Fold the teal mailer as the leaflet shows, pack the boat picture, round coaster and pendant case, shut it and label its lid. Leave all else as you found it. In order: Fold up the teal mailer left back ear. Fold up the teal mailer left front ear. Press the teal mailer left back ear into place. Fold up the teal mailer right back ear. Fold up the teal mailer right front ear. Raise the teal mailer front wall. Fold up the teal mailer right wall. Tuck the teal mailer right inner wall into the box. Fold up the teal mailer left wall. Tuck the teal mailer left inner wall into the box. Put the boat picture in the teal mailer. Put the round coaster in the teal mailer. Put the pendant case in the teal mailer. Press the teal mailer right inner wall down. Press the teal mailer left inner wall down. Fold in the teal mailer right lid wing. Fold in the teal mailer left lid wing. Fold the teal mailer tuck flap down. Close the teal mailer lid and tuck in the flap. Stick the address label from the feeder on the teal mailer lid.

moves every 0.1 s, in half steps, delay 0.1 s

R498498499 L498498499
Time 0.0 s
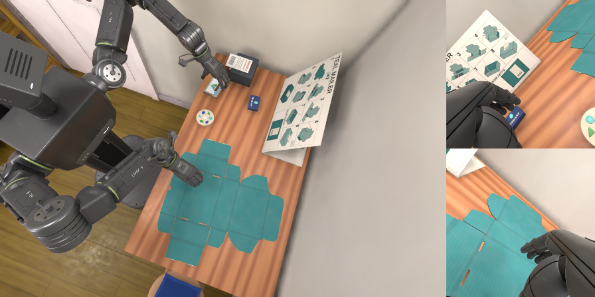C572 R483710293500600500588500452081t513490603i518589604m503590605r489590602l476588586e421634248 L504697384500600500412500548081t513510603i518411604m503411605r489410602l476412586e425645441

B503497506
B511490521
R497500498 B521481538
B527476548
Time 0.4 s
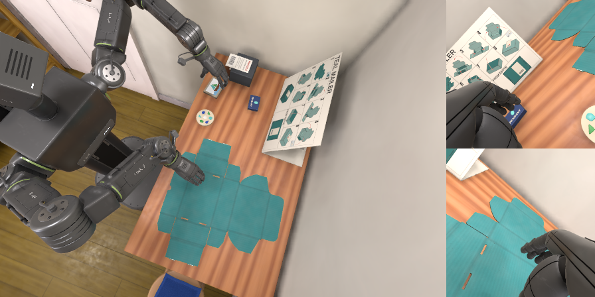C572 R486710295500600500590500457081t513490603i518589604m503590605r489590602l476588586e428634246 L502696387500600500410500543081t513510603i518411604m503411605r489410602l476412586e421645439

B526477547
B519483536
B509492517
hold
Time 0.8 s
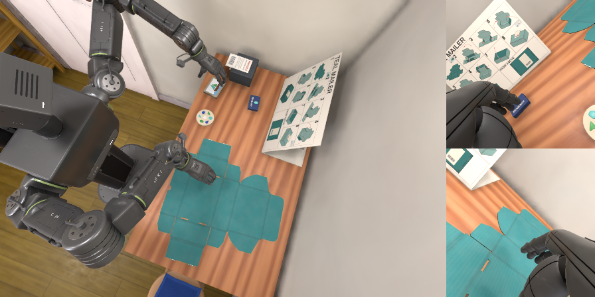C572 R494710295499600500594501467081t513490603i518589604m503590605r489590602l476588586e441634242 L501697388499600500406499533081t513510603i518411604m503411605r489410602l476412586e413645433

L491498506
hold
hold
hold
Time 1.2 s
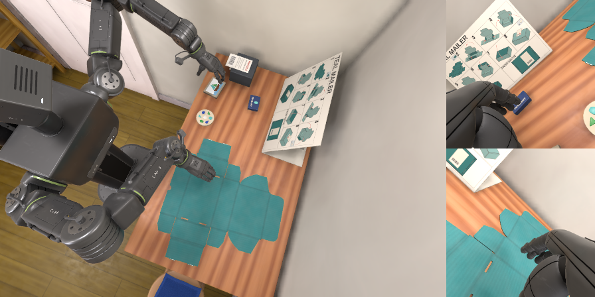C572 R493710297500600500594500467081t513490603i518589604m503590605r489590602l476588586e440634242 L500697389500600500406500533081t513510603i518411604m503411605r489410602l476412586e413645433

hold
hold
hold
hold
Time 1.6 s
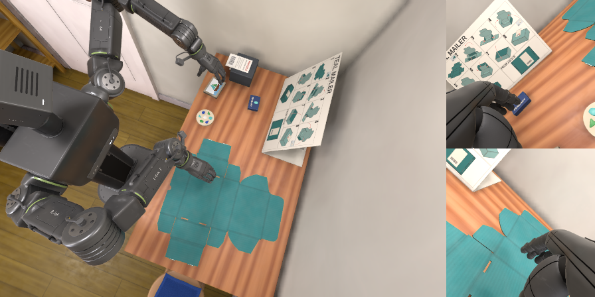C572 R493710296500600500594500467081t513490603i518589604m503590605r489590602l476588586e440634242 L500697389500600500406500533081t513510603i518411604m503411605r489410602l476412586e413645433

hold
hold
R498492499 L498492499
R497482501e502486501 L496482500e502484501
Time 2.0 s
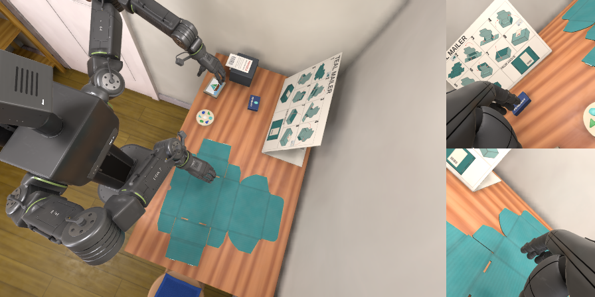C572 R494710296500600500594500467081t513490603i518589604m503590605r489590602l476588586e440634242 L500696389500600500406500533081t513510603i518411604m503411605r489410602l476412586e413645433

R497468498e502470501 L496468500e502470501
R497456498e502456501 L497454498e502454501
R497444498e499446502 L498442499e503448499
R498434499e497442501 L498434499e503446499
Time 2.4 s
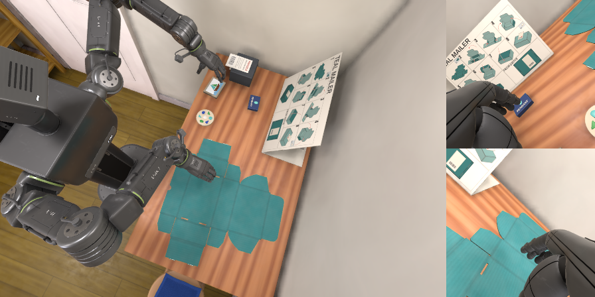C572 R493704296500600500594500467081t513490603i518589604m503590605r489590602l476588586e440628242 L500690389500600500406500533081t513510603i518411604m503411605r489410602l476412586e413639433

R498432499e497442501 L498432499e500444500
R498438499e500446500 L497438498e502446501
R497442498e502446501 L497442498e502446501
R497444498e502446501 L497444498e502444501
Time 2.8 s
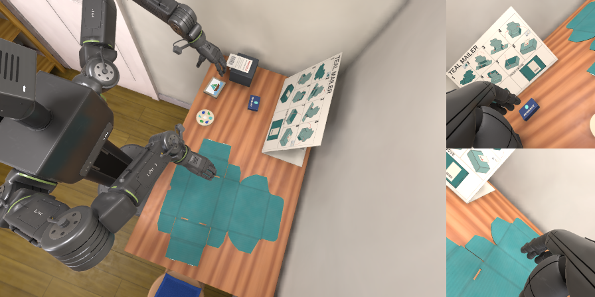C572 R494694296500600500594500466081t513490603i518589604m503590605r489590602l476588586e440618242 L500680389500600500406500533081t513510603i518411604m503411605r489410602l476412586e413630433

R496442500e502444501 L497442498e502444501
R497440501e501442503 L497440498e502442501
R497440501e501442503 L497438498e502442501
R498442499e501444503 L498442499e502442501
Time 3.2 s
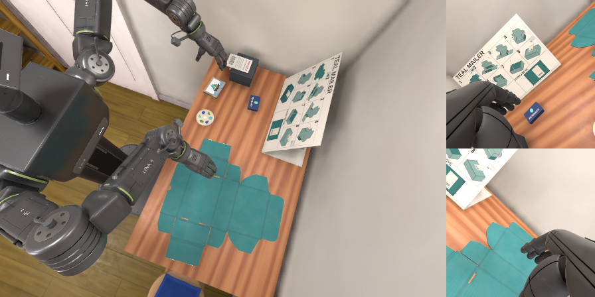C572 R494685296500600500594500467081t513490603i518589604m503590605r489590602l476588586e440609242 L500671389500600500406500533081t513510603i518411604m503411605r489410602l476412586e413621433

R497444498e502446501 L497442501e502444501
R497444498e502444501 L498442499e502444501
R497440498e502442501 L497440498e502444501
R497440498e502442501 L497438498e502442501
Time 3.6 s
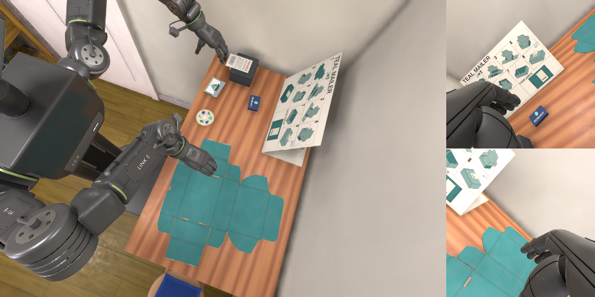C572 R494676296500600500594500467081t513490603i518589604m503590605r489590602l476588586e440600242 L500662389500600500406500533081t513510603i518411604m503411605r489410602l476412586e413612433

R497438498e502442501 L497438498e502440501
R497438498e502440501 L497438498e502440501
R498438499e501440503 L498438499e503440499
R498444499e502444504 L498444499e503442499
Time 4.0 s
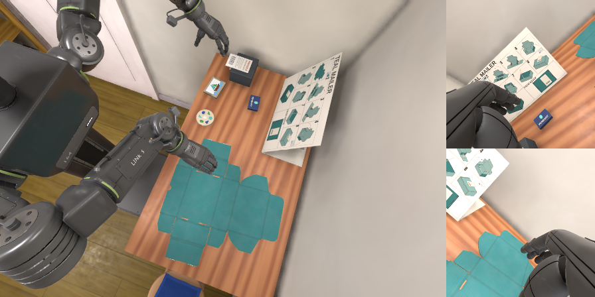C572 R494666296500600500594500467081t513490603i518589604m503590605r489590602l476588586e440590242 L500652389500600500406500533081t513510603i518411604m503411605r489410602l476412586e413603433

R498456499e504450505 L497456501e503446499
R497470498e505466503 L496470500e502460501
hold
hold
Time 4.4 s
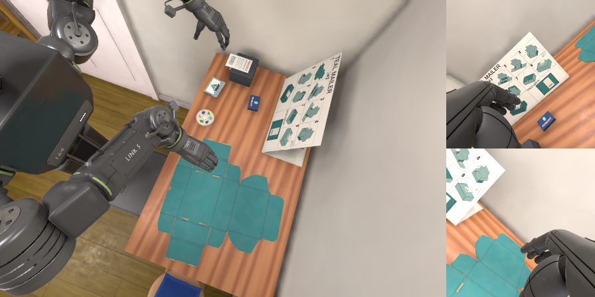C572 R494660296499600500594500467081t513490603i518589604m503590605r489590602l476588586e440584242 L500647389500600500406500533081t513510603i518411604m503411605r489410602l476412586e413595433

hold
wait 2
Li499500500m500511500r500504501
Li497500500m500533492r500524499l501513505
Li496500500m501548473r501551481l504539502
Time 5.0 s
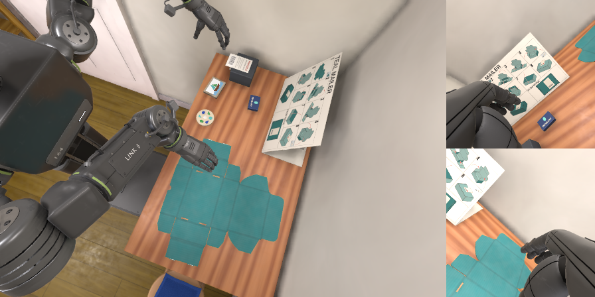C572 R494660296500600500594500467081t513490603i518589604m503590605r489590602l476588586e440584242 L500647389500600500406500533081t513510603i517411604m503416605r489412603l476412586e413595433

Li496500500m502541461r502551460l506554482
Lm502521465r503531456l505541462
Lm501506481r502508470l503518463
Lm500501493r500500488
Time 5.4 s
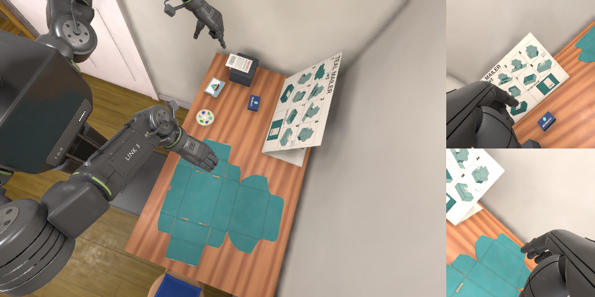C572 R494660296500600500594500467081t513490603i518589604m503590605r489590602l476588586e440584242 L500647389500600500406500533060t513510603i513412604m505463566r492467562l482468563e413595433

Lr500499497l500500495
Lr500500499l500500498
Ri499500500m500489500r500496501
Ri497500500m500467492r500476499l501487505
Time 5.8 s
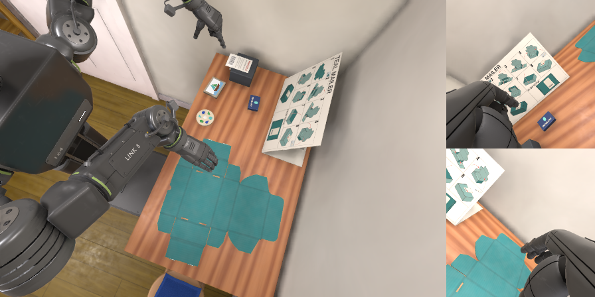C572 R494660296500600500594500467081t513490603i518589604m503588605r489589602l476588586e440584242 L500647389500600500406500533060t513511603i513412604m505464563r492466556l482468551e413595433

Ri496500500m501452473r501449481l504461502
Ri496500500m502459461r502449459l506446482
Rm502479465r503469456l505459462
Rl503482463
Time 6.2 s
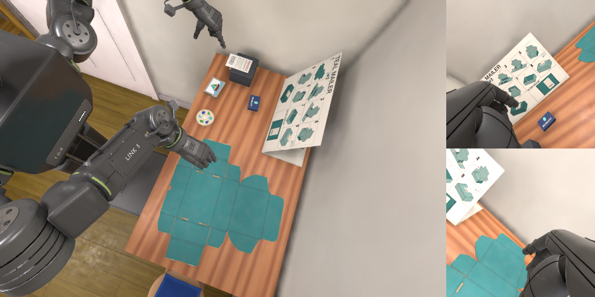C572 R494660296500600500594500467061t513490603i513588604m505538569r492534567l482534572e440584242 L500647389500600500406500533060t513511603i513412604m505464563r492466556l482468551e413595433

Rr500500489
Rr500501497l500500495
R497498501r500500498l501500498
R495500504501496503500r500500499
R493504512501488506500e508516495
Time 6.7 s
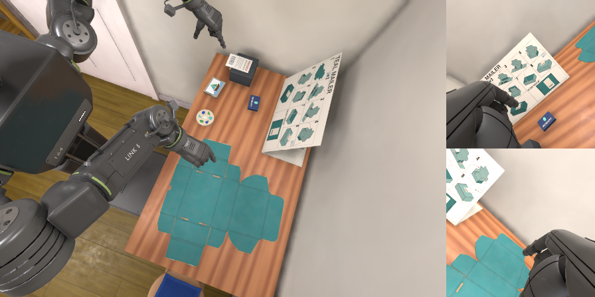C572 R494660296500600500594500467061t513489603i513588604m505537563r492534556l482532551e440584242 L500647389500600500406500533060t513511603i513412604m505464563r492466556l482468551e413595433

R489508522501478510500l500500499e513532487
R485512533502466515500e520550479
R482512541505454519500e524568472
R482512545507442523500e525584466
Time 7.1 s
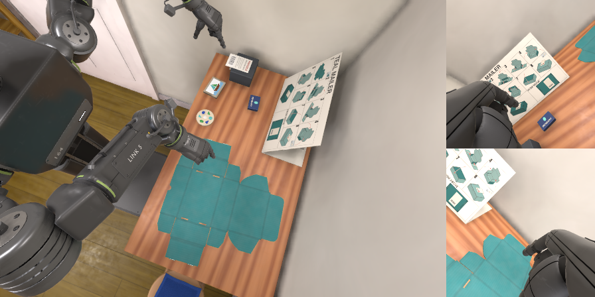C572 R492662300493600500598507479061t513489603i513588604m505537563r492534556l482532550e443590239 L500647389500600500406500533060t513511603i513412604m505464563r492466556l482468551e413595433

R483510543510432522500e524602461
R487508537512424519500e521618459
R494506525515420514500e512632453
R505508508519418507500e504644455
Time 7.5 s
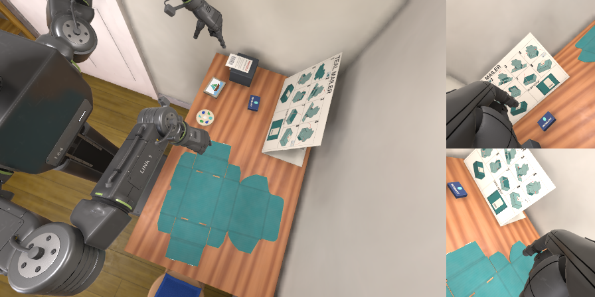C572 R489663308481598500597519516061t513489603i513588604m505537563r492534556l482532550e446607233 L500647389500600500406500533060t513511603i513412604m505464563r492466556l482468551e413595433

R516514486523418500500e490652452
R524524461524418491500e475660452
R530536436524422484500e462662458
R534552413524430477500e445660459
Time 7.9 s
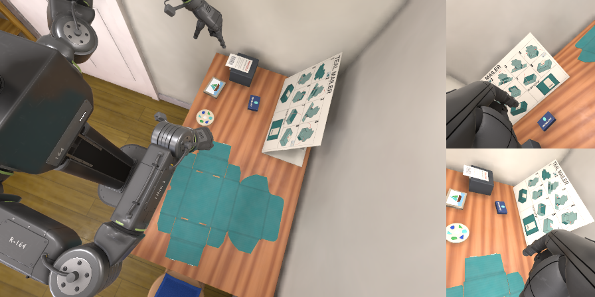C572 R492665306480598502580515559061t513489603i513588604m505537563r492534556l482532550e443631225 L500647389500600500406500533060t513511603i513412604m505464563r492466556l482468551e413595433

R533572393521438470500e432654465 L497498498
R526590377518446467500e420646470
R517604365512452465500e412632474
R506612360508460465500e408618481
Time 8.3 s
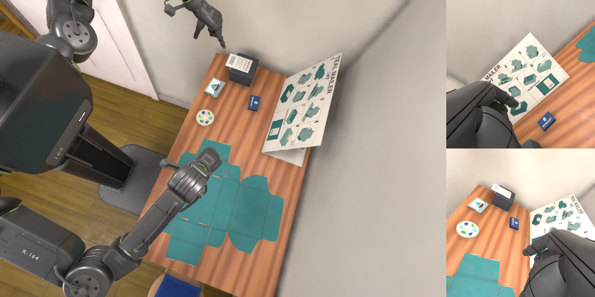C572 R498676290493599510556496583061t513489603i513588604m505537563r492534556l482532550e432655220 L500647389500600500406500533060t513511603i513412604m505464563r492466556l482468551e413595433

R493616362503466464500e406602485
R482614369499472467500e410584487
R473608380495476469500e416568491
R468594396492480474500e427554493
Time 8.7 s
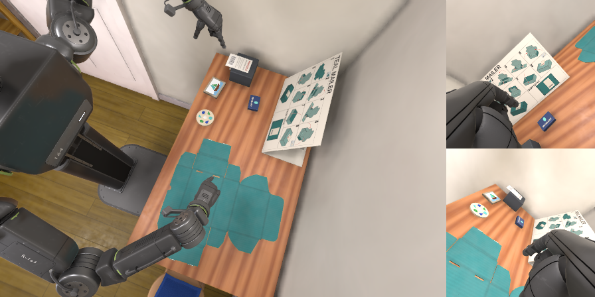C572 R498695268509599512538485591061t513489603i513588604m505537563r492534556l482532550e417670217 L500647389500600500406500533060t513511603i513412604m505464563r492466556l482468551e413595433

R468578415494484480500e439540496
R473560434493490484500e455528496
R479540457e471518498
R489522477496496495500
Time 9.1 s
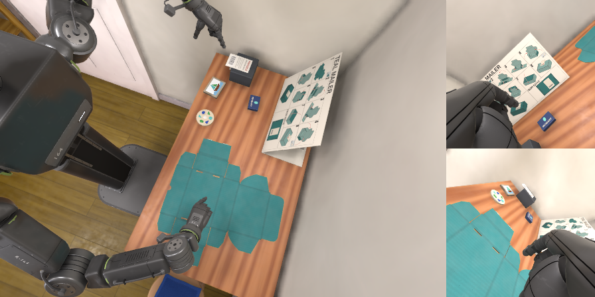C572 R494707255520597511528484595061t513489603i513588604m505537563r492534556l482532550e408675217 L500647389500600500406500533060t513511603i513412604m505464563r492466556l482468551e413595433

R493508489
hold
hold
R498498499
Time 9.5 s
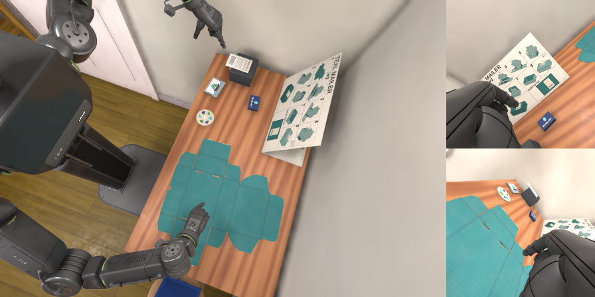C572 R493709253520597510527485595061t513489603i513588604m505537563r492534556l482532550e407676217 L500647389500600500406500533060t513511603i513412604m505464563r492466556l482468551e413595433

hold
L498500496t500498501i500502501
L502512485498504499500t500493501i500507499
L509528466498510499500t500490499i500512494
L518554440498520496500t500488494i500512490
L525576417496528495500i500511487
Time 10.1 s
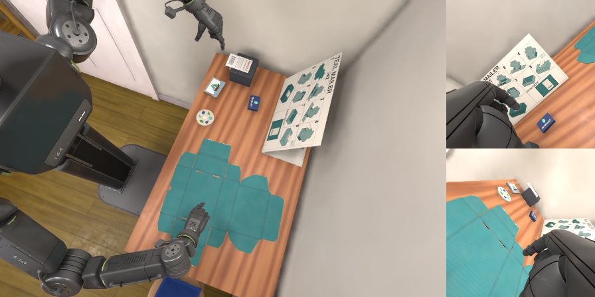C572 R493709253520597509527485595061t513489603i513588604m505537563r492534556l482532550e408676217 L501649386500600499407500536048t512504604i513423602m505464563r492466556l482468551e417597434

L532590402494532494500i500503494
L533596396494534494500i500503496
L533598393493534493500t499504491
L533598393493534493500t499500487i500502498
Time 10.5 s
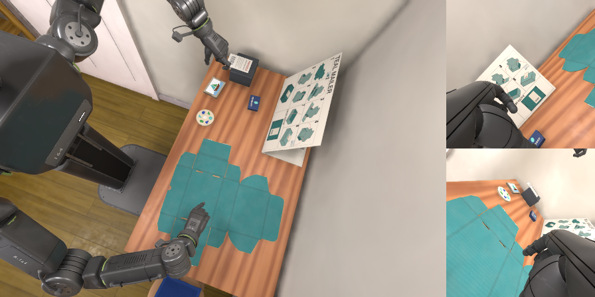C572 R493709253520597509527485595061t513489603i513588604m505537563r492534556l482532550e408676217 L507663371502600497414503551034t514494602i513430593m505464563r492466556l482468551e433609434

L534598392493534493500
L534598392493534493500t500496494
L534598392494534491500t500497499i500501500
L534598392494536491500t500496500i501505499m500500499r500500499l500499499
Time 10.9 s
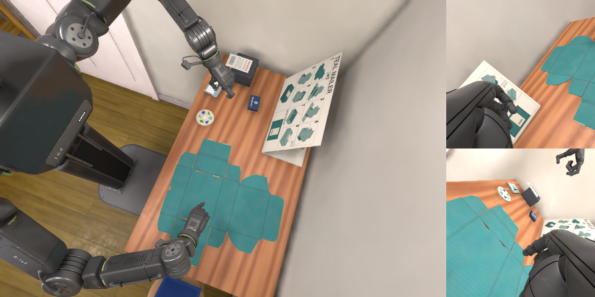C572 R493709253520597509527485595061t513489603i513588604m505537563r492534556l482532550e407676217 L512679354504600492426508566031t513492592i513432591m505464563r492466556l482468551e447629429

L534598392495536492500t500498499i500500501m501500500l500500499
L534598392495536492500i500499500m501500500
L535598390495534492500t500500499m500500501
L536600391494534491500r500500501
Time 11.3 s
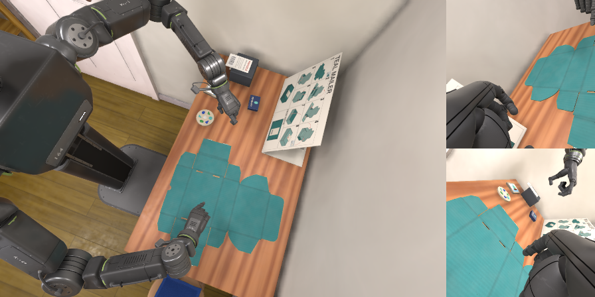C572 R493709253520597509527485595061t513489603i513588604m505537563r492534556l482532550e407676217 L518695337505599488440513579028t513489591i513433591m506464562r492466555l482467550e457648417

L535600393493534493500m499500500
L535598393493534493500
L533596396495534492500
L533592401495532492500
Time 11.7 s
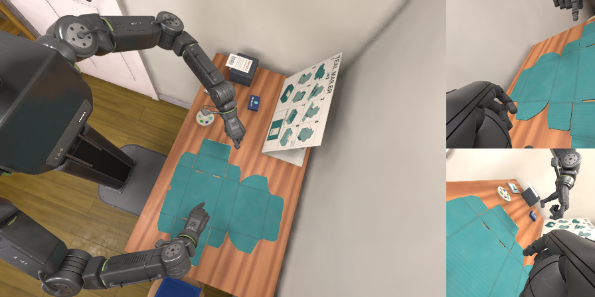C572 R493709253520597509527485595061t513489603i513588604m505537563r492534556l482532550e407676217 L524711320505598483456518588029t513489591i513432591m505464563r492466556l482468550e464661401

L527576418495528492500
L520554437496520495500
L510532464498512496500
L504514482
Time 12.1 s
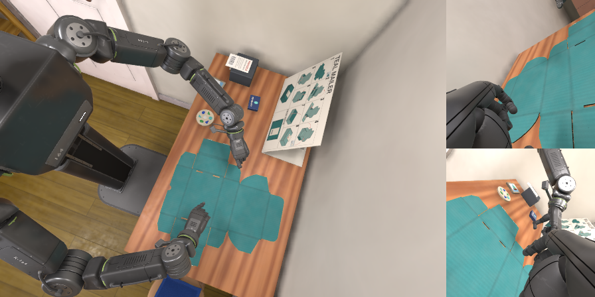C572 R493709253520597510527485595061t513489603i513588604m505537563r492534556l482532550e407676217 L528723307505598480470521593029t513489591i513432591m505464563r492466556l482468550e468668386

hold
hold
hold
hold
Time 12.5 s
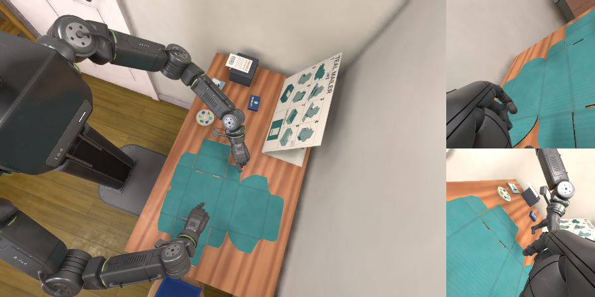C572 R493709253520597510527485595061t513489603i513588604m505537563r492534556l482532550e407676217 L529724306506598480472521594029t513489591i513432591m505464563r492466556l482468550e468668385

hold
hold
L496496502
hold
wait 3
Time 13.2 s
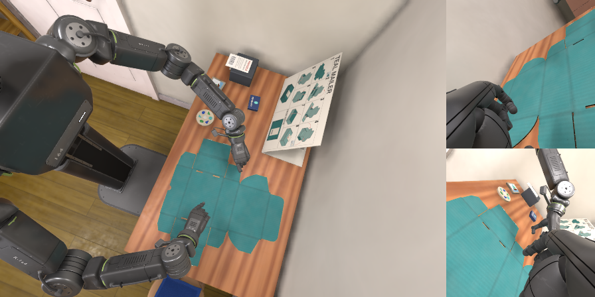C572 R493709253520597510527485595061t513489603i513588604m505537563r492534556l482532550e407676217 L529724306506598480472521594029t513489591i513432591m505464563r492466556l482468550e468668385

L498498499e494512491
Le481530481
Le469546470
Le463556461
Le459556452
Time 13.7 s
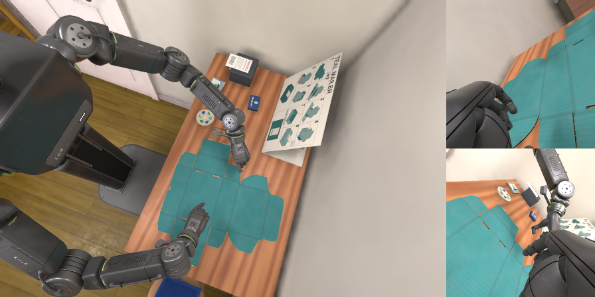C572 R493709253520597510527485595061t513489603i513588604m505537563r492534556l482532550e407676217 L529724306506598479472521594029t513489591i513432591m505464563r492466556l482468550e464674382

Le459554444
Le460550438
Le463544435
Le472532446
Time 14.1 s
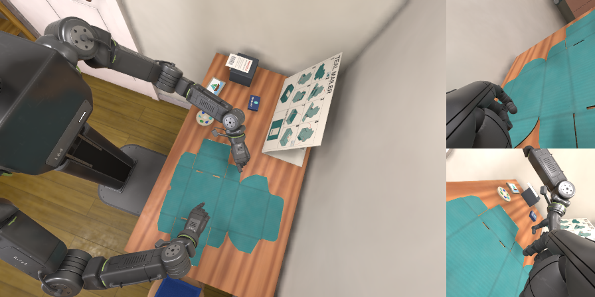C572 R493709253520597510527485595061t513489603i513588604m505537563r492534556l482532550e407676217 L529724306506598479472522594029t513489591i513432591m505464562r492466556l482468550e458682373

hold
hold
L499498502
hold
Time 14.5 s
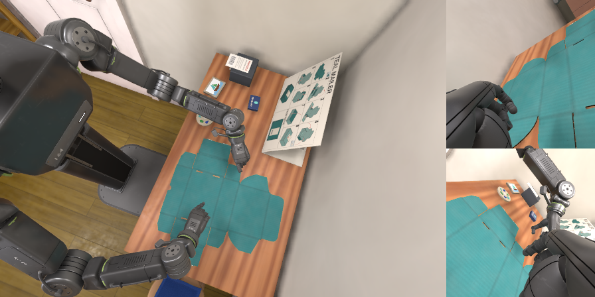C572 R493709253520597510527485595061t513489603i513588604m505537563r492534556l482532550e407676216 L529724306506598479472521594029t513489591i513432591m505464562r492466556l482468550e455685369

hold
R498518511497502501500e504498500 L497518501
R501542522493502500500e508498502 L497538501503500499500
R503574537486504503500e513506517 L496556500
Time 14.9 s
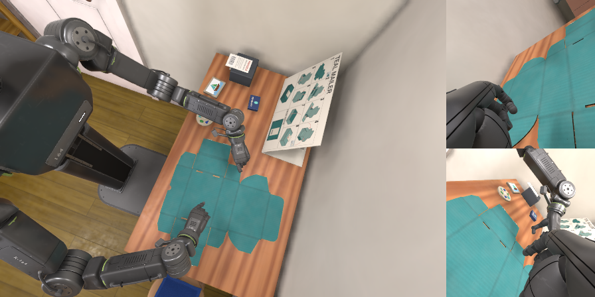C572 R493711254520598508527486595061t513489603i513588604m505537563r492534556l482532550e408676216 L529726306506598480472521594029t513489591i513432591m505464562r492466556l482468550e455685369

R506598548483504504500 L497556501504500500500
R505606550481504505500 L496542502
R504602547483504504500
R501586536487502502500 L497508501
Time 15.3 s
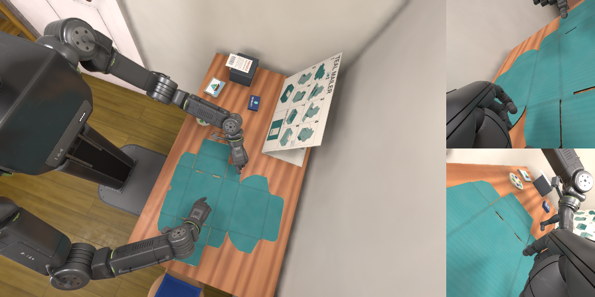C572 R494727261517598499530496595061t513489603i513588604m505537563r492534556l482532550e410679222 L529734306505598482472519594029t513489591i513432591m505464562r492466556l482468550e455685367

R500572523490502501500
R497556512
R499544506
R499532502
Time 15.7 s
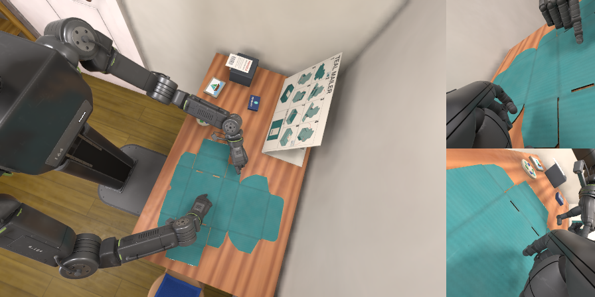C572 R494738264517598495530500595061t513489603i513588604m505537563r492534556l482532550e412681227 L529734306505598482472519594029t513489591i513432591m505464562r492466556l482468550e455685366

R497522501
R497512501 L497498501
hold
Ri501502500
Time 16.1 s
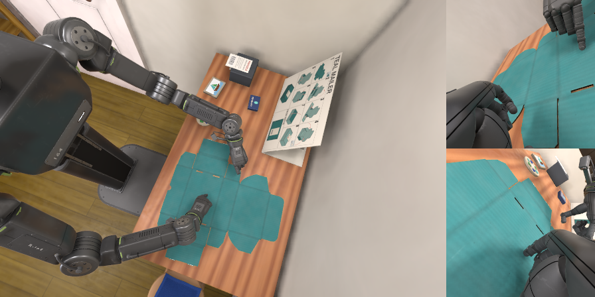C572 R494739264517598495530500595062t511488603i512588604m505537563r492534556l482532550e412681228 L528734306506598482472519594029t513489591i513432591m505464562r492466556l482468550e455685366

hold
Rt502502501i502502500
hold
hold
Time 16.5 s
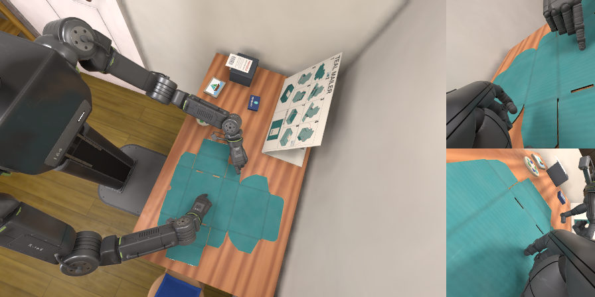C572 R494739264517598495530500595062t512488603i512589604m505537563r492534556l482532550e412681228 L528734306505598482472519594029t513489591i513432591m505464562r492466556l482468550e455685366

Rt502503501i502501500
L500500500
Rt502503501
Ri503501500
Rt503504502
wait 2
R497514501 L500506500
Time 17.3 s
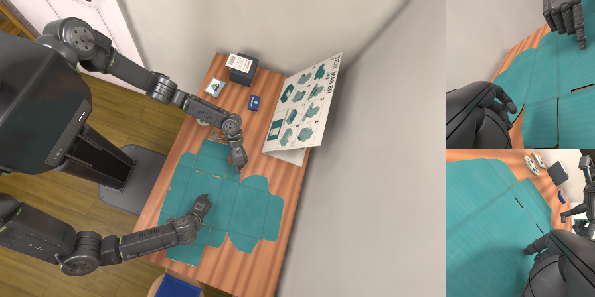C572 R494739264517598495531500595062t513489603i513590604m505537563r492534556l482532550e412681228 L528734306505598482472519594029t513489591i513432591m505464562r492466556l482468550e455685366

R497516501 L500516500
R497518501 L500528500
R497520501t502505502 L500536500
Rt503505502 L501538498
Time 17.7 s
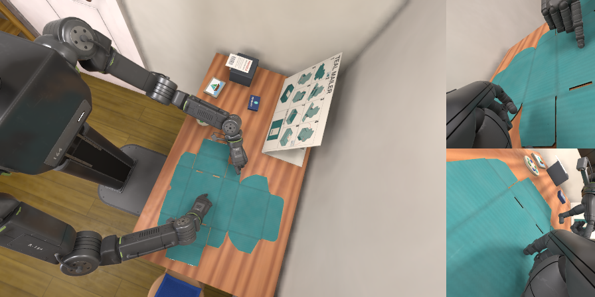C572 R494739264518598495531500595063t512488603i513589604m505537563r492534556l482532550e412681228 L528737306506598482472519594029t513489591i513432591m505464562r492466556l482468550e456685365

L500532496
L498522487
L495512481
Ri503500500 L493508477t499500500
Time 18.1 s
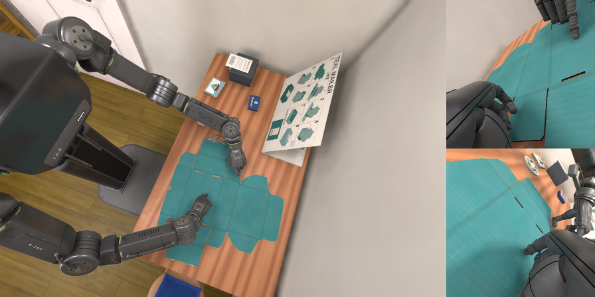C572 R494739264518598495531500595062t512488603i512589604m505537563r492534556l482532550e412681228 L528741305506598482472519594029t513489591i513432591m505464562r492466556l482468550e456684363

Rt504506502 L495508478
L496508483
L497506489
Rt504507503 L499504490t503499499
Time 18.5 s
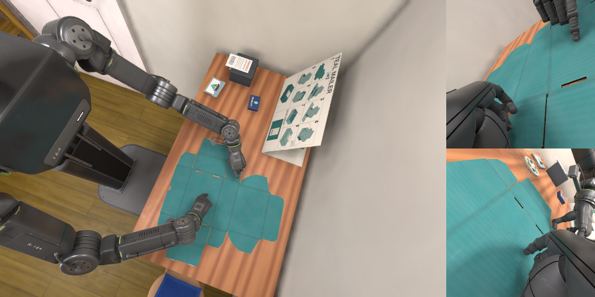C572 R494739264518598495530499595063t512488603i512589603m505537563r492534556l482532550e412681228 L527741303506598482472518594030t510490591i513432591m505464562r492466556l482468550e456684362

L498500492
Rt504508503 L498496492502500501500
Ri504499501 L497490489506500501500t505498499
Rt504509503 L497478486511500505500
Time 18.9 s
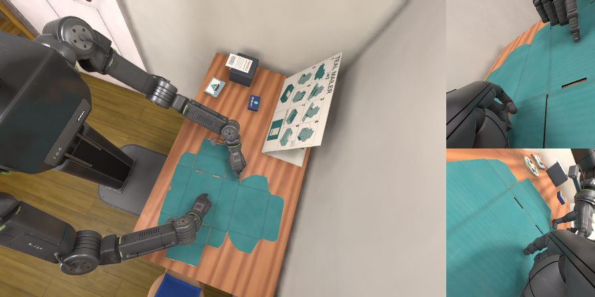C572 R495739264518598495530499595063t513488603i513589603m505537563r492534556l482532550e412681228 L527741303505598483472518594031t510491591i513432591m505464562r492466556l482468550e456685362

L495466481514500504500t506497499
Ri503499500 L493458472517500506500
Rt504509503 L491454464517500506500t507496498
L488456455516498505500t508495498
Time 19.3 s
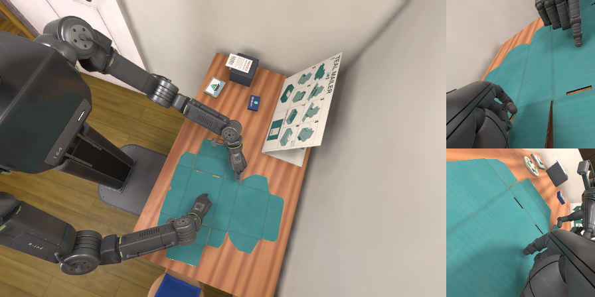C572 R495739264518598495530499595063t513488603i513589603m505537563r492534556l482532550e412681228 L527736302503600491472510596032t510492592i513432591m505464562r492466556l482468550e458683362

Ri503497501 L485460448513498506500
Rt503510503i503495502 L483468443505498503500t509494497e509494482
Rt503511503i503493503 L481478439499500502500e506494487
Ri504492503 L480490436491500499500e499500490
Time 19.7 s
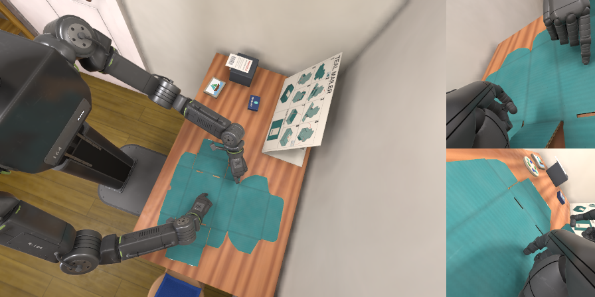C572 R494739264518598495530499595063t513488603i512589603m505537563r492534556l482532550e412681228 L526727295502600498472503596028t512488590i513432591m505464562r492466556l482468550e460681359

Ri504490503 L481502439488498497500t506499499e495502492
Rt504512503i504489503 L482510442484498495500t504503500e494504494
R497522498i503487503 L482514445484498495500t502505501e492506490
Ri503486504 L486514447486500496500t501505501
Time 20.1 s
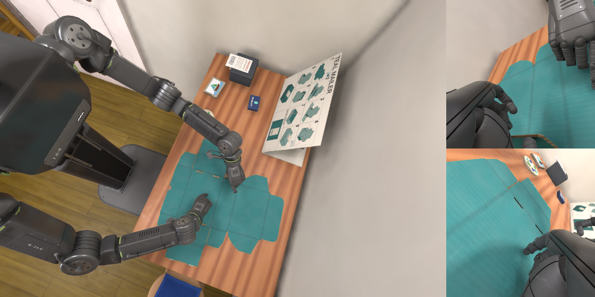C572 R495739264518598495531499595063t513488603i513589603m505537563r492534556l482532550e412681228 L523727285503600492472508596025t519485589i513432591m505464562r492466556l482468550e460681358

Rt503513504 L486520449t499505500
L488530455t500504500
Rt503514504 L488538458t499504500
L492538467498500499500t498503500
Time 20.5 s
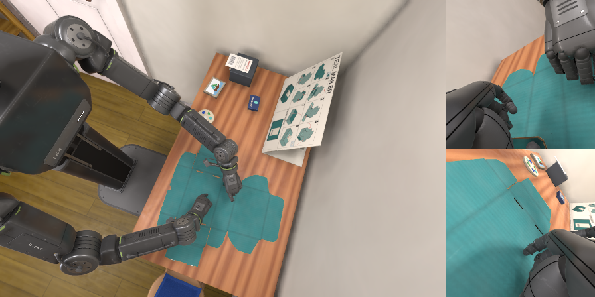C572 R495739264518598495531499595063t513488603i513589604m505537563r492534556l482532550e412681228 L521730278504599487472513595029t518489590i513432591m505464562r492466556l482468550e459682353

Rt503514504 L493534477t497502499
L498514492500500500500t496501499
Rt503515504 L502492508504500500500t496500499
L508464526508500502500t496500499
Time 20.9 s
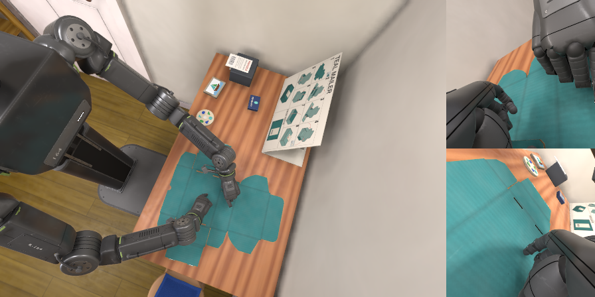C572 R495739264518598495531499595062t513488603i513589604m505537563r492534556l482532550e412681228 L519735274504599487472513595030t515491591i513432591m505464562r492466556l482468550e459681350

L512448542512500503500
L516442554514500504500t498500499
L518448567516500505500
Rt504515503 L509460573513500506500t501500500
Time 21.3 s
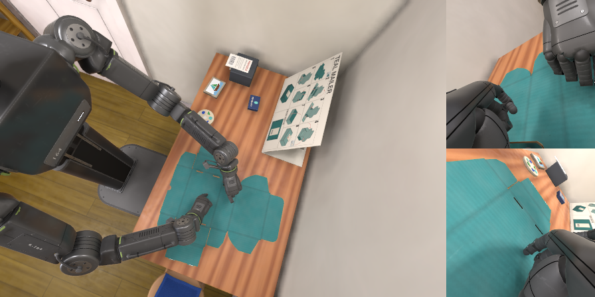C572 R495739264518598495531499595062t513489603i513589604m505537563r492534556l482532550e412681228 L521727281503600493472507596030t511490591i513432591m505464562r492466556l482468550e461680356

L492474577t502500500
Rt504516503 L459496578502500501500
L429514578494500499500
Rt503517504 L404528577489500498500
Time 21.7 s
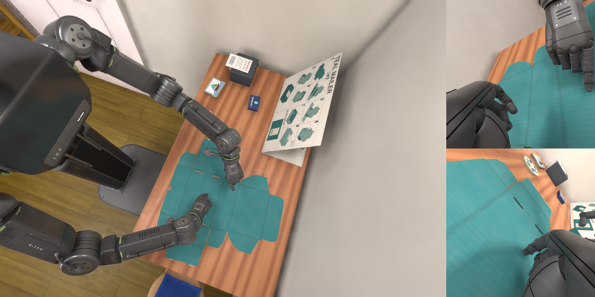C572 R495739264518598495531499595063t513488603i513589604m505537563r492534556l482532550e412681228 L519723293502600497472503596030t513490591i513432591m505464562r492466556l482468550e457683368

L393534580486500496500
Rt503517504 L388536579485500498500
L386536578485500498500
Rt503518504 L391534574485500498500
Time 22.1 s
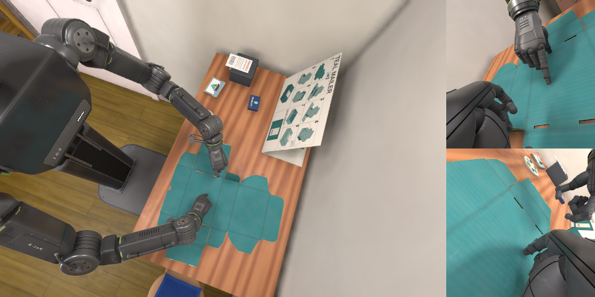C572 R495739264518598495531499595062t513488603i513589604m505537563r492534556l482532550e412681228 L503728306504599490472511595030t513490591i513432591m505464562r492466556l482468550e442688386

L399534569488500497500
L419528556489502498500
Ri503487503 L440520541
L465512523496502500500e464494527
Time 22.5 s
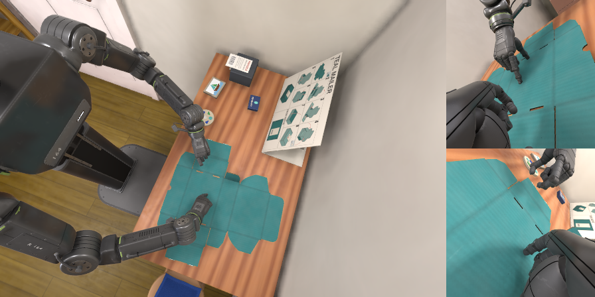C572 R494739264518598495531499595062t512488603i513589604m505537563r492534556l482532550e412681228 L487733316506598483472518594030t513490591i513432591m505464562r492466556l482468550e428687399

hold
Rt504519504
hold
hold
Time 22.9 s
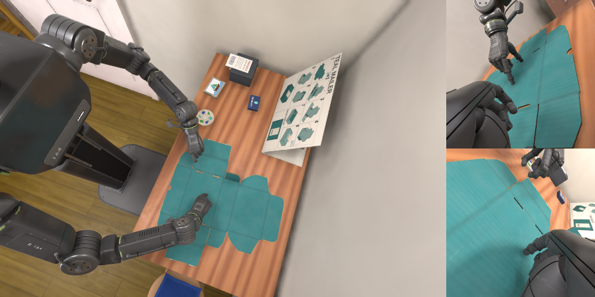C572 R494739264518598495531499595062t512488603i513589604m505537563r492534556l482532550e412681228 L484734318506598482473519594030t513490591i513432591m505464562r492466556l482468550e426687400

hold
Rt504518504
L503502499
Rt504517504 L504504498
Rt504516504
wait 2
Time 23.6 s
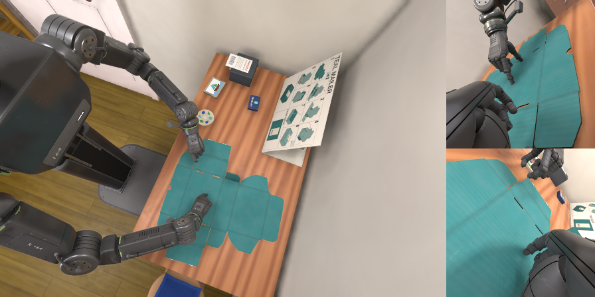C572 R495739264518598495531499595062t512488603i513589604m505537563r492534556l482532550e412681228 L484734318506598482473519594030t513490591i513432591m505464562r492466556l482468550e426687400

Rt504515504
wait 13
Rt504514503
hold
hold
hold
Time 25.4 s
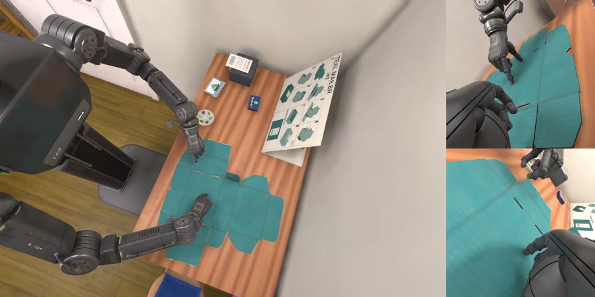C572 R495739264518598495531499595062t512488603i513588604m505537563r492534556l482532550e412681228 L484734318506598482473519594030t513490591i513432591m505464562r492466556l482468550e426687400

Rt504515504
hold
hold
Rt504516504
hold
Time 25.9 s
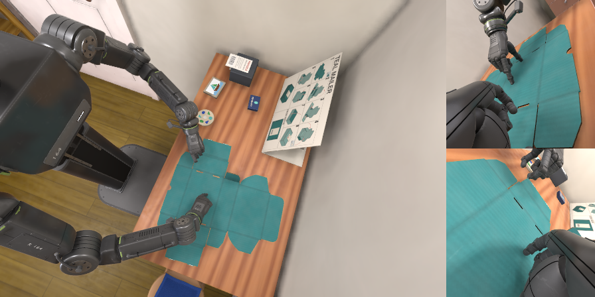C572 R495739264518598495531499595062t512488603i513589604m505537563r492534556l482532550e412681228 L484734318506598482473519594030t513490591i513432591m505464562r492466556l482468550e426687400

hold
L503508499
L503516499
L501530498
L501538498
L501540498
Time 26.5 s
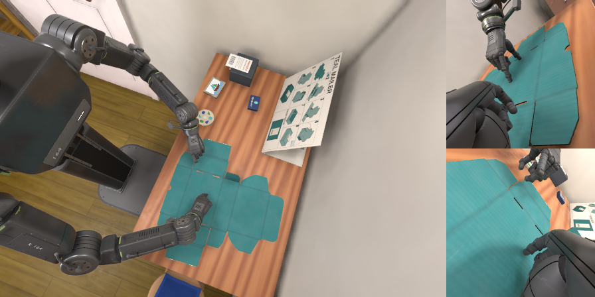C572 R495739264518598495531499595062t512488603i513589604m505537563r492534556l482532550e412681228 L484738318506598482473519594030t513490591i513432591m505464562r492466556l482468550e426687399

Rt504516504 L500534496
L498522487
L496512479
L496510476
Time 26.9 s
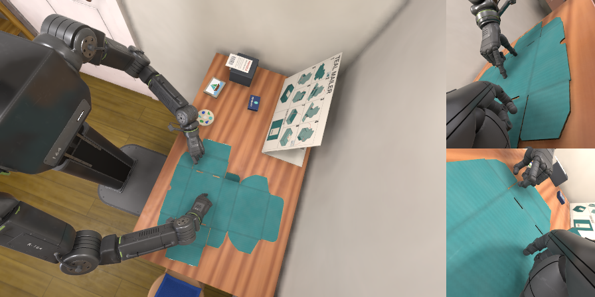C572 R494739264518598495531499595062t512489603i512588604m505537563r492534556l482532550e412681228 L484741317506598482473519594029t512490591i513432591m505464562r492466556l482468550e426688397

Rt505516504 L496510476t501500500
L497510482t502500500
L498508487
L499506490t504499500
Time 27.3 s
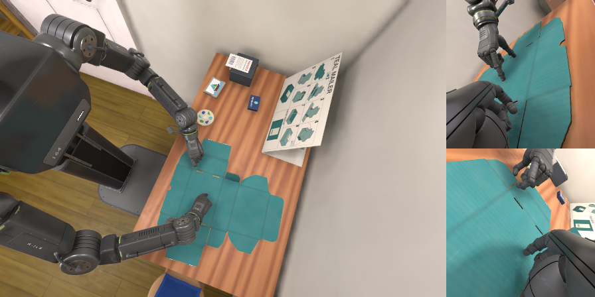C572 R494739264518598495531499595061t512489603i512588604m505537563r492534556l482532550e412681228 L483741315506598483473518594030t510491591i513432591m505464562r492466556l482468550e426689396

L499502490
Ri504487504 L499498490502500501500t505498500
Ri504487503 L498490487507500504500
L496478483511500505500t506497499
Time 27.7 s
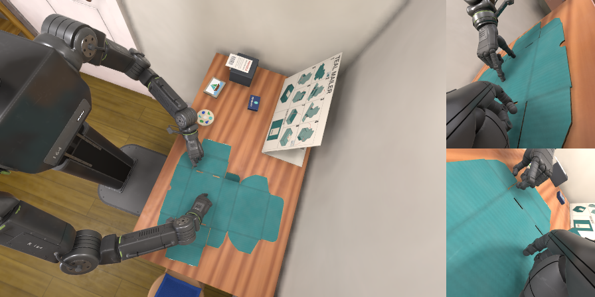C572 R495739264518598495531499595061t513489603i513588604m505537563r492534556l482532550e412681228 L483741315505599484473517595031t510492592i513432591m505464562r492466556l482468550e426689396

Ri504488503 L496462476516498505500t506496499
L495454469517498506500t505496498
L494450461519498507500t505495498
Rt506514503 L490454452516498505500
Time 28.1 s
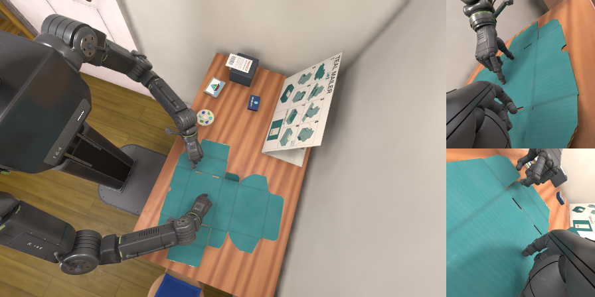C572 R495739264518598496530499595058t511491604i513585605m505537563r492534556l482532550e412681228 L482734312502600493473508596031t513492592i513432591m505464562r492466556l482468550e429690393

Rt507513503 L488458443t504494497
Rt508511503 L485468439502498501500t502495497
Rt509511503 L483478436494498499500t501495498
Rt509510502i505491502 L484492434488500497500
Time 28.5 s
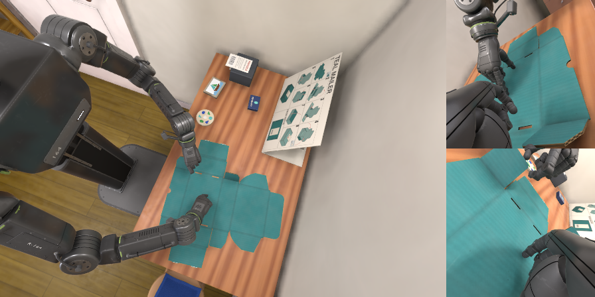C572 R495739264519598496530499595056t510492604i512584605m505537563r492534556l482532550e412681228 L480727304502600497472504596027t515487590i513432591m505464562r492466556l482468550e432692387

L485504432484500495500t500498499
Rt510508502 L486518435484500495500t499501500
L487530441486498496500t498504501e473518460
Rt510508502i505491502 L487534445t498504501
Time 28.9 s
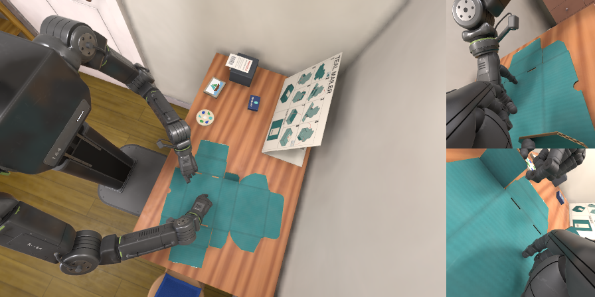C572 R495739264518598495531499595056t511492604i513585605m505537563r492534556l482532550e412681228 L478728294504599489472511595025t515486589i513432591m505464562r492466556l482468550e429694381

Rt510507502 L485536451t499504500
L487538459t499503500
Rt511506502 L493536470t499503500
L498516485502500501500
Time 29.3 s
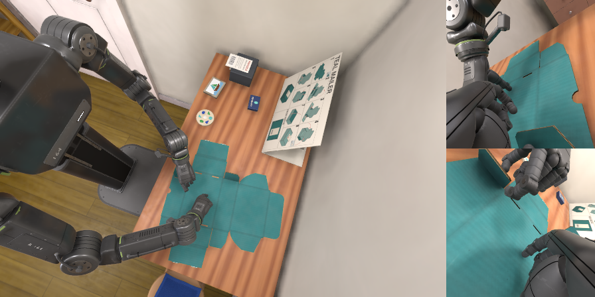C572 R495739264518598495530499595056t512492604i513585605m505537563r492534556l482532550e412681228 L476734287504599487472514595028t513489590i513432591m505464562r492466556l482468550e427696375

Rt511505501 L504494505504500500500t499502500
L509468524508500502500
Rt511504501 L513450541512500503500
Rt511504501 L516444554514500504500
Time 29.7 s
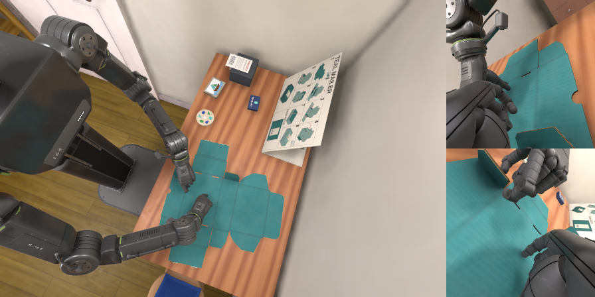C572 R495739264518598495530499595057t512491604i513584605m505537563r492534556l482532550e412681228 L477731290503599490472510595030t512490591i513432591m505464562r492466556l482468550e428695377

Rt511504501 L517448564516502505500
Rt511503501 L515458568512504503500t501500500
L509466562510510499500t501499500
L496476549504520490500
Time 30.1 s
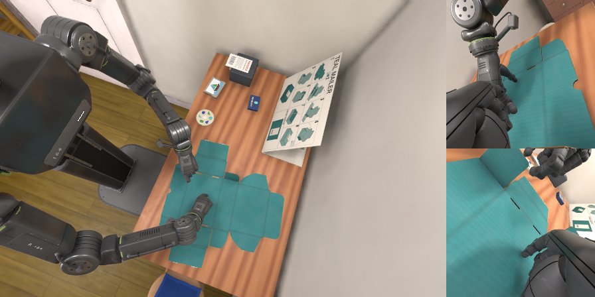C572 R495739264518598496530499595057t512491604i513584605m505537563r492534556l482532550e412681228 L479723300502600497474503596030t513490591i513432591m505464562r492466556l482468550e432693383

Rt511503500 L482484536499530483500
L472490527495536478500
L466494524494538475500
L466494524492540474500e485478554
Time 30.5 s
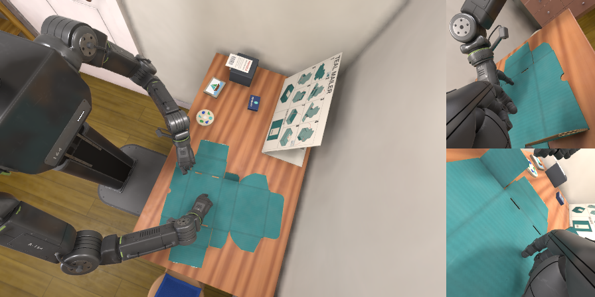C572 R495739264518598496530498595058t512490603i513584605m505537563r492534556l482532550e412681228 L476721305512599495491506599029t513490591i513432591m505464562r492466556l482468550e432689392

Rt512504501 L468494522492540474500
Rt512505501 L468494522491538476500
Rt511505501 L471496520493536477500
L476496516494530482500
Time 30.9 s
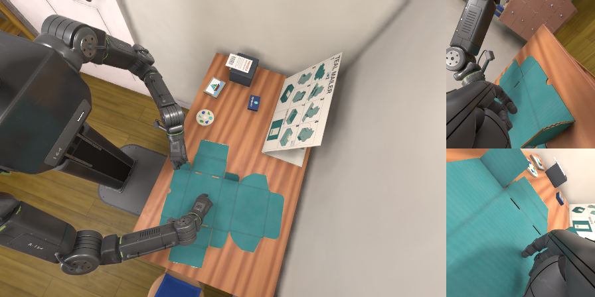C572 R495739264518598496530498595058t513490603i513584605m505537563r492534556l482532550e412681228 L471720309524596486513511599029t513490591i513432591m505464562r492466556l482468550e430685401

Rt510504501 L484498511496522488500
hold
Rt509504501 L496500502499506497500
Rt509503500
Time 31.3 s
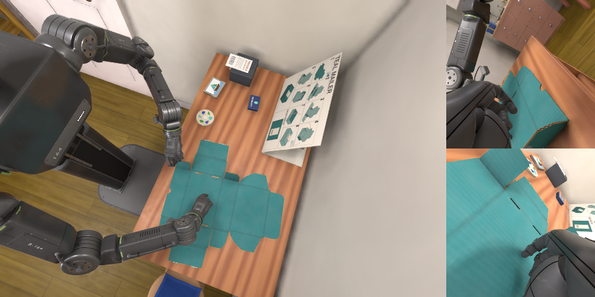C572 R495739264518598496530498595058t513490603i513584605m505537563r492534556l482532550e412681228 L469719310528594482523511597029t513490591i513432591m505464562r492466556l482468550e430683405

Rt508503500
Ri504491502
Rt509502500
Rt507502500
Rt506502500
Rt504502500
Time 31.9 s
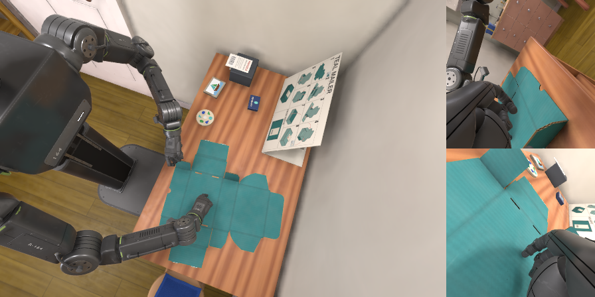C572 R495739264519598496530498595058t512491602i513585605m505537563r492534556l482532550e412681228 L469719310528594482524511597029t513490591i513432591m505464562r492466556l482468550e430683405

Rt503503500
Rt505502500i504491502
Rt503503500
Rt503502501
Rt502502501
Rt504502501
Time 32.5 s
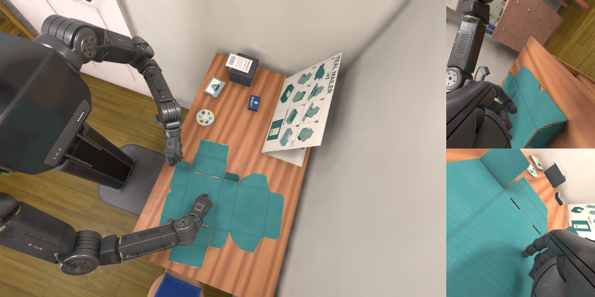C572 R495739264519598497530497595057t510491602i512584605m505537563r492534556l482532550e412681228 L469719310528594482524511597029t513490591i513432591m505464562r492466556l482468550e430683405

Rt506502501
hold
Rt504503501
Rt506502501
Rt504503501
Rt506502501
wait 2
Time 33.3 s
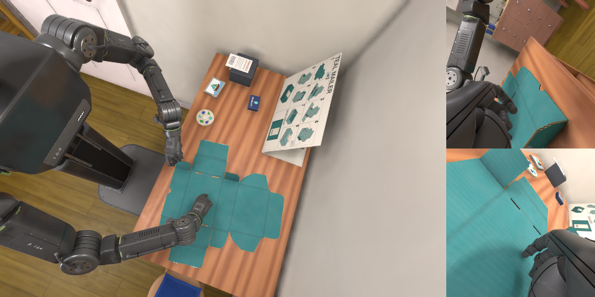C572 R495739264518598496531498595058t511491603i512584605m505537563r492534556l482532550e412681228 L469719310528594482524511597029t513490591i513432591m505464562r492466556l482468550e430683405

hold
Rt506502500i505491502
Rt507502500
hold
Rt506503500
Li500499501
Lt501503505i500495507m500499507r500501502l501500501
Rt505503501 Lt501509511i501487512m499490527r500502516l501502509
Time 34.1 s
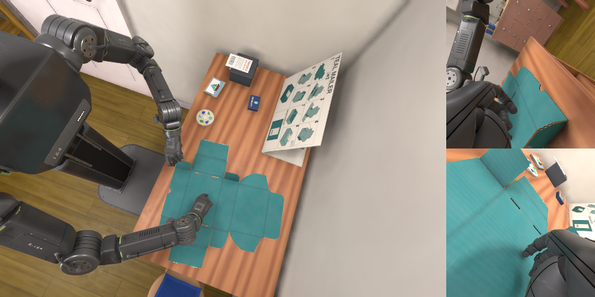C572 R495739264518598496530499595058t512490602i513585605m505537563r492534556l482532550e412681228 L469719310528594482524511597029t513490591i513431592m505464563r492466556l482468550e430683405

Lt499516512i502485512m498465540r497479541l500494530
Lt498517508i504485506m499454534r497454544l495468540
Ri505491503 Lt499512502i504492501m499458517r497443529l493445527
Lt500506500m500475503r500463508l494450508
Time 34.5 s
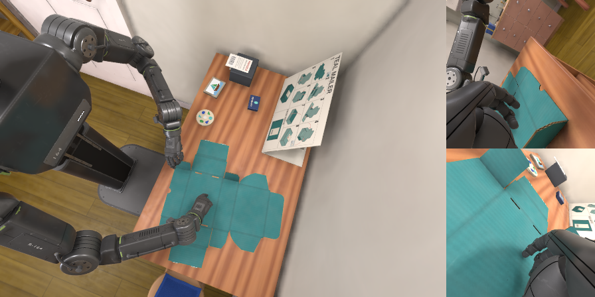C572 R495739264518598496531499595058t512490602i513585605m505537563r492534556l482532550e412681228 L469719310528594482524511597074t512507604i516412604m503428605r489440601l480453587e430683405

Lm500488500r501481499l498472495
Ll500490495
Lr500496499
L499504497500498500500t500493501i500508502m500504500r500502499l500503502
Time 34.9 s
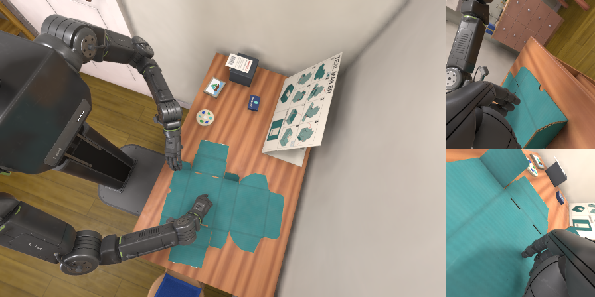C572 R495739264518598495531499595058t512490602i513584605m505537563r492534556l482532550e412681228 L469719310528594482524511597081t513510603i517411604m503410605r490411603l476413587e430683405

Ri506492502 L495512490494492501500t500489501i500510502m500510500r500509499l500509504
L489522484489488503500t500487501i500509501m500512500r500512500l500510505
Ri506493501 L491534485t500495500i500505500m500511500r500511500l500504502
L493538489t500496500i500504500m500505500r500506500l500501501
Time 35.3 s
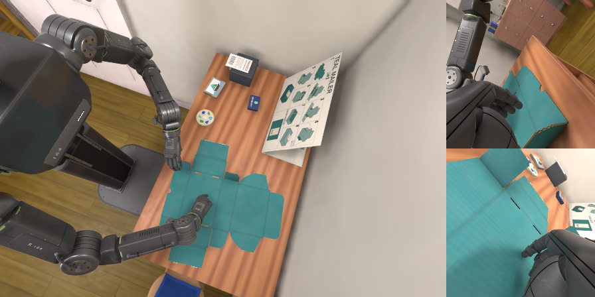C572 R495739264518598495531499595058t512490602i513585605m505537563r492534556l482532550e412681228 L468721309528594480520514597065t513499605i517421606m503421605r490420602l477423591e427684404

Ri505493502 L499540494i500501500m501500500r500503500
L501536498t500489500i500504500m500501500
Ri505491502 L500532500t500499500i500502500
Ri505491502 L500524500t500494500i500503500m500503500
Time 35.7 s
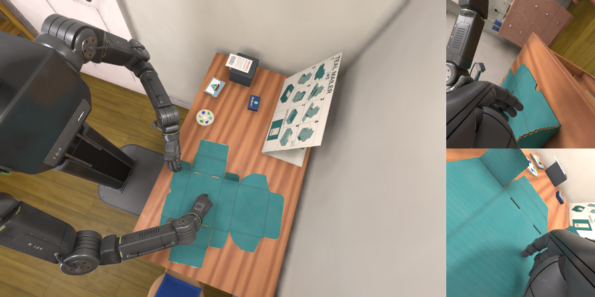C572 R495739264518598495531499595058t512491602i513585605m505537563r492534556l482532550e412681228 L467727308528594479518516597056t513493605i517424605m504424605r490425602l477423591e425685403

L501516498t500504500i500501500m500501500
L501510498
Li500499500
hold
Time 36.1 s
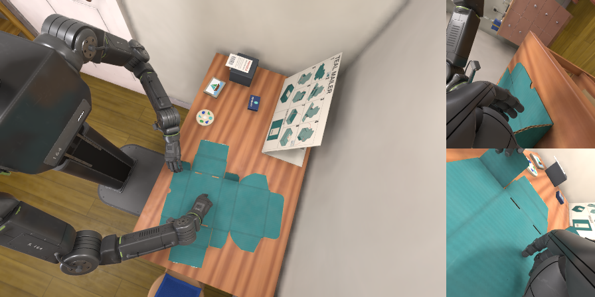C572 R495739264518598495531499595058t512491602i513585605m505537563r492534556l482532550e412681228 L467730308528594479518516597057t513495605i517426605m503425605r490425602l477423591e425685403

hold
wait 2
Lt501490500m500511500
Lt503477500m499508502
Lt502475499m500513498
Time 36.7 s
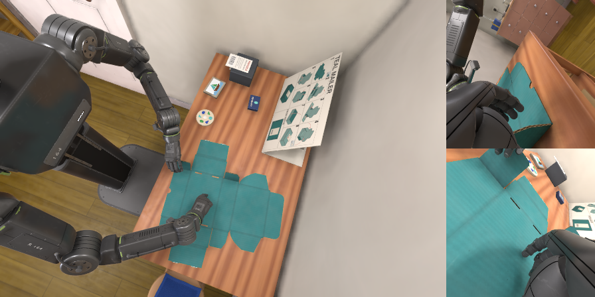C572 R495739264518598495531499595058t512491602i513585605m505537563r492534556l482532550e412681228 L467730308528594479518516597046t514488605i517425605m503432606r490425602l477423591e425685403

Lt503474496m500513497
Lt503475493m500513496
Lt503480494m500512496
Lt502485495m501512495
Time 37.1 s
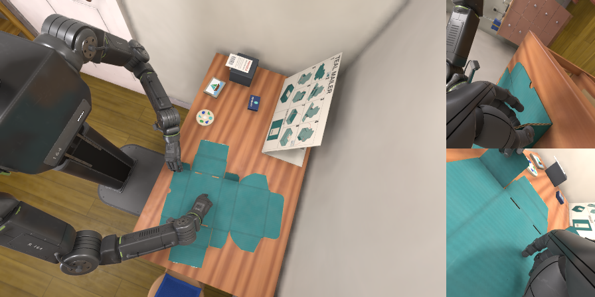C572 R495739264518598495531499595058t512490602i513585605m505537563r492534556l482532550e412681228 L467730308528594479518516597011t517459601i517425605m503446603r490425602l477423591e425685403

Lt502483492m501511494
Lt502481489
Ri504490502 L501500498t501480489
Lt500481489m500512494
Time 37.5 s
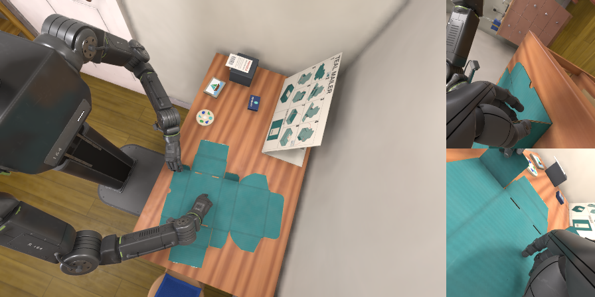C572 R495739264518598495531499595058t512490602i513585605m505537563r492534556l482532550e412681228 L467730308528594479519516597008t517455600i517425605m504444603r490425602l477423591e425685403

Lt500482489
Lt499485491
hold
hold
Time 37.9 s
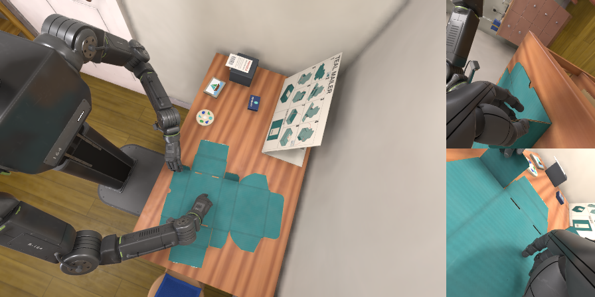C572 R495739264518598495531499595058t512490602i513585605m505537563r492534556l482532550e412681228 L467730308528594479519516597007t515454600i517425605m503443603r490425602l477423591e425685403

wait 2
L505496496501496498500
L509492494503494499500
L514488492507492500500
L518484490510490499500
L523482489512490500500
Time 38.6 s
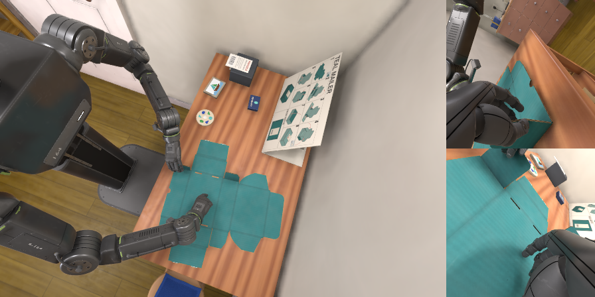C572 R495739264518598495531499595058t512490602i513585605m505537563r492534556l482532550e412681228 L468729308529594482516514598007t515454600i517425605m503443603r490425602l477423591e425686401

L527480486513492498500
L530482486513492498500
L533482485513494498500
L533486485513494498500
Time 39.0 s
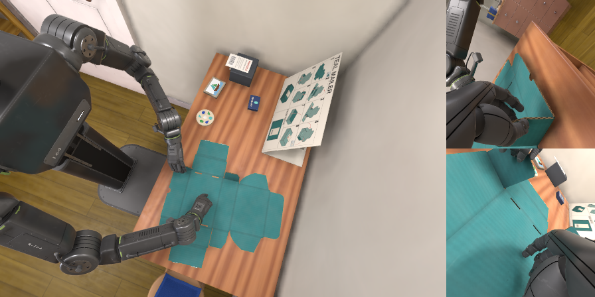C572 R495739264518598495531499595058t511490602i513585605m505537563r492534556l482532550e412681228 L472726306530595489513507599007t515454600i517425605m503442604r490425602l477423591e428688397

L535488484513496498500
L535492484513498498500
L535494484511500497500
L535496484511500497500
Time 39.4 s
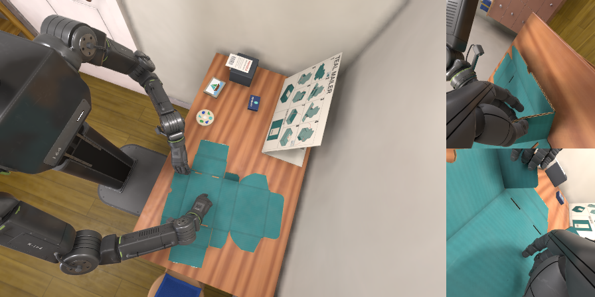C572 R495739264518598495531499595058t511490602i513585605m505537563r492534556l482532550e412681228 L476724305530595496512500599008t514454600i517425605m503442604r490425602l477423591e433689392

L535500484511502497500
L535502484511504497500e526504469
L535506484508506498500
L534508486508506498500
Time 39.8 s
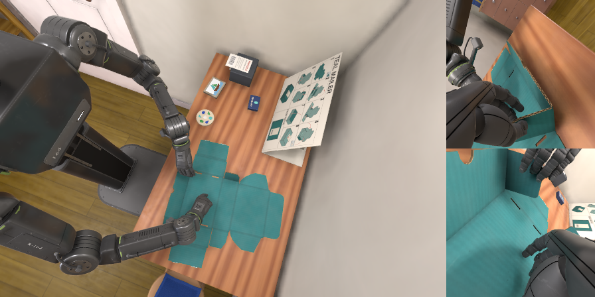C572 R495739264518598495531499595058t511490602i513585605m505537563r492534556l482532550e412681228 L481723303531595501514494599008t513454600i517425605m503442604r490425602l477423591e438689387

Ri505491502 L534510486507506497500
L533512488
L533514488503504499500
L532518489
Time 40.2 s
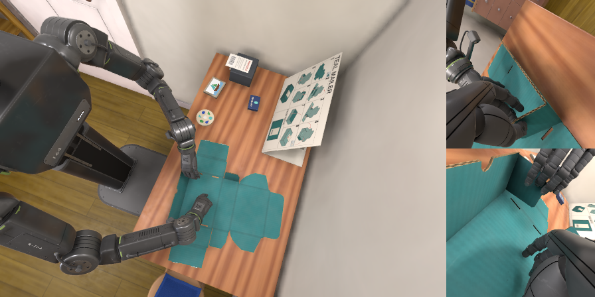C572 R495739264518598495531499595058t511490602i513585605m505537563r492534556l482532550e412681228 L486725301532595503517491598008t512454600i517425605m503442604r490425602l477423591e441689384

L531520488501502498500
L528522489
L527522491
L521518492
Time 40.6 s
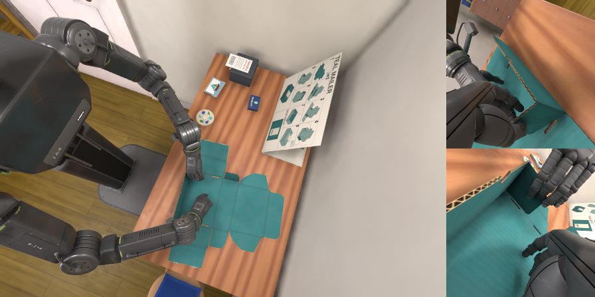C572 R495739264518598495531499595058t511490602i513585605m505537563r492534556l482532550e412681228 L490727300532595503519490598009t511455600i517425605m503442604r490425602l477423591e444689382

Ri506491503 L516514493
L510510495
hold
hold
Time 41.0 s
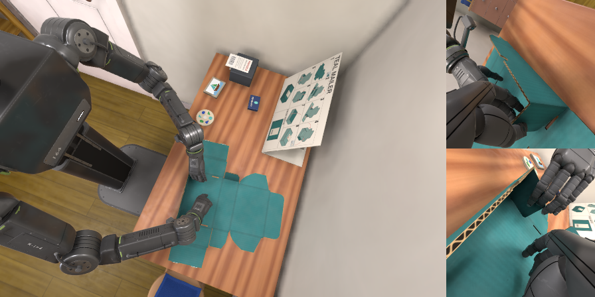C572 R495739264518598495531499595058t511490602i513585605m505537563r492534556l482532550e412681228 L492729300533594503519491598009t512455601i517425605m504443603r490425602l477423591e444689381

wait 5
Ri506492502
hold
hold
hold
hold
R495528497 Lt501497498m500508497
Lt500501500m500501500
L507506497502498501500i500499500m500499500r500499500l500499500
Lt500500499i500498500m500497501r500498500l500498499
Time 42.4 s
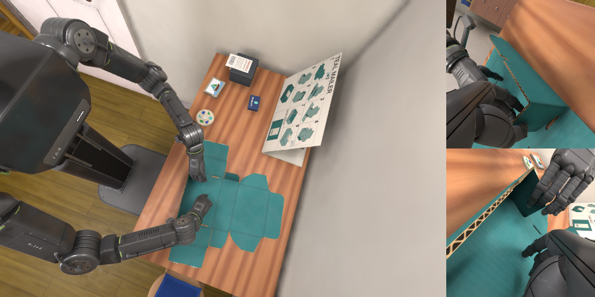C572 R495739264518598495531499595058t511490602i513585605m505537563r492534556l482532550e412681228 L492729299533594503519491598011t512458601i517425605m504444602r490425602l477423591e444689381

Lt500501499i500497500m500497500r500497500l500497499
L504502500t500502500i500496500m500496500r500496500l500497499
L515502498497500498500t500517503i500491500m500490501r500492500l500494497
Ri505491502 L533502497492500498500t500530504i500489499m500484502r500488500l500493497
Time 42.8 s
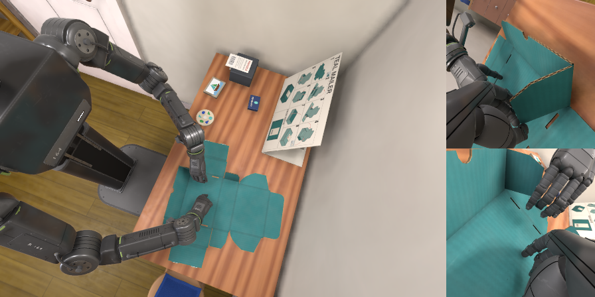C572 R495739264518598495531499595058t512491602i513585605m505537563r492534556l482532550e412681228 L493729299532595503518490598016t512459601i517421606m504439603r489421602l477421590e444689381

L555500494486500496500t501533503m500485502l500493497
L572500493482498496500t501524501m500492501
L584502493480498495500t501513500m500498501r500499500l500498499
L590502492478498494500i500501500m500501500r500502500l500501500
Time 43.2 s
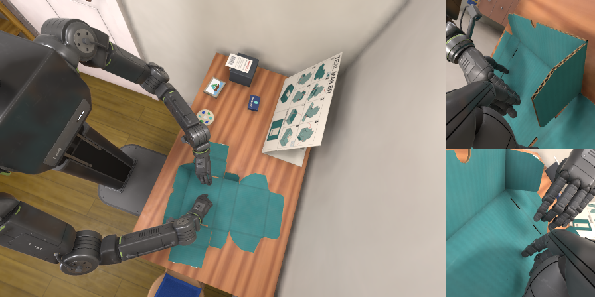C572 R495739264518598495531499595058t512491602i513585605m505537563r492534556l482532550e412681228 L501729298534594497518497598061t512492605i517411604m504424605r489410602l477414587e448687379

L590502492478498494500i500502501r500504500l500503501
L587500492481498493500t500501500i500503501r500505500l500503502
L571500495484498495500t500501500i500504501r500504500l500503502
L553500495489500495500i500505500r500504500l500504502
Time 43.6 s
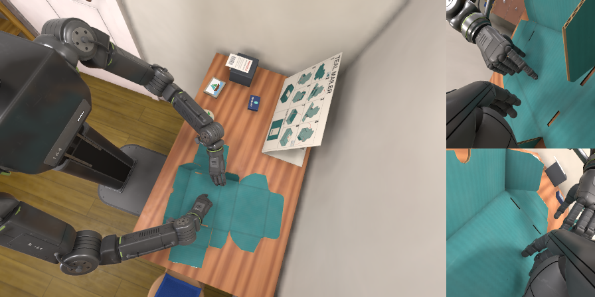C572 R495739264518598495531499595058t512491602i513585605m505537563r492534556l482532550e412681228 L515730297537592486517508598063t513495605i517414605m504425605r490415602l476416588e453685375

L530502497492500498500i500504500r500504500
L515500498i500504500r500505500l500504502
Ri504490502 Li500504500r500505500l500503501
Li500504500r500505500l500503501
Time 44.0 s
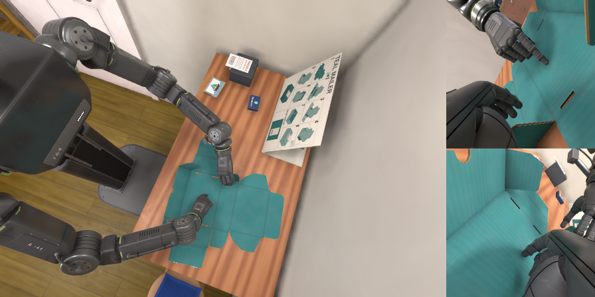C572 R495739264518598495531499595058t512491602i513585605m505537563r492534556l482532550e412681228 L520729296538591482517512598061t513496605i517420606m504425605r490420602l476421590e454684373

Li500504500r500504500
Li500503500l500501501
Ll501502501
Ll501501501
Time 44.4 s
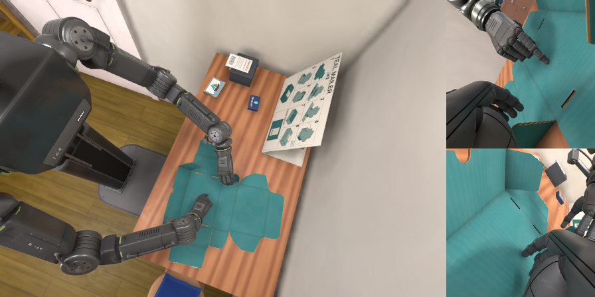C572 R495739264518598495531499595058t512490602i513585605m505537563r492534556l482532550e412681228 L520729296538591482517512598058t513496605i517425606m504425605r490425602l477424591e454684373

Ll500499500
Ll500499500
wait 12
Ri503491502
hold
hold
hold
hold
hold
hold
hold
hold
Lt501491500m500510500
Lt502478500m499507502
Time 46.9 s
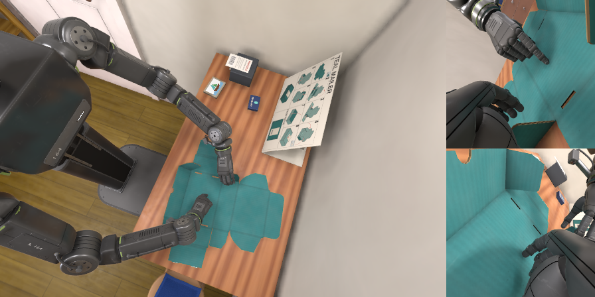C572 R495739264518598495530499595058t512490602i513585605m505537563r492534556l482532550e412681228 L520729296538591482517512598058t513496605i517425606m504425605r490425602l477424591e454684373

Ri504490502 Lt502476499m499513498
Lt503475497m500513497
Lt503476494m501513496
Lt503479494m501512496
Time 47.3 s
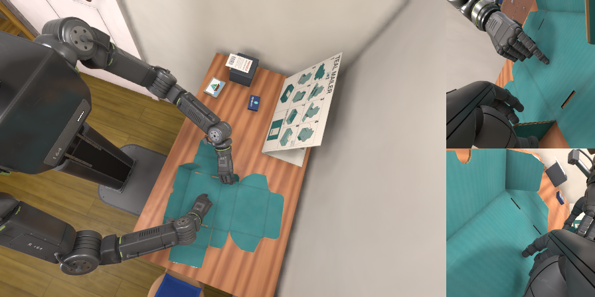C572 R495739264518598495530499595058t512490602i513585605m505537563r492534556l482532550e412681228 L520729296538591482517512598024t516469604i517425606m503441603r490425602l477424591e454684373

Lt502485495m500512495
Lt502489495m500511494
Lt502485492m500511494
Lt501482490m501511494
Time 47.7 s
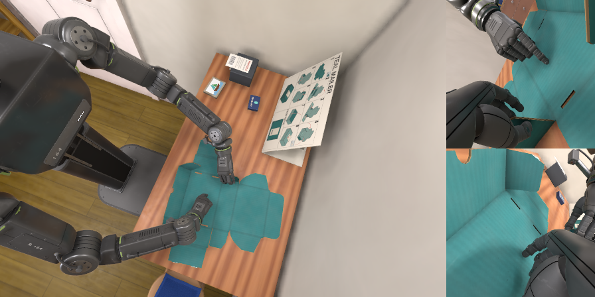C572 R495739264518598495530499595058t512490602i513585605m505537563r492534556l482532550e412681228 L520729296538591482517512598010t517458601i517425606m503447601r490425602l477424591e454684373

Lt501480489
Lt501478487
Lt501478487
Lt500479487
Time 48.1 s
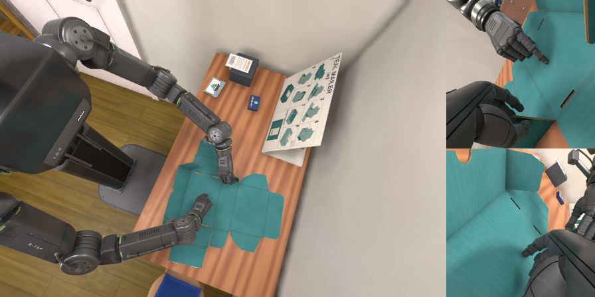C572 R495739264518598495530499595058t512490602i513585605m505537563r492534556l482532550e412681228 L520729296538591482518512598008t516455600i517425606m504444602r490425602l477424591e454684373

hold
hold
L498500499500500500500
Ri505491502 L496498500503502499500
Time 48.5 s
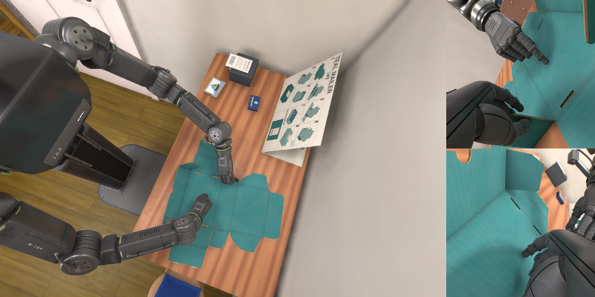C572 R495739264518598495530499595058t512490602i513585605m505537563r492534556l482532550e412681228 L520729296538591482518512598007t516454600i517425606m503443602r490425602l477424591e454684374

L490496501506504499500
L485494502507506500500
L480494502508506498500
L477494503508506498500
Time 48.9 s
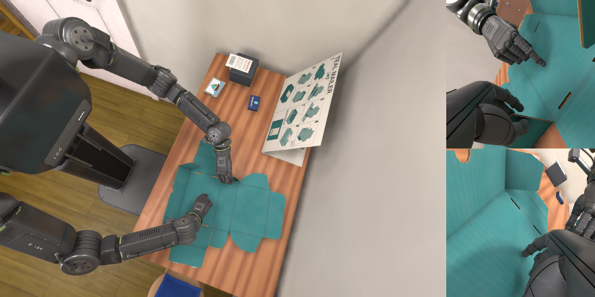C572 R495739264518598496531499595058t512490602i513585605m505537563r492534556l482532550e412681228 L518729297539591484521508597007t515454600i517425606m503443602r490425602l477424591e454684375

L475496503510506499500
L475498503510504499500
L475500503510502499500
L475500503510502499500
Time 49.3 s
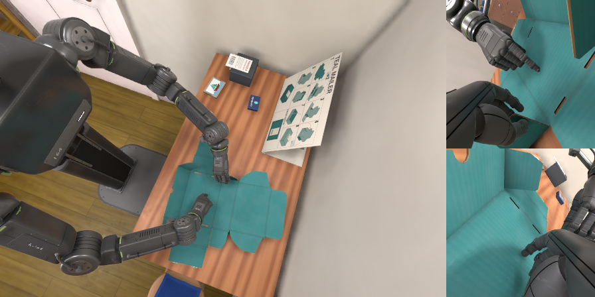C572 R495739264518598496530499595058t512490602i515585605m505537563r492534556l482532550e412681228 L515729297540591488523503597006t513453600i517425606m503443602r490425602l477424591e454684376

Ri502490502 L475502503510502499500
L475504503510500499500
L475508503510498499500
Ri501490502 L475510503
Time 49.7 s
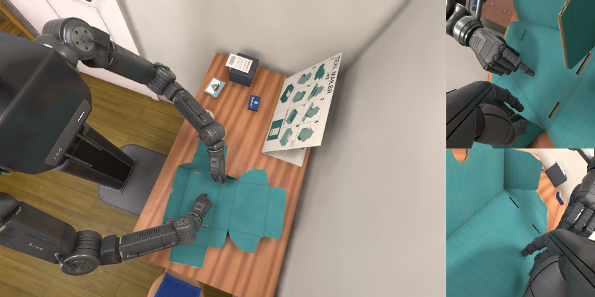C572 R495739264518598496530499595058t512490602i514585605m505537563r492534556l482532550e412681228 L512729298541591493523497597006t513453600i517425606m503443602r490425602l477424591e453685378

L475512503507496500500
L476514504507496500500
L477514503507496500500
L479516504507494500500
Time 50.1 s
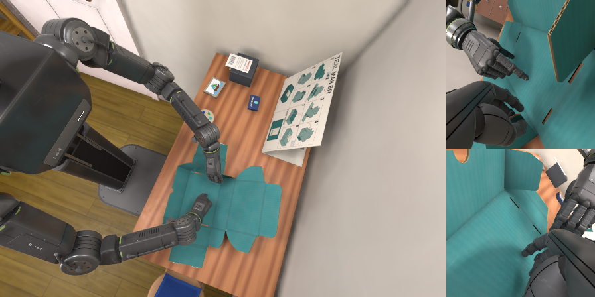C572 R495739264518598496530499595058t512491602i514585604m505537563r492534556l482532550e412681228 L509730299542591497521494597006t512453600i517425606m503443602r490425602l477424591e451686378

L479518504
L481520505504494500500
Ri501490502 L482522506
L485522505
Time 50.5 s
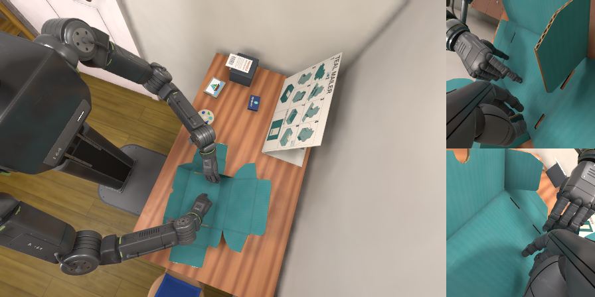C572 R495739264518598496530499595058t511491602i513585604m505537563r492534556l482532550e412681228 L506732299543591500519492598006t512453600i517425606m503443602r490425602l477424591e448687379

L490520505503498502500
L492518505
L495516504
L496518502501500503500
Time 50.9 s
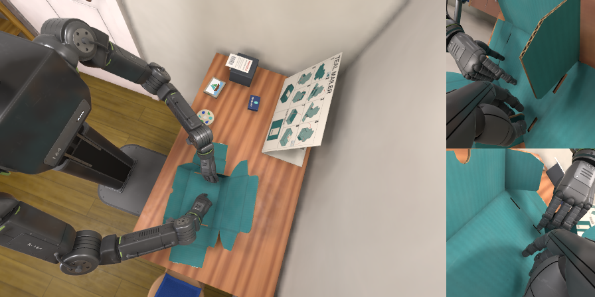C572 R494739264518598496530499595058t511491602i513585604m505537563r492534556l482532550e412681228 L504734300542591501518491598006t512453600i517425606m503443602r490425602l477424591e447687379

L498520503498500503500
L498524503497500505500
L500528504496502507500
L500530504496502507500
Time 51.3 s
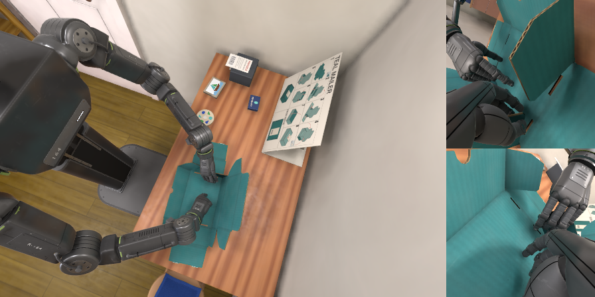C572 R494739264518598495530499595058t511491602i513585604m505537563r492534556l482532550e412681228 L504736300541591498519493598006t512452600i517425606m503443601r490425602l477424591e447688380

L500530504497502505500
L502528504497502505500
L501530506t502500497m501511496e493506493
L502530504501500506500t502504498
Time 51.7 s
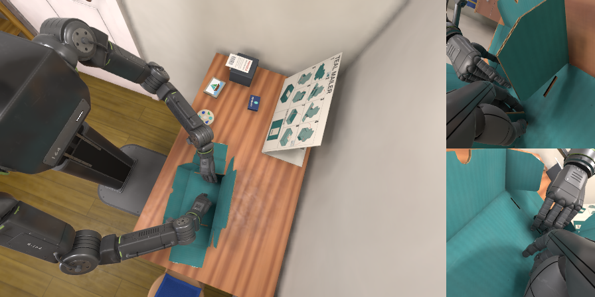C572 R494739264518598495530499595058t510491602i512585604m505537563r492534556l482532550e412681229 L503738300539592494521498598006t513453600i515425605m503443601r490425602l477424591e447688380

Lt502507499
Ri503490503 L503528502t504501498m500509497
Lt506491495
Lt505484493m500505498
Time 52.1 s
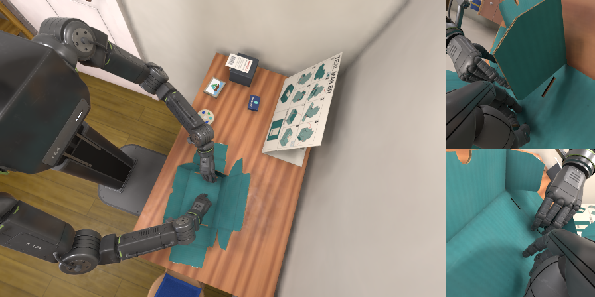C572 R494739264519598495530499595058t510491602i512585605m505537563r492534556l482532550e412681229 L503738300538592492521500598006t516458598i513425605m504453598r490425602l477424591e446688380

Lt500491498i503500501
Lt497497501i502500501
Lt496502503
Ri504491502
R507504497500500500500 L507504497500500500500
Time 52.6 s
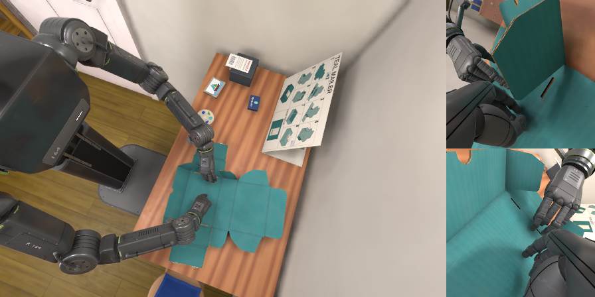C572 R494739264519598495530499595058t510491602i512585605m505537563r492534556l482532550e412681229 L502738300538592492521500598000t515450597i513425605m504455597r490425602l477424591e446688380

Lt499501500
Li502500500
Ri502491502
hold
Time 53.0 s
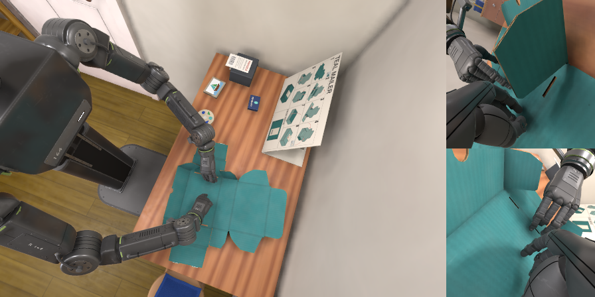C572 R495738264519598496530498595058t514491603i516584605m505537563r492534556l482532550e412681228 L503738300537592491521502598000t515450597i514425605m504455597r490425602l477424591e446688380

hold
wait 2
Ri500492501
Ri499492501
hold
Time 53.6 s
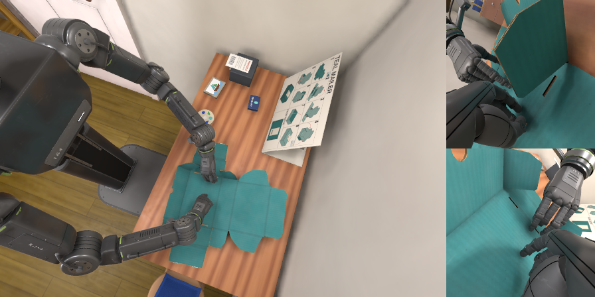C572 R495738264519598496530498595056t515491603i515583605m505537563r492534556l482532550e412681228 L503738300537592491521501598000t515450597i514424605m504455597r490425602l477424591e446688380

hold
Ri498492501
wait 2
Rt502502500i499493501
hold
Li501500501
hold
Li501500500
hold
L500506500
hold
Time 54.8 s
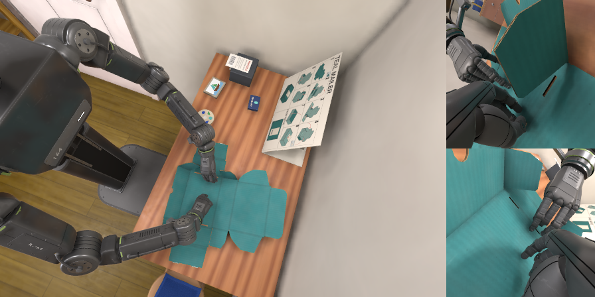C572 R495738264519598496530498595055t515491602i513582605m505537563r492534556l482532550e412681228 L503738300537592491521501598000t515450597i514424605m504455597r490425602l477424591e446688380

hold
hold
hold
hold
hold
hold
hold
hold
hold
Ri501494501
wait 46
R498512499 L500500500t498526507i502517500m500485508r500513500l500511501
R498516499 L500496500t498534508i503513501m500481508r500508500l499505500
R497522498 L500488500t498539507i504508501m500480506r500499500l500499500
R497528498 L501484503t499529502i503498501m500482502r500492500
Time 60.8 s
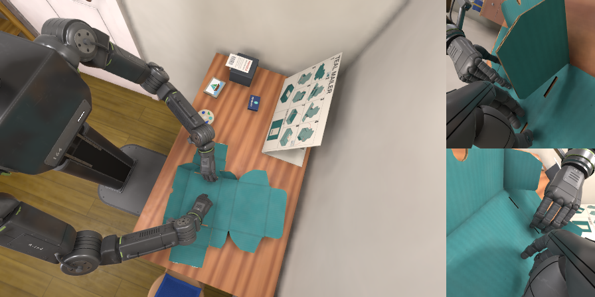C572 R495738264519598496530498595056t514491602i513581605m505537563r492534556l482532550e412681228 L503737300537592492521500598030t513479604i517435605m504438605r490432602l477429592e446688380

R498532496 L502482501502500501500i502493500m500487500
R498534496 L502486501i500492500l500498499
Lm500497500
R500534496
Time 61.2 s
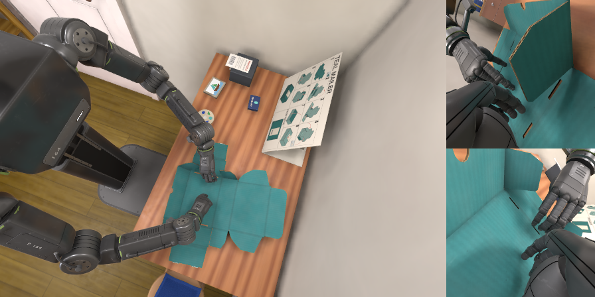C572 R495739265520598496530498595056t513491602i512581605m505537563r492534556l482532550e412681229 L503735300537592492521500598057t512496604i518427606m504426605r490425602l477426592e446687381

hold
Ri502495502 L507500497
L514498497497500501500
Ri503495502 L522494495496502500500
Ri503495501 L535488493491502499500
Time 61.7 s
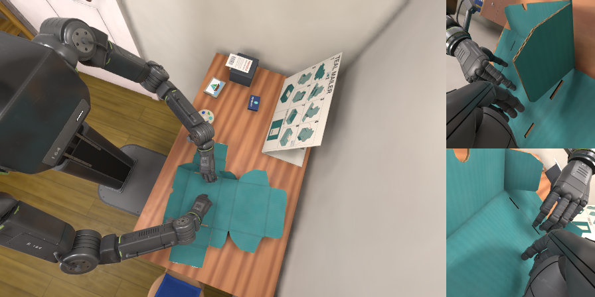C572 R495739265520598496530498595056t513491602i512580606m505537563r492534556l482532550e412681229 L503734300537592492521500598058t512496604i518426606m504426605r490425602l477427592e447687381

Ri503496501 L546484490488504500500
Ri503497501 L552482492488504500500
Ri503498501 L553480490488504500500
L545484492490504501500
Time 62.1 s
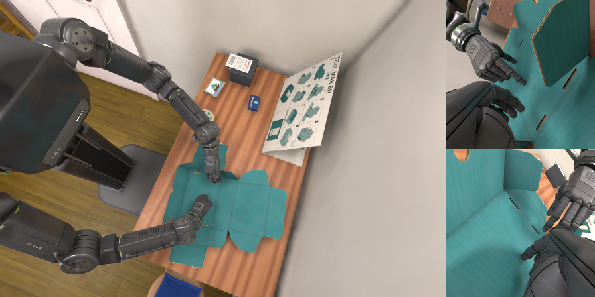C572 R495738265520598496530498595056t514491602i512580606m505537563r492534556l482532550e412681229 L509731299538592486523506597058t512496604i518426606m504426605r490425602l477427592e451685379

Ri504500500 L534488495493502500500
Ri504501500 L521496496
Ri504502499
Ri503503499
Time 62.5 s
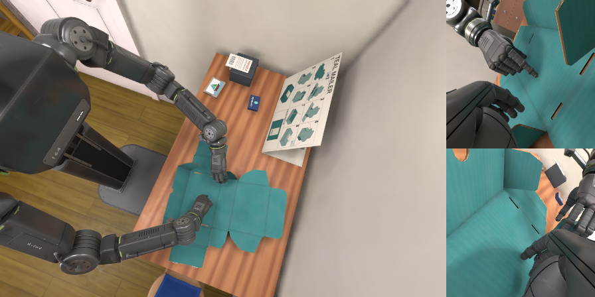C572 R495738264520598496530498595056t514491602i513581606m505537563r492534556l482532550e412681229 L514729298537591482524510597058t512496604i518426606m504426605r490425602l477427592e453684377

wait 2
Ri503502500
Ri503501500
L506504499
Ri503500501
hold
Ri503499501 L506504499
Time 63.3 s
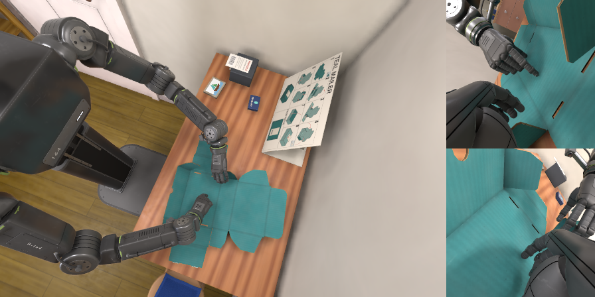C572 R495738264520598496530498595056t514491602i513581605m505537563r492534556l482532550e412681229 L514729298538591482524510597058t512496604i518426606m504426605r490425602l477427592e453684377

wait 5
Ri504500500
hold
hold
hold
Ri503499501
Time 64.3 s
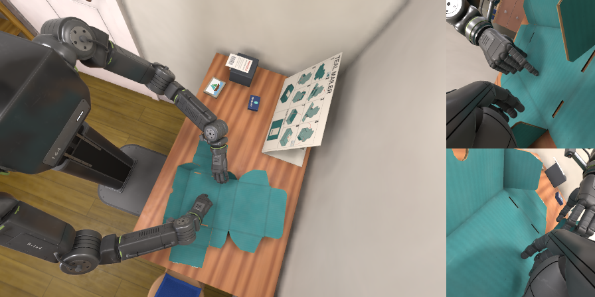C572 R495738264520598496530498595056t514491602i513581606m505537563r492534556l482532550e412681229 L514729298538591482524510597058t512496604i518426606m504426605r490425602l477427592e453684377

hold
Ri503498501
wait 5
Ri503498501
Lt501498500m500501500
Lt502485500m500512500
Lt503477501m499508503
Lt503470497m499516497
Ri503499500 Lt503472494m500515495
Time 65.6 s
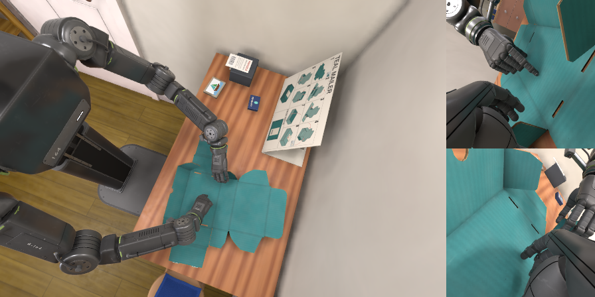C572 R495738264520598496530498595056t514491602i513581606m505537563r492534556l482532550e412681229 L514729298538591482524510597038t514481605i518426606m503434607r490425602l477427592e453684377

Lt503475493m501515495
Lm501514494
Lt502489496m501513493
Lt502485492m500513492
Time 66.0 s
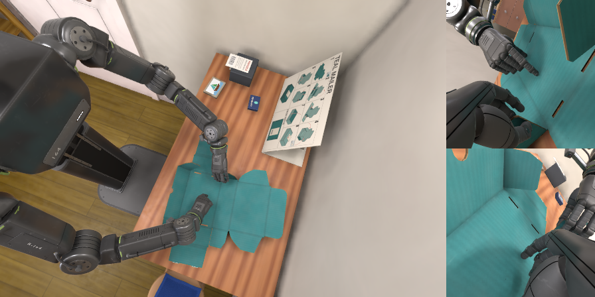C572 R495738264520598496530498595056t514491602i513581605m505537563r492534556l482532550e412681229 L514729298538591481524510597009t517458601i518426606m504447602r490425602l477426592e453684377

Lt502480488
Ri503498501 Lt501478487
Lt501477486
Ri503497501 Lt501478485
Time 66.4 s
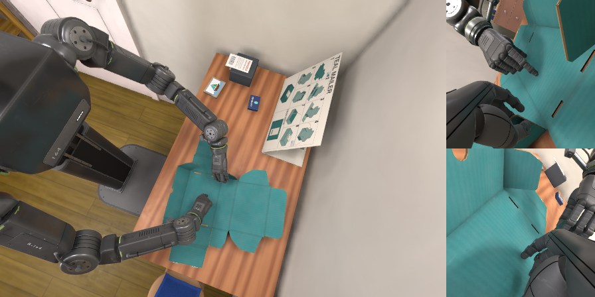C572 R495738264520598496530498595056t514491602i513581605m505537563r492534556l482532550e412681229 L514729298537591482525509596007t516455600i518426606m502446602r490425602l477426592e453684377

Lt501479486m502515493
hold
Ri503497501
hold
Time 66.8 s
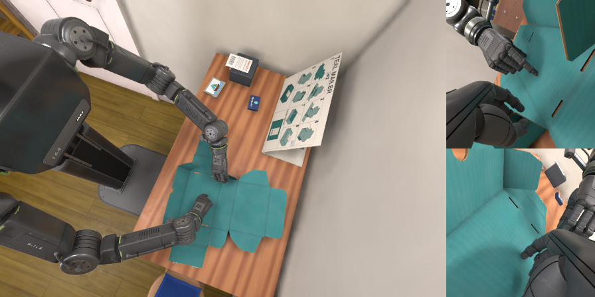C572 R495738265520598496530498595056t514491602i513581606m505537563r492534556l482532550e412681229 L515729298537591482525509596006t516453600i518426606m503444602r490425602l477426592e453684377

Ri503496501
L503500499
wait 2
Ri503496501
hold
Ri503495501
L499500497504498500500
L496500495510496499500
L491500492518494497500
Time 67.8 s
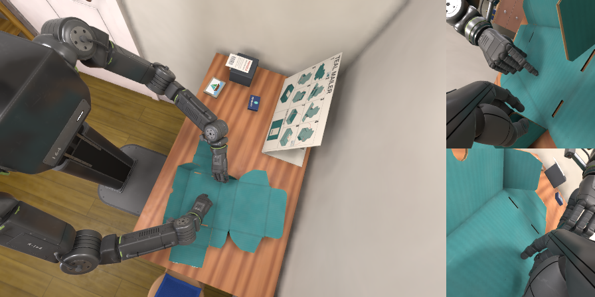C572 R495738265520598496530498595056t514490602i513581605m505537563r492534556l482532550e412681229 L514729298538591483524508597006t516453600i518426606m504444602r490425602l477425592e453684377

L486502489524490496500
L484502492524490496500
L482504496519492495500
L482506503513494498500
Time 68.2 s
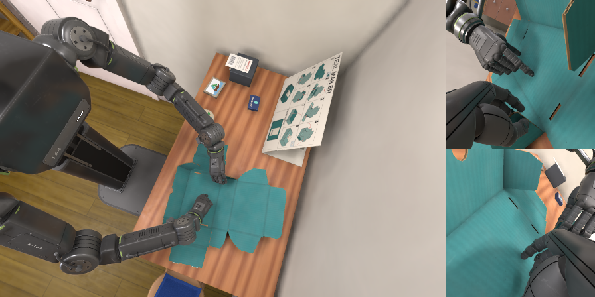C572 R495738265520598496530498595056t514490602i513581605m505537563r492534556l482532550e412681229 L512729297540591495520496598006t515453600i518426606m503444602r490425602l477425592e453685376

L481508505508496498500
L481510507
L481512507504498500500
L484514507
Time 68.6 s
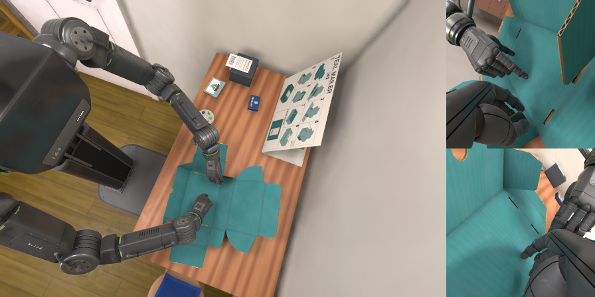C572 R495738265520598496530498595056t514490602i513581605m505537563r492534556l482532550e412681229 L509730298542591500518492598006t515453600i518426606m503444602r490425602l477425592e451686377

L484516507503498502500
Ri502495502 L487514506503498502500
L490512505
L493510503502498501500
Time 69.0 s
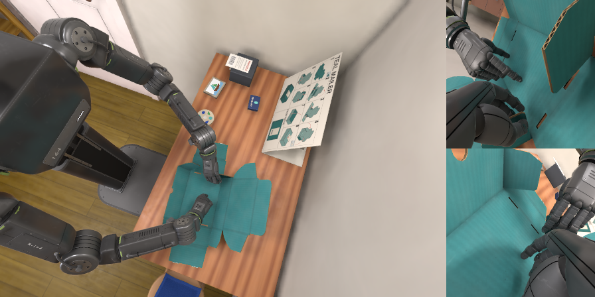C572 R495738265520598496530498595056t514491602i513581606m505537563r492534556l482532550e412681229 L507731298542591502517490598006t514453600i518426606m503444602r490425602l477425592e450686378

Ri502495501
Ri502496501
Ri502498500
hold
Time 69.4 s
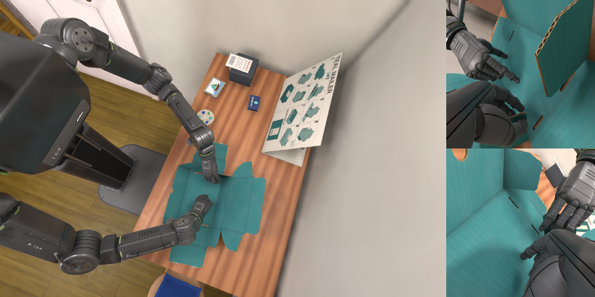C572 R495738265520598496530498595056t514491602i513581606m505537563r492534556l482532550e412681229 L506732299542591502517490598006t514453600i518426606m503444602r490425602l477425592e449687378

Ri502499500
Ri502500500
hold
hold
Ri503499500
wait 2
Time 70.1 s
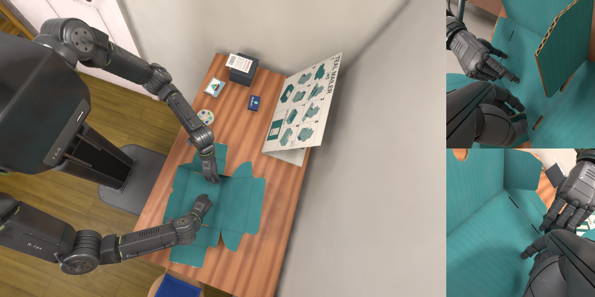C572 R495738264520598496530498595056t514491602i513582605m505537563r492534556l482532550e412681229 L506732299542591502517490598006t514453600i518426606m503444602r490425602l477425592e449687378

hold
Ri502497501
hold
Ri502496502
Ri502495502
Ri502494502
hold
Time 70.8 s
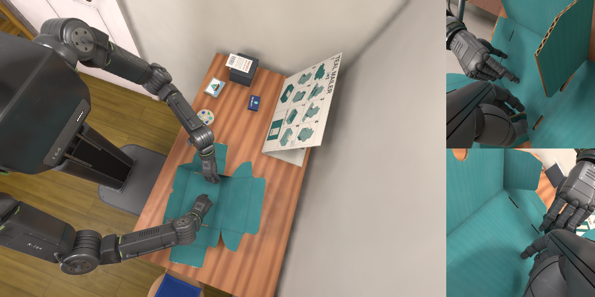C572 R495738265520598496530498595056t514491602i513581606m505537563r492534556l482532550e412681229 L506732299542591502517490598006t514453600i518426606m503444602r490425602l477425592e449687378

hold
Ri502496501
hold
Ri503497501
hold
Ri503498500
Ri503499500
hold
Ri502499500
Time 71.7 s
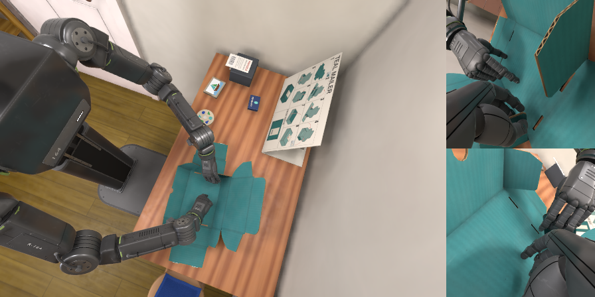C572 R495738264520598496530498595056t514491602i513581605m505537563r492534556l482532550e412681229 L506732299542591502517490598006t514453600i518426606m503444602r490425602l477425592e449687378

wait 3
Ri502498501
Ri502497501
Ri502496501
hold
Ri502495502
hold
Ri502495502
hold
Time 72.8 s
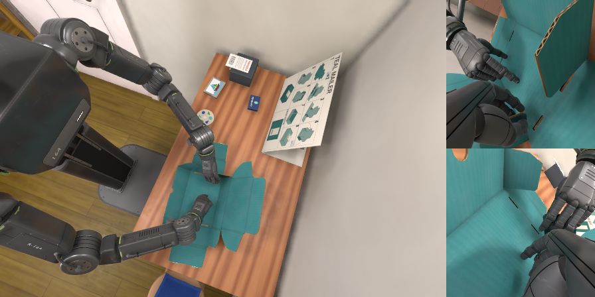C572 R495738265520598496530498595056t514491602i513581606m505537563r492534556l482532550e412681229 L506732299542591502517490598006t514453600i518426606m503444602r490425602l477425592e449687378

Ri503496501
Ri503497500
Ri503498500
Ri503499500
Ri502499500
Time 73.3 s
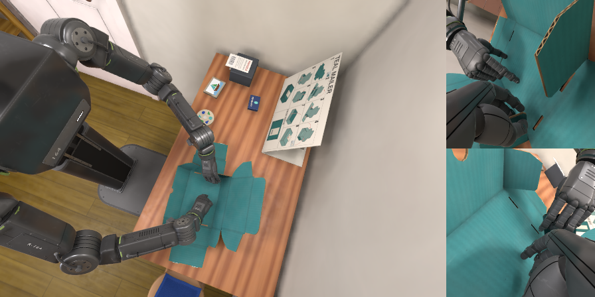C572 R495738265520598496530498595056t514491602i513581605m505537563r492534556l482532550e412681229 L506732299542591502517490598006t514453600i518426606m503444602r490425602l477425592e449687378

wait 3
Ri502498501
Ri502497501
Ri502496502
hold
Ri503496501
hold
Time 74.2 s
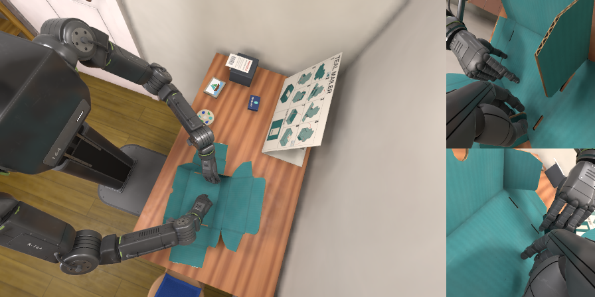C572 R495738264520598496530498595056t514491602i513581606m505537563r492534556l482532550e412681229 L506732299542591502517490598006t514453600i518426606m503444602r490425602l477425592e449687378

Ri503497500
Ri502497501
hold
hold
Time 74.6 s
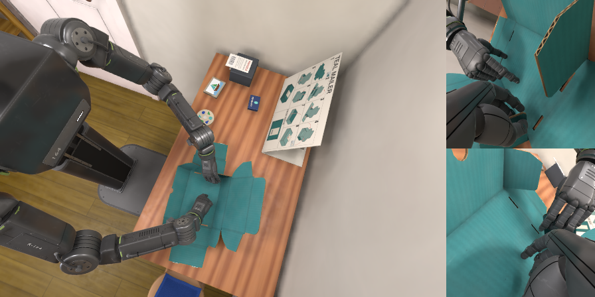C572 R495738265520598496530498595056t514491602i513581606m505537563r492534556l482532550e412681229 L506732299542591502517490598006t514453600i518426606m503444602r490425602l477425592e449687378

R498532496 L498508503
R498530496 L495512504502498501500
Ri503498500 L491516506
L490518508
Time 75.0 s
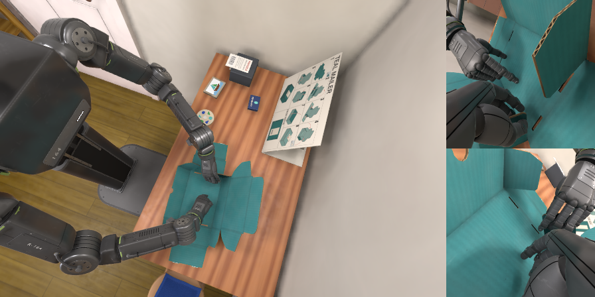C572 R495738264519598496530498595056t514491602i513581606m505537563r492534556l482532550e412681229 L505733299543590503516489598006t514453600i518426606m503444602r490425602l477425592e449687378

Ri503499500 L490520508
L493518507
Ri502498501 L494518506501500503500
Ri502497501 L497518505500500504500
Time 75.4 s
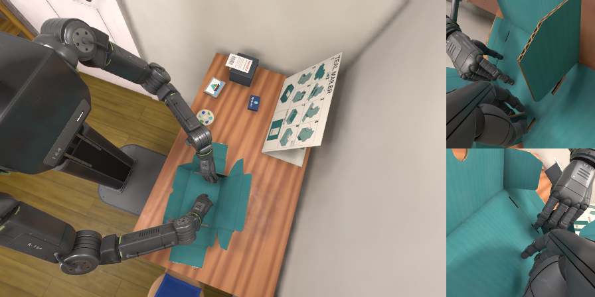C572 R495738264519598495530498595056t514491602i513582605m505537563r492534556l482532550e412681229 L504735300543590503516490598006t514453600i518426606m503443602r490425602l477425592e448687379

R498528499 L497522505499500506500
Ri502496501 L497524505497500505500
L497528505496502507500
L499530506496502507500
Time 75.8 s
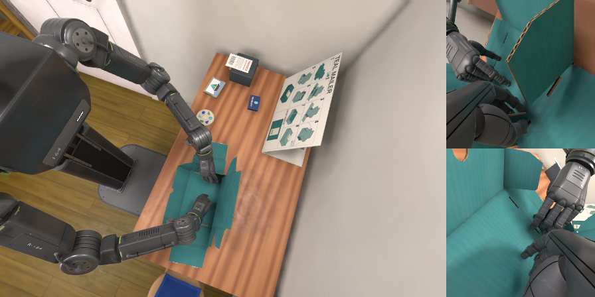C572 R495738264519598496530498595056t514491602i513582605m505537563r492534556l482532550e412681229 L503737299541591500517492598006t514453600i518426606m503443602r490425602l477425592e447687379

Ri503496501 L499532506496502507500
R499528497i503495501 L498534508t502497495m501514494
L498536508501500506500
Lt503499495i502499500
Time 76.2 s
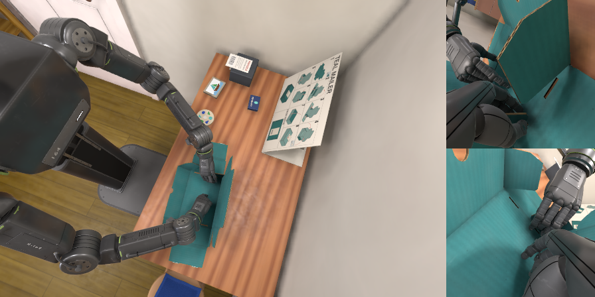C572 R495738265520598496530498595056t514491602i513581605m505537563r492534556l482532550e412681229 L503738300539592495518497598008t512457600i515427605m504446601r490425602l477425592e447687380

Ri503495502 L501534506504500505500t505493494
Ri504494502 Lt507486491m500511495
Lt509479488m500511495
hold
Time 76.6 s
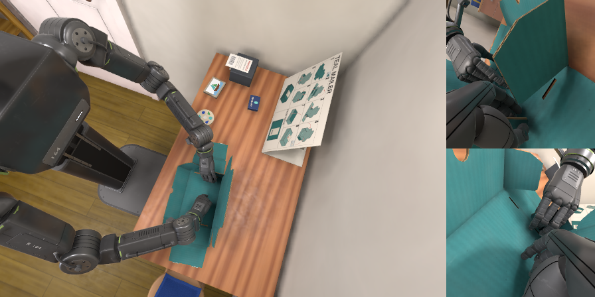C572 R495738265520598496530498595056t513491602i512581606m505537563r492534556l482532550e412681229 L502738300538592493519499598008t514457599i514427604m503446601r490425602l477425592e447687381

Ri504495501
Lt503492498
Ri504496501 Lt504490497
Lt504487496
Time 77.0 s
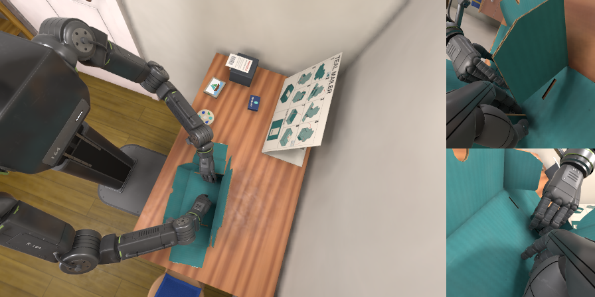C572 R495738265520598496530498595056t513491602i512581606m505537563r492534556l482532550e412681229 L502738300538592493519499598007t515455600i513427604m503445601r490425602l477425592e447687381

Ri504496501 Lt505483492
Lt505481488i503500501
Lt504485489
hold
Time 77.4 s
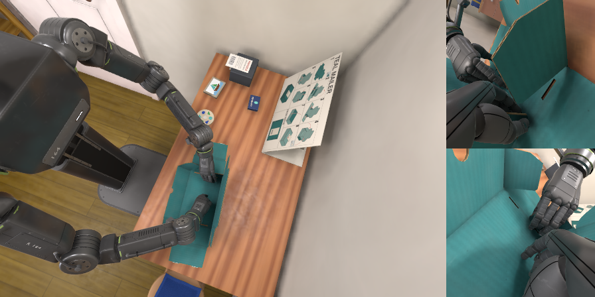C572 R495738265520598496530498595056t513491602i512581606m505537563r492534556l482532550e412681229 L502738300538592493519499598005t516452600i513427604m503443602r490425602l477425592e447687381

Ri505496501
hold
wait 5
Ri505495502
hold
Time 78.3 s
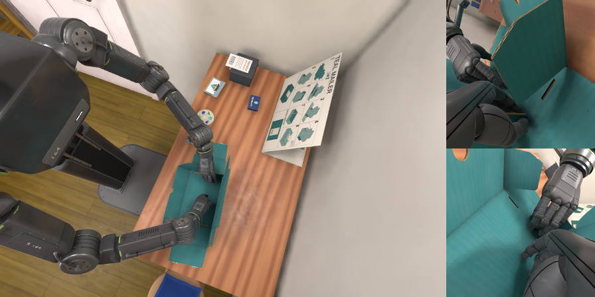C572 R495738265520598496531498595056t513491602i513581606m505537563r492534556l482532550e412681229 L502738300538592493519499598005t515453599i512427604m503443602r490425602l477425592e447687381

hold
Ri505495501
Ri505496501
Ri505497501
Ri505497501
hold
Ri505498500
hold
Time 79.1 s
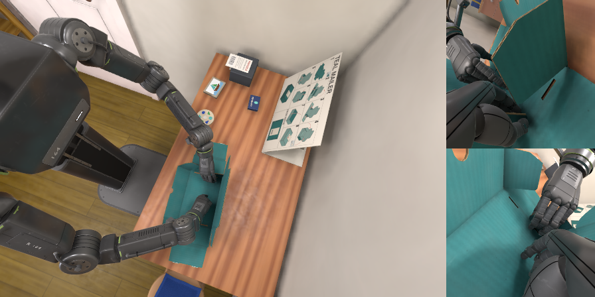C572 R495738264520598496531498595056t514491602i513582606m505537563r492534556l482532550e412681229 L502738300538592493519499598005t515453599i513427604m503443602r490425602l477425592e447687381

Ri505499500
Ri505498501
hold
R499522497i505497502 L504530505503502502500
R499512497i505496501 L506532506498504503500
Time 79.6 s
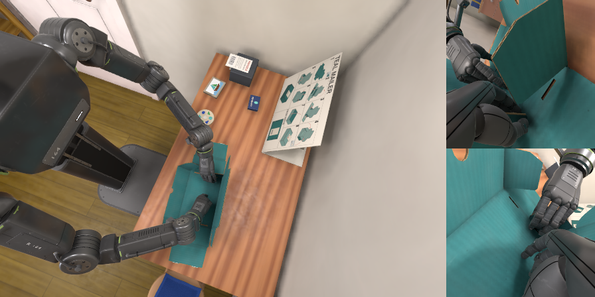C572 R495738264520598495531498595056t514491602i513582606m505537563r492534556l482532550e412681229 L502738300538592493519500598005t515453599i512427604m503443602r490425602l477425592e447687381

R498496496i505496501 L506532506495504504500
R497476493501500503500
R495464478502504504500 L503530507
R494458456504510505500t498498501i499501500
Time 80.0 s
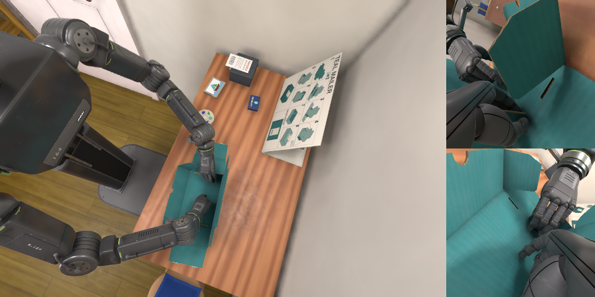C572 R494736263519598496531498595052t516493603i518579606m505537563r492534556l482532550e411681227 L502739300536592487522505597005t516452599i513427604m503443602r490425602l477425592e446687382

R488468427507516507500t497497501i496508498
R482480402509524508500i496510498
R478490383511528509500t498499500i497508498
R475496372512530512500
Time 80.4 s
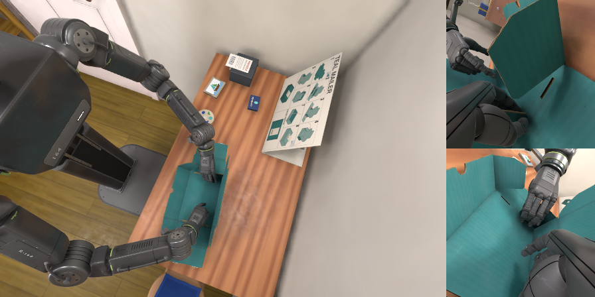C572 R492731250515599498541496591060t513490603i514588604m505537563r492534556l482532550e406679220 L502739300536592487522505597005t516452599i513427604m503443602r490425602l477425592e446687382

R476498368512532512500
R475498365512532512500
R474498367512534512500
R476498368512534512500
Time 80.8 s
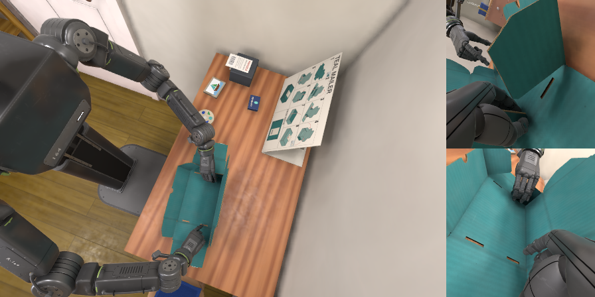C572 R487731229508600503557493582061t513490603i513589604m505537563r492534556l482532550e401676213 L502739300536592487522505597005t516452599i513427604m503443602r490425602l477425592e446687382

R499500382509526508500
R533502401506516506500
R567504433
R589504466
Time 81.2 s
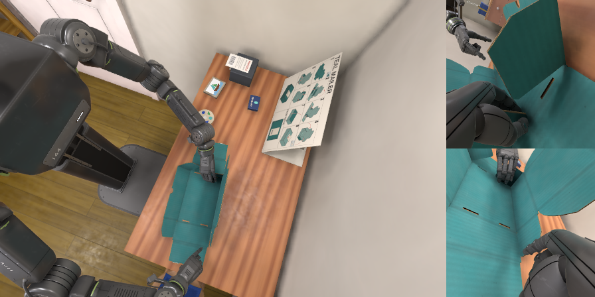C572 R489731212505600507566491574061t513490603i513589604m505537563r492534556l482532550e406672212 L502739300536592487522505598005t516452599i512427604m503443602r490425602l477425592e446687382

R586504506
R570502538
R543502557
R517500560
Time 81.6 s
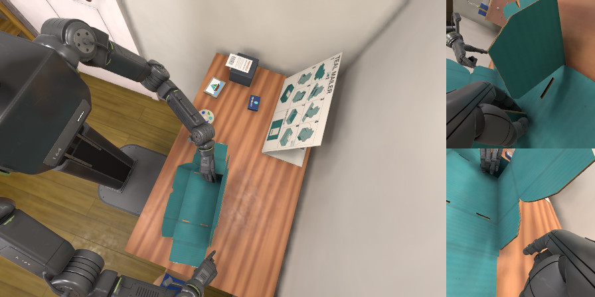C572 R500731215505600507567492574061t513490603i513589604m505537563r492534556l482532550e420668218 L502739300536592487522506597005t516452599i512427604m503443602r490425602l477425592e446687382

R490500548
R470500531
R454500518
R444500515e424522467
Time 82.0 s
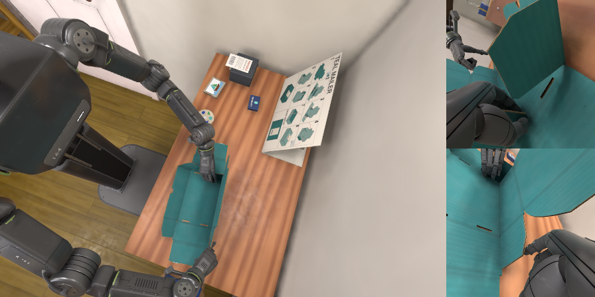C572 R497731221505600506567492574061t513490603i513589604m505537563r492534556l482532550e413672217 L502739300536592487522505597005t516452599i512427604m503443602r490425602l477425592e446687382

R441500523
R441500534
R450500547
R461500556
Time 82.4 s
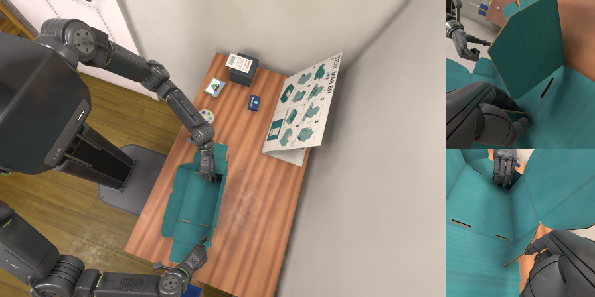C572 R488730226505600506567492574061t513490603i512590604m505537563r492534556l482532550e401676212 L502739300536592487522505597005t516452599i512427604m503443602r490425602l477425592e446687382

R477500564
R491502567i501499500
R508502568i501500500
R523502566
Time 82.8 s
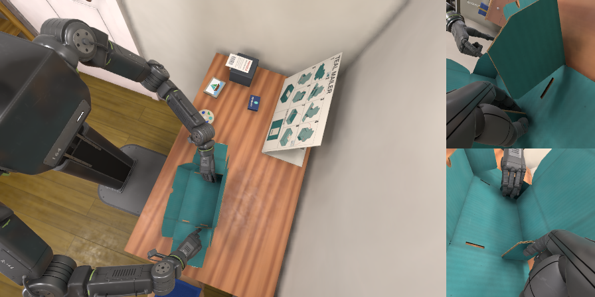C572 R485730235505600506567492574060t513490603i512587604m505537563r492534556l482532550e397678213 L502739300536592487522505597005t516452599i512427604m503443602r490425602l477425592e446687382

R537502558
R550502549
R546502535i501502499
Ri501503499
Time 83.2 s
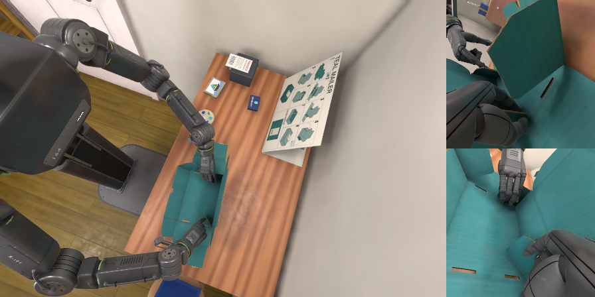C572 R491730244505600506567492574060t513490603i513587604m505537563r492534556l482532550e403679218 L502739300536592487522505597005t516452599i512427604m503443602r490425602l477425592e446687382

R498502499
R461500479i500504499
R439500451
R432500428i499501499
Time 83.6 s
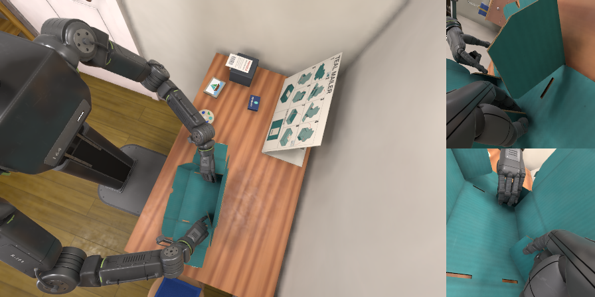C572 R488730242505600506567492574062t513490603i514591603m505537563r492534556l482532550e400679216 L502739300536592487522506597005t516452599i512427604m503443602r490425602l477425592e446687382

R431502418501506498500
R431502425503512499500i499499500
R446502446504514498500
Ri500499501
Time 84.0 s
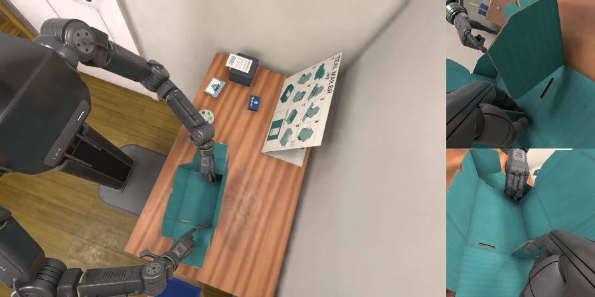C572 R477730230507600507570490571061t513490603i513590603m505537563r492534556l482532550e388677209 L502739300536592487522505597005t516452599i512427604m503443602r490425602l477425592e446687382

R488502488
hold
hold
hold
hold
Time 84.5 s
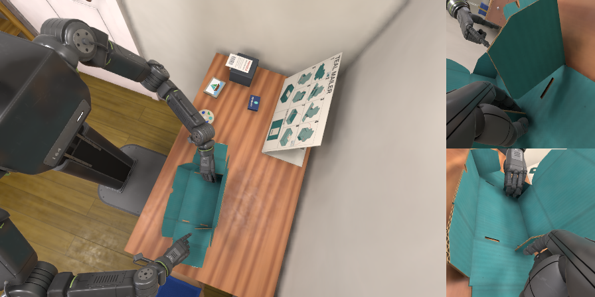C572 R475730229507599507571490569061t513490603i513589604m505537563r492534556l482532550e385677209 L502739300536592487522505597005t516452599i512427604m503443602r490425602l477425592e446687382

hold
R504504500
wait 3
R496504500500508500500t500501500i500499500
R484506500500516500500t500506501i500494501
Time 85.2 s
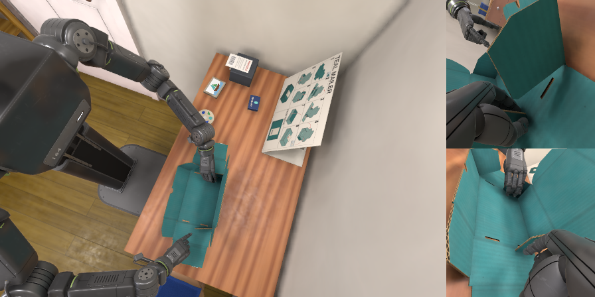C572 R475731229507599507572490569060t513490603i513589604m505537563r492534556l482532550e385677209 L502739300536592487522505597005t516452599i512427604m503443602r490425602l477425592e446687382

R466510498501526498500t500509499i500489497
R452512499502536497500t500512494i500486490
R446514500502542497500t500513488i500486487
R447516505504546498500t500511488
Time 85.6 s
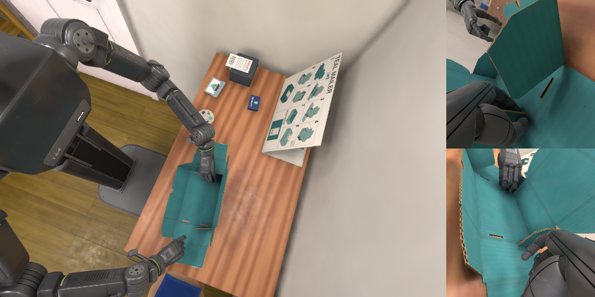C572 R468732228510599506582488555038t513504599i513572596m505537563r492534556l482532550e375677208 L502739300536592487522505597005t516452599i512427604m503443602r490425602l477425592e446687382

R457520516504546498500t500504493
R467522527501546498500t500502498i500501500
R480522537501542498500t500505500i500495499m500500499r500500499l500501499
R491518541500536500500t500501499i500499500m500499500r500501500l500501500
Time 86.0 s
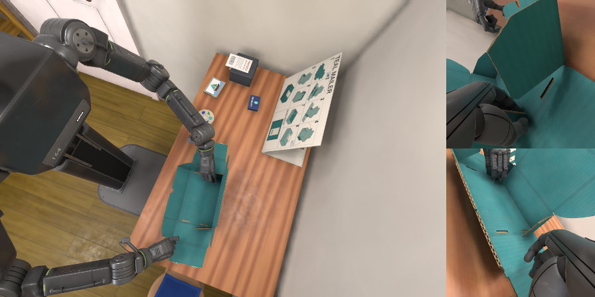C572 R462735232512599505593487533031t513510592i513569592m505537562r492534556l482532550e364680213 L502739300536592487522505597005t516452599i512427604m503443602r490425602l477425592e446687382

R500512542500526500500t500503499i500497499m500500499r500500499
R509506543500520500500t500499499i500502500m500500501r500500501
R513502543500514500500
R513502543500512500500t500499499
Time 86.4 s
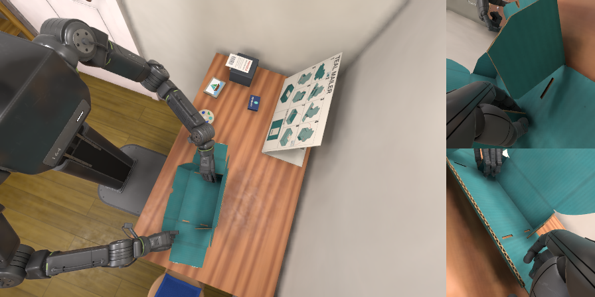C572 R462736238513599504597486521029t513511591i513567591m505537563r492534556l482533550e362686222 L502739300536592487522505597005t516452599i512427604m503443602r490425602l477425592e446687382

R512500531
hold
R511496505
R516490500
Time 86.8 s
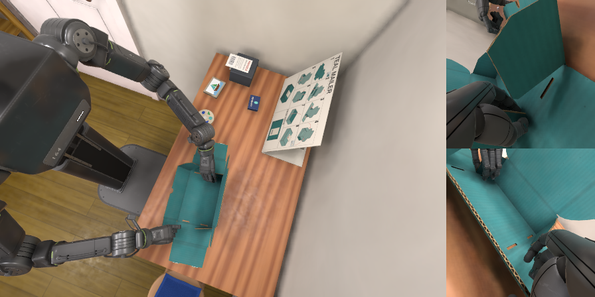C572 R463736242513599503597486518029t513511591i513568591m505537563r492534556l482533550e363689226 L502739300536592487522505597005t516452599i512427604m503443602r490425602l477425592e446687382

R526480500500496500500
R531472503500490500500
R537468509500480500500
R538468519499472502500
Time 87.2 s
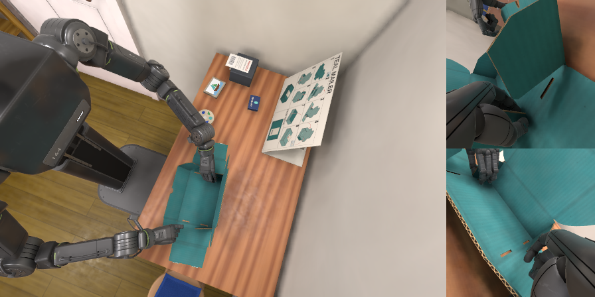C572 R467732243513599503597486522030t513510591i513568591m505537563r492534556l482533550e367688224 L502739300536592487522505597005t516452599i512427604m503443602r490425602l477425592e446687382

R537470527499468502500
R534474537500464500500
R530478547502464501500
R525484551502462501500
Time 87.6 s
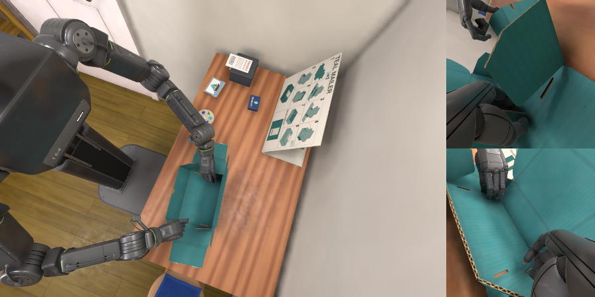C572 R472728248512599505591486539030t512510591i513568591m505537563r492534556l482533550e375686219 L502739300536592487522505597005t516452599i512427604m503443602r490425602l477425592e446687382

R518490555502462501500
R511498558500462500500
R504504559500464500500
R497512562500464500500t504502500m500499499
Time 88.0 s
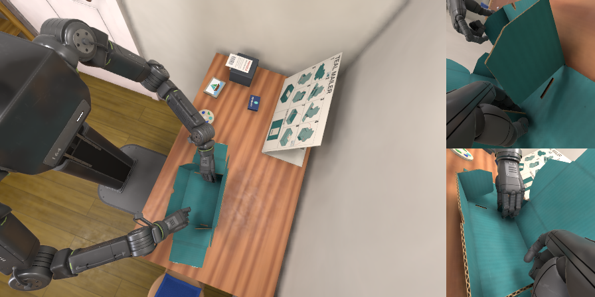C572 R474727256511599507581487558032t508508591i513568591m505537564r492534556l482533550e381685218 L502739300536592487522505597005t516452599i512427604m503443602r490425602l477425592e446687382

R491520560502466501500
R486528557502470501500t510504499
R489528545503480502500t513505499m500499498
R494514522502492501500t507503499
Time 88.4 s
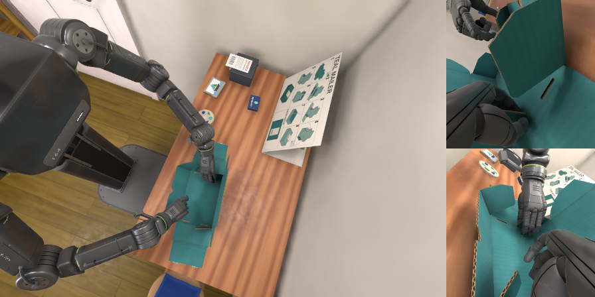C572 R472730265509599509570487571029t514511591i513568591m505536562r492534556l482533550e384685219 L502739300536592487522506597005t516452599i512427604m503443602r490425602l477425592e446687382

R499494502502508501500
R505478489501522498500
R503468488501532498500
R501466491500538500500t500499500m500500501
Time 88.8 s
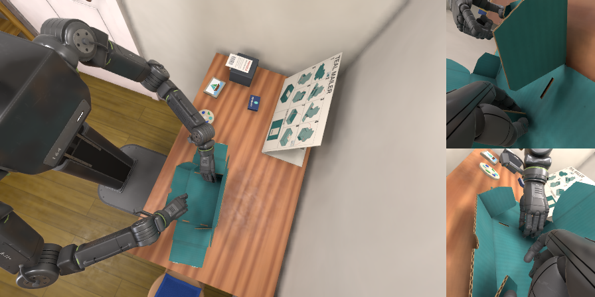C572 R472727265510599509575486565027t517513590i513568591m505537562r492534556l482533550e382686219 L502739300536592487522505597005t516452599i512427604m503443602r490425602l477425592e446687382

R497468493500538500500t499499500
R494472499500538500500t499498500
R488488512500532500500t497498500
R482508529500528500500
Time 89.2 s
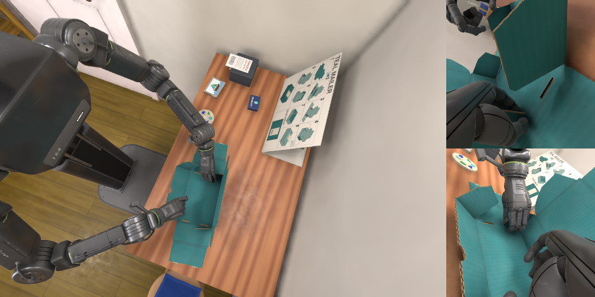C572 R471723264512599507586486549029t516511590i513568591m505537563r492534556l482533550e378688223 L502739300536592487522505597005t516452599i512427604m503443602r490425602l477425592e446687382

R472532553500528500500t497499500
R463548571500532500500
R465554577500532500500
R475554571500530500500
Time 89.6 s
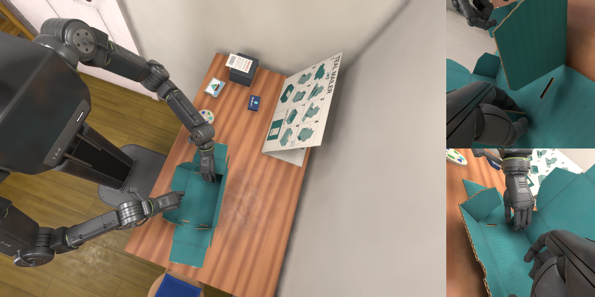C572 R465728274513599505593486534029t513511591i513568591m505537563r492534556l482533550e370694235 L502739300536592487522505597005t516452599i512427604m503443602r490425602l477425592e446687382

R496548549499522502500
R517542529
R532534513
R539526505500502500500
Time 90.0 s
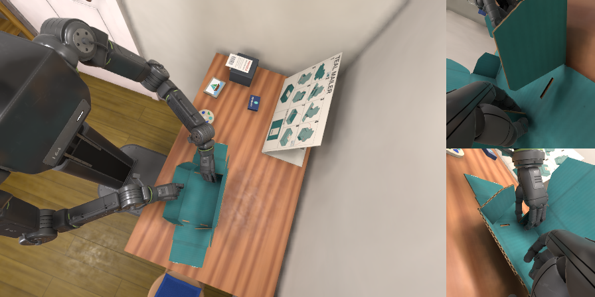C572 R466735280513599503596487525029t513511591i513568591m505537563r492534556l482533550e369697246 L502739300536592487522505597005t516452599i512427604m503443602r490425602l477425592e446687382

R542506505
R540488508
R539474512
R542470516
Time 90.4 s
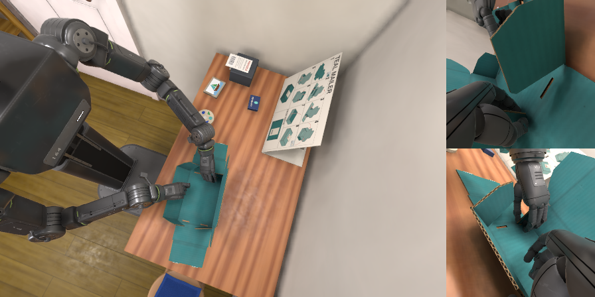C572 R472735281513599504596486524030t513510591i513568591m505537563r492534556l482533550e375698248 L502739300536592487522505597005t516452599i512427604m503443602r490425602l477425592e446687382

R545472518e549500504
R547478519e555496494
R542484519e552494487
R537488516t500501500e545492488
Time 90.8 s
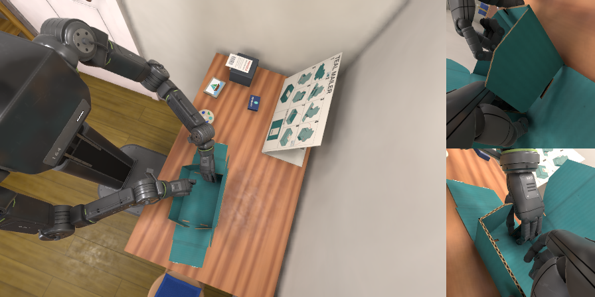C572 R478731284513599503596486524030t513510591i513568591m505537563r492534556l482533550e382697248 L502739300536592487522505597005t516452599i512427604m503443602r490425602l477425592e446687382

R525494508
hold
hold
Rt500502499
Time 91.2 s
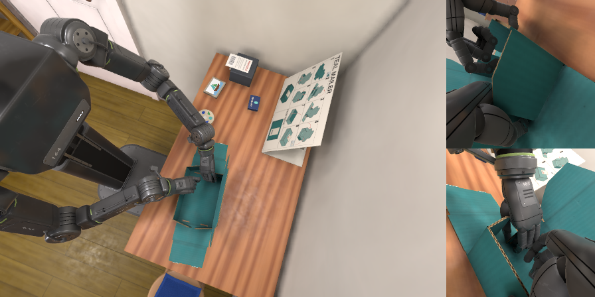C572 R481730286513599503596486524031t513509591i513568591m505537563r492534556l482533550e386697247 L502739300536592487522505597005t516452599i512427604m503443602r490425602l477425592e446687382

hold
hold
R511500502t499502499
R514500504e517496492 L502528504507500500500
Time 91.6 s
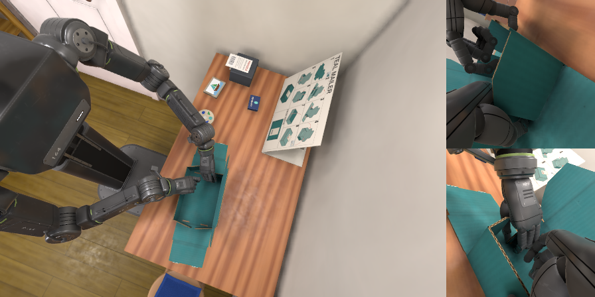C572 R481730286513599504596486524030t513510591i513568591m505537563r492534556l482533550e386697247 L502739300536592487522505597005t516452599i512427604m503443602r490425602l477425592e446687382

R515500507e520496486 L502528504507500493500
Rt499502499e518494483 L500528504505498484500
R508502502 L500528504505498477500
R505502503 L500528504503498476500
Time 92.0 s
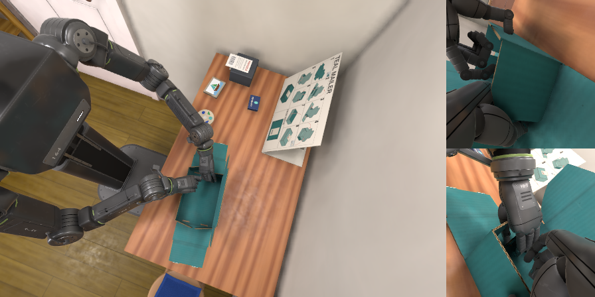C572 R482730287513599503596486524029t513511591i513568591m505537563r492534556l482533550e389696245 L502739300543589486522505597005t515452599i512427604m503443602r490425602l477425592e445688383

L500528504504498482500
hold
hold
hold
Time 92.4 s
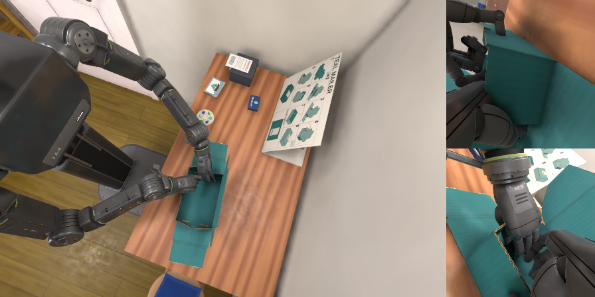C572 R482730287513599503596486524029t513511591i513568591m505537563r492534556l482533550e389696245 L502739300549586485522505597005t515452599i513427604m503443602r490425602l477425592e443688384

hold
R498490499
R491478492
R483458466500502500500t500501499
R477448434502504501500
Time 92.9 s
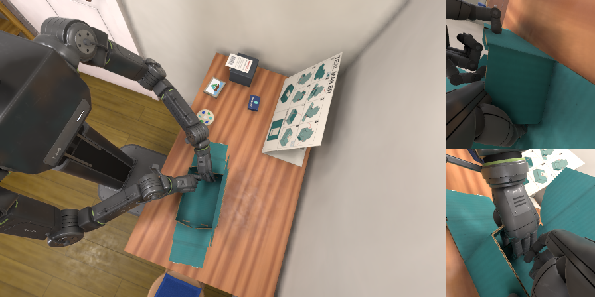C572 R481727286513599503596486524028t512512590i513568591m505537563r492534556l482533550e388696243 L502739300549586485522505597005t515452599i513426604m503443602r490425602l477425592e443688384

R476450401502498501500t500499500
R480462380500488500500
R485478364500476500500t500498501
R487490356500468500500
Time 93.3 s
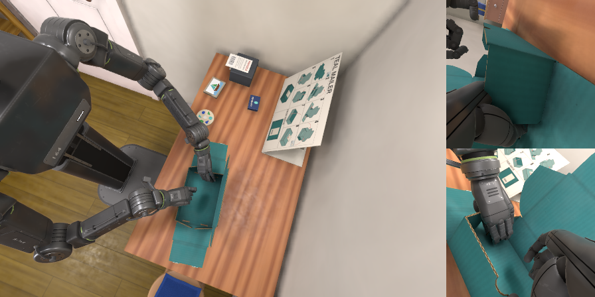C572 R477720269513599504595486529029t513511590i513568591m505537563r492534556l482533550e383691229 L502739300549586485522505597005t515452599i513426604m503443602r490425602l477425592e443688384

R490496351500462500500
R493500348501462498500
R499508349501464498500
R504516352504466498500
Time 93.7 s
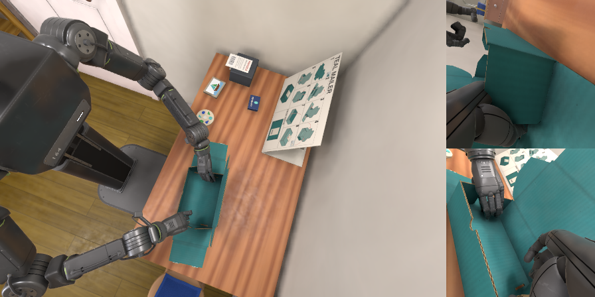C572 R475720246513599507587486548029t512510591i513568591m505537563r492534556l482533550e380677209 L502739300549586485522505597005t515452599i513427604m503443602r490425602l477425592e443688385

R513532360504470498500
R522546368504472498500
R530562378502476497500
R535568390503478495500
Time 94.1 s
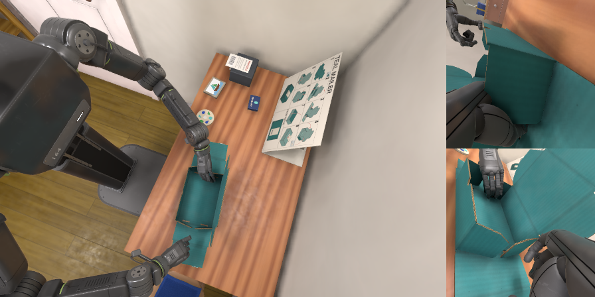C572 R477726224512599511578484561030t512510591i513568591m505537563r492534556l482533550e384672204 L502739300549586485522505597005t515452599i513427604m503443602r490425602l477425592e443688385

R532562414503482495500
R523548439502486497500
R514530466
hold
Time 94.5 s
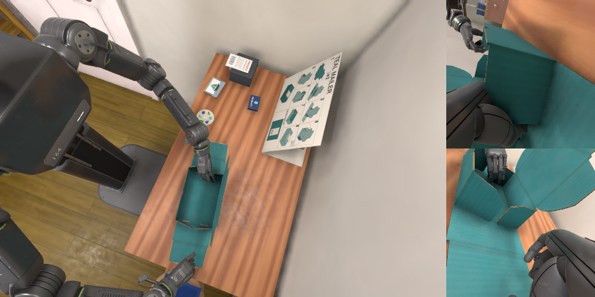C572 R481735212513598514572481567030t512510591i513568591m505537563r492534556l482533550e394674208 L502739300549586485522505597005t515452599i513427604m503443602r490425602l477425592e443688385

hold
R503502499
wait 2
R502508501496500502500
R503516499493500507500
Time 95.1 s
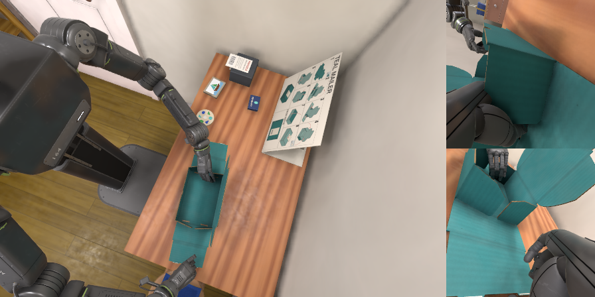C572 R482735212513598513572481567030t512510591i513568591m505537563r492534556l482533550e395674208 L502739300549586485522505597005t515452599i513427604m503443602r490425602l477425592e443688385

R503530499488500512500
R503540499486500515500
R502542501487500513500
R503536502
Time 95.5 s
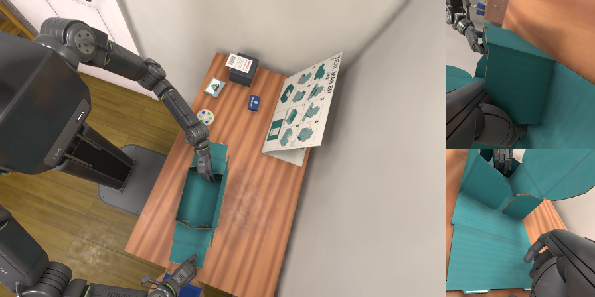C572 R482740211507599508572489568030t512510591i513568591m505537563r492534556l482533550e398674210 L502739300549586485522505597005t515452599i513427604m503443602r490425602l477425592e443688385

R503524507
R503516514
R505516519
R507514523
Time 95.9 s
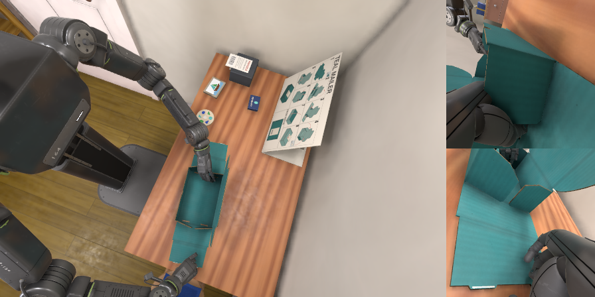C572 R481742212505600504573494568029t511511591i513568591m505537563r492534556l482533550e399674210 L502739300549586485522505597005t515452599i513427604m503443602r490425602l477425592e443688384

Rt501500500
R506514513502500501500
R504514509t503500500
hold
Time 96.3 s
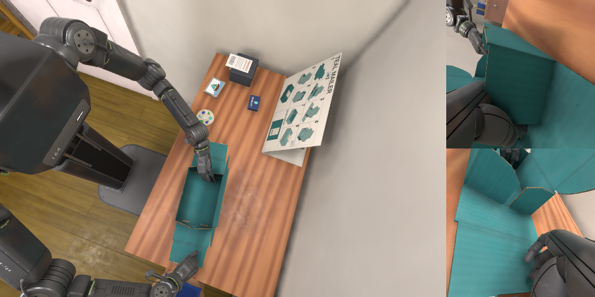C572 R482742214504600504573494568029t510511591i513567591m505537563r492534556l482533550e399674210 L502739300549586485522505597005t515452599i513427604m503443602r490425602l477425592e443688384

Rt504500500
R501514506t504499500i499502501
Rt504499500
R502514508t504499500
R503514511i499503501
Rt505499500
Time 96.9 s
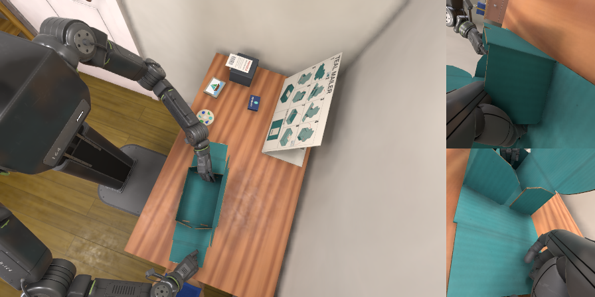C572 R482742214504600504573494568028t512511590i513567591m505537563r492534556l482533550e399674210 L502739300549586485522505597005t515452599i513427604m503443602r490425602l477425592e443688384

R503514511
Rt505499500i499503501
Rt506499500
Rt506499500
hold
Rt507499500
R502514513i499502502
R502514515
hold
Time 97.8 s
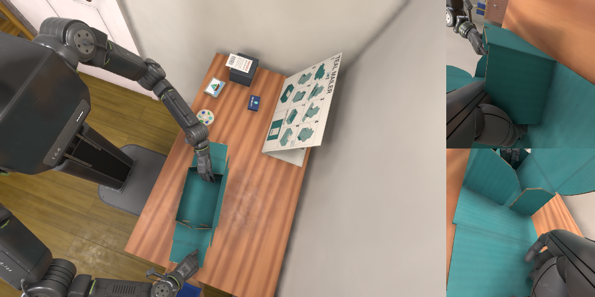C572 R483742214504600504573494568030t511510591i513568591m505537563r492534556l482533550e399674210 L502739300549586485522505597005t515452599i513427604m503443602r490425602l477425592e443688384

Rt508501499
Ri499503501
hold
Rt509502499
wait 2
R500510512507500497500t510502499
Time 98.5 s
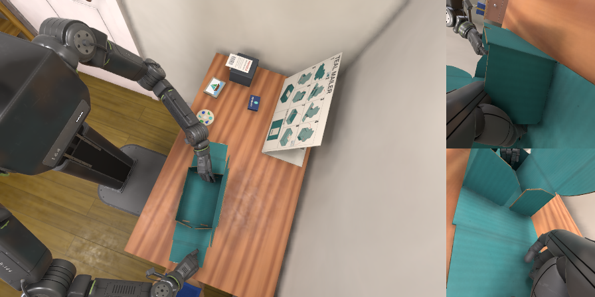C572 R483742215505600504573494569031t511510591i513568592m505537563r492534556l482533550e399674211 L502739300549586485522504597004t515452599i513428604m503443602r490425602l477425592e443688384

R501504510510500492500
R499496509515502488500t510502498i500502500
R501488510516502486500t504503500i501497499m500500499r500500499
R503478514510502492500t502509499i502490497m500500497r500500497l500500498
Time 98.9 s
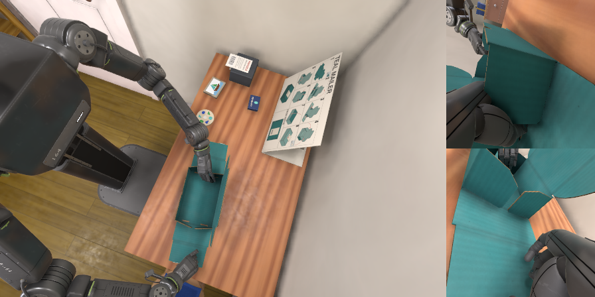C572 R482741215509599509572487568031t513510591i513570592m505537563r492534556l482533550e397675211 L502739299549586485522505597004t515452599i513428604m503443602r490425602l477425592e443688385

R505468519500502500500t501514498i502485496
R506462525491502511500t500501499i499501500m500500501r500500501l500499500
R509460531485502517500t503501499m500500502r500500502l500500501
R512462538480500521500
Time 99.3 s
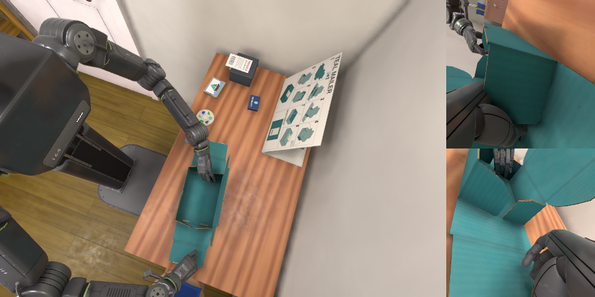C572 R483736216507600507572490568029t508509592i513564591m505537562r492534555l482533549e396674208 L502739300549586485522504597004t515452599i513429604m503443602r490425602l477425592e443688385

R512466542479500522500t507502498
R513474548480500521500t508504498i500501500
R512480550483502520500t509504498
R511490544t510505498
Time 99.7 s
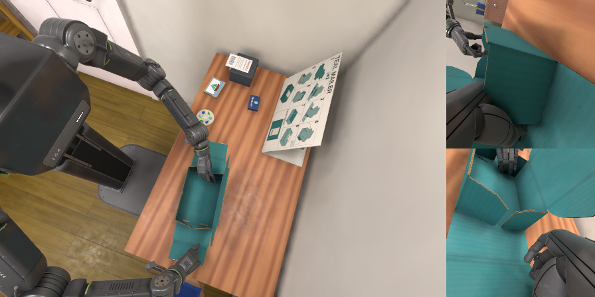C572 R484730221495600495572507569032t508508591i513568591m505537562r492534556l482533550e399670207 L502739300549586485522504597003t515452599i513429604m503443602r490425602l477425592e443688385

R507498535t510505498
R504500517502508501500t511505498
R501500498506514494500t510505498
R497492477511526490500t509503498
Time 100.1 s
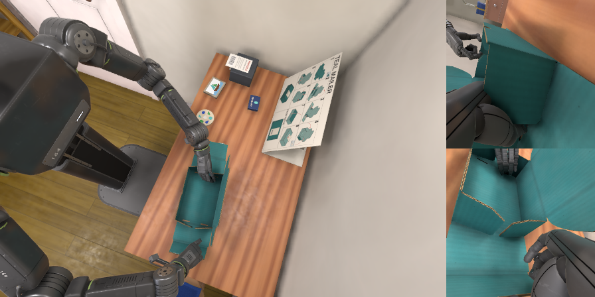C572 R484727223492599493574510566027t514513590i513568591m505537562r492534556l482533550e400669206 L502739300549586485522504597004t515452599i513428604m503443602r490425602l477425592e443688384

R494484461515536488500
R485482451520542491500t501498500
R475488449525542497500t495496501
R465500450528540503500t494496501
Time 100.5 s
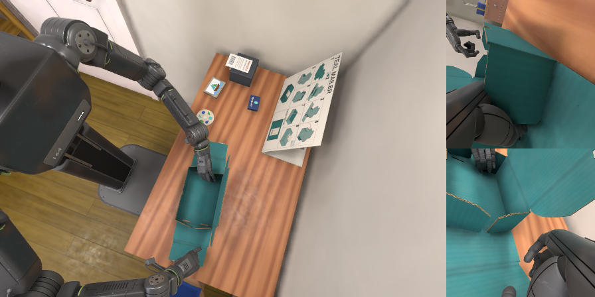C572 R482725217497600504586501550027t518513590i513568591m505537562r492534556l482533550e393669203 L502739300549586485522505597004t515452599i513428604m503443602r490425602l477425592e442688385

R461506453531540507500t495497501
R458510453533540508500
R457512455531540510500
R458512458531538510500
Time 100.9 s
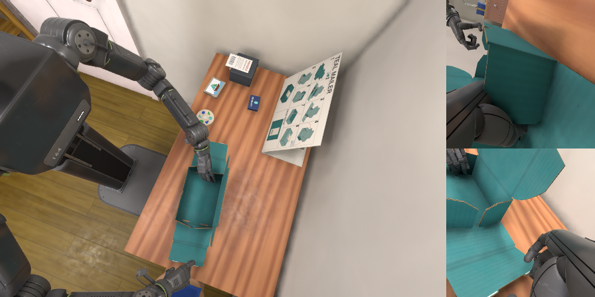C572 R475726210496598522595497530029t513511591i513568591m505537562r492534556l482533550e385669202 L502739300549586485522505597004t515452599i513428604m503443602r490425602l477425592e442688385

R460512459529536511500
R469510467524528507500
R477508476516520505500
R489504487510512504500
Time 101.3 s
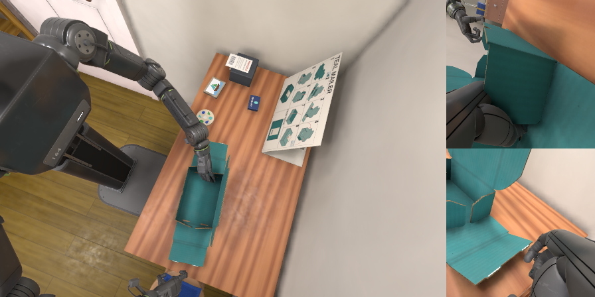C572 R470727205497593536599498513029t513510591i513568591m505537562r492534556l482533550e379668201 L502739300549586485522505597004t515452599i513428604m503443602r490425602l477425592e442688385

hold
R501502498
hold
hold
R515508498507500507500t500495504i500506505
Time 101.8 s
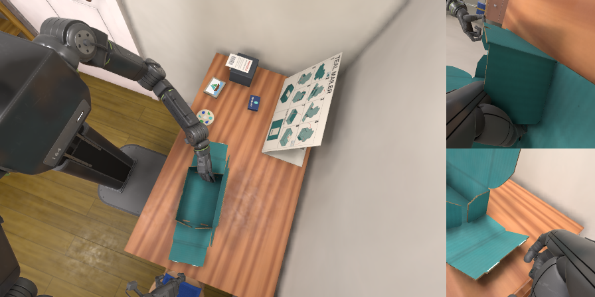C572 R469727204497593538599499510029t513510591i513568591m505537562r492534556l482533550e379668201 L502739300549586485522505597004t515452599i513428604m503443602r490425602l477425592e442688385

R532516494514500511500t500491509i500511511
R545522492520500517500t500487513i500516513
R549526493522500518500t499485509i500515507
R537532497t500488504
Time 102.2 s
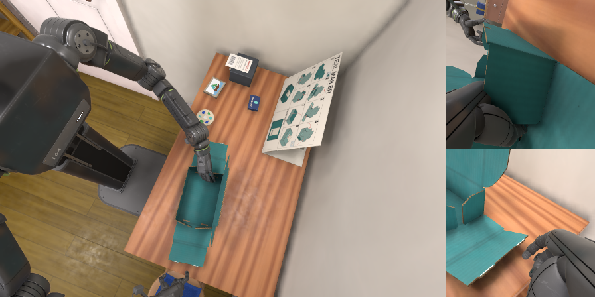C572 R474730203491588546599505510052t513497603i513586605m505537562r492534556l482533550e389670204 L502739300549586485522505597004t515452599i513428604m503443602r490425602l477425592e442688385

R522540502t500493500
R511544513502500504500
R509542524t500499500
R510534541
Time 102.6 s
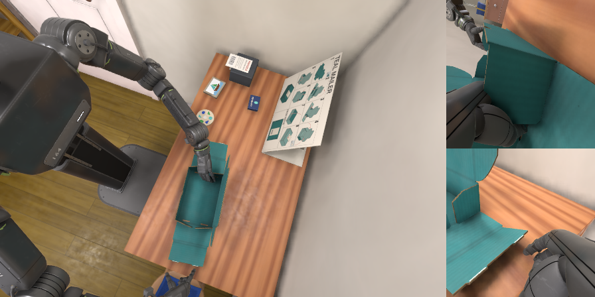C572 R476736205488586550599508511060t513490603i513589604m505537562r492534556l482533550e397672208 L502739300549586485522505597004t515452599i513428604m503443602r490425602l477425592e442688385

R513524552t500499500
R515514563e489512507
R516508566
R513506562
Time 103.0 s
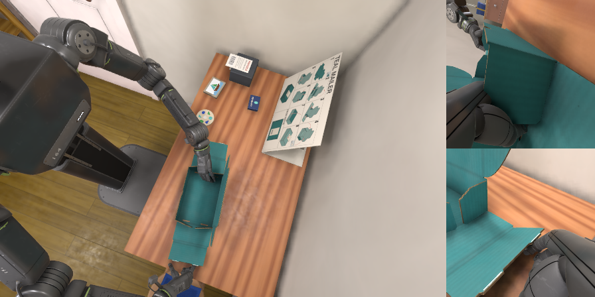C572 R478739213488586550599508510062t513489603i513590603m505537562r492534556l482533550e396674209 L502739300549586485522505597004t515452599i513428604m503443602r490425602l477425592e443688385

R510506556
R509504543
R508504533
R506500525i500497501
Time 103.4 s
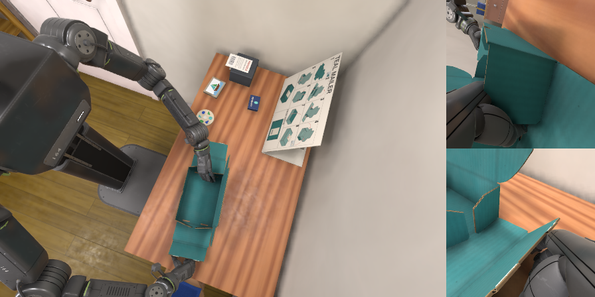C572 R480739220488586550599507510062t513489603i513591603m505537562r492534556l482533550e395676210 L502739300549586485522505597004t515452599i513428604m503443602r490425602l477425592e443688385

R505496519
R502488515i500497501
R503478514
R503472514501502498500
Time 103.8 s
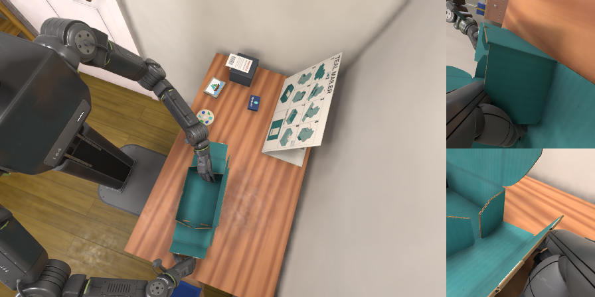C572 R480737223488586550599508510061t513489603i512588604m505537562r492534556l482533550e394676210 L502739300549586485522505597004t515452599i513428604m503443602r490425602l477425592e442688385

R503470518501504494500
R504474524503506488500i502500500
R505478531503508483500
R505482538506508478500
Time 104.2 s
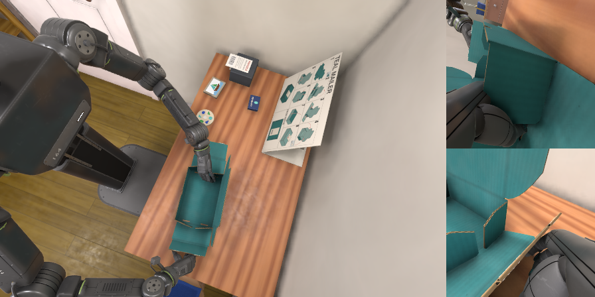C572 R481733226494586551600503507060t513489603i511587604m505537562r492534556l482533550e390676208 L502739300549586485522504597003t515452598i513429604m503443602r490425602l477425592e442688385

R505486545507508476500
R506490548508508475500i504501500
R507494549508506472500i504501500
R508496545508504472500
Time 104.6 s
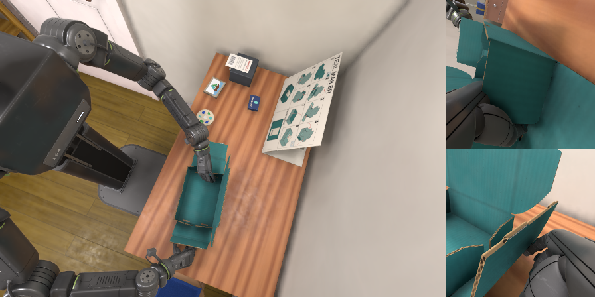C572 R482731233508584554599489502061t513489603i513588604m505537562r492534556l482533550e384679210 L502739300549586485522504597004t516452599i513428604m503443602r490425602l477425592e442688385

R508498540508502472500i502499500
R508498533506502475500i502497501
R508500529505500480500i502496501
R506502520i501495502
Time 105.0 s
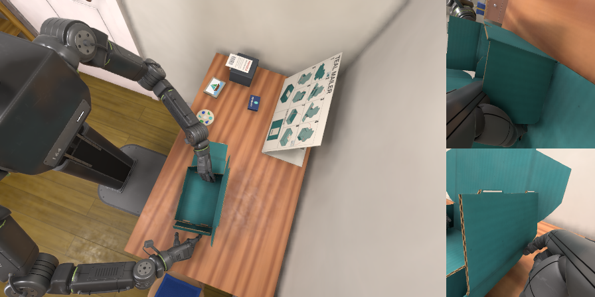C572 R483730238520580557597475500060t513489603i514587604m505537562r492534556l482533550e381683215 L502739300549586485522504597004t516452599i513428604m503443602r490425602l477425592e442688385

Ri501495502
R503502507499500497500i501494502
Ri501494501
hold
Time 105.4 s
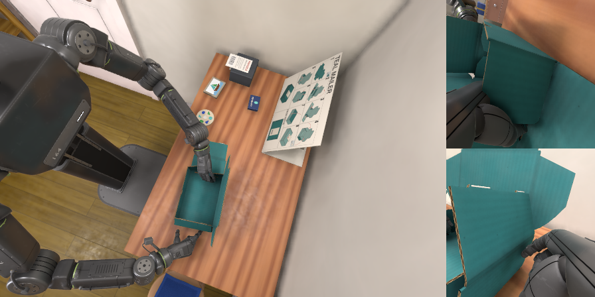C572 R483730240523579557596472500058t513489603i514582606m505537562r492534556l482533550e381684216 L502739300549586485522504597004t516452599i513428604m503443602r490425602l477425592e442688385

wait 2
Ri499509498
Rm500500501
Ri501508498m499502513r500499505l501499502
Rm498514531r499504527l502496514
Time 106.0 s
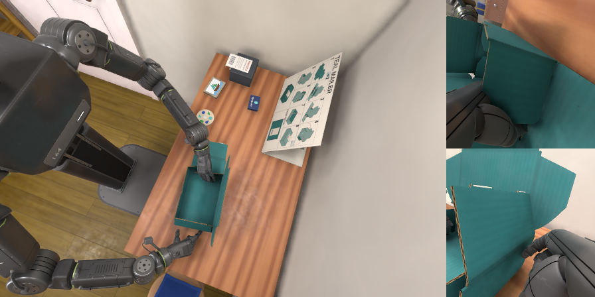C572 R483730240523579557596472500060t513489603i512586604m505537563r492534556l482533550e381684216 L502739300549586485522504597004t516452599i513428604m503443602r490425602l477425592e442688385

Rm498540540r496529545l499512535
Rm499549530r497549540l494541538
Ri502502500m500535513r498549521l493554523
Ri503502500m500519501r501528505l494542504
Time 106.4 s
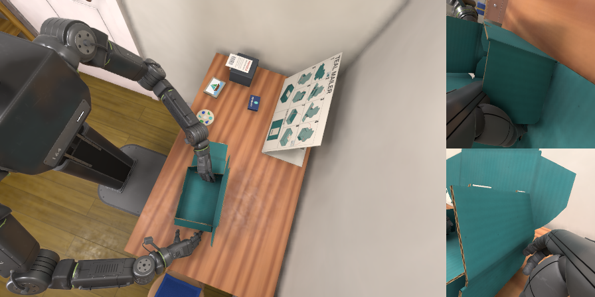C572 R483730240523579557596472500080t513489603i513587604m503576606r488566603l479554590e381684216 L502739300549586485522504597004t516452599i513428604m503443602r490425602l477425592e442688385

Ri504502500m500509499r501513499l500519496
Ri504502500r501508499l500509496
Ri505502500
R502500501502500497500t500505501i503492501m500494500r500498499l500494503
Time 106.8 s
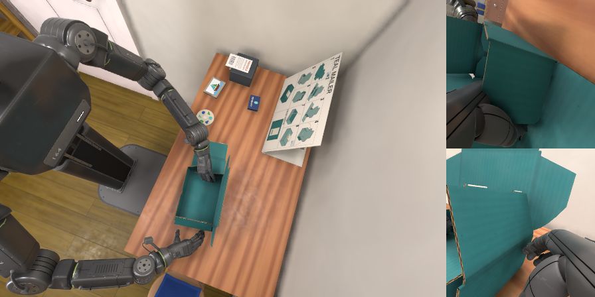C572 R483730240523579557596472500081t513489603i516589604m503589605r490588603l477585587e381684216 L502739300549586485522504597004t516452599i513428604m503443602r490425602l477425592e442688385

R501494503505502491500t500510501i502486501m500488500r500489499l500490505
R500488504510506480500t500514501i501486501m500488500l500490504
R499482509513510471500t500513500i500490500m500488500r500489500l500496502
R500478512517510461500t500510501i500496501m500498500r500493500l500498501
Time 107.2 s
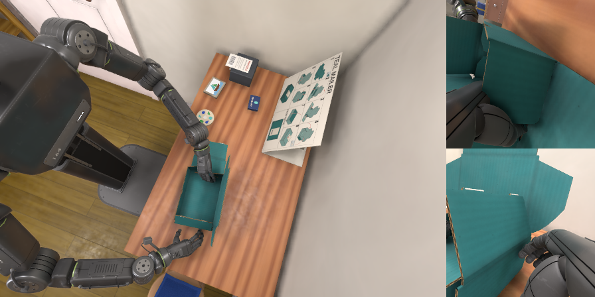C572 R483729240529576559594466497064t513501605i517576605m503578605r490579602l477576591e378686219 L502739300549586485522505597004t516452599i513428604m503443602r490425602l477425592e442688385

R499478513514506457500t501523498i500488499m500493499r500494500l500498500
R502478513511498455500t502536492i500480497m500489498
R503478514505490454500t502529493i500484498m500489499r500499500
R505482515499482455500t499485501i501509501m500501501
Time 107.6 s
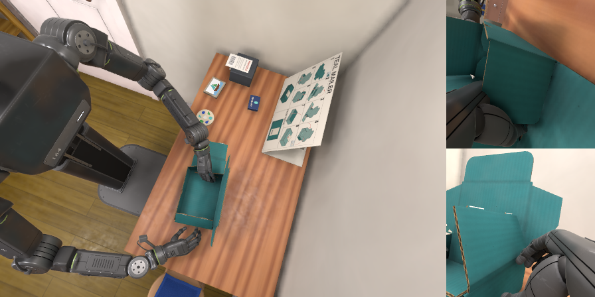C572 R484724242546562563584446492022t514529602i517559604m503568604r490572602l477573592e376692231 L502739300549586485522504597004t516452599i513428604m503443602r490425602l477425592e442688385

R508484514492472463500i501518502
R509488512486466470500i502520501
R511492513481460477500i501512499
R512496512478458482500i501507499
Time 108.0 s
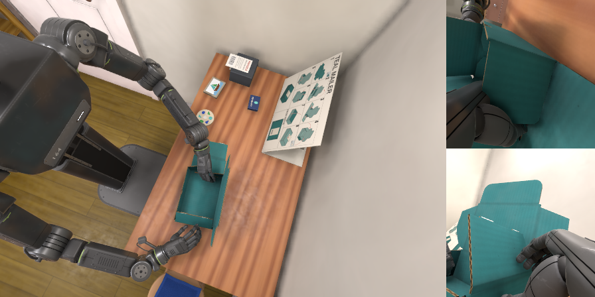C572 R485721244548555568571430506051t513509605i518575606m503571605r490572602l477573591e383693233 L502739300549586485522504597004t516452599i513428604m503443602r490425602l477425592e442688385

R512498512473458486500i501503499
R512500512468460487500i500499500
R513500513464464490500i499494500
R513502513460466492500i499493501m501501500
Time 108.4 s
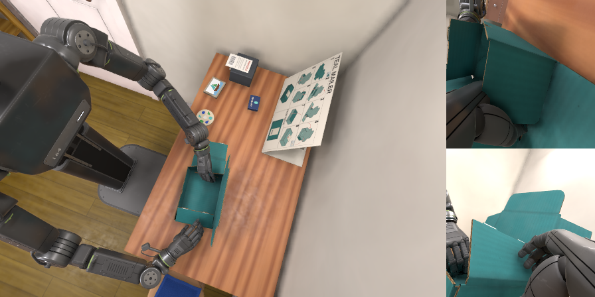C572 R486721246538562569560427532055t513507604i518579605m503571605r490572602l477573591e392690229 L502739300549586485522504597004t516452599i513428604m503443602r490425602l477425592e442688385

R515504514459466494500e542470470
R514504516459466494500
R513504513460466492500
R511506513459468491500i500499500
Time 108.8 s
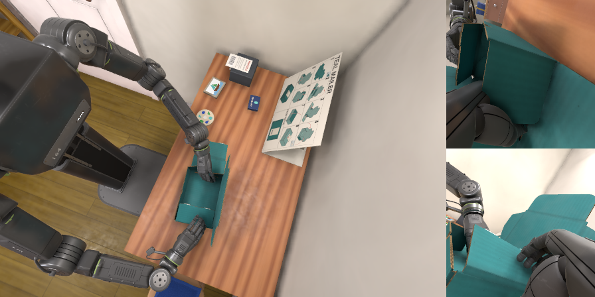C572 R487722248529574560549434557053t513507604i518572605m503572605r490572602l477573591e398685224 L502739300549586485522505597004t516452599i513428604m503443602r490425602l477425592e442688384

R509508512457472490500
R507508511456474487500m500500501
R507508511456474487500
R506510513457474486500
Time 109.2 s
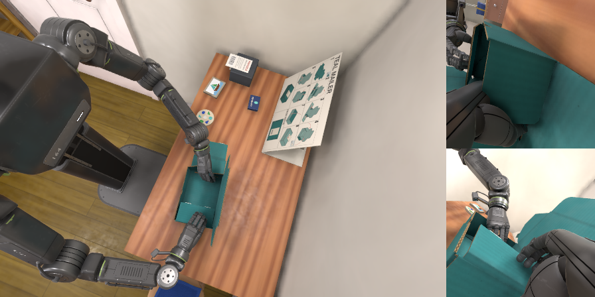C572 R488723250526585546535448578053t513507604i517572605m503573605r490572602l477573591e402682222 L502739300549586485522505597004t516452599i513428604m503443602r490425602l477425592e442688384

R506510513457474486500m500499500
R505508510462478489500
R505506508470482491500
R504504505480488495500
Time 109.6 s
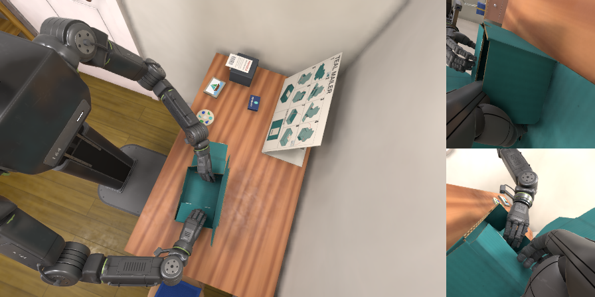C572 R489724251527592529520465591052t513507604i517572605m503572605r490572602l477573591e404681221 L502739300549586485522505597004t516452599i513428604m503443602r490425602l477425592e442688384

hold
R502504501
hold
hold
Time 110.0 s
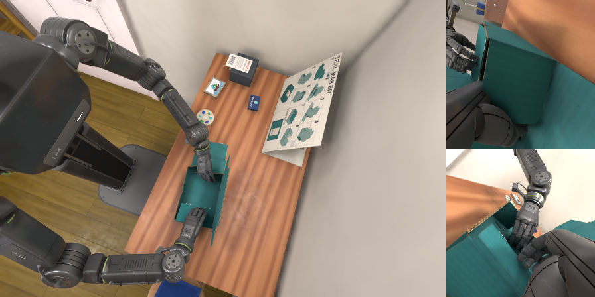C572 R489724251527593525516470594052t513507604i517572605m503572605r490572602l477573591e404680220 L502739300549586485522505597004t516452599i513428604m503443602r490425602l477425592e442688385

Ri501499500
R503502499498500499500t500502500i501500500m500498500r500498500l500497500
R503502499493504493500t500508500m500492500r500492500l500491500
R501502498485506486500t500512500m500488500r500488500l500487500
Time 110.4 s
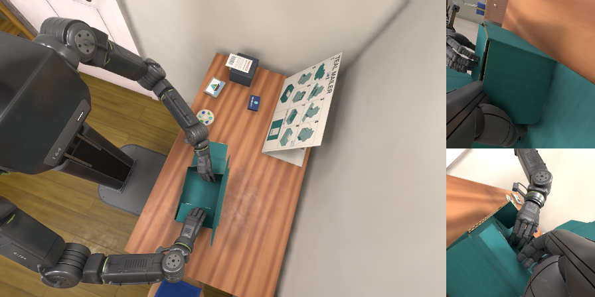C572 R489724251528593523516471595050t513509604i518572605m503570606r490570602l477570592e404680220 L502739300549586485522505597004t516452599i513428604m503443602r490425602l477425592e442688385

R501502498478508482500t500508500m500494500r500488500l500487500
R502504497475510480500i499496500m500500499r500499500l500501500
R501510498469512478500t500505499
R498518499464514478500t500507499i499493500m500498499r500502500l500504500
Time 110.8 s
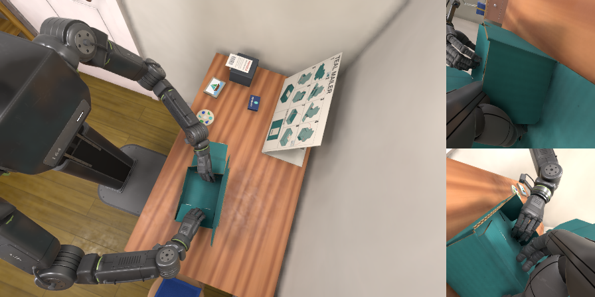C572 R489725250539592510518482597042t513514605i518571605m503567605r490563602l476564592e398682219 L502739300549586485522505597004t516452599i513428604m503443602r490425602l477425592e442688384

R496526500463514480500i500493500r500499500
R497528498466514479500m500497500r500497500l500498500
R497528498475510480500t501505499i500494499m500497500r500497500l500497500
R496524495484506481500t501505499m500497500r500497500l501497500
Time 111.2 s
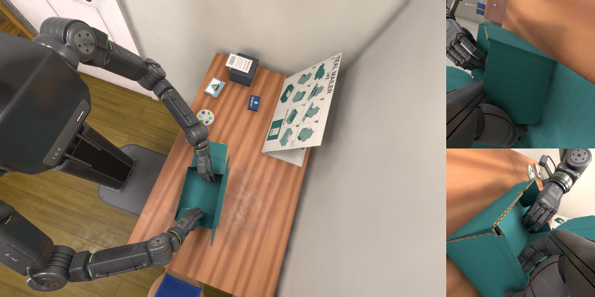C572 R488729249549587489525498597033t513518604i517565605m503564605r490561602l476563592e392683218 L502739300549586485522505597004t516452599i513428604m503443602r490425602l477425592e442688384

R498522492491504485500t500505500i500497500m500497500r500497500l501497500
R499524490495502490500t500506499i500497500m500497500
R500524488t500506499i500496500m500497500r500498500l500498500
R500524488t500505499i500495500m500497500r500498500l500497500
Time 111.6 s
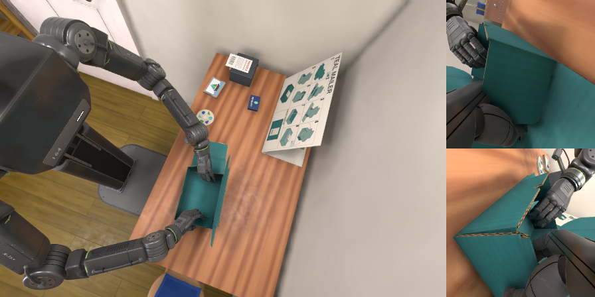C572 R488732248555582485526500597025t513524603i517563605m503560605r490558602l477560592e389684219 L502739300549586485522505597004t516452599i513428604m503443602r490425602l477425592e442688384

R499520490t500504500i500495500m500497500r500498500
Rt501504499i500494499
R501508494t501504499i501493499m500496499r500498500
R501502494t501505499m500496499
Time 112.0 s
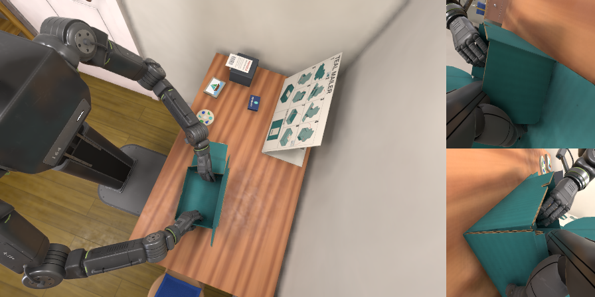C572 R488733248555582485526500597021t513527603i517561605m503560605r490557602l477558592e389685219 L502739300549586485522505597004t516452599i513427604m503443602r490425602l477425592e442688384

R503496495t501507499i501492499m500494499r500497499l500498500
R501492494t501508498i500491499
R503492495t501509497i500489498m501493498r500497499l500498500
R502490497t501511496i500488497m501491497l500498500
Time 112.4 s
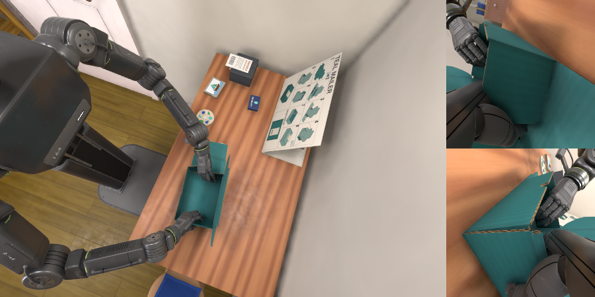C572 R488732247555582485526500597019t514528603i518561606m503559605r490556602l477556592e389684219 L502739300549586485522505597004t516452599i513427604m503443602r490425602l477425592e442688385

R502492497t500512496i500487497l500498500
R500496496t500513496i499487497
Rt500514495i499487497r500497499
R500500496t500516494i499486496m500491497l500499500
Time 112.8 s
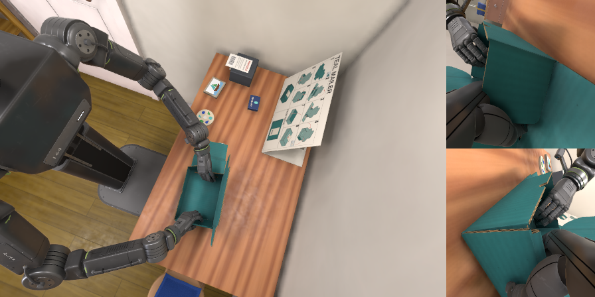C572 R488732247555582485526501597018t514529603i518560605m504558605r489556602l477554592e389684219 L502739300549586484522505597004t516452599i513427604m503443602r490425602l477425592e442688385

Rt500517493i499485496m500490497
Rt501518493m500489497l500499500
Rt501519492i500484495
hold
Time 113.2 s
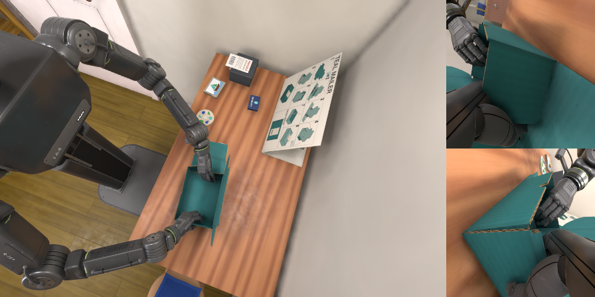C572 R488732247555582485526501597016t513529603i517559605m504557606r489555602l477553592e389684219 L502739300549586485522505597004t516452599i513427604m503443602r490425602l477425592e442688385

Rt502521491i500483495m500488496r501497499l500499500
Rt502522490i499483495
R502498497t502523489i499482494m500488495
R502502497t502524488i499482494m500487495l500499500
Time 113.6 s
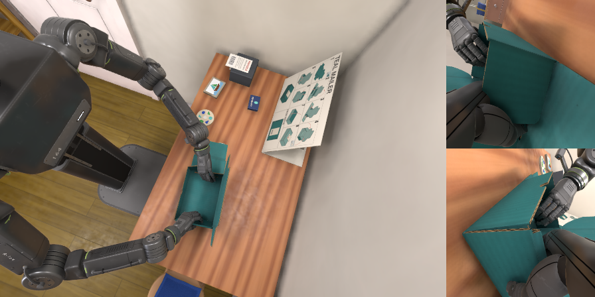C572 R488732247555582485526501597015t513530603i518557605m503556606r490555601l477552592e389684219 L502739300549586485522505597004t516452599i513427604m503443602r490425602l477425592e442688385

hold
hold
hold
hold
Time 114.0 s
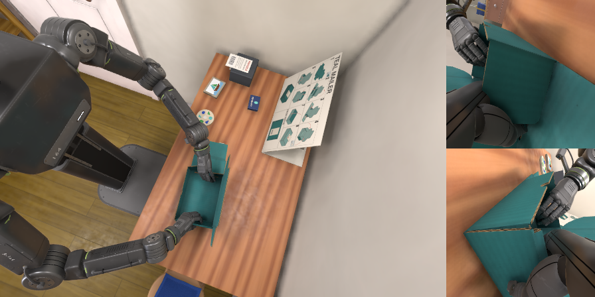C572 R488733247555582485526501597013t513531603i517557605m503556606r490555601l477552592e389684219 L502739300549586485522505597004t516452599i513428604m503443602r490425602l477425592e442688385

Rt504528485i499480493m501486494r500496499
Rt504529484i499479492m501485494l500499500
R503500499t504530484i500478492
R504502498t504530483
R506506499
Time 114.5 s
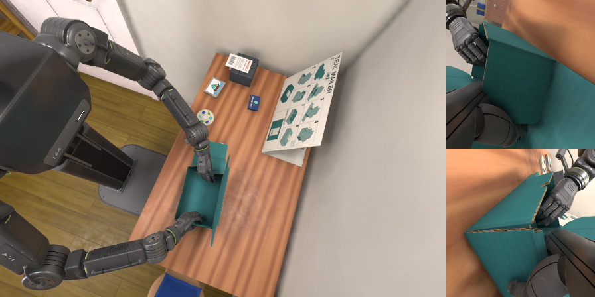C572 R488733247555582485526501597011t513531603i518555605m503555605r490554601l477551592e389684219 L502739300549586485522505597004t516452599i513428604m503443602r490425602l477425592e442688385

R504510500
R504512500500498500500i497481492l501497499
R506512501
hold
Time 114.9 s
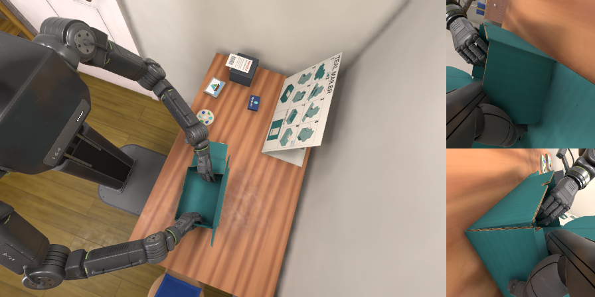C572 R488733247555582485525501597009t513532602i519553605m503553605r490553601l477551592e389684219 L502739300549586485522505597004t516452599i513428604m503443602r490425602l477425592e442688384

hold
hold
R506514501t504528484i499483493l500499500
R505518503t504527486i499484494r500498500
R505524503t504526487
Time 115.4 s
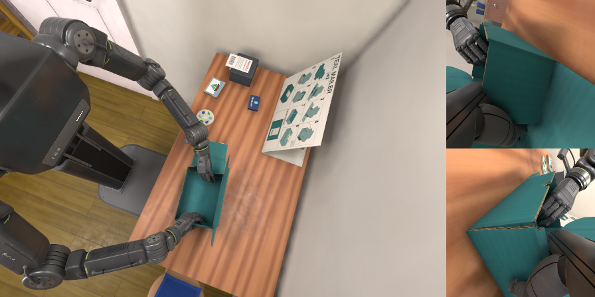C572 R488733247556582485525501597008t512532602i518553605m503553605r490553601l477551591e389684219 L502739300549586485522504597004t516452599i513428604m503443602r490425602l477425592e443688384

R507528504t504525487i498486494m501489495l501498500
R506530506i499487495m501491496r500498500
Rt506524488i499491496
R504524505t506524488i500490497m500495499r500498500l500499500
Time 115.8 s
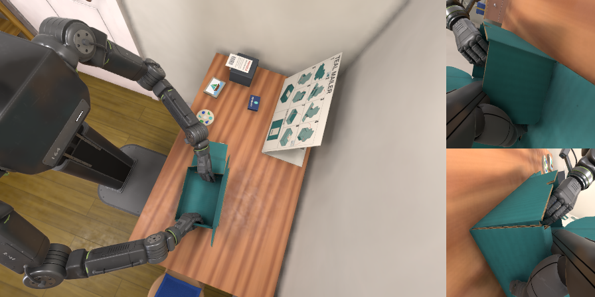C572 R488735247556581485525500597004t510532602i517548603m503549603r490551601l477550592e389685220 L502739300549586485522504597004t516452599i513428604m503443602r490425602l477425592e443688384

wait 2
R506520506501500503500
Rt506522489i500492496r500498499l501500500
Rt506521490i500493497m501496498
Rt506520492i500494498m501497499
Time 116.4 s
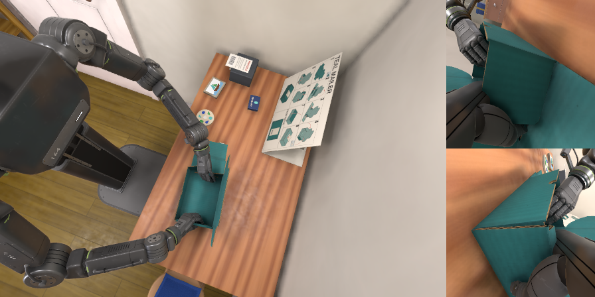C572 R488735247556582485526500597004t509532602i517548603m503549603r490550601l477550592e390685220 L502739300549586485522504597004t516452599i513428604m503443602r490425602l477425592e443688384

R504524505t506520491i500494498r500499500
R504528505t506521491
R504532505
R504534505
R504534505
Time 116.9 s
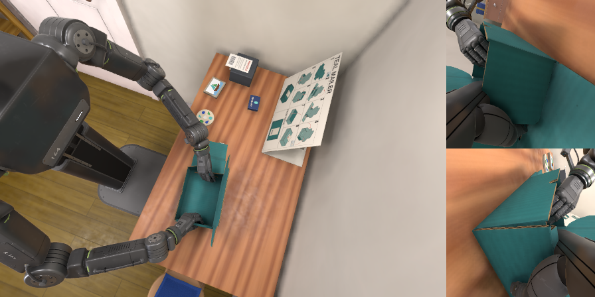C572 R488736247555582485526500597005t509531602i517547603m504549604r490550601l477550592e390685220 L502739300550586485522504598004t516452599i513427604m503443602r490425602l477425592e443688384

hold
Rt507521491
R504530505t507521491r500499500
hold
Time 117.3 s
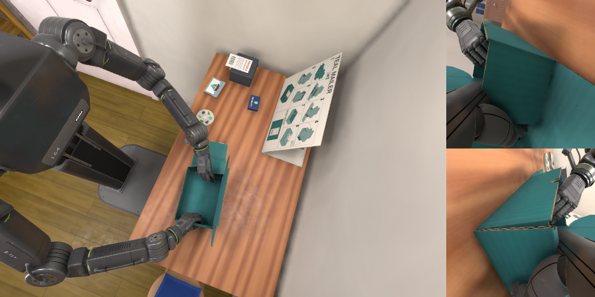C572 R488737247554582484526501596005t508531603i517547603m504548604r490550601l477550592e390685220 L502739300550586485522504598004t516452599i513427604m503443602r490425602l477425592e443688384

hold
R506504499500500500500i500495498r500498500
hold
hold
Rr500497499
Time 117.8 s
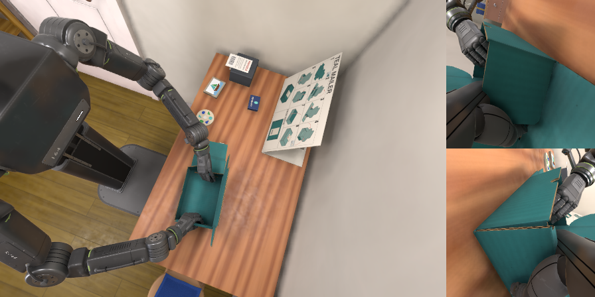C572 R488736247554583484527502596005t509531603i517548603m504549604r489550602l477550592e390685220 L502739300549586485522505597004t516452599i513427604m503443602r490425602l477425592e442688384

Rt506520491
R503502499500500500500m500496498
Rt505520491
hold
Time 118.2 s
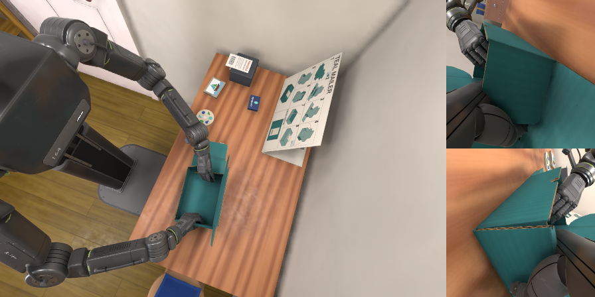C572 R488736247554583483527502596005t509531602i517548603m504549604r489550602l477550592e390685220 L502739300549586485522505597004t516452599i513427604m503443602r490425602l477425592e442688385

Ri500493497
R503502499500500500500t505521491i500491497m500494498l500498499
Rr501496499
hold
Rl500499500
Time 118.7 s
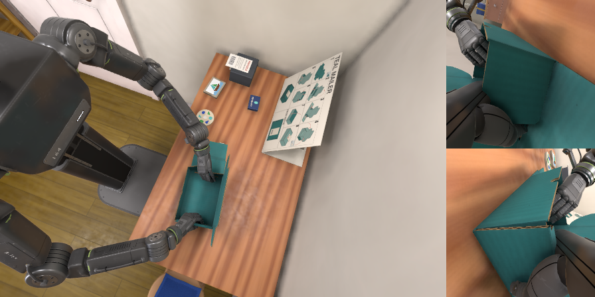C572 R488736247554583483527502596005t509532603i518548604m504549604r490550602l477550591e390685220 L502739300549586485522505597004t516452599i513427604m503443602r490425602l477425592e442688385

Rt504519492i499492497 Lt501499499i502499501m501513494
Rt502509497i500496499m500497499r500498499 L501526503513500498500t500500499i501500501m501507498
Rt500499500i500501500m500501500r500501500l500500499 L502524501521500496500t500499500i500499500m500500501l500499500
Rl500501500 L503520499529498494500t501500500m500498500r500499500
Rt500499500i500502500m500502500r500502500l500502500 L504518498535498493500i501498500m500497500r500498500l500498499
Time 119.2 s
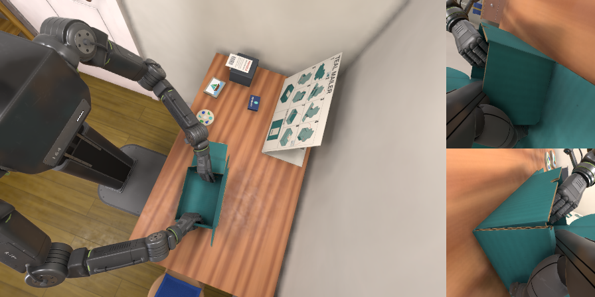C572 R488736247554582483527502596008t509529603i518549604m504550605r490551602l477550591e390685220 L502739300550586489523499597007t514454600i511427603m502442603r490425602l477424591e443688383

Rt500499500i500502500m500502500r500503500l500503500 L506508499530498493500t501501500i501497501m500497500r500497500l500497499
Rt500497500i500504500m500504500r500504500l500504500 L507494500t501503500i501495501m500496500r500495500l500496498
Rt502488501i500513501m500510501r500509500l500509500 L508480502t499524504i503490502m500488502r500491500l500493497
Rt503483501i500518501m500515500r500514500l500514501 L508462502t498538504i506484500m500483502r500488500l500493496
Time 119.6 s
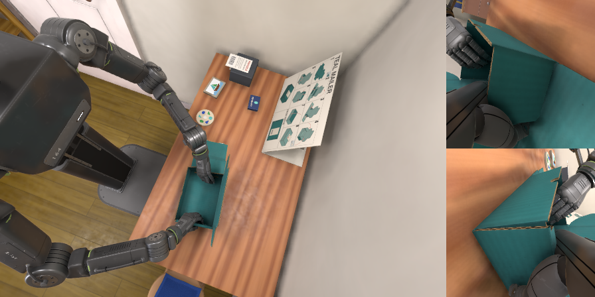C572 R489736246554583483527502596016t509526603i518554604m504555605r490555602l477555592e390685220 L503737300552585499522487597016t516459601i511423604m502438603r489419602l477421590e444689381

Rt503480501i500520501m500516501r500518500l498520500 L505434503t497539504i507485499m500482502
Rt502480500i500519500m500517500r500515500l500518499 L501408506503498499500t498528501i505493499m501485501l499494497
R495508504501498498500t501480500i500516500m500519500r500517499l500515496 L502404513498494503500t499515500i502499500m501492500
R499518506502496497500t500481499i500514500m500520500r500519499l501511496 L503418518494490510500t500507500m501498500
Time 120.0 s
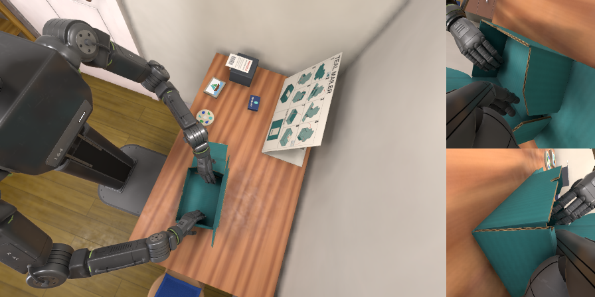C572 R489736246554583483527502596063t512502604i518579605m504576606r490575603l477577591e390685220 L504725300552585501521486597072t513498604i518410604m503418605r489410602l477414587e446687383

R499516506l500510495 L504444528490482517500l500498499
R498506503t500494499i500506499l499508496 L504470535484474523500i500501501
R497498501501498498500 L505488541481468528500i500503501
R498490499 L504498543479466530500i500504501l500501501e473506521
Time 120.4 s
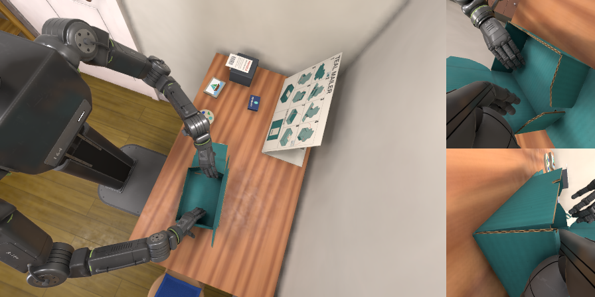C572 R489737247554583485525501597081t512489603i518589604m504590606r490590602l477586587e390685220 L504718306542591500510495599074t513502605i518411604m503419605r489410602l476412586e446685387

R498488499t501500500 L503500544477464530500i500504501r500502500l500502501
R498488499 L502502546477464530500i500502500r500503500l500503502
R498490499 L504502547477464530500i500499499r500504500l500503502
R497494501 L503504549479464530500i500500499r500504500l500503502
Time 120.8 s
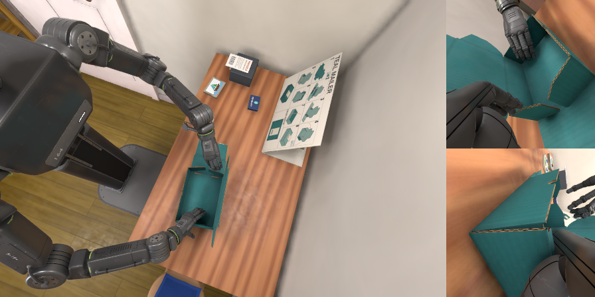C572 R489735247555582485525500597081t513490603i518589604m504590606r490590602l477587586e390684219 L505719312527596495490508599070t513501605i518420607m503419605r489413603l476415587e441686390

L503504549479464530500i500499499r500504500l500503502
L503504549479464530500i500499498r500504500
L506514555479468527500
L508528564484474523500i500498498
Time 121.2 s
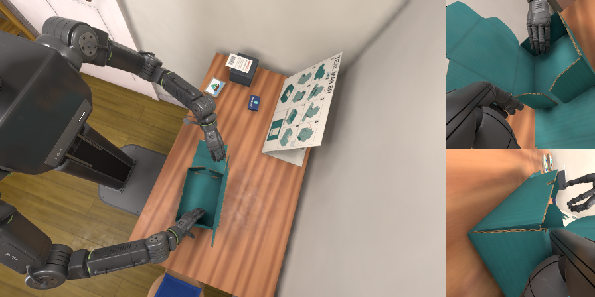C572 R489735247555582485525500597081t513489603i518589604m504590606r490590602l477587586e390684219 L505720320512598488469516594069t513502605i517421606m503419605r490418602l476418589e437686394

L509540569489482514500
L511544566
L506536551
hold
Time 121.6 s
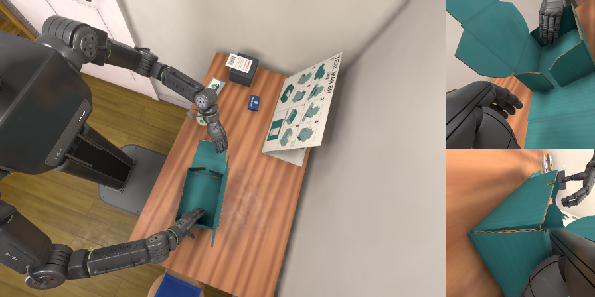C572 R489735247555582485525500597081t513489603i518589604m504590606r490590602l477587586e390684219 L507726330507598483461518590070t513502605i518419605m503419605r490418602l476418589e434685398

hold
hold
hold
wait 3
R496496500 L494498501
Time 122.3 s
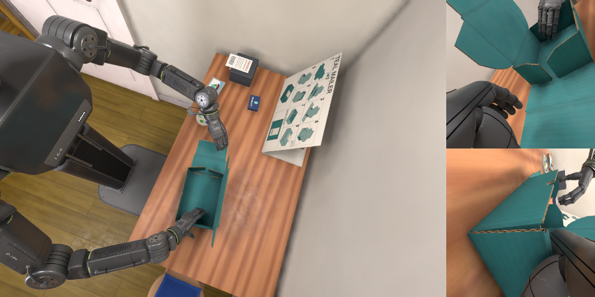C572 R489735247555582485525500597081t513489603i518589604m504590606r490590602l477587586e390684219 L507727331507598484461518590070t513502605i518419605m503419605r490418602l476418589e434685399

R493496500 L494496501
hold
hold
hold
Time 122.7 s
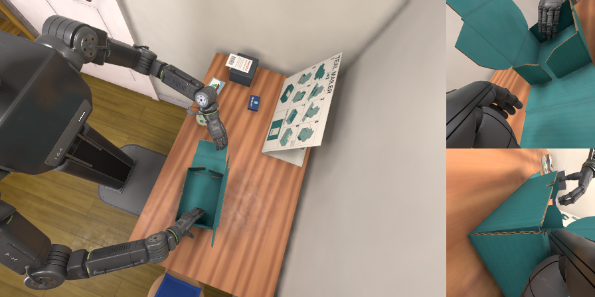C572 R488735247555582485525500597081t513489603i518589604m504590606r490590602l477587586e389684219 L506727332507598484461518590070t513502605i518419605m503419605r490418602l476418589e433685399

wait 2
Lt499502500i499498500m500508499r500503500
Lt500505500i498495500m501524491r500518496l501510503
Lt500507499i496493499m501539474r501539482l504533500
Lt500507499i496494499m502535463r502543462l506548481
Lr502529459l505538461
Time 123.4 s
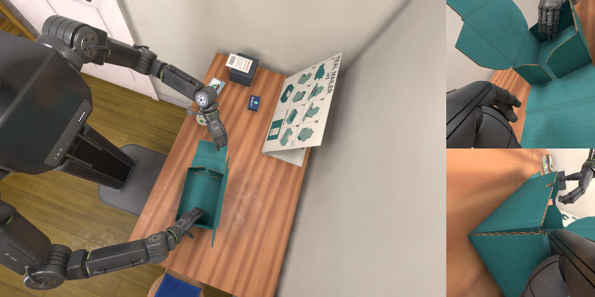C572 R488735247555582485525500597081t513489603i518589604m504590606r490590602l477587586e389684219 L506727332507598484461518590063t513507604i515413605m504451589r490447593l479439592e433685399

Lm501506481r501510473l502518464
Lm501502494r501502491l500501480
Lm500501496r500500498l500498494
Lr500500498l500499497
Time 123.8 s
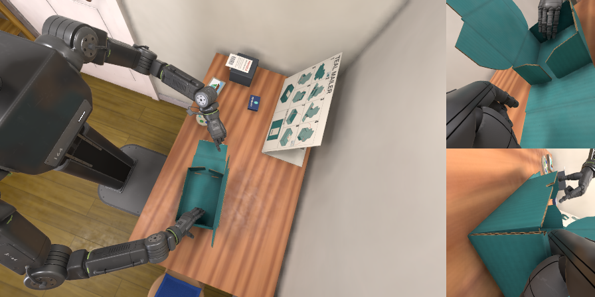C572 R488735247555582485525500597081t513489603i518589604m504590606r490590602l477587586e389684219 L506727332507598484461518590060t513510603i513413604m505463564r492466559l482467553e433685399

Lr500500496l500500497
Lr500500498l500500498
Lr500500498
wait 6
R496498500500502507500 L497502501t500492500i500505501
R493500500498502515500 L497506501t500488497i500510496
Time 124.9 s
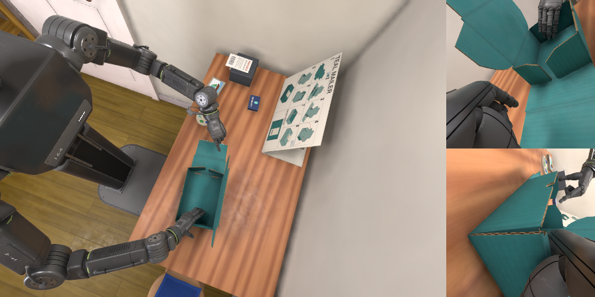C572 R488735247555582485525500597081t513489603i518589604m504590606r490590602l477587586e389684219 L506727332507598484461518590060t513510603i513412604m505464563r492466555l482467550e433685399

R490500501498504527500 L497512501500498500500t500485491i500512492
R487502502496504533500 L497516501t500486487i500510489
R487506502496504533500 L497520501t500491491i500508490
R489514503498504527500 L497522501t500493499i500507499m500500499r500500499l500500499
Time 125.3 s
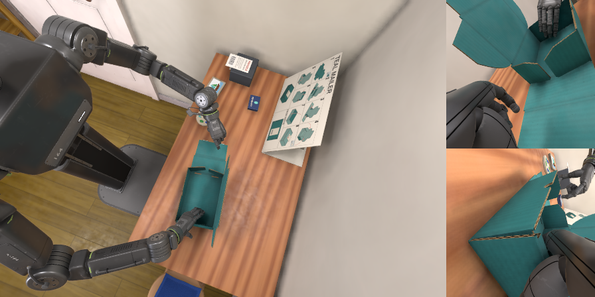C572 R487735247543589483526505596081t513489603i518589604m504590606r490590602l477587586e393683219 L506729332507598484460518590034t513492594i513427597m505464563r492466555l482467550e433686399

R492520502 L497522501t500501499i500500498r500501500l501500500
R494526501499502509500 L497520501t500499499i500500499r500500501
R497522501 L497520501500498500500t500490497i501510496m500500498r500500499l500500499
R498524499 L499520502t500500498i500500497m500500501r500499500l500501500
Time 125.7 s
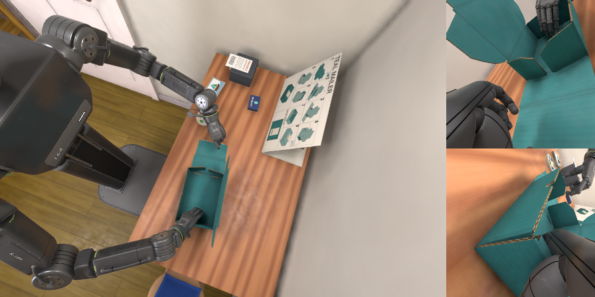C572 R485738247534592483527508596081t513489603i516590604m504590606r490590602l477587586e395683219 L506732332507598484460518590030t513490592i513431594m505464562r492467556l483467550e432686398

Rt499500500 L501516503t500499499i500501499m500500501
L502512501t500505499i499495499l500500501
Ri503498501m501499500 L502506501
Ri504498501
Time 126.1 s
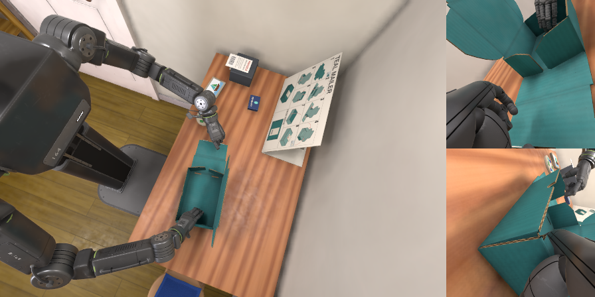C572 R485738247535593485527505596081t512489603i515591603m503590605r490590602l477587586e395683220 L506735332507598484460518590027t513488591i513433592m505464562r492466555l482467550e432687397

Ri504497501 Lt500501500
hold
Ri505497501
Ri505496502m501499500
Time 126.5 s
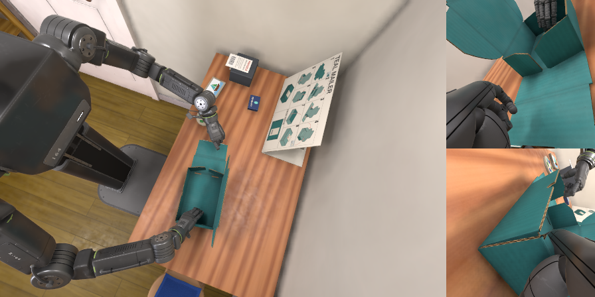C572 R485738247535593486527505596081t512489603i515591603m503590605r490590602l477587586e395683220 L506735332507598484460518590029t513489591i513432591m505464562r492466556l482467550e432687397

Ri506496502
Ri506494503
Ri506493503m502499501
Ri507492503
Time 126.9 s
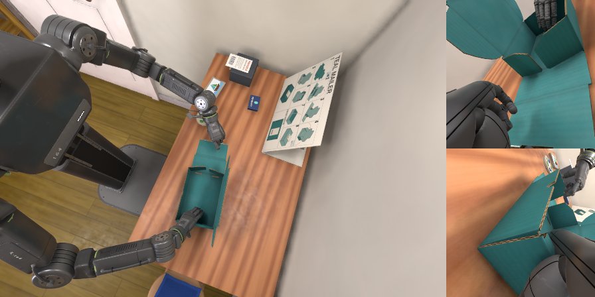C572 R485738248535592485527505596081t512489603i516592603m504590605r490590602l477587586e395683220 L506735332507598484460518590029t513489591i513432591m505464562r492466556l482467550e432687397

L501500498
Ri507491503 L503500499
Ri507490503m501499501
Ri507489504
L501500498
Ri507488504
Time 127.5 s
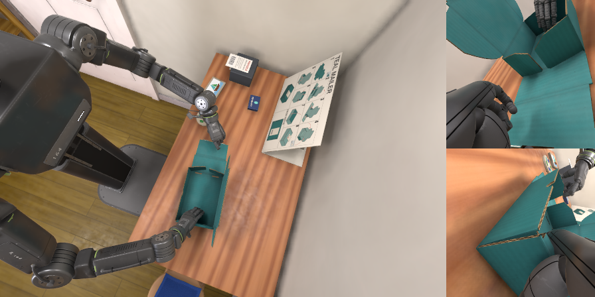C572 R486738248535593485528505596081t512489603i516592603m504589605r490590602l477587586e395683220 L506735332507598484460518590029t513489591i513432591m505464562r492466556l482467550e432687397

Rt501500500i507488504m500500501
hold
Ri507488504 L501504498502500501500
Ri507487504m499500501 L503510499505500503500
Rm499501501 L504520500511500505500
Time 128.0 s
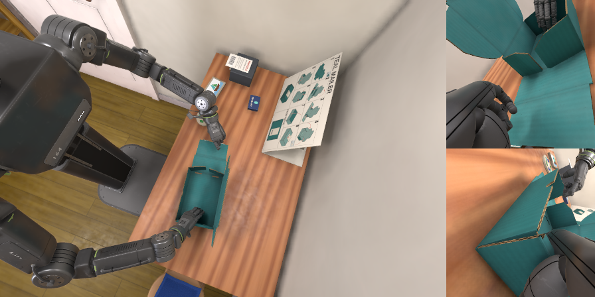C572 R486738248535592485528505596081t513489603i517591604m504589606r490590602l477587586e395683220 L506735332507599485459517590029t513489591i513432591m505464562r492466556l482467550e433687396

Ri507487504 L507530500518502509500
L506536499518502509500
Ri507486504 L504534498515502507500
L501526494
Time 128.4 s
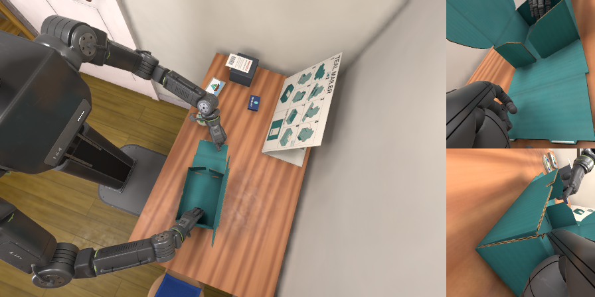C572 R486738248535592486528504596081t513489603i517591604m503590606r490590602l477587586e395683220 L507741332503600493460507591029t513489591i513432591m505464562r492466556l482467550e436687394

Rt499500500m500500499 L499514490
Ri507485504 L498506485
L495506481
Ri507484504 L495506481
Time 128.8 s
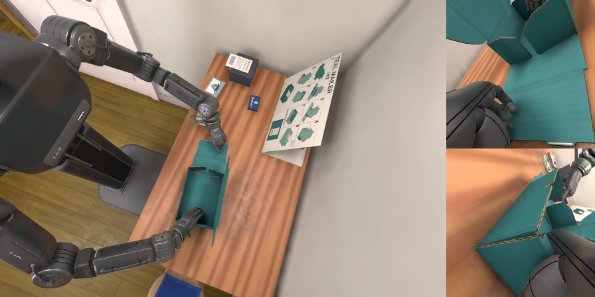C572 R486738248535593486528504596081t512489603i517591604m503590605r490590602l477587586e395683220 L507742331502600495460506591029t512489590i513432591m505464563r492466556l482467550e437687392

Rt500501500
hold
Ri507483505 Li500499501
Lt502500500
Rt501500500
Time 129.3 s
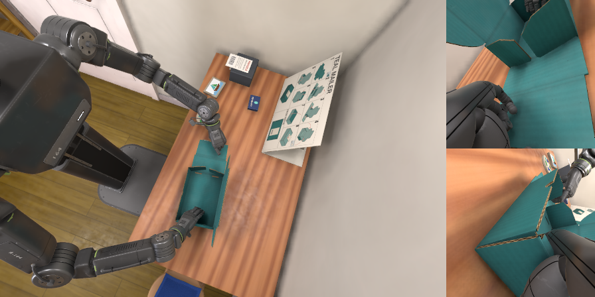C572 R486738248535593486528504596081t512490603i517590604m503590605r490590602l477587586e395683220 L507742330502600495460506591029t512490591i513432591m505464563r492466556l482467550e437688392

Ri507483504
Rt501501500
R496520495i507482504 Lt503500500
Rt500501500 L497506493
Rt500501500 L497506489
Rt500502500
Li499498501
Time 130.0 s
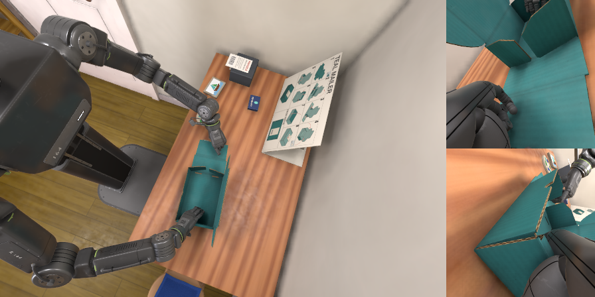C572 R486738248535593486528504596081t513492603i517590604m503590605r490590602l477587586e395683220 L507742329502600495460506592030t512490591i513432591m505464563r492466556l482467550e437688391

Rt500502500 Lt504499500
Ri508482504
hold
Lt505498500
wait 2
L497502493496498500500i500498501e489508495
L498498496490498496500t505497499
L498488496483498494500
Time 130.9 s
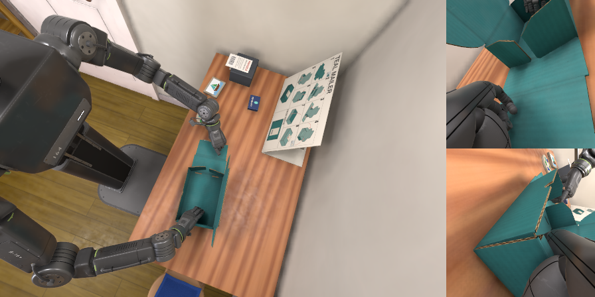C572 R486738248535592486528504596081t513493603i518589604m503590605r490590602l477587586e395684220 L507742329502600494460506591030t512491591i513432592m505464563r492466556l482467550e436688391

L496480495480500490500t503498500i500502499
Ri507481504 L496470491487500494500t502495500i501508498m500500498r500500498l500500498
L497464486498498499500t501489499i501513496m500500497l501500498
L496460479511498505500t501499499i500499500m500500501r500501500l501500500
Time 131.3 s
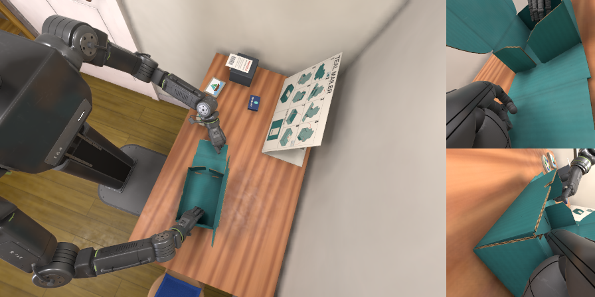C572 R486738248535593486528504596081t513493603i518589604m503590605r490590602l477587586e395684220 L507739329506599486461515591029t511491592i513435591m505463562r492466555l482467550e434688393

L496458472520500510500m500500501r500500501l500500501
Ri506482504 L494460464525500513500t503499499m500500502
L493462458528500512500t504497498
L492468453528498512500t505497498
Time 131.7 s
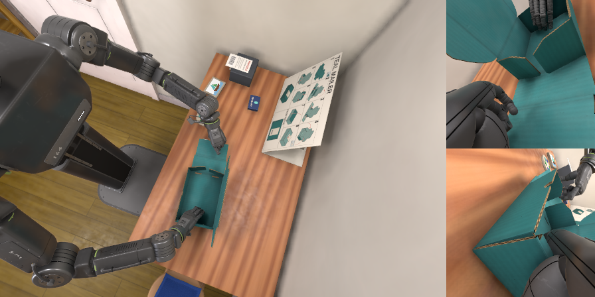C572 R486738248535593486528504596081t513493603i518589604m503590605r490590602l477587586e395684220 L506732326501600496460504592031t509492591i513433591m505464562r492466555l482467550e439687391

Ri506483504 L491474450526498511500t506496498e544494463
L491484457518498509500e539492475
L494492468t507497499e528490489
L497496486502494501500t506497499e509494505
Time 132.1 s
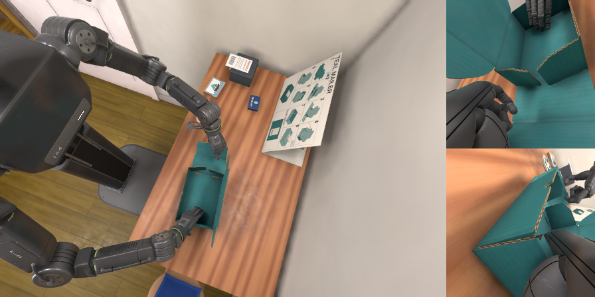C572 R486738248535593486528504596081t513493603i518588605m503590605r490590602l477587586e395684220 L505727321496599510460489591029t511489590i513432591m505464562r492466555l482467550e445686387

Ri506484504 L502494504495486497500t506498499
L505488522489476495500
L508480537483466494500
Ri506484504 L505478550480460497500t498502500
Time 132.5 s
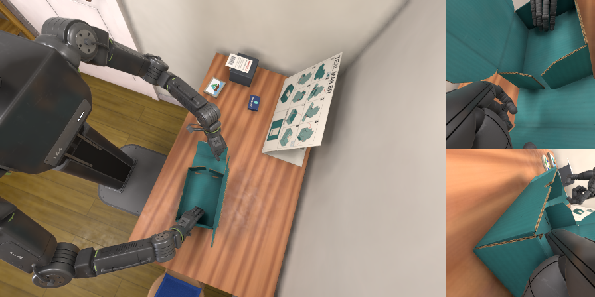C572 R486738248535593486528504596081t513494603i518588604m503590605r490590602l477587586e395684220 L505726321496600507453492588026t517487590i513432591m505464562r492466555l482467550e443686390

L494488555478458505500t496503501
L487498555477460511500
Ri506485504 L480504556475460518500
L477508556474460519500
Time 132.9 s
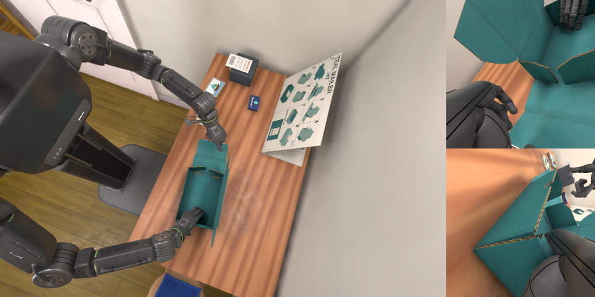C572 R486738248535593486528504596081t513494603i518588604m503590605r490590602l477587586e395684220 L505724330493600494435500576029t514489591i513432591m505464562r492466555l482467550e434686397

L474510557474460519500
L473510556474462519500
L475510553476464520500
L480508544481470516500
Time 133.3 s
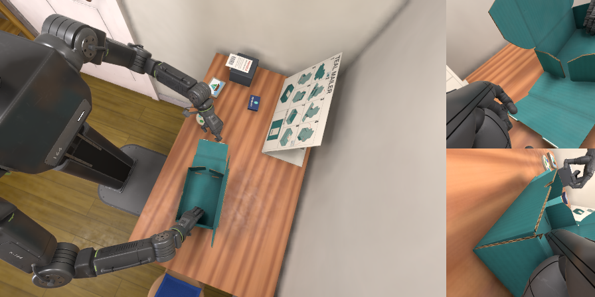C572 R486738248535593486528504596081t513494603i518588604m503590605r490590602l477587586e395684220 L500725338486596477420502559029t513490591i513432591m505464562r492466555l482467550e425686402

L485508533485478512500
L490506520493486507500
Ri506486504
L499500502
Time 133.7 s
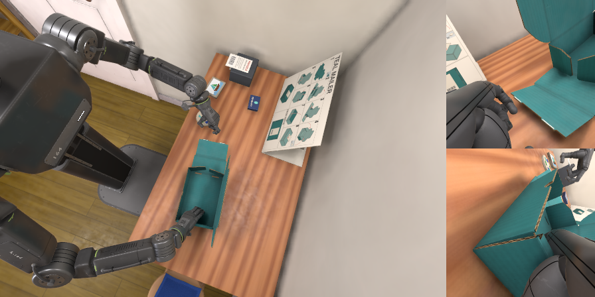C572 R486738248535593486528504596081t513494603i518588604m503590605r490590602l477587586e395684220 L498726344482593467413501549029t513490591i513432591m505464562r492466555l482467550e420685404

hold
L499500497500500500500
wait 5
Ri506487503
hold
hold
Ri506487503
hold
Ri506488503
hold
Ri506489502
Ri506490502
hold
Ri507491502
Ri507492502
Ri507492502
Ri507493502
hold
Ri507494501
hold
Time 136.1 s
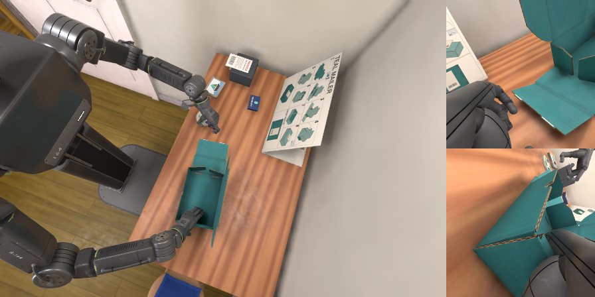C572 R486738248535593486528505596081t513494603i518589604m503590605r490590602l477587586e395683220 L498726344482593467413501549029t513490591i513432591m505464562r492466555l482467550e420685404

Ri508494501 L501500498499500502500t500501500i500498500
Ri508495501 L514506497495500509500t499506506i499492507
L528514493492500516500t499510511i499487513
Ri508495501 L540520492489500522500t500514513i500484512
Ri508495501 L543524491487500525500t499515507i501487505
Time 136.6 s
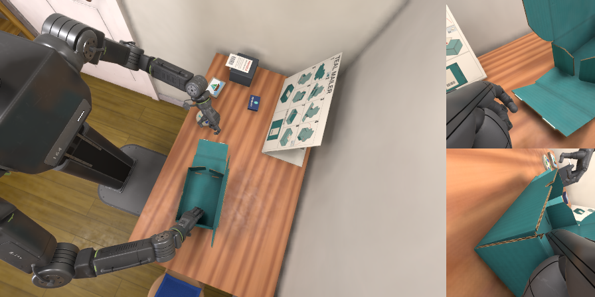C572 R486738248535593485528505596081t513494603i518590604m503590605r490590602l477587586e395683220 L500728343478591464413497549042t513497599i512421602m505464562r492466555l482467550e424686402

L533530492488498519500t501511502
Ri508496501 L520538494t500506499
Ri508496501 L506542487
Ri508496501 L499540476
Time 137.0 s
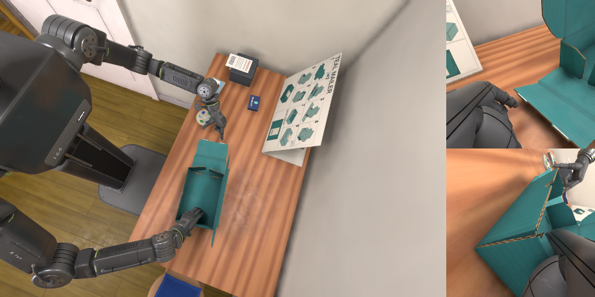C572 R486738248535593485528505596081t513494603i518590604m503590605r490590602l477587586e395683220 L505733342469586459413492548059t513510603i513413605m505464562r492466555l482467550e430687398

Rt500498500 L494532461
Rt499496500 L490524447
Ri508497501 L489514437
L487506433
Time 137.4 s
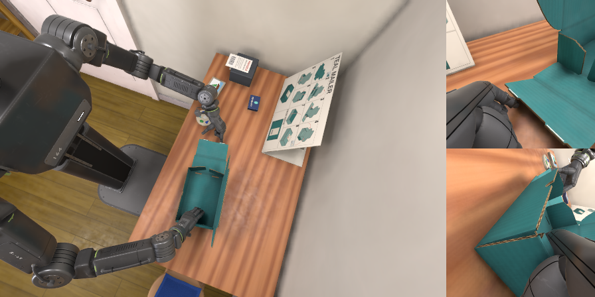C572 R486738248535593485528505596081t513491603i518590604m503590605r490590602l477587586e395683220 L504738336469586459413492548060t513511603i513413605m505464562r492466555l482467550e430689393

L487502438i500497499
Ri508497501 L489500446
L491500457i500496499
L494500468
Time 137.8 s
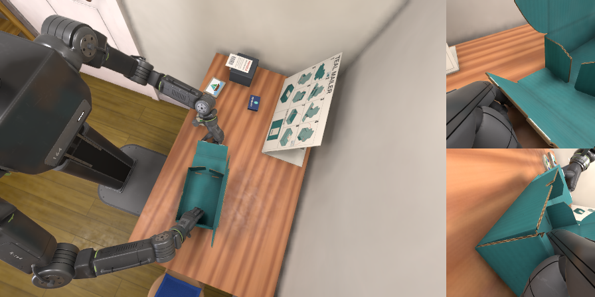C572 R486738248535593485528505596081t512490603i518591603m503590605r490590602l477587586e395683220 L502738326469586459413492548061t513511603i513411604m505464562r492466555l482467550e430691389

L496496476
L496494483
L498484487
L497476489
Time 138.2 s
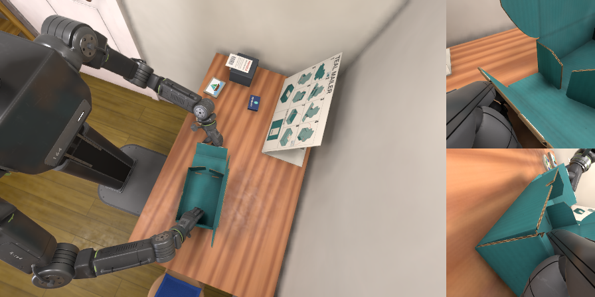C572 R486738248535593485528505596081t512490603i518591603m503590605r490590602l477587586e395683220 L501738323469586459413492548061t513511603i512411604m505464562r492466555l482467550e430692388

L497472486499500497500
Ri509497500 L496470483498498496500
L493472477494494491500
L492476471489492487500i503498499
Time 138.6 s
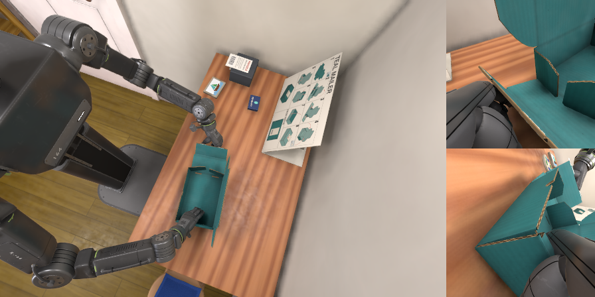C572 R486738248535593485528505596081t512490603i518591603m503590605r490590602l477587586e395683220 L501733321471586458412493547061t513511603i511412604m505464562r492466555l482467550e429692388

L487480464487492483500
L487486457485492479500e456516476
Rt501500500 L486490454483494478500e456516473
L488492455483494478500i503496499
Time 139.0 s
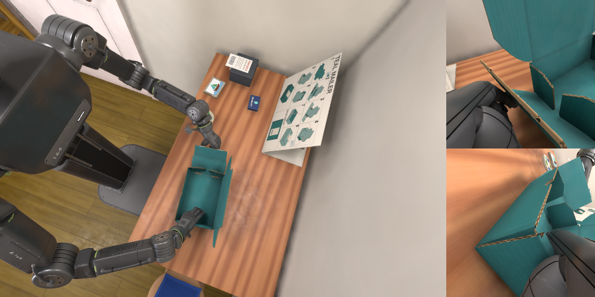C572 R486738248535593485528505596081t512490603i518591603m503590605r490590602l477587586e395683220 L500730315481585451410505543060t513511603i512413604m505464562r492466555l482467550e423694385

L488494458483496478500
Ri509497500 L491496461483496478500
L492498467485498479500i502497499
Rt499500500 L493500472487498483500
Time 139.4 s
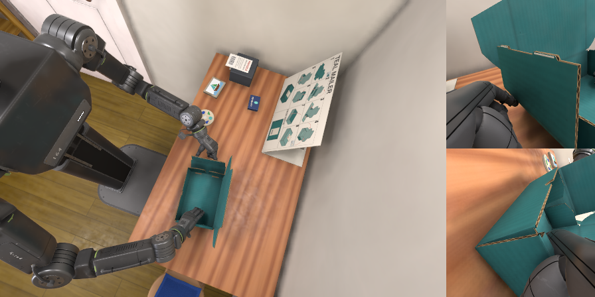C572 R486738248535593485528505596081t513490603i518591603m503590605r490590602l477587586e395683220 L498729309492582443410519539061t513511603i514411604m505464562r492466555l482467550e417696382

L495500481491500488500i501497499
hold
Li501498499
Ri509497500
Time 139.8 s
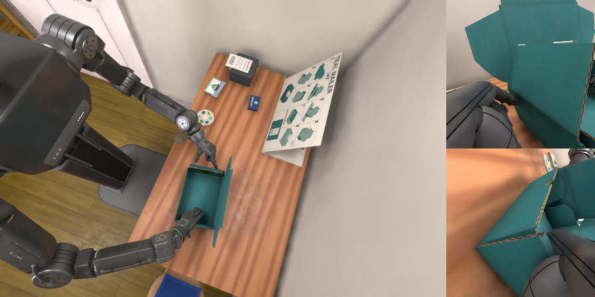C572 R486738248535593485528505596081t512490603i518591603m503590605r490590602l477587586e395683220 L498729306498579439411527538062t513511603i513409603m505464562r492466555l482467550e416696381

Li501499500
Li501500500
hold
Li499502501
Li500502501m500500503r500500501
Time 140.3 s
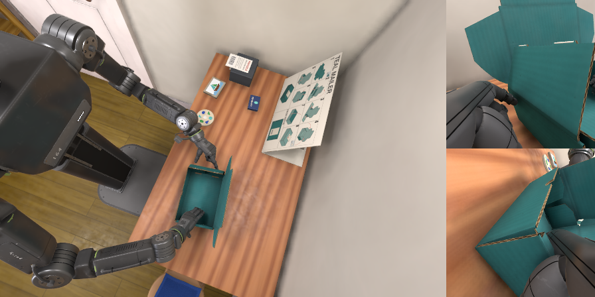C572 R486738248535593485528505596081t512490603i518591603m503590605r490590602l477587586e395683220 L498729306498579439412527538062t513511603i513409603m505464562r492466555l482467550e416696381

Li502502501m499497517r500503508l501501503
Li504501501m498479535r499496529l501501519
Lm499458538r497465545l498483538
Li504501501m499451526r498449539l493454536
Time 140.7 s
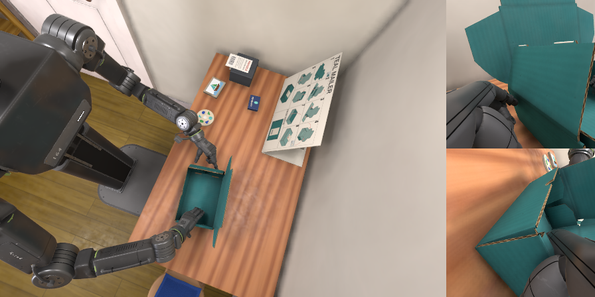C572 R486738248535593485528505596081t512490603i518591603m503590605r490590602l477587586e395683220 L498729306498579439411527538070t513511603i514410604m504447596r491463584l483468569e416696381

Li502501501m500469510r499452519l493449519
Li503501500m500483500r500475502l496461499
Li503501501m500493499r500486498l500485495
Lt500498501i503506502m500501500r500498499l501506502
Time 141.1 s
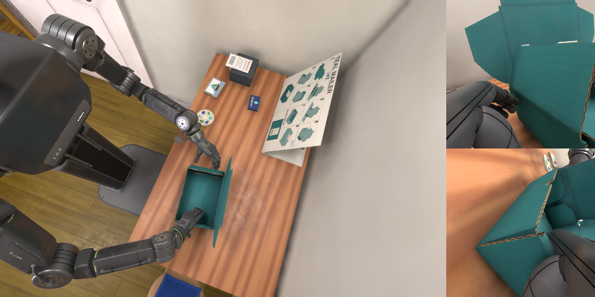C572 R486738247535593485528505596081t512490603i518591603m503590605r490590602l477587586e395683220 L498729306498579439411527538081t513511603i516410604m503413605r490415603l476417588e416696381

L499496497496498495500t500493501i502511502m500509500r500506499
L498490496488496488500t500489501i501516501m500512500r500511499
Ri509497500 L495484492479492480500t500488501i501513500m500511500r500511500l500503501
L492476490472490473500i501504500m500505500r500505500
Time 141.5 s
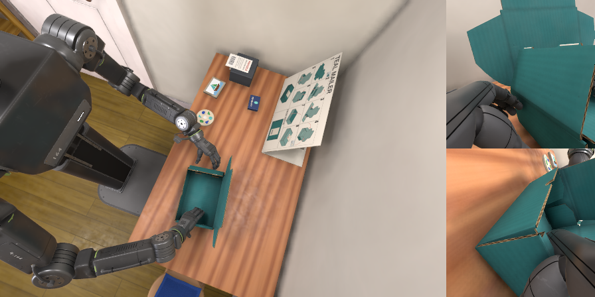C572 R486738247535593485528505596081t512490603i518591603m503590605r490590602l477587586e395683220 L498728305503576435412533535065t513502605i517425605m504423605r490423602l477426592e415696382

Ri509497500 L493474489470494468500i501503500m500505500r500505500
L496480491476496471500t500496498e505490531
L499484494479502469500t500498500i501506500m500504500e473510472
L498484492481508465500t501482499i500512499m500507499
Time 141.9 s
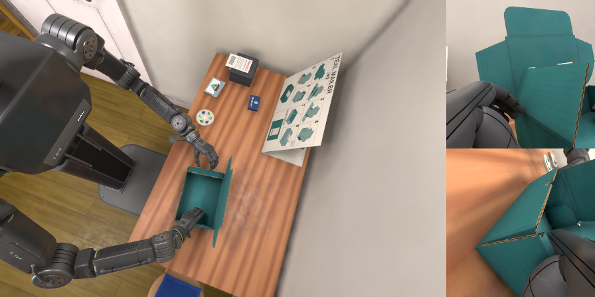C572 R486738248535593485528505596081t512490603i518591603m503590605r490590602l477587586e395683220 L497724303516564425418551527054t513495605i517428605m504428605r490428602l477426592e414695386

L497478489485518460500t502470495i500517498m500509498
L498480487492526460500t499501499i500497500m500498500e497512451
Ri509497500 L503484488500534465500i500490501
L504490486507540469500i501485501m500494501
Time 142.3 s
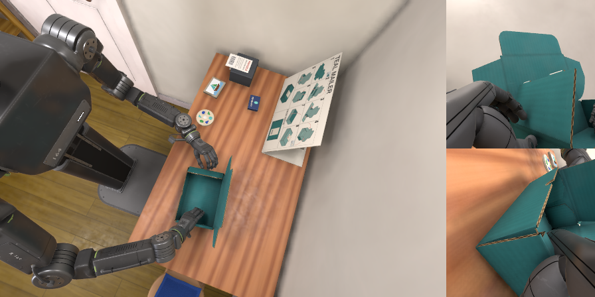C572 R486738247535593485528505596081t512490603i518592603m503590605r490590602l477587586e395683220 L497721301519556419434568532040t513485604i517433605m504430605r490428602l477426592e411697377

L504494486514542473500i501490500
L504496486520542475500
L504498486525540475500
L507500485530538478500
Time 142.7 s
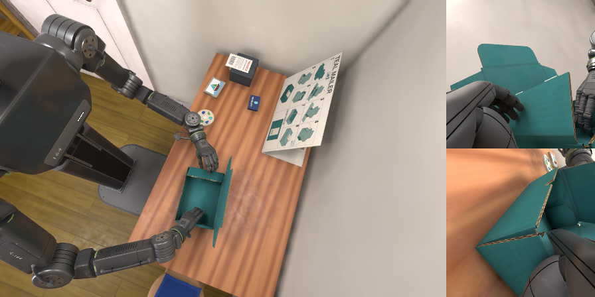C572 R486738247535593485528505596081t512490603i518591603m503590605r490590602l477587586e395683220 L497720299509561421454573551054t512493604i518423605m503429605r490428602l477426592e421696379

L505502484532536478500i500502500
L505502484534534479500i500504500
L505504484534532479500i499505500
L505504484535532477500
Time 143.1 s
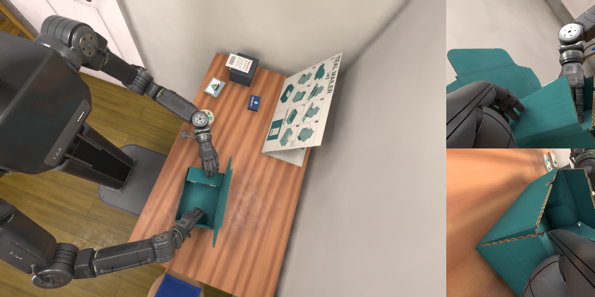C572 R486738247535593485528505596081t512490603i518591603m503590605r490590602l477587586e395683220 L498720297504573432475566570053t512493604i518427605m503429605r490428602l477426592e432693382

L505504484535530477500
L502506485535530474500m500499501
L499508486536528473500
L498508487537526471500
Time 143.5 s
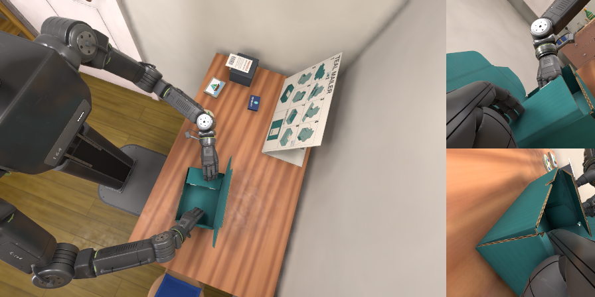C572 R486738247535593485528505596081t512490603i518591603m503590605r490590602l477587586e395683220 L498722295505584446496554584052t512493604i517428605m503428605r490428602l477426592e441690383

L498508487535526470500
L499508490535524470500
L499508490530522474500i501500500
Ri509496501 L500506493524518480500
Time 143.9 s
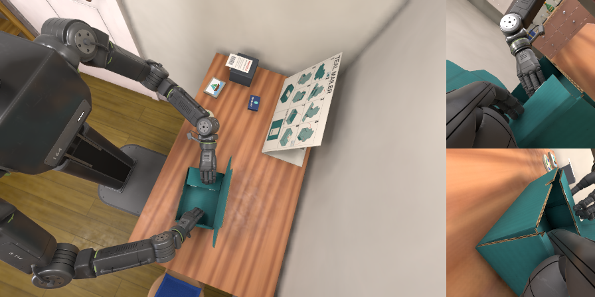C572 R486738247535593485528505596081t512490603i518591603m503590605r490590602l477587586e395683220 L498723293513592462515536592053t512493604i517428605m503428606r490428602l477426592e447687383

Ri509496501 L499504494517512487500
Ri509496501
Ri509496501
Ri509496501
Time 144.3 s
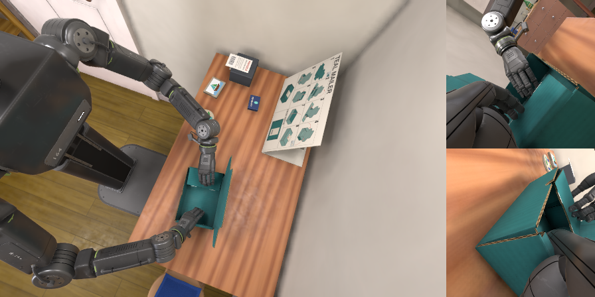C572 R486738247535593485528505596081t512490603i518591603m503590605r490590602l477587586e395683220 L498723293516593468522528593053t512493604i518428605m503428606r490428602l477426592e449686382

hold
Li501501500
hold
Ri509496501 L500502500503500495500t501494500i500506500m500505499r500505500l500505500
Ri509496501 L499502502507496488500t501488500i500511500m500511499r500511500l500511500
Ri509496501 L501502503511494478500t500491500i500513500m500512499r500512500l500512500
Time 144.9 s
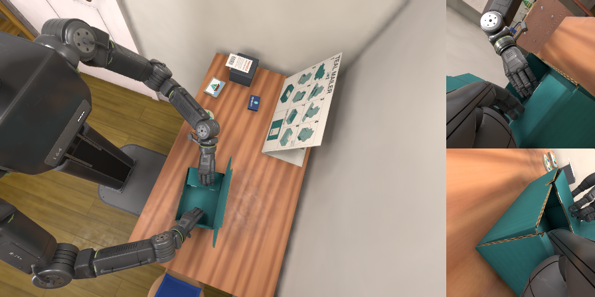C572 R486738247535593485528505596081t512490603i518591603m503590605r490590602l477587586e395683220 L498724293519593469522526594047t512491604i518430605m503432605r490432602l477431592e449686382

Ri509496501 L501500503514490473500t500501500i500512500m500512500r500512500l500511500
L499504502517490468500t500502500i500498500m500512500r500512500l500511500
L497512501523488467500m500511500r500511500l500511500
L496522502525486466500t501491499i500504499m500499499r500501500l500501500
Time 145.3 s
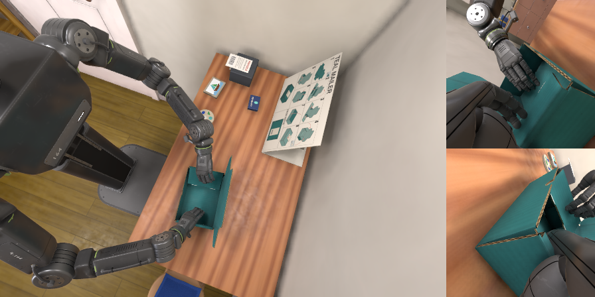C572 R486738248535593485528505596081t512490603i518591603m503590605r490590602l477587586e395683220 L499724294535591479520515597038t512492604i518435606m503446605r490447602l477446592e446686384

L493526503527486467500
L494526506521486470500
L496524507513490475500t500493500i500506500m500500501r500499500l500499500
L498522508505494480500t500493500i500506500r500502500l500502500
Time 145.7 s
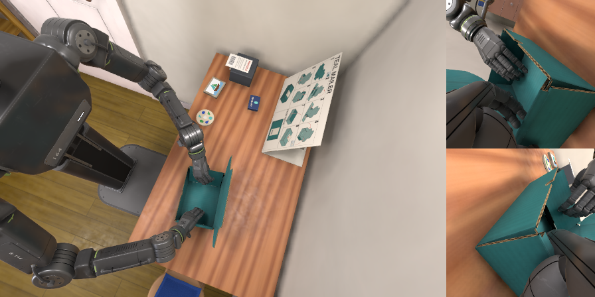C572 R486738248535593485528505596081t512490603i518591603m503590605r490590602l477587586e395683220 L498728295551586493514500599029t513484604i518441605m503443604r490445602l477443592e442689382

L499522509502498485500t500493499i500506499m500503500r500503500l500503500
L503522511499500490500t501492499i500506499m500504499r500504500l500504500
L502524513t501492499i500507499m500505499r500504500l500504500
L502522513t501493499i500507499
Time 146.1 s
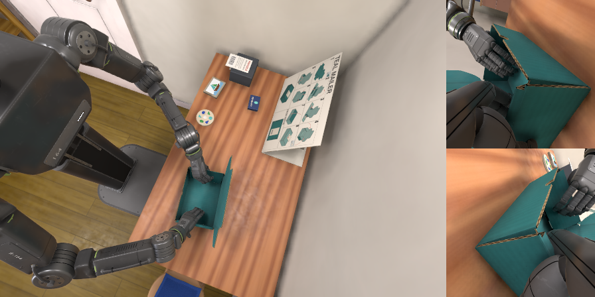C572 R486738247535593485528505596081t512490603i518591603m503590605r490590602l477587586e395683220 L499731296557582493513499599019t513477603i518445605m503446604r490449602l476447592e439690384

Ri509496501 L503518511t501493498i500509498m500504499r500502500
Ri509496501 L502512508t501493498m500504499r500503499
Ri509496501 L503506507t501493498i499509498m500505499
L501502506t501493499r500504499
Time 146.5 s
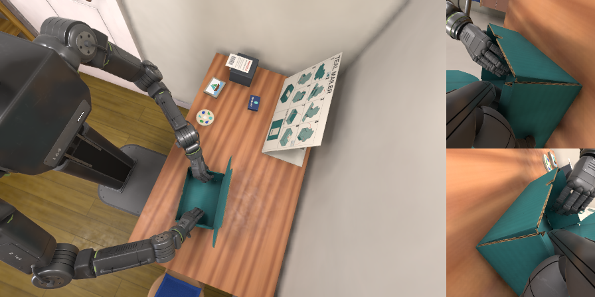C572 R486738247535593485528505596081t512490603i518592603m503590605r490590602l477587586e395683220 L499732297557582493514499599014t512474603i518447605m503448604r489450602l476449592e439690384

L501498506t502490497i499511497m501507498l500503500
Ri509495501 L501496506t502488497i500512496m501508498
Ri509495501 L504494505t502486496i500513496m501509498r501505498l501504500
Ri509495501 Lt502485495m500509497
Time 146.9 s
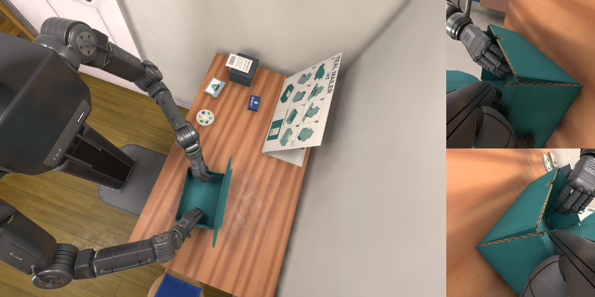C572 R486738247535593486528504596081t512490603i518592603m503590605r490590602l477587586e395683220 L499732297557582493514499599012t513473603i517448605m503449605r489450602l476452592e439690384

Ri509495501 L502498504t502484494i500514495
Ri509495501 L501500506t501483494
Ri509495501 Lt502481493i499516494m501511496l500501500
Ri509494501 Lt502480492i499516494l500502500
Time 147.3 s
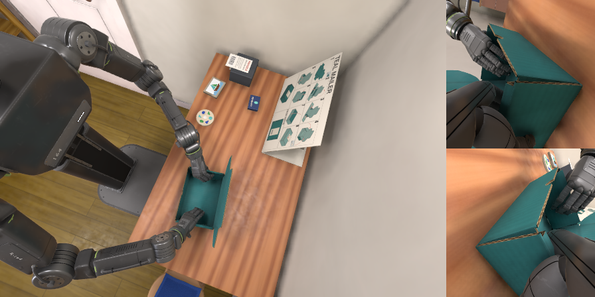C572 R486738247535593485528505596081t512490603i518592603m503590605r490590602l477587586e395683220 L499732297557582493514499599009t512472603i518450605m503450605r490451602l477453592e439690384

Lt503479492i499516494m501511495r500505498l500503499
Lt503478491i499516494m501512495
Lt503477490i498517493l501503499
Lt503475489m500513494r501505498
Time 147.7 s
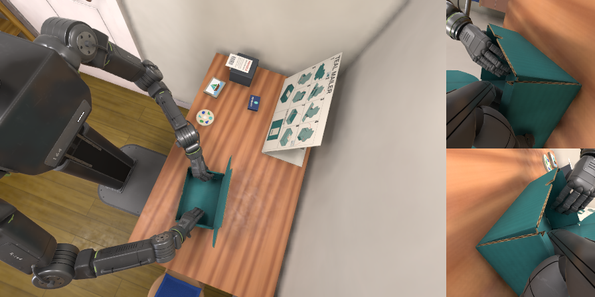C572 R486738247535593485528505596081t512490603i518592603m503590605r490590602l477587586e395683220 L499732297557582493514499599008t512472603i518451605m504451606r489452602l477454592e439690384

L502500504t503479492i499515494m500511495
L502504504t502483494i498512495m500510495r501503499
L502508504t502487496i498510496m501508496
L502514504t501490497i499508497r500502499
Ri509494502 L503522502t502492498i500507498m500507497l501502499
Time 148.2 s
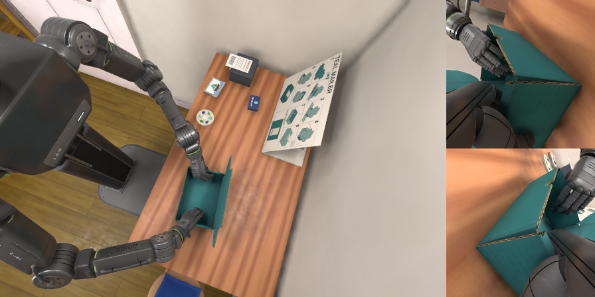C572 R486738247535593485528505596081t512490603i518592603m503590605r490590602l477587586e395683220 L498732297557582493514499599008t512472603i517451605m504452606r490452602l477454592e439690384

L503526502t502493498r500501500
Ri509493502 L502532504i500506498
Ri509493502 L502532504i500505498m500505498l501500500
L502532504t503490498
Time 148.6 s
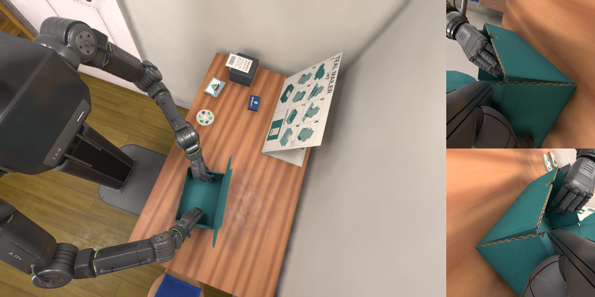C572 R486738247535593485528505596081t512490603i518592603m503590605r490590602l477587586e395683220 L498735296557582493514499599009t511474604i517453605m504453605r490452602l477455592e438690384

L501530503t504488497i500506498m500506498r500502500
L501528503t504486496
L501528503t503486496i500506498m500504499l500501500
L502528504t503487496i499504498
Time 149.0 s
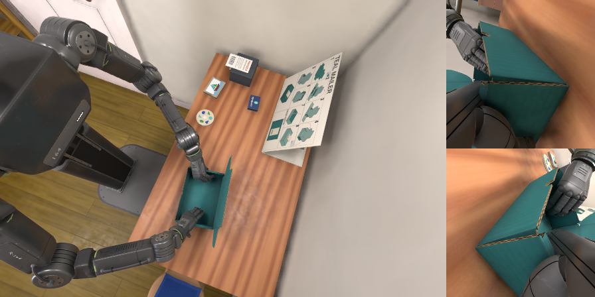C572 R485738248535592485528505596081t512490603i518591603m503590605r490590602l477587586e395683220 L498737296557582493513499599006t511474604i518456604m503455604r490454602l477454592e438690383

Lt503489497i499502499m500502499r500501500
L503526502499502497500t503491498i500501500m500501500
Rt501500500 Lt503493498i501500500
hold
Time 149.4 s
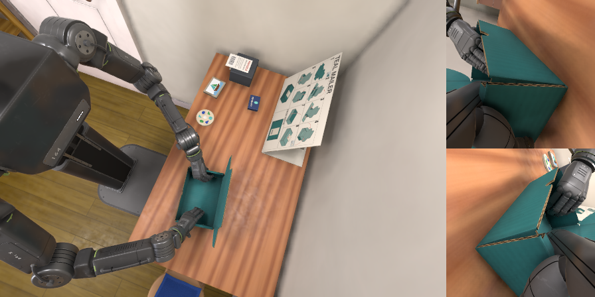C572 R485738248535592485528505596081t512490603i518591603m503590605r490590602l477587586e395684220 L498737297555583495513498599006t510474604i517456604m503455605r489454602l477455592e439691382

Lt503495499i500499500m501500500
Ri509494501 L503522502t503496499
Lt503494499
Rt499500500 L503524502t503488497i500503499m500502499r500501499l500501500
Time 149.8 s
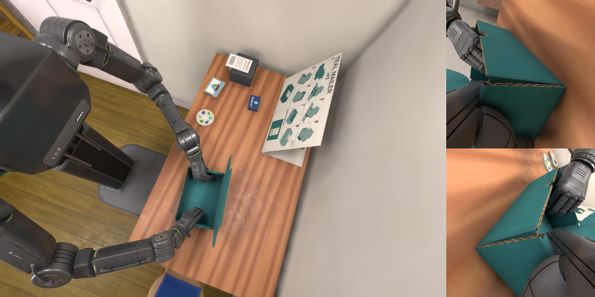C572 R485738248535592485528505596081t513490603i518591603m503590605r490590602l477587586e395684220 L498737296555583495513498599007t510475604i518455604m504455605r489454602l477455592e439691382

Ri509494501 L504526505t504479493i499507497m500505497r500502499
Ri509494501 L504528505t505474490i499510496m500506497r500503499
Lt505475490l500502499
Ri509494501 Lt505477491i500508497
Lt505479492i500506497m500504498
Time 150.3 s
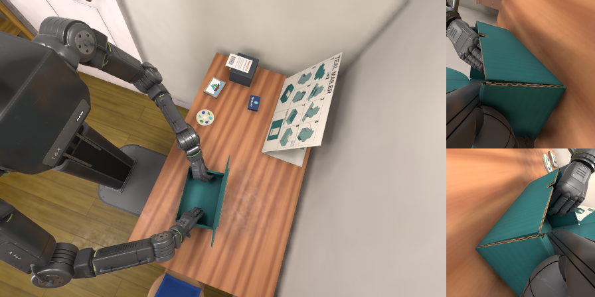C572 R485738248535592485528505596081t512490603i518591603m503590605r490590602l477587586e395684220 L498738297555584495513498599005t510474604i517457603m503456604r489455602l476456592e439690382

Lt504482493i500505497m500503498
Lt504484495i500504499m500502499l501501500
Rt501501499 Lt504486496i500503499r501501500
Rt501501500 L504530505t504487496
Rt501501500 L505534503i500502499m500502499
Rt500502501i510495501 Lt503488496
Rt500503501 Lt504486496
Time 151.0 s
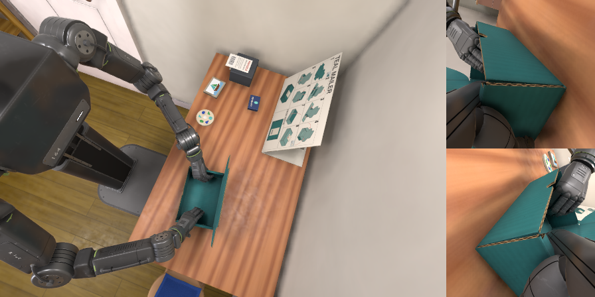C572 R485738248535592485528505596081t513491603i518591603m503590605r490590602l477587586e395684220 L498738296555583495513498599005t510474604i517457603m503456604r490455602l477456592e439690382

Lt504484495i500503499r500502499
Rt500502500 Lt504483494i500504498m500503498
Lt504482494
hold
Rt500497500 L504534505t504481494i499505498
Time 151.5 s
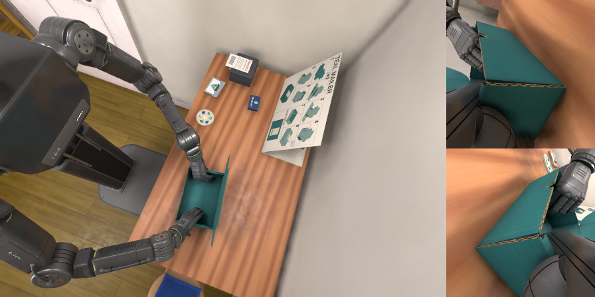C572 R485738248535592485529505596081t513494604i518591603m503590605r490590602l477587586e395684220 L498738296555584495513498599005t510474604i518457603m503456604r490456602l477456592e439690382

Rt500496500i510495501 Lt504480493m501503499
Ri510495501
Rt500498499i510495501 L505534503t505481493
Ri510495501
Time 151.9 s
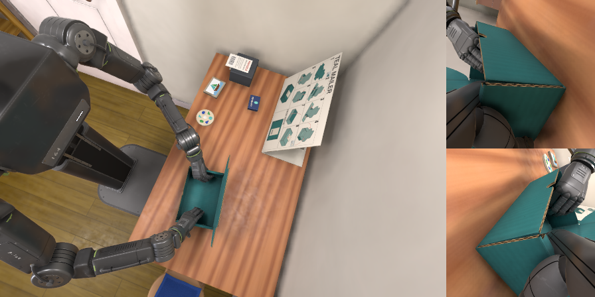C572 R485738248535592485528505596081t513490603i518591603m503590605r490590602l477587586e395684220 L498738296554584495513498599005t510474604i517457603m504456604r490455602l477456592e439690382

Ri510495501 Lt504486496i500504499m500502499
Rt499499500i510495501 L505532503t501495499i500501500m500501500r500501500
Ri510495501 L506528506t500501500i500499500m500499500r500499500l500499500
Ri510495501 L506524506t500501500i500498500m500498500r500498500l500498500
Rt500501500i510495501 L506518506t500501500i500497500m500498500r500497500
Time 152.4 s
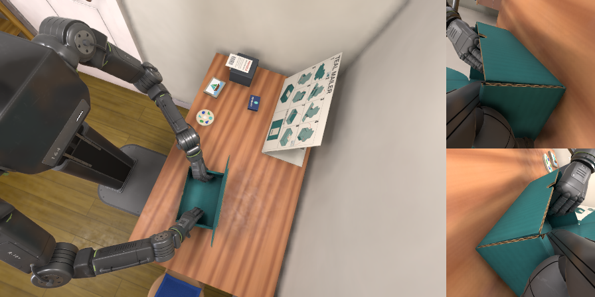C572 R485738248535592485529505596081t512488603i518591603m503590605r490590602l477587586e395684220 L498738296554584495513498599007t509476604i517457603m504455604r490455602l477455592e439690382

L506516506t500502500i500497500m500497500r500497500l500497500
Rt501501500 L506514506t500503500i500496500m500496500r500496500l500496500
Lm500497500
Lt501502499
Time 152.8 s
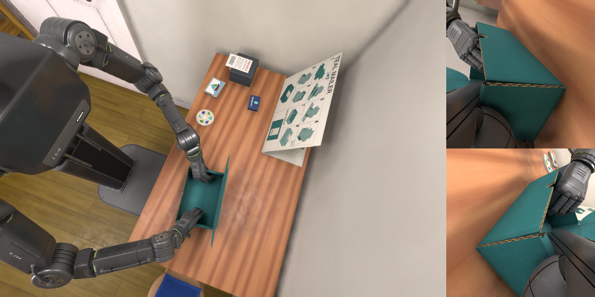C572 R485738248535592485528505596081t513490603i518592603m503590605r490590602l477587586e395684220 L498738297555584495513498599013t509478604i517453603m504452604r490451602l477452592e439690382

hold
Ri510494501
hold
hold
Lt500500501
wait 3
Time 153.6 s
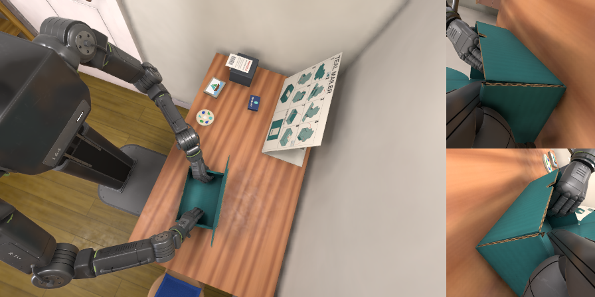C572 R485738247535592485528505596081t513490603i518592603m503590605r490590602l477587586e395684220 L498737297555583495513498599015t510479603i517452603m504451604r490450602l477450592e439691382

Lt500499500
Ri509494501
hold
hold
Ri509494501
Ri509493501 Lt500499499
hold
Lt500498499
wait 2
L505512508t500502500i500495501m500494500r500495500l500494500
L505508508t502509502i500487502m500486501r500488500l500487500
L505500508t503517502i501481502m500483501r500483500l500480500
L505492508t504519501i501483501m500485500l500485500
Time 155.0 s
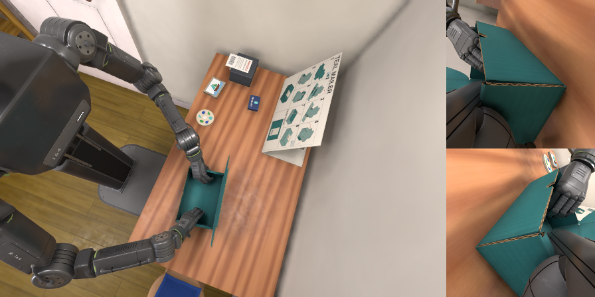C572 R485738247535593485528505596081t513490603i518592603m503590605r490590602l477587586e395684220 L498737297556583495513497599033t511486604i517441605m504439605r490440602l476439592e439691383

L504484505t503516500i501487500m500490500r500489500l501491500
L504480505t502508500l501495499
Ri508493502 L501482503t499497500i500498500
L500486500t499492500r500499500
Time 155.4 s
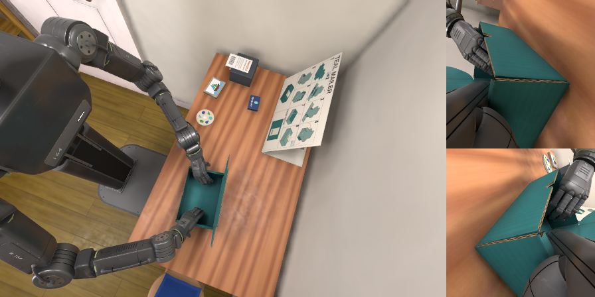C572 R486738248535593485528505596081t513490603i518591604m503590605r490590602l477587586e395683220 L499735298557582494513498599058t514500605i518429605m504429605r490429602l477428592e439690384

Ll500499500
Ri508494501
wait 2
Ri508495501
L500500500
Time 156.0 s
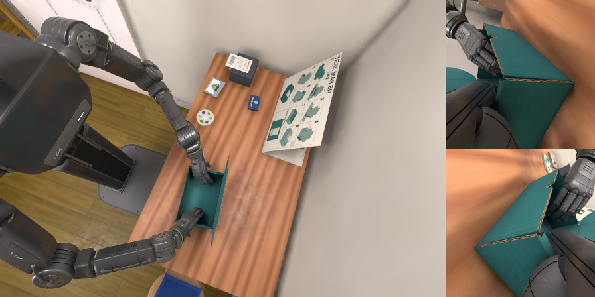C572 R486738248535593485528505596081t513490603i518591603m503590605r490590602l477587586e395683220 L499734297557582493514499599050t513492605i518429605m504429605r490429602l477427592e439690384

hold
Ri507495501
hold
Ri507495501
hold
Ri507496501
hold
Ri507496501
Ri507496501
Ri507496501
Ri507496501
Ri507496501
Ri507496501
Ri507496501
Ri507496501
Ri507496501
Ri507496501
R497516498i507496501 L500498500t499503500i500497500m500497500r500497500l500497500
R497500498 L500486500499500502500t499508500i500491500m500491500r500491500l500493498
R497476498i507497501 L500470500501500503500t500514500i500486500m500486500r500486500l500489496
R497440498 L500446500501500506500t500516499i500487500m500484500r500486500l500491496
R496404500494500501500 L496424502501498510500
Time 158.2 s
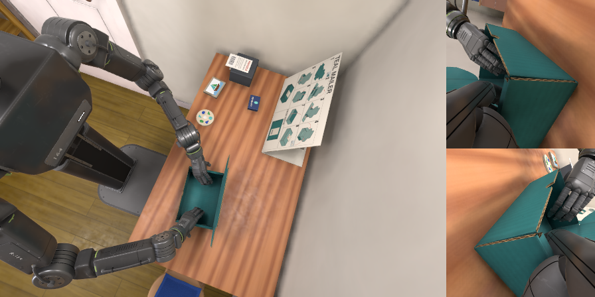C572 R485737248534593484528507596081t513490603i522587605m503590605r490590602l477587586e395683218 L499731297556583493514499599072t513503605i518418606m504419606r489418602l477420590e440689385

R491384499500504500500i497503499 L489416507502494515500i500495499r500494500l499494497
R485384498506508501500i495504499 L479420511501492522500
R478402494512514500500i494504498 L471432513502486527500e512496496
R475424492515516502500 L467446515502484532500e506500494
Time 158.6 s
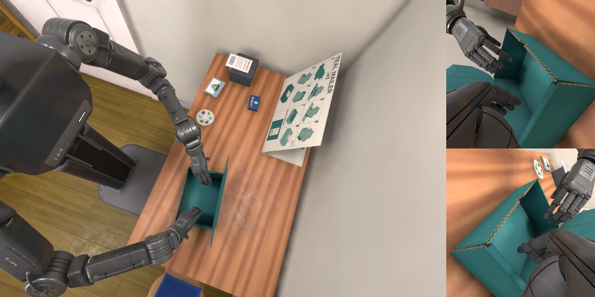C572 R484719247533593483530506595081t513490603i520587605m503590605r490590602l477587586e393679213 L497719298549587496511499599081t513510603i518411604m504410605r489410602l476412586e443687386

R478454494513514501500 L470460514504484528500
R486476496 L477472511503488523500
Ri500501500 L484484507
hold
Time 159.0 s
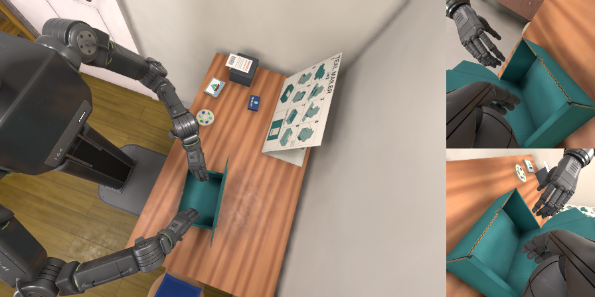C572 R481712246531594487537501593081t513490603i518589604m503590605r490590602l477587586e390678211 L493713300536593500503498600081t513511603i518411604m504410605r489410602l476412586e443688385

hold
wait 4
L498500503
hold
hold
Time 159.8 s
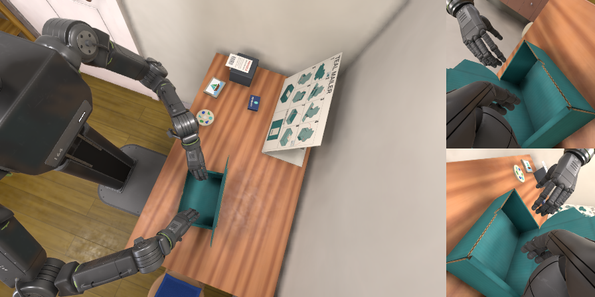C572 R481712246531594487537500593081t513490603i518590604m503590605r490590602l477587586e390678211 L492712301534594501502498600081t513511603i518411604m504410605r489410602l476412586e443688386

hold
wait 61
Lt500502500i500497499m500499500
Lt500508496i500490495m500493496r500497498l500499499
Lt499515492i500485491m500486492r500490494l500494496
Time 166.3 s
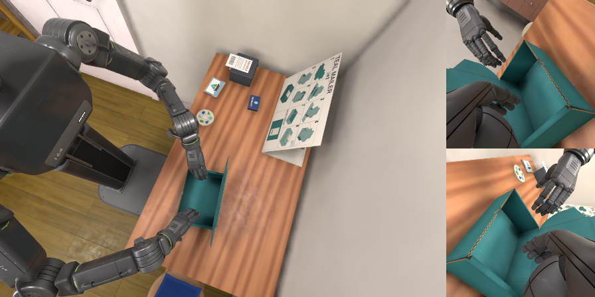C572 R481712246531594487537500593081t513490603i518590604m503590605r490590602l477587586e390678211 L492712301534594501502498600081t512514602i518408603m504409605r489409602l476412586e443688386

Lt499516488i500484489m500485489r500486491l499489491
Lt500513489i500486488m500486489r500485490l499486488
Li500494493m500491492r500491493l498487487
Li500495494r500492494
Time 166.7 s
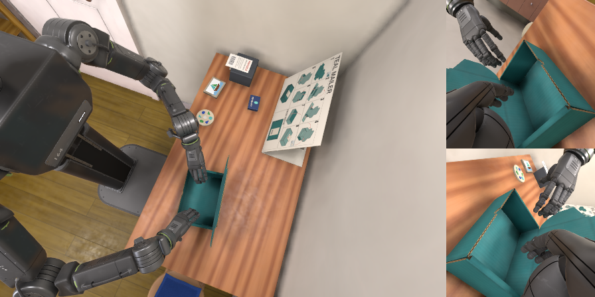C572 R481712246531594487537500593081t513490603i518590604m503590605r490590602l477587586e390678211 L492712301534594501502498600081t512530590i518393593m504392592r489394592l475400576e443688386

Li500497497r500495496
Lr500497497
Lt500500501i500501501m500500501r500501501l500500501
R493498496500504500500 L501500514499494502500t500495505i500507505m500506505r500508506l502506506
R487496490503512499500 L503502537498488503500t500490509i500513509m500511509r500512509l502510510
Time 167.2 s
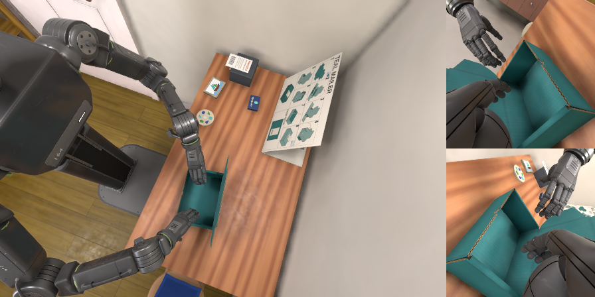C572 R481712246531594487537500593081t513490603i518590604m503590605r490590602l477587586e390678211 L492712301534594501502498600081t512531589i518391591m504390591r489390589l474396571e443687386

R475494480507524497500 L507506572496478507500t500489508i500513509m500512509r500513509
R464490471509536496500 L511510608493468507500t500492506i500511508m500512508r500511507l501508507
R456488464510544495500 L514514633492462509500t500495503i500504503m500505504r500505503
R453486462513548494500 L515514648493458512500t500497502i500504502m500505503r500503502e437466595
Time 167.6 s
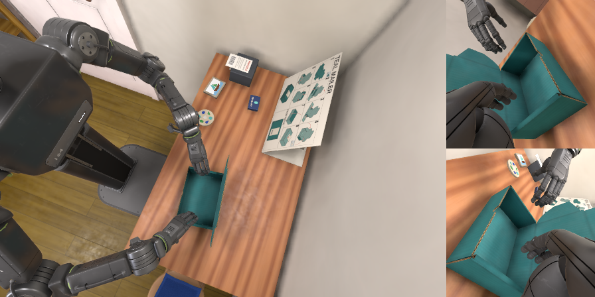C572 R478711243531594487549496587081t513490603i518590604m503590605r490590602l477587586e382678209 L493714312530595502490501599081t512520599i518404601m504404602r489404599l476407582e437685397

R452486459513550494500e419502502 L517514651493456512500t500495502
R453488457513550494500 L519516652493456512500t501499500i500504502m500503501
R453488457512550496500 L519516652493454512500t501492502i500509503m500506501
R453488457512552496500 L519516652493454512500t500502499i501500500m499500500
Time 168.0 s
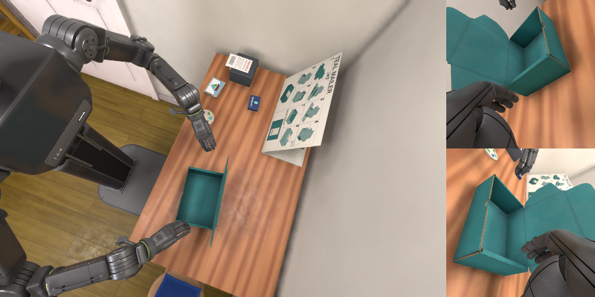C572 R470709236530594485570489570081t513490603i518590604m503590605r490590602l477587586e369678210 L496716336523597504466504594081t513515601i517408603m504407604r489406600l477408583e427678411

R453488457512550496500 L518516654493454512500t500496501i500501500m500501500
R454488460512550496500 L520516655493454512500t500502500i500495498m500497499e447458548
R459490463510542495500 L520516655493454512500e451464538
R468492471507532497500 L520516655494456513500e457472528
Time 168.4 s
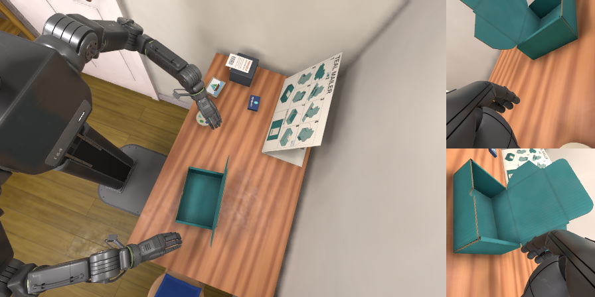C572 R463707229528595484586483547081t513490603i518590604m503590605r490590602l476587586e358678213 L499719360515599504444505583081t513513601i518409603m503408603r489406600l477408583e419671420

R478494482504520498500 L518516654494456513500i500499500e465474523
L518516654494454513500
L518518654493454512500
R498500499500502500500 L516520653493454512500
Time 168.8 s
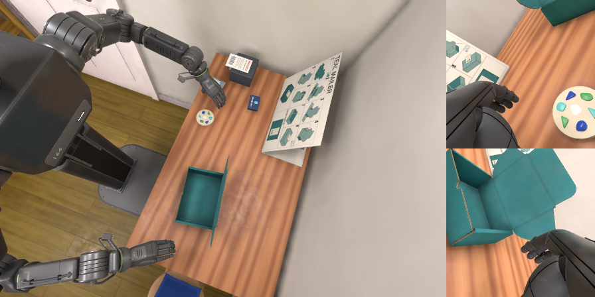C572 R460706227527595483591480537081t513490603i518590604m503590605r490590602l476587586e354679215 L503721385507600502425504567081t513514601i518407602m503407603r489406600l477408583e414667423

R498500499 L514530630494462510500
L511548601496470510500
L506556562499480506500
L501558533
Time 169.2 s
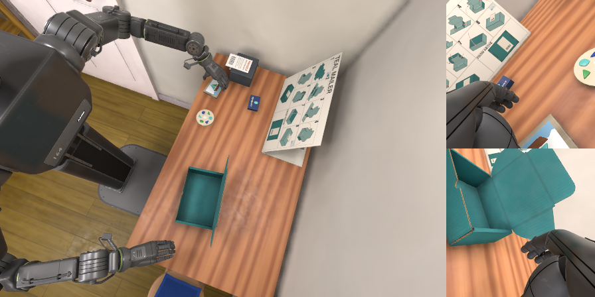C572 R460706227527595483591480536081t513490603i518590604m503590605r490590602l476587586e354679215 L505727404501600499414501550081t513514601i518407602m503407603r489406600l477408583e414667423

L499542513
L498526503
hold
hold
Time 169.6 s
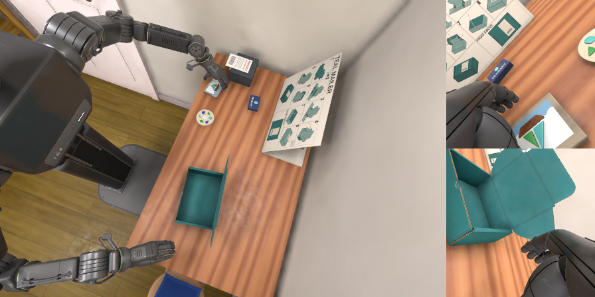C572 R460706226527595483591480536081t513490603i518590604m503590605r490590602l477587586e355679215 L505733407500600499412500547081t513514601i518407602m503407603r489406600l477408583e415669422

hold
hold
hold
hold
L497498498
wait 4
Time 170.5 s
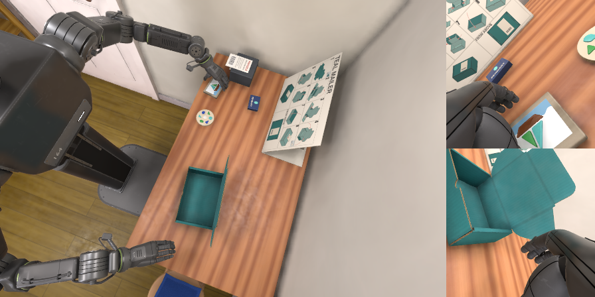C572 R460706226527595483591480536081t513490603i518590604m503590605r490590602l476587586e355679215 L505734407500600500412500547081t513514601i518407602m503407603r489406600l477408583e415669422

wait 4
L498502499
L498506499
L499510497499502497500
L499512497
L498514496
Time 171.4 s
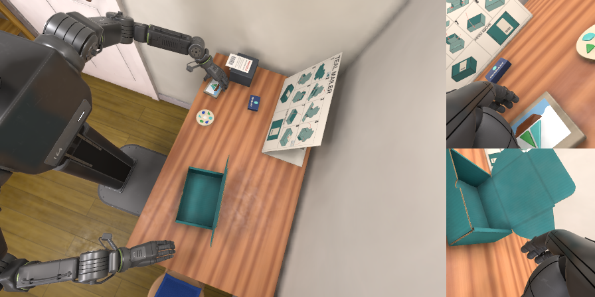C572 R460706226527595483591480536081t513490603i518590604m503590605r490590602l476587586e355679215 L505735407501600499412501548081t513514601i518407602m503407603r489406600l477408583e415670421

L497514498
L498514499499500497500
L499514497
L499514497
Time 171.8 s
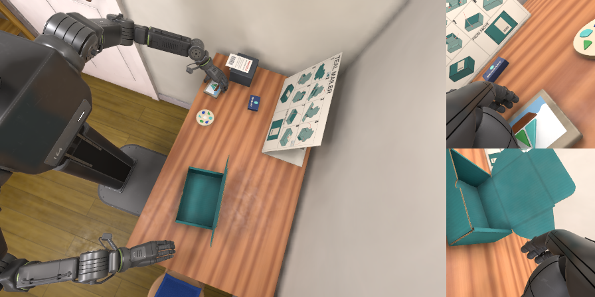C572 R460706226527595483591480536081t513490603i518590604m503590605r490590602l476587586e355679215 L505738406502600499412502548081t513514601i518407602m503407603r489406600l477408583e415671420

hold
hold
hold
L498500499
hold
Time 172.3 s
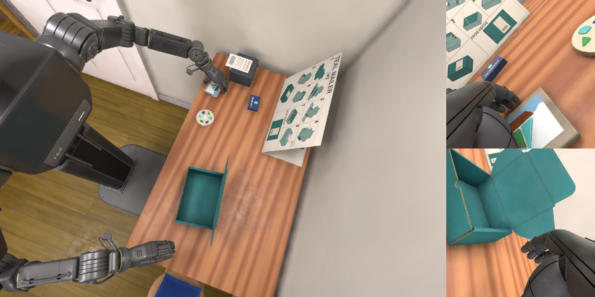C572 R460706226527595483591480536081t513490603i518590604m503590605r490590602l476587586e355679215 L505739406502600499412502548081t513514601i518407602m503407603r489406600l477408583e415672419

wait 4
Lt500498501i500502501m500501501r500502501l500502501
Lt500493503i500507503m500506502r500508502l500506504
Lt500488503i500512503m500511502r500513502l500509506
Lt500488502i500511502m500511501l500508505
Lt500491501m500506501r500505500l500506503
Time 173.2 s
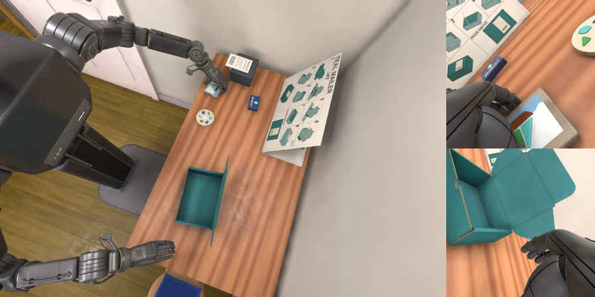C572 R460706226527595483591480536081t513490603i518590604m503590605r490590602l476587586e355679215 L506739406502600499412502548080t513507604i518416605m503414605r489416602l477415587e415672419

Lt500495500i500504500m500506500r500504500
Lt500493501i500502500m500501500r500505500l500504502
Lt500486502i500506501m500503500
Lt500478501i500509501m500504500r500502500
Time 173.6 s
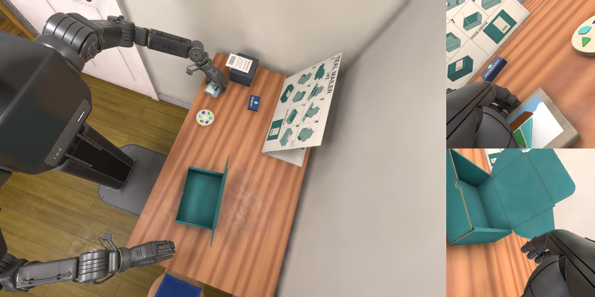C572 R460706226527595483591480536081t513490603i518590604m503590605r490590602l476587586e355679215 L505739406502600499412502548073t513505604i518420605m504419605r489420602l476420590e415672419

Li500510501r500502500
Lt500477501i500511501m500505500l500502501
hold
Lr500503500
Lt500479501
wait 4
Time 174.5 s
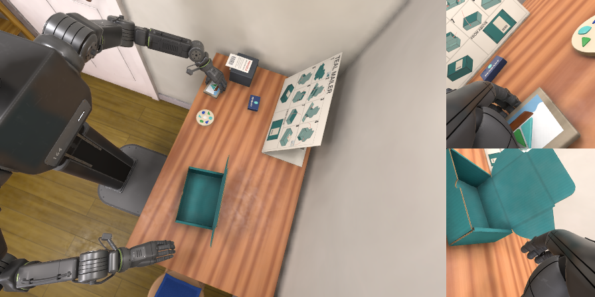C572 R460706226527595483591480536081t513490603i518590604m503590605r490590602l476587586e355679215 L505739406501600499412502548070t513503604i518420605m503420605r489420602l476424591e415672419

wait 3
L498486499
L498470499
L500448500r501504501
L497434501
L497436501
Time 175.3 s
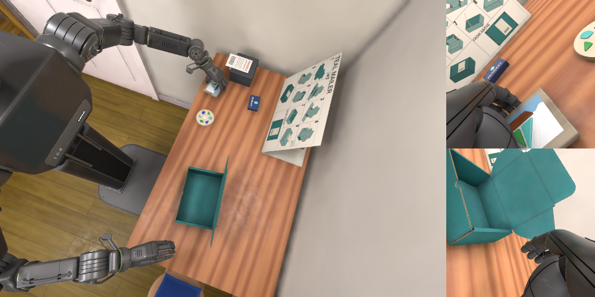C572 R460706226527595483591481536081t513490603i518590604m503590605r490590602l476587586e355679215 L506734406502600499412502548070t513502604i518420605m503420605r490420602l476424591e414669422

L497450498
L498470499r500503500
hold
hold
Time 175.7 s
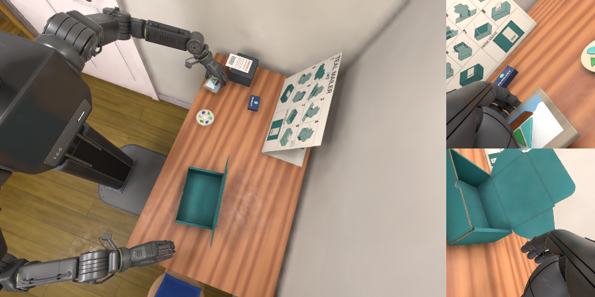C572 R460706226527595483591480536081t513490603i518590604m503590605r490590602l476587586e355679215 L505727406502600499412502548070t513502604i518420605m503420605r490420602l476424591e413667423

L498498499500502500500
hold
hold
hold
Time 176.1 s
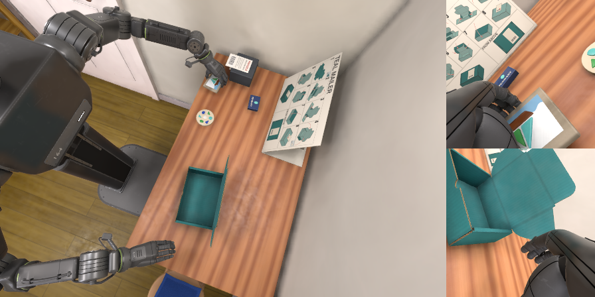C572 R460706226527595483591480536081t513490603i518590604m503590605r490590602l476587586e355679215 L506727406502600499413502549070t513502605i518420605m503419605r490420602l476424591e414667424

hold
L496494479500506500500
L493490454500514500500
L490484417500526500500
L487478387498536499500
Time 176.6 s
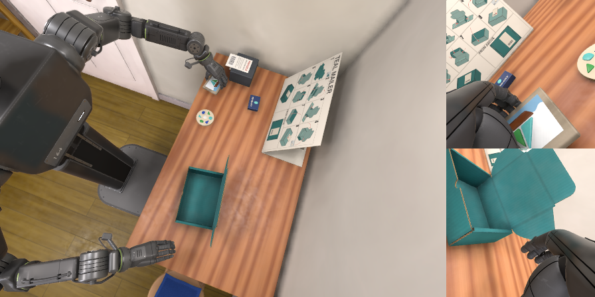C572 R460706227527595483591481536081t513490603i518590604m503590605r490590602l476587586e355679215 L505726400502600499416502554070t513502605i518420605m503419605r490420602l476424591e414667424

L486474367498542499500
L486472358498546499500
L486472355500546500500
L484472354500548500500
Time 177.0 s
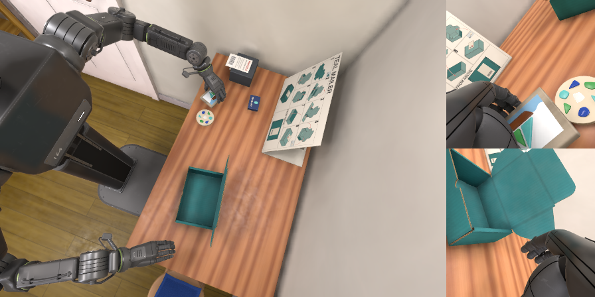C572 R460706226527595483591481536081t513490603i518590604m503590605r490590602l476587586e355679215 L503722379502600499431502572070t513502605i518420605m503419605r490420602l476424591e419667423

L484472354500548500500
L484472354498548499500
L484472354497546501500
L485472352497546501500e571538442
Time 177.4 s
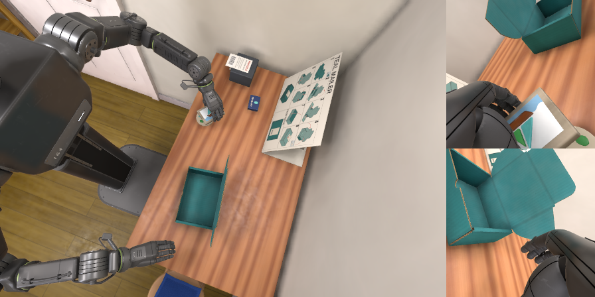C572 R460706226527595483591481536081t513490603i518590604m503590605r490590602l476587586e355679215 L501718356501600499451502587070t513502605i518420605m503419605r490420602l476424591e429670418

L485470352498548499500e573542430
L485470352498548499500
L487472353498546499500
L487474353498544499500e586520414
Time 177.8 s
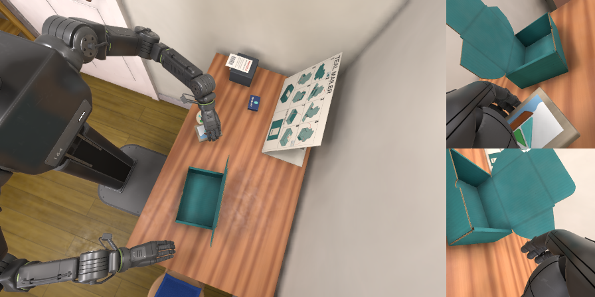C572 R460706226527595483591481536081t513490603i518590604m503590605r490590602l476587586e354679215 L498714333500600498475502597070t513502605i518420605m503419605r490420602l476424591e441677407

L486476355498540499500e591504417
L485480360500536500500e589496416
L486486362500530500500e582492412
L487492365500526500500e572492406
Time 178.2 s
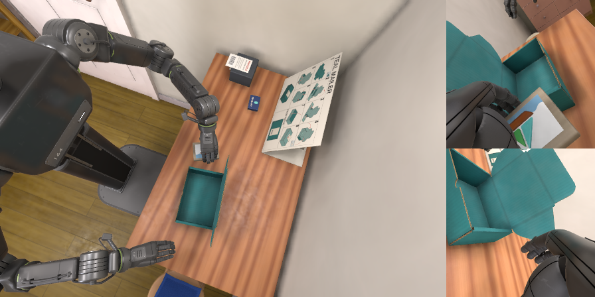C572 R460706226527595483591481536081t513490603i518590604m503590605r490590602l476587586e354679215 L496711310500600498495502600070t513502605i518420605m503419605r490420602l476424591e454677393

L487496368498522499500e557498399
L489502373498518499500
L489512388498514499500
L492526406498510499500
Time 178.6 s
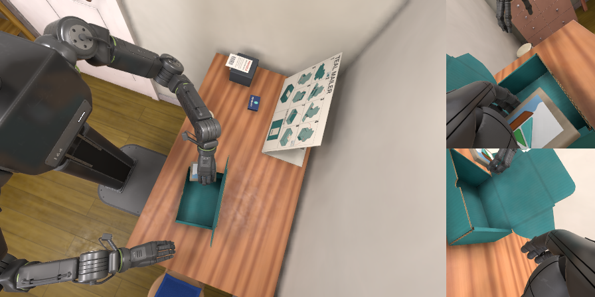C572 R460706226527595483591480536081t513490603i518590604m503590605r490590602l477587586e354679215 L495712290500600498506502600070t513502605i518420605m503419605r490420602l476424591e462677377

L494544433
L497558458498504499500
L498572480
L501580491
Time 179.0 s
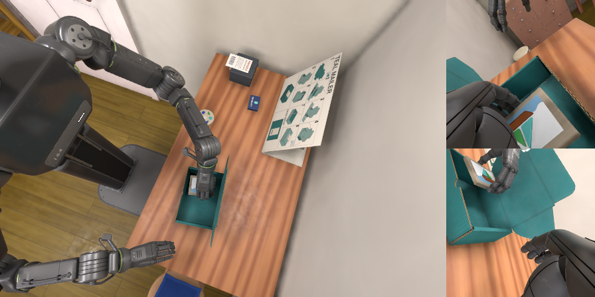C572 R460706226527595483591480536081t513490603i518590604m503590605r490590602l476587586e354679215 L494720281499600498509502600070t513502605i518420605m503419605r490420602l476424591e461679369

L503584499
L502582501
L501564503
L499542502
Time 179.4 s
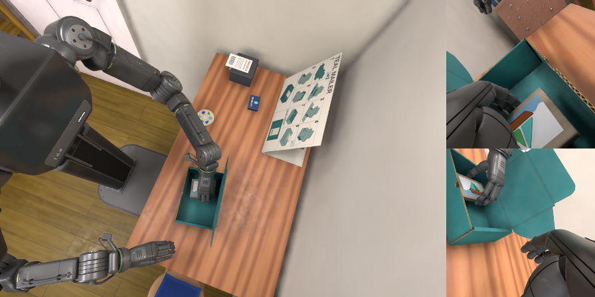C572 R460706226527595483591480536081t513490603i518590604m503590605r490590602l476587586e354679215 L495733280499600498510502600070t513502605i518420605m503419605r490420602l476424591e459682366

L499526502
L499522502
L499518502
L499512502
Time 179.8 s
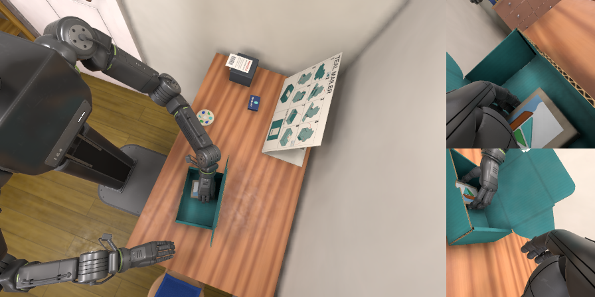C572 R460706226527595483591480536081t513490603i518590604m503590605r490590602l476587586e354679215 L495738280500600498509502600070t513502605i518420605m503419605r490420602l476424591e458683365

L499506502
hold
Lt501480500
hold
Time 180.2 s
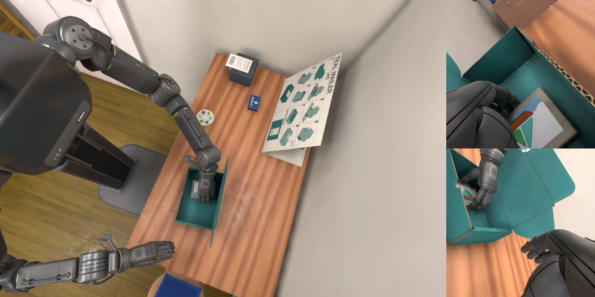C572 R460706226527595483591480536081t513490603i518590604m503590605r490590602l476587586e354679215 L495738280500600498509502600070t513502604i518420605m503420605r490420602l476424591e458683364

hold
hold
L499498502500500500500
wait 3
Lt500482501i499511501
Lt500492501i500505501m500502500r500502500
Lt500501500i500499500m500499500r500499500
Lt500501500l500499500
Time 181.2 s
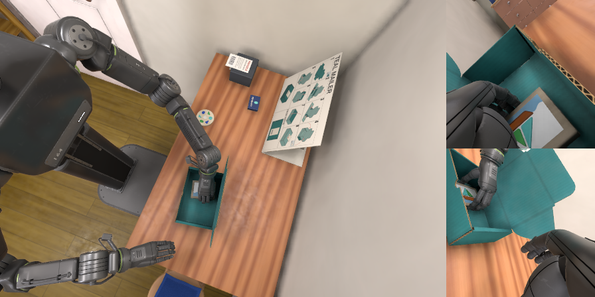C572 R460706226527595483591480536081t513490603i518590604m503590605r490590602l476587586e354679215 L495738280500600498509502600073t513504604i518419605m503419605r489419602l476424591e458683364

Lt500501500i500498500m500498500r500498500l500498499
Lt500501500i500498500m500497500r500497500l500497499
Lt500503500i500496500m500496500r500496500l500495498
Lt500506499i500495499m500494500r500494500l499489495
Lt500504499m500496500l500491496
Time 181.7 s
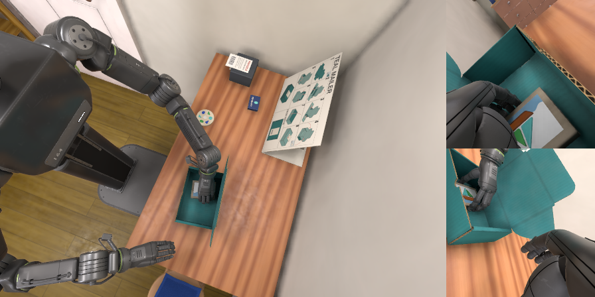C572 R460706226527595483591480536081t513490603i518590604m503590605r490590602l477587586e354679215 L495738280500600498509502600081t513508604i518414605m503414605r489415602l476419589e458683364

hold
Lt499500500i500499500
hold
hold
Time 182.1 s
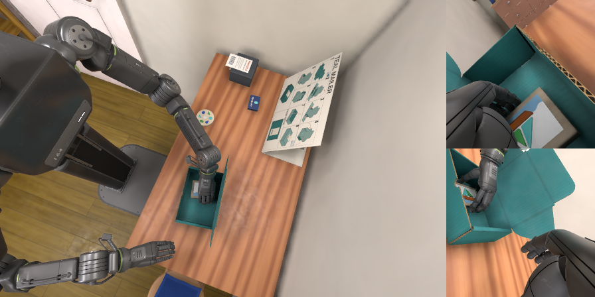C572 R460706226527595483591480536081t513490603i518590604m503590605r490590602l476587586e354679215 L495738280500600498509502600081t513510603i518412604m503412605r489412602l476413586e458683364

hold
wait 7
L499488502
L498470503
L498440503
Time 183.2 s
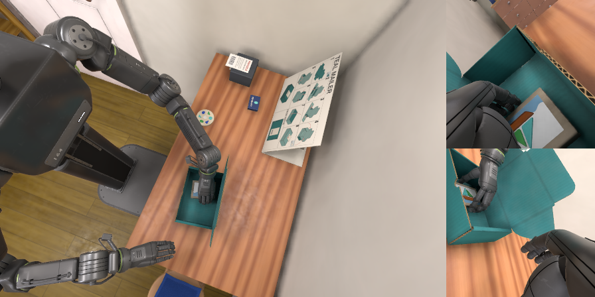C572 R460706226527595483591480536081t513490603i518590604m503590605r490590602l476587586e354679215 L495737280500600498509502600081t512510603i518412605m503412605r489412602l476413586e458683365

L498412503
L499394502
L499388502
L499402502499500502500
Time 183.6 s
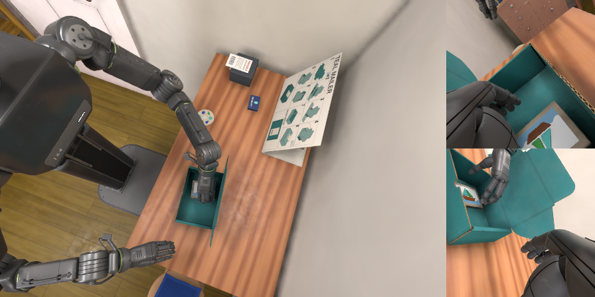C572 R460706226527595483591480536081t513490603i518590604m503590605r490590602l476587586e354679215 L495722280500600498509502600081t512510603i518412605m503412605r489412602l476413586e461680368

L498424503
L496454502
L499476502
L499490502
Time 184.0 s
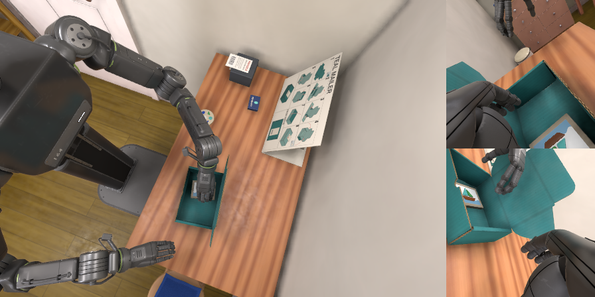C572 R460706226527595483591480536081t513490603i518590604m503590605r490590602l476587586e354679215 L495712281500600498509502600081t512510603i518412605m503412605r489412602l476413586e464678369

hold
hold
hold
hold
hold
L498500503
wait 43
L498502522500498500500t500503499i500497499m500496499r500496499l500497498
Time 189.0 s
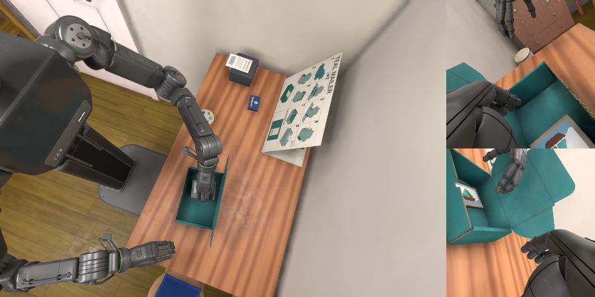C572 R460706226527595483591480536081t513490603i518590604m503590605r490590602l477587586e354679215 L495712281499600498509502600081t512510603i518412605m503412605r489412602l476413586e464677369

L500506547500496500500t500507497i500493496m500492497r500492497l500494495
L498510583500492500500i500493496l500495496
L499514612498490499500i500495497l500496497
L498518633500488500500
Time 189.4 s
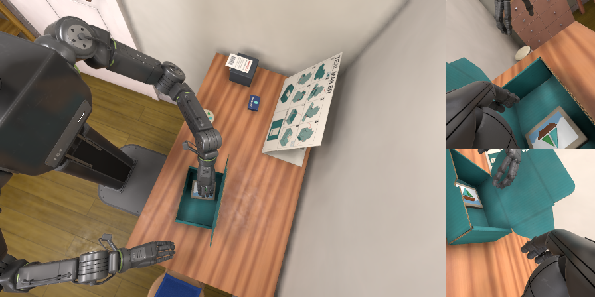C572 R460706226527595483591480536081t513490603i518590604m503590605r490590602l476587586e354679215 L495713291500600497506503600081t512516601i518408603m503405602r489404599l476408582e461678378

L498520642500488500500i500497498
L497520643500488500500i500497498
L497518643500486500500i500497498
L497518643502486501500i500497498
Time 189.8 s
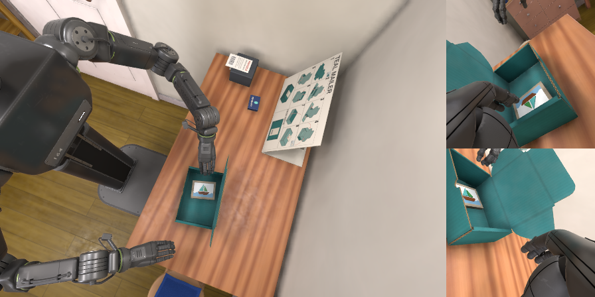C572 R460706226527595483591480536081t513490603i518590604m503590605r490590602l476587586e354679215 L495717313500600497499503600081t512516600i517408603m503404602r489404599l476407582e454675398

L497518643502486501500i500497498
L497520643502488501500i500497498
L498520644500488500500i500496498
L498520644501488498500
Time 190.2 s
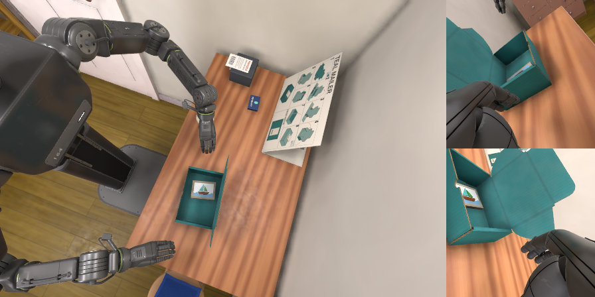C572 R460706226527595483591480536081t513490603i518590604m503590605r490590602l476587586e354679215 L495720336500600497491503600081t512517600i517408603m503404602r489404599l476407582e445666414

L498520642501486498500
L497522634503488499500
L497528623502488501500
L498544595
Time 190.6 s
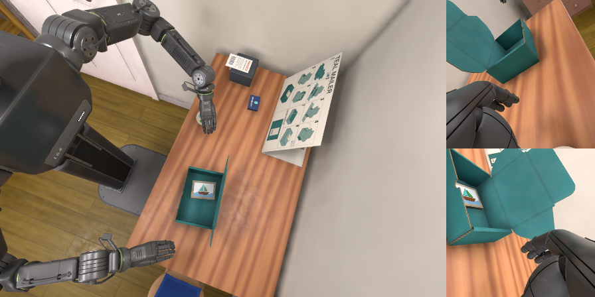C572 R460706226527595483591480536081t513490603i518590604m503590605r490590602l476587586e354679215 L495724358500600497485503599081t512517600i517408603m503404602r489404599l476407582e439655425

L499558563502494501500
L497560531
L497550512
L496530502
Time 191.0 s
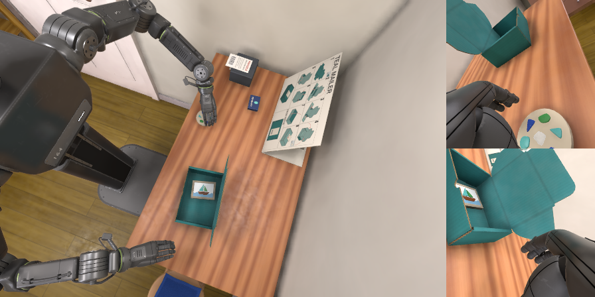C572 R460706226527595483591481536081t513490603i518590604m503590605r490590602l476587586e355679215 L495733366500600497482503598081t512517600i517408603m503404602r489404599l476407582e436658424

L497514501
hold
hold
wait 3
L498498499
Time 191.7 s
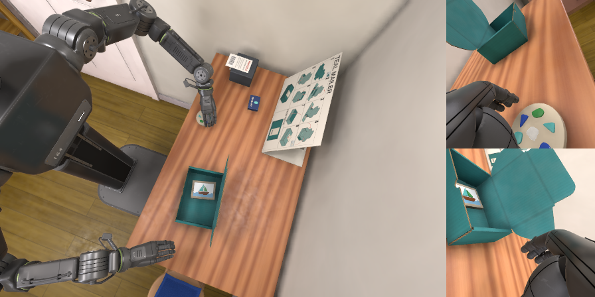C572 R460706226527595483591480536081t513490603i518590604m503590605r490590602l476587586e354679215 L495734366500600498482502598081t512517600i517408603m503404602r489404599l476407582e436659424

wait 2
Li500498498
Li500498498
Li500498498
hold
L498500499
L498504499
L498508499
L497510498
L498512496i501497498
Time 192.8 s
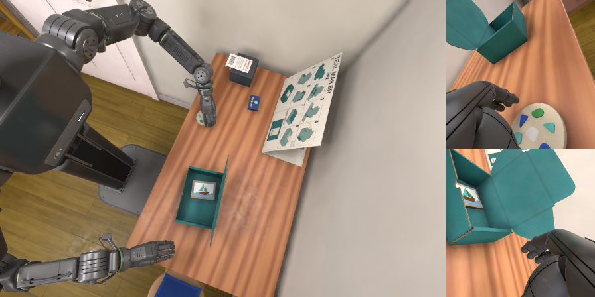C572 R460706226527595483591480536081t513490603i518590604m503590605r490590602l476587586e354679215 L495735365500600498482502598081t512517600i517408603m503404602r489404599l476407582e436660423

L498512496i501497498
L498512496i500497498
L497512498i500496498
L497514498
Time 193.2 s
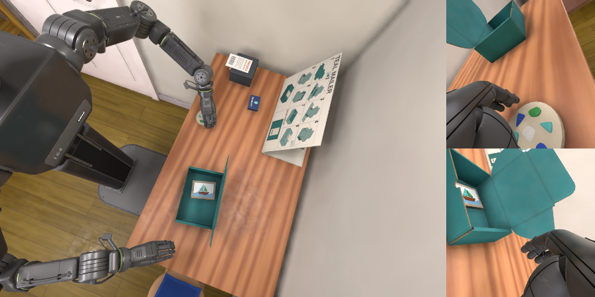C572 R460706226527595483591480536081t513490603i518590604m503590605r490590602l476587586e354679215 L495737365500600498482502598081t512517600i518408603m503404602r489404599l476407582e436662422

L497514498501498498500
Li500497498
Li500497498
Li500497498
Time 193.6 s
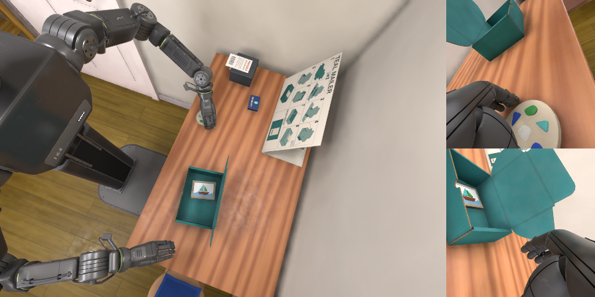C572 R460706226527595483591480536081t513490603i518590604m503590605r490590602l476587586e354679215 L495739365500600498481502598081t512517600i517408603m503404602r489404599l476407582e436663422

Li500497498
Li500497498
Li500497498
Li500497498
Li501497498
Li501496498
Lt501496502i500501501m500503502r500503502l500502502
Lt500491504i500507502m500508503r500509503l500507505
Lt500487504m500513503r500513503l500510506
Li500504502m500512502r500511501l500506504
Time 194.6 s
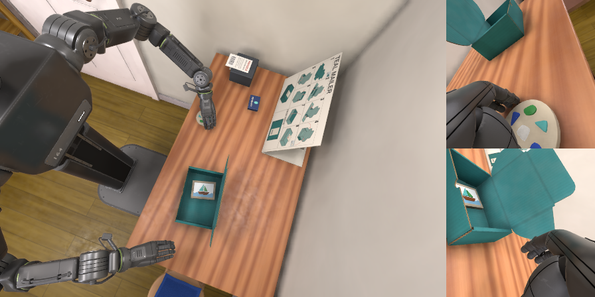C572 R460706226527595483591480536081t513490603i518590604m503590605r490590602l476587586e354679215 L495739365501600498481502598081t512513602i517412605m503407604r489409601l476410585e436663422

Lt500501500i500503501
Li500502501m500505501
Lt501502500i500503501m500501501r500503500l500503501
Lt500495501i500505501m500503501l500505503
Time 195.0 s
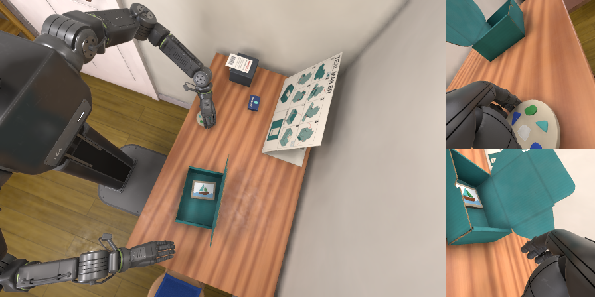C572 R460706226527595483591480536081t513490603i518590604m503590605r490590602l476587586e355679215 L495739364501600498481502598081t512511603i518415606m503414605r489418602l476415588e436663422

Lt500489503i500507501m500504501
Lt500489503
Lt500487503i500509500m500509500r500503500l501503501
Lr500504500l501503501
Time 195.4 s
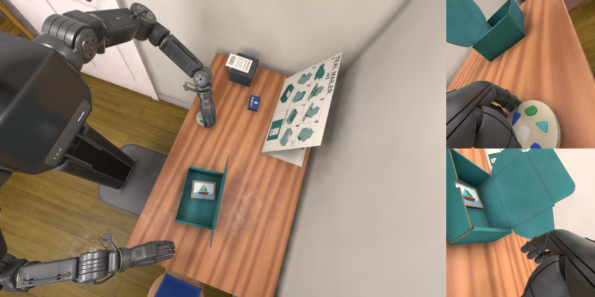C572 R460706226527595483591480536081t513490603i518590604m503590605r490590602l476587586e355679215 L495739364501600498481502598080t512508604i518417606m503415605r489421602l476420590e436663422

Lt501488503
Li499509501m500505501
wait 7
L498492503
L498476503
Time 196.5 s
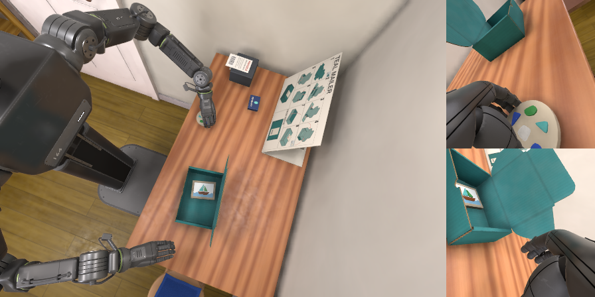C572 R460706226527595483591480536081t513490603i518590604m503590605r490590602l476587586e355679215 L495739364501600498481502598079t512509604i518418605m503417605r489422602l477422590e436662422

L499452502
L498434499
L497436498
L497450498
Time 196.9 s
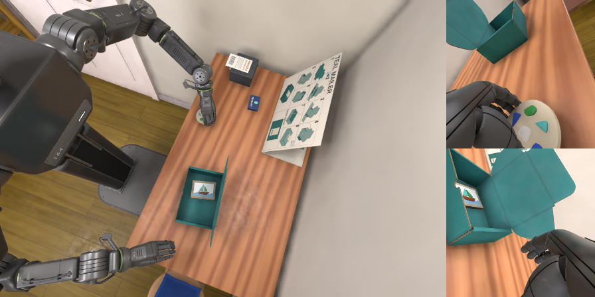C572 R460706226527595483591481536081t513490603i518590604m503590605r490590602l476587586e354679215 L495732365501600498481502598078t513509604i518418605m503418606r489423602l477422590e436656425

L497470498
hold
hold
Lt499488503m500503500
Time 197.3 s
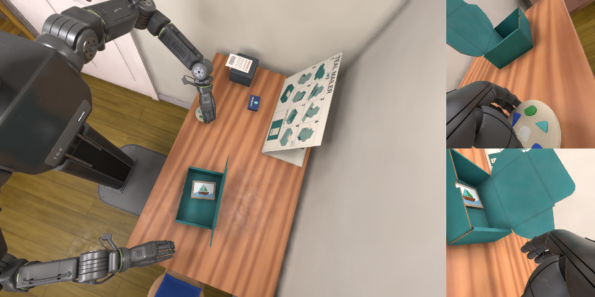C572 R460706226527595483591481536081t513490603i518590604m503590605r490590602l476587586e354679215 L495727365501600498481502598078t513509604i518418605m503418606r489423602l477422590e437654426

hold
hold
hold
L498490480
L499484455500498500500
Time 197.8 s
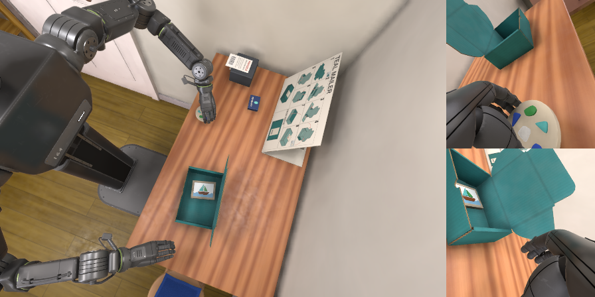C572 R460706226527595483591480536081t513490603i518590604m503590605r490590602l476587586e354679215 L495727365501600498481502598078t513509604i518418605m503418605r489423602l477422590e437654426

L501472418500494500500
L500464390500492500500
L501458369498490499500
L500454359498490499500
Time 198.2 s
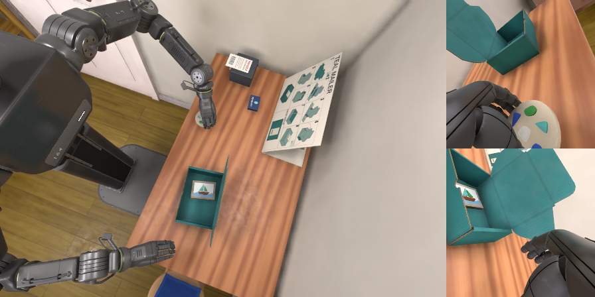C572 R460706226527595483591481536081t513490603i518590604m503590605r490590602l476587586e354679215 L495723352500600499478501598078t513509604i518418605m503418605r489423602l477422590e440659422

L501454357498490499500
L501454357498490499500
L500458359498490499500t499489503i500510502m501503500
L497462360498492499500
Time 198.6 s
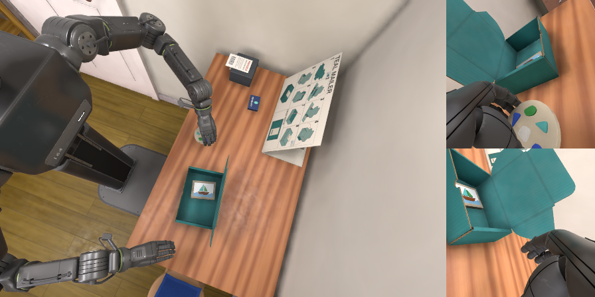C572 R460706226527595483591481536081t513490603i518590604m503590605r490590602l476587586e354679215 L495717329500600498473502596078t512509604i518418605m503418605r489423602l477422590e446670410

L496468361500492500500
L495474363
L494484365500494500500
L490492367
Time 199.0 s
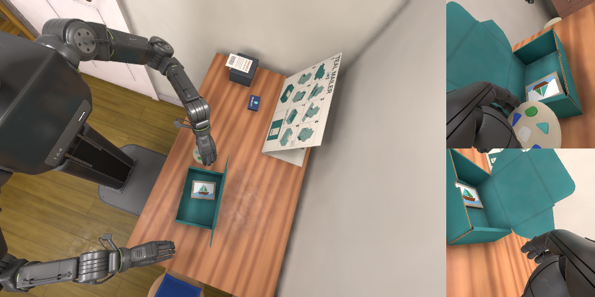C572 R460706226527595483591481536081t513490603i518590604m503590605r490590602l476587586e354679215 L495712307500600499469501595078t512509604i518419606m504418605r489423602l477422590e453678392

L490500374
L488510385
L490524405
L493540430
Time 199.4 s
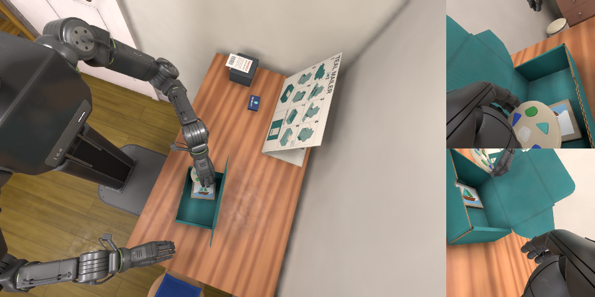C572 R460706226527595483591480536081t513490603i518590604m503590605r490590602l477587586e354679215 L493713287500600499468501595078t512509604i518419606m504418605r489423602l477422590e456683375

L497558458498498499500
L499572478t501488503i499509501m500503500
L501582494
L501584498
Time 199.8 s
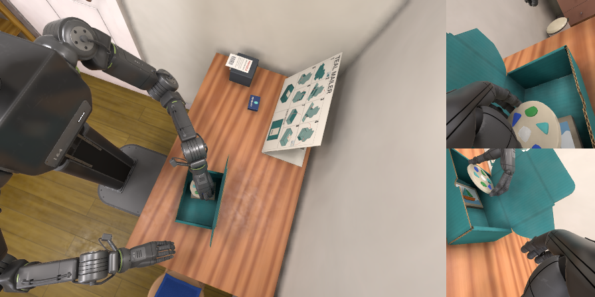C572 R460706226527595483591480536081t513490603i518590604m503590605r490590602l476587586e354679215 L493722280500600498467502594078t512509604i518419606m504418605r489423602l477422590e454685369

L501564503
L501542503
L499526502
L499522502
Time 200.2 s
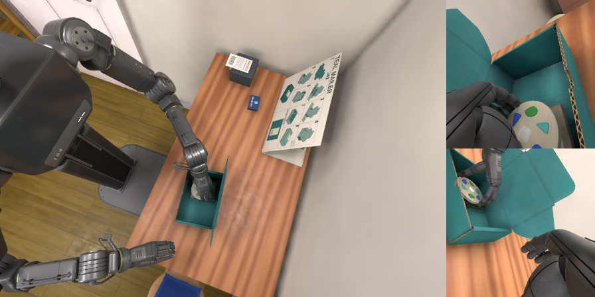C572 R460706226527595483591480536081t513490603i518590604m503590605r490590602l476587586e354679215 L493732280500600498467502594078t512509604i518419606m504418605r489423602l477422590e452686368

L498518503
L498512503
L499508502
hold
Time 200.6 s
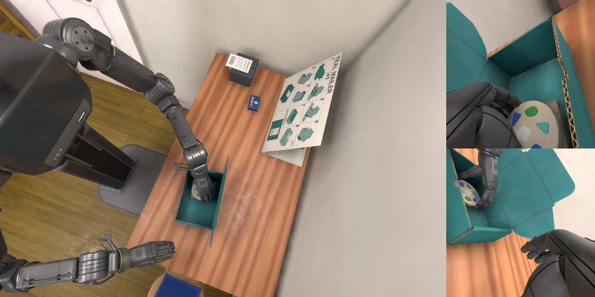C572 R460706226527595483591480536081t513490603i518590604m503590605r490590602l476587586e354679215 L493735280501600498467502594079t512510603i518419606m504418605r489423602l477422590e452687368

hold
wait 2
L499498502
hold
hold
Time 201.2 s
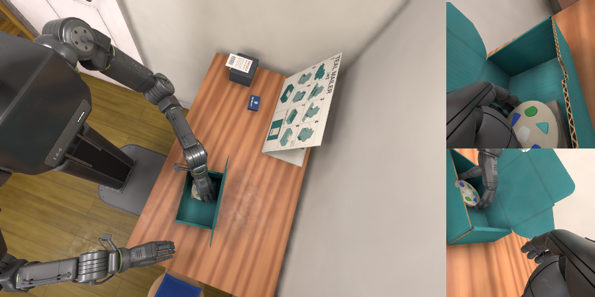C572 R460706226527595483591480536081t513490603i518590604m503590605r490590602l477587586e354679215 L493735279501600498467502594079t512510603i518419606m504418605r489423602l477422590e452687368

hold
L499498502
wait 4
Lt501494502i499504501m500501500
Lt500501500i500501500m500501500r500499500
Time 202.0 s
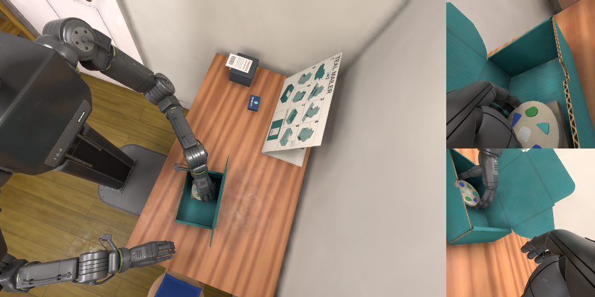C572 R460706226527595483591480536081t513490603i518590604m503590605r490590602l476587586e354679215 L494734279501600498467502594079t512510603i518419606m504418605r489423602l477422590e452687368

Li500499500m500499500l500499500
Lt500501499i500498500m500498500r500498500l500498499
Lt500501499i500497500m500497500r500497500
Lt500503499i500497500m500496500r500496500l500498499
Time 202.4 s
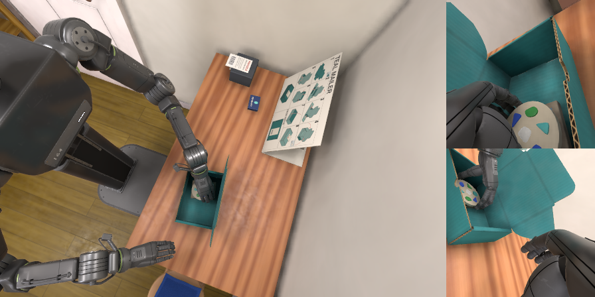C572 R460706226527595483591480536081t513490603i518590604m503590605r490590602l476587586e354679215 L494734279501600498467502594081t513512603i518417606m504417605r489422602l477421590e452687368

Lt500504498i500494498m500492499r500491500l500494497
Lt500501500i500494498r500490499l499490495
Lt500499500m500495499r500491499l499489494
Lt500498501r500494499
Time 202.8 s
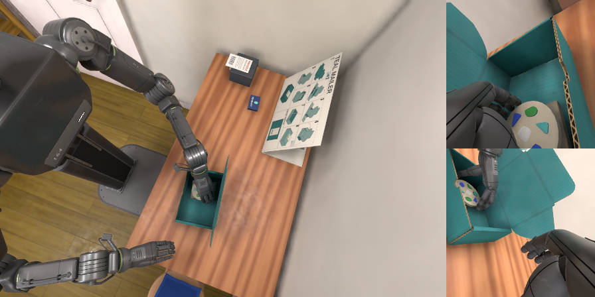C572 R460706226527595483591480536081t513490603i518590604m503590605r490590602l476587586e354679215 L494734279501600498467502594081t513515602i518412605m503410605r489412602l477418589e452687368

Li500498499
hold
hold
Ll499497498
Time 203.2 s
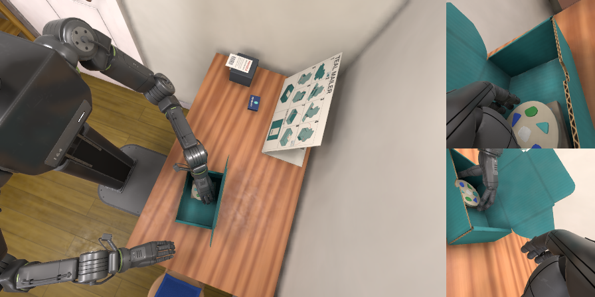C572 R460706226527595483591480536081t513490603i518590604m503590605r490590602l476587586e354679215 L494734279501600498467502594081t513513602i518412604m503409604r489408601l477413586e452687368

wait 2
L498494503
L498484503
L498460503
L498432503
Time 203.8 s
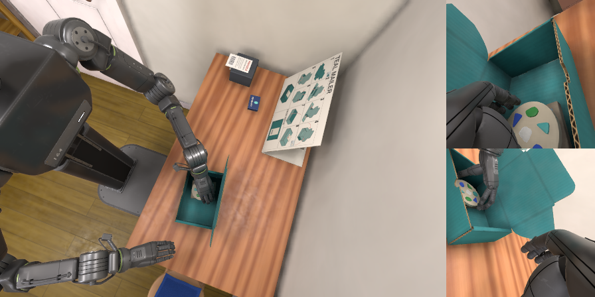C572 R460706226527595483591480536081t513490603i518590604m503590605r490590602l476587586e354679215 L493732280501600498467502594081t513513602i518412605m503409604r489408601l477412586e452686368

L498410503
L499402502
L499412502
L499432502
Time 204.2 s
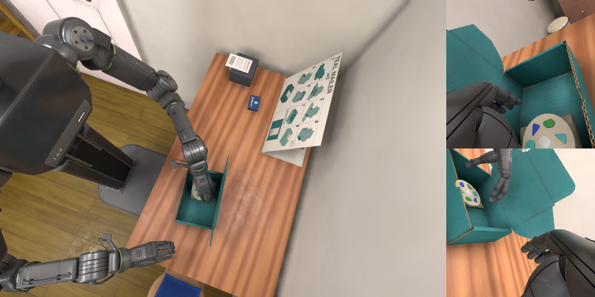C572 R460706226527595483591480536081t513490603i518590604m503590605r490590602l476587586e354679215 L493718280501600498467502594081t513513602i518412605m503409604r489408601l477412586e455684370

L499456502
L499474502
hold
hold
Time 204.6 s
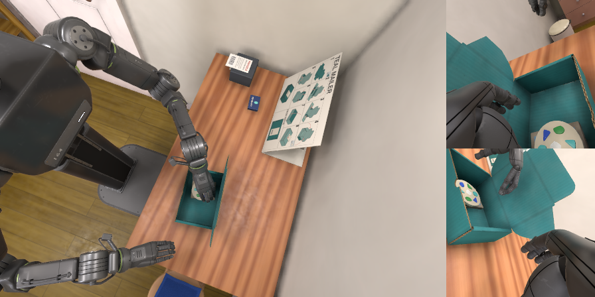C572 R460706226527595483591480536081t513490603i518590604m503590605r490590602l476587586e354679215 L494713280501600498467502594081t513513602i518412605m503409604r489408601l477412586e457683370

hold
hold
hold
hold
L498500503
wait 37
L500498523500496500500t500496501i500503501m500502501r500502501l500503502
L502498550500490500500t500494502i500505501m500508501r500508501l500505503
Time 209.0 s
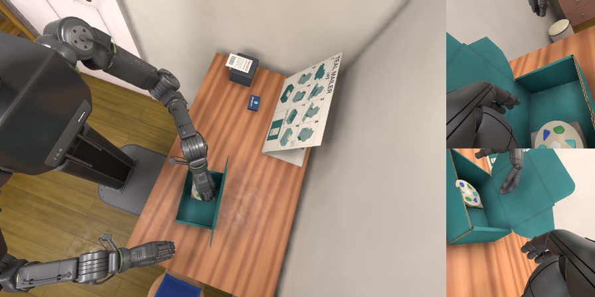C572 R460706226527595483591480536081t513490603i518590604m503590605r490590602l476587586e354679215 L493713280501600498467502594081t513513602i518412605m503409604r489408601l477412586e457683370

L505500592500482500500t500495502m500505501r500510501
L506500624500474500500m500505500r500504500
L508500643500468500500t500495501i500499499m500504500r500503500
L508498651500466500500i500497498
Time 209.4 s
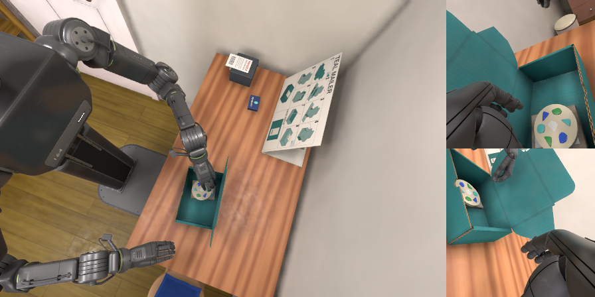C572 R460706226527595483591480536081t513490603i518590604m503590605r490590602l476587586e354679215 L495713294501600498458502591077t513507604i517420607m504415605r489416602l477417588e452683385

L510498652501466498500i500497498
L511500650501468498500i500497498
L521502646501468498500t500499500i500493498m500501500
L530504643502466501500t500494501i500496499m500502500
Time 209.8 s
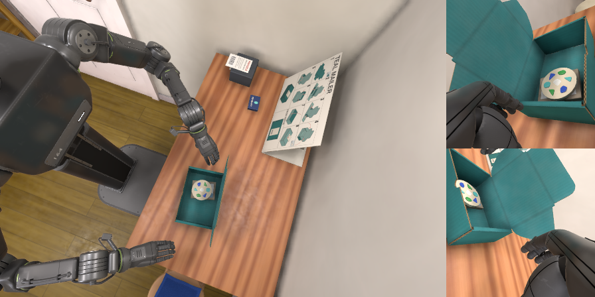C572 R460706226527595483591480536081t513490603i518590604m503590605r490590602l476587586e354679215 L497713318502600498442503581071t513503605i517421607m504418605r489418602l477417588e444677404

L547506634502466501500t500500499i501497498m500501500
L561508626502466501500i501499499
L578512618500466500500i500498499m500499500
L591514612501466498500
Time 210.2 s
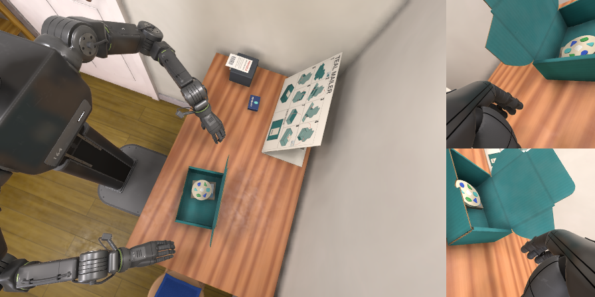C572 R460706226527595483591480536081t513490603i518590604m503590605r490590602l476587586e354679215 L504714339501600498428502569070t513502604i518421607m504419605r489418602l477417588e440669414

L600518608501466498500i500497498
L604518606501466498500i500497498
L608518604501466498500i500498499
L608518604501466498500i500496498
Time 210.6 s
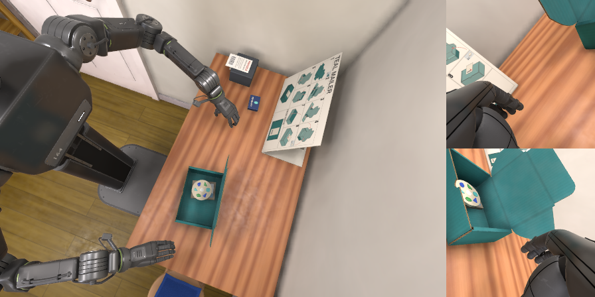C572 R460706226527595483591480536081t513490603i518590604m503590605r490590602l476587586e354679215 L520717356502600499416502555071t513503604i517421607m504418605r489418602l477417588e442667415

L609518602503466499500i500498499
L609518602500466500500i501496498
L609518602501466498500i501498499
L605522597501468498500i501495498
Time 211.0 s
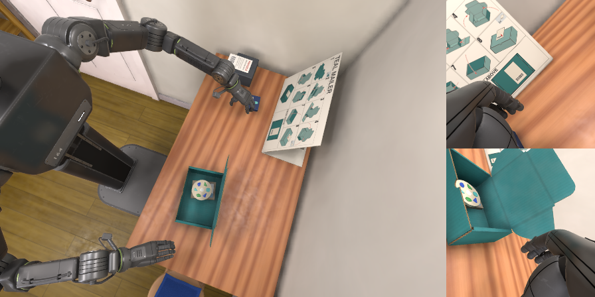C572 R460706226527595483591480536081t513490603i518590604m503590605r490590602l476587586e354679215 L538720372501600499408502538070t513503604i517422607m504418605r489418602l477417588e449667410

L586536581503472499500i500497499
L565548559503480499500i500495498
L537554535503488499500i500497499
L517550515i500496498
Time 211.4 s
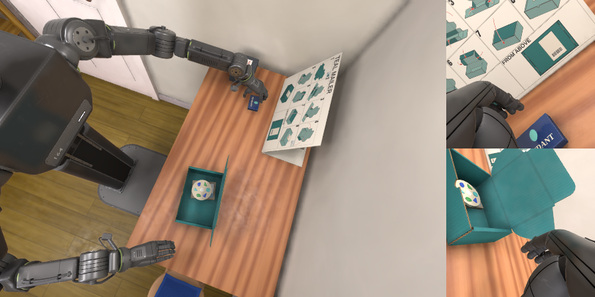C572 R460706226527595483591481536081t513490603i518590604m503590605r490590602l476587586e354679215 L552726385501600499403501524070t513503604i518422607m504418605r489418602l477417588e458668402

L505536503501498498500i500497499
Li500496498
Li500497499
Li500495498
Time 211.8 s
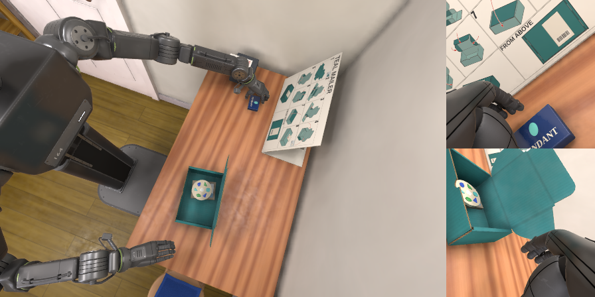C572 R460706226527595483591480536081t513490603i518590604m503590605r490590602l477587586e354679215 L554732386502600500403502523070t513503604i517422607m504418605r489418602l477417588e459669399

Li500497499
Li500495498
Li500497499
Li500496498
L497498498i500497499
Li500496498
Li500497499
Li501496498
Li501497499
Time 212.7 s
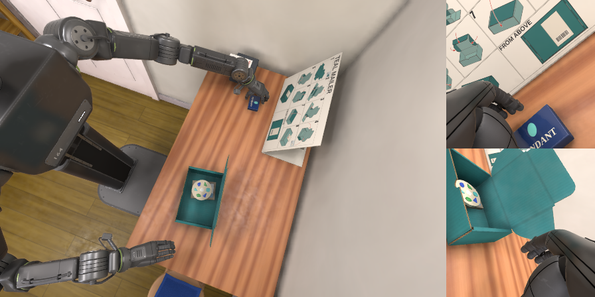C572 R460706226527595483591480536081t513490603i518590604m503590605r490590602l476587586e354679215 L554732386502600500403502523070t513503604i517422607m504418605r489418602l477417588e459669399

Li501495498
Li500497499
Li500495498
Li500497499
Li500496498
Li500497499
Li500496498
L497500498i500497499
L497504498i500496498
L497508498i500497499
L497510498500498500500i500496498
L497512498i500497499
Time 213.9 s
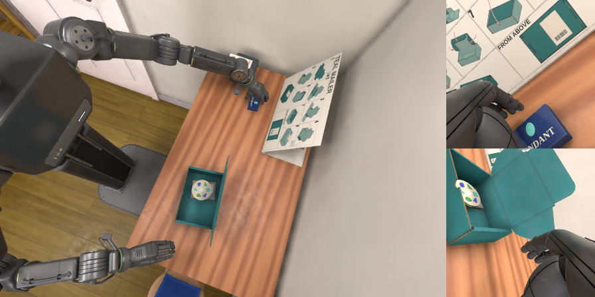C572 R460706226527595483591480536081t513490603i518590604m503590605r490590602l476587586e354679215 L553733386502600500403502523070t513503604i517422607m504418605r489418602l477417588e459670398

L497512498i500495498
L497514498i500497499
L497512498i501495498
L497514498i500497499
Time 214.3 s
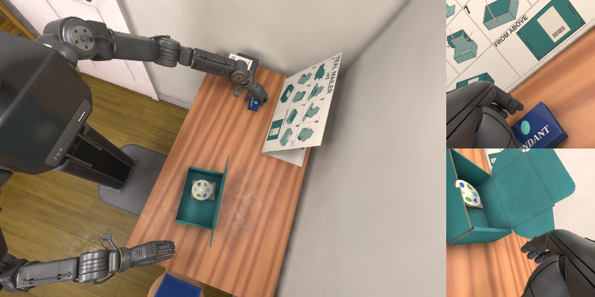C572 R460706226527595483591480536081t513490603i518590604m503590605r490590602l476587586e354679215 L553735385502600500402502522070t513503604i517422607m504418605r489418602l477417588e459670397

L497512498i500496498
L497512498i500497499
L498512496i500496498
Li500497499
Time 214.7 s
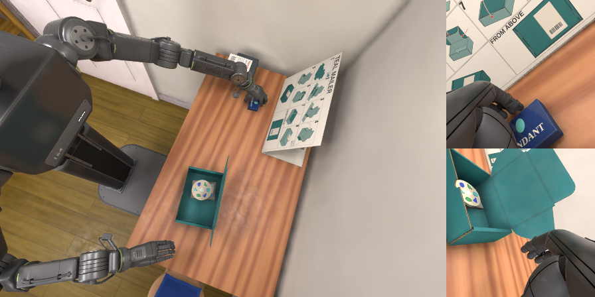C572 R460706226527595483591480536081t513490603i518590604m503590605r490590602l476587586e354679215 L553738385502600500402502522070t513503604i517422607m504418605r489418602l477417588e459671396

L498504499500498500500i501496498
Li501497499
L497498501i501495498
Li500497499
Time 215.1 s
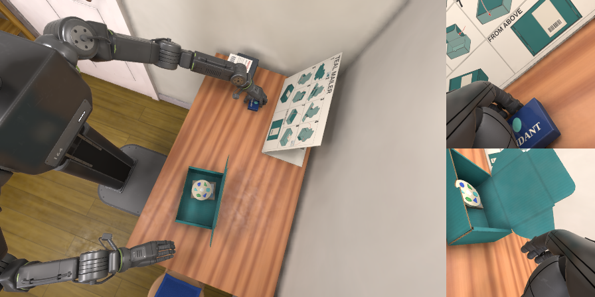C572 R460706226527595483591480536081t513490603i518590604m503590605r490590602l476587586e354679215 L553738385502600500402502521071t513503604i518422607m504418605r489418602l477417588e460671395

Li500495498
Li500497499
Li500496498
Li500497499
Lt500495500i500493498m500502500r500503500l500502501
Lt500490500i500499498m500508500r500508500l500506503
Lt500486500i500503498m500512500r500512500l500511503
Lt499488500m500512500r500512500l500511502
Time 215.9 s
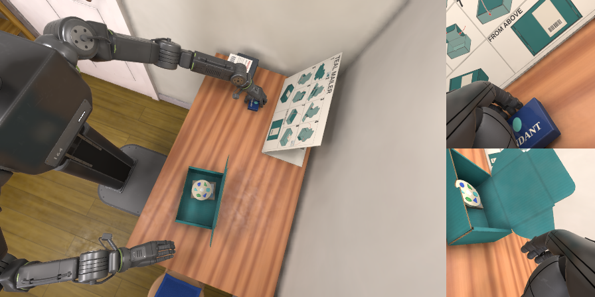C572 R460706226527595483591480536081t513490603i518590604m503590605r490590602l476587586e354679215 L553738385502600500402502521059t513495604i517422606m504425605r489425602l477423591e459671395

Lt499494500i500508499m500507500r500505500
Lt500500501i500511500m500505500r500505500l500505500
Lt500494500i500501500m500501500r500501500l500501500
Lt501486499i500501501m500502500
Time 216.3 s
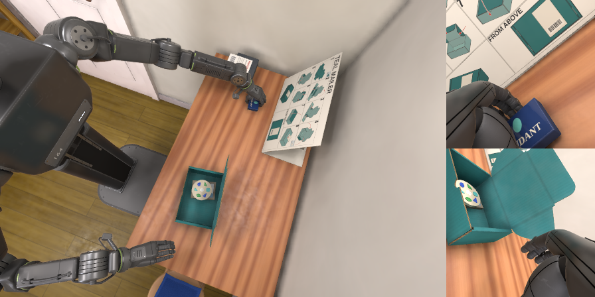C572 R460706226527595483591480536081t513490603i518590604m503590605r490590602l476587586e354679215 L553738385502600500402502521048t513492605i517431606m504431605r489431602l477432592e459671395

Lt501479497i500502500m500502499r500501500l500499500
Li500505500m500505499
Li500508499m500509498r501503500l500501500
Lt499484497i500509499r501504500l500502500
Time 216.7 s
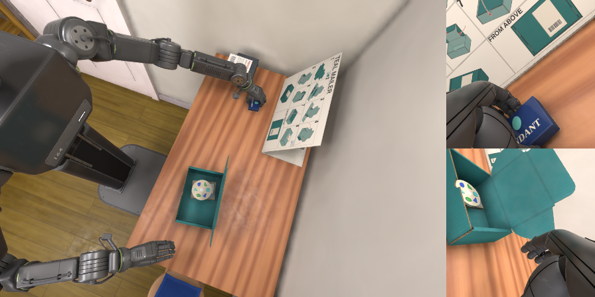C572 R460706226527595483591480536081t513490603i518590604m503590605r490590602l476587586e354679215 L553738385502600500402502521044t514487605i517429605m503430605r490430602l477432592e459671395

hold
Lt499483497
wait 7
Lt498482496i500507500m501508499l501500500
hold
hold
hold
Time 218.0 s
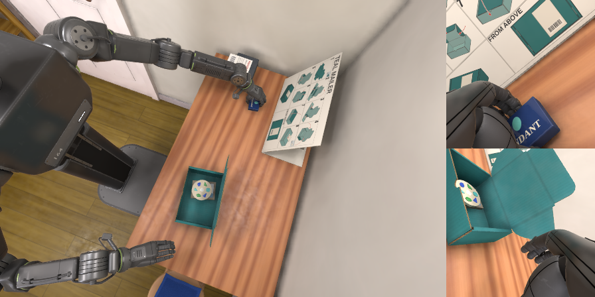C572 R460706226527595483591480536081t513490603i518590604m503590605r490590602l476587586e354679215 L553738385502600500402502521045t513487604i518430606m504430605r490430602l477432592e459671395

L498484499
L498468499
L497446501
L497434501
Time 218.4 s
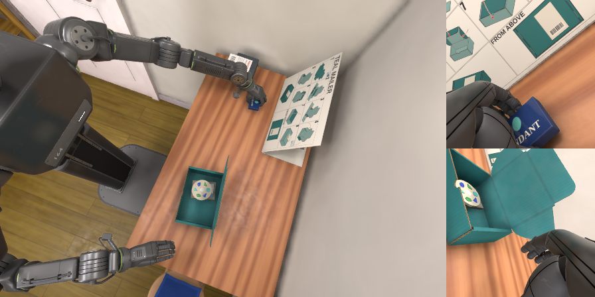C572 R460706226527595483591480536081t513490603i518590604m503590605r490590602l476587586e354679215 L553735385502600500402502521045t513487604i518430606m504430605r490430602l477432592e459670397

L497438501
L498450499
L498468499
hold
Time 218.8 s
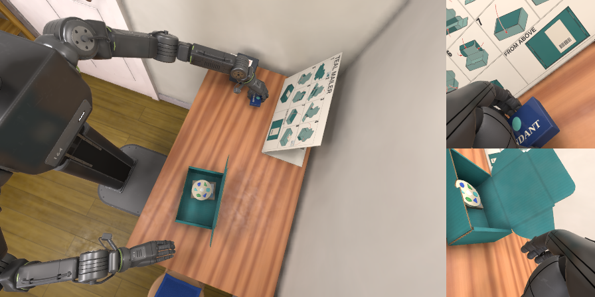C572 R460706226527595483591480536081t513490603i518590604m503590605r490590602l476587586e354679215 L553726385502600500402502521045t513487604i518430606m504430605r490430602l477432592e457668401

hold
hold
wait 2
L484494483500506500500
L468490464500514500500
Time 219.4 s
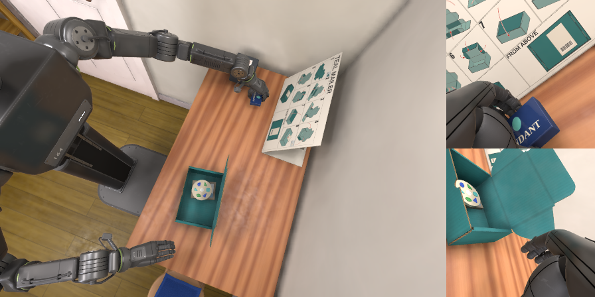C572 R460706226527595483591480536081t513490603i518590604m503590605r490590602l477587586e354679215 L553726385502600500402502521045t513487604i518430606m504430605r490430602l477432592e457668402

L446484434500524500500
L428478411500532500500
L415476394500538500500
L408474385500542500500
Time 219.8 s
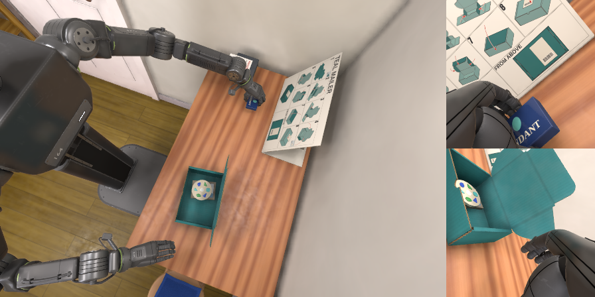C572 R460706226527595483591481536081t513490603i518590604m503590605r490590602l476587586e354679215 L545723375502600500406502533045t513487604i518430606m504430605r490430602l477432592e451669406

L405474383499542502500
L405474383499542502500
L407472384499542502500
L407472384499542502500
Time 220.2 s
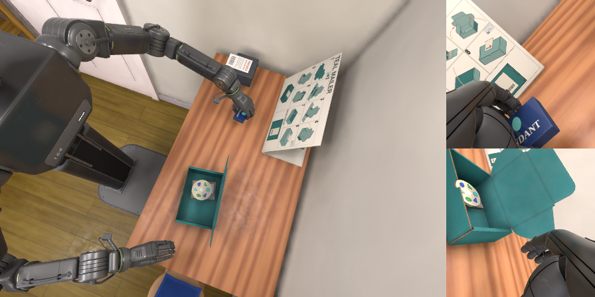C572 R460706226527595483591481536081t513490603i518590604m503590605r490590602l476587586e354679215 L531720357502600500416502554045t513487604i518430606m504430605r490430602l477432592e447670409

L405472383499542502500
L405474383499544502500
L406474381497544501500
L408474382497542501500
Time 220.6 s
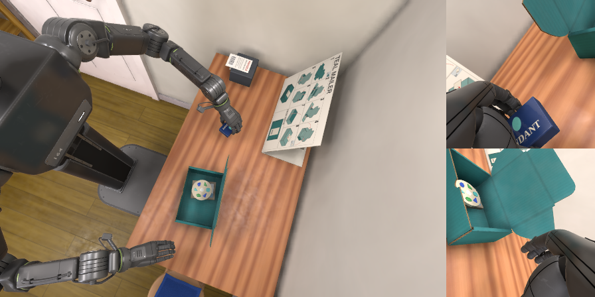C572 R460706226527595483591481536081t513490603i518590604m503590605r490590602l476587586e354679215 L516715339502600500430501571045t513487604i518430606m504430605r490430602l477432592e447671408

L411474382499540502500
L415476382500540500500
L425478381500536500500
L436482379500532500500
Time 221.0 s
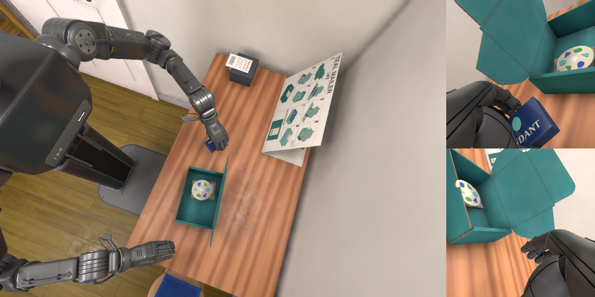C572 R460706226527595483591481536081t513490603i518590604m503590605r490590602l476587586e354679215 L502712320501600499447501585045t513487604i518430606m504430605r490430602l477432592e449676401

L450488378499526502500
L461492375499522502500
L473498376497518501500
L481504378498516499500
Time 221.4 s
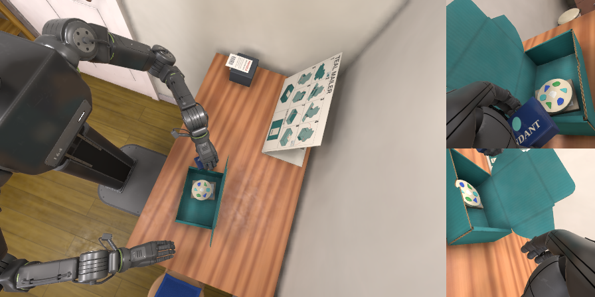C572 R460706226527595483591480536081t513490603i518590604m503590605r490590602l477587586e354679215 L495710301500600499460501592045t513487604i518430606m504430605r490430602l477432592e454680386

L487516391498512499500
L492528410498510499500
L495546439t500482497r499503499
L499562464
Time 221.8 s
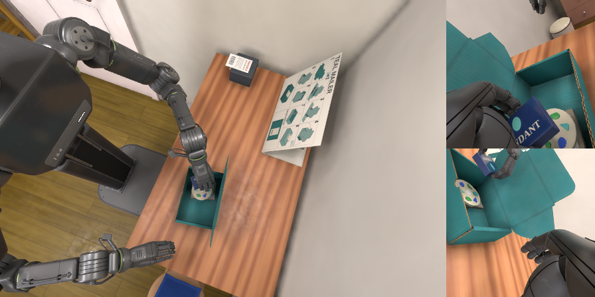C572 R460706226527595483591480536081t513490603i518590604m503590605r490590602l476587586e354679215 L493713283500600498467502594045t513487604i518430606m504430605r490430602l477432592e456683373

L502574482
L501578494
L501562498500500500500
L501542503
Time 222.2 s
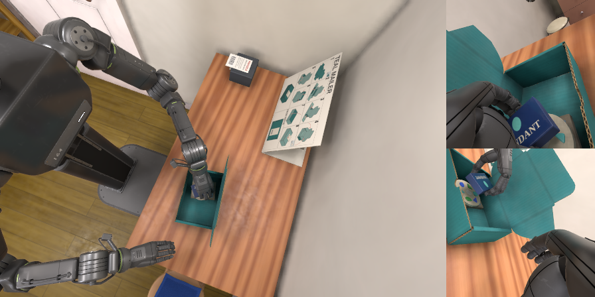C572 R460706226527595483591480536081t513490603i518590604m503590605r490590602l476587586e354679215 L493725280500600498467502595045t513487604i518430606m504430605r489430602l477432592e454685370

L501528503
L498522503
L499518502
L499512502
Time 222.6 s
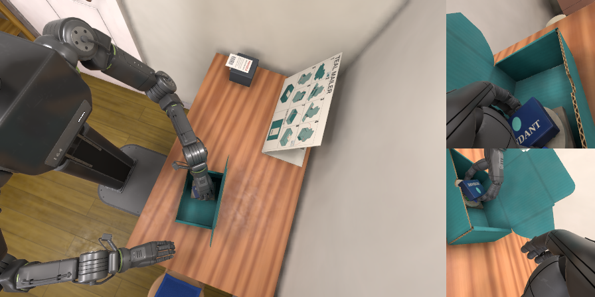C572 R460706226527595483591480536081t513490603i518590604m503590605r490590602l476587586e354679215 L493730280500600498467502595045t513487604i518430606m504430605r489430602l477432592e453686369

L499508502
hold
Lr501504500l499501500
hold
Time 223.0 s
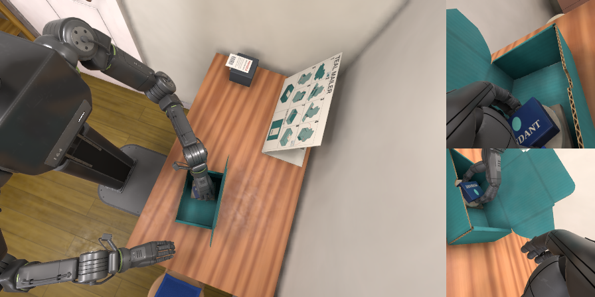C572 R460706226527595483591480536081t513490603i518590604m503590605r490590602l476587586e354679215 L493731280501600498467502594045t513487605i518430606m504430605r489430602l477432591e453686369

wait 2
Lt500487498i500505500m500505499r500502500l500501500
Lt500496500i500501500m500502500r500501500l500501500
Lt500501500i500499500m500499500r500499500l500499500
Lt500501500i500498500m500499500r500498500l500498500
Lt500501500i500498500m500498500r500498500l500497500
Lt500502500i500497500m500497500r500497500l500497500
Lt500508500i500494500m500494500r500494500l500493500
Lt499510500i500495500m500494500r500495500
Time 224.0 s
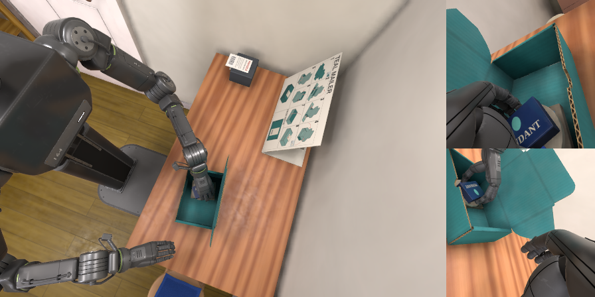C572 R460706226527595483591480536081t513490603i518590604m503590605r490590602l476587586e354679215 L493731280500600498467502594053t513491605i518425606m504426605r489426602l477427592e453686369

Lt499511500i500498500r500497500
Lt499506500i500501500m500499500l500498499
Lt500500499m500501500
Lt500497500m500502500
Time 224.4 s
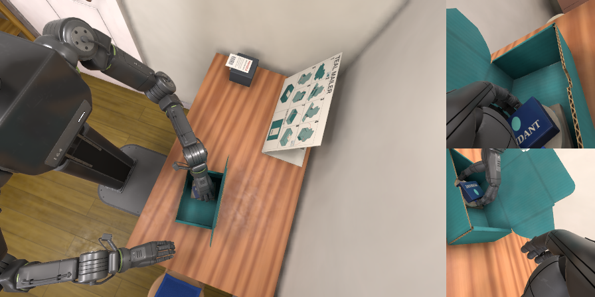C572 R460706226527595483591480536081t513490603i518590604m503590605r490590602l476587586e354679215 L493731280500600498467502594064t512500604i518424606m503423605r489423602l477424591e453686369

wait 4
L499494502
L499474502
L499448502
L499416502
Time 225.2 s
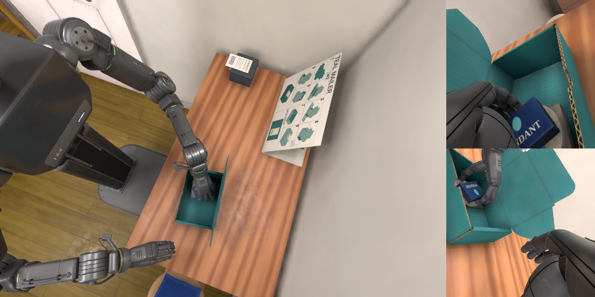C572 R460706226527595483591480536081t513490603i518590604m503590605r490590602l476587586e354679215 L493729280501600498467502594061t512498605i518424606m504424605r489423602l477425592e453686369

L499398502
L499404502
L498426503
L499456502
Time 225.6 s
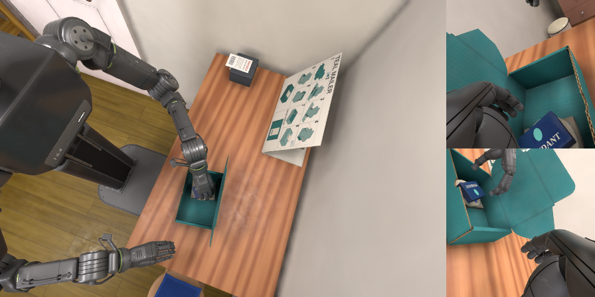C572 R460706226527595483591480536081t513490603i518590604m503590605r490590602l476587586e354679215 L493715280501600498467502594061t512498605i518424606m504424605r489423602l477425592e457683370

L499478502
hold
hold
hold
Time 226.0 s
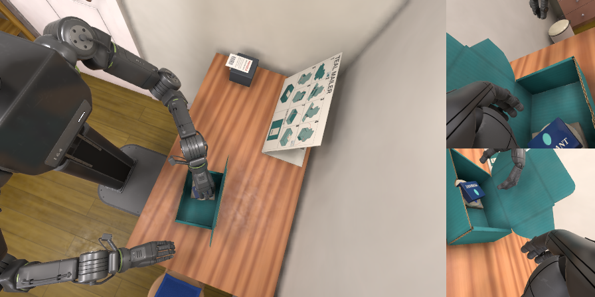C572 R460706226527595483591480536081t513490603i518590604m503590605r490590602l476587586e354679215 L493711280501600498467502594061t512498605i518424606m504424605r489423602l477425592e458682370

hold
hold
hold
L498500503
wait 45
B497493508
B492480524
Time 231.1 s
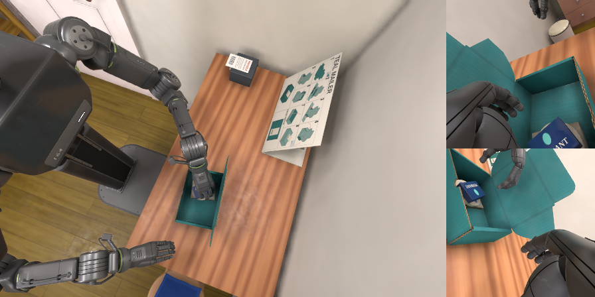C572 R460706226527595483591481537081t513490603i518590604m503590605r490590602l476587586e354679215 L493711281500600498467502594061t512498605i518424606m504424605r489423602l477425592e457682370

B487467541
B485461548
L493496493 B486464543
B491476527
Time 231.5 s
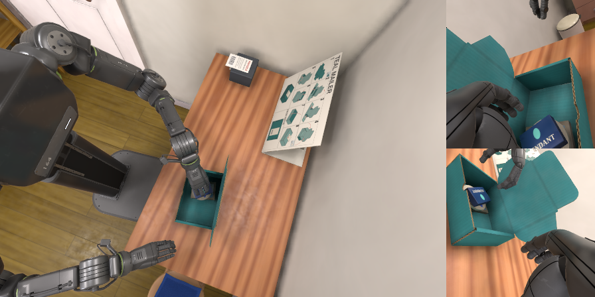C572 R460706224529595487586480548081t513490603i518590604m503590605r490590602l476587586e357679200 L486711282501600499455502589061t512498605i518424606m504424605r489423602l477425592e440682367

hold
hold
hold
hold
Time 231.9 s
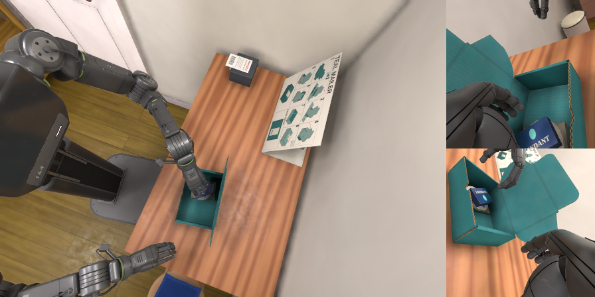C572 R462706225529595487585481549081t513490603i518590604m503590605r490590602l477587586e359679199 L487712284500600498454502589061t512498605i518424606m504424605r489423602l477425592e438682367

hold
hold
hold
hold
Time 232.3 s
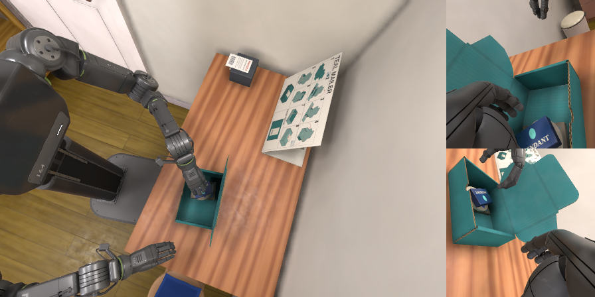C572 R460706224529595487585480549081t513490603i518590604m503590605r490590602l476587586e358679198 L486711282501600499454502589061t512498605i518424606m504424605r489423602l477425592e438682367

hold
hold
hold
hold
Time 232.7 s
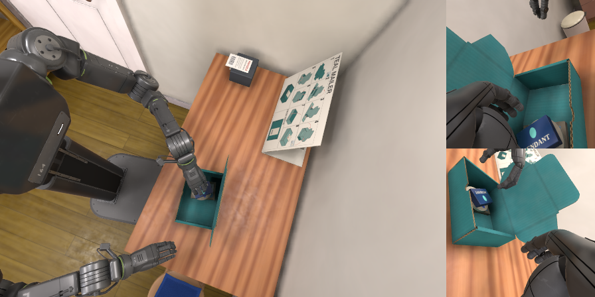C572 R461706225529595487585480549081t513490603i518590604m503590605r490590602l476587586e358679198 L486711283501600498454502589061t512498605i518424606m504424605r489423602l477425592e438682367

hold
hold
hold
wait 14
R506500509497492498500t499509501i500492501m500496500r500495500l500497502
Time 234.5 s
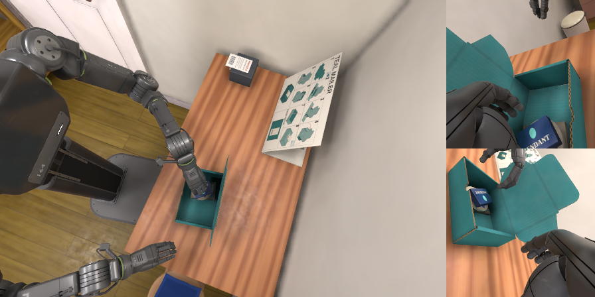C572 R461706224529595487585480549081t513490603i518590604m503590605r490590602l476587586e358679198 L486711283501600499454502589061t512498605i518424606m504424605r489423602l477425592e438682367

R517504518492484498500t499514501i500486501m500491500r500490500l500493504
R533508530488472497500t500517501i500484501m500487500r500487500l500490505
R546510540484462495500t500514500i500486500m500488500r500487500l500490504
R553512547483456494500t500514500i500487500m500488500r500487500l500490502
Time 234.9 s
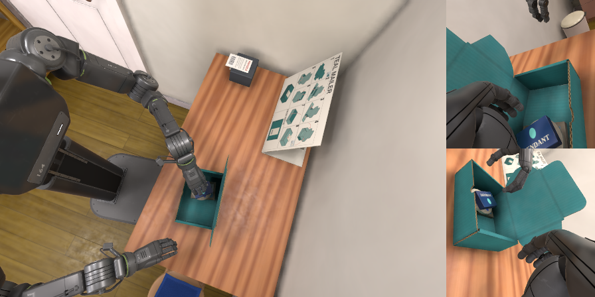C572 R465708228532594486578482560057t513506604i518573605m503577605r490577602l477578591e364679197 L486711283501600499454502589061t512498605i518424606m504424605r489423602l477425592e438682367

R556514551481454493500t500513500i500487500m500488500r500487500l500490501
R556514551481452493500t500512500i500488500m500488500r500488500l500488500
R556512551478452494500t500504500i500496500m500488500r500488500l500488500
R556512551478452494500t500502500i500495500m500490500r500496500l500495500
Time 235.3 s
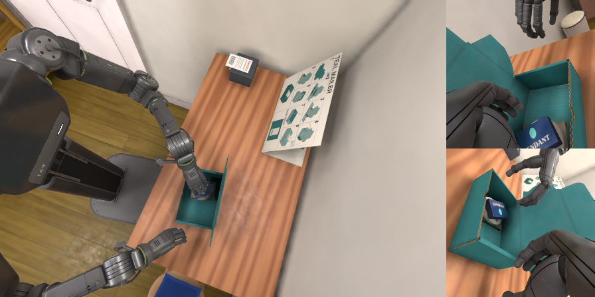C572 R475710236539591485559488580029t513520604i518559605m503563605r490562602l477564592e377678196 L486711283501600499454502589061t512498605i518424606m504424605r489423602l477425592e438682367

R556514551480452495500t500502500m500495500r500496500l500495500
R555516548481452493500i500497500m500497500r500498500
R550520545482456491500t500501500i500499500
R541536537483464490500t501509498i500495499m500496499
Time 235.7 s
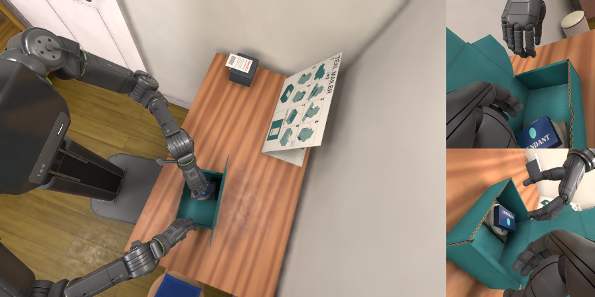C572 R484713243546588486536496593024t513521604i518556605m503557605r490558602l477559592e390678198 L486711283501600499454502589061t512498605i518424606m504424605r489423602l477425592e438682367

R527552528487474487500t500501500i500499500m500499500
R516570517489484487500t501509498i500496499m500498499
R504582509494492487500t499497501i500503501m500501501
R500584504496498491500
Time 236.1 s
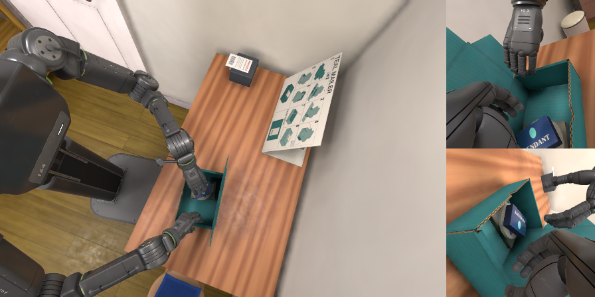C572 R488723246553584486525500597015t513527603i518554605m503555605r490557602l477559592e393680202 L486711283501600498454502589061t512498605i518424606m504424605r489423602l477425592e438682367

R497576505e491524530
R498560503i500501500
R496542502499500497500
R499524502
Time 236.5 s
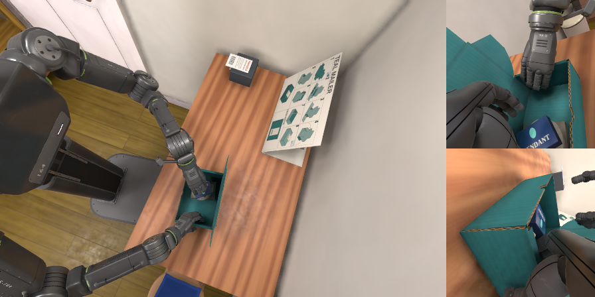C572 R488733247555582486525500597022t512522604i518556605m503556606r490557602l477559592e392683205 L486711283501600498454502589061t512498605i518424606m504424605r489423602l477425592e438682367

hold
hold
R497500501
hold
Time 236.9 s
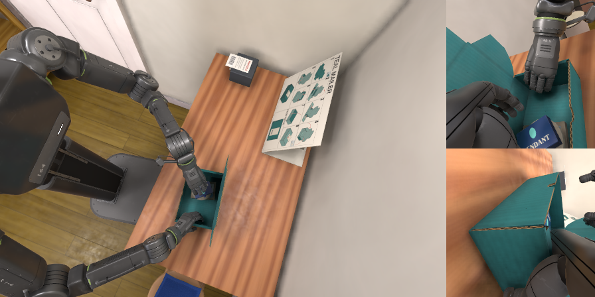C572 R488735247556582486525500597022t512522604i518556605m503556606r490557602l477559592e392684206 L486711283501600498454502589061t512498605i518424606m504424605r489423602l477425592e438682367

hold
Rt500505500i500495500m500494500r500496500l500495500
hold
Ri500495500m500494499r500496500l500495500
Rt500504500i500495500m500496499r500496500l500495500
Rt501503499i500498499m500499499r500492500l500493500
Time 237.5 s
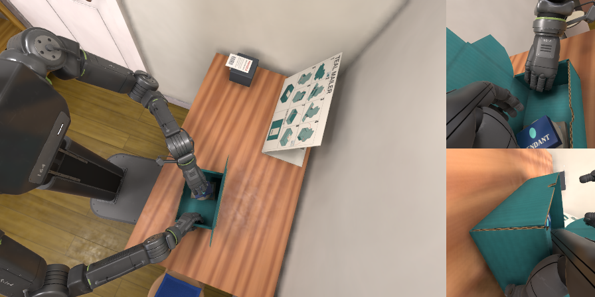C572 R488735247556582486525500597012t512526605i518551605m503550605r490553602l477554592e392684206 L486711283501600498454502589061t512498605i518424606m504424605r489423602l477425592e438682367

Rt501511496i500495498m500497499
Rt502519492i499492496m501496498
Rt503522491i499491496m501495498r500497499
Rt503522491i499491497m500495498r500496498l501498499
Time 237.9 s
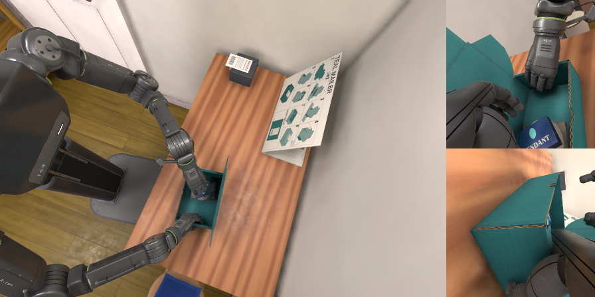C572 R488735247556582486525500597006t513530603i517547604m504548604r490548603l477548592e392684206 L486711283501600498454502589061t512498605i518424606m504424605r489423602l477425592e438682367

Ri500491497m500494498r500495498l501497499
R499500502t503522490i500490496
R499504502t502521491i500491496r501496499l500498500
R499510502t502518493i500493497m500496498
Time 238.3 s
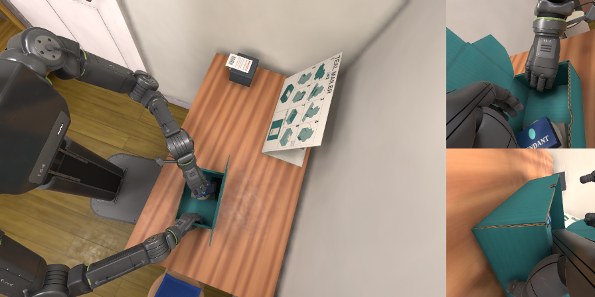C572 R488735247556582486524500597005t513530604i518547604m503548605r489548602l477548592e392684206 L486711283501600498454502589061t512498605i518424606m504424605r489423602l477425592e438682367

R499518502t501515494i500495498r501497499
R499526502t502514495i500496499m500497499
R499532502t502513495m500498499
R501534503t503512496i499497499
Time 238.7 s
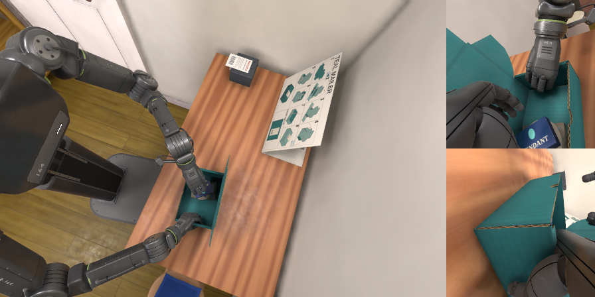C572 R488736247556582486525500597005t511529604i518546604m503547604r490547602l476547592e392684207 L486711283501600498454502589061t512498605i518424606m504424605r489423602l477425592e438682367

R499536502r500498499
hold
R500532500t504515495i500496499
Rt504516495m500498500
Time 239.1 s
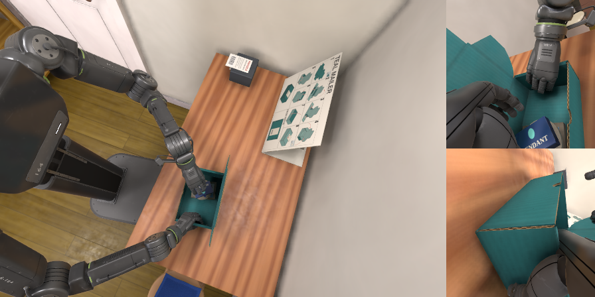C572 R488737248554583485526500597006t510528604i517546604m503547604r490547602l477547592e393684207 L485711283501600498454502589061t512498605i518424606m504424605r489423602l477425592e438682367

hold
hold
R499524497t502508498i500498499m500499499r500499500 L508502502500506496500t500496500i500504500m500506500r500506500l499505500
R499518497t501500500i500501500m500500499r500499500l500499500 L513504510504514490500t500490500i500510500m500511500r500511500l499511500
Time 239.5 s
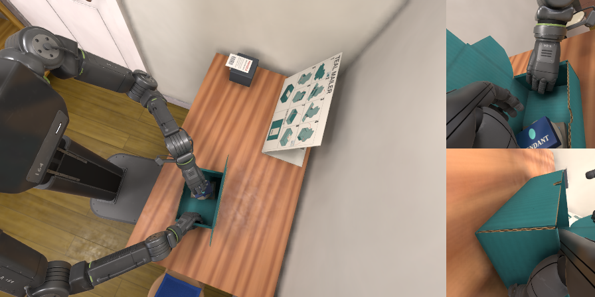C572 R488737248554583485526501597006t509528604i517545604m503546604r490547602l477547592e393684207 L486711283501600498454502589060t512497605i518424606m504425605r489424602l477426592e438682367

R498510496t500499500m500501500r500501500l500501500 L519506519503526483500t500489500i500510500m500512500r500512500
R499502494t500499500i500502500m500502500r500502500l500502500 L524506526506534478500t500490500i500510500m500512500r500512500
R497494493t500499500i500503500m500503500r500503500 L528508531507540474500t500490500i500511500m500505500r500505500l500502499
R497488493t501498500i500503500m500504500r500504500l500504500 L527508533506542471500t500492500i500506500m500505500r500505500l500504500
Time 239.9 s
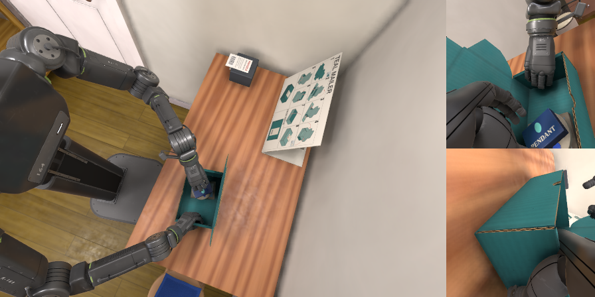C572 R488737247554583485525501597010t509526604i517547604m503548604r490549602l476548592e393684207 L490712287512599500470504595034t513485605i518437606m504439605r489438602l477436592e439680371

R497486493t502492500i500510501m500510501r500508500l500509500 L527506533506542471500t500496500i500505500m500503500r500504500
R498484496t502487500i500516501m500514501r500513500l500515500 L526506535506542471500i500503500m500501500
R497474501501500498500t502487500i500516501m500515501r500516500l501517500 L526508537506542471500t500494498i500505499m500503499
R497460501502500501500i500511500m500511500 L526510537506542471500t500498500i500501500m500501500
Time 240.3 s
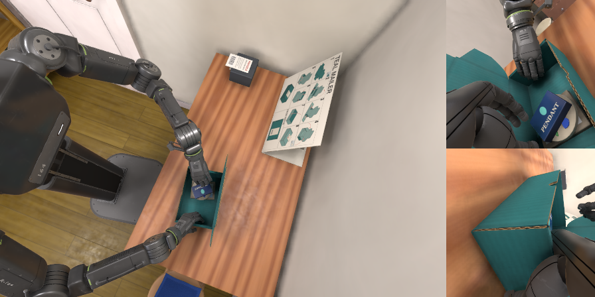C572 R488735246555582486525500597034t511515604i517562605m503562605r490561602l476562592e392683205 L495713292527596499493503600025t513480605i518443606m504441605r489442602l477440592e441676377

R499436502501500503500t501496500r500507500l500508499 L524514534504538474500i500499500
R498418499501500506500 L518520528504530479500i500498500
R498410499504504509500i500501500 L512526519504522486500t500501500
R493416496506510513500t501500500 L507532511
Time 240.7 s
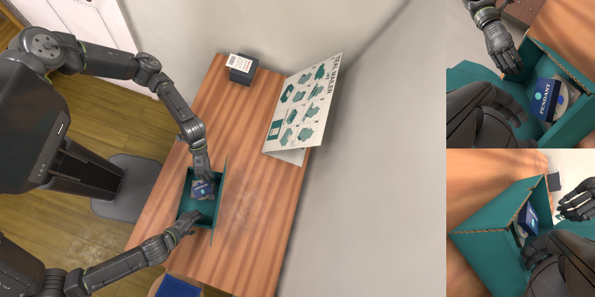C572 R488724247553584486525500597044t512511604i517567605m503568605r490568602l477570591e392681202 L499716297539592495512501599024t512479605i518443605m504442605r489442602l477440592e441674380

R491436492510520518500 L501536506500506496500
R488454488514528520500 L499540502
R485470486516536524500 L499542502
R483478482515540526500 L497540501
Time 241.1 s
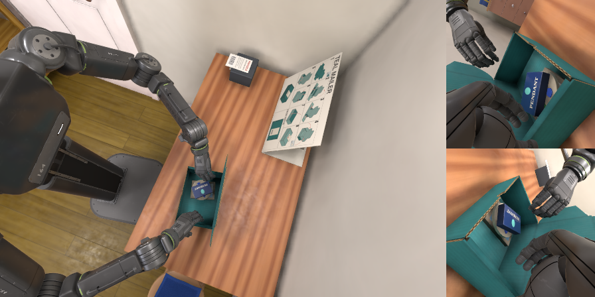C572 R486715245542590485538497592044t513511604i517567605m503568605r490568602l476570591e393679201 L499722297540591494515500599024t512479604i518442605m504442605r489442602l477440592e440675379

R481482481517540527500 L497532501
R481484481517542527500 L497522501
R481484481517542527500
R480484483517542527500
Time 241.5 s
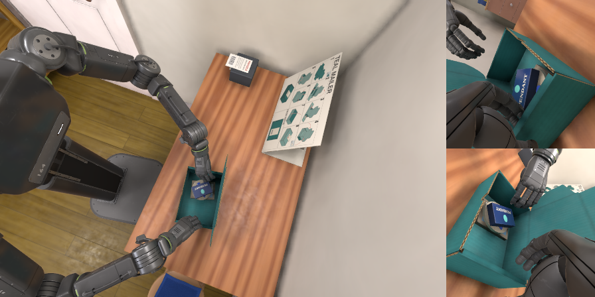C572 R483713242525596486558496581044t513511604i517567605m503568605r490568602l476570591e392680201 L499727297540591494515500599024t512479604i518442605m504442605r489442602l477440592e439676378

R483484482517540527500 L497502501
R482486484516538524500
R487488487512530519500
R489492491508522514500
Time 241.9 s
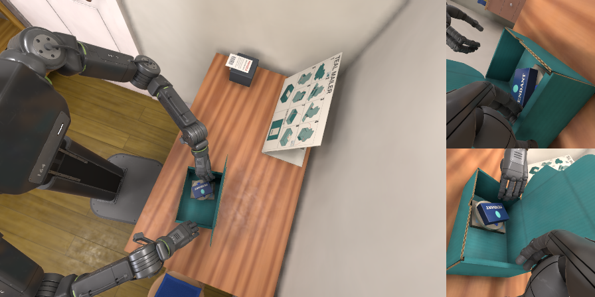C572 R480711239509599491574499567044t513511604i517567605m503568605r490568602l476570591e391680201 L499727297540591494515500599024t512479604i518442605m504442605r489442602l477440592e439676378

R494494494505514508500
hold
hold
hold
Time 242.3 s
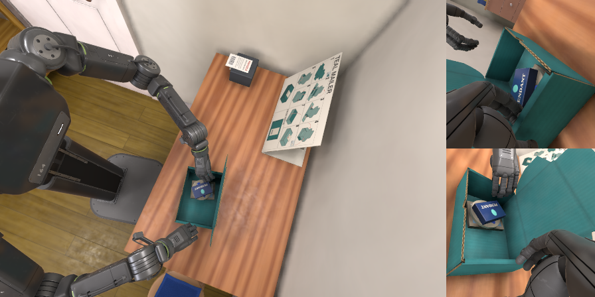C572 R479710239505600493578500562044t513511604i517567605m503568605r490568602l476570591e391680201 L499727297540591494515500599024t512479604i518442605m504442605r489442602l477440592e439676378

hold
R500498496505504503500e501506506 Lt500495500i500505500m500505500r500505500l500505500
R502498489513510506500
R505498480523518512500 Lt500495500i500505500m500505500r500505500l500505500
R508498472531524514500 Lt500496500i500505500m500506500r500505500l500505500
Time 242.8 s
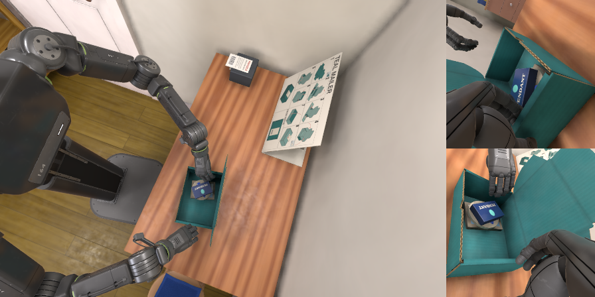C572 R480710237503600499581499559044t513511604i517567605m503568605r490568602l476570591e391681202 L499727297540591494515500599015t513475604i518447605m504447605r489447602l477445592e439677378

R511498467534528516500 Lt500496500i500505500m500505500r500505500l500506500
R511500467538530519500e504492493 Lt500496500i500505500m500505500r500505500
R511500467538530519500e507486485 Lt500499500i500501500m500501500r500504500l500504500
R512498465538530519500e506486487 Lt501489496i500505498m500503498r500505500l500505500
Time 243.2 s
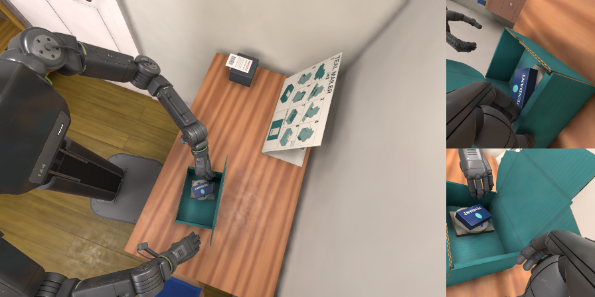C572 R481710233494598519589497545044t513511604i517567605m503568605r490568602l476570591e392680201 L499727297540591494515500599008t513472605i518452606m504451606r489451603l477450592e439677378

R512498465538530519500 Lt502479492i499510496m500505497r501504499
R515498464538530519500 Lt503477490i499511495m500506497r501505498
R525500466534528516500 Lt503476489i499511495m500507497r501506497
R541500467529524513500 Lt503477490l500502500
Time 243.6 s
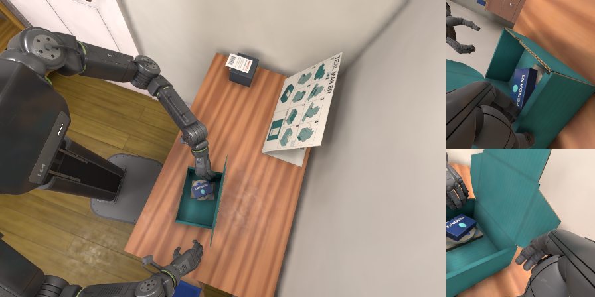C572 R484710228489591540596499529044t513511604i517567605m503568605r490568602l476570591e393679200 L499727297540591494515500599005t513470604i517453605m503452605r489452603l477454592e439676378

R568500466518516509500 Li500511496r501505498
R594498469511510505500 L500500500500500500500t502479491
R611498479 L500504500t502480492i500510497m501505498
R620498492 L499508502t502482493i500509497r500504498
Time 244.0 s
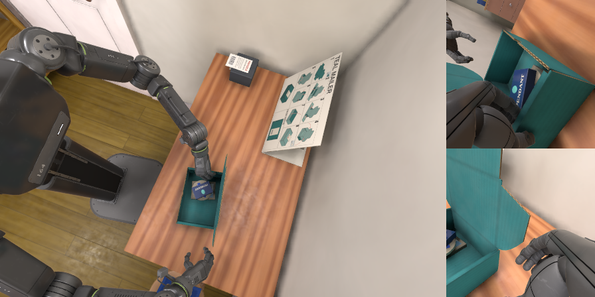C572 R497710223489586549598500522044t513511604i517567605m503568605r490568602l476570591e406676204 L499727297540591494515500599005t513470604i517453605m503453605r490453602l477456592e439676378

R613498511498500499500 L499510502t501484494i500508497
R598498527498496499500 L499512502t501485495i500507497m500504499r500503499
R572498547500492500500 L499516502t501487495i500506497m500503499
R545498560503490502500 L499518502t501487496i500505498
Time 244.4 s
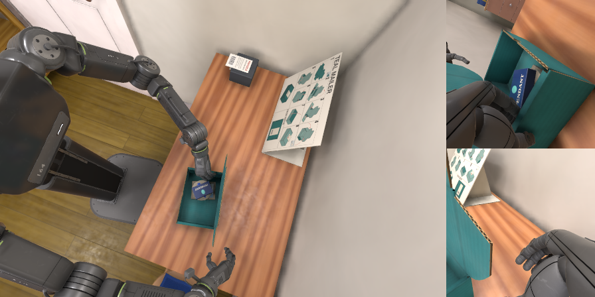C572 R513710225488586550597500523044t513511604i517567605m503568605r490568602l476570591e424667212 L499728297541591493515500599005t513470604i518453605m504453605r489453602l477456592e439677378

R523498559503490502500 L499520502t501488496
R511498547503492502500 L499520502t502484495i499506498
Lt503483494i499507498l502501499
R501498514 L499516502l503502499
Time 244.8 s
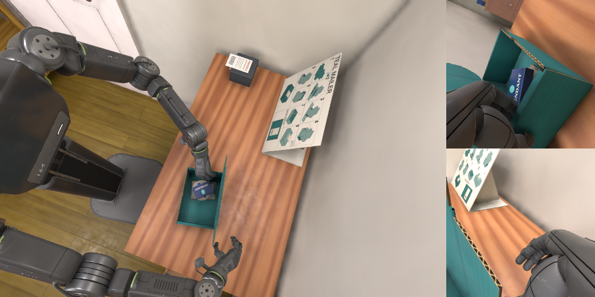C572 R516710233484584551596501528044t513511604i517567605m503568605r490568602l476570591e429664217 L499729297541591493515500599005t511471604i517454605m504453605r489453602l476454592e439677377

Li500506498
hold
Lt504485495i500505498
hold
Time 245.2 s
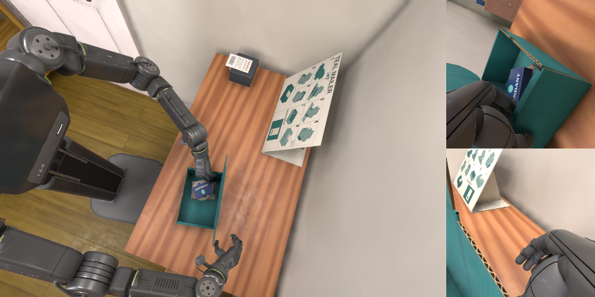C572 R516710234484584551596501528044t513511604i517567605m503568605r490568602l476570591e429664217 L499729297541591494515500599005t511471604i518454605m504453605r489453602l477454592e439677377

hold
L498508503502498501500t502493498i500502499m500501500r500501499l501501499
L496506502502496501500t499500500i500500501m500501500r500500501l499500500
L494502501502494501500t500501500i500499500m500499500r500499500l500499500
L494498501499492502500t500502500i500499500m500498500r500498500l500498500
L493492503t501502500i500498500m500497500r500498499
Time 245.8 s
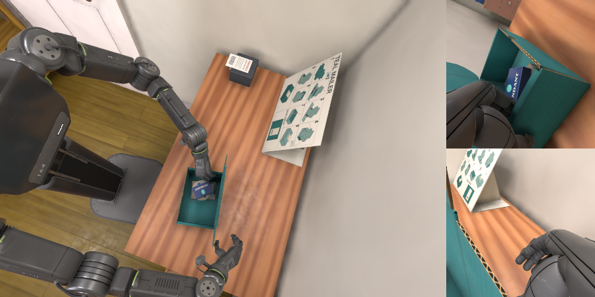C572 R516710234484584551596501528044t513511604i517567605m503568605r490568602l476570591e429665217 L499730297540591495513499599008t511473604i518452605m504452605r489452603l476453592e439678377

L493492503498494499500t501502500i500497500m500497500r500497500l500497500
Lt501507500i500491500m500491500r500492500l501490500
L497494501500498500500t501512500i500486500m500487500r500486500l501483500
L498480499t501514500i500484500m500484500r501488500l500484500
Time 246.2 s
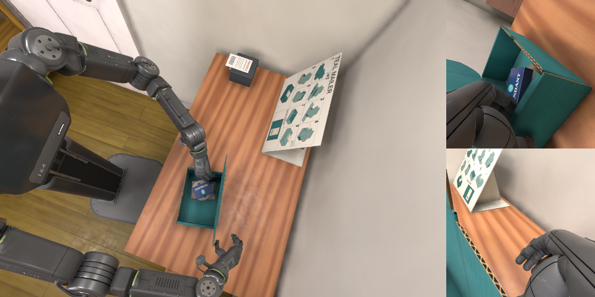C572 R516710234484584551596501528044t513511604i517567605m503568605r490568602l476570591e429665217 L498729297541591496510500599018t512477605i518447605m504446605r489446602l477446592e438678378

L498460499r500490500l500489500
L496436495500496500500r500493500l500494499
R497498501 L490424489497490501500t500502500
L481434477493480503500
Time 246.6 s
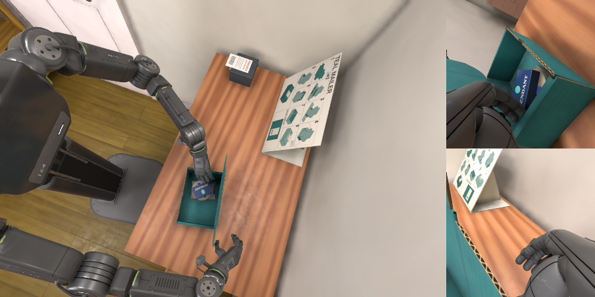C572 R516710234484584551596501528044t513511604i517567605m503568605r490568602l476570591e429665217 L498723297540591496509500600043t512489605i518433605m504432605r489434602l477432592e439676380

L474456463490468505500l500499500
L467478451487460506500
L462490444486454508500
L460496443484452507500
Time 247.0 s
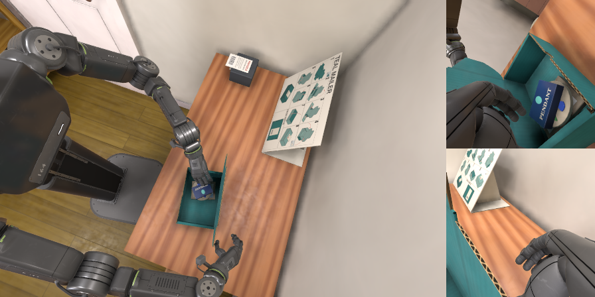C572 R516710234484584551596501528044t513511604i517567605m503568605r490568602l476570591e429664217 L494716291538592498492505600044t512489605i518433605m504432605r489432602l477430592e436680376

L458496442484450507500
L458498442484450507500
L460498443484450507500
L460498443484450507500
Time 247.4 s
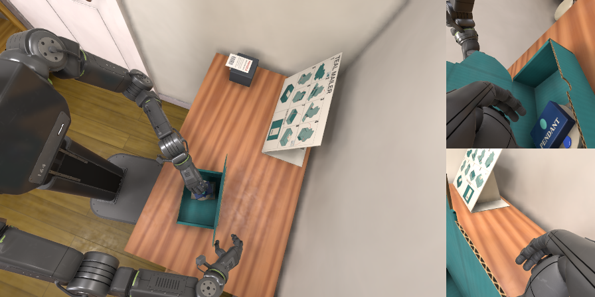C572 R516710234484584551596501528044t513511604i517567605m503568605r490568602l476570591e429664217 L488716282534594500466513593044t512489605i518433605m504432605r489432602l477430592e428689366

L460498443486450508500e448536421
L460498443485450509500e464524429
L458500442486450508500e479514435
L460502443486450508500e475510433
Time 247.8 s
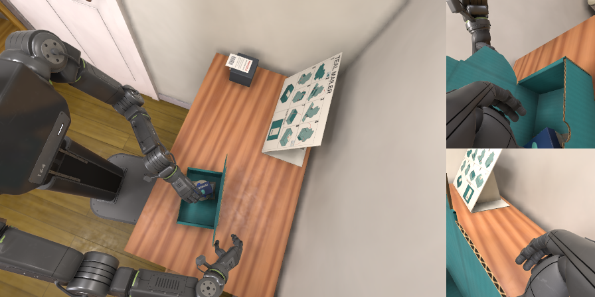C572 R516710234484584551596501528044t513511604i517567605m503568605r490568602l476570591e429664217 L482716273529596501441517579044t512489605i518433605m504432605r489432602l477430592e420693354

L462506444486452508500
L468524452493460512500
L477546465500468516500
L486574477509478524500e496496449
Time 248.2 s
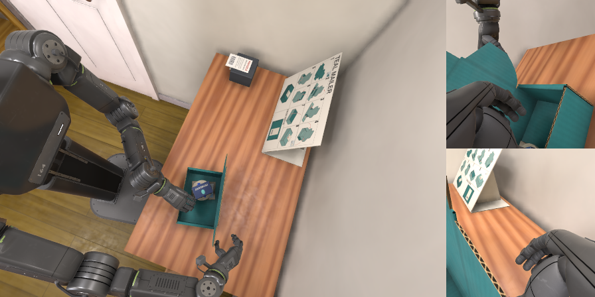C572 R516710234484584551596501528044t513511604i517567605m503568605r490568602l476570591e429664217 L476718264524597502422518560044t512489605i518433605m504432605r489432602l477430592e415695343

L493590489514486527500e524488465
L498586496514492523500e531488477
L500572500509496515500e524490487
L499554502e516494493
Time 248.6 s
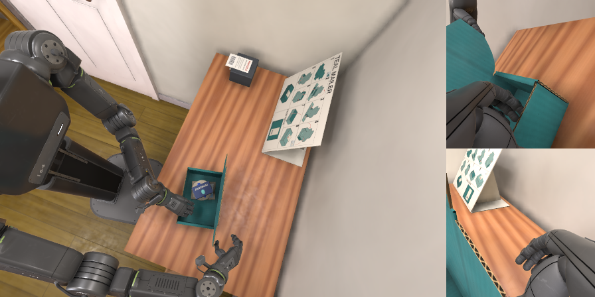C572 R516710234484584551596501528044t513511604i517567605m503568605r490568602l476570591e429664217 L475731262510599510416503554044t512489605i518433605m504432605r489432602l477430592e418693338

L499540502502500504500e514494499
L498530503e517494503
L499520502e517494503
L498512503e514496504
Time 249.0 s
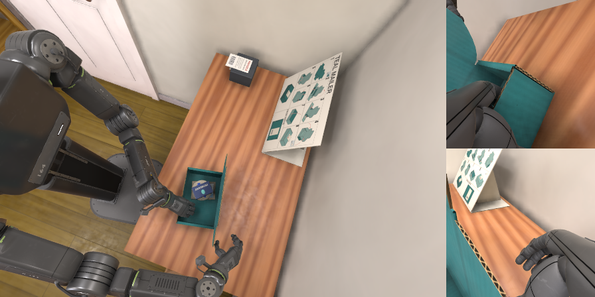C572 R516710234484584551596501528044t513511604i517567605m503568605r490568602l476570591e429664217 L475738262508599512416501554044t512489605i518433605m504432605r489432602l477430592e420693339

Li500499500
hold
hold
R489498507497494493500 L500514504i501499501
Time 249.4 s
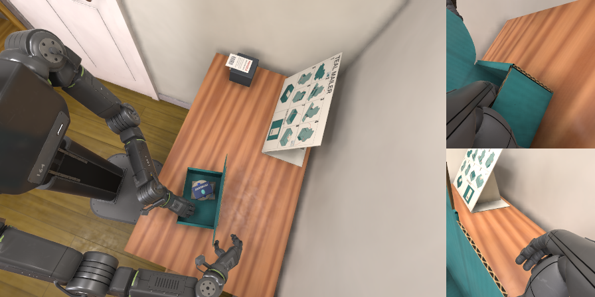C572 R516710234484584551596501528044t513511604i517567605m503568605r490568602l476570591e429664217 L475738262509599511416502554044t512489605i517433604m504432605r489432602l477430592e421692339

R477496514497490486500 L500516504i501498501
R463494517496490476500
R453496516496494472500
R449498518497498475500 L497516505i501497502
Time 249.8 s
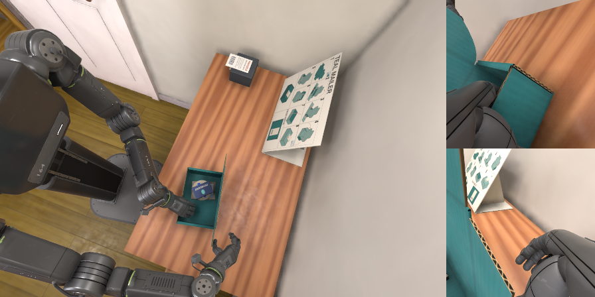C572 R513709235489587549594494532044t512511604i517567605m503568605r490568602l476570591e422671215 L475738262509599510416502554044t512489605i517434604m504432605r489432602l477430592e421692339

R449500522498500480500 Li501496502
R453500530
R461498537501500498500t502498501 Li502495501
R472494542502500508500t503497501
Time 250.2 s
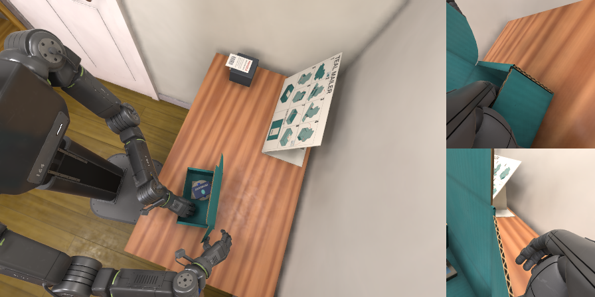C572 R505709239498588547593485533042t510513604i517567605m503568605r490568602l476570591e411679213 L475738261510599510416503554043t512489605i517434605m504432605r489432602l477430592e421692339

R483488546504500517500t505497501 Li502494501
R494482548505500519500t506497501
R503480549505500519500
R507482542502500515500t507498500 Li502493501
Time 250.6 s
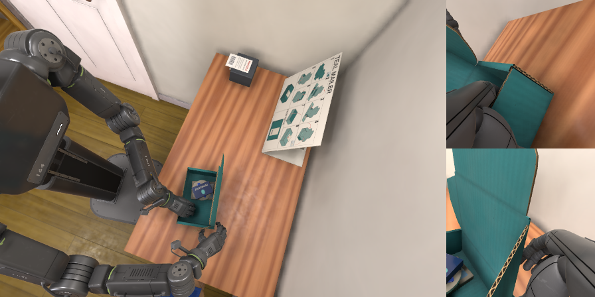C572 R503707246491587549594491533045t510510605i517567605m503568605r490568602l476570591e412679214 L475738262510599510416503554043t512489605i517434606m504432605r489432602l477430592e421692339

R508486533502500513500t507500500
R506490520 Li503493500
R504494509t503502500i500499501r500499500l500498500 Li503492500
R502492492t500511499i500495500m501498500r500494500l500494500
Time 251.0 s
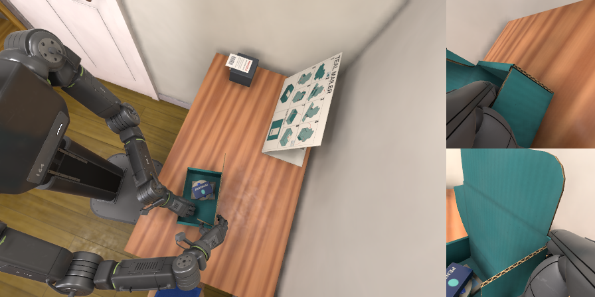C572 R503705250485586549594497533048t514507605i517567605m503568605r490568602l476570591e415678216 L475738262510599510416503554044t512489605i517434605m504432605r489432602l477430592e421692339

R502486473t500520497i500490499m501495499
R509482451t501524496i500488498m500494499r500496500
R516482435t501511498i500493499m500497500e514468469 Li502492501
R523488436t501501501i500495500m500496501r500495500l500494500e522460469
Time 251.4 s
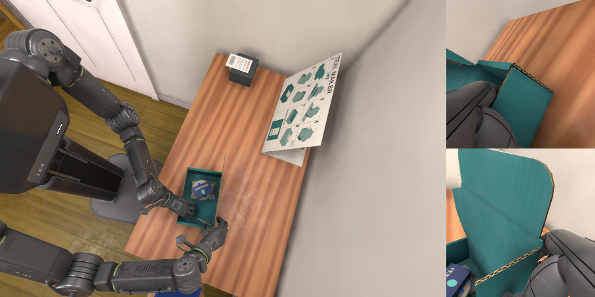C572 R504703246485586550594497533025t513524603i517560605m503563604r490563602l476564591e416675213 L475738262510599510416503554044t512489605i518433605m504432605r489432602l477430592e421692339

R525492447t500493502i500504501m500502501r500498500l500499501e525462475
R518496467t499487502i500509501m500505501r500506500l500506500
Rt499489501i500509501l501508500
Ri500506500m500504500r500507500l501506500 Li502491501
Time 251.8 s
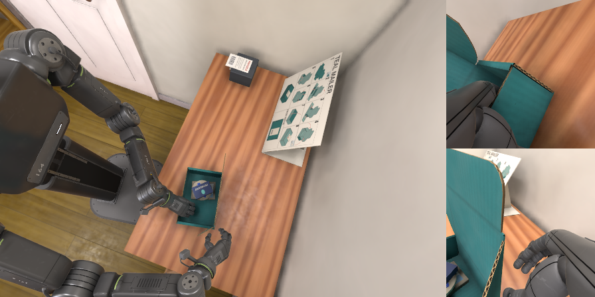C572 R507702238485585550594497533035t513517605i517563605m503565605r490563602l476566592e419670210 L475738262510599510416503554044t512489605i518433605m504432605r489432602l477430592e421692339

Rt500496500
Rl500501500
hold
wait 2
R503502499 Li502491500
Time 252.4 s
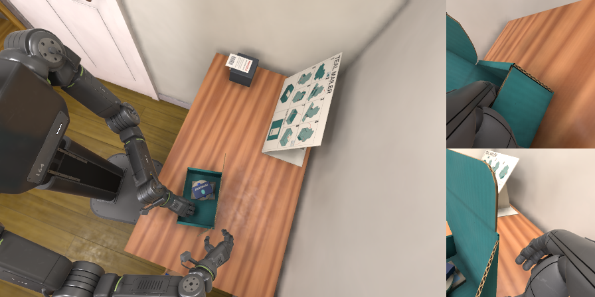C572 R508702238485586550594497533044t512511605i517567605m503568605r490568602l477570592e419670210 L475738262510599510416503554044t512489605i518433605m504432605r489432602l477430592e421692339

Li502490500
R503502499
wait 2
R486504484499502502500 L498496503502500501500
R469510470498504503500 L498474503498502496500
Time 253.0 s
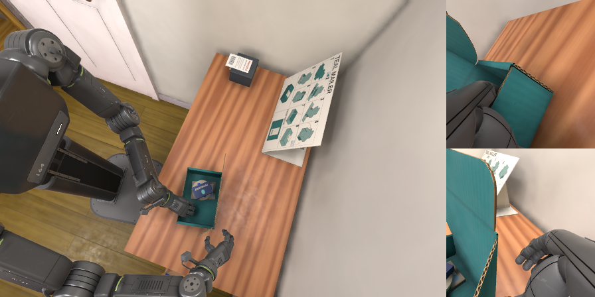C572 R508702238485586550594497533044t512511605i517567605m503568605r490568602l477570592e419670210 L475738262509599510416503554044t512489605i518433605m504432605r489432602l477430592e421693340

R443516448496508502500 L498436503493502489500
R418520443493510500500 L495398504488502481500i499501500
R392520457485514493500 L493382515486502480500i498507500
R377520486480514487500 L498386529483502482500i498508500
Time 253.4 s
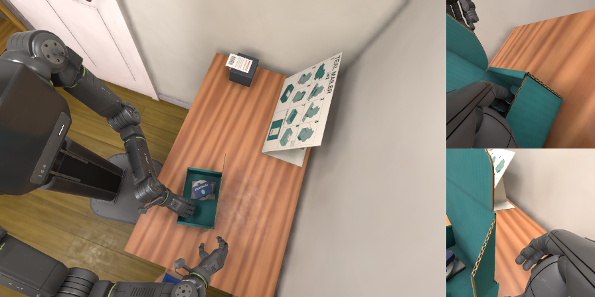C572 R500705230487587548596499529044t512511605i517567605m503568605r490568602l477570592e406675203 L475728262516599506417510555048t512489605i519425606m504432605r489432602l477430592e420693343

R368520520475514480500 L507412561480500495500
R369520546471512475500 L519440591475498506500e506498593
R385520568467508473500 L530464619473498517500i500501500
R409518583463504473500 L535476634472498523500
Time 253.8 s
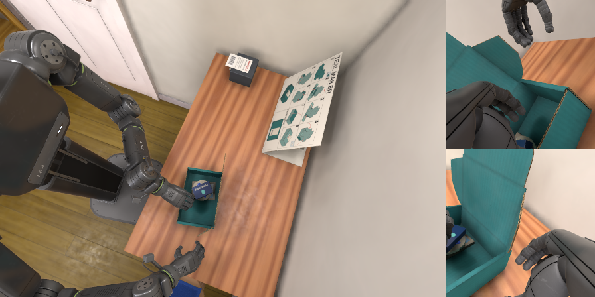C572 R480709231500594535597492521044t512511605i517567605m503568605r490568602l477570592e382679197 L477715271518598495417518553045t512489605i518432605m504432605r489432602l477430592e421693356

R445518598459500475500 L541484640472498527500
R476520607458498477500 L549488638472500530500
R498524611457498478500 L559490633470502533500
R510528610458496481500 L568490626469504535500
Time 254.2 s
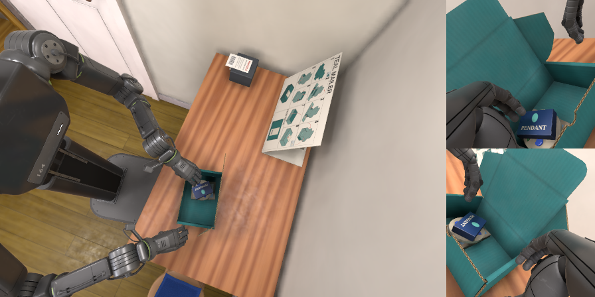C572 R472713246513598514596484523044t513511605i517567605m503568605r490568602l477570592e377686206 L483713292503598480414513550045t512489605i518432605m504432605r489432602l477430592e422689376

R512542592461498490500 L578488621470506538500
R511560570466498502500 L585486613471508536500
R506582544473500517500 L594486595473506533500
R504596524483502525500 L603488573477506526500
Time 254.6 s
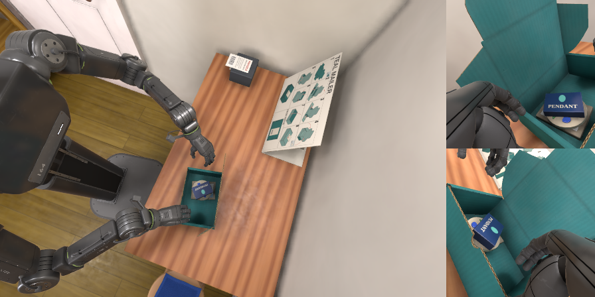C572 R474720259517598493595485528044t513511605i517567605m503568605r490568602l477570592e381693219 L495711310483592465415503552045t512489605i518432605m504432605r489432602l477430592e429679388

R502590508490504524500 L613492541483504516500
R501572503494502517500 L619494512490502508500
R498554499 L619496486
R497540498 L611496467
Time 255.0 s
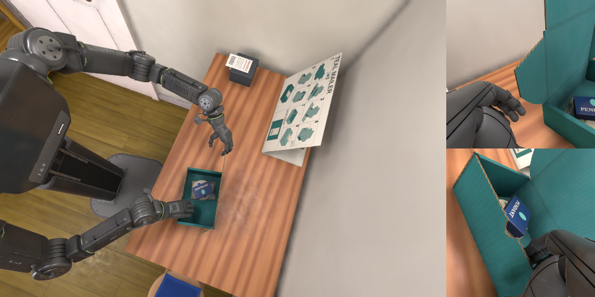C572 R474734261505599487596499527044t513511605i517567605m503568605r490568602l477570592e385694223 L513710317473586458416500554045t512489605i518432605m504432605r489432602l477430592e441674380

R497530498 L594496450501502498500
R498520499 L571496438499504497500
R497512501 L538496430498506496500
L509496428498510496500
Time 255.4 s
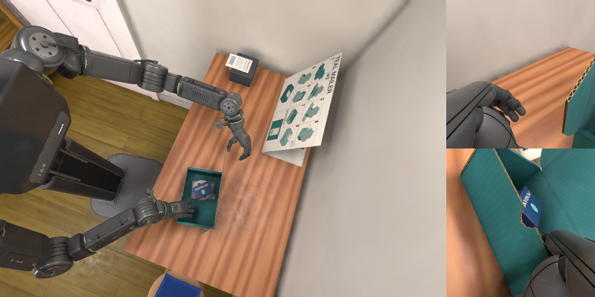C572 R474738261505599487596499527043t513511605i517566605m503568605r490568602l477570592e384694224 L528710310472586457417501555045t512489605i518432605m504432605r489432602l477430592e452668365

L493498439498510496500
Ri501502501 L489498456498508496500
L493498472
Ri502502501
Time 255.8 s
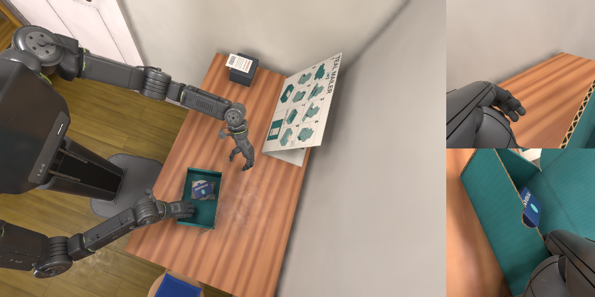C572 R474738261505599487596498527044t513511605i517567605m503568605r490568602l477570592e384694224 L528710301472586457419503559045t512489605i518432605m504432605r489432602l477430592e453668360

hold
hold
hold
Ri502503501
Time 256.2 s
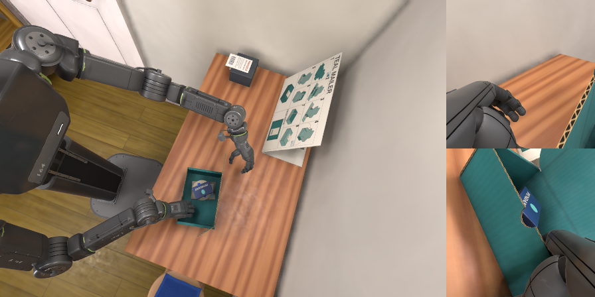C572 R474738261506599487596498527044t513511605i517567605m503568605r490568602l477570592e384694224 L528709300472586457420504559045t512489605i518432605m504432605r489432602l477430592e454668360

L496498500
R497512498 L487498502499500497500
R497514498 L476498504500500493500
Ri502504501 L463500508498500485500
L451500507497500477500
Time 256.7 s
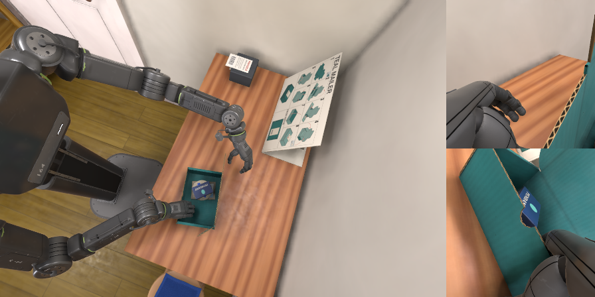C572 R474738261506599487596498527044t513511605i518566605m503568605r490568602l477570592e384694224 L525709300475587457420507559045t512489605i518432605m504432605r489432602l477430592e451671363

L441500504495500474500
L440502498496500476500
Ri502505500 L441502489496500483500
L446502481499500494500
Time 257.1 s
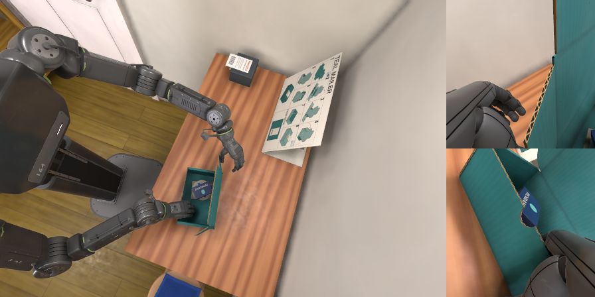C572 R474738261506599487596498527043t513511605i518566605m503568605r490568602l477570592e384694224 L517709301487588455421518559043t511487604i518432605m504432605r489432602l477430592e441678372

L453498469500500504500t503502500
L463492461502500513500
Ri502506501 L474484454503500518500t505503500
L483480452502500520500t506503501
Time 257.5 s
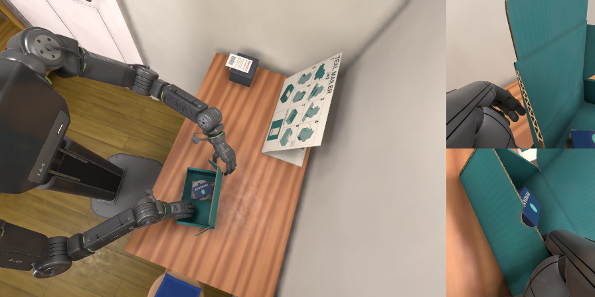C572 R474738261506599487596498527044t513511605i518567605m503568605r490568602l477570592e384694224 L511709296483588456421515559044t509489604i518432605m504432605r489432602l477430592e439680371

L490480454500500519500t507502501
Ri502506501 L497484463501500514500
R497514501 L500490474t506499500
Ri502506501 L502494489t504498500i500501500r500502500l500502500
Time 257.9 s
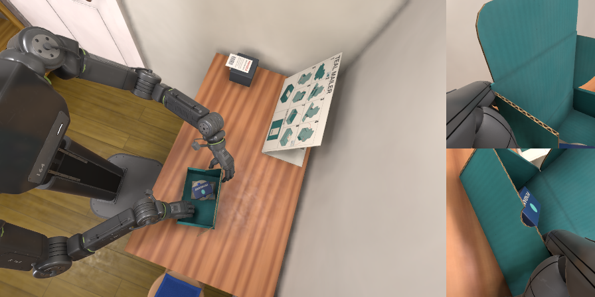C572 R474738261506599487596498527044t513511605i518567605m503568605r490568602l477570592e384694224 L509706290476586456420507559048t513492605i518432605m504432605r489432602l477430592e442678367

L502490508t501490499i500505499m500503499r500505500l500506500
Ri502507501 L508486526t501481498i500509499m500505499r500505500l500505500
L519482545501500498500t501479497i500510499m500505499
L533482558t501490499i500506500m500502500
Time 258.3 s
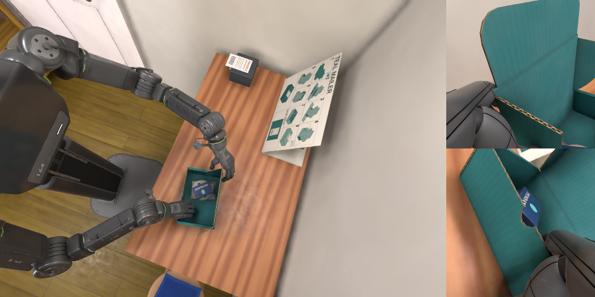C572 R474738261506599487596498527044t513511605i518567605m503568605r490568602l477570592e384694224 L510704292475586456420507559031t513480604i518437605m504436604r489437602l477435592e443678368

Ri502507501 L539486555t500499500i500505500m500504501r500506500l500506500
Ri502508501 L538490542499500502500t500506501i500497500m500499501r500502500l500501500
L528494527t499512501i500492500m500496500r500495500l500494500
Ri503508501 Lm500494500r500492500
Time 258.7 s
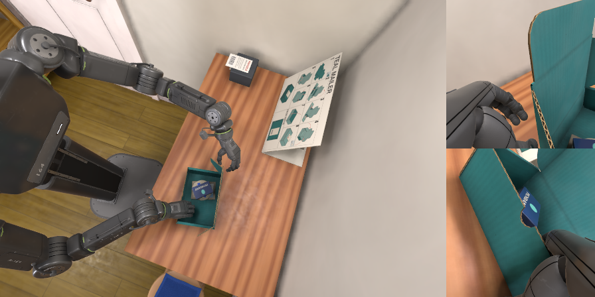C572 R474738261506599487596498527044t513511605i517566606m503568605r490568602l477570592e384694224 L516702299475586456420507559032t513481604i518438605m504437605r489439602l477436592e445675370

hold
Ri503509500
hold
Lr500499500
hold
Ri502509500
hold
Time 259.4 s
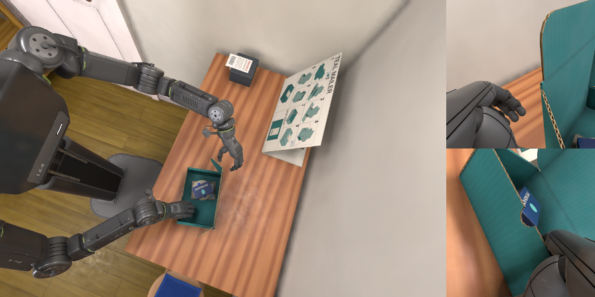C572 R474738261506599487596498527044t513511605i518567605m503568605r490568602l477570592e384694224 L517702300475586456420507559043t512488604i518433605m504432605r489432602l477431592e446674370

L500502500
Ri502509501
hold
Ri502510501
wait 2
L500480504t500496500i500504500m500505500r500505500l500504500
L499456509t501493500i500503500m500502500
L498422515501498498500t500498500i500501500r500502500l500501500
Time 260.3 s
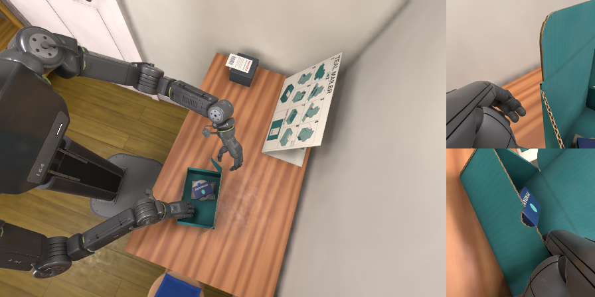C572 R474738261506599487596498527044t513511605i517567605m503568605r490568602l477570592e384694224 L517700301475586456420507559038t512486604i518435605m504435605r489435602l477434592e446674371

Ri503510500 L496402518500496496500t500497500i500502500m500501500r500502500l500502500
L494402517497490489500t501488498i500507499m500504499e499480539
Ri503511500 L491416511493482481500t500498500i500501500m500501500
L490434505490476475500t501490498i500505499m500503499
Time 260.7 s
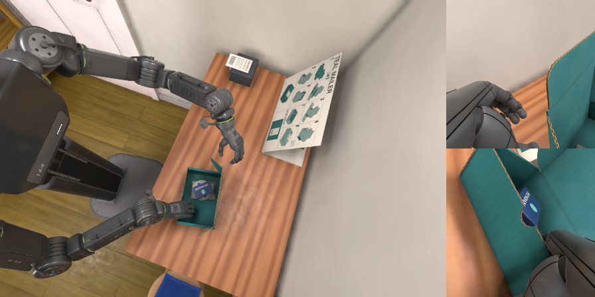C572 R474738261506599487596498527044t513511605i518567605m503568605r490568602l477570592e384694224 L516685303482587454417512555026t513478604i517440604m504437605r489437602l477435592e446671376

L487448502488470469500t499506501i500498501m500500501
L488456497488468467500
L487460494486468466500i500497501
L488462493486468466500
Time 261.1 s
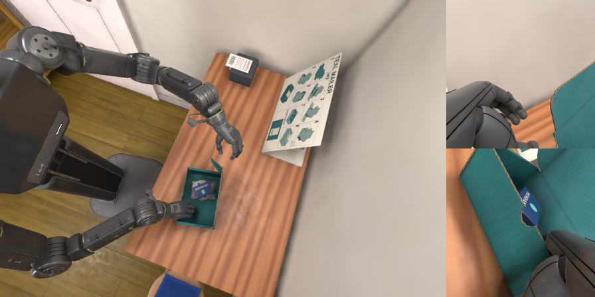C572 R474738261506599487596498527044t513511605i518567605m503568605r490568602l477570592e384694224 L515677303505585448413529539032t512482604i518438605m504437605r489437602l477435592e440675380

L487462490486468466500
L488470481490474470500
L488480469490480478500
L488492450494488487500
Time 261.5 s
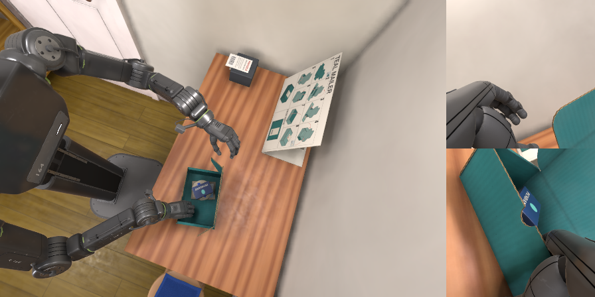C572 R474738261506599487596498527044t513511605i518568605m503568605r490568602l477570592e384694224 L514672300527579445415546524033t512483604i518437605m504437606r489437602l477435592e434681377

Ri502511501 L489504437497492493500
L490510428
L492516429
L491518434
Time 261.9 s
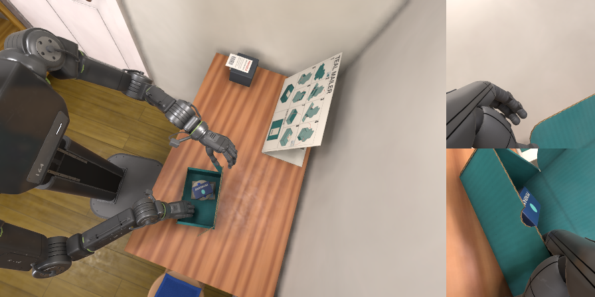C572 R474738261506599487596498527044t513511605i517567606m503568605r490568602l477570592e384694224 L512673290531577445415549520033t512483604i518437605m504437606r489437602l477435592e433685367

Ri503511500 L493520442
L494520456
L497516470
L499510483
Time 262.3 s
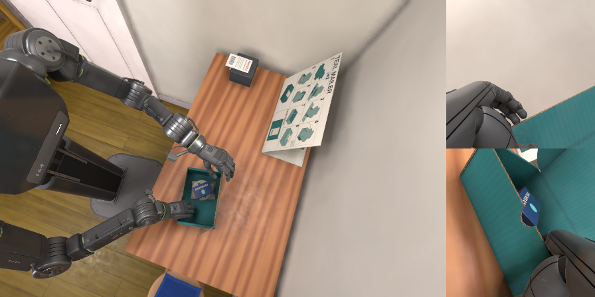C572 R474738261506599487596497527044t513511605i518568606m503568605r490568602l477570592e384694224 L511676282531577445415549520033t512483604i518437605m504437606r489437602l477435592e432687360

hold
L501502498
Ri503511499
hold
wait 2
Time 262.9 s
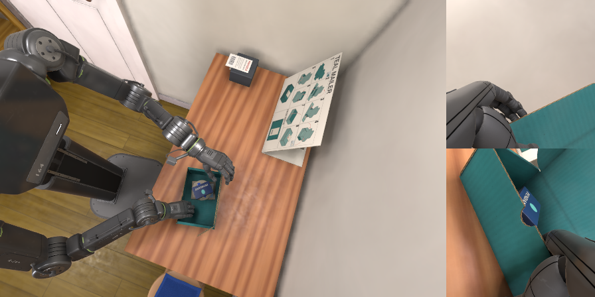C572 R474738261506599487596498527044t513511605i518568605m503568605r490568602l477570592e384694224 L511676281531577445415549520033t512483604i518437605m504437606r489437602l477435592e432687360

Ri502510500 L496502502499500497500t500497500i500503500m500503500r500503500l500502500
L491502504499500494500t500495500i500505500m500506500r500506500l500505500
L483504504498500492500t500495500i500505500
L476504504499500490500t500495500i500506500m500506500r500506500l500505500
Ri502510501 L474504505498500487500t500496500i500506500m500506500r500506500l500505500
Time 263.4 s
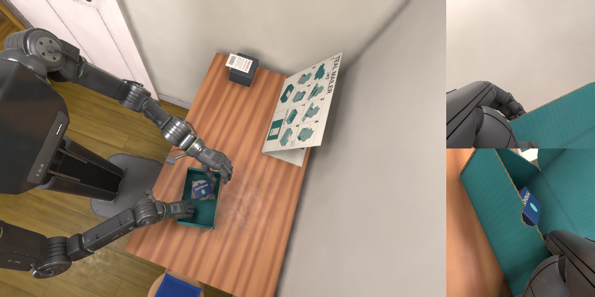C572 R474738261506599487596498527044t513511605i518568605m503568605r490568602l477570592e384694224 L509676281534576444417552520024t512479604i517442605m504443606r489442602l476440592e429689360

L472504504498500487500t500496500i500506500m500506500r500506500l500505500
L478504505t500496500i500506500m500506500r500506500l501506500
L483504504500500493500t500496500i500501500m500506500r500506500l501506500
Lt500495500m500506500r500506500l500506500
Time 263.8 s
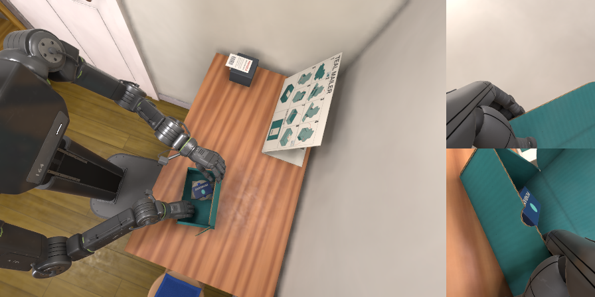C572 R474738261506599487596498527044t513511605i518568605m503568605r490568602l477570592e384694224 L505677282538573444420557519013t512474605i518448606m504450606r489450603l477446592e424691362

Lt500495500m500506499r500506500l500505500
Lt500495500m500501499r500506499l500505500
Lt500495500l500506500
Lt500495500
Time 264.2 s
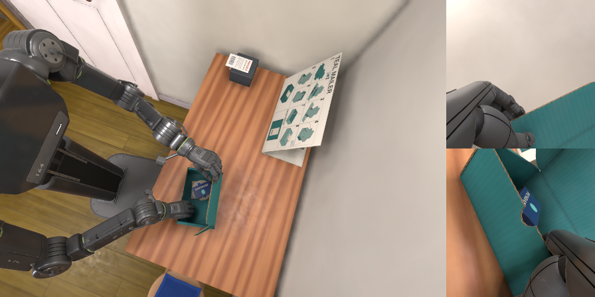C572 R474738261506599487596498527044t513511605i518568605m503568605r490568602l477570592e384694224 L504677282539573444421558520006t513469605i518447606m504454605r489457602l477453592e424691362

Lt500495500r500501500
Lt501494498i500505499m500502500r501500500l501500500
Lt501487494i500510497m500505498r501501499l500499500
Lt502483491i500512496m500507497r501502499
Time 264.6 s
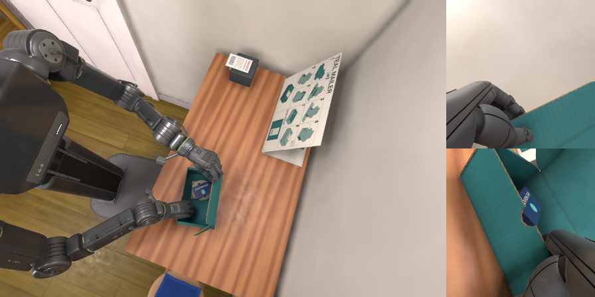C572 R474738261506599487596498527044t513511605i518568605m503568605r490568602l477570592e384694224 L504677282539573444421558520001t513464604i518449605m504453606r489457603l477456592e424691362

Lr500504498
Lt501484493r500503499
Lt501484493
L499500502t501483492i499510496m500506497r501503499
L492502502499500494500
L485506502497500489500t501482491i499511496
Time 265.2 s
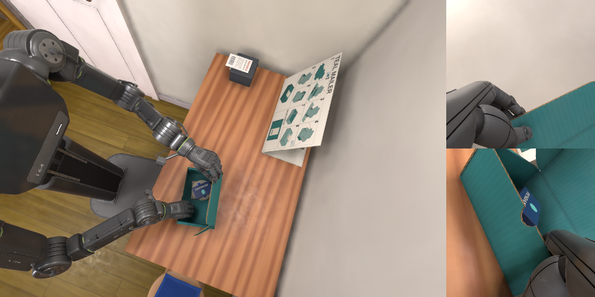C572 R474738261506599487596498527044t513511605i518568605m503568605r490568602l477570592e384694224 L504677282539573444421558520000t513463603i518450605m503454605r489457602l477455592e423691362

L472510504496500479500m501507497
L463514508494500471500r500504498
L455518508495500466500t502480490i499512495
L453520508494500464500t502479489i499513495m501508496r501504498
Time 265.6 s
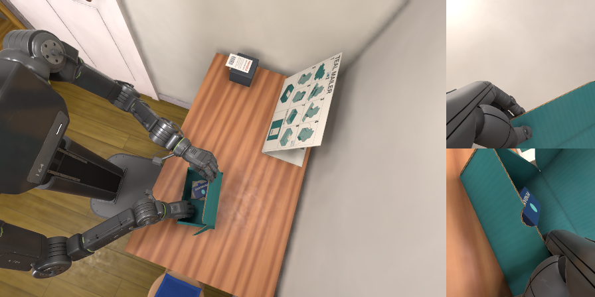C572 R474738261506599487596498527044t513511605i518568605m503568605r490568602l477570592e384694224 L500678282547567442428567518000t513463603i518450605m503455605r489458602l477455592e414695363

L454524507494500461500
L455526508495500459500t501480490
L464528506494500456500l500501500
L475532503495500455500
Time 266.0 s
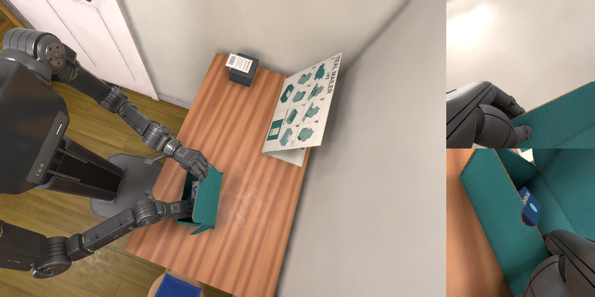C572 R474738261506599487596498527044t513511605i518568605m503568605r490568602l477570592e384694224 L493681284560553441444581516000t514462603i518450605m504454605r490457602l476455592e400697362

L497530501493500458500
L518530497494500464500
Ri503509500 L536530494496500472500
L549530493498500480500t500483492i499516494m500510495
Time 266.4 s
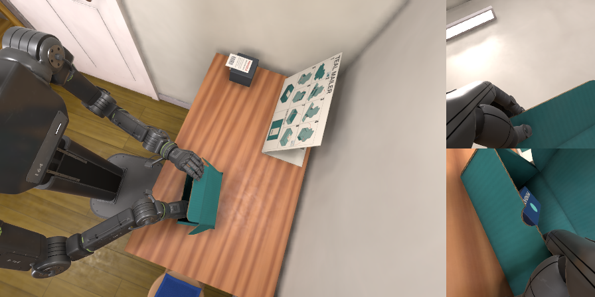C572 R474738261506599487596498527045t513511605i517570606m503568605r490568602l477570592e384694224 L492683284571535439465593513000t515460602i518448606m504454605r490457602l476456592e395698356

Ri503507500 L555530491498500485500
R504514500499500506500i503506500 L559532492498500487500t498487493i498518493m500512494r501507497l502501499
L557534491499498490500
Ri503505501 L556534492498498492500t499485492i498514494r501509496l502503499
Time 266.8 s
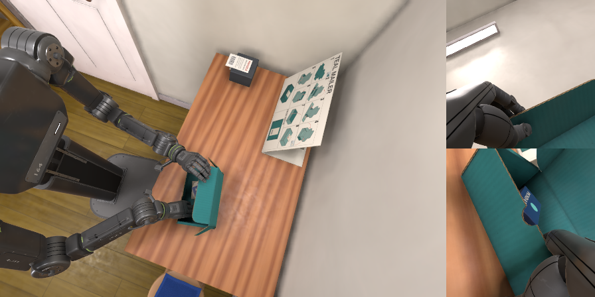C572 R474738261506599487596498527045t513511605i517570605m503568605r490568602l477570592e384694224 L499686283574527438475596512000t514461603i518451605m504452606r489454603l476455592e401698351

L554532493498498492500t500482491i500511496l501502499
L551530494498500492500t501480490i500508496m501510494
Ri502505500 L548530494498500492500
L546530493498500492500
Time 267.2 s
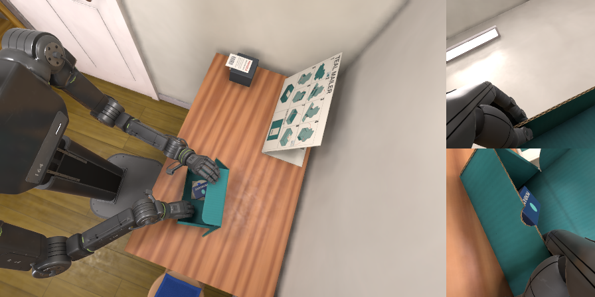C572 R474738261506599487596498527045t513511605i518569606m503568605r490568602l477570592e384694224 L506689281575521438481598511000t513464604i517454604m504453605r489454603l477455592e407697347

L538528495t501479490i500507498m499510495r502510495
L528522496
Ri502505500 L514516499
L502510501e501502506
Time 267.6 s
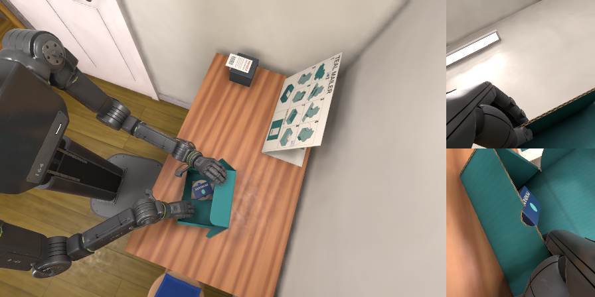C572 R474738261506599487596498527045t513511605i518568605m503568605r490568602l477570592e384694224 L511691281576517438486598510000t512465604i517454604m503452605r489453603l476455592e412696344

L492506502500500507500e488504512
L485502502499500509500e481506516
Ri502504501 L483502504i500506497m501512494
L489504503499500509500
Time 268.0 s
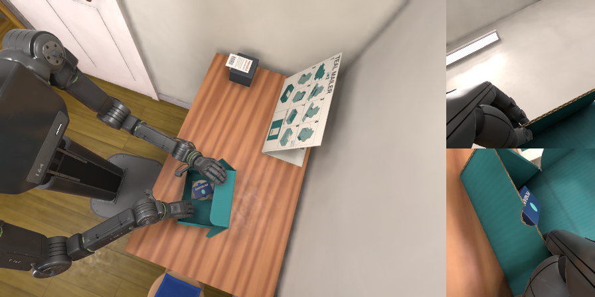C572 R474738261505599487596498527045t513511605i518568605m503568605r490568602l477570592e384694224 L510691281576519438485598511000t512465604i517454604m503452606r489453603l476455592e410697346

L494506501
hold
hold
Ri502503501
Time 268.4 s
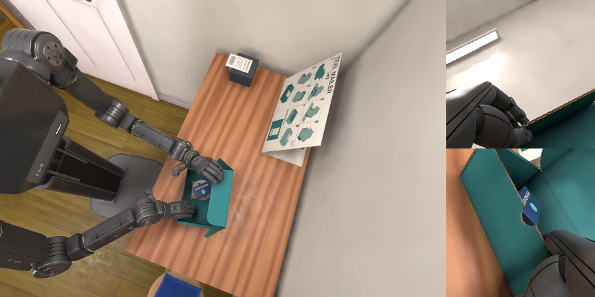C572 R474738261506599487596498527044t513511605i518568605m503568605r490568602l477570592e384694224 L508690281576520438483598511000t512465604i517454604m502452605r489453603l476455592e409697347

hold
Li500505498m503513493l500501500
Ri501503501 L503508502t502484493i500504499m502510495r501508497
L499502502500498507500t500494498i500501500m500503499r500503499
L494496501500500512500t499501500i500499500m497499500r500499500l500500499
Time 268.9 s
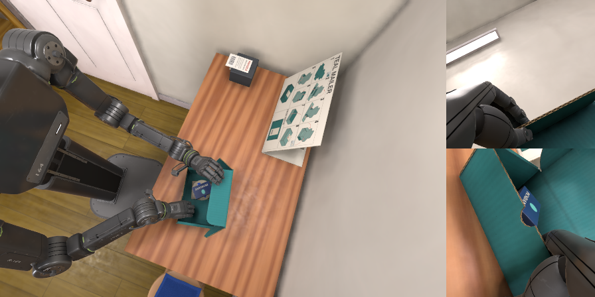C572 R474738261506599487596498527044t513511605i518568606m503568605r490568602l477570592e384694224 L508690281576520438483598511000t512465604i517453604m503452605r489452603l476454592e408697347

L492488502501500514500t499501500m498498500l500499500
Ri502504500 L489482503500500516500t500502500i500498500m499498500r501498500l500498500
L489478503502500520500t500502500i500498500m499497500r500498500l500497500
R498512499498500503500 L485474502503500523500t500507500i500494500m500494500r500493499l500493500
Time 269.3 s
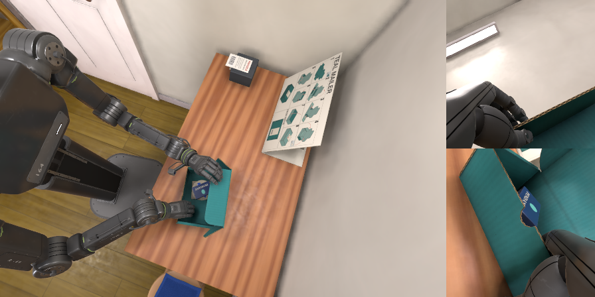C572 R474738261506599487596498527044t513511605i518568605m503568605r490568602l477570592e384694224 L506688281574527438475596512005t512467604i517451605m501450606r489450603l476452592e406698350

R497494501500500500500 L479468504504500528500t501513500i500486500m501490499r500489499l500489500
R496468500501498494500 L468458506505500531500t501518501i500478500m501486500r501486499l500484500
R496430500504498486500i501503500 L450444509504500535500t501516500m501487500l500487500
R494394499506496478500i499499500 L435434514504500535500t500511500i500492500m501492500r500491500l500489500
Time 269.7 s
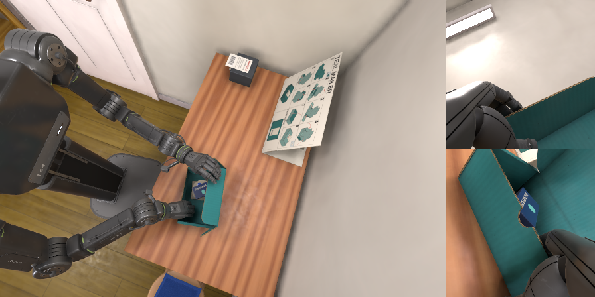C572 R474734261508599488596495527046t513511605i519571606m503568605r490568602l477570592e383694223 L502683282569540439459590514037t512483605i517431605m502436605r490437602l476437592e404698357

R494382494510498476500i498497500 L443444528503500533500i500501501m501496500r500495500l501493500
R496388488514498481500 L466466547506500529500
R502416478524500491500 L492482577505502534500i500503500
R508442467533502504500 L508490599506502539500
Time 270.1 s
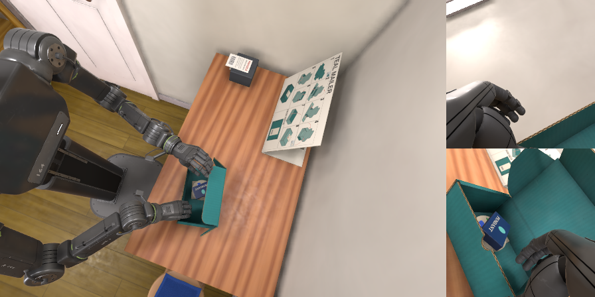C572 R474717259519598495595483527045t513511605i517568606m503568605r490568602l477570592e381692218 L495676289560553441444581516044t512489604i517432606m503432605r490432602l477430592e405696368

R508464456540502515500 L518496598509506543500
R506476445543502522500 L521502584511510544500
R503482429544500524500 L527510556512514545500
R501484414543498526500 L533516534513518543500
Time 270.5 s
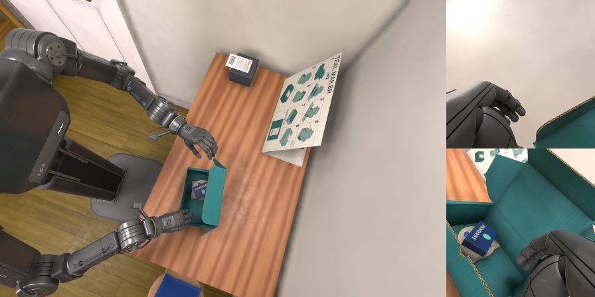C572 R475712252510598517596486523045t513511605i517568606m503568605r490568602l477570592e382688209 L498677302543569441427565523044t512489604i517433605m503432605r490432602l477430592e416686387

R498486400543494529500 L537520520513520543500
R499484391542492528500 L539522517513522543500
R508484395540492527500 L539522517513522543500
R524480404533492523500 L537520516513522543500
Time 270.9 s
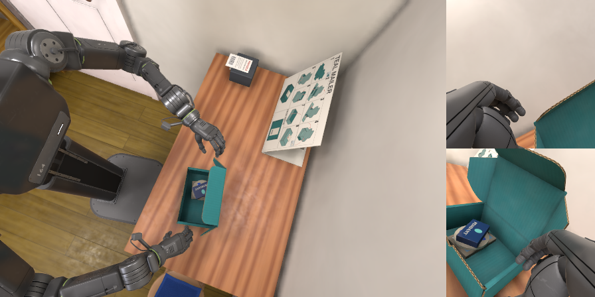C572 R475710237494592539597496525045t513511605i517568606m503568605r490568602l477570592e383680199 L504681305518580443418544536044t512489604i517433605m503432605r490432602l477430592e430673395

R557476427524494515500 L538520514513522543500
R587474450 L539522512513522543500
R609472471 L539522512512522542500
R615474488501498503500 L539524510512522542500
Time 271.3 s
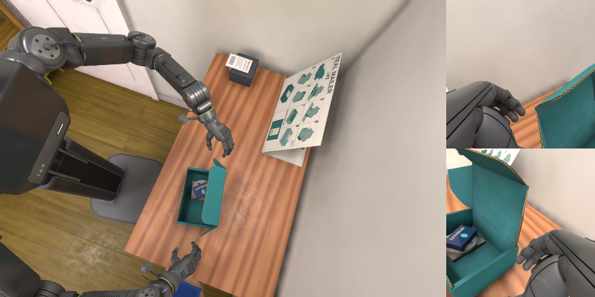C572 R486707227487587548596500527045t513511605i517568606m503568605r490568602l477570592e396676198 L509685307492586449415520549044t512489604i517433605m503432605r490432602l477430592e441664394

R608476512501496503500e619462535 L536526503509520539500
R595480532502494504500e610458539 L533532497510518534500
R579484551504494505500 L529542483509514524500
R565488559504492505500 L527552472507510516500
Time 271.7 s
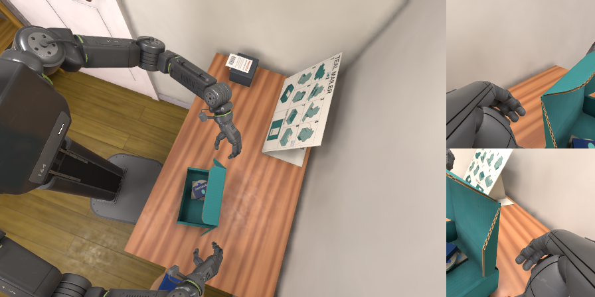C572 R502704230483585550595502530045t513511605i517568606m503568605r490568602l477570592e414670204 L515690307470584456419501558044t512489604i517433605m503432605r490432602l477430592e449662385

R549492554502492504500 L525558464
R533494541 L522560460
R518496525502498501500 L516552466
R506496513 L510538473500498500500
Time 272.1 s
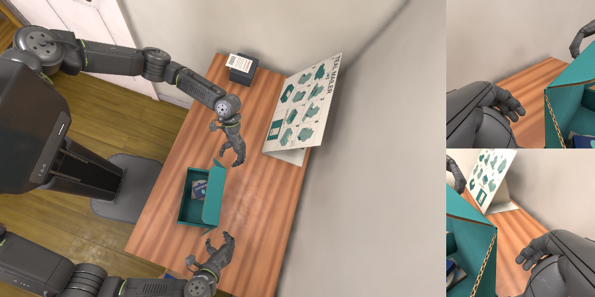C572 R509703237479584550594503533045t513511605i517568606m503568605r490568602l477570592e422667210 L519700302465584458420497560044t512489604i517433605m503432605r490432602l477430592e453664375

R500498504500500500500 L505522484
hold
hold
R499498502
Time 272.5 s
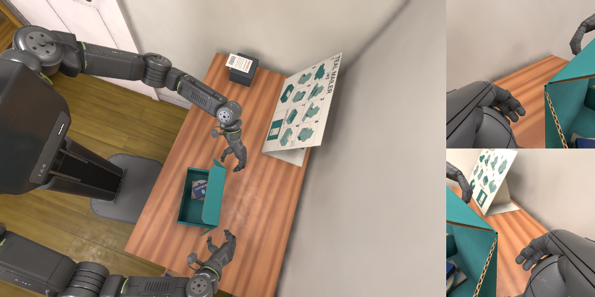C572 R510703237479584550594503533045t513511605i517568606m503568605r490568602l477570592e423667210 L520703300465584458420497559044t512489604i517433605m503432605r490432602l477430592e453665372

hold
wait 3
R496496500 L496496500
R493496500 L494496501
hold
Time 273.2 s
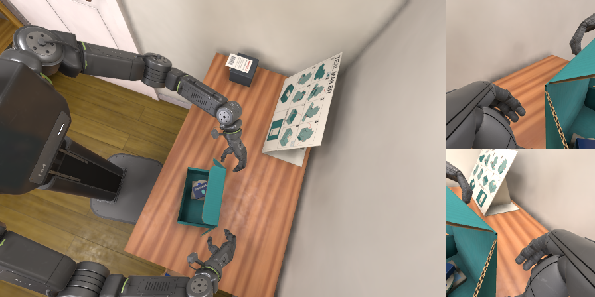C572 R510702237479584550594503533045t513511605i517568606m503568605r490568602l477570592e423667210 L520703300466584458420497559044t512489604i517433605m503432605r490432602l477430592e453665372

hold
R497498501
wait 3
R490498508 L489498495
R484498518499500497500 L480498487499500497500e498500508
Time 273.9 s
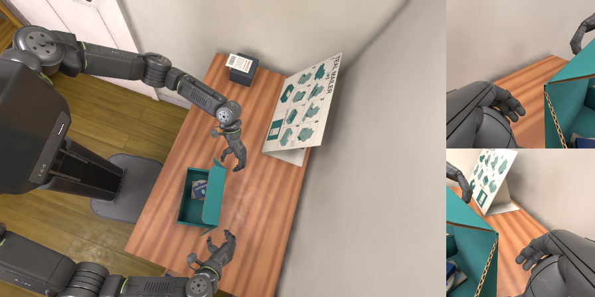C572 R509702238479584550594503533045t513511605i517568606m503568605r490568602l477570592e422667210 L519703300466584458420497559044t512489604i517433605m503432605r490432602l477430592e453665373

R474498531499500494500 L464498478500500493500
R467498543499500490500 L455498470499500490500
R464498551499500486500 L452500464498500485500
R466502552498500480500 L453502462496500479500t501500500
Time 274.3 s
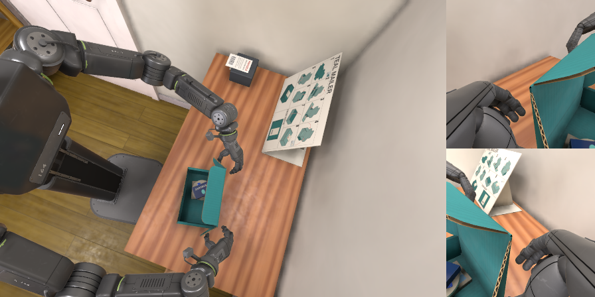C572 R506702242482585549594500533045t512511605i517568606m503568605r490568602l477570592e417672209 L515703296469585458419500559044t512489604i517433605m503432605r490432602l477430592e451666376

R466504545497500470500 L455504470494500471500
R462508531495500462500 L455508482494500461500
R459510522495500455500t502501500 L453512492492502455500t502499500
R456514515494500449500 L453514500493500451500t503499500
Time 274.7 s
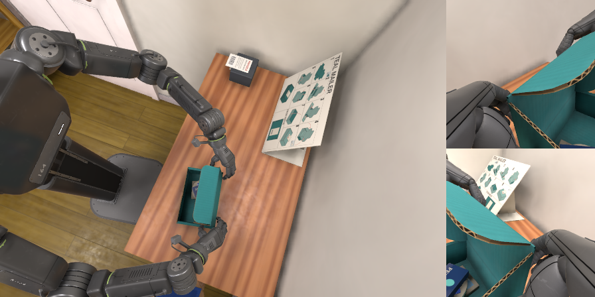C572 R501703249496588547593486533045t511510605i517568606m503568605r490568602l477570592e407678208 L508704292483588456421515559045t511490604i517433605m503432605r490432602l477430592e445670381

R456518511493500446500t503501500 L454518502492500448500
R456522506493500446500t503501500i500499499 L457520504492500448500t503499500
R459526505493500446500 L459524505492502448500
R460528504493500446500 L462526505493502446500
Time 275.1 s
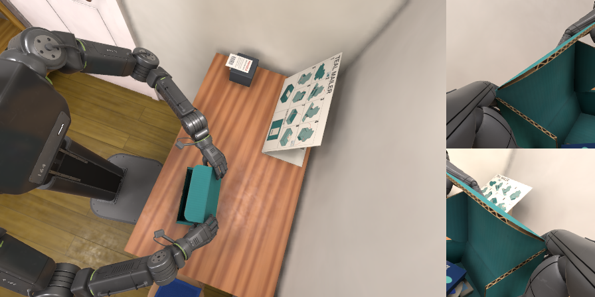C572 R496706250522587544585461535045t512510604i517569605m503568605r490568602l477570592e393684207 L503706292508587452428539558045t512489604i517432605m503432605r490432602l477430592e435676386

R463532503493500446500i501498500 L464530506493500446500i501501501
R467534501492500448500 L467532508492500448500
R470532491492500453500t502502500 L472532516493500451500t502499501
R475530483493502458500i500497500 L480528521493500458500
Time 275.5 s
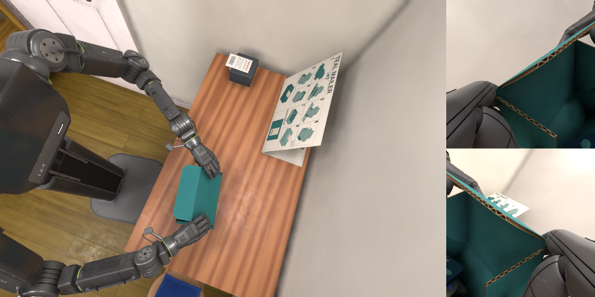C572 R491710251546579541571440537045t513511604i518569605m503568605r490568602l477570592e382688209 L498710293532579448443560556045t513489604i518431606m503432605r490432602l477430592e423682387

R484520483496502472500 L488520519496500472500
Ri500496500 Lt502499500i500503499
R496506495 L497506505t500496499i500501499m500501499r500505500l500503500
Ri500496500 Lt500492499i499503500m500502500l500505500
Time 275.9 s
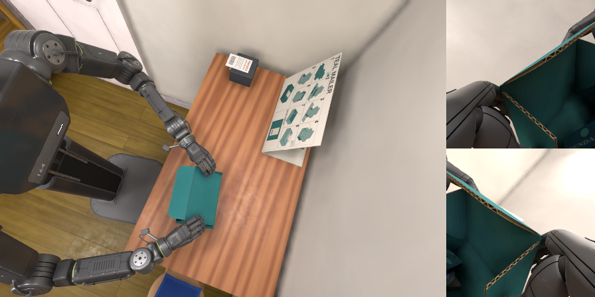C572 R489713249557572539561431538045t514511604i518569605m503568605r490568602l477570592e378691213 L497713296543572446453569555044t514488605i518431606m503432605r490432602l477430592e420684388

R498502499t500501500 Lt499492499i499504500m500503500
Ri499495500 Lt500496499i500503500m500501500
Li500504500m500502500r500503500l500503500
Rt499500500 Lt500499500m500502500
L500500500t500500501
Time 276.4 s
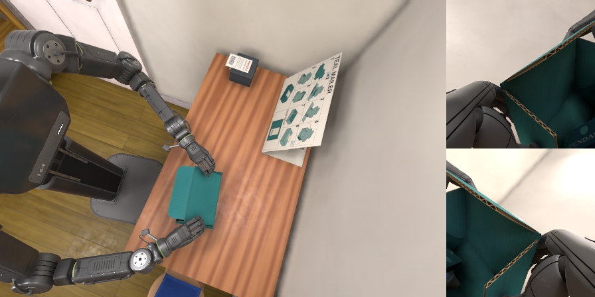C572 R489713248558572539561431538044t513512604i517568605m503568605r490568602l477570592e378691213 L497713296543572446453569555037t512483604i518431606m503436605r490439602l477437592e420684388

Ri500495500 Lt500501501i500503500
Rt499499500 L500500500
Lt500501500m500499500
Rt500499500 Li500502500
L498500499t500501500
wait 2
L509490505t501502500i500501500r500499500
L520478510500498500500t500504500i500500499m500497500r500496500l500496500
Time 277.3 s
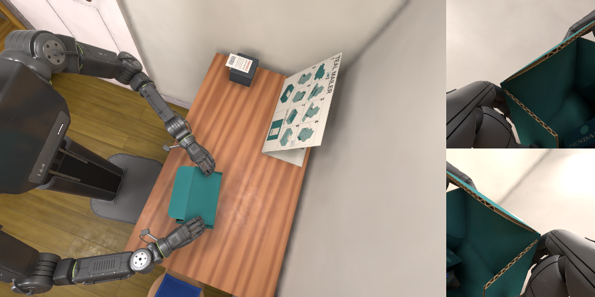C572 R489713248558572539561431538044t513511604i517568606m503568605r490568602l477570592e378691213 L497713296543572446453569555039t512485605i518432606m503436605r490439602l477437592e420684388

L531458507506496506500t500506500i500498500m500495500r500491500l500494500
L535442500512494515500t500506500m500494500r500491500l500491500
L529434487520492524500i500498500
L519432477525492532500
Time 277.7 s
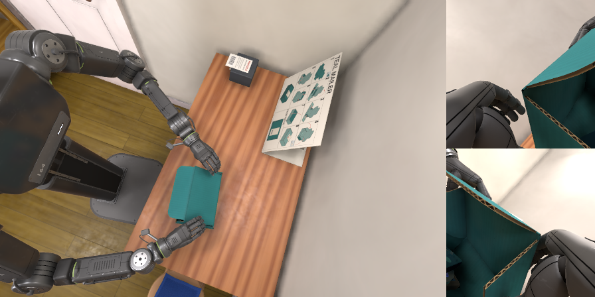C572 R489713248558572539561431538044t513511604i517568606m503568605r490568602l477570592e378691213 L502706296540578451447563557049t512491605i518430606m503430605r490430602l477428592e424682387

L501442468527490536500
L484452465528490538500
L470466465528488538500
Ri501496499 L463472465531488538500
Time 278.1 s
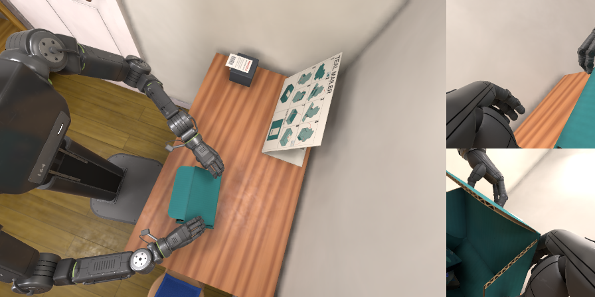C572 R489713248558572539561431538044t513511604i517568606m503568605r490568602l477570592e378691213 L501699291525590465433542562050t512492605i518430605m503429605r490429602l477427592e431682380

L458478465531488538500
L457480462531490538500
L457480462530490539500e559478438
L456480461530490539500e571458445
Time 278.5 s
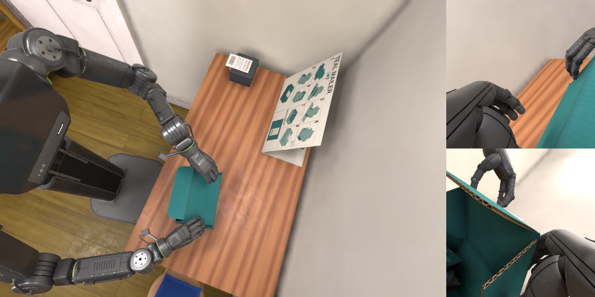C572 R489713248558572539561431538044t513511604i518567605m503568605r490568602l477570592e378691213 L494696286507598482423517562049t512491605i518430605m503429605r490429602l477427592e438681371

Ri499497500 L456480461530490539500e596418465
L459482463529490537500e612382482
Ri499498500 L465492469525490532500e602380483
L471504471520490524500e577400477
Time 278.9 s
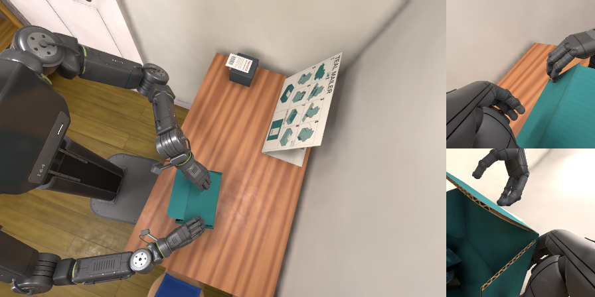C572 R489713248558572539561431538044t513511604i518566605m503568605r490568602l477570592e378691214 L487693280488599497420492559050t512492605i518430605m503429605r490429602l477427592e454666366

L477516472513494517500e549432474
Ri500499500 L483524471508496510500e530456474
L487524476e518474478
L492520483500500500500e511482486
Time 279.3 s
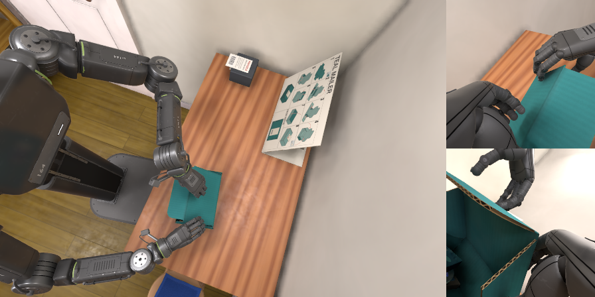C572 R489713248558572539561431538044t513511604i517567605m503568605r490568602l477570592e378691214 L484697276480598503419482555050t512492605i518430605m503429605r490429602l477427592e460657362

L495512490499500494500e509484496
L493510496497500486500e506488506
Ri500499501 L490508501496500476500e504486512
L489510503495500466500e504488517
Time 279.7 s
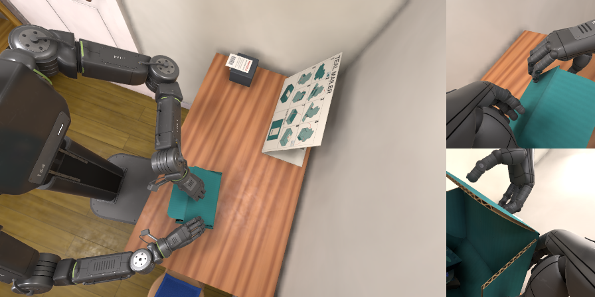C572 R489713248558572539561431538044t513511604i517567605m503568605r490568602l477570592e378691213 L483699274486599502418487555050t512492605i518430605m503429605r490429602l477427592e461655362

L486510503494500461500e500496516
Ri500499500 L486512503494500461500
L489510503494500468500
L492506502495500478500
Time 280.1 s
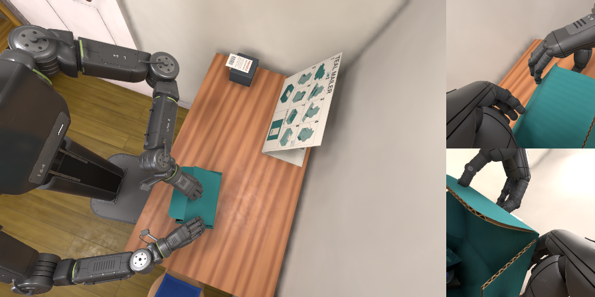C572 R489713248558572539561431538044t513511604i517567606m503568605r490568602l477570592e378691213 L482701274506600499417506555050t512492605i518430605m503429605r490429602l477427592e461655364

L494504501498500487500
hold
Ri501500499
L497500501
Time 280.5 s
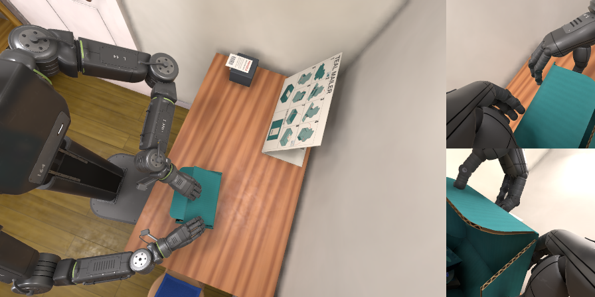C572 R489713248558572539561431538044t513511604i518567605m503568605r490568602l477570592e378691213 L482701274512599499417511555050t512492605i518430605m503429605r490429602l477427592e460656364

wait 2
R505490491t500494500i500506500m500506500r500506500l500505500
R515482483t500489500i499512500m500511500r500511500l500508499
R526480481499496509500t500484500i499516500m500516500r500514500l500511497
R531484484497492520500t500483499i500516499m500517500r500517500l500511495
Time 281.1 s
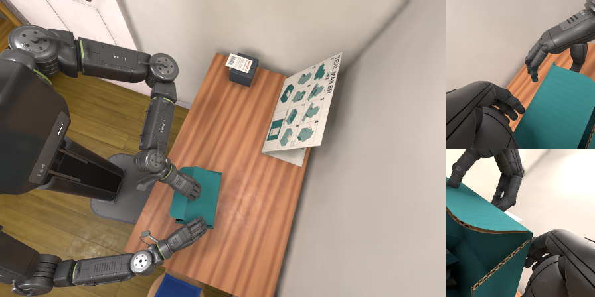C572 R491711246557572539561431539064t513501605i518578605m503578605r489578602l477578591e380690212 L482701274512599499417511555050t512492605i518430605m503429605r490429602l477427592e460656364

R532492494495490532500l500509496
R531500503492488540500i500506499r500507500l499507496
R530506509491486546500
R529508511491486549500l500502499
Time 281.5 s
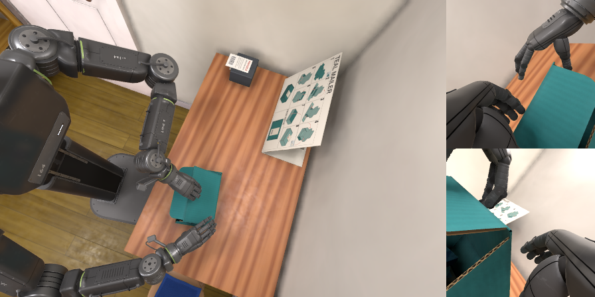C572 R496712246539583540571445545081t513490603i518589604m503589605r489590602l476587586e391684205 L482701274512599499417511555050t512492605i518430605m503429605r490429602l477427592e460656364

R529508513491486549500
R529510513491486549500 Lt501500499
R529510513491484549500
R529512513493484550500
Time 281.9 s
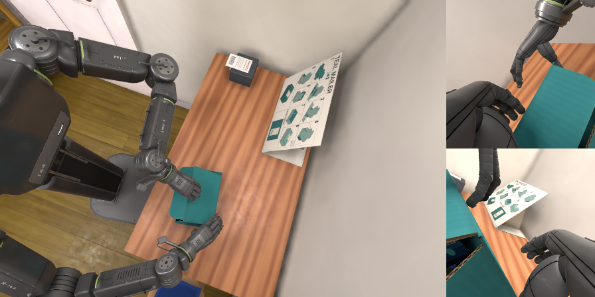C572 R500714248512592538578468553081t513490603i518589604m503589605r489590602l477588585e405678205 L482701274512599499417511555051t513493604i518430605m503429605r490429602l477427592e460656364

R530512516492484547500
R528512515492486547500
R526518516493486542500 Lt501499501
R519528512494488536500
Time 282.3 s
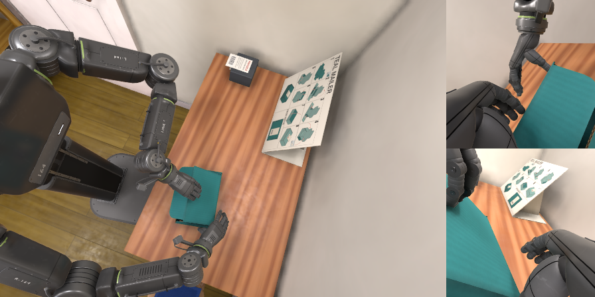C572 R504717250484592535579490560081t513490603i518589604m503589605r489590602l477588586e420671212 L482701274512599499417511555051t513493604i518430605m503429605r490429602l477427592e460656364

R507544511495492523500
R496554507497496512500
R482552506
R476542504 Lt500499500
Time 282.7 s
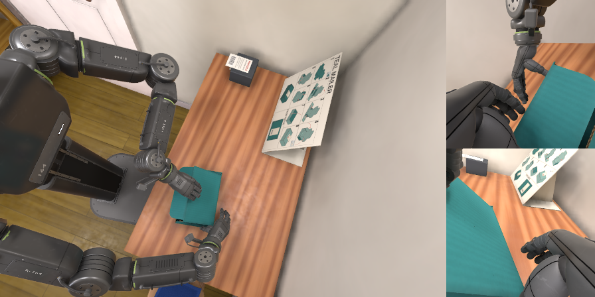C572 R504724251473591533577500563081t512487602i518589604m503589605r489590602l477588586e427668219 L482701274512599499417511555050t513492604i518430605m503429605r490429602l477427592e460656364

R476528504t501503501
R481514505t502504501
R488506504
R492502505t502503501
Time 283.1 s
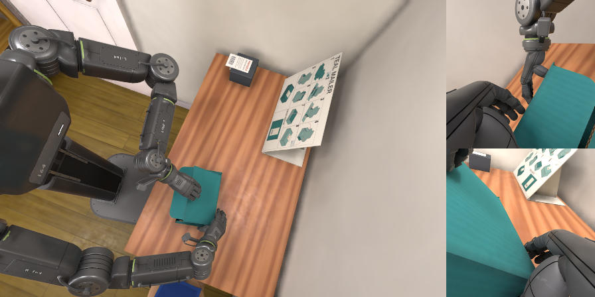C572 R501728251473591533577500563081t511489603i518589604m503589605r489590602l477588586e424671218 L482701274512599499417511555050t513492604i518430605m503429605r490429602l477427592e460656364

Rt503503501
hold
R496498502500500500500 Lt500498500
Rt504503501
hold
Rt504503501
hold
Rt504503501
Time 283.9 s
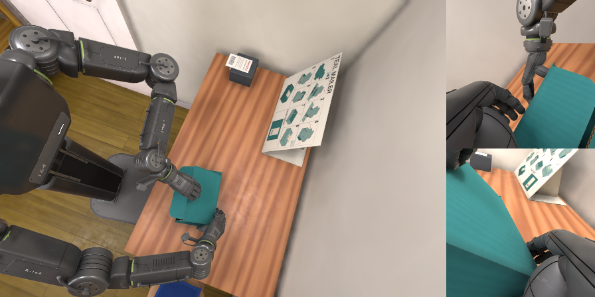C572 R501728251473591533577500564081t512490603i518590604m503589605r489590602l477588586e424671218 L482701274512599499417511555051t512493604i518430605m503429605r490429602l477427592e460656364

Rt504504501
Lt500497501
hold
R499498502t503502500
hold
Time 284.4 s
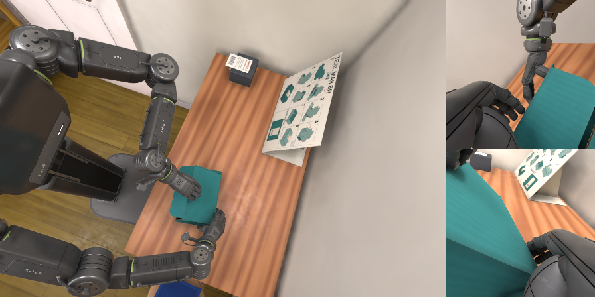C572 R501728251473591533577500564081t513492603i518590604m503589605r489590602l477588586e424671218 L482701274512599499417511555050t512492605i518430605m503429605r490429602l477427592e460656364

Lt501498500
R500498504t504501500 L499502502498500496500t501501499i500501500
R501498506t503502500 L496504502497502489500t501494499i500505500m500503500
R501498506t503502501 L495510504496502476500t502485498i500509499m500505499
Rt502502501 L493514503494500464500i500510499m500506499r500507500l500507500
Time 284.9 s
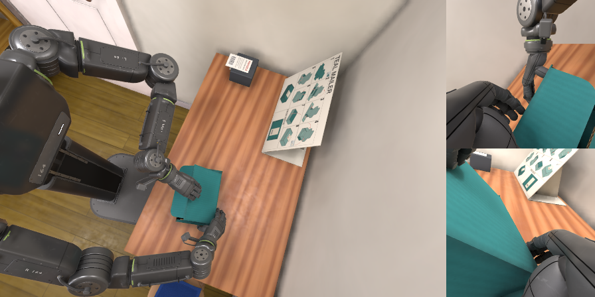C572 R501728252473591533577500564081t514492603i518590604m503589605r489590602l477588586e425671219 L482701274516599497418515556045t512489604i518432605m503432605r490429602l477427592e460657365

L494520506493500454500t501491500i500508500m500505500r500508500l500509500
R499498502 L495524504493500451500t500497500i500506500m500504501r500511500l500511499e477536503
Rt502502500 L501528503493500451500i500505500m500504501r500508500l499507499e477534500
L507532500493502454500i500504500m500503500r500507500l499505500e474538496
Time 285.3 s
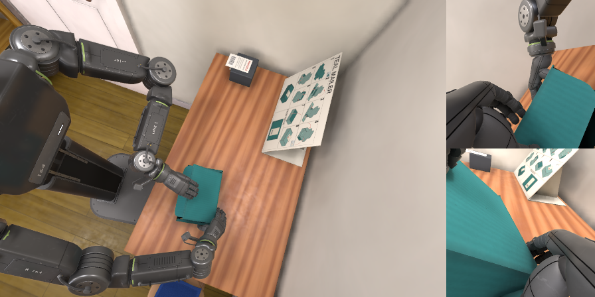C572 R501728252473591533577500563081t514493603i517590604m503589605r489590602l477588586e425671219 L482704275540591494425537554035t513485604i518438605m503437605r490440602l477439592e456663366

Rt501501500 L510534499495502459500t500498500e469544497
Ri501498501 L510532499495502469500t500499500i500501500l500502500e471542498
L509524501496500479500e475532499
Ri502497501 Lt500499500i500499500m500499500
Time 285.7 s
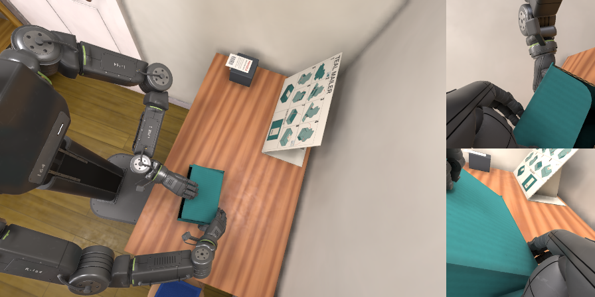C572 R502728252473591533578500563081t514493603i517591603m503589605r489590602l477588586e425670219 L484708274556582491433551554035t513487605i518440605m503439605r490444602l477442592e452669365

Lt500499500
Rt501501500i502496501
hold
Rt500501500
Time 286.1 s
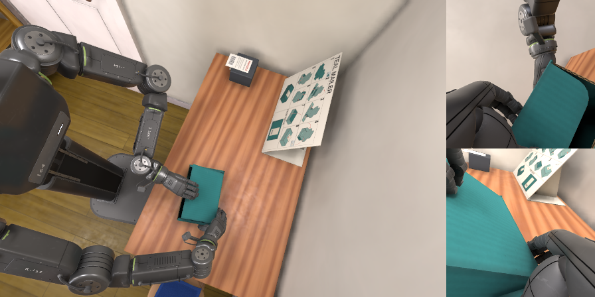C572 R502728252473591533578500563081t514493603i517590603m503589605r489590602l477588586e425670219 L484709274558581491434553553037t513488605i518439605m503438605r490444602l477442592e451670365

Ri502496502 L502502501t499498500
hold
hold
Ri502495501
Ri502494501 Lt499498500
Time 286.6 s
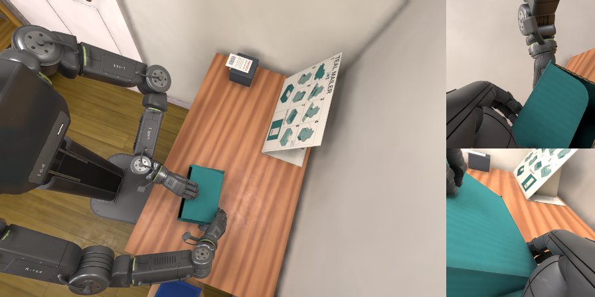C572 R502728252473591533578500563081t513493603i517590604m503589605r489590602l477588586e425670219 L484709274558581491434553553037t513488605i518439605m503438605r490444602l477442592e451670365

hold
Ri502494502
Rt500501500i502491503
R496498500500500500500i502489503
Ri502489503
Ri502488503
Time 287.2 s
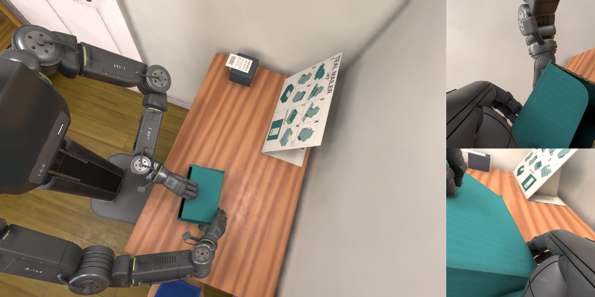C572 R502728252474591533578500563081t513493603i518588604m503589605r489590602l477588586e425670219 L484709274558581491434553553038t513489605i518439605m503438605r490444602l477442592e451670365

R494500501i502489503 L502506504499500494500
Ri502488503 L502512508497500489500e485518505
L499522513498498480500e470534507
L493532515496498472500t500498500e454548507
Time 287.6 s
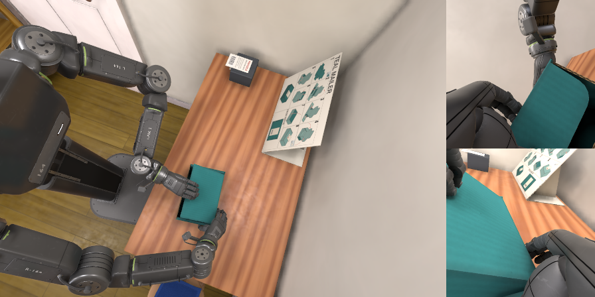C572 R502728252474591533578500563081t513492603i518584606m503589605r489590602l477588586e425671219 L485710275560579490436555553038t512489605i518438605m503438605r490444602l477442592e449672366

L483534513496498472500e449550504
Ri500492501 L475532510497500477500e451544503
L476522509500500496500e461532506
L480514506504500517500e470522510
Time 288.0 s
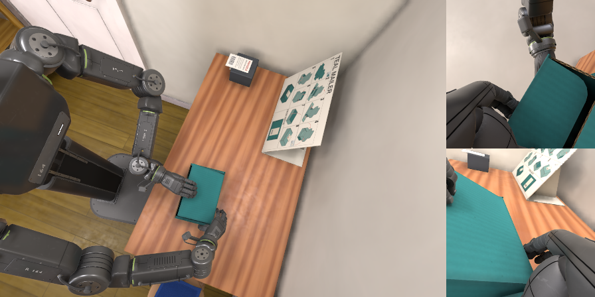C572 R502728252474591533578500563080t513492603i519581606m503589605r489590602l477588586e425671219 L482714276570571489443564551040t513489605i518435606m503438605r490444602l477442592e442679367

Rt500501500i500495501 L485504505505500534500e485508512
Ri500496501 L489496503507500546500
L489494503507500549500
L490496501506502551500
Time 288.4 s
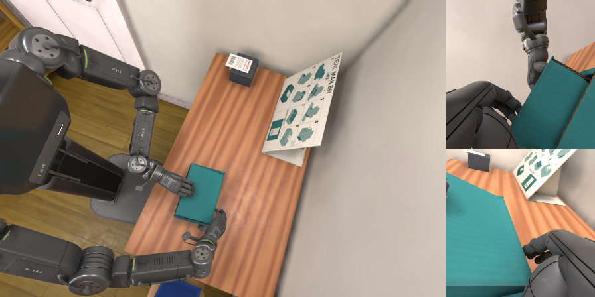C572 R502728252473591533578500563079t513493603i518579607m503589605r489590602l477588586e425671219 L480716277557582492432552552043t513490605i517433606m503437605r490444602l477442592e441679369

Ri499498500 L487506502507502546500
Ri499500500 L487516502505502541500
Ri499501500 L487526502505500534500
Ri500509498 L490534501503500525500t500504500i500495500m500492500r500488500l500487500
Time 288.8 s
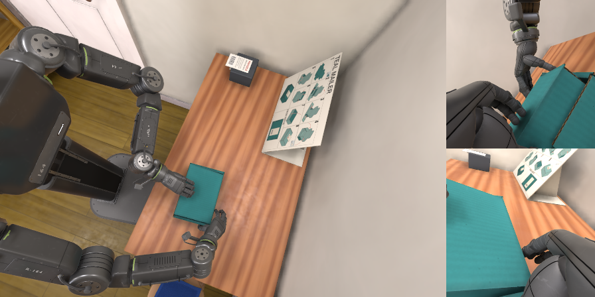C572 R502728252473591533578500563078t513493603i517577607m503589605r489590602l477588586e425671219 L478717277535594495422532554039t512487605i517434606m503438605r490444602l477442592e443678368

Ri500511498 L493534500503500518500i500493500l500485500
L494528501502500513500t500504500i501492499
Ri500505498 L497518501r500493499e505496496
Ri500502499
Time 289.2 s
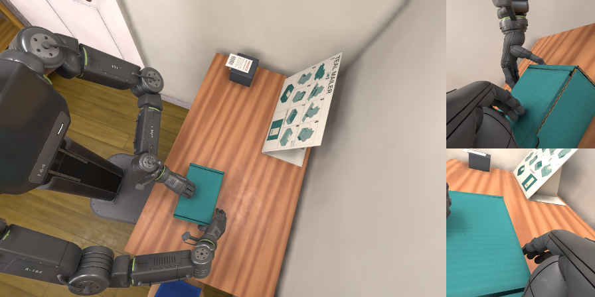C572 R502728252473591533578500563081t513493603i517588605m503589605r489590602l477588586e425671219 L477722277525597496419523555049t512491605i517428605m503430605r490432603l477428592e442678368

L499506502
Ri500501500 Li500501501r500499500
Li500502501
Li499503501
Lm501500501
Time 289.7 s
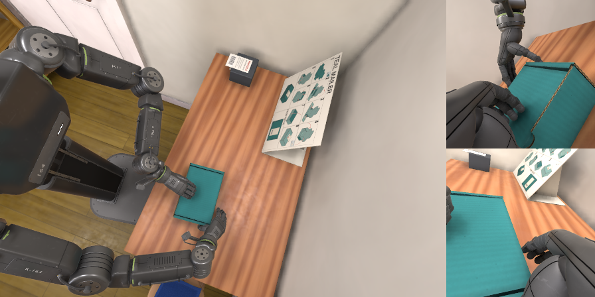C572 R502728252473591533578500563081t513493603i517589604m503589605r489590602l477588586e425670219 L476723277524597496419522555051t512492605i518427606m503429605r489429602l477427592e443677368

Li499504500
hold
Li500505500
hold
hold
hold
Li500505500m500499500
hold
hold
hold
hold
Li500506500
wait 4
Li501506499
hold
Li501507500
hold
Lm499501500
hold
hold
Rt501500500 Li500505500
hold
Lm501500500
Rt501501500
hold
hold
hold
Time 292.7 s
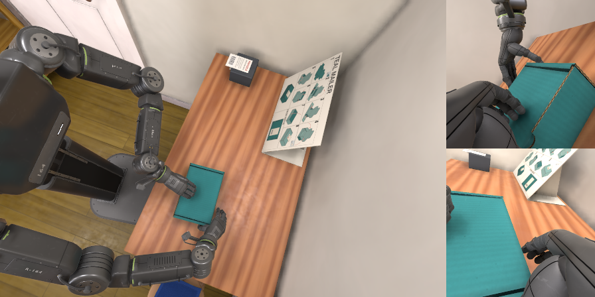C572 R502728252473591533578500563081t513493602i517589604m503589605r489590602l477588586e425670219 L476723277524597496419522555050t512492605i518430605m504430605r489429602l477427592e443677368

hold
hold
Li500504500
hold
hold
hold
hold
hold
hold
Rt500501500
hold
hold
hold
hold
hold
hold
Li500503500
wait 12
Rt501500500
hold
hold
hold
hold
hold
hold
hold
hold
Rt500501500
hold
R500494500t499508503i500493501m500497500r500497500l500498501 L499498502t500497500i500505500m500503500r500503500l500503500
R508472498t500507503i500488501m500492500r500492500l500494503 L501480503t500492500i500509500m500508500r500508500l500509500
R517446499498500499500t500506502i500485501m500488500r500489500l500491504 L505458510500500500500t500488500i500512500m500512500r500512500l500512500
R520424510495500497500t500501500i500487500m500488500r500489500 L524444541494500494500t500489500i500512500m500512500r500512500l500512500
R517414527487500494500i500488500m500488500r500489500l500495503e509476477 L544444574490500489500t500490500i500505500m500505500r500507500l500505500
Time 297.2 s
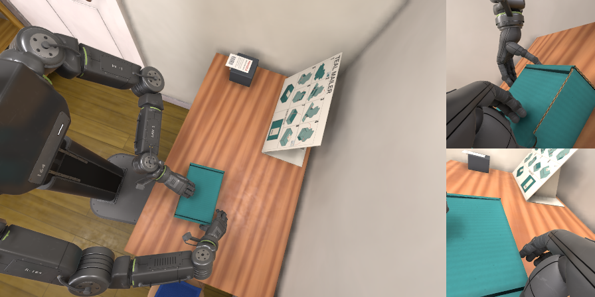C572 R503724251474591533578500563067t512498605i517576605m503580605r489581603l477581589e426669218 L477719278524597496419522555032t512484605i518439605m504439605r489438602l477437592e444676370

R515418556476500490500t500499500i500490500m500488500r500489500l500492502 L560454605486500484500t500497500i500505500m500505500r500505500l500504500
R515426579467500485500i500495500m500489500r500489500l500489502 L571460618483502482500t500497500r500503500e483444619
R518436598462502481500i500497500m500495500r500496500l500492501 L574464625481502481500t501495498i500504499m500503499l500502500e475440618
R520442606458502481500t500503500m500501500r500495500l500493500 L577464627481502481500t500498500i500501500m500501500e467438611
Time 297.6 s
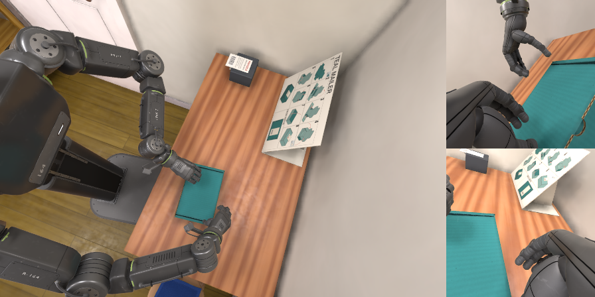C572 R507711259479596520578504563056t512497604i517565605m503566605r489568603l477571592e428665216 L487712293531594489422533553020t512478605i518445605m504445605r490444602l477442592e442668388

R519444603458502481500t500511501i500495500m500500499 L574466628481500481500e460442600
R519448596460500480500t500502500i500499500m500498500l500498500 L577466627482500480500
R514458577468500483500t500505500l500499500 L575466626482500480500
R509468555477500488500t500507499e532470536 L575466626484502481500
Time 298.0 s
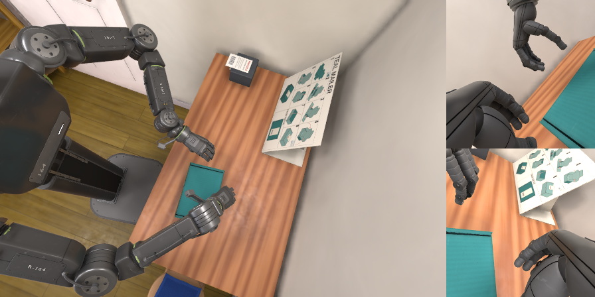C572 R511703275488599498579511560049t512503605i517562605m503565605r490564603l477566592e435661224 L500707313541589478426546549018t513476605i518445605m504445605r490445602l477443592e435659403

R503482530t500510500m500499500 L575466626483502482500
R501490514 L576466624481502481500
Rt501511499i500494499m500496499 L574468620481500481500
Rt500502500i501500500m500499500 L568470615483500482500
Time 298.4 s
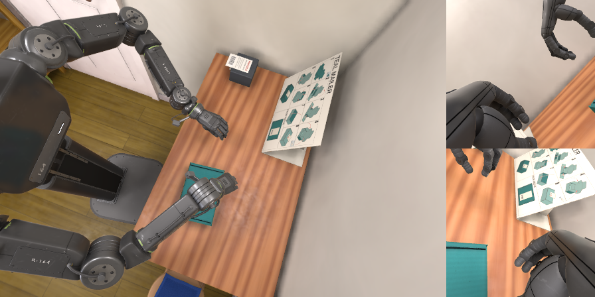C572 R512700280492599490579512559040t512512605i517563605m503564605r490564603l477566592e437658226 L513701332549581469432558544018t512476605i518445605m504445605r490445602l477443592e428656410

Rt500505499i500498500m500499500 L554478596488500485500
Rt500499500i500503500m500502500 L539484571492500490500
Ri500502500m500501500 L522490541
L509494520498498496500
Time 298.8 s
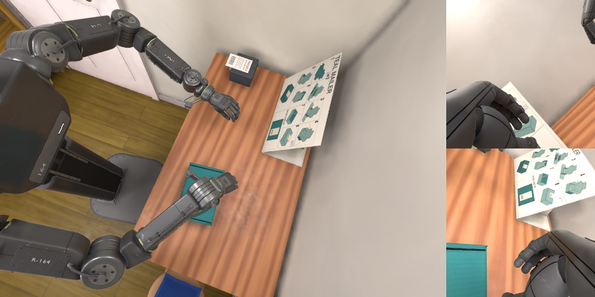C572 R512700280492599490579512559034t513516604i518562605m503563605r490564603l477566592e437658226 L522697347554575463436566540018t512476605i517445605m504445605r490445602l477443592e422661410

hold
hold
R497498498 L498498499
hold
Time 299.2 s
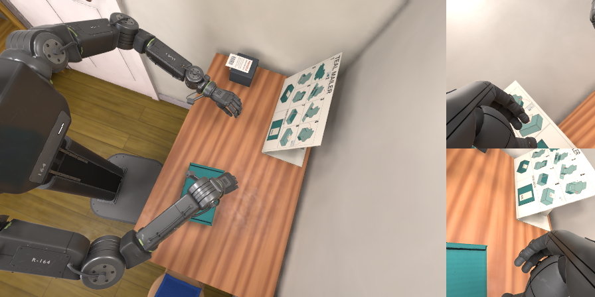C572 R512700280492599490579512559036t513515604i518563605m503563605r490564603l477566592e437658226 L523697349556574463437567539018t512476605i518445605m504445605r490445602l477443592e422662410

hold
hold
L497496498
R498500496 L495496497
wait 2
R497498498
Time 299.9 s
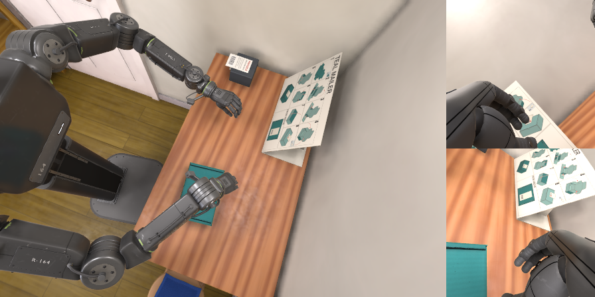C572 R512700280492599490579512559036t513515604i518563605m503563605r490564603l477566592e437658226 L523697348556574463437567539018t512476605i518445605m504445605r490445602l477443592e421662410

hold
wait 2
B500506503
B499516509
B498527515
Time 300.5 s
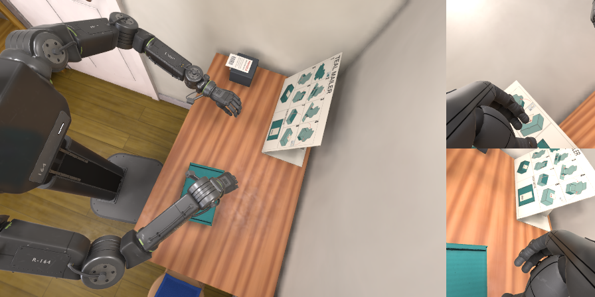C572 R512700283492599491579512560036t513515604i518563605m503563605r490564603l477566592e438658229 L523696351556575464436567539018t512476605i518445605m504445605r490445602l477443592e421662413

B498537520
B497546525
B496553528
B496557531
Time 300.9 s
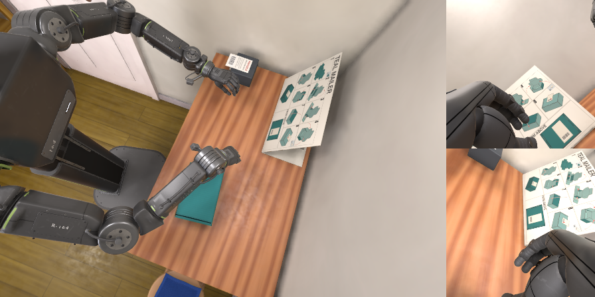C572 R515700312493599490574512566036t513515604i518563605m503563605r490564603l477566592e445658253 L521697382558575468434567534018t512476605i517445605m504445605r490445602l477443592e415662435

B496558532
B496557531
L498498496 B496554529
B497549527
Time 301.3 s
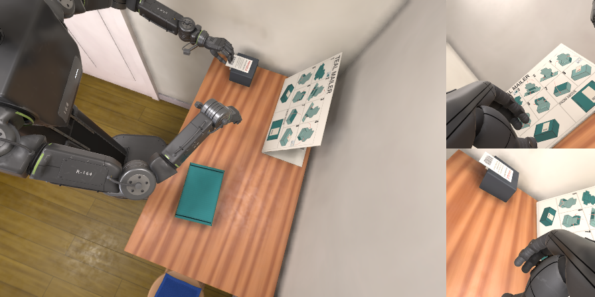C572 R516700351494599489568513572036t513515604i518563605m503563605r490564603l477566592e452658284 L516697420561574473431567528018t512476605i517445605m504445605r490445602l477443592e405662463

B497541523
B498532518
B499521512
B499510505
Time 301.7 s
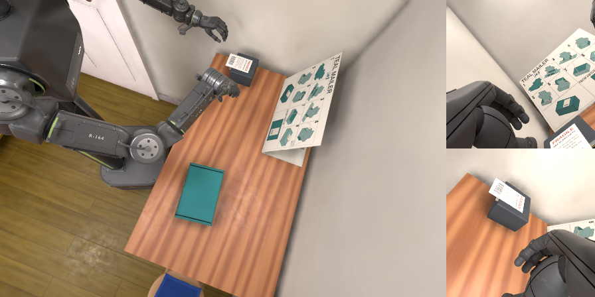C572 R515700373495599488564513576036t513515604i518563605m503563605r490564603l477566592e454658303 L511697443563574476430567524018t512476605i517445605m504445605r490445602l477443592e398662479

hold
hold
hold
hold
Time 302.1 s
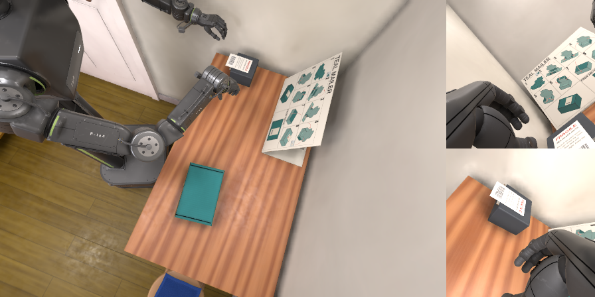C572 R515700373494599489564512576036t513515604i518563605m503563605r490564603l477566592e454658304 L511697442563575477430567524018t512476605i518445605m504445605r490445602l477443592e398662480

hold
hold
hold
hold
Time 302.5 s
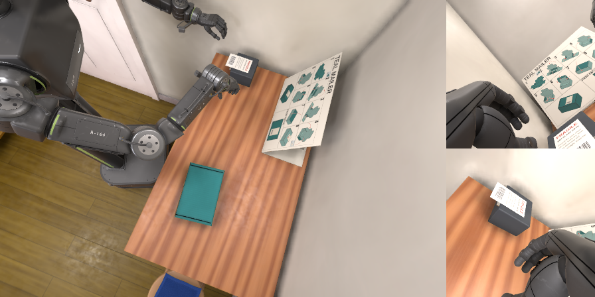C572 R515700374495599488564512576036t513515604i518563605m503563605r490564603l477566592e454658304 L511697443562574477429567524018t512476605i517445605m504445605r490445602l477443592e398662480

R498502496 L498500496
R498514499e501514506 L498514499e503516499
R497530501e501530506 L497530501e503532499
R498544499e501546503 L498544499e503546499
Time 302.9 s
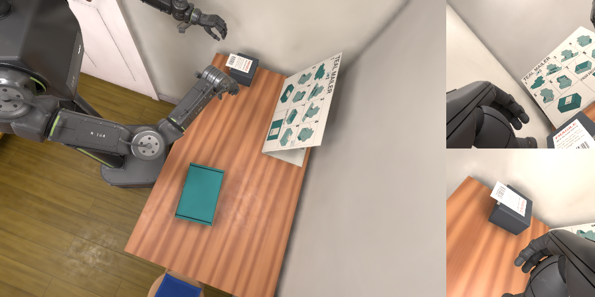C572 R515702374494599488564512576036t513515604i518563605m503563605r490564603l477566592e454660304 L511699443562574477429567524018t512476605i517445605m504445605r490445602l477443592e398664479

R498544499e501546503 L498544499e503548499
R498532496e501534503 L498532496e503536499
hold
hold
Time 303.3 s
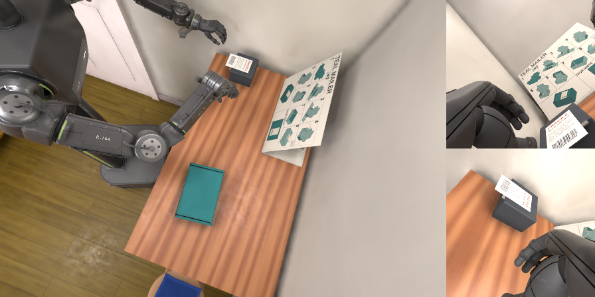C572 R515708374494599489564512576036t513515604i518563605m503563605r490564603l477566592e454666304 L511705443563574477429567524018t512476605i517445605m504445605r490445602l477443592e398670480

R497500498 L497500498
hold
hold
L499510494498500492500
L501520491494502482500
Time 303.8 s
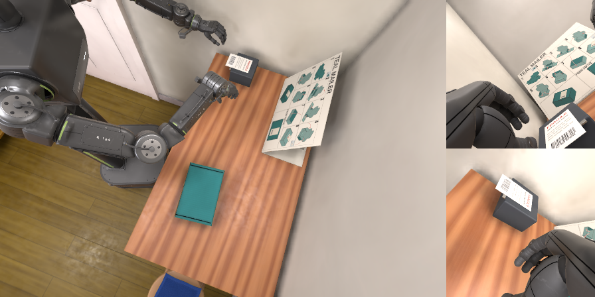C572 R515709374494599489564512576036t513515604i518563605m503563605r490564603l477566592e454666304 L511705443563574477430567524018t512476605i518445605m504445605r490445602l477443592e397671479

L501540487490502470500
L500556488488502462500
L500570488486500458500
L499574486485498456500
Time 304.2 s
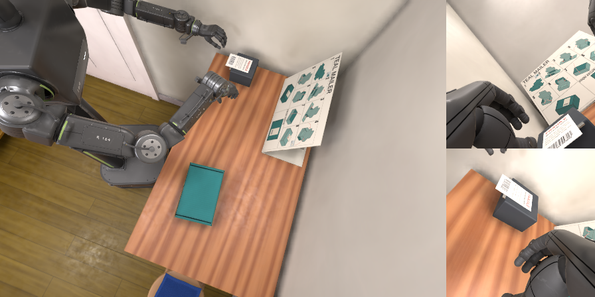C572 R515708374495599489564512576036t513515604i518563605m503563605r490564603l477566592e454666304 L512710441573562471441578522018t512476605i518445605m504445605r490445602l477443592e394692459

L507564481486498461500
L515552476489498468500
L526534476492500479500
L534522479
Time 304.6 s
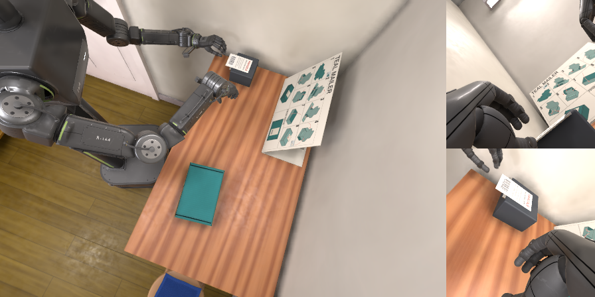C572 R515709373495599489564512576036t513515604i518563605m503563605r490564603l477566592e454666304 L514720438584544468459590515018t512476605i518445605m504445605r490445602l477443592e401700441

L539512482
L538508484
L533504485
L523502489
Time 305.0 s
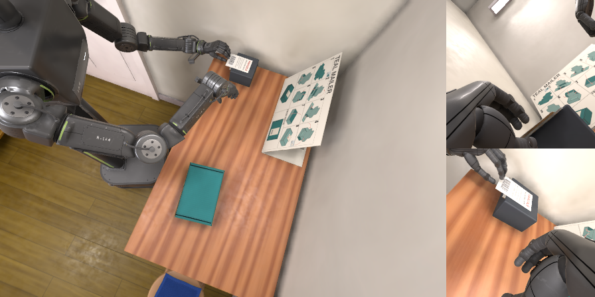C572 R515709374495599489564512576036t513515604i518563605m503563605r490564603l477566592e454666304 L520723436585540467462591514018t512476605i517445605m504445605r490445602l477443592e409699437

hold
hold
hold
hold
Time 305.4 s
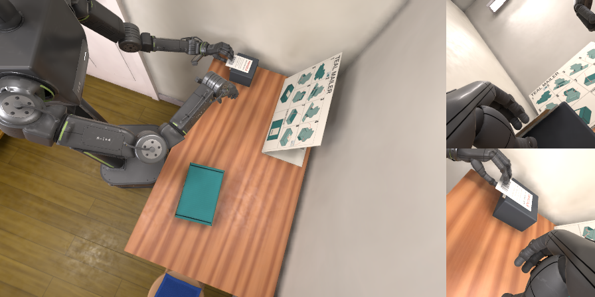C572 R515709373495599489564512576036t513515604i518563605m503563605r490564603l477566592e454666304 L522723435585541467461591514018t512476605i518445605m504445605r490445602l477443592e411698437

Lt500497500i500503500m500503500r500502500l500503500
Lt500495500i500505500m500505500r500505500l500505500
Lt500495500i500505500m500505500l500505500
Lt500495500i500506500m500506500r500505500l500505500
Lt500495500i500506500m499506500r500505500l500505500
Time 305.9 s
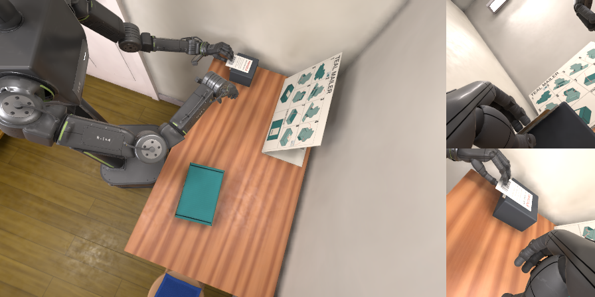C572 R515709373494599489564512576036t513515604i518563605m503563605r490564603l477566592e454666304 L522723435585541467461591514008t513471605i518451606m504450606r490450602l477448592e411698437

Lt500495500i500506500m499504500r500505500l500505500
Lt500495499i500500499m500500499r500505500l500505500
Lt500498500i500503499m500503499r500506500l500506500
Lt500495498i500506498m501504498l500506500
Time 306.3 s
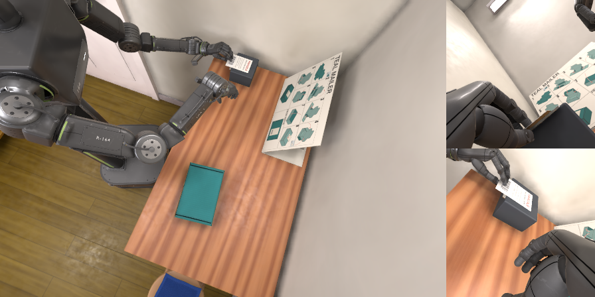C572 R515709373495599489564512576036t513515604i518563605m503563605r490564603l477566592e454666304 L522723435585541467462591514001t513466604i518452606m503452606r489454603l477454592e411698437

Lt501489496i499510497m500506498r501503499
Lt502483492i499511496m501506497r501505498
hold
Lm500506498r500504498l500501500
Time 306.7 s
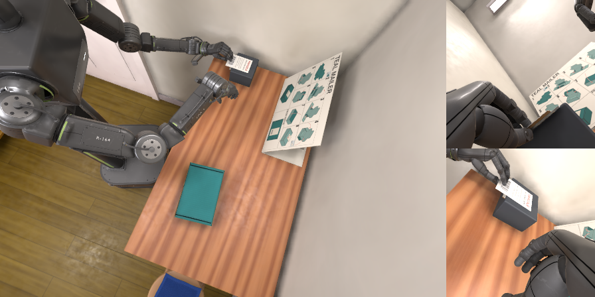C572 R515709373495599489564512576036t513515604i518563605m503563605r490564603l477566592e454666304 L522723435585541467462591514000t513464604i517455606m504454605r489455603l477459592e412698437

Li499511496
Lt502485494r501505498
Lm501506497r501504498
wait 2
L497492501
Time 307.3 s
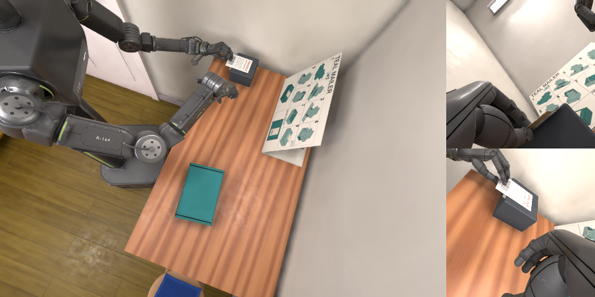C572 R515709373495599489564512576036t513515604i518563605m503563605r490564603l477566592e454666304 L522723434585540467462591514000t513465604i517455606m504454606r489456602l477459592e412698437

L494482501
L491462504
L482442506
L471420508
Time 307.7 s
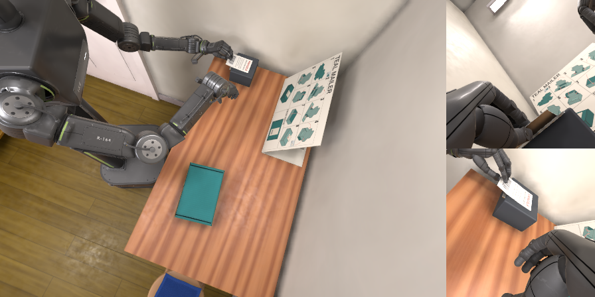C572 R515709373494599489564512576036t513515604i518563605m503563605r490564603l477566592e454666304 L522718435585541467461591514000t513464604i517456606m504455605r490458601l477459592e408699439

L462406505
L457408486499498497500
L456420461499494497500
L459442426498490499500
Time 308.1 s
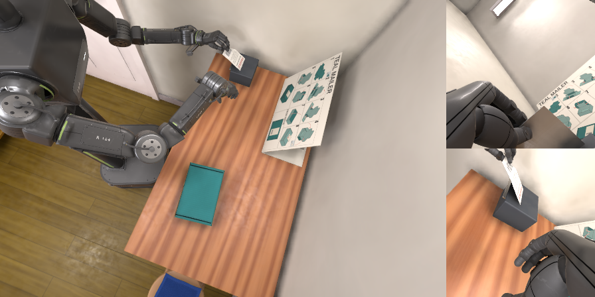C572 R515709374494599488564512576036t513515604i518563605m503563605r490564603l477566592e454666304 L516705434586541468461591514000t513464604i517456606m504455605r490459601l477459592e397700445

L462460394500488500500
L465474370500486500500
L465480359501484498500
L466484360501484498500
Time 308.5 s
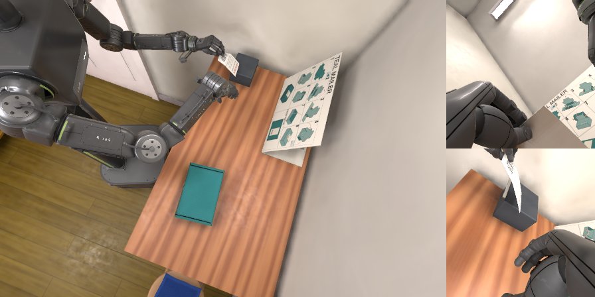C572 R515709374494599489564512576036t513515604i518563605m503563605r490564603l477566592e454666304 L510700416588541475460591511000t513464604i517456606m504455605r490459601l477459592e389704437

L468486368498484499500
L474488390498488499500
L481490420498490499500
L489494453
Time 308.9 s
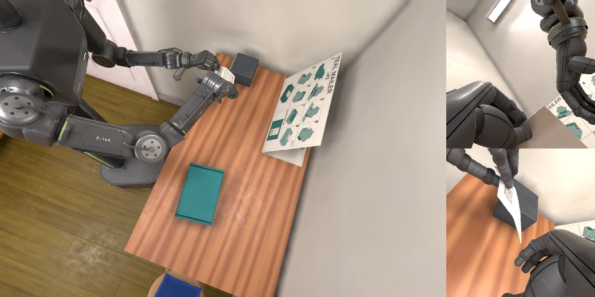C572 R515708373494599489564512576036t513515604i518563605m503563605r490564603l477566592e454666304 L506698398589541482460591507000t513464604i517456606m504455605r490459601l477459592e385707419

L494498480500498500500
hold
L497500498
hold
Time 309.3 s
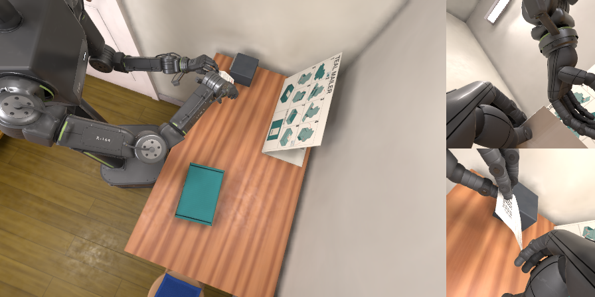C572 R515709373494599489564512576036t513515604i518563605m503563605r490564603l477566592e454666304 L506698396590541483460591507000t513464604i517456606m504455605r490459601l477459592e384707417

hold
L498498499
B499495500
B498488499
B496478498
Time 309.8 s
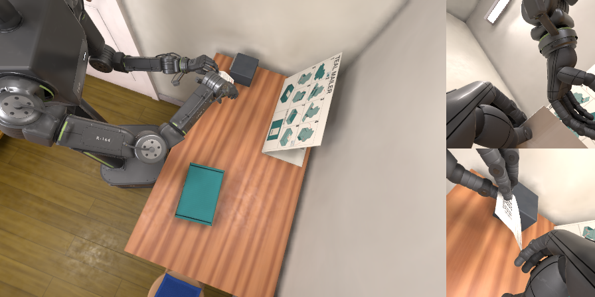C572 R515709373494599488564513576036t513515604i518563605m503563605r490564603l477566592e454666302 L505698395589541482460591506000t513464604i517456606m504455605r490459601l477459592e384707415

B494470497
B493461496
B492454496
B490447495
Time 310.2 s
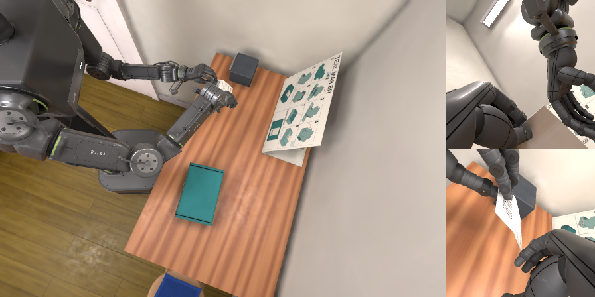C572 R513708357494599489565512575036t513515604i518563605m503563605r490564603l477566592e451666285 L504698379589541481460591507000t513464604i517456606m504455605r490459601l477459592e382707399

Lt501486494m500504499r500499500 B489442495
B488437494
B487434494
B487431493
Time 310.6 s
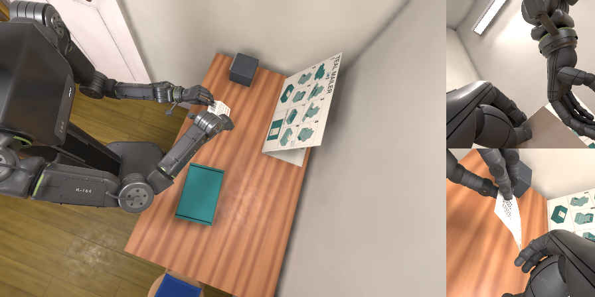C572 R509709330494599489566512574036t513515604i518563605m503563605r490564603l477566592e446666258 L500698352589541480460591508000t513463604i517456606m504455606r490459601l477459592e378707372

B487430493
B487430493
B487432494
B488435494
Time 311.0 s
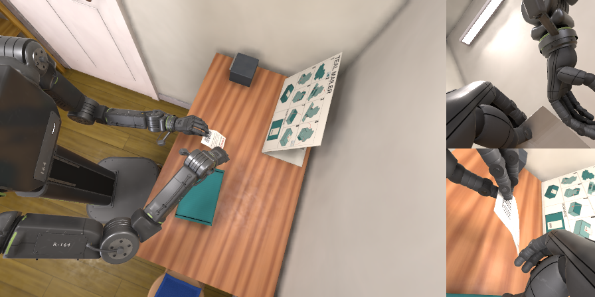C572 R504709297494599489567512573036t513515604i518563605m503563605r490564603l477566592e439666227 L495698319589541478460591509000t512463604i517456606m504455606r490458601l477459592e374707342

B488438494
B489443494
B490449495
B492456496
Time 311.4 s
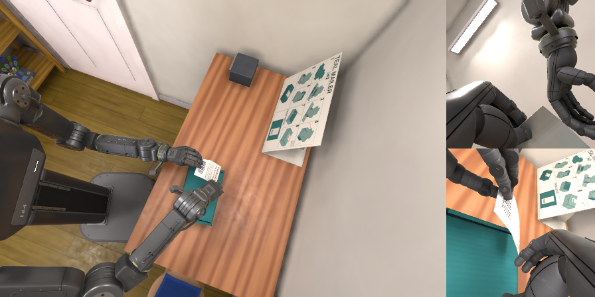C572 R498708268494599489569512572036t513515604i518563605m503563605r490564603l477566592e433666201 L490698291588541477460591509000t512463604i517456606m504455606r490458601l477459592e370707318

B494463497
B495472498
B496481498
B498490499
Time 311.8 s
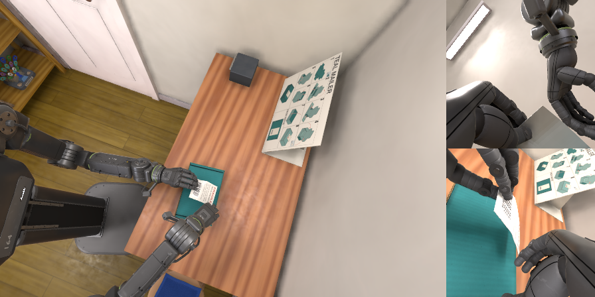C572 R496709252494599489569512571036t513515604i518563605m503563605r490564603l477566592e430666188 L488698275588541476460591510000t512463604i517456606m504455606r490458601l477459592e368707305

hold
hold
hold
hold
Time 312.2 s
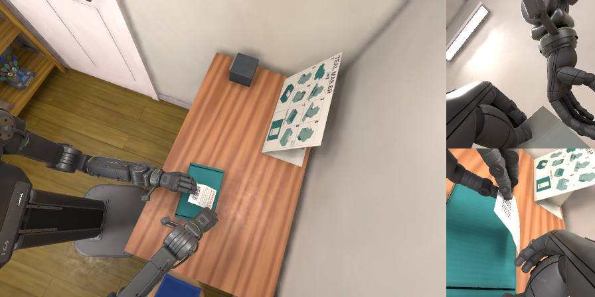C572 R495709252494599489569512571036t513515604i518563605m503563605r490564603l477566592e430666187 L488698274588541476460591510000t512463604i517456606m504455606r490458601l477459592e368707304

hold
L492518486501496498500
L488538478503494499500
L485552479503494499500e480496429
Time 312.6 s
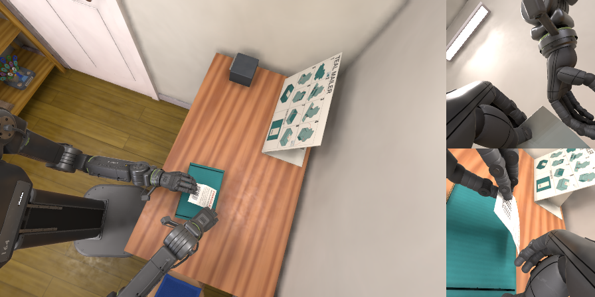C572 R495709251494599489569512571036t513515604i518563605m503563605r490564603l477566592e430666187 L487699274588541477461591510000t512463604i517456606m504455606r490458601l477459592e366707299

R499500502 L483554485502496501500e483496455
R503504518 L479552496501498503500e484498483
R509508539500498500500 L476552504501498506500e483500501
R515516561 L474548508503500511500t502487494i500511495m500505497e481500516
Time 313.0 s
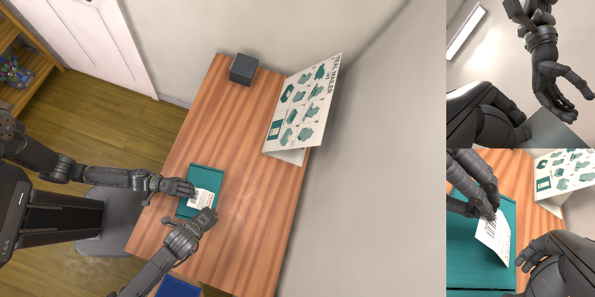C572 R496709252494599489569512571036t513515604i518563605m503563605r490564603l477566592e430666189 L485707271589541479460591510000t512463604i517456606m504455606r490458601l477459592e363706294

R516524569 L477546507503500514500e484502523
R511528554499498497500 L481538505503500514500e487502525
R506530532499498497500 L485528502503500511500i500509496e494502522
R502530513 L491516499
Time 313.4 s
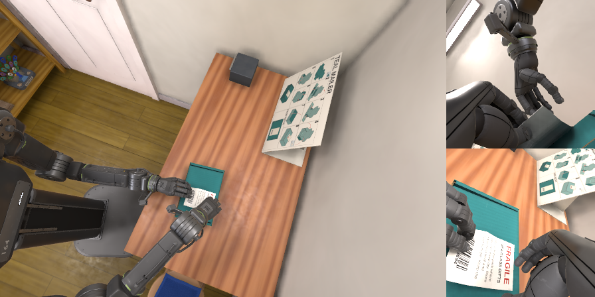C572 R498713262494599489568513572036t513515604i518563605m503563605r490564603l477566592e431665199 L481715272586548480454588511000t513464603i518456605m504455605r490458601l477459592e360706297

R501530503
R499530502
R498528499
R498524499
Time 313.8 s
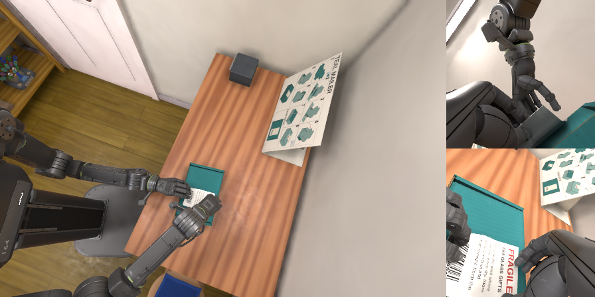C572 R499718263494599489568512572036t513515604i518563605m503563605r490564603l477566592e431666202 L481717273585550480452587511000t513464603i519456605m504455605r490458601l477459592e360706298

R498516499
hold
hold
hold
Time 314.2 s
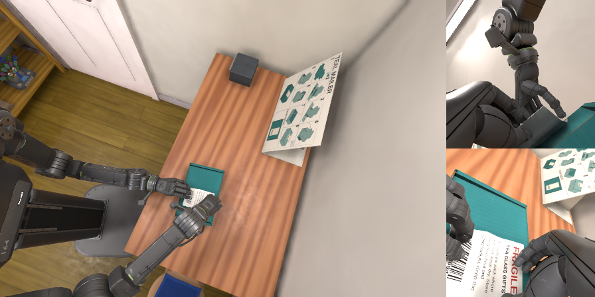C572 R499720263495599489568511572036t513515604i518563605m503563605r490564603l477566592e430667202 L480716272585550480452587512000t513464603i519456605m504455605r490458601l477459592e360706298

Ri500502501
hold
Rm500501501 L499498502
Ri500503501 L501500503
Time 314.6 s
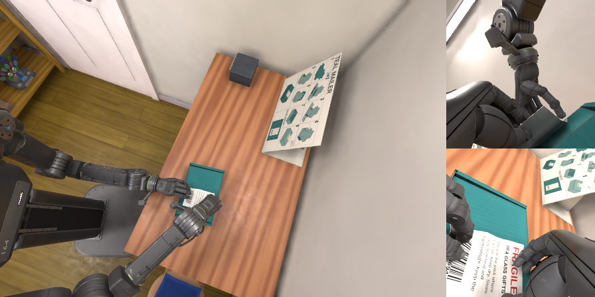C572 R499720263495599489568511572035t513515604i518562605m503563605r490564603l477566592e430667202 L480716272585550480452587512000t513464603i519456605m504455605r490458601l477459592e360706298

hold
hold
Ri500504501
hold
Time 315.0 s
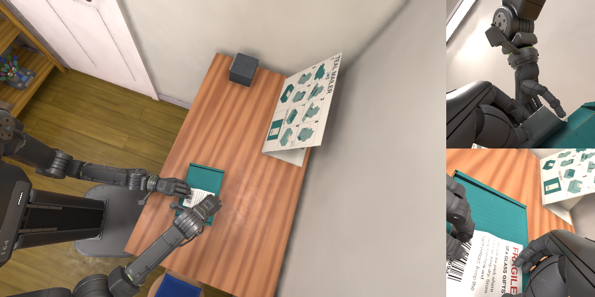C572 R499720263495599490568511572036t513515604i518562605m503564605r490564603l477566592e430667202 L481717273585550480452587512000t514463603i519456605m504455605r490458601l477459592e361706298

hold
Ri500504500m500500499
Lt501494498i499505499m500503499
Ri500505500 Lt501500500i500501500m500501500
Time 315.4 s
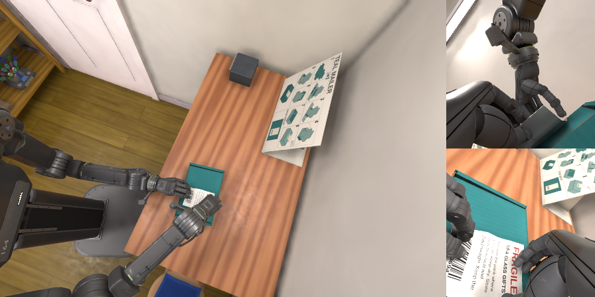C572 R499720263495599490568511572036t513515604i518562605m503564605r490564603l477566592e430667202 L481717273585550480452587512000t513463603i519456605m504455605r490458601l477459592e361706299

Lt500501500i500499500m500499500r500499500l500499500
Rm500500501 Lt500502500i500498500m500498500r500498500l500498500
Lt500502500i500497500m500497500r500497500l500497500
Ri500505501 Lt500503500i500497500m500497500r500496500l500496500
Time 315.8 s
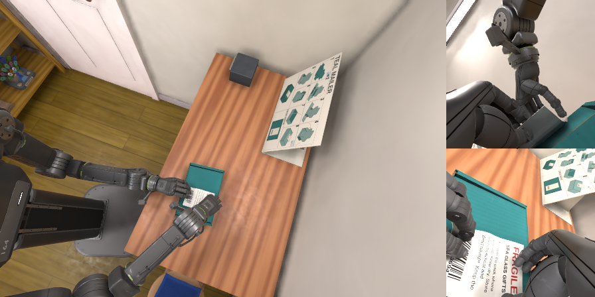C572 R499720263495599489568511572036t513515604i518563605m503564605r490564603l477566592e430667202 L481717273585550480452587512000t514465604i519454606m504453606r490457601l477458592e361706299

Lt499508500i500493499m500494499r500492501l499488501
Ri500506501 Lt499510500i499494499r500492501l500491500
Lt499510501i499495500m500496500
Lt499508500r500497501l500495499
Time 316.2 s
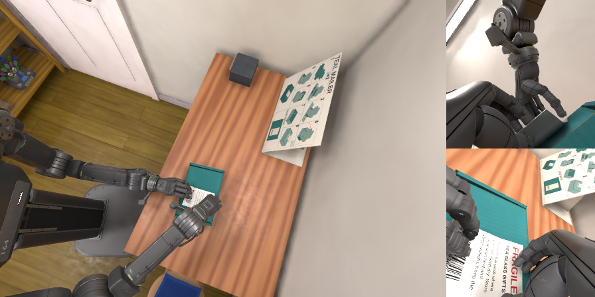C572 R499720263495599489568511572036t513515604i518563605m503564605r490564603l477566592e430667202 L481717273585550480452587512013t513473604i519448605m503448605r490449602l477448592e361706299

Lt499505500r500498500
Lt499503500i499500500
L492498502l500499500
Ri500507501 L481498505t499500501
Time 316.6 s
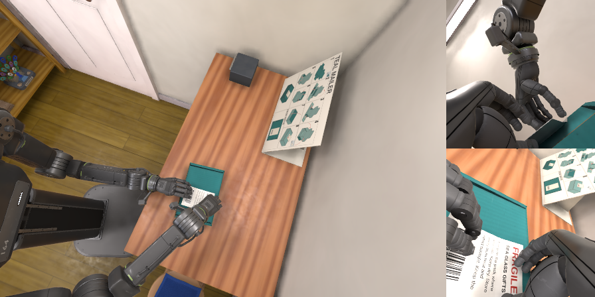C572 R499720263495599489568511572036t513515604i518563605m503564605r490564603l477566592e430667202 L481717273585550480452587512020t513479604i518447605m503447605r490447602l477444592e360706299

L464498509t499498501
L443498512t499498500
L432504515501500503500t500497500
L435516514502500508500
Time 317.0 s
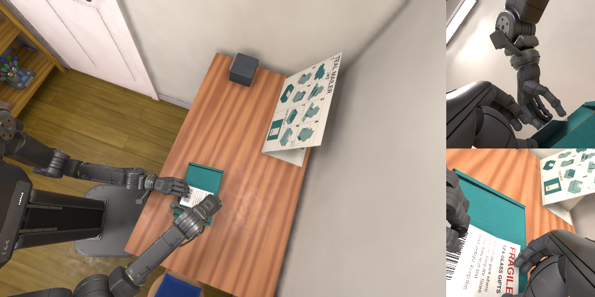C572 R499720264495599490568511573035t513515604i518562605m504563606r490564603l477566592e430667202 L476717274585550481452587512018t512478605i517447605m503447605r490446602l477444592e354706300

Ri499508500 L448532513503500514500t500498500
L469550509504500521500
L487558506504500521500
L501558503503500518500t500508501
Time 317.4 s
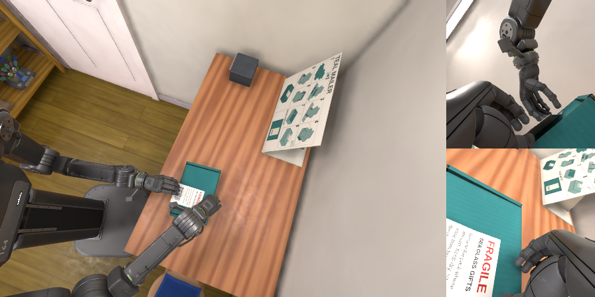C572 R499720263495599489568511572036t513515604i518564605m504563605r490564603l477566592e430667202 L468722276581556481445583513012t512471604i517447605m503447605r490446602l477444592e349705303

Rm500501500 L509544501503500511500t500503500
Ri499506501 L511536497
R497508501 L513534498t500499500i500505499m500506498r500502500
R492508502i500503501 Li500507499m500509498r500504500
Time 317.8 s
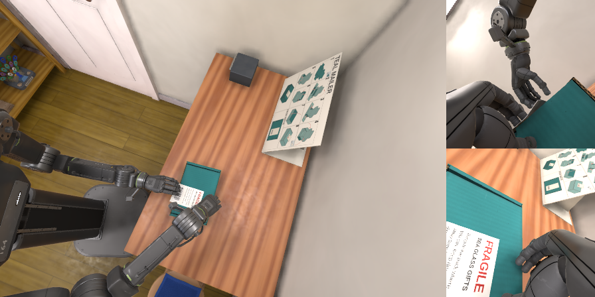C572 R498720263495599489568511572038t513515604i516567605m504564605r490564603l477566592e430667202 L467726276579559482443581514022t512475604i517441606m503440607r490442602l477444592e350705303

R482508506 Li500509498m500511497r500506500
R471510508i501501500 Li500511498m500513497r500507499
R461510509i501499500 L512530500i500512498m501514497r500508499
R456510511i501497500 Li500513498m501516497r500509499
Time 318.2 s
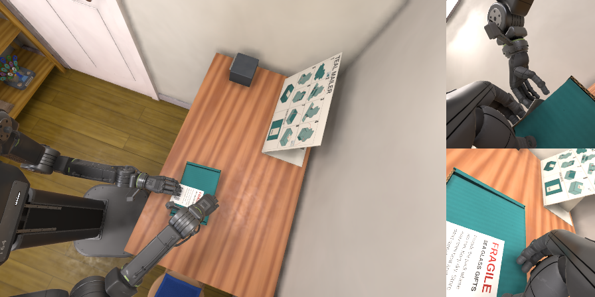C572 R495720264496599489568511572040t513515604i516570606m504564605r490564603l477566592e429669199 L468726276579558482443581514022t512474604i518441606m503439606r489442603l477444592e350705302

R453510511i502495500 Li500514497m501517496r501510498
R453510511i502495500 Li500515497m501518496r501510498
R453510511i502494500 Li500516496m501519495r501511497
R447510517i505489500 Lm501519494
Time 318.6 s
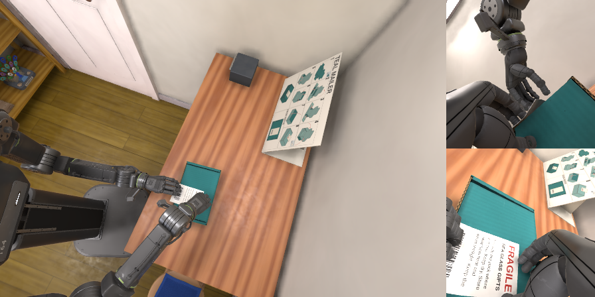C572 R488720265496599489569510571042t513515604i512573605m503564605r490564603l477566592e427673196 L468725276580558482444582514019t512474604i518443606m503441607r489444603l477444592e350705302

R441508520i508484500 Li499515496m500519494r501510497
R438508525i510478500 Li499515496m500519493
R444508519i510472500 Li499510497m500513495r500506498l500502500
R452508517i511467500m502499500 Lt502489498i499507498m501507497r500503499l500505500
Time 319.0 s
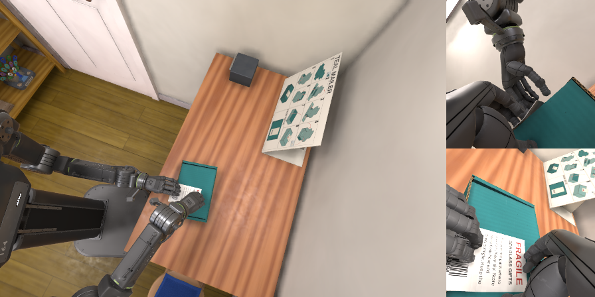C572 R482720266497599489571510570048t513515604i509587603m502564605r490564603l477566592e425676194 L467725276579559482443581514026t511482605i518445606m502443607r490446602l477444592e349705303

R469508509i506466496 Lt502485497i499507498m501506498r500502499l500505500
Ri500493498m500499500 Li499508498m501507498r500502499
Ri499508501m499500500 Lr500502499l500501500
Ri499513503
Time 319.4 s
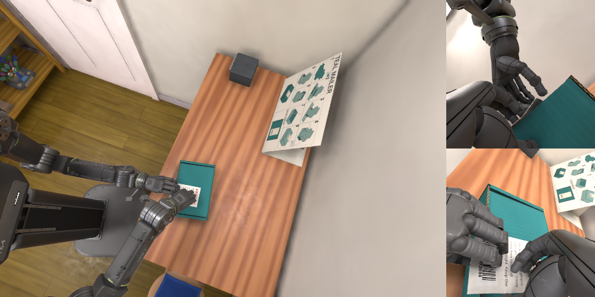C572 R475720268495599489569511572030t513515604i519551602m504563605r489564603l477566592e424677193 L467726276579559482443581514026t512478605i518440606m503439607r489442603l477448592e350705303

Ri498510502 Lr500502499
Rm500501501
Ri499503501 Lt501491498r501502500
R504496500t500495500i500509500m500506500r500505500l501504500 L502518504t501495499i500506499m500505499r500501500l500501500
R504482500t500489500i500516500m500514500r500511500l500510500e511482493 L488506512500500507500t500501500i500501500m500501500r500501500l500501500
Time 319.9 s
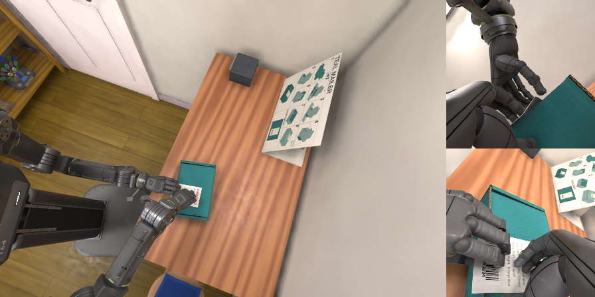C572 R475720268495599489568512572036t513515604i517562605m503563605r489564603l477566592e424677193 L468727276579559482443581514026t512477604i518439606m503438607r489440602l477447592e350705303

R505462496t500484500i500524498m500518499r500515500l500514498e521466480 L484488534500500512500i500499500m500499500r499500500l500499500
R500438488501504498500i500513500m500513500r500512499e532446463 L491464565502500515500t500504500m500499500r500499500l500499500
R489428465501510494500i500504500m500506500r500507499l500506498e525448440 L502442593503500518500t500504500i500500499m500499499r500499500l500498500
R476432436504516490500e506464414 L510426602503500518500t500506500i500498499m500498499r500497500l500495500
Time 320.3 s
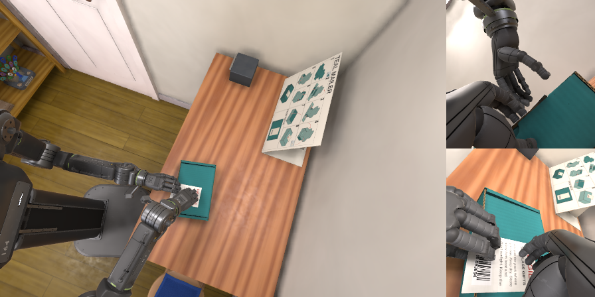C572 R477714267495599489569511572070t513500604i518583605m503581605r489579602l477579590e428670188 L467724282575564483438577515029t512478604i518437606m503436607r489439602l477446592e349704316

R468448410506522487500 L516424604504500517500t500510500i500493500m500494499r500492500l499487500e538458657
R466460395507526485500 L519426599504500517500t500514500i500489500m500490499r500488500l499481499
R470472400504524486500 L519436584503500514500i499492500m500493499l500486500
R477480423503520488500e472492427 L511452566503500511500r500495499
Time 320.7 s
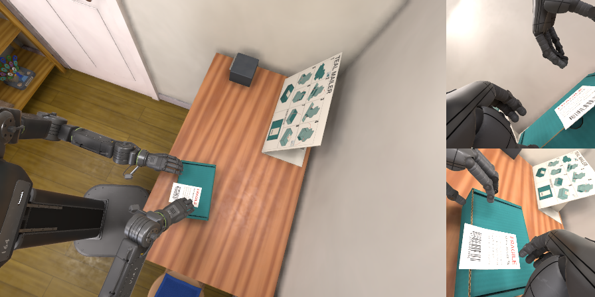C572 R472706254501600492577504563071t513498604i518581605m503581605r489581602l477581589e424669172 L469713299568571484431570516048t512489604i518429606m503428606r489429603l476430592e355696340

R485488448e483490452 L506470544l501498500
R491494473e493490472 L503482523502498504500
L501492510
R496500495500502500500 Ll500499500
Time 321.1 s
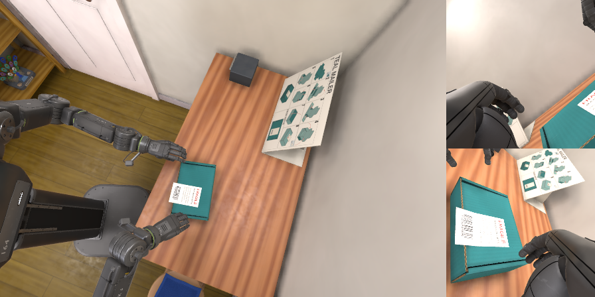C572 R470704246505600493582500558071t513498604i518581605m503581605r489581602l477581589e422667165 L471708306565574485428567517055t512494604i517427605m503426605r489427602l477425592e357692347

L498498499500500500500
hold
hold
R502504504501494503500t500507500i500493500m500494500r500494500l500495502 L487506483497500493500t500494500i500505500m500506500r501506500l500505500
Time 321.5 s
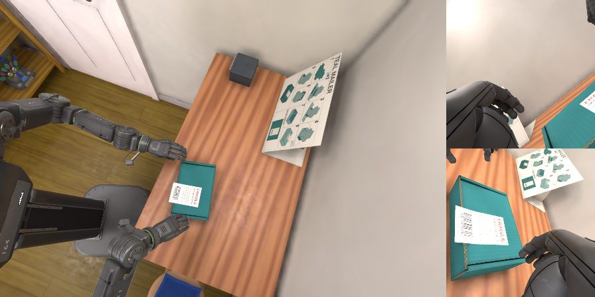C572 R470704246505600493582500557071t513498604i518581605m503581605r489581602l477581589e422667165 L471708306565574485428567517055t512494604i517427605m503426605r489427602l477425592e357692348

R508512510499486506500t500513500i500488500m500489500r500488500l500490502 L476512466495502485500t500488500i500510500m500511500r501512500l500510500
R516522519496476510500t500513500i500487500m500488500r500487500l500489502 L459522440492502474500t500488500i500511500m500512500r500512500l500510500
R521530527494468513500t500511500i500489500m500488500r500489500 L446530420489502468500t500489500i500512500m500512500r500512500
R525532532494464513500t500504500i500497500m500499500r500495500l500495500 L436536405486502461500t500496500i500506500m500502500r500505500l499505499
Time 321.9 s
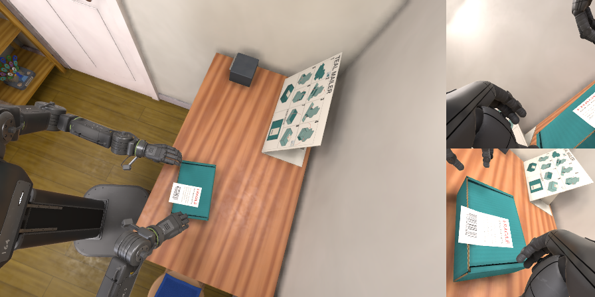C572 R472707248501600491575505565045t513511604i517567605m503569605r489568602l477570592e423667168 L466710299573566482435575515031t512482604i517438606m503439606r489439602l477436592e349698335

R522534532496464514500t501513498i500493499m500497499r500497500l500496500 L434538401486502458500t501496499i500503499m500502499r500505500l499506500
R518534525497472512500t500502500i500498500m500497500 L439538401486504461500t501500500i500503500m500503500r500501500l500500499
R511532516498480508500t500506500i500496500m500496500 L448540409487504464500t500497500i500504500m500505500r500503500l500504500
R506530509t501514497i500491499m500493499r500499500 L475542430491502473500m500505500
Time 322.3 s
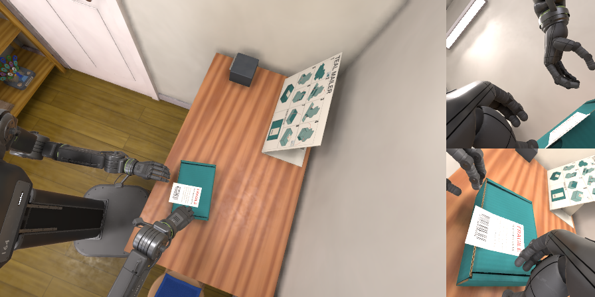C572 R475712253496599489563512577034t513518604i517563605m503565605r489565602l477566592e427666174 L457716283585548476453588509024t513480604i517443605m503443605r490443602l477439592e338701309

R501528506t499497500i500501500m500499500 L503542453494502482500t499500500i500501500m500501500
R499528502 L526534473t501493498i500504499m500502499e543514479
R499528502t499490502 L537524485t500499500i500501500m500501500e548514499
R498526499 L540512492t501496499i500503499
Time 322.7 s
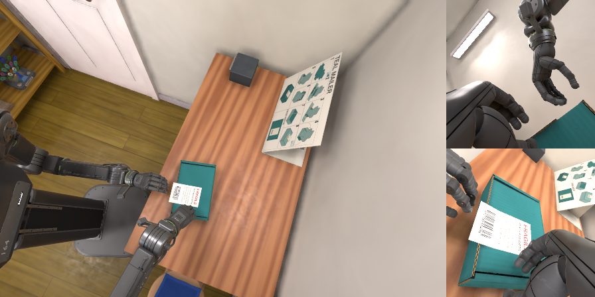C572 R476717253495599488561512578035t512516604i517563605m503564605r489564602l477566592e426667176 L459722277588540474460591507016t513475603i517447605m503445605r490445602l477443592e342703302

R497524501 L538506495t501492498i500505499m500503499
R497520501 L529502494t500501501i500499500m500499500
R498514499 L521502496t500499500i501500500m500501500
L511500497t499505502i500496501m500498501
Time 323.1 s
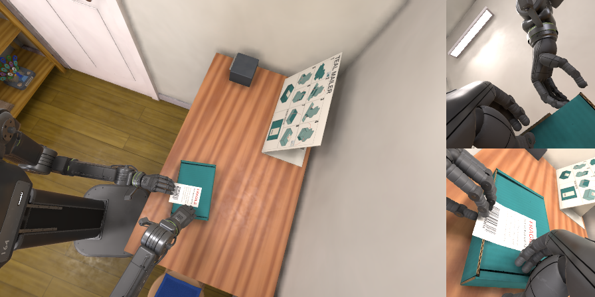C572 R476720253495599488561512578036t512515605i517564605m503564605r489564602l477566592e425669176 L465723276588540474460591507014t513473604i517447605m503446605r490445602l477443592e348704302

L506500499
Ri500500501
hold
hold
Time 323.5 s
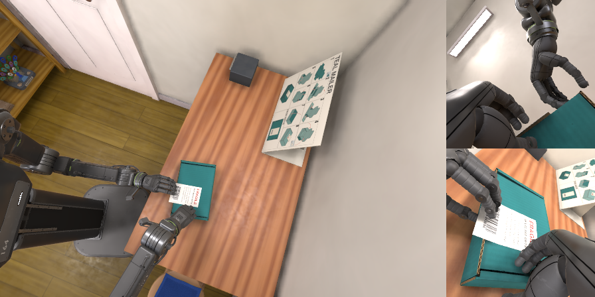C572 R476720253496599489561511578036t512515605i517563605m503564605r489564602l477566592e425669176 L465723276588541474460591507018t513476605i517445605m503445605r490445602l477443592e349705301

hold
Lt500494500i500505500m500505500r500504500l500505500
hold
Lt500494500i500505500m500505500r500504500l500506500
Lt500494500i500505500m500506500r500504500l500506500
Ri501501500 Lt500495500i500505500m500505500r500504500l500506500
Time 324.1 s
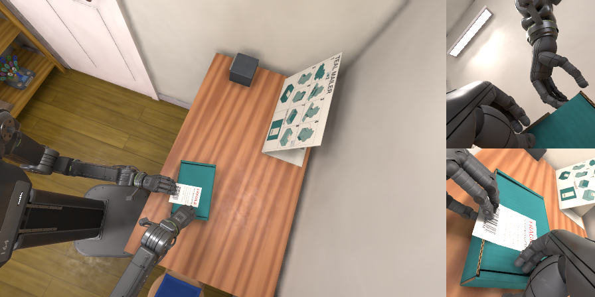C572 R476720253496599489561511579036t512515605i517563605m503564605r489564602l477566592e425669176 L465723276588541474460591507007t513470605i517450605m503450605r490449602l477449592e349705301

Lt500495500i500506500m500506500r500504500l500506500
Ri500502500 Lt500495500i500506500m500505500r500504500l500505500
Lt500494498i500503499m500502499r500507500l500505500
Lt501487495i500505497m501503498
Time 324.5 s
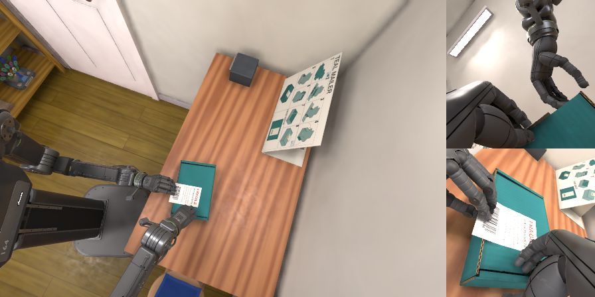C572 R476720253496599489561511578036t512515605i518563605m503564605r489564602l477566592e425669176 L465723276588540474460591507000t513467606i517455606m503455606r490454602l477455592e349705301

Lt502481491i500508495m501505496
Lt502482492r501503499
Lt502482492i499509497m500506497r501504498l500502500
hold
hold
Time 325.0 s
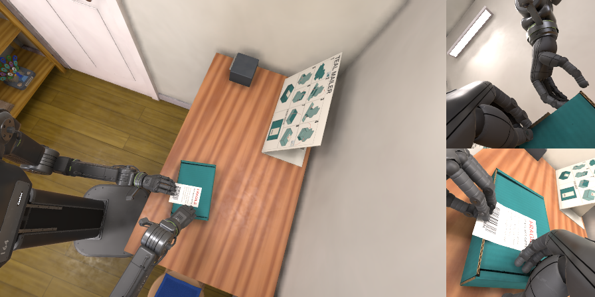C572 R476720253496599489561511578036t512515605i518563605m503564605r489564602l477566592e425669176 L465723276588541474460591508000t513465604i518456605m504455605r490456603l476458592e349705301

Ll501501499
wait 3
Ri500502501 L498498499
L500494500
L500490500
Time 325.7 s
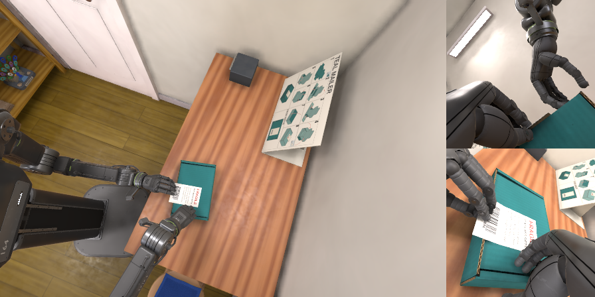C572 R476720253496599489561511578036t512515605i518563605m503564605r489564602l477566592e425669176 L465723276588541474460591508000t513465604i517457605m503456605r490456602l477459592e349705302

L500486500
L500484500i500507497m500504499
L503484499
L503484499
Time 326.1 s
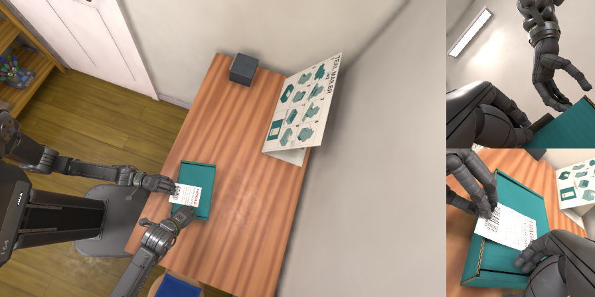C572 R476720253496599489561511578036t512515605i518563606m503564605r489564602l477566592e425669176 L465720276588541474460591508000t513465604i518457605m503456605r490458602l477460591e348704302

L503484499
L503486499
L504484500
L506484499
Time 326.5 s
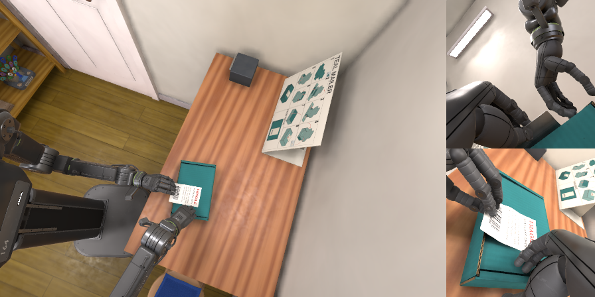C572 R476720253496599489561511578036t512515605i518563606m503564605r489564602l477566592e425669176 L466718276588541474460591507000t513464604i518456605m503456606r490459601l477460591e348704302

Ri501503500 L506484499
L506484499i499509496m501505497
L506484499
Ri500503500 L504486498
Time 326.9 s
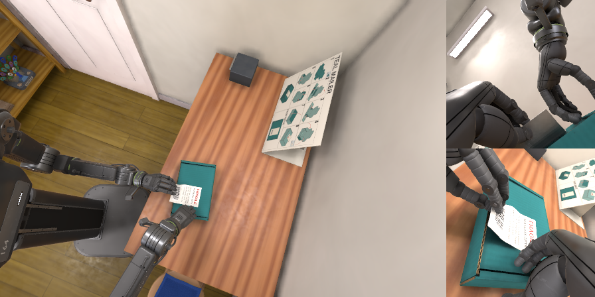C572 R476720253496599489561511578036t512515605i518563605m503564605r489564602l477566592e425669176 L467716276588541474460591507000t513464604i519456605m503456605r490460601l477460591e349705303

L503488499
L503490499
L501492498
hold
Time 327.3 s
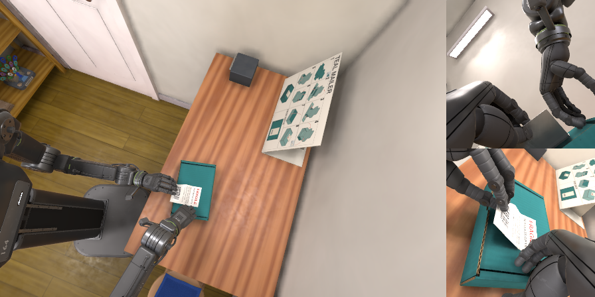C572 R476720253496599489561511578036t512515605i518563605m503564605r489564602l477566592e425669176 L468714275588541474460591507000t513464604i519456605m503456605r490460601l477460591e349705303

hold
Lt503484493
hold
hold
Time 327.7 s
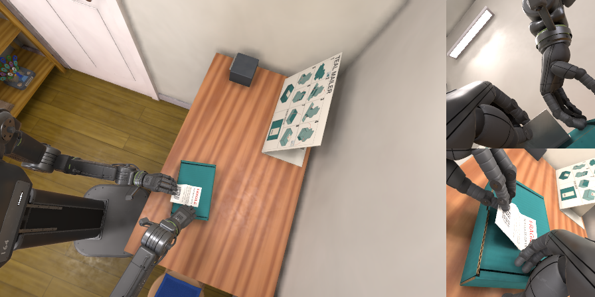C572 R476720253496599489561511578036t512515605i518563605m503564605r489564602l477566592e425669176 L468714275588541474460591507000t513464604i519456605m503456605r490460601l477460591e349705303

L498496499
Ri500503501 L501494498
Rm501500501 L504492498
Rm501500500 L506490499
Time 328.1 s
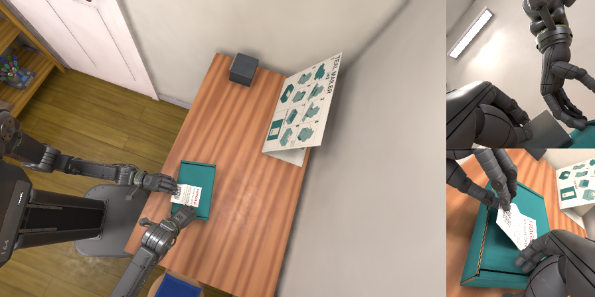C572 R476720253496599489561511578036t512515605i518563605m503564605r489564602l477566592e425669176 L468713275588541474460591507000t513464604i519456605m503456605r490460601l477460591e350705303

L507488497
Ri500504501 L508488498
Rm499500500 L508486498
L508486498
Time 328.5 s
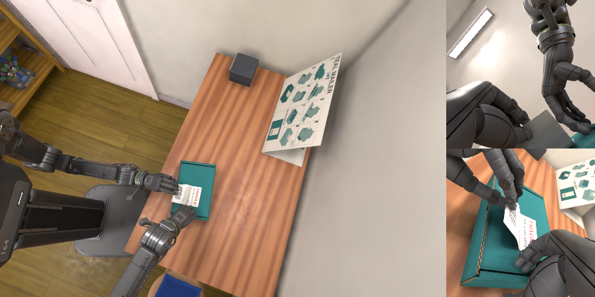C572 R476720253496599489561511578036t512515605i518563606m504564605r489564602l477566592e425669176 L470712275588541474460591507000t513464604i519456605m504456605r490460601l477460591e351705304

Ri500504500 L507486497
L507486497
L507484497
Ri500505500 L507484497i498510495
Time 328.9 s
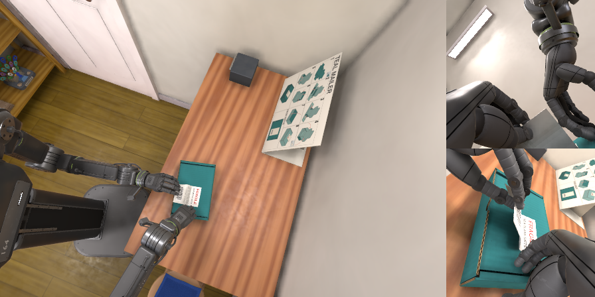C572 R476720253496599489561511579036t512515605i518563605m503564605r489564602l477566592e425669176 L471710275588541474460591507000t513464604i519456605m504456605r490460601l477460591e352705304

L506484499
L506484499
R498498499500500500500i500505501 L497500501
Rm501500500
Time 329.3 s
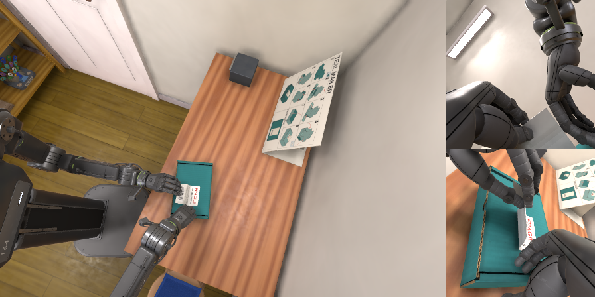C572 R476720253496599489561511579036t512515605i518564605m503564605r489564602l477566592e425669176 L473708274588540474460591507000t514463604i518455605m504456605r490460601l477460591e353705304

hold
hold
L497500501
Ri500502500 Lt502486494i499512495
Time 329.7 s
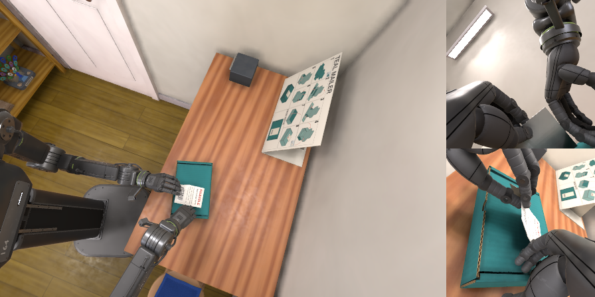C572 R476720253496599489561511579037t512515605i518565606m504564605r489564602l477566592e425669176 L472709275588541474460591507000t514463604i518455605m503456605r490460601l477460591e353705304

R497498501m499500500
R498488499i500501500 L497494501
R501474498 L499488502
R512462500500498500500i500498500 L502484504500496500500
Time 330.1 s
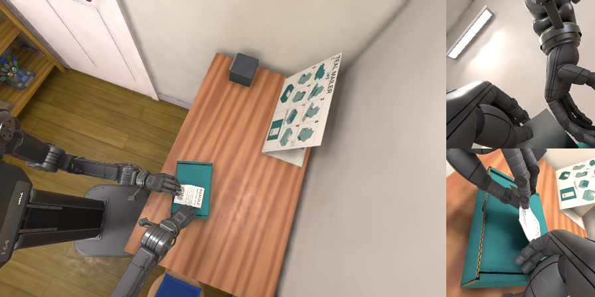C572 R476719253496599489561511579038t512515605i518567606m503564605r489564602l477566592e426668176 L472708275588541474460591507000t514464604i520456605m504456605r490460601l477460591e353705304

R526458504500496500500i500497500 L506482506500492500500
R545462511500494500500 L510488506500488500500
R560468518498492499500 L512496507498486499500
R564474523498492499500 L509504505
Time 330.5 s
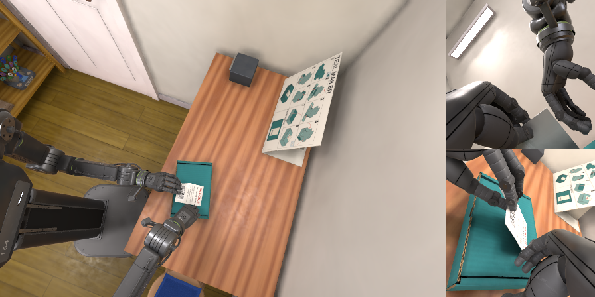C572 R482713254496599489559512580036t512515605i518564606m503564605r489564602l477566592e429665179 L474706276589541479460591505000t514464604i520456605m504456605r490460601l477460591e353705301

R562480522498492499500 L503508502
R550484519 Le504500498
R537488513500496500500
hold
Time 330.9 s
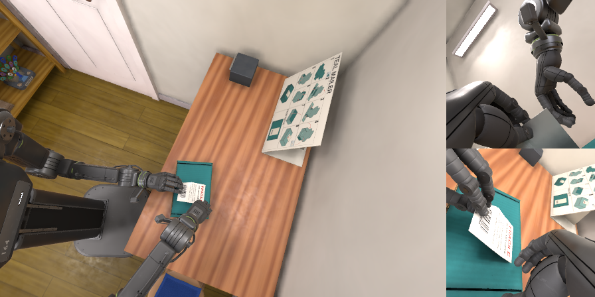C572 R491710257496599488556513582036t512515605i518564606m503564605r489564602l477566592e432661187 L474708276589540481460591504000t514464604i520456605m504456605r490460601l477460591e353705298

L498500499
hold
hold
hold
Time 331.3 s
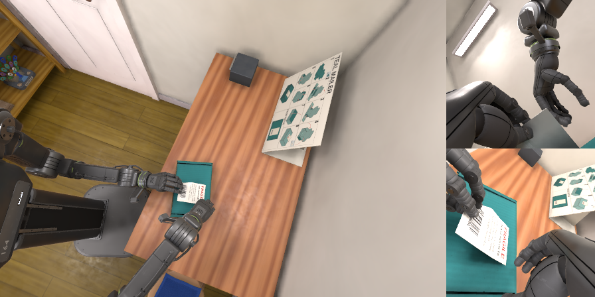C572 R492710258496599488555512582036t512515605i518564606m503564605r489564602l477566592e433661188 L474708276589540481460591504000t514464604i520456605m504456605r490460601l477460591e353705299

R497498501
Li497513495m500506497
R499498502
hold
R499498502
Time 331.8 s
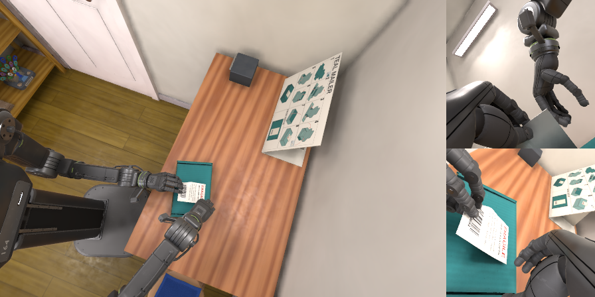C572 R492710258496599488555512582036t512515605i518564606m503564605r489564602l477566592e433661188 L474708276589540481460591504000t514464604i518456606m503456605r490460601l477460591e353705299

hold
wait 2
L496506500502500501500
R497498501 L494512499501500503500
R497500512 L489524498500500507500e494500506
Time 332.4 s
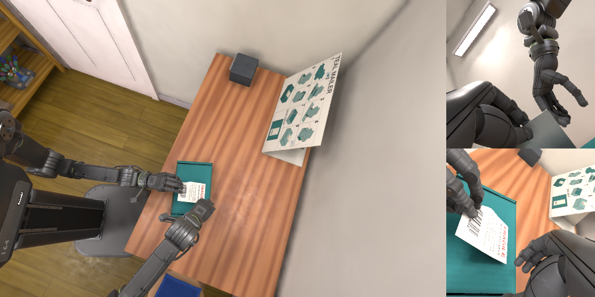C572 R492710258496599488555512582036t512515605i518564606m503564605r489564602l477566592e433661189 L474708276589541481459591504000t514464604i518456606m503456605r490460601l477460591e353705299

R496502526 L488530497501500510500e495500509
R499508544 L485534498502500513500e494500510
R499512556 L487532499502500513500e494500510
R499516556 L489526498500500512500e496500507
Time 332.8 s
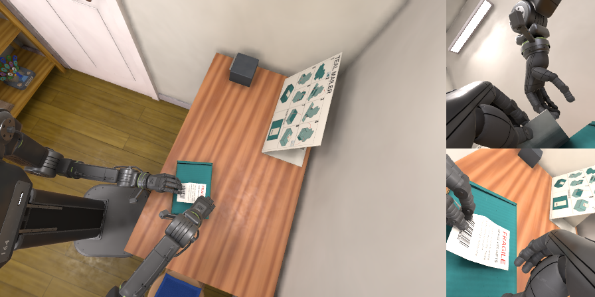C572 R492711262496599488555512582036t512515605i518564606m503564605r489564602l477566592e433661194 L473713276587545481455589504000t514464604i518456606m503456605r490460601l477460591e352705300

R497520543 L493520500
R498522527 L496512500501500506500
R497524512
R498526503
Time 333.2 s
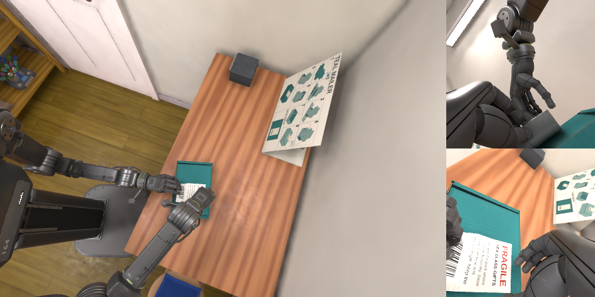C572 R493714269496599488555513582036t512515605i518564606m503564605r489564602l477566592e433662200 L472716276585549481451587504000t514464604i518456606m503456605r490459601l477460591e351705301

R500528500
R500526500
R498524499 L498498499
R498518499 Lt501486494i498512494m501506497
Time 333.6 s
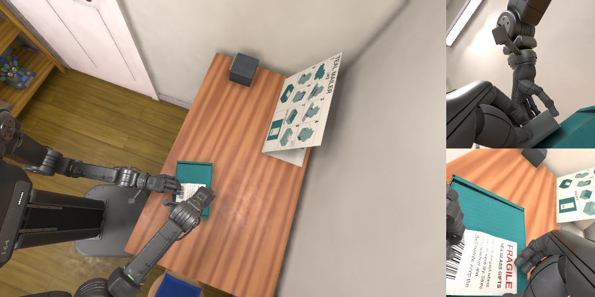C572 R493719269496599488555513582036t512515605i518564606m503564605r489564602l477566592e432663202 L472717276585550481450587505000t514464604i518456606m503456605r490459601l477460591e351705301

R498514499
hold
Ri500501500 Li501509496m501505497
hold
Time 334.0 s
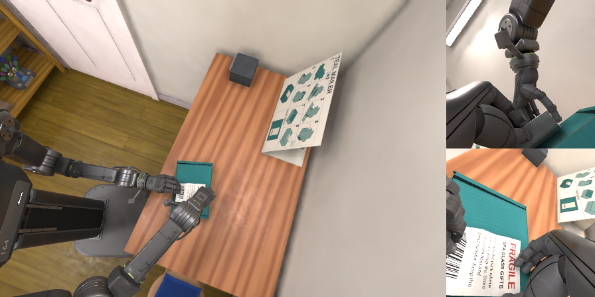C572 R493720270496599489555511583035t512515605i518562605m503564605r489564602l477566592e432664202 L471716276585550481450587505000t513465604i514457605m504457605r490459601l477460591e351705301

Ri500502500
Lm500504498r500501499
Ri500503501
Lt501489496i500507497m500503499
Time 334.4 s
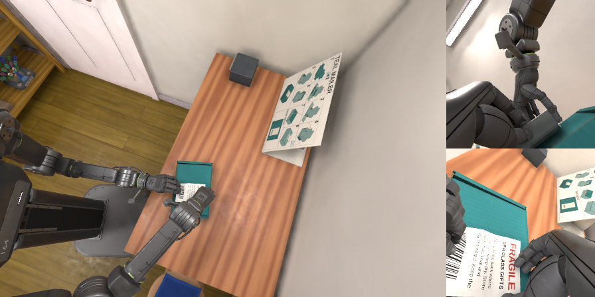C572 R493720270496599489555511583035t512515605i518562605m503563605r489564602l477566592e432664202 L471716276585550481450587505000t513465604i516456605m504456605r490460601l477460591e351705301

Ri500504501m501500500 L499498497t500496499i500502499m500501500r500500501
Lt500501500i500499500m500499500r500499501l500499500
L499496497t500501500i500499500r500498500l500498500
Ri500505501 L499498497t500502500i500498500m500498500r500497500l500497500
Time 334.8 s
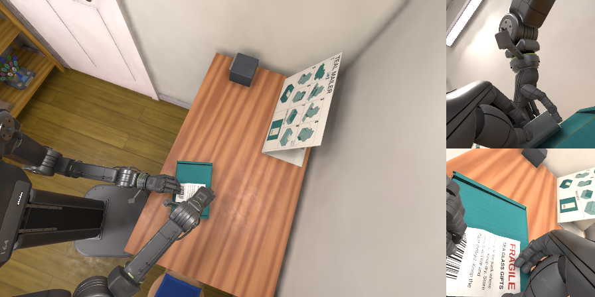C572 R493720270496599489555511583035t512515605i517562605m504563605r489564602l477566592e432664202 L471716276585550481450587505000t512466604i516455605m504455606r490459602l477459591e351705300

Lt501503500i500498500m500497500r500497500l500497500
Lt501506500i500494500m500494500r500492500l499495500
Lt501512500i501491500m500491500r500493500l499488500
R498508496i500506501m499500500 Lt501512500r500492500l499490500
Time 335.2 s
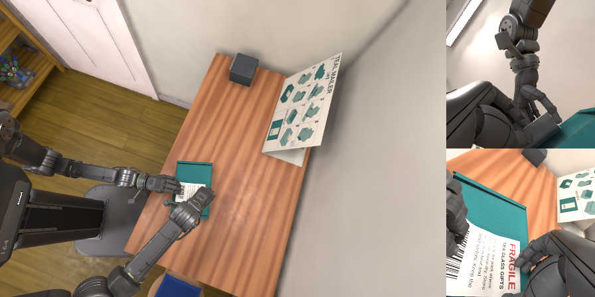C572 R493720270496599489555511583035t512515605i517562605m504563605r489564602l477566592e432664202 L471716275585550481450587505006t512470604i516451605m504451605r490454601l477455591e351705300

Lt501511499m499495500r500492501l500492500
Ri501506501 Li501498500l500494500
hold
Ri501507501
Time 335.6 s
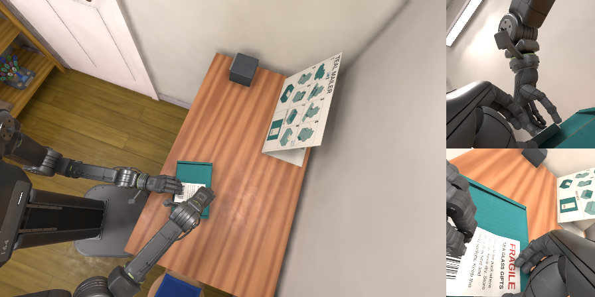C572 R493720270496599489555511583035t512515605i518562605m503563605r489564602l477566592e432664202 L472716275585550481450587505024t512481604i517445605m503445605r490445602l477444591e351705300

Ri500507501 Lt502499501
hold
Ri500507501 Lt502497501
Ri500507501 L496498500t502497500
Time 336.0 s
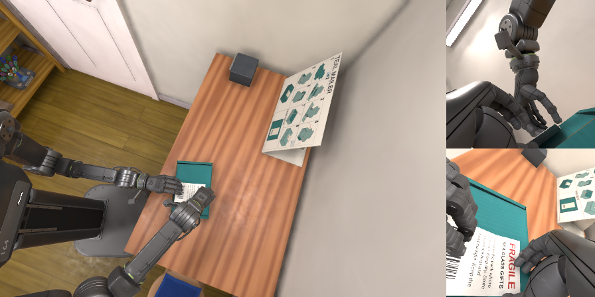C572 R493720270496599489555511583036t512515605i518563605m503563605r489564602l477566592e432664202 L471716275585550481450587505024t513481604i518445605m503445605r490444602l477442591e351705300

L494498499t501497500
Ri500508501 L490498501t500497500
L487498502t499498500
L485500502
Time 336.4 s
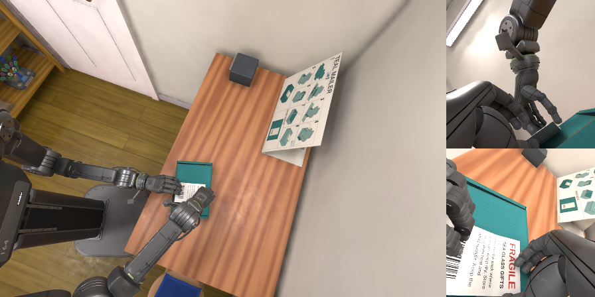C572 R493720270496599489555511583036t512515605i518563605m503563605r489564602l477566592e432664202 L470716275585550481450587505020t514478604i518445605m503445605r490444602l477442591e350705300

L486500501
L487500502
L490498501
hold
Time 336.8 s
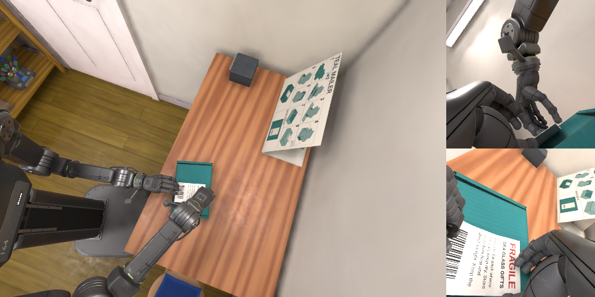C572 R493720270496599489555511583036t512515605i517563605m503563605r489564602l477566592e432664202 L468716275585550481450587505020t513477604i518445605m503445605r490444602l477442591e348704301

hold
Ri501508501
hold
hold
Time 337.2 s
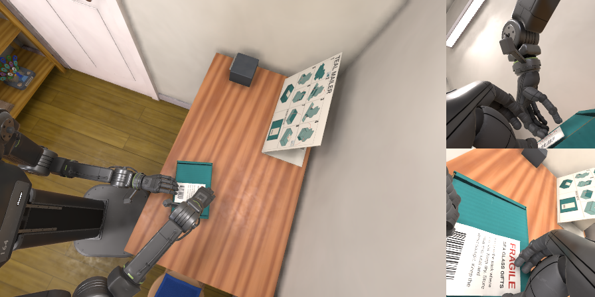C572 R493720270496599489555511583036t512515605i518563605m503563605r489564602l477566592e432664202 L468716275585550481450587505020t513477604i518445605m503445605r490444602l477442591e348704301

R498498499 L487498502t500505500i500494500m500494500r500494500l500495500
R497488501i500509501 L474494505t500511500i500488500m500489500r500490500l501491500
R494484513 L454486514499500502500t500516500i500484500m500485500r500484500l500484500
R490486524498500499500 L440480524500500504500t500516500i500485500m500484500r500485500l500485500
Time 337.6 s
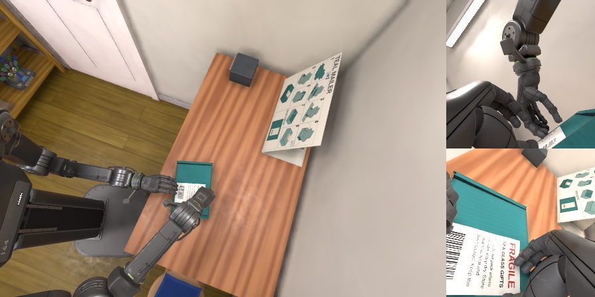C572 R493719270496599488555512583039t512515605i518569606m503563605r489564602l477566592e432663202 L466715276585550481450587505034t513484604i518437605m503437605r490437602l477436592e344703301

R487494529i500496499 L441476551501498510500i500490500m500489500r500489500
R487504525i500493499 L452474574501498517500
R492514516i500493499e500496516 L469472601501496524500l500499500
R496520507e503494511 L483472616502496532500
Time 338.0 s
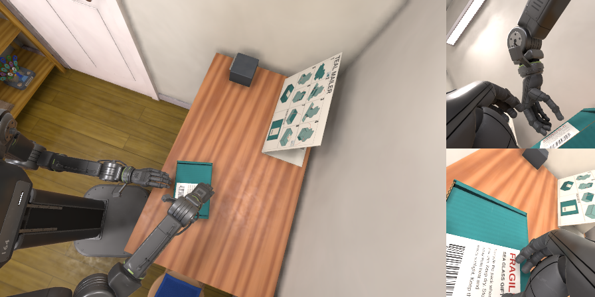C572 R491718274496599488555512583037t512515605i518566606m503563605r489564602l477566592e432663205 L457712284581555482445583505059t513497604i518425605m503424605r490424602l477423591e336700310

Re501494506 L490472623502496534500
R498508499 L493472618503496533500
R498498496 L495478593503496525500
R493488496 L497482566503498518500
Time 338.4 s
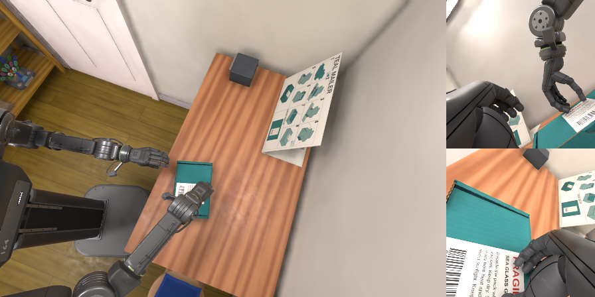C572 R491720275497599488555511583036t512515605i518563605m503563605r489564602l477566592e432662205 L455708304570569484430572505060t513497604i518425605m503424605r490424602l477423591e336695330

R469484497e506494471 L499490537501498510500
R444484499
R437492499
R446504500 L496496500
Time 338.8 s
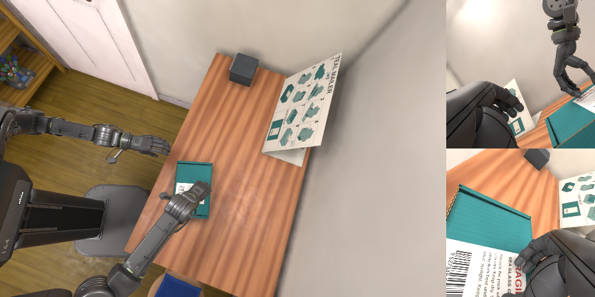C572 R487718275497599488555512582036t512515605i518564605m503563605r489564602l477566592e433662199 L455707310566574485426567504060t513497604i518425605m503424605r490424602l477423591e336693335

R467516501
R483522501
R494518499
R497508498
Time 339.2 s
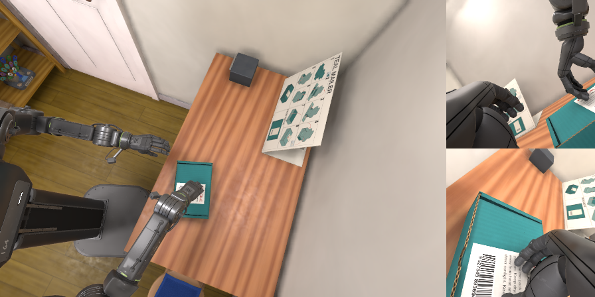C572 R482720275497599488555512582036t512515605i518563605m503563605r489564602l477566592e432664198 L455707311566574485426567504060t513497604i518425605m503424605r490424602l477423591e336693335

R498496496
R492486498
R469482500
R445482502
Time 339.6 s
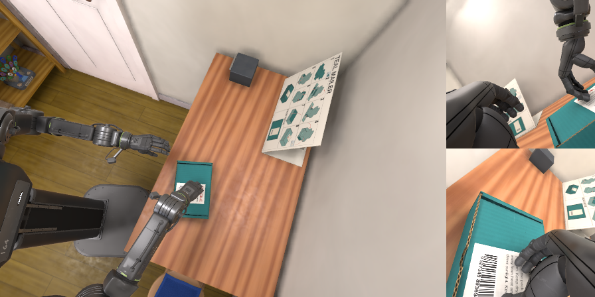C572 R481719275496599488555512582036t512515605i518564605m503563605r489564602l477566592e432664197 L455707310566574485426567504060t513497604i518425605m503424605r490424602l477423591e336693335

R439492500
R447504498
R468516499
R484524500
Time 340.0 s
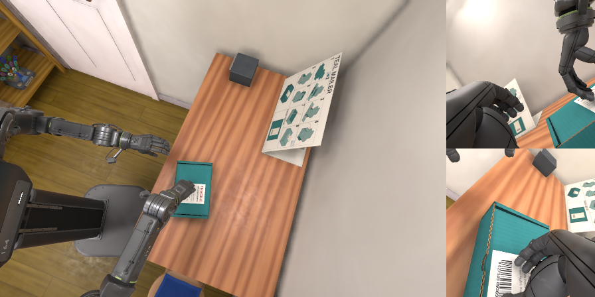C572 R473718275497599488555512582036t512515605i518564605m503563605r489564602l477566592e431666193 L455707310566574485426567504060t513497604i518425605m503424605r490424602l477423591e336693335

R493520500
R496508500
R497494498
R497484493
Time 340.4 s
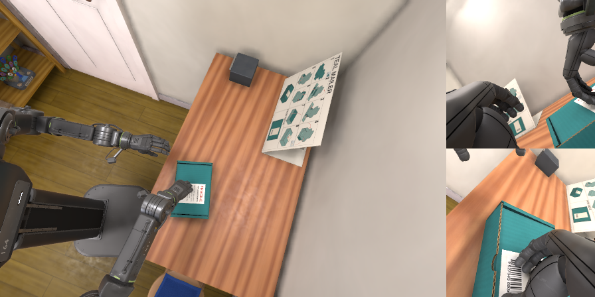C572 R472720276497599488555512582036t512515605i517563605m503563605r489564602l477566592e430666193 L455707310566574485426567504060t513497604i518425605m503424605r490424602l477423591e336693335

R497478470
R496480446e503486450
R495492439
R494506449
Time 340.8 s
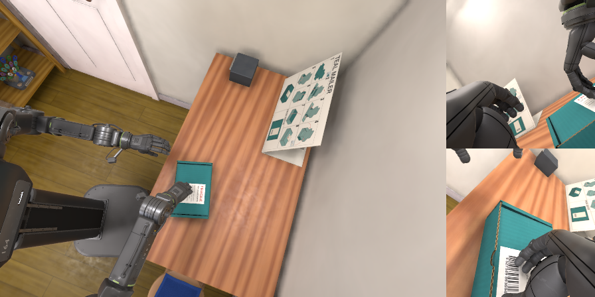C572 R472718271497599488555512582036t512515605i518564605m503563605r489564602l477566592e430665187 L455707311566574485426567504060t513497604i518425605m503424605r490424602l477423591e336693335

R495518469
R498524485
R499518494
hold
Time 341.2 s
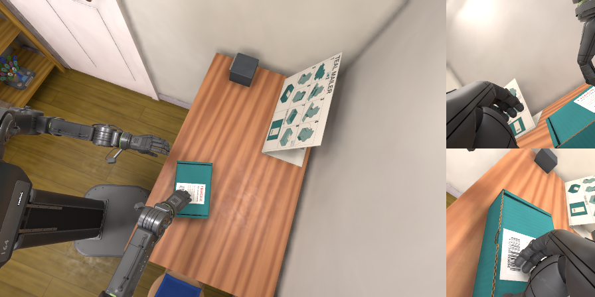C572 R471720266497599488555512583036t512515605i518563605m503563605r489564602l477566592e429666184 L455707310566574485426567504060t513497604i518425605m503424605r490424602l477423591e336693335

R498494496
R502484497
R528478496
R551480496
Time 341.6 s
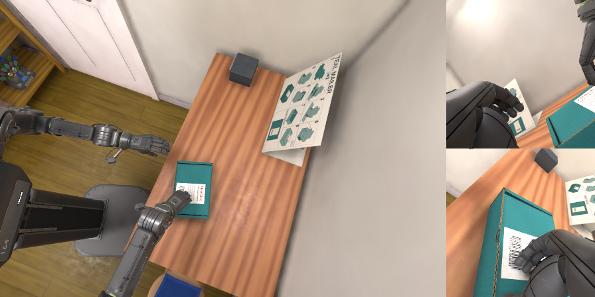C572 R472719266496599488555512582036t512515605i518564605m503563605r489564602l477566592e430665184 L455707310566574485426567504060t513497604i518425605m503424605r490424602l477423591e336693335

R556492497
R547504496
R527514498
R514520497
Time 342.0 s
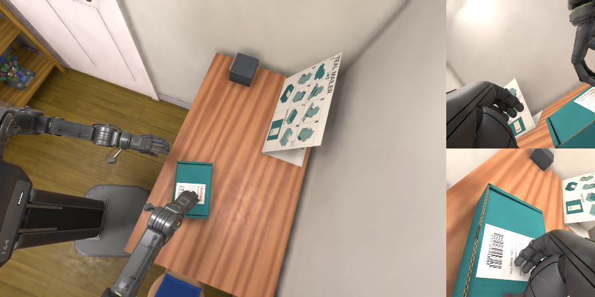C572 R480719266496599488555512583036t512515605i518564605m503563605r489564602l477566592e431664188 L455707310566574485426567504060t513497604i518425605m503424605r490424602l477423591e336693335

R504516498
hold
R498496496
R502486497
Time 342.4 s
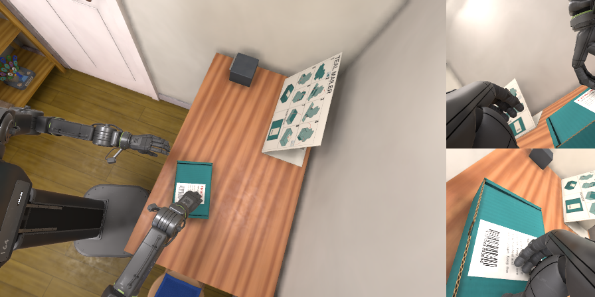C572 R481720266497599488555512583036t512515605i518563605m503563605r489564602l477566592e431664189 L455707310566574485426567504060t513497604i518425605m503424605r490424602l477423591e336693335

R526482495
R550482495
R554492496
R545504495
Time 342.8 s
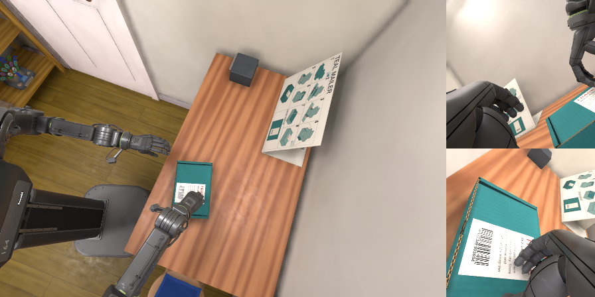C572 R486718265496599488555512583036t512515605i518564605m503563605r489564602l477566592e432662192 L455707310566574485426567504060t513497604i518425605m503424605r490424602l477423591e336693335

R527514498
R514518497
R504514498
R499506497
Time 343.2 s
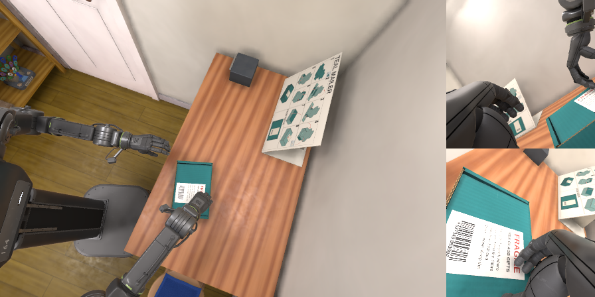C572 R491720265496599488555512583035t512515605i518563605m503563605r489564602l477566592e432662195 L455707310566574485426567504060t513497604i518425605m503424605r490424602l477423591e336693335

R498496496
R499484494
R496464488
R492448483e509476470
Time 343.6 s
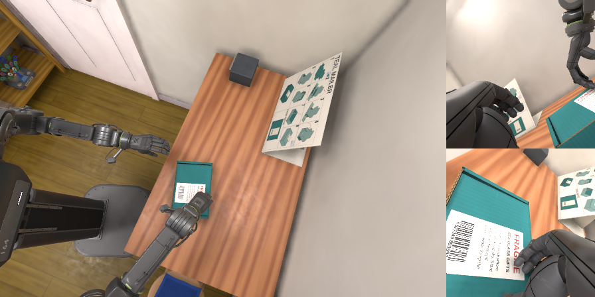C572 R491719265496599488555512583036t512515605i518564605m503563605r489564602l477566592e433662194 L455707310566574485426567504060t513497604i518425605m503424605r490424602l477423591e336693335

R491454485e508476475 L497498498
R492470490
hold
hold
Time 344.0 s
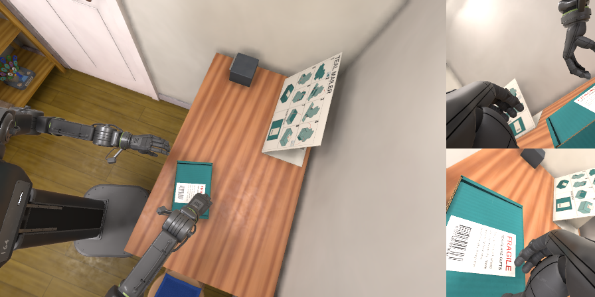C572 R490713263497599488555512582036t512515605i518564605m503563605r489564602l477566592e434659190 L455707310566574485426567504060t513497604i518425605m503424605r490424602l477423591e336693335

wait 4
R498500496 L497498498
hold
hold
hold
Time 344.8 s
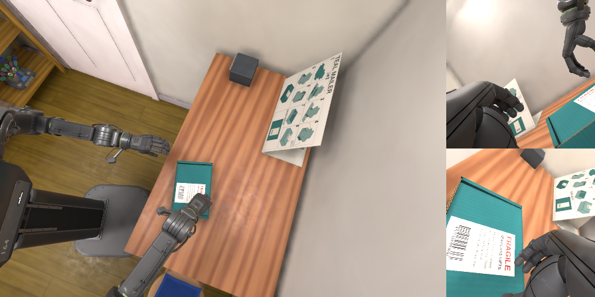C572 R490713263496599488555512582036t512515605i518564605m503563605r489564602l477566592e434659190 L455707310566574485426567504060t513497604i518425605m503424605r490424602l477423591e336693335

R489482484t500497500i500503500m500503500r500502500l500502500
R477466465t500492500i500508500m500509500r500508500l500508500
R457450436502504497500t500486500i500513500m500514500r500513500l501509500
R436444416505510491500t500485500i500514500m500514500r500514500l501510498 L498498496
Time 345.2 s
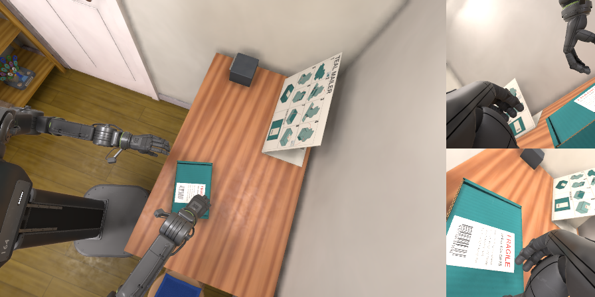C572 R487709259497599488556512582050t512509605i518571605m503571605r489571602l477573592e433658184 L455707311566574485426567504060t513497604i518425605m503424605r490424602l477423591e336693335

R420444401508516486500r500510500
R411452401509520485500l500505498
R420462416508518486500l499505498
R438474436506514490500
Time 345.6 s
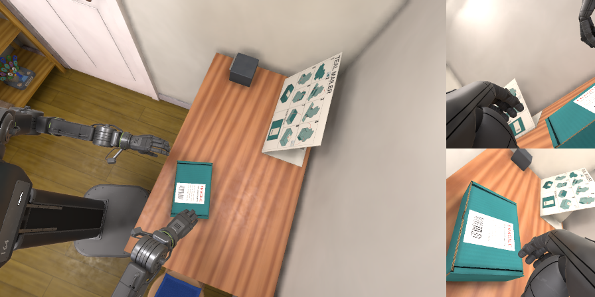C572 R475701244504600492564503577070t512498605i518580605m503580605r489581602l477579590e425658163 L455707310566574485426567504060t513497604i518425605m503424605r490424602l477423591e336693335

R462484463
hold
hold
hold
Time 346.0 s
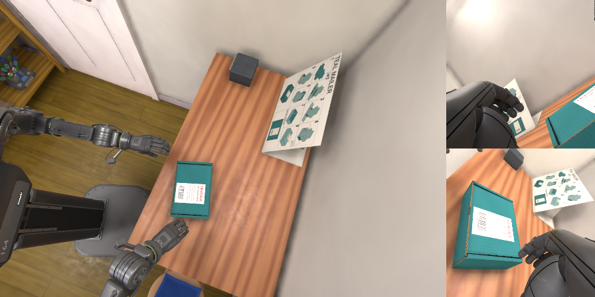C572 R471699240507600494566500575070t512498605i518580605m503580605r489581602l477580590e421658157 L455707310566574485426567504060t513497604i518425605m503424605r490424602l477423591e336693334

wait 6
R497500501501500498500
hold
hold
hold
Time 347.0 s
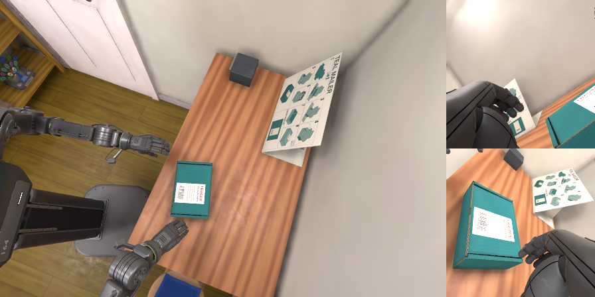C572 R471699240507600494566500575070t512498605i518580605m503580605r489581602l477580590e421658157 L455707310566574485426567504060t513497604i518425605m503424605r490424602l477423591e336693334

R498498499
hold
hold
hold
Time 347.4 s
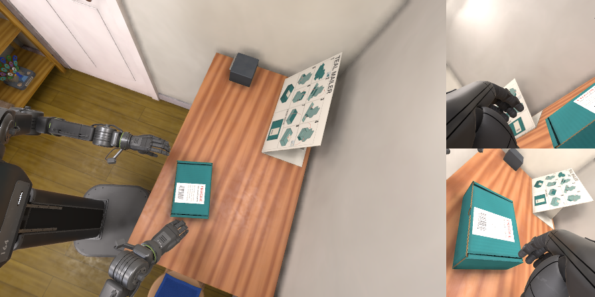C572 R471699240507600494566500575070t512498605i518580605m503580605r489581602l477580590e421658156 L455707310566574485426567504060t513497604i518425605m503424605r490424602l477423591e336693334

hold
hold
hold
hold
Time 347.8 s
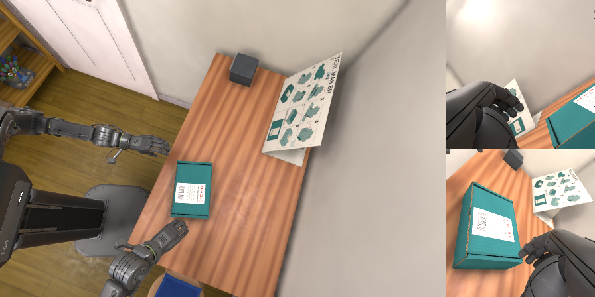C572 R471699240507600494566500575070t512498605i518580605m503580605r489581602l477580590e421658156 L455707310566574486426567504060t513497604i518425605m503424605r490424602l477423591e336693334

done
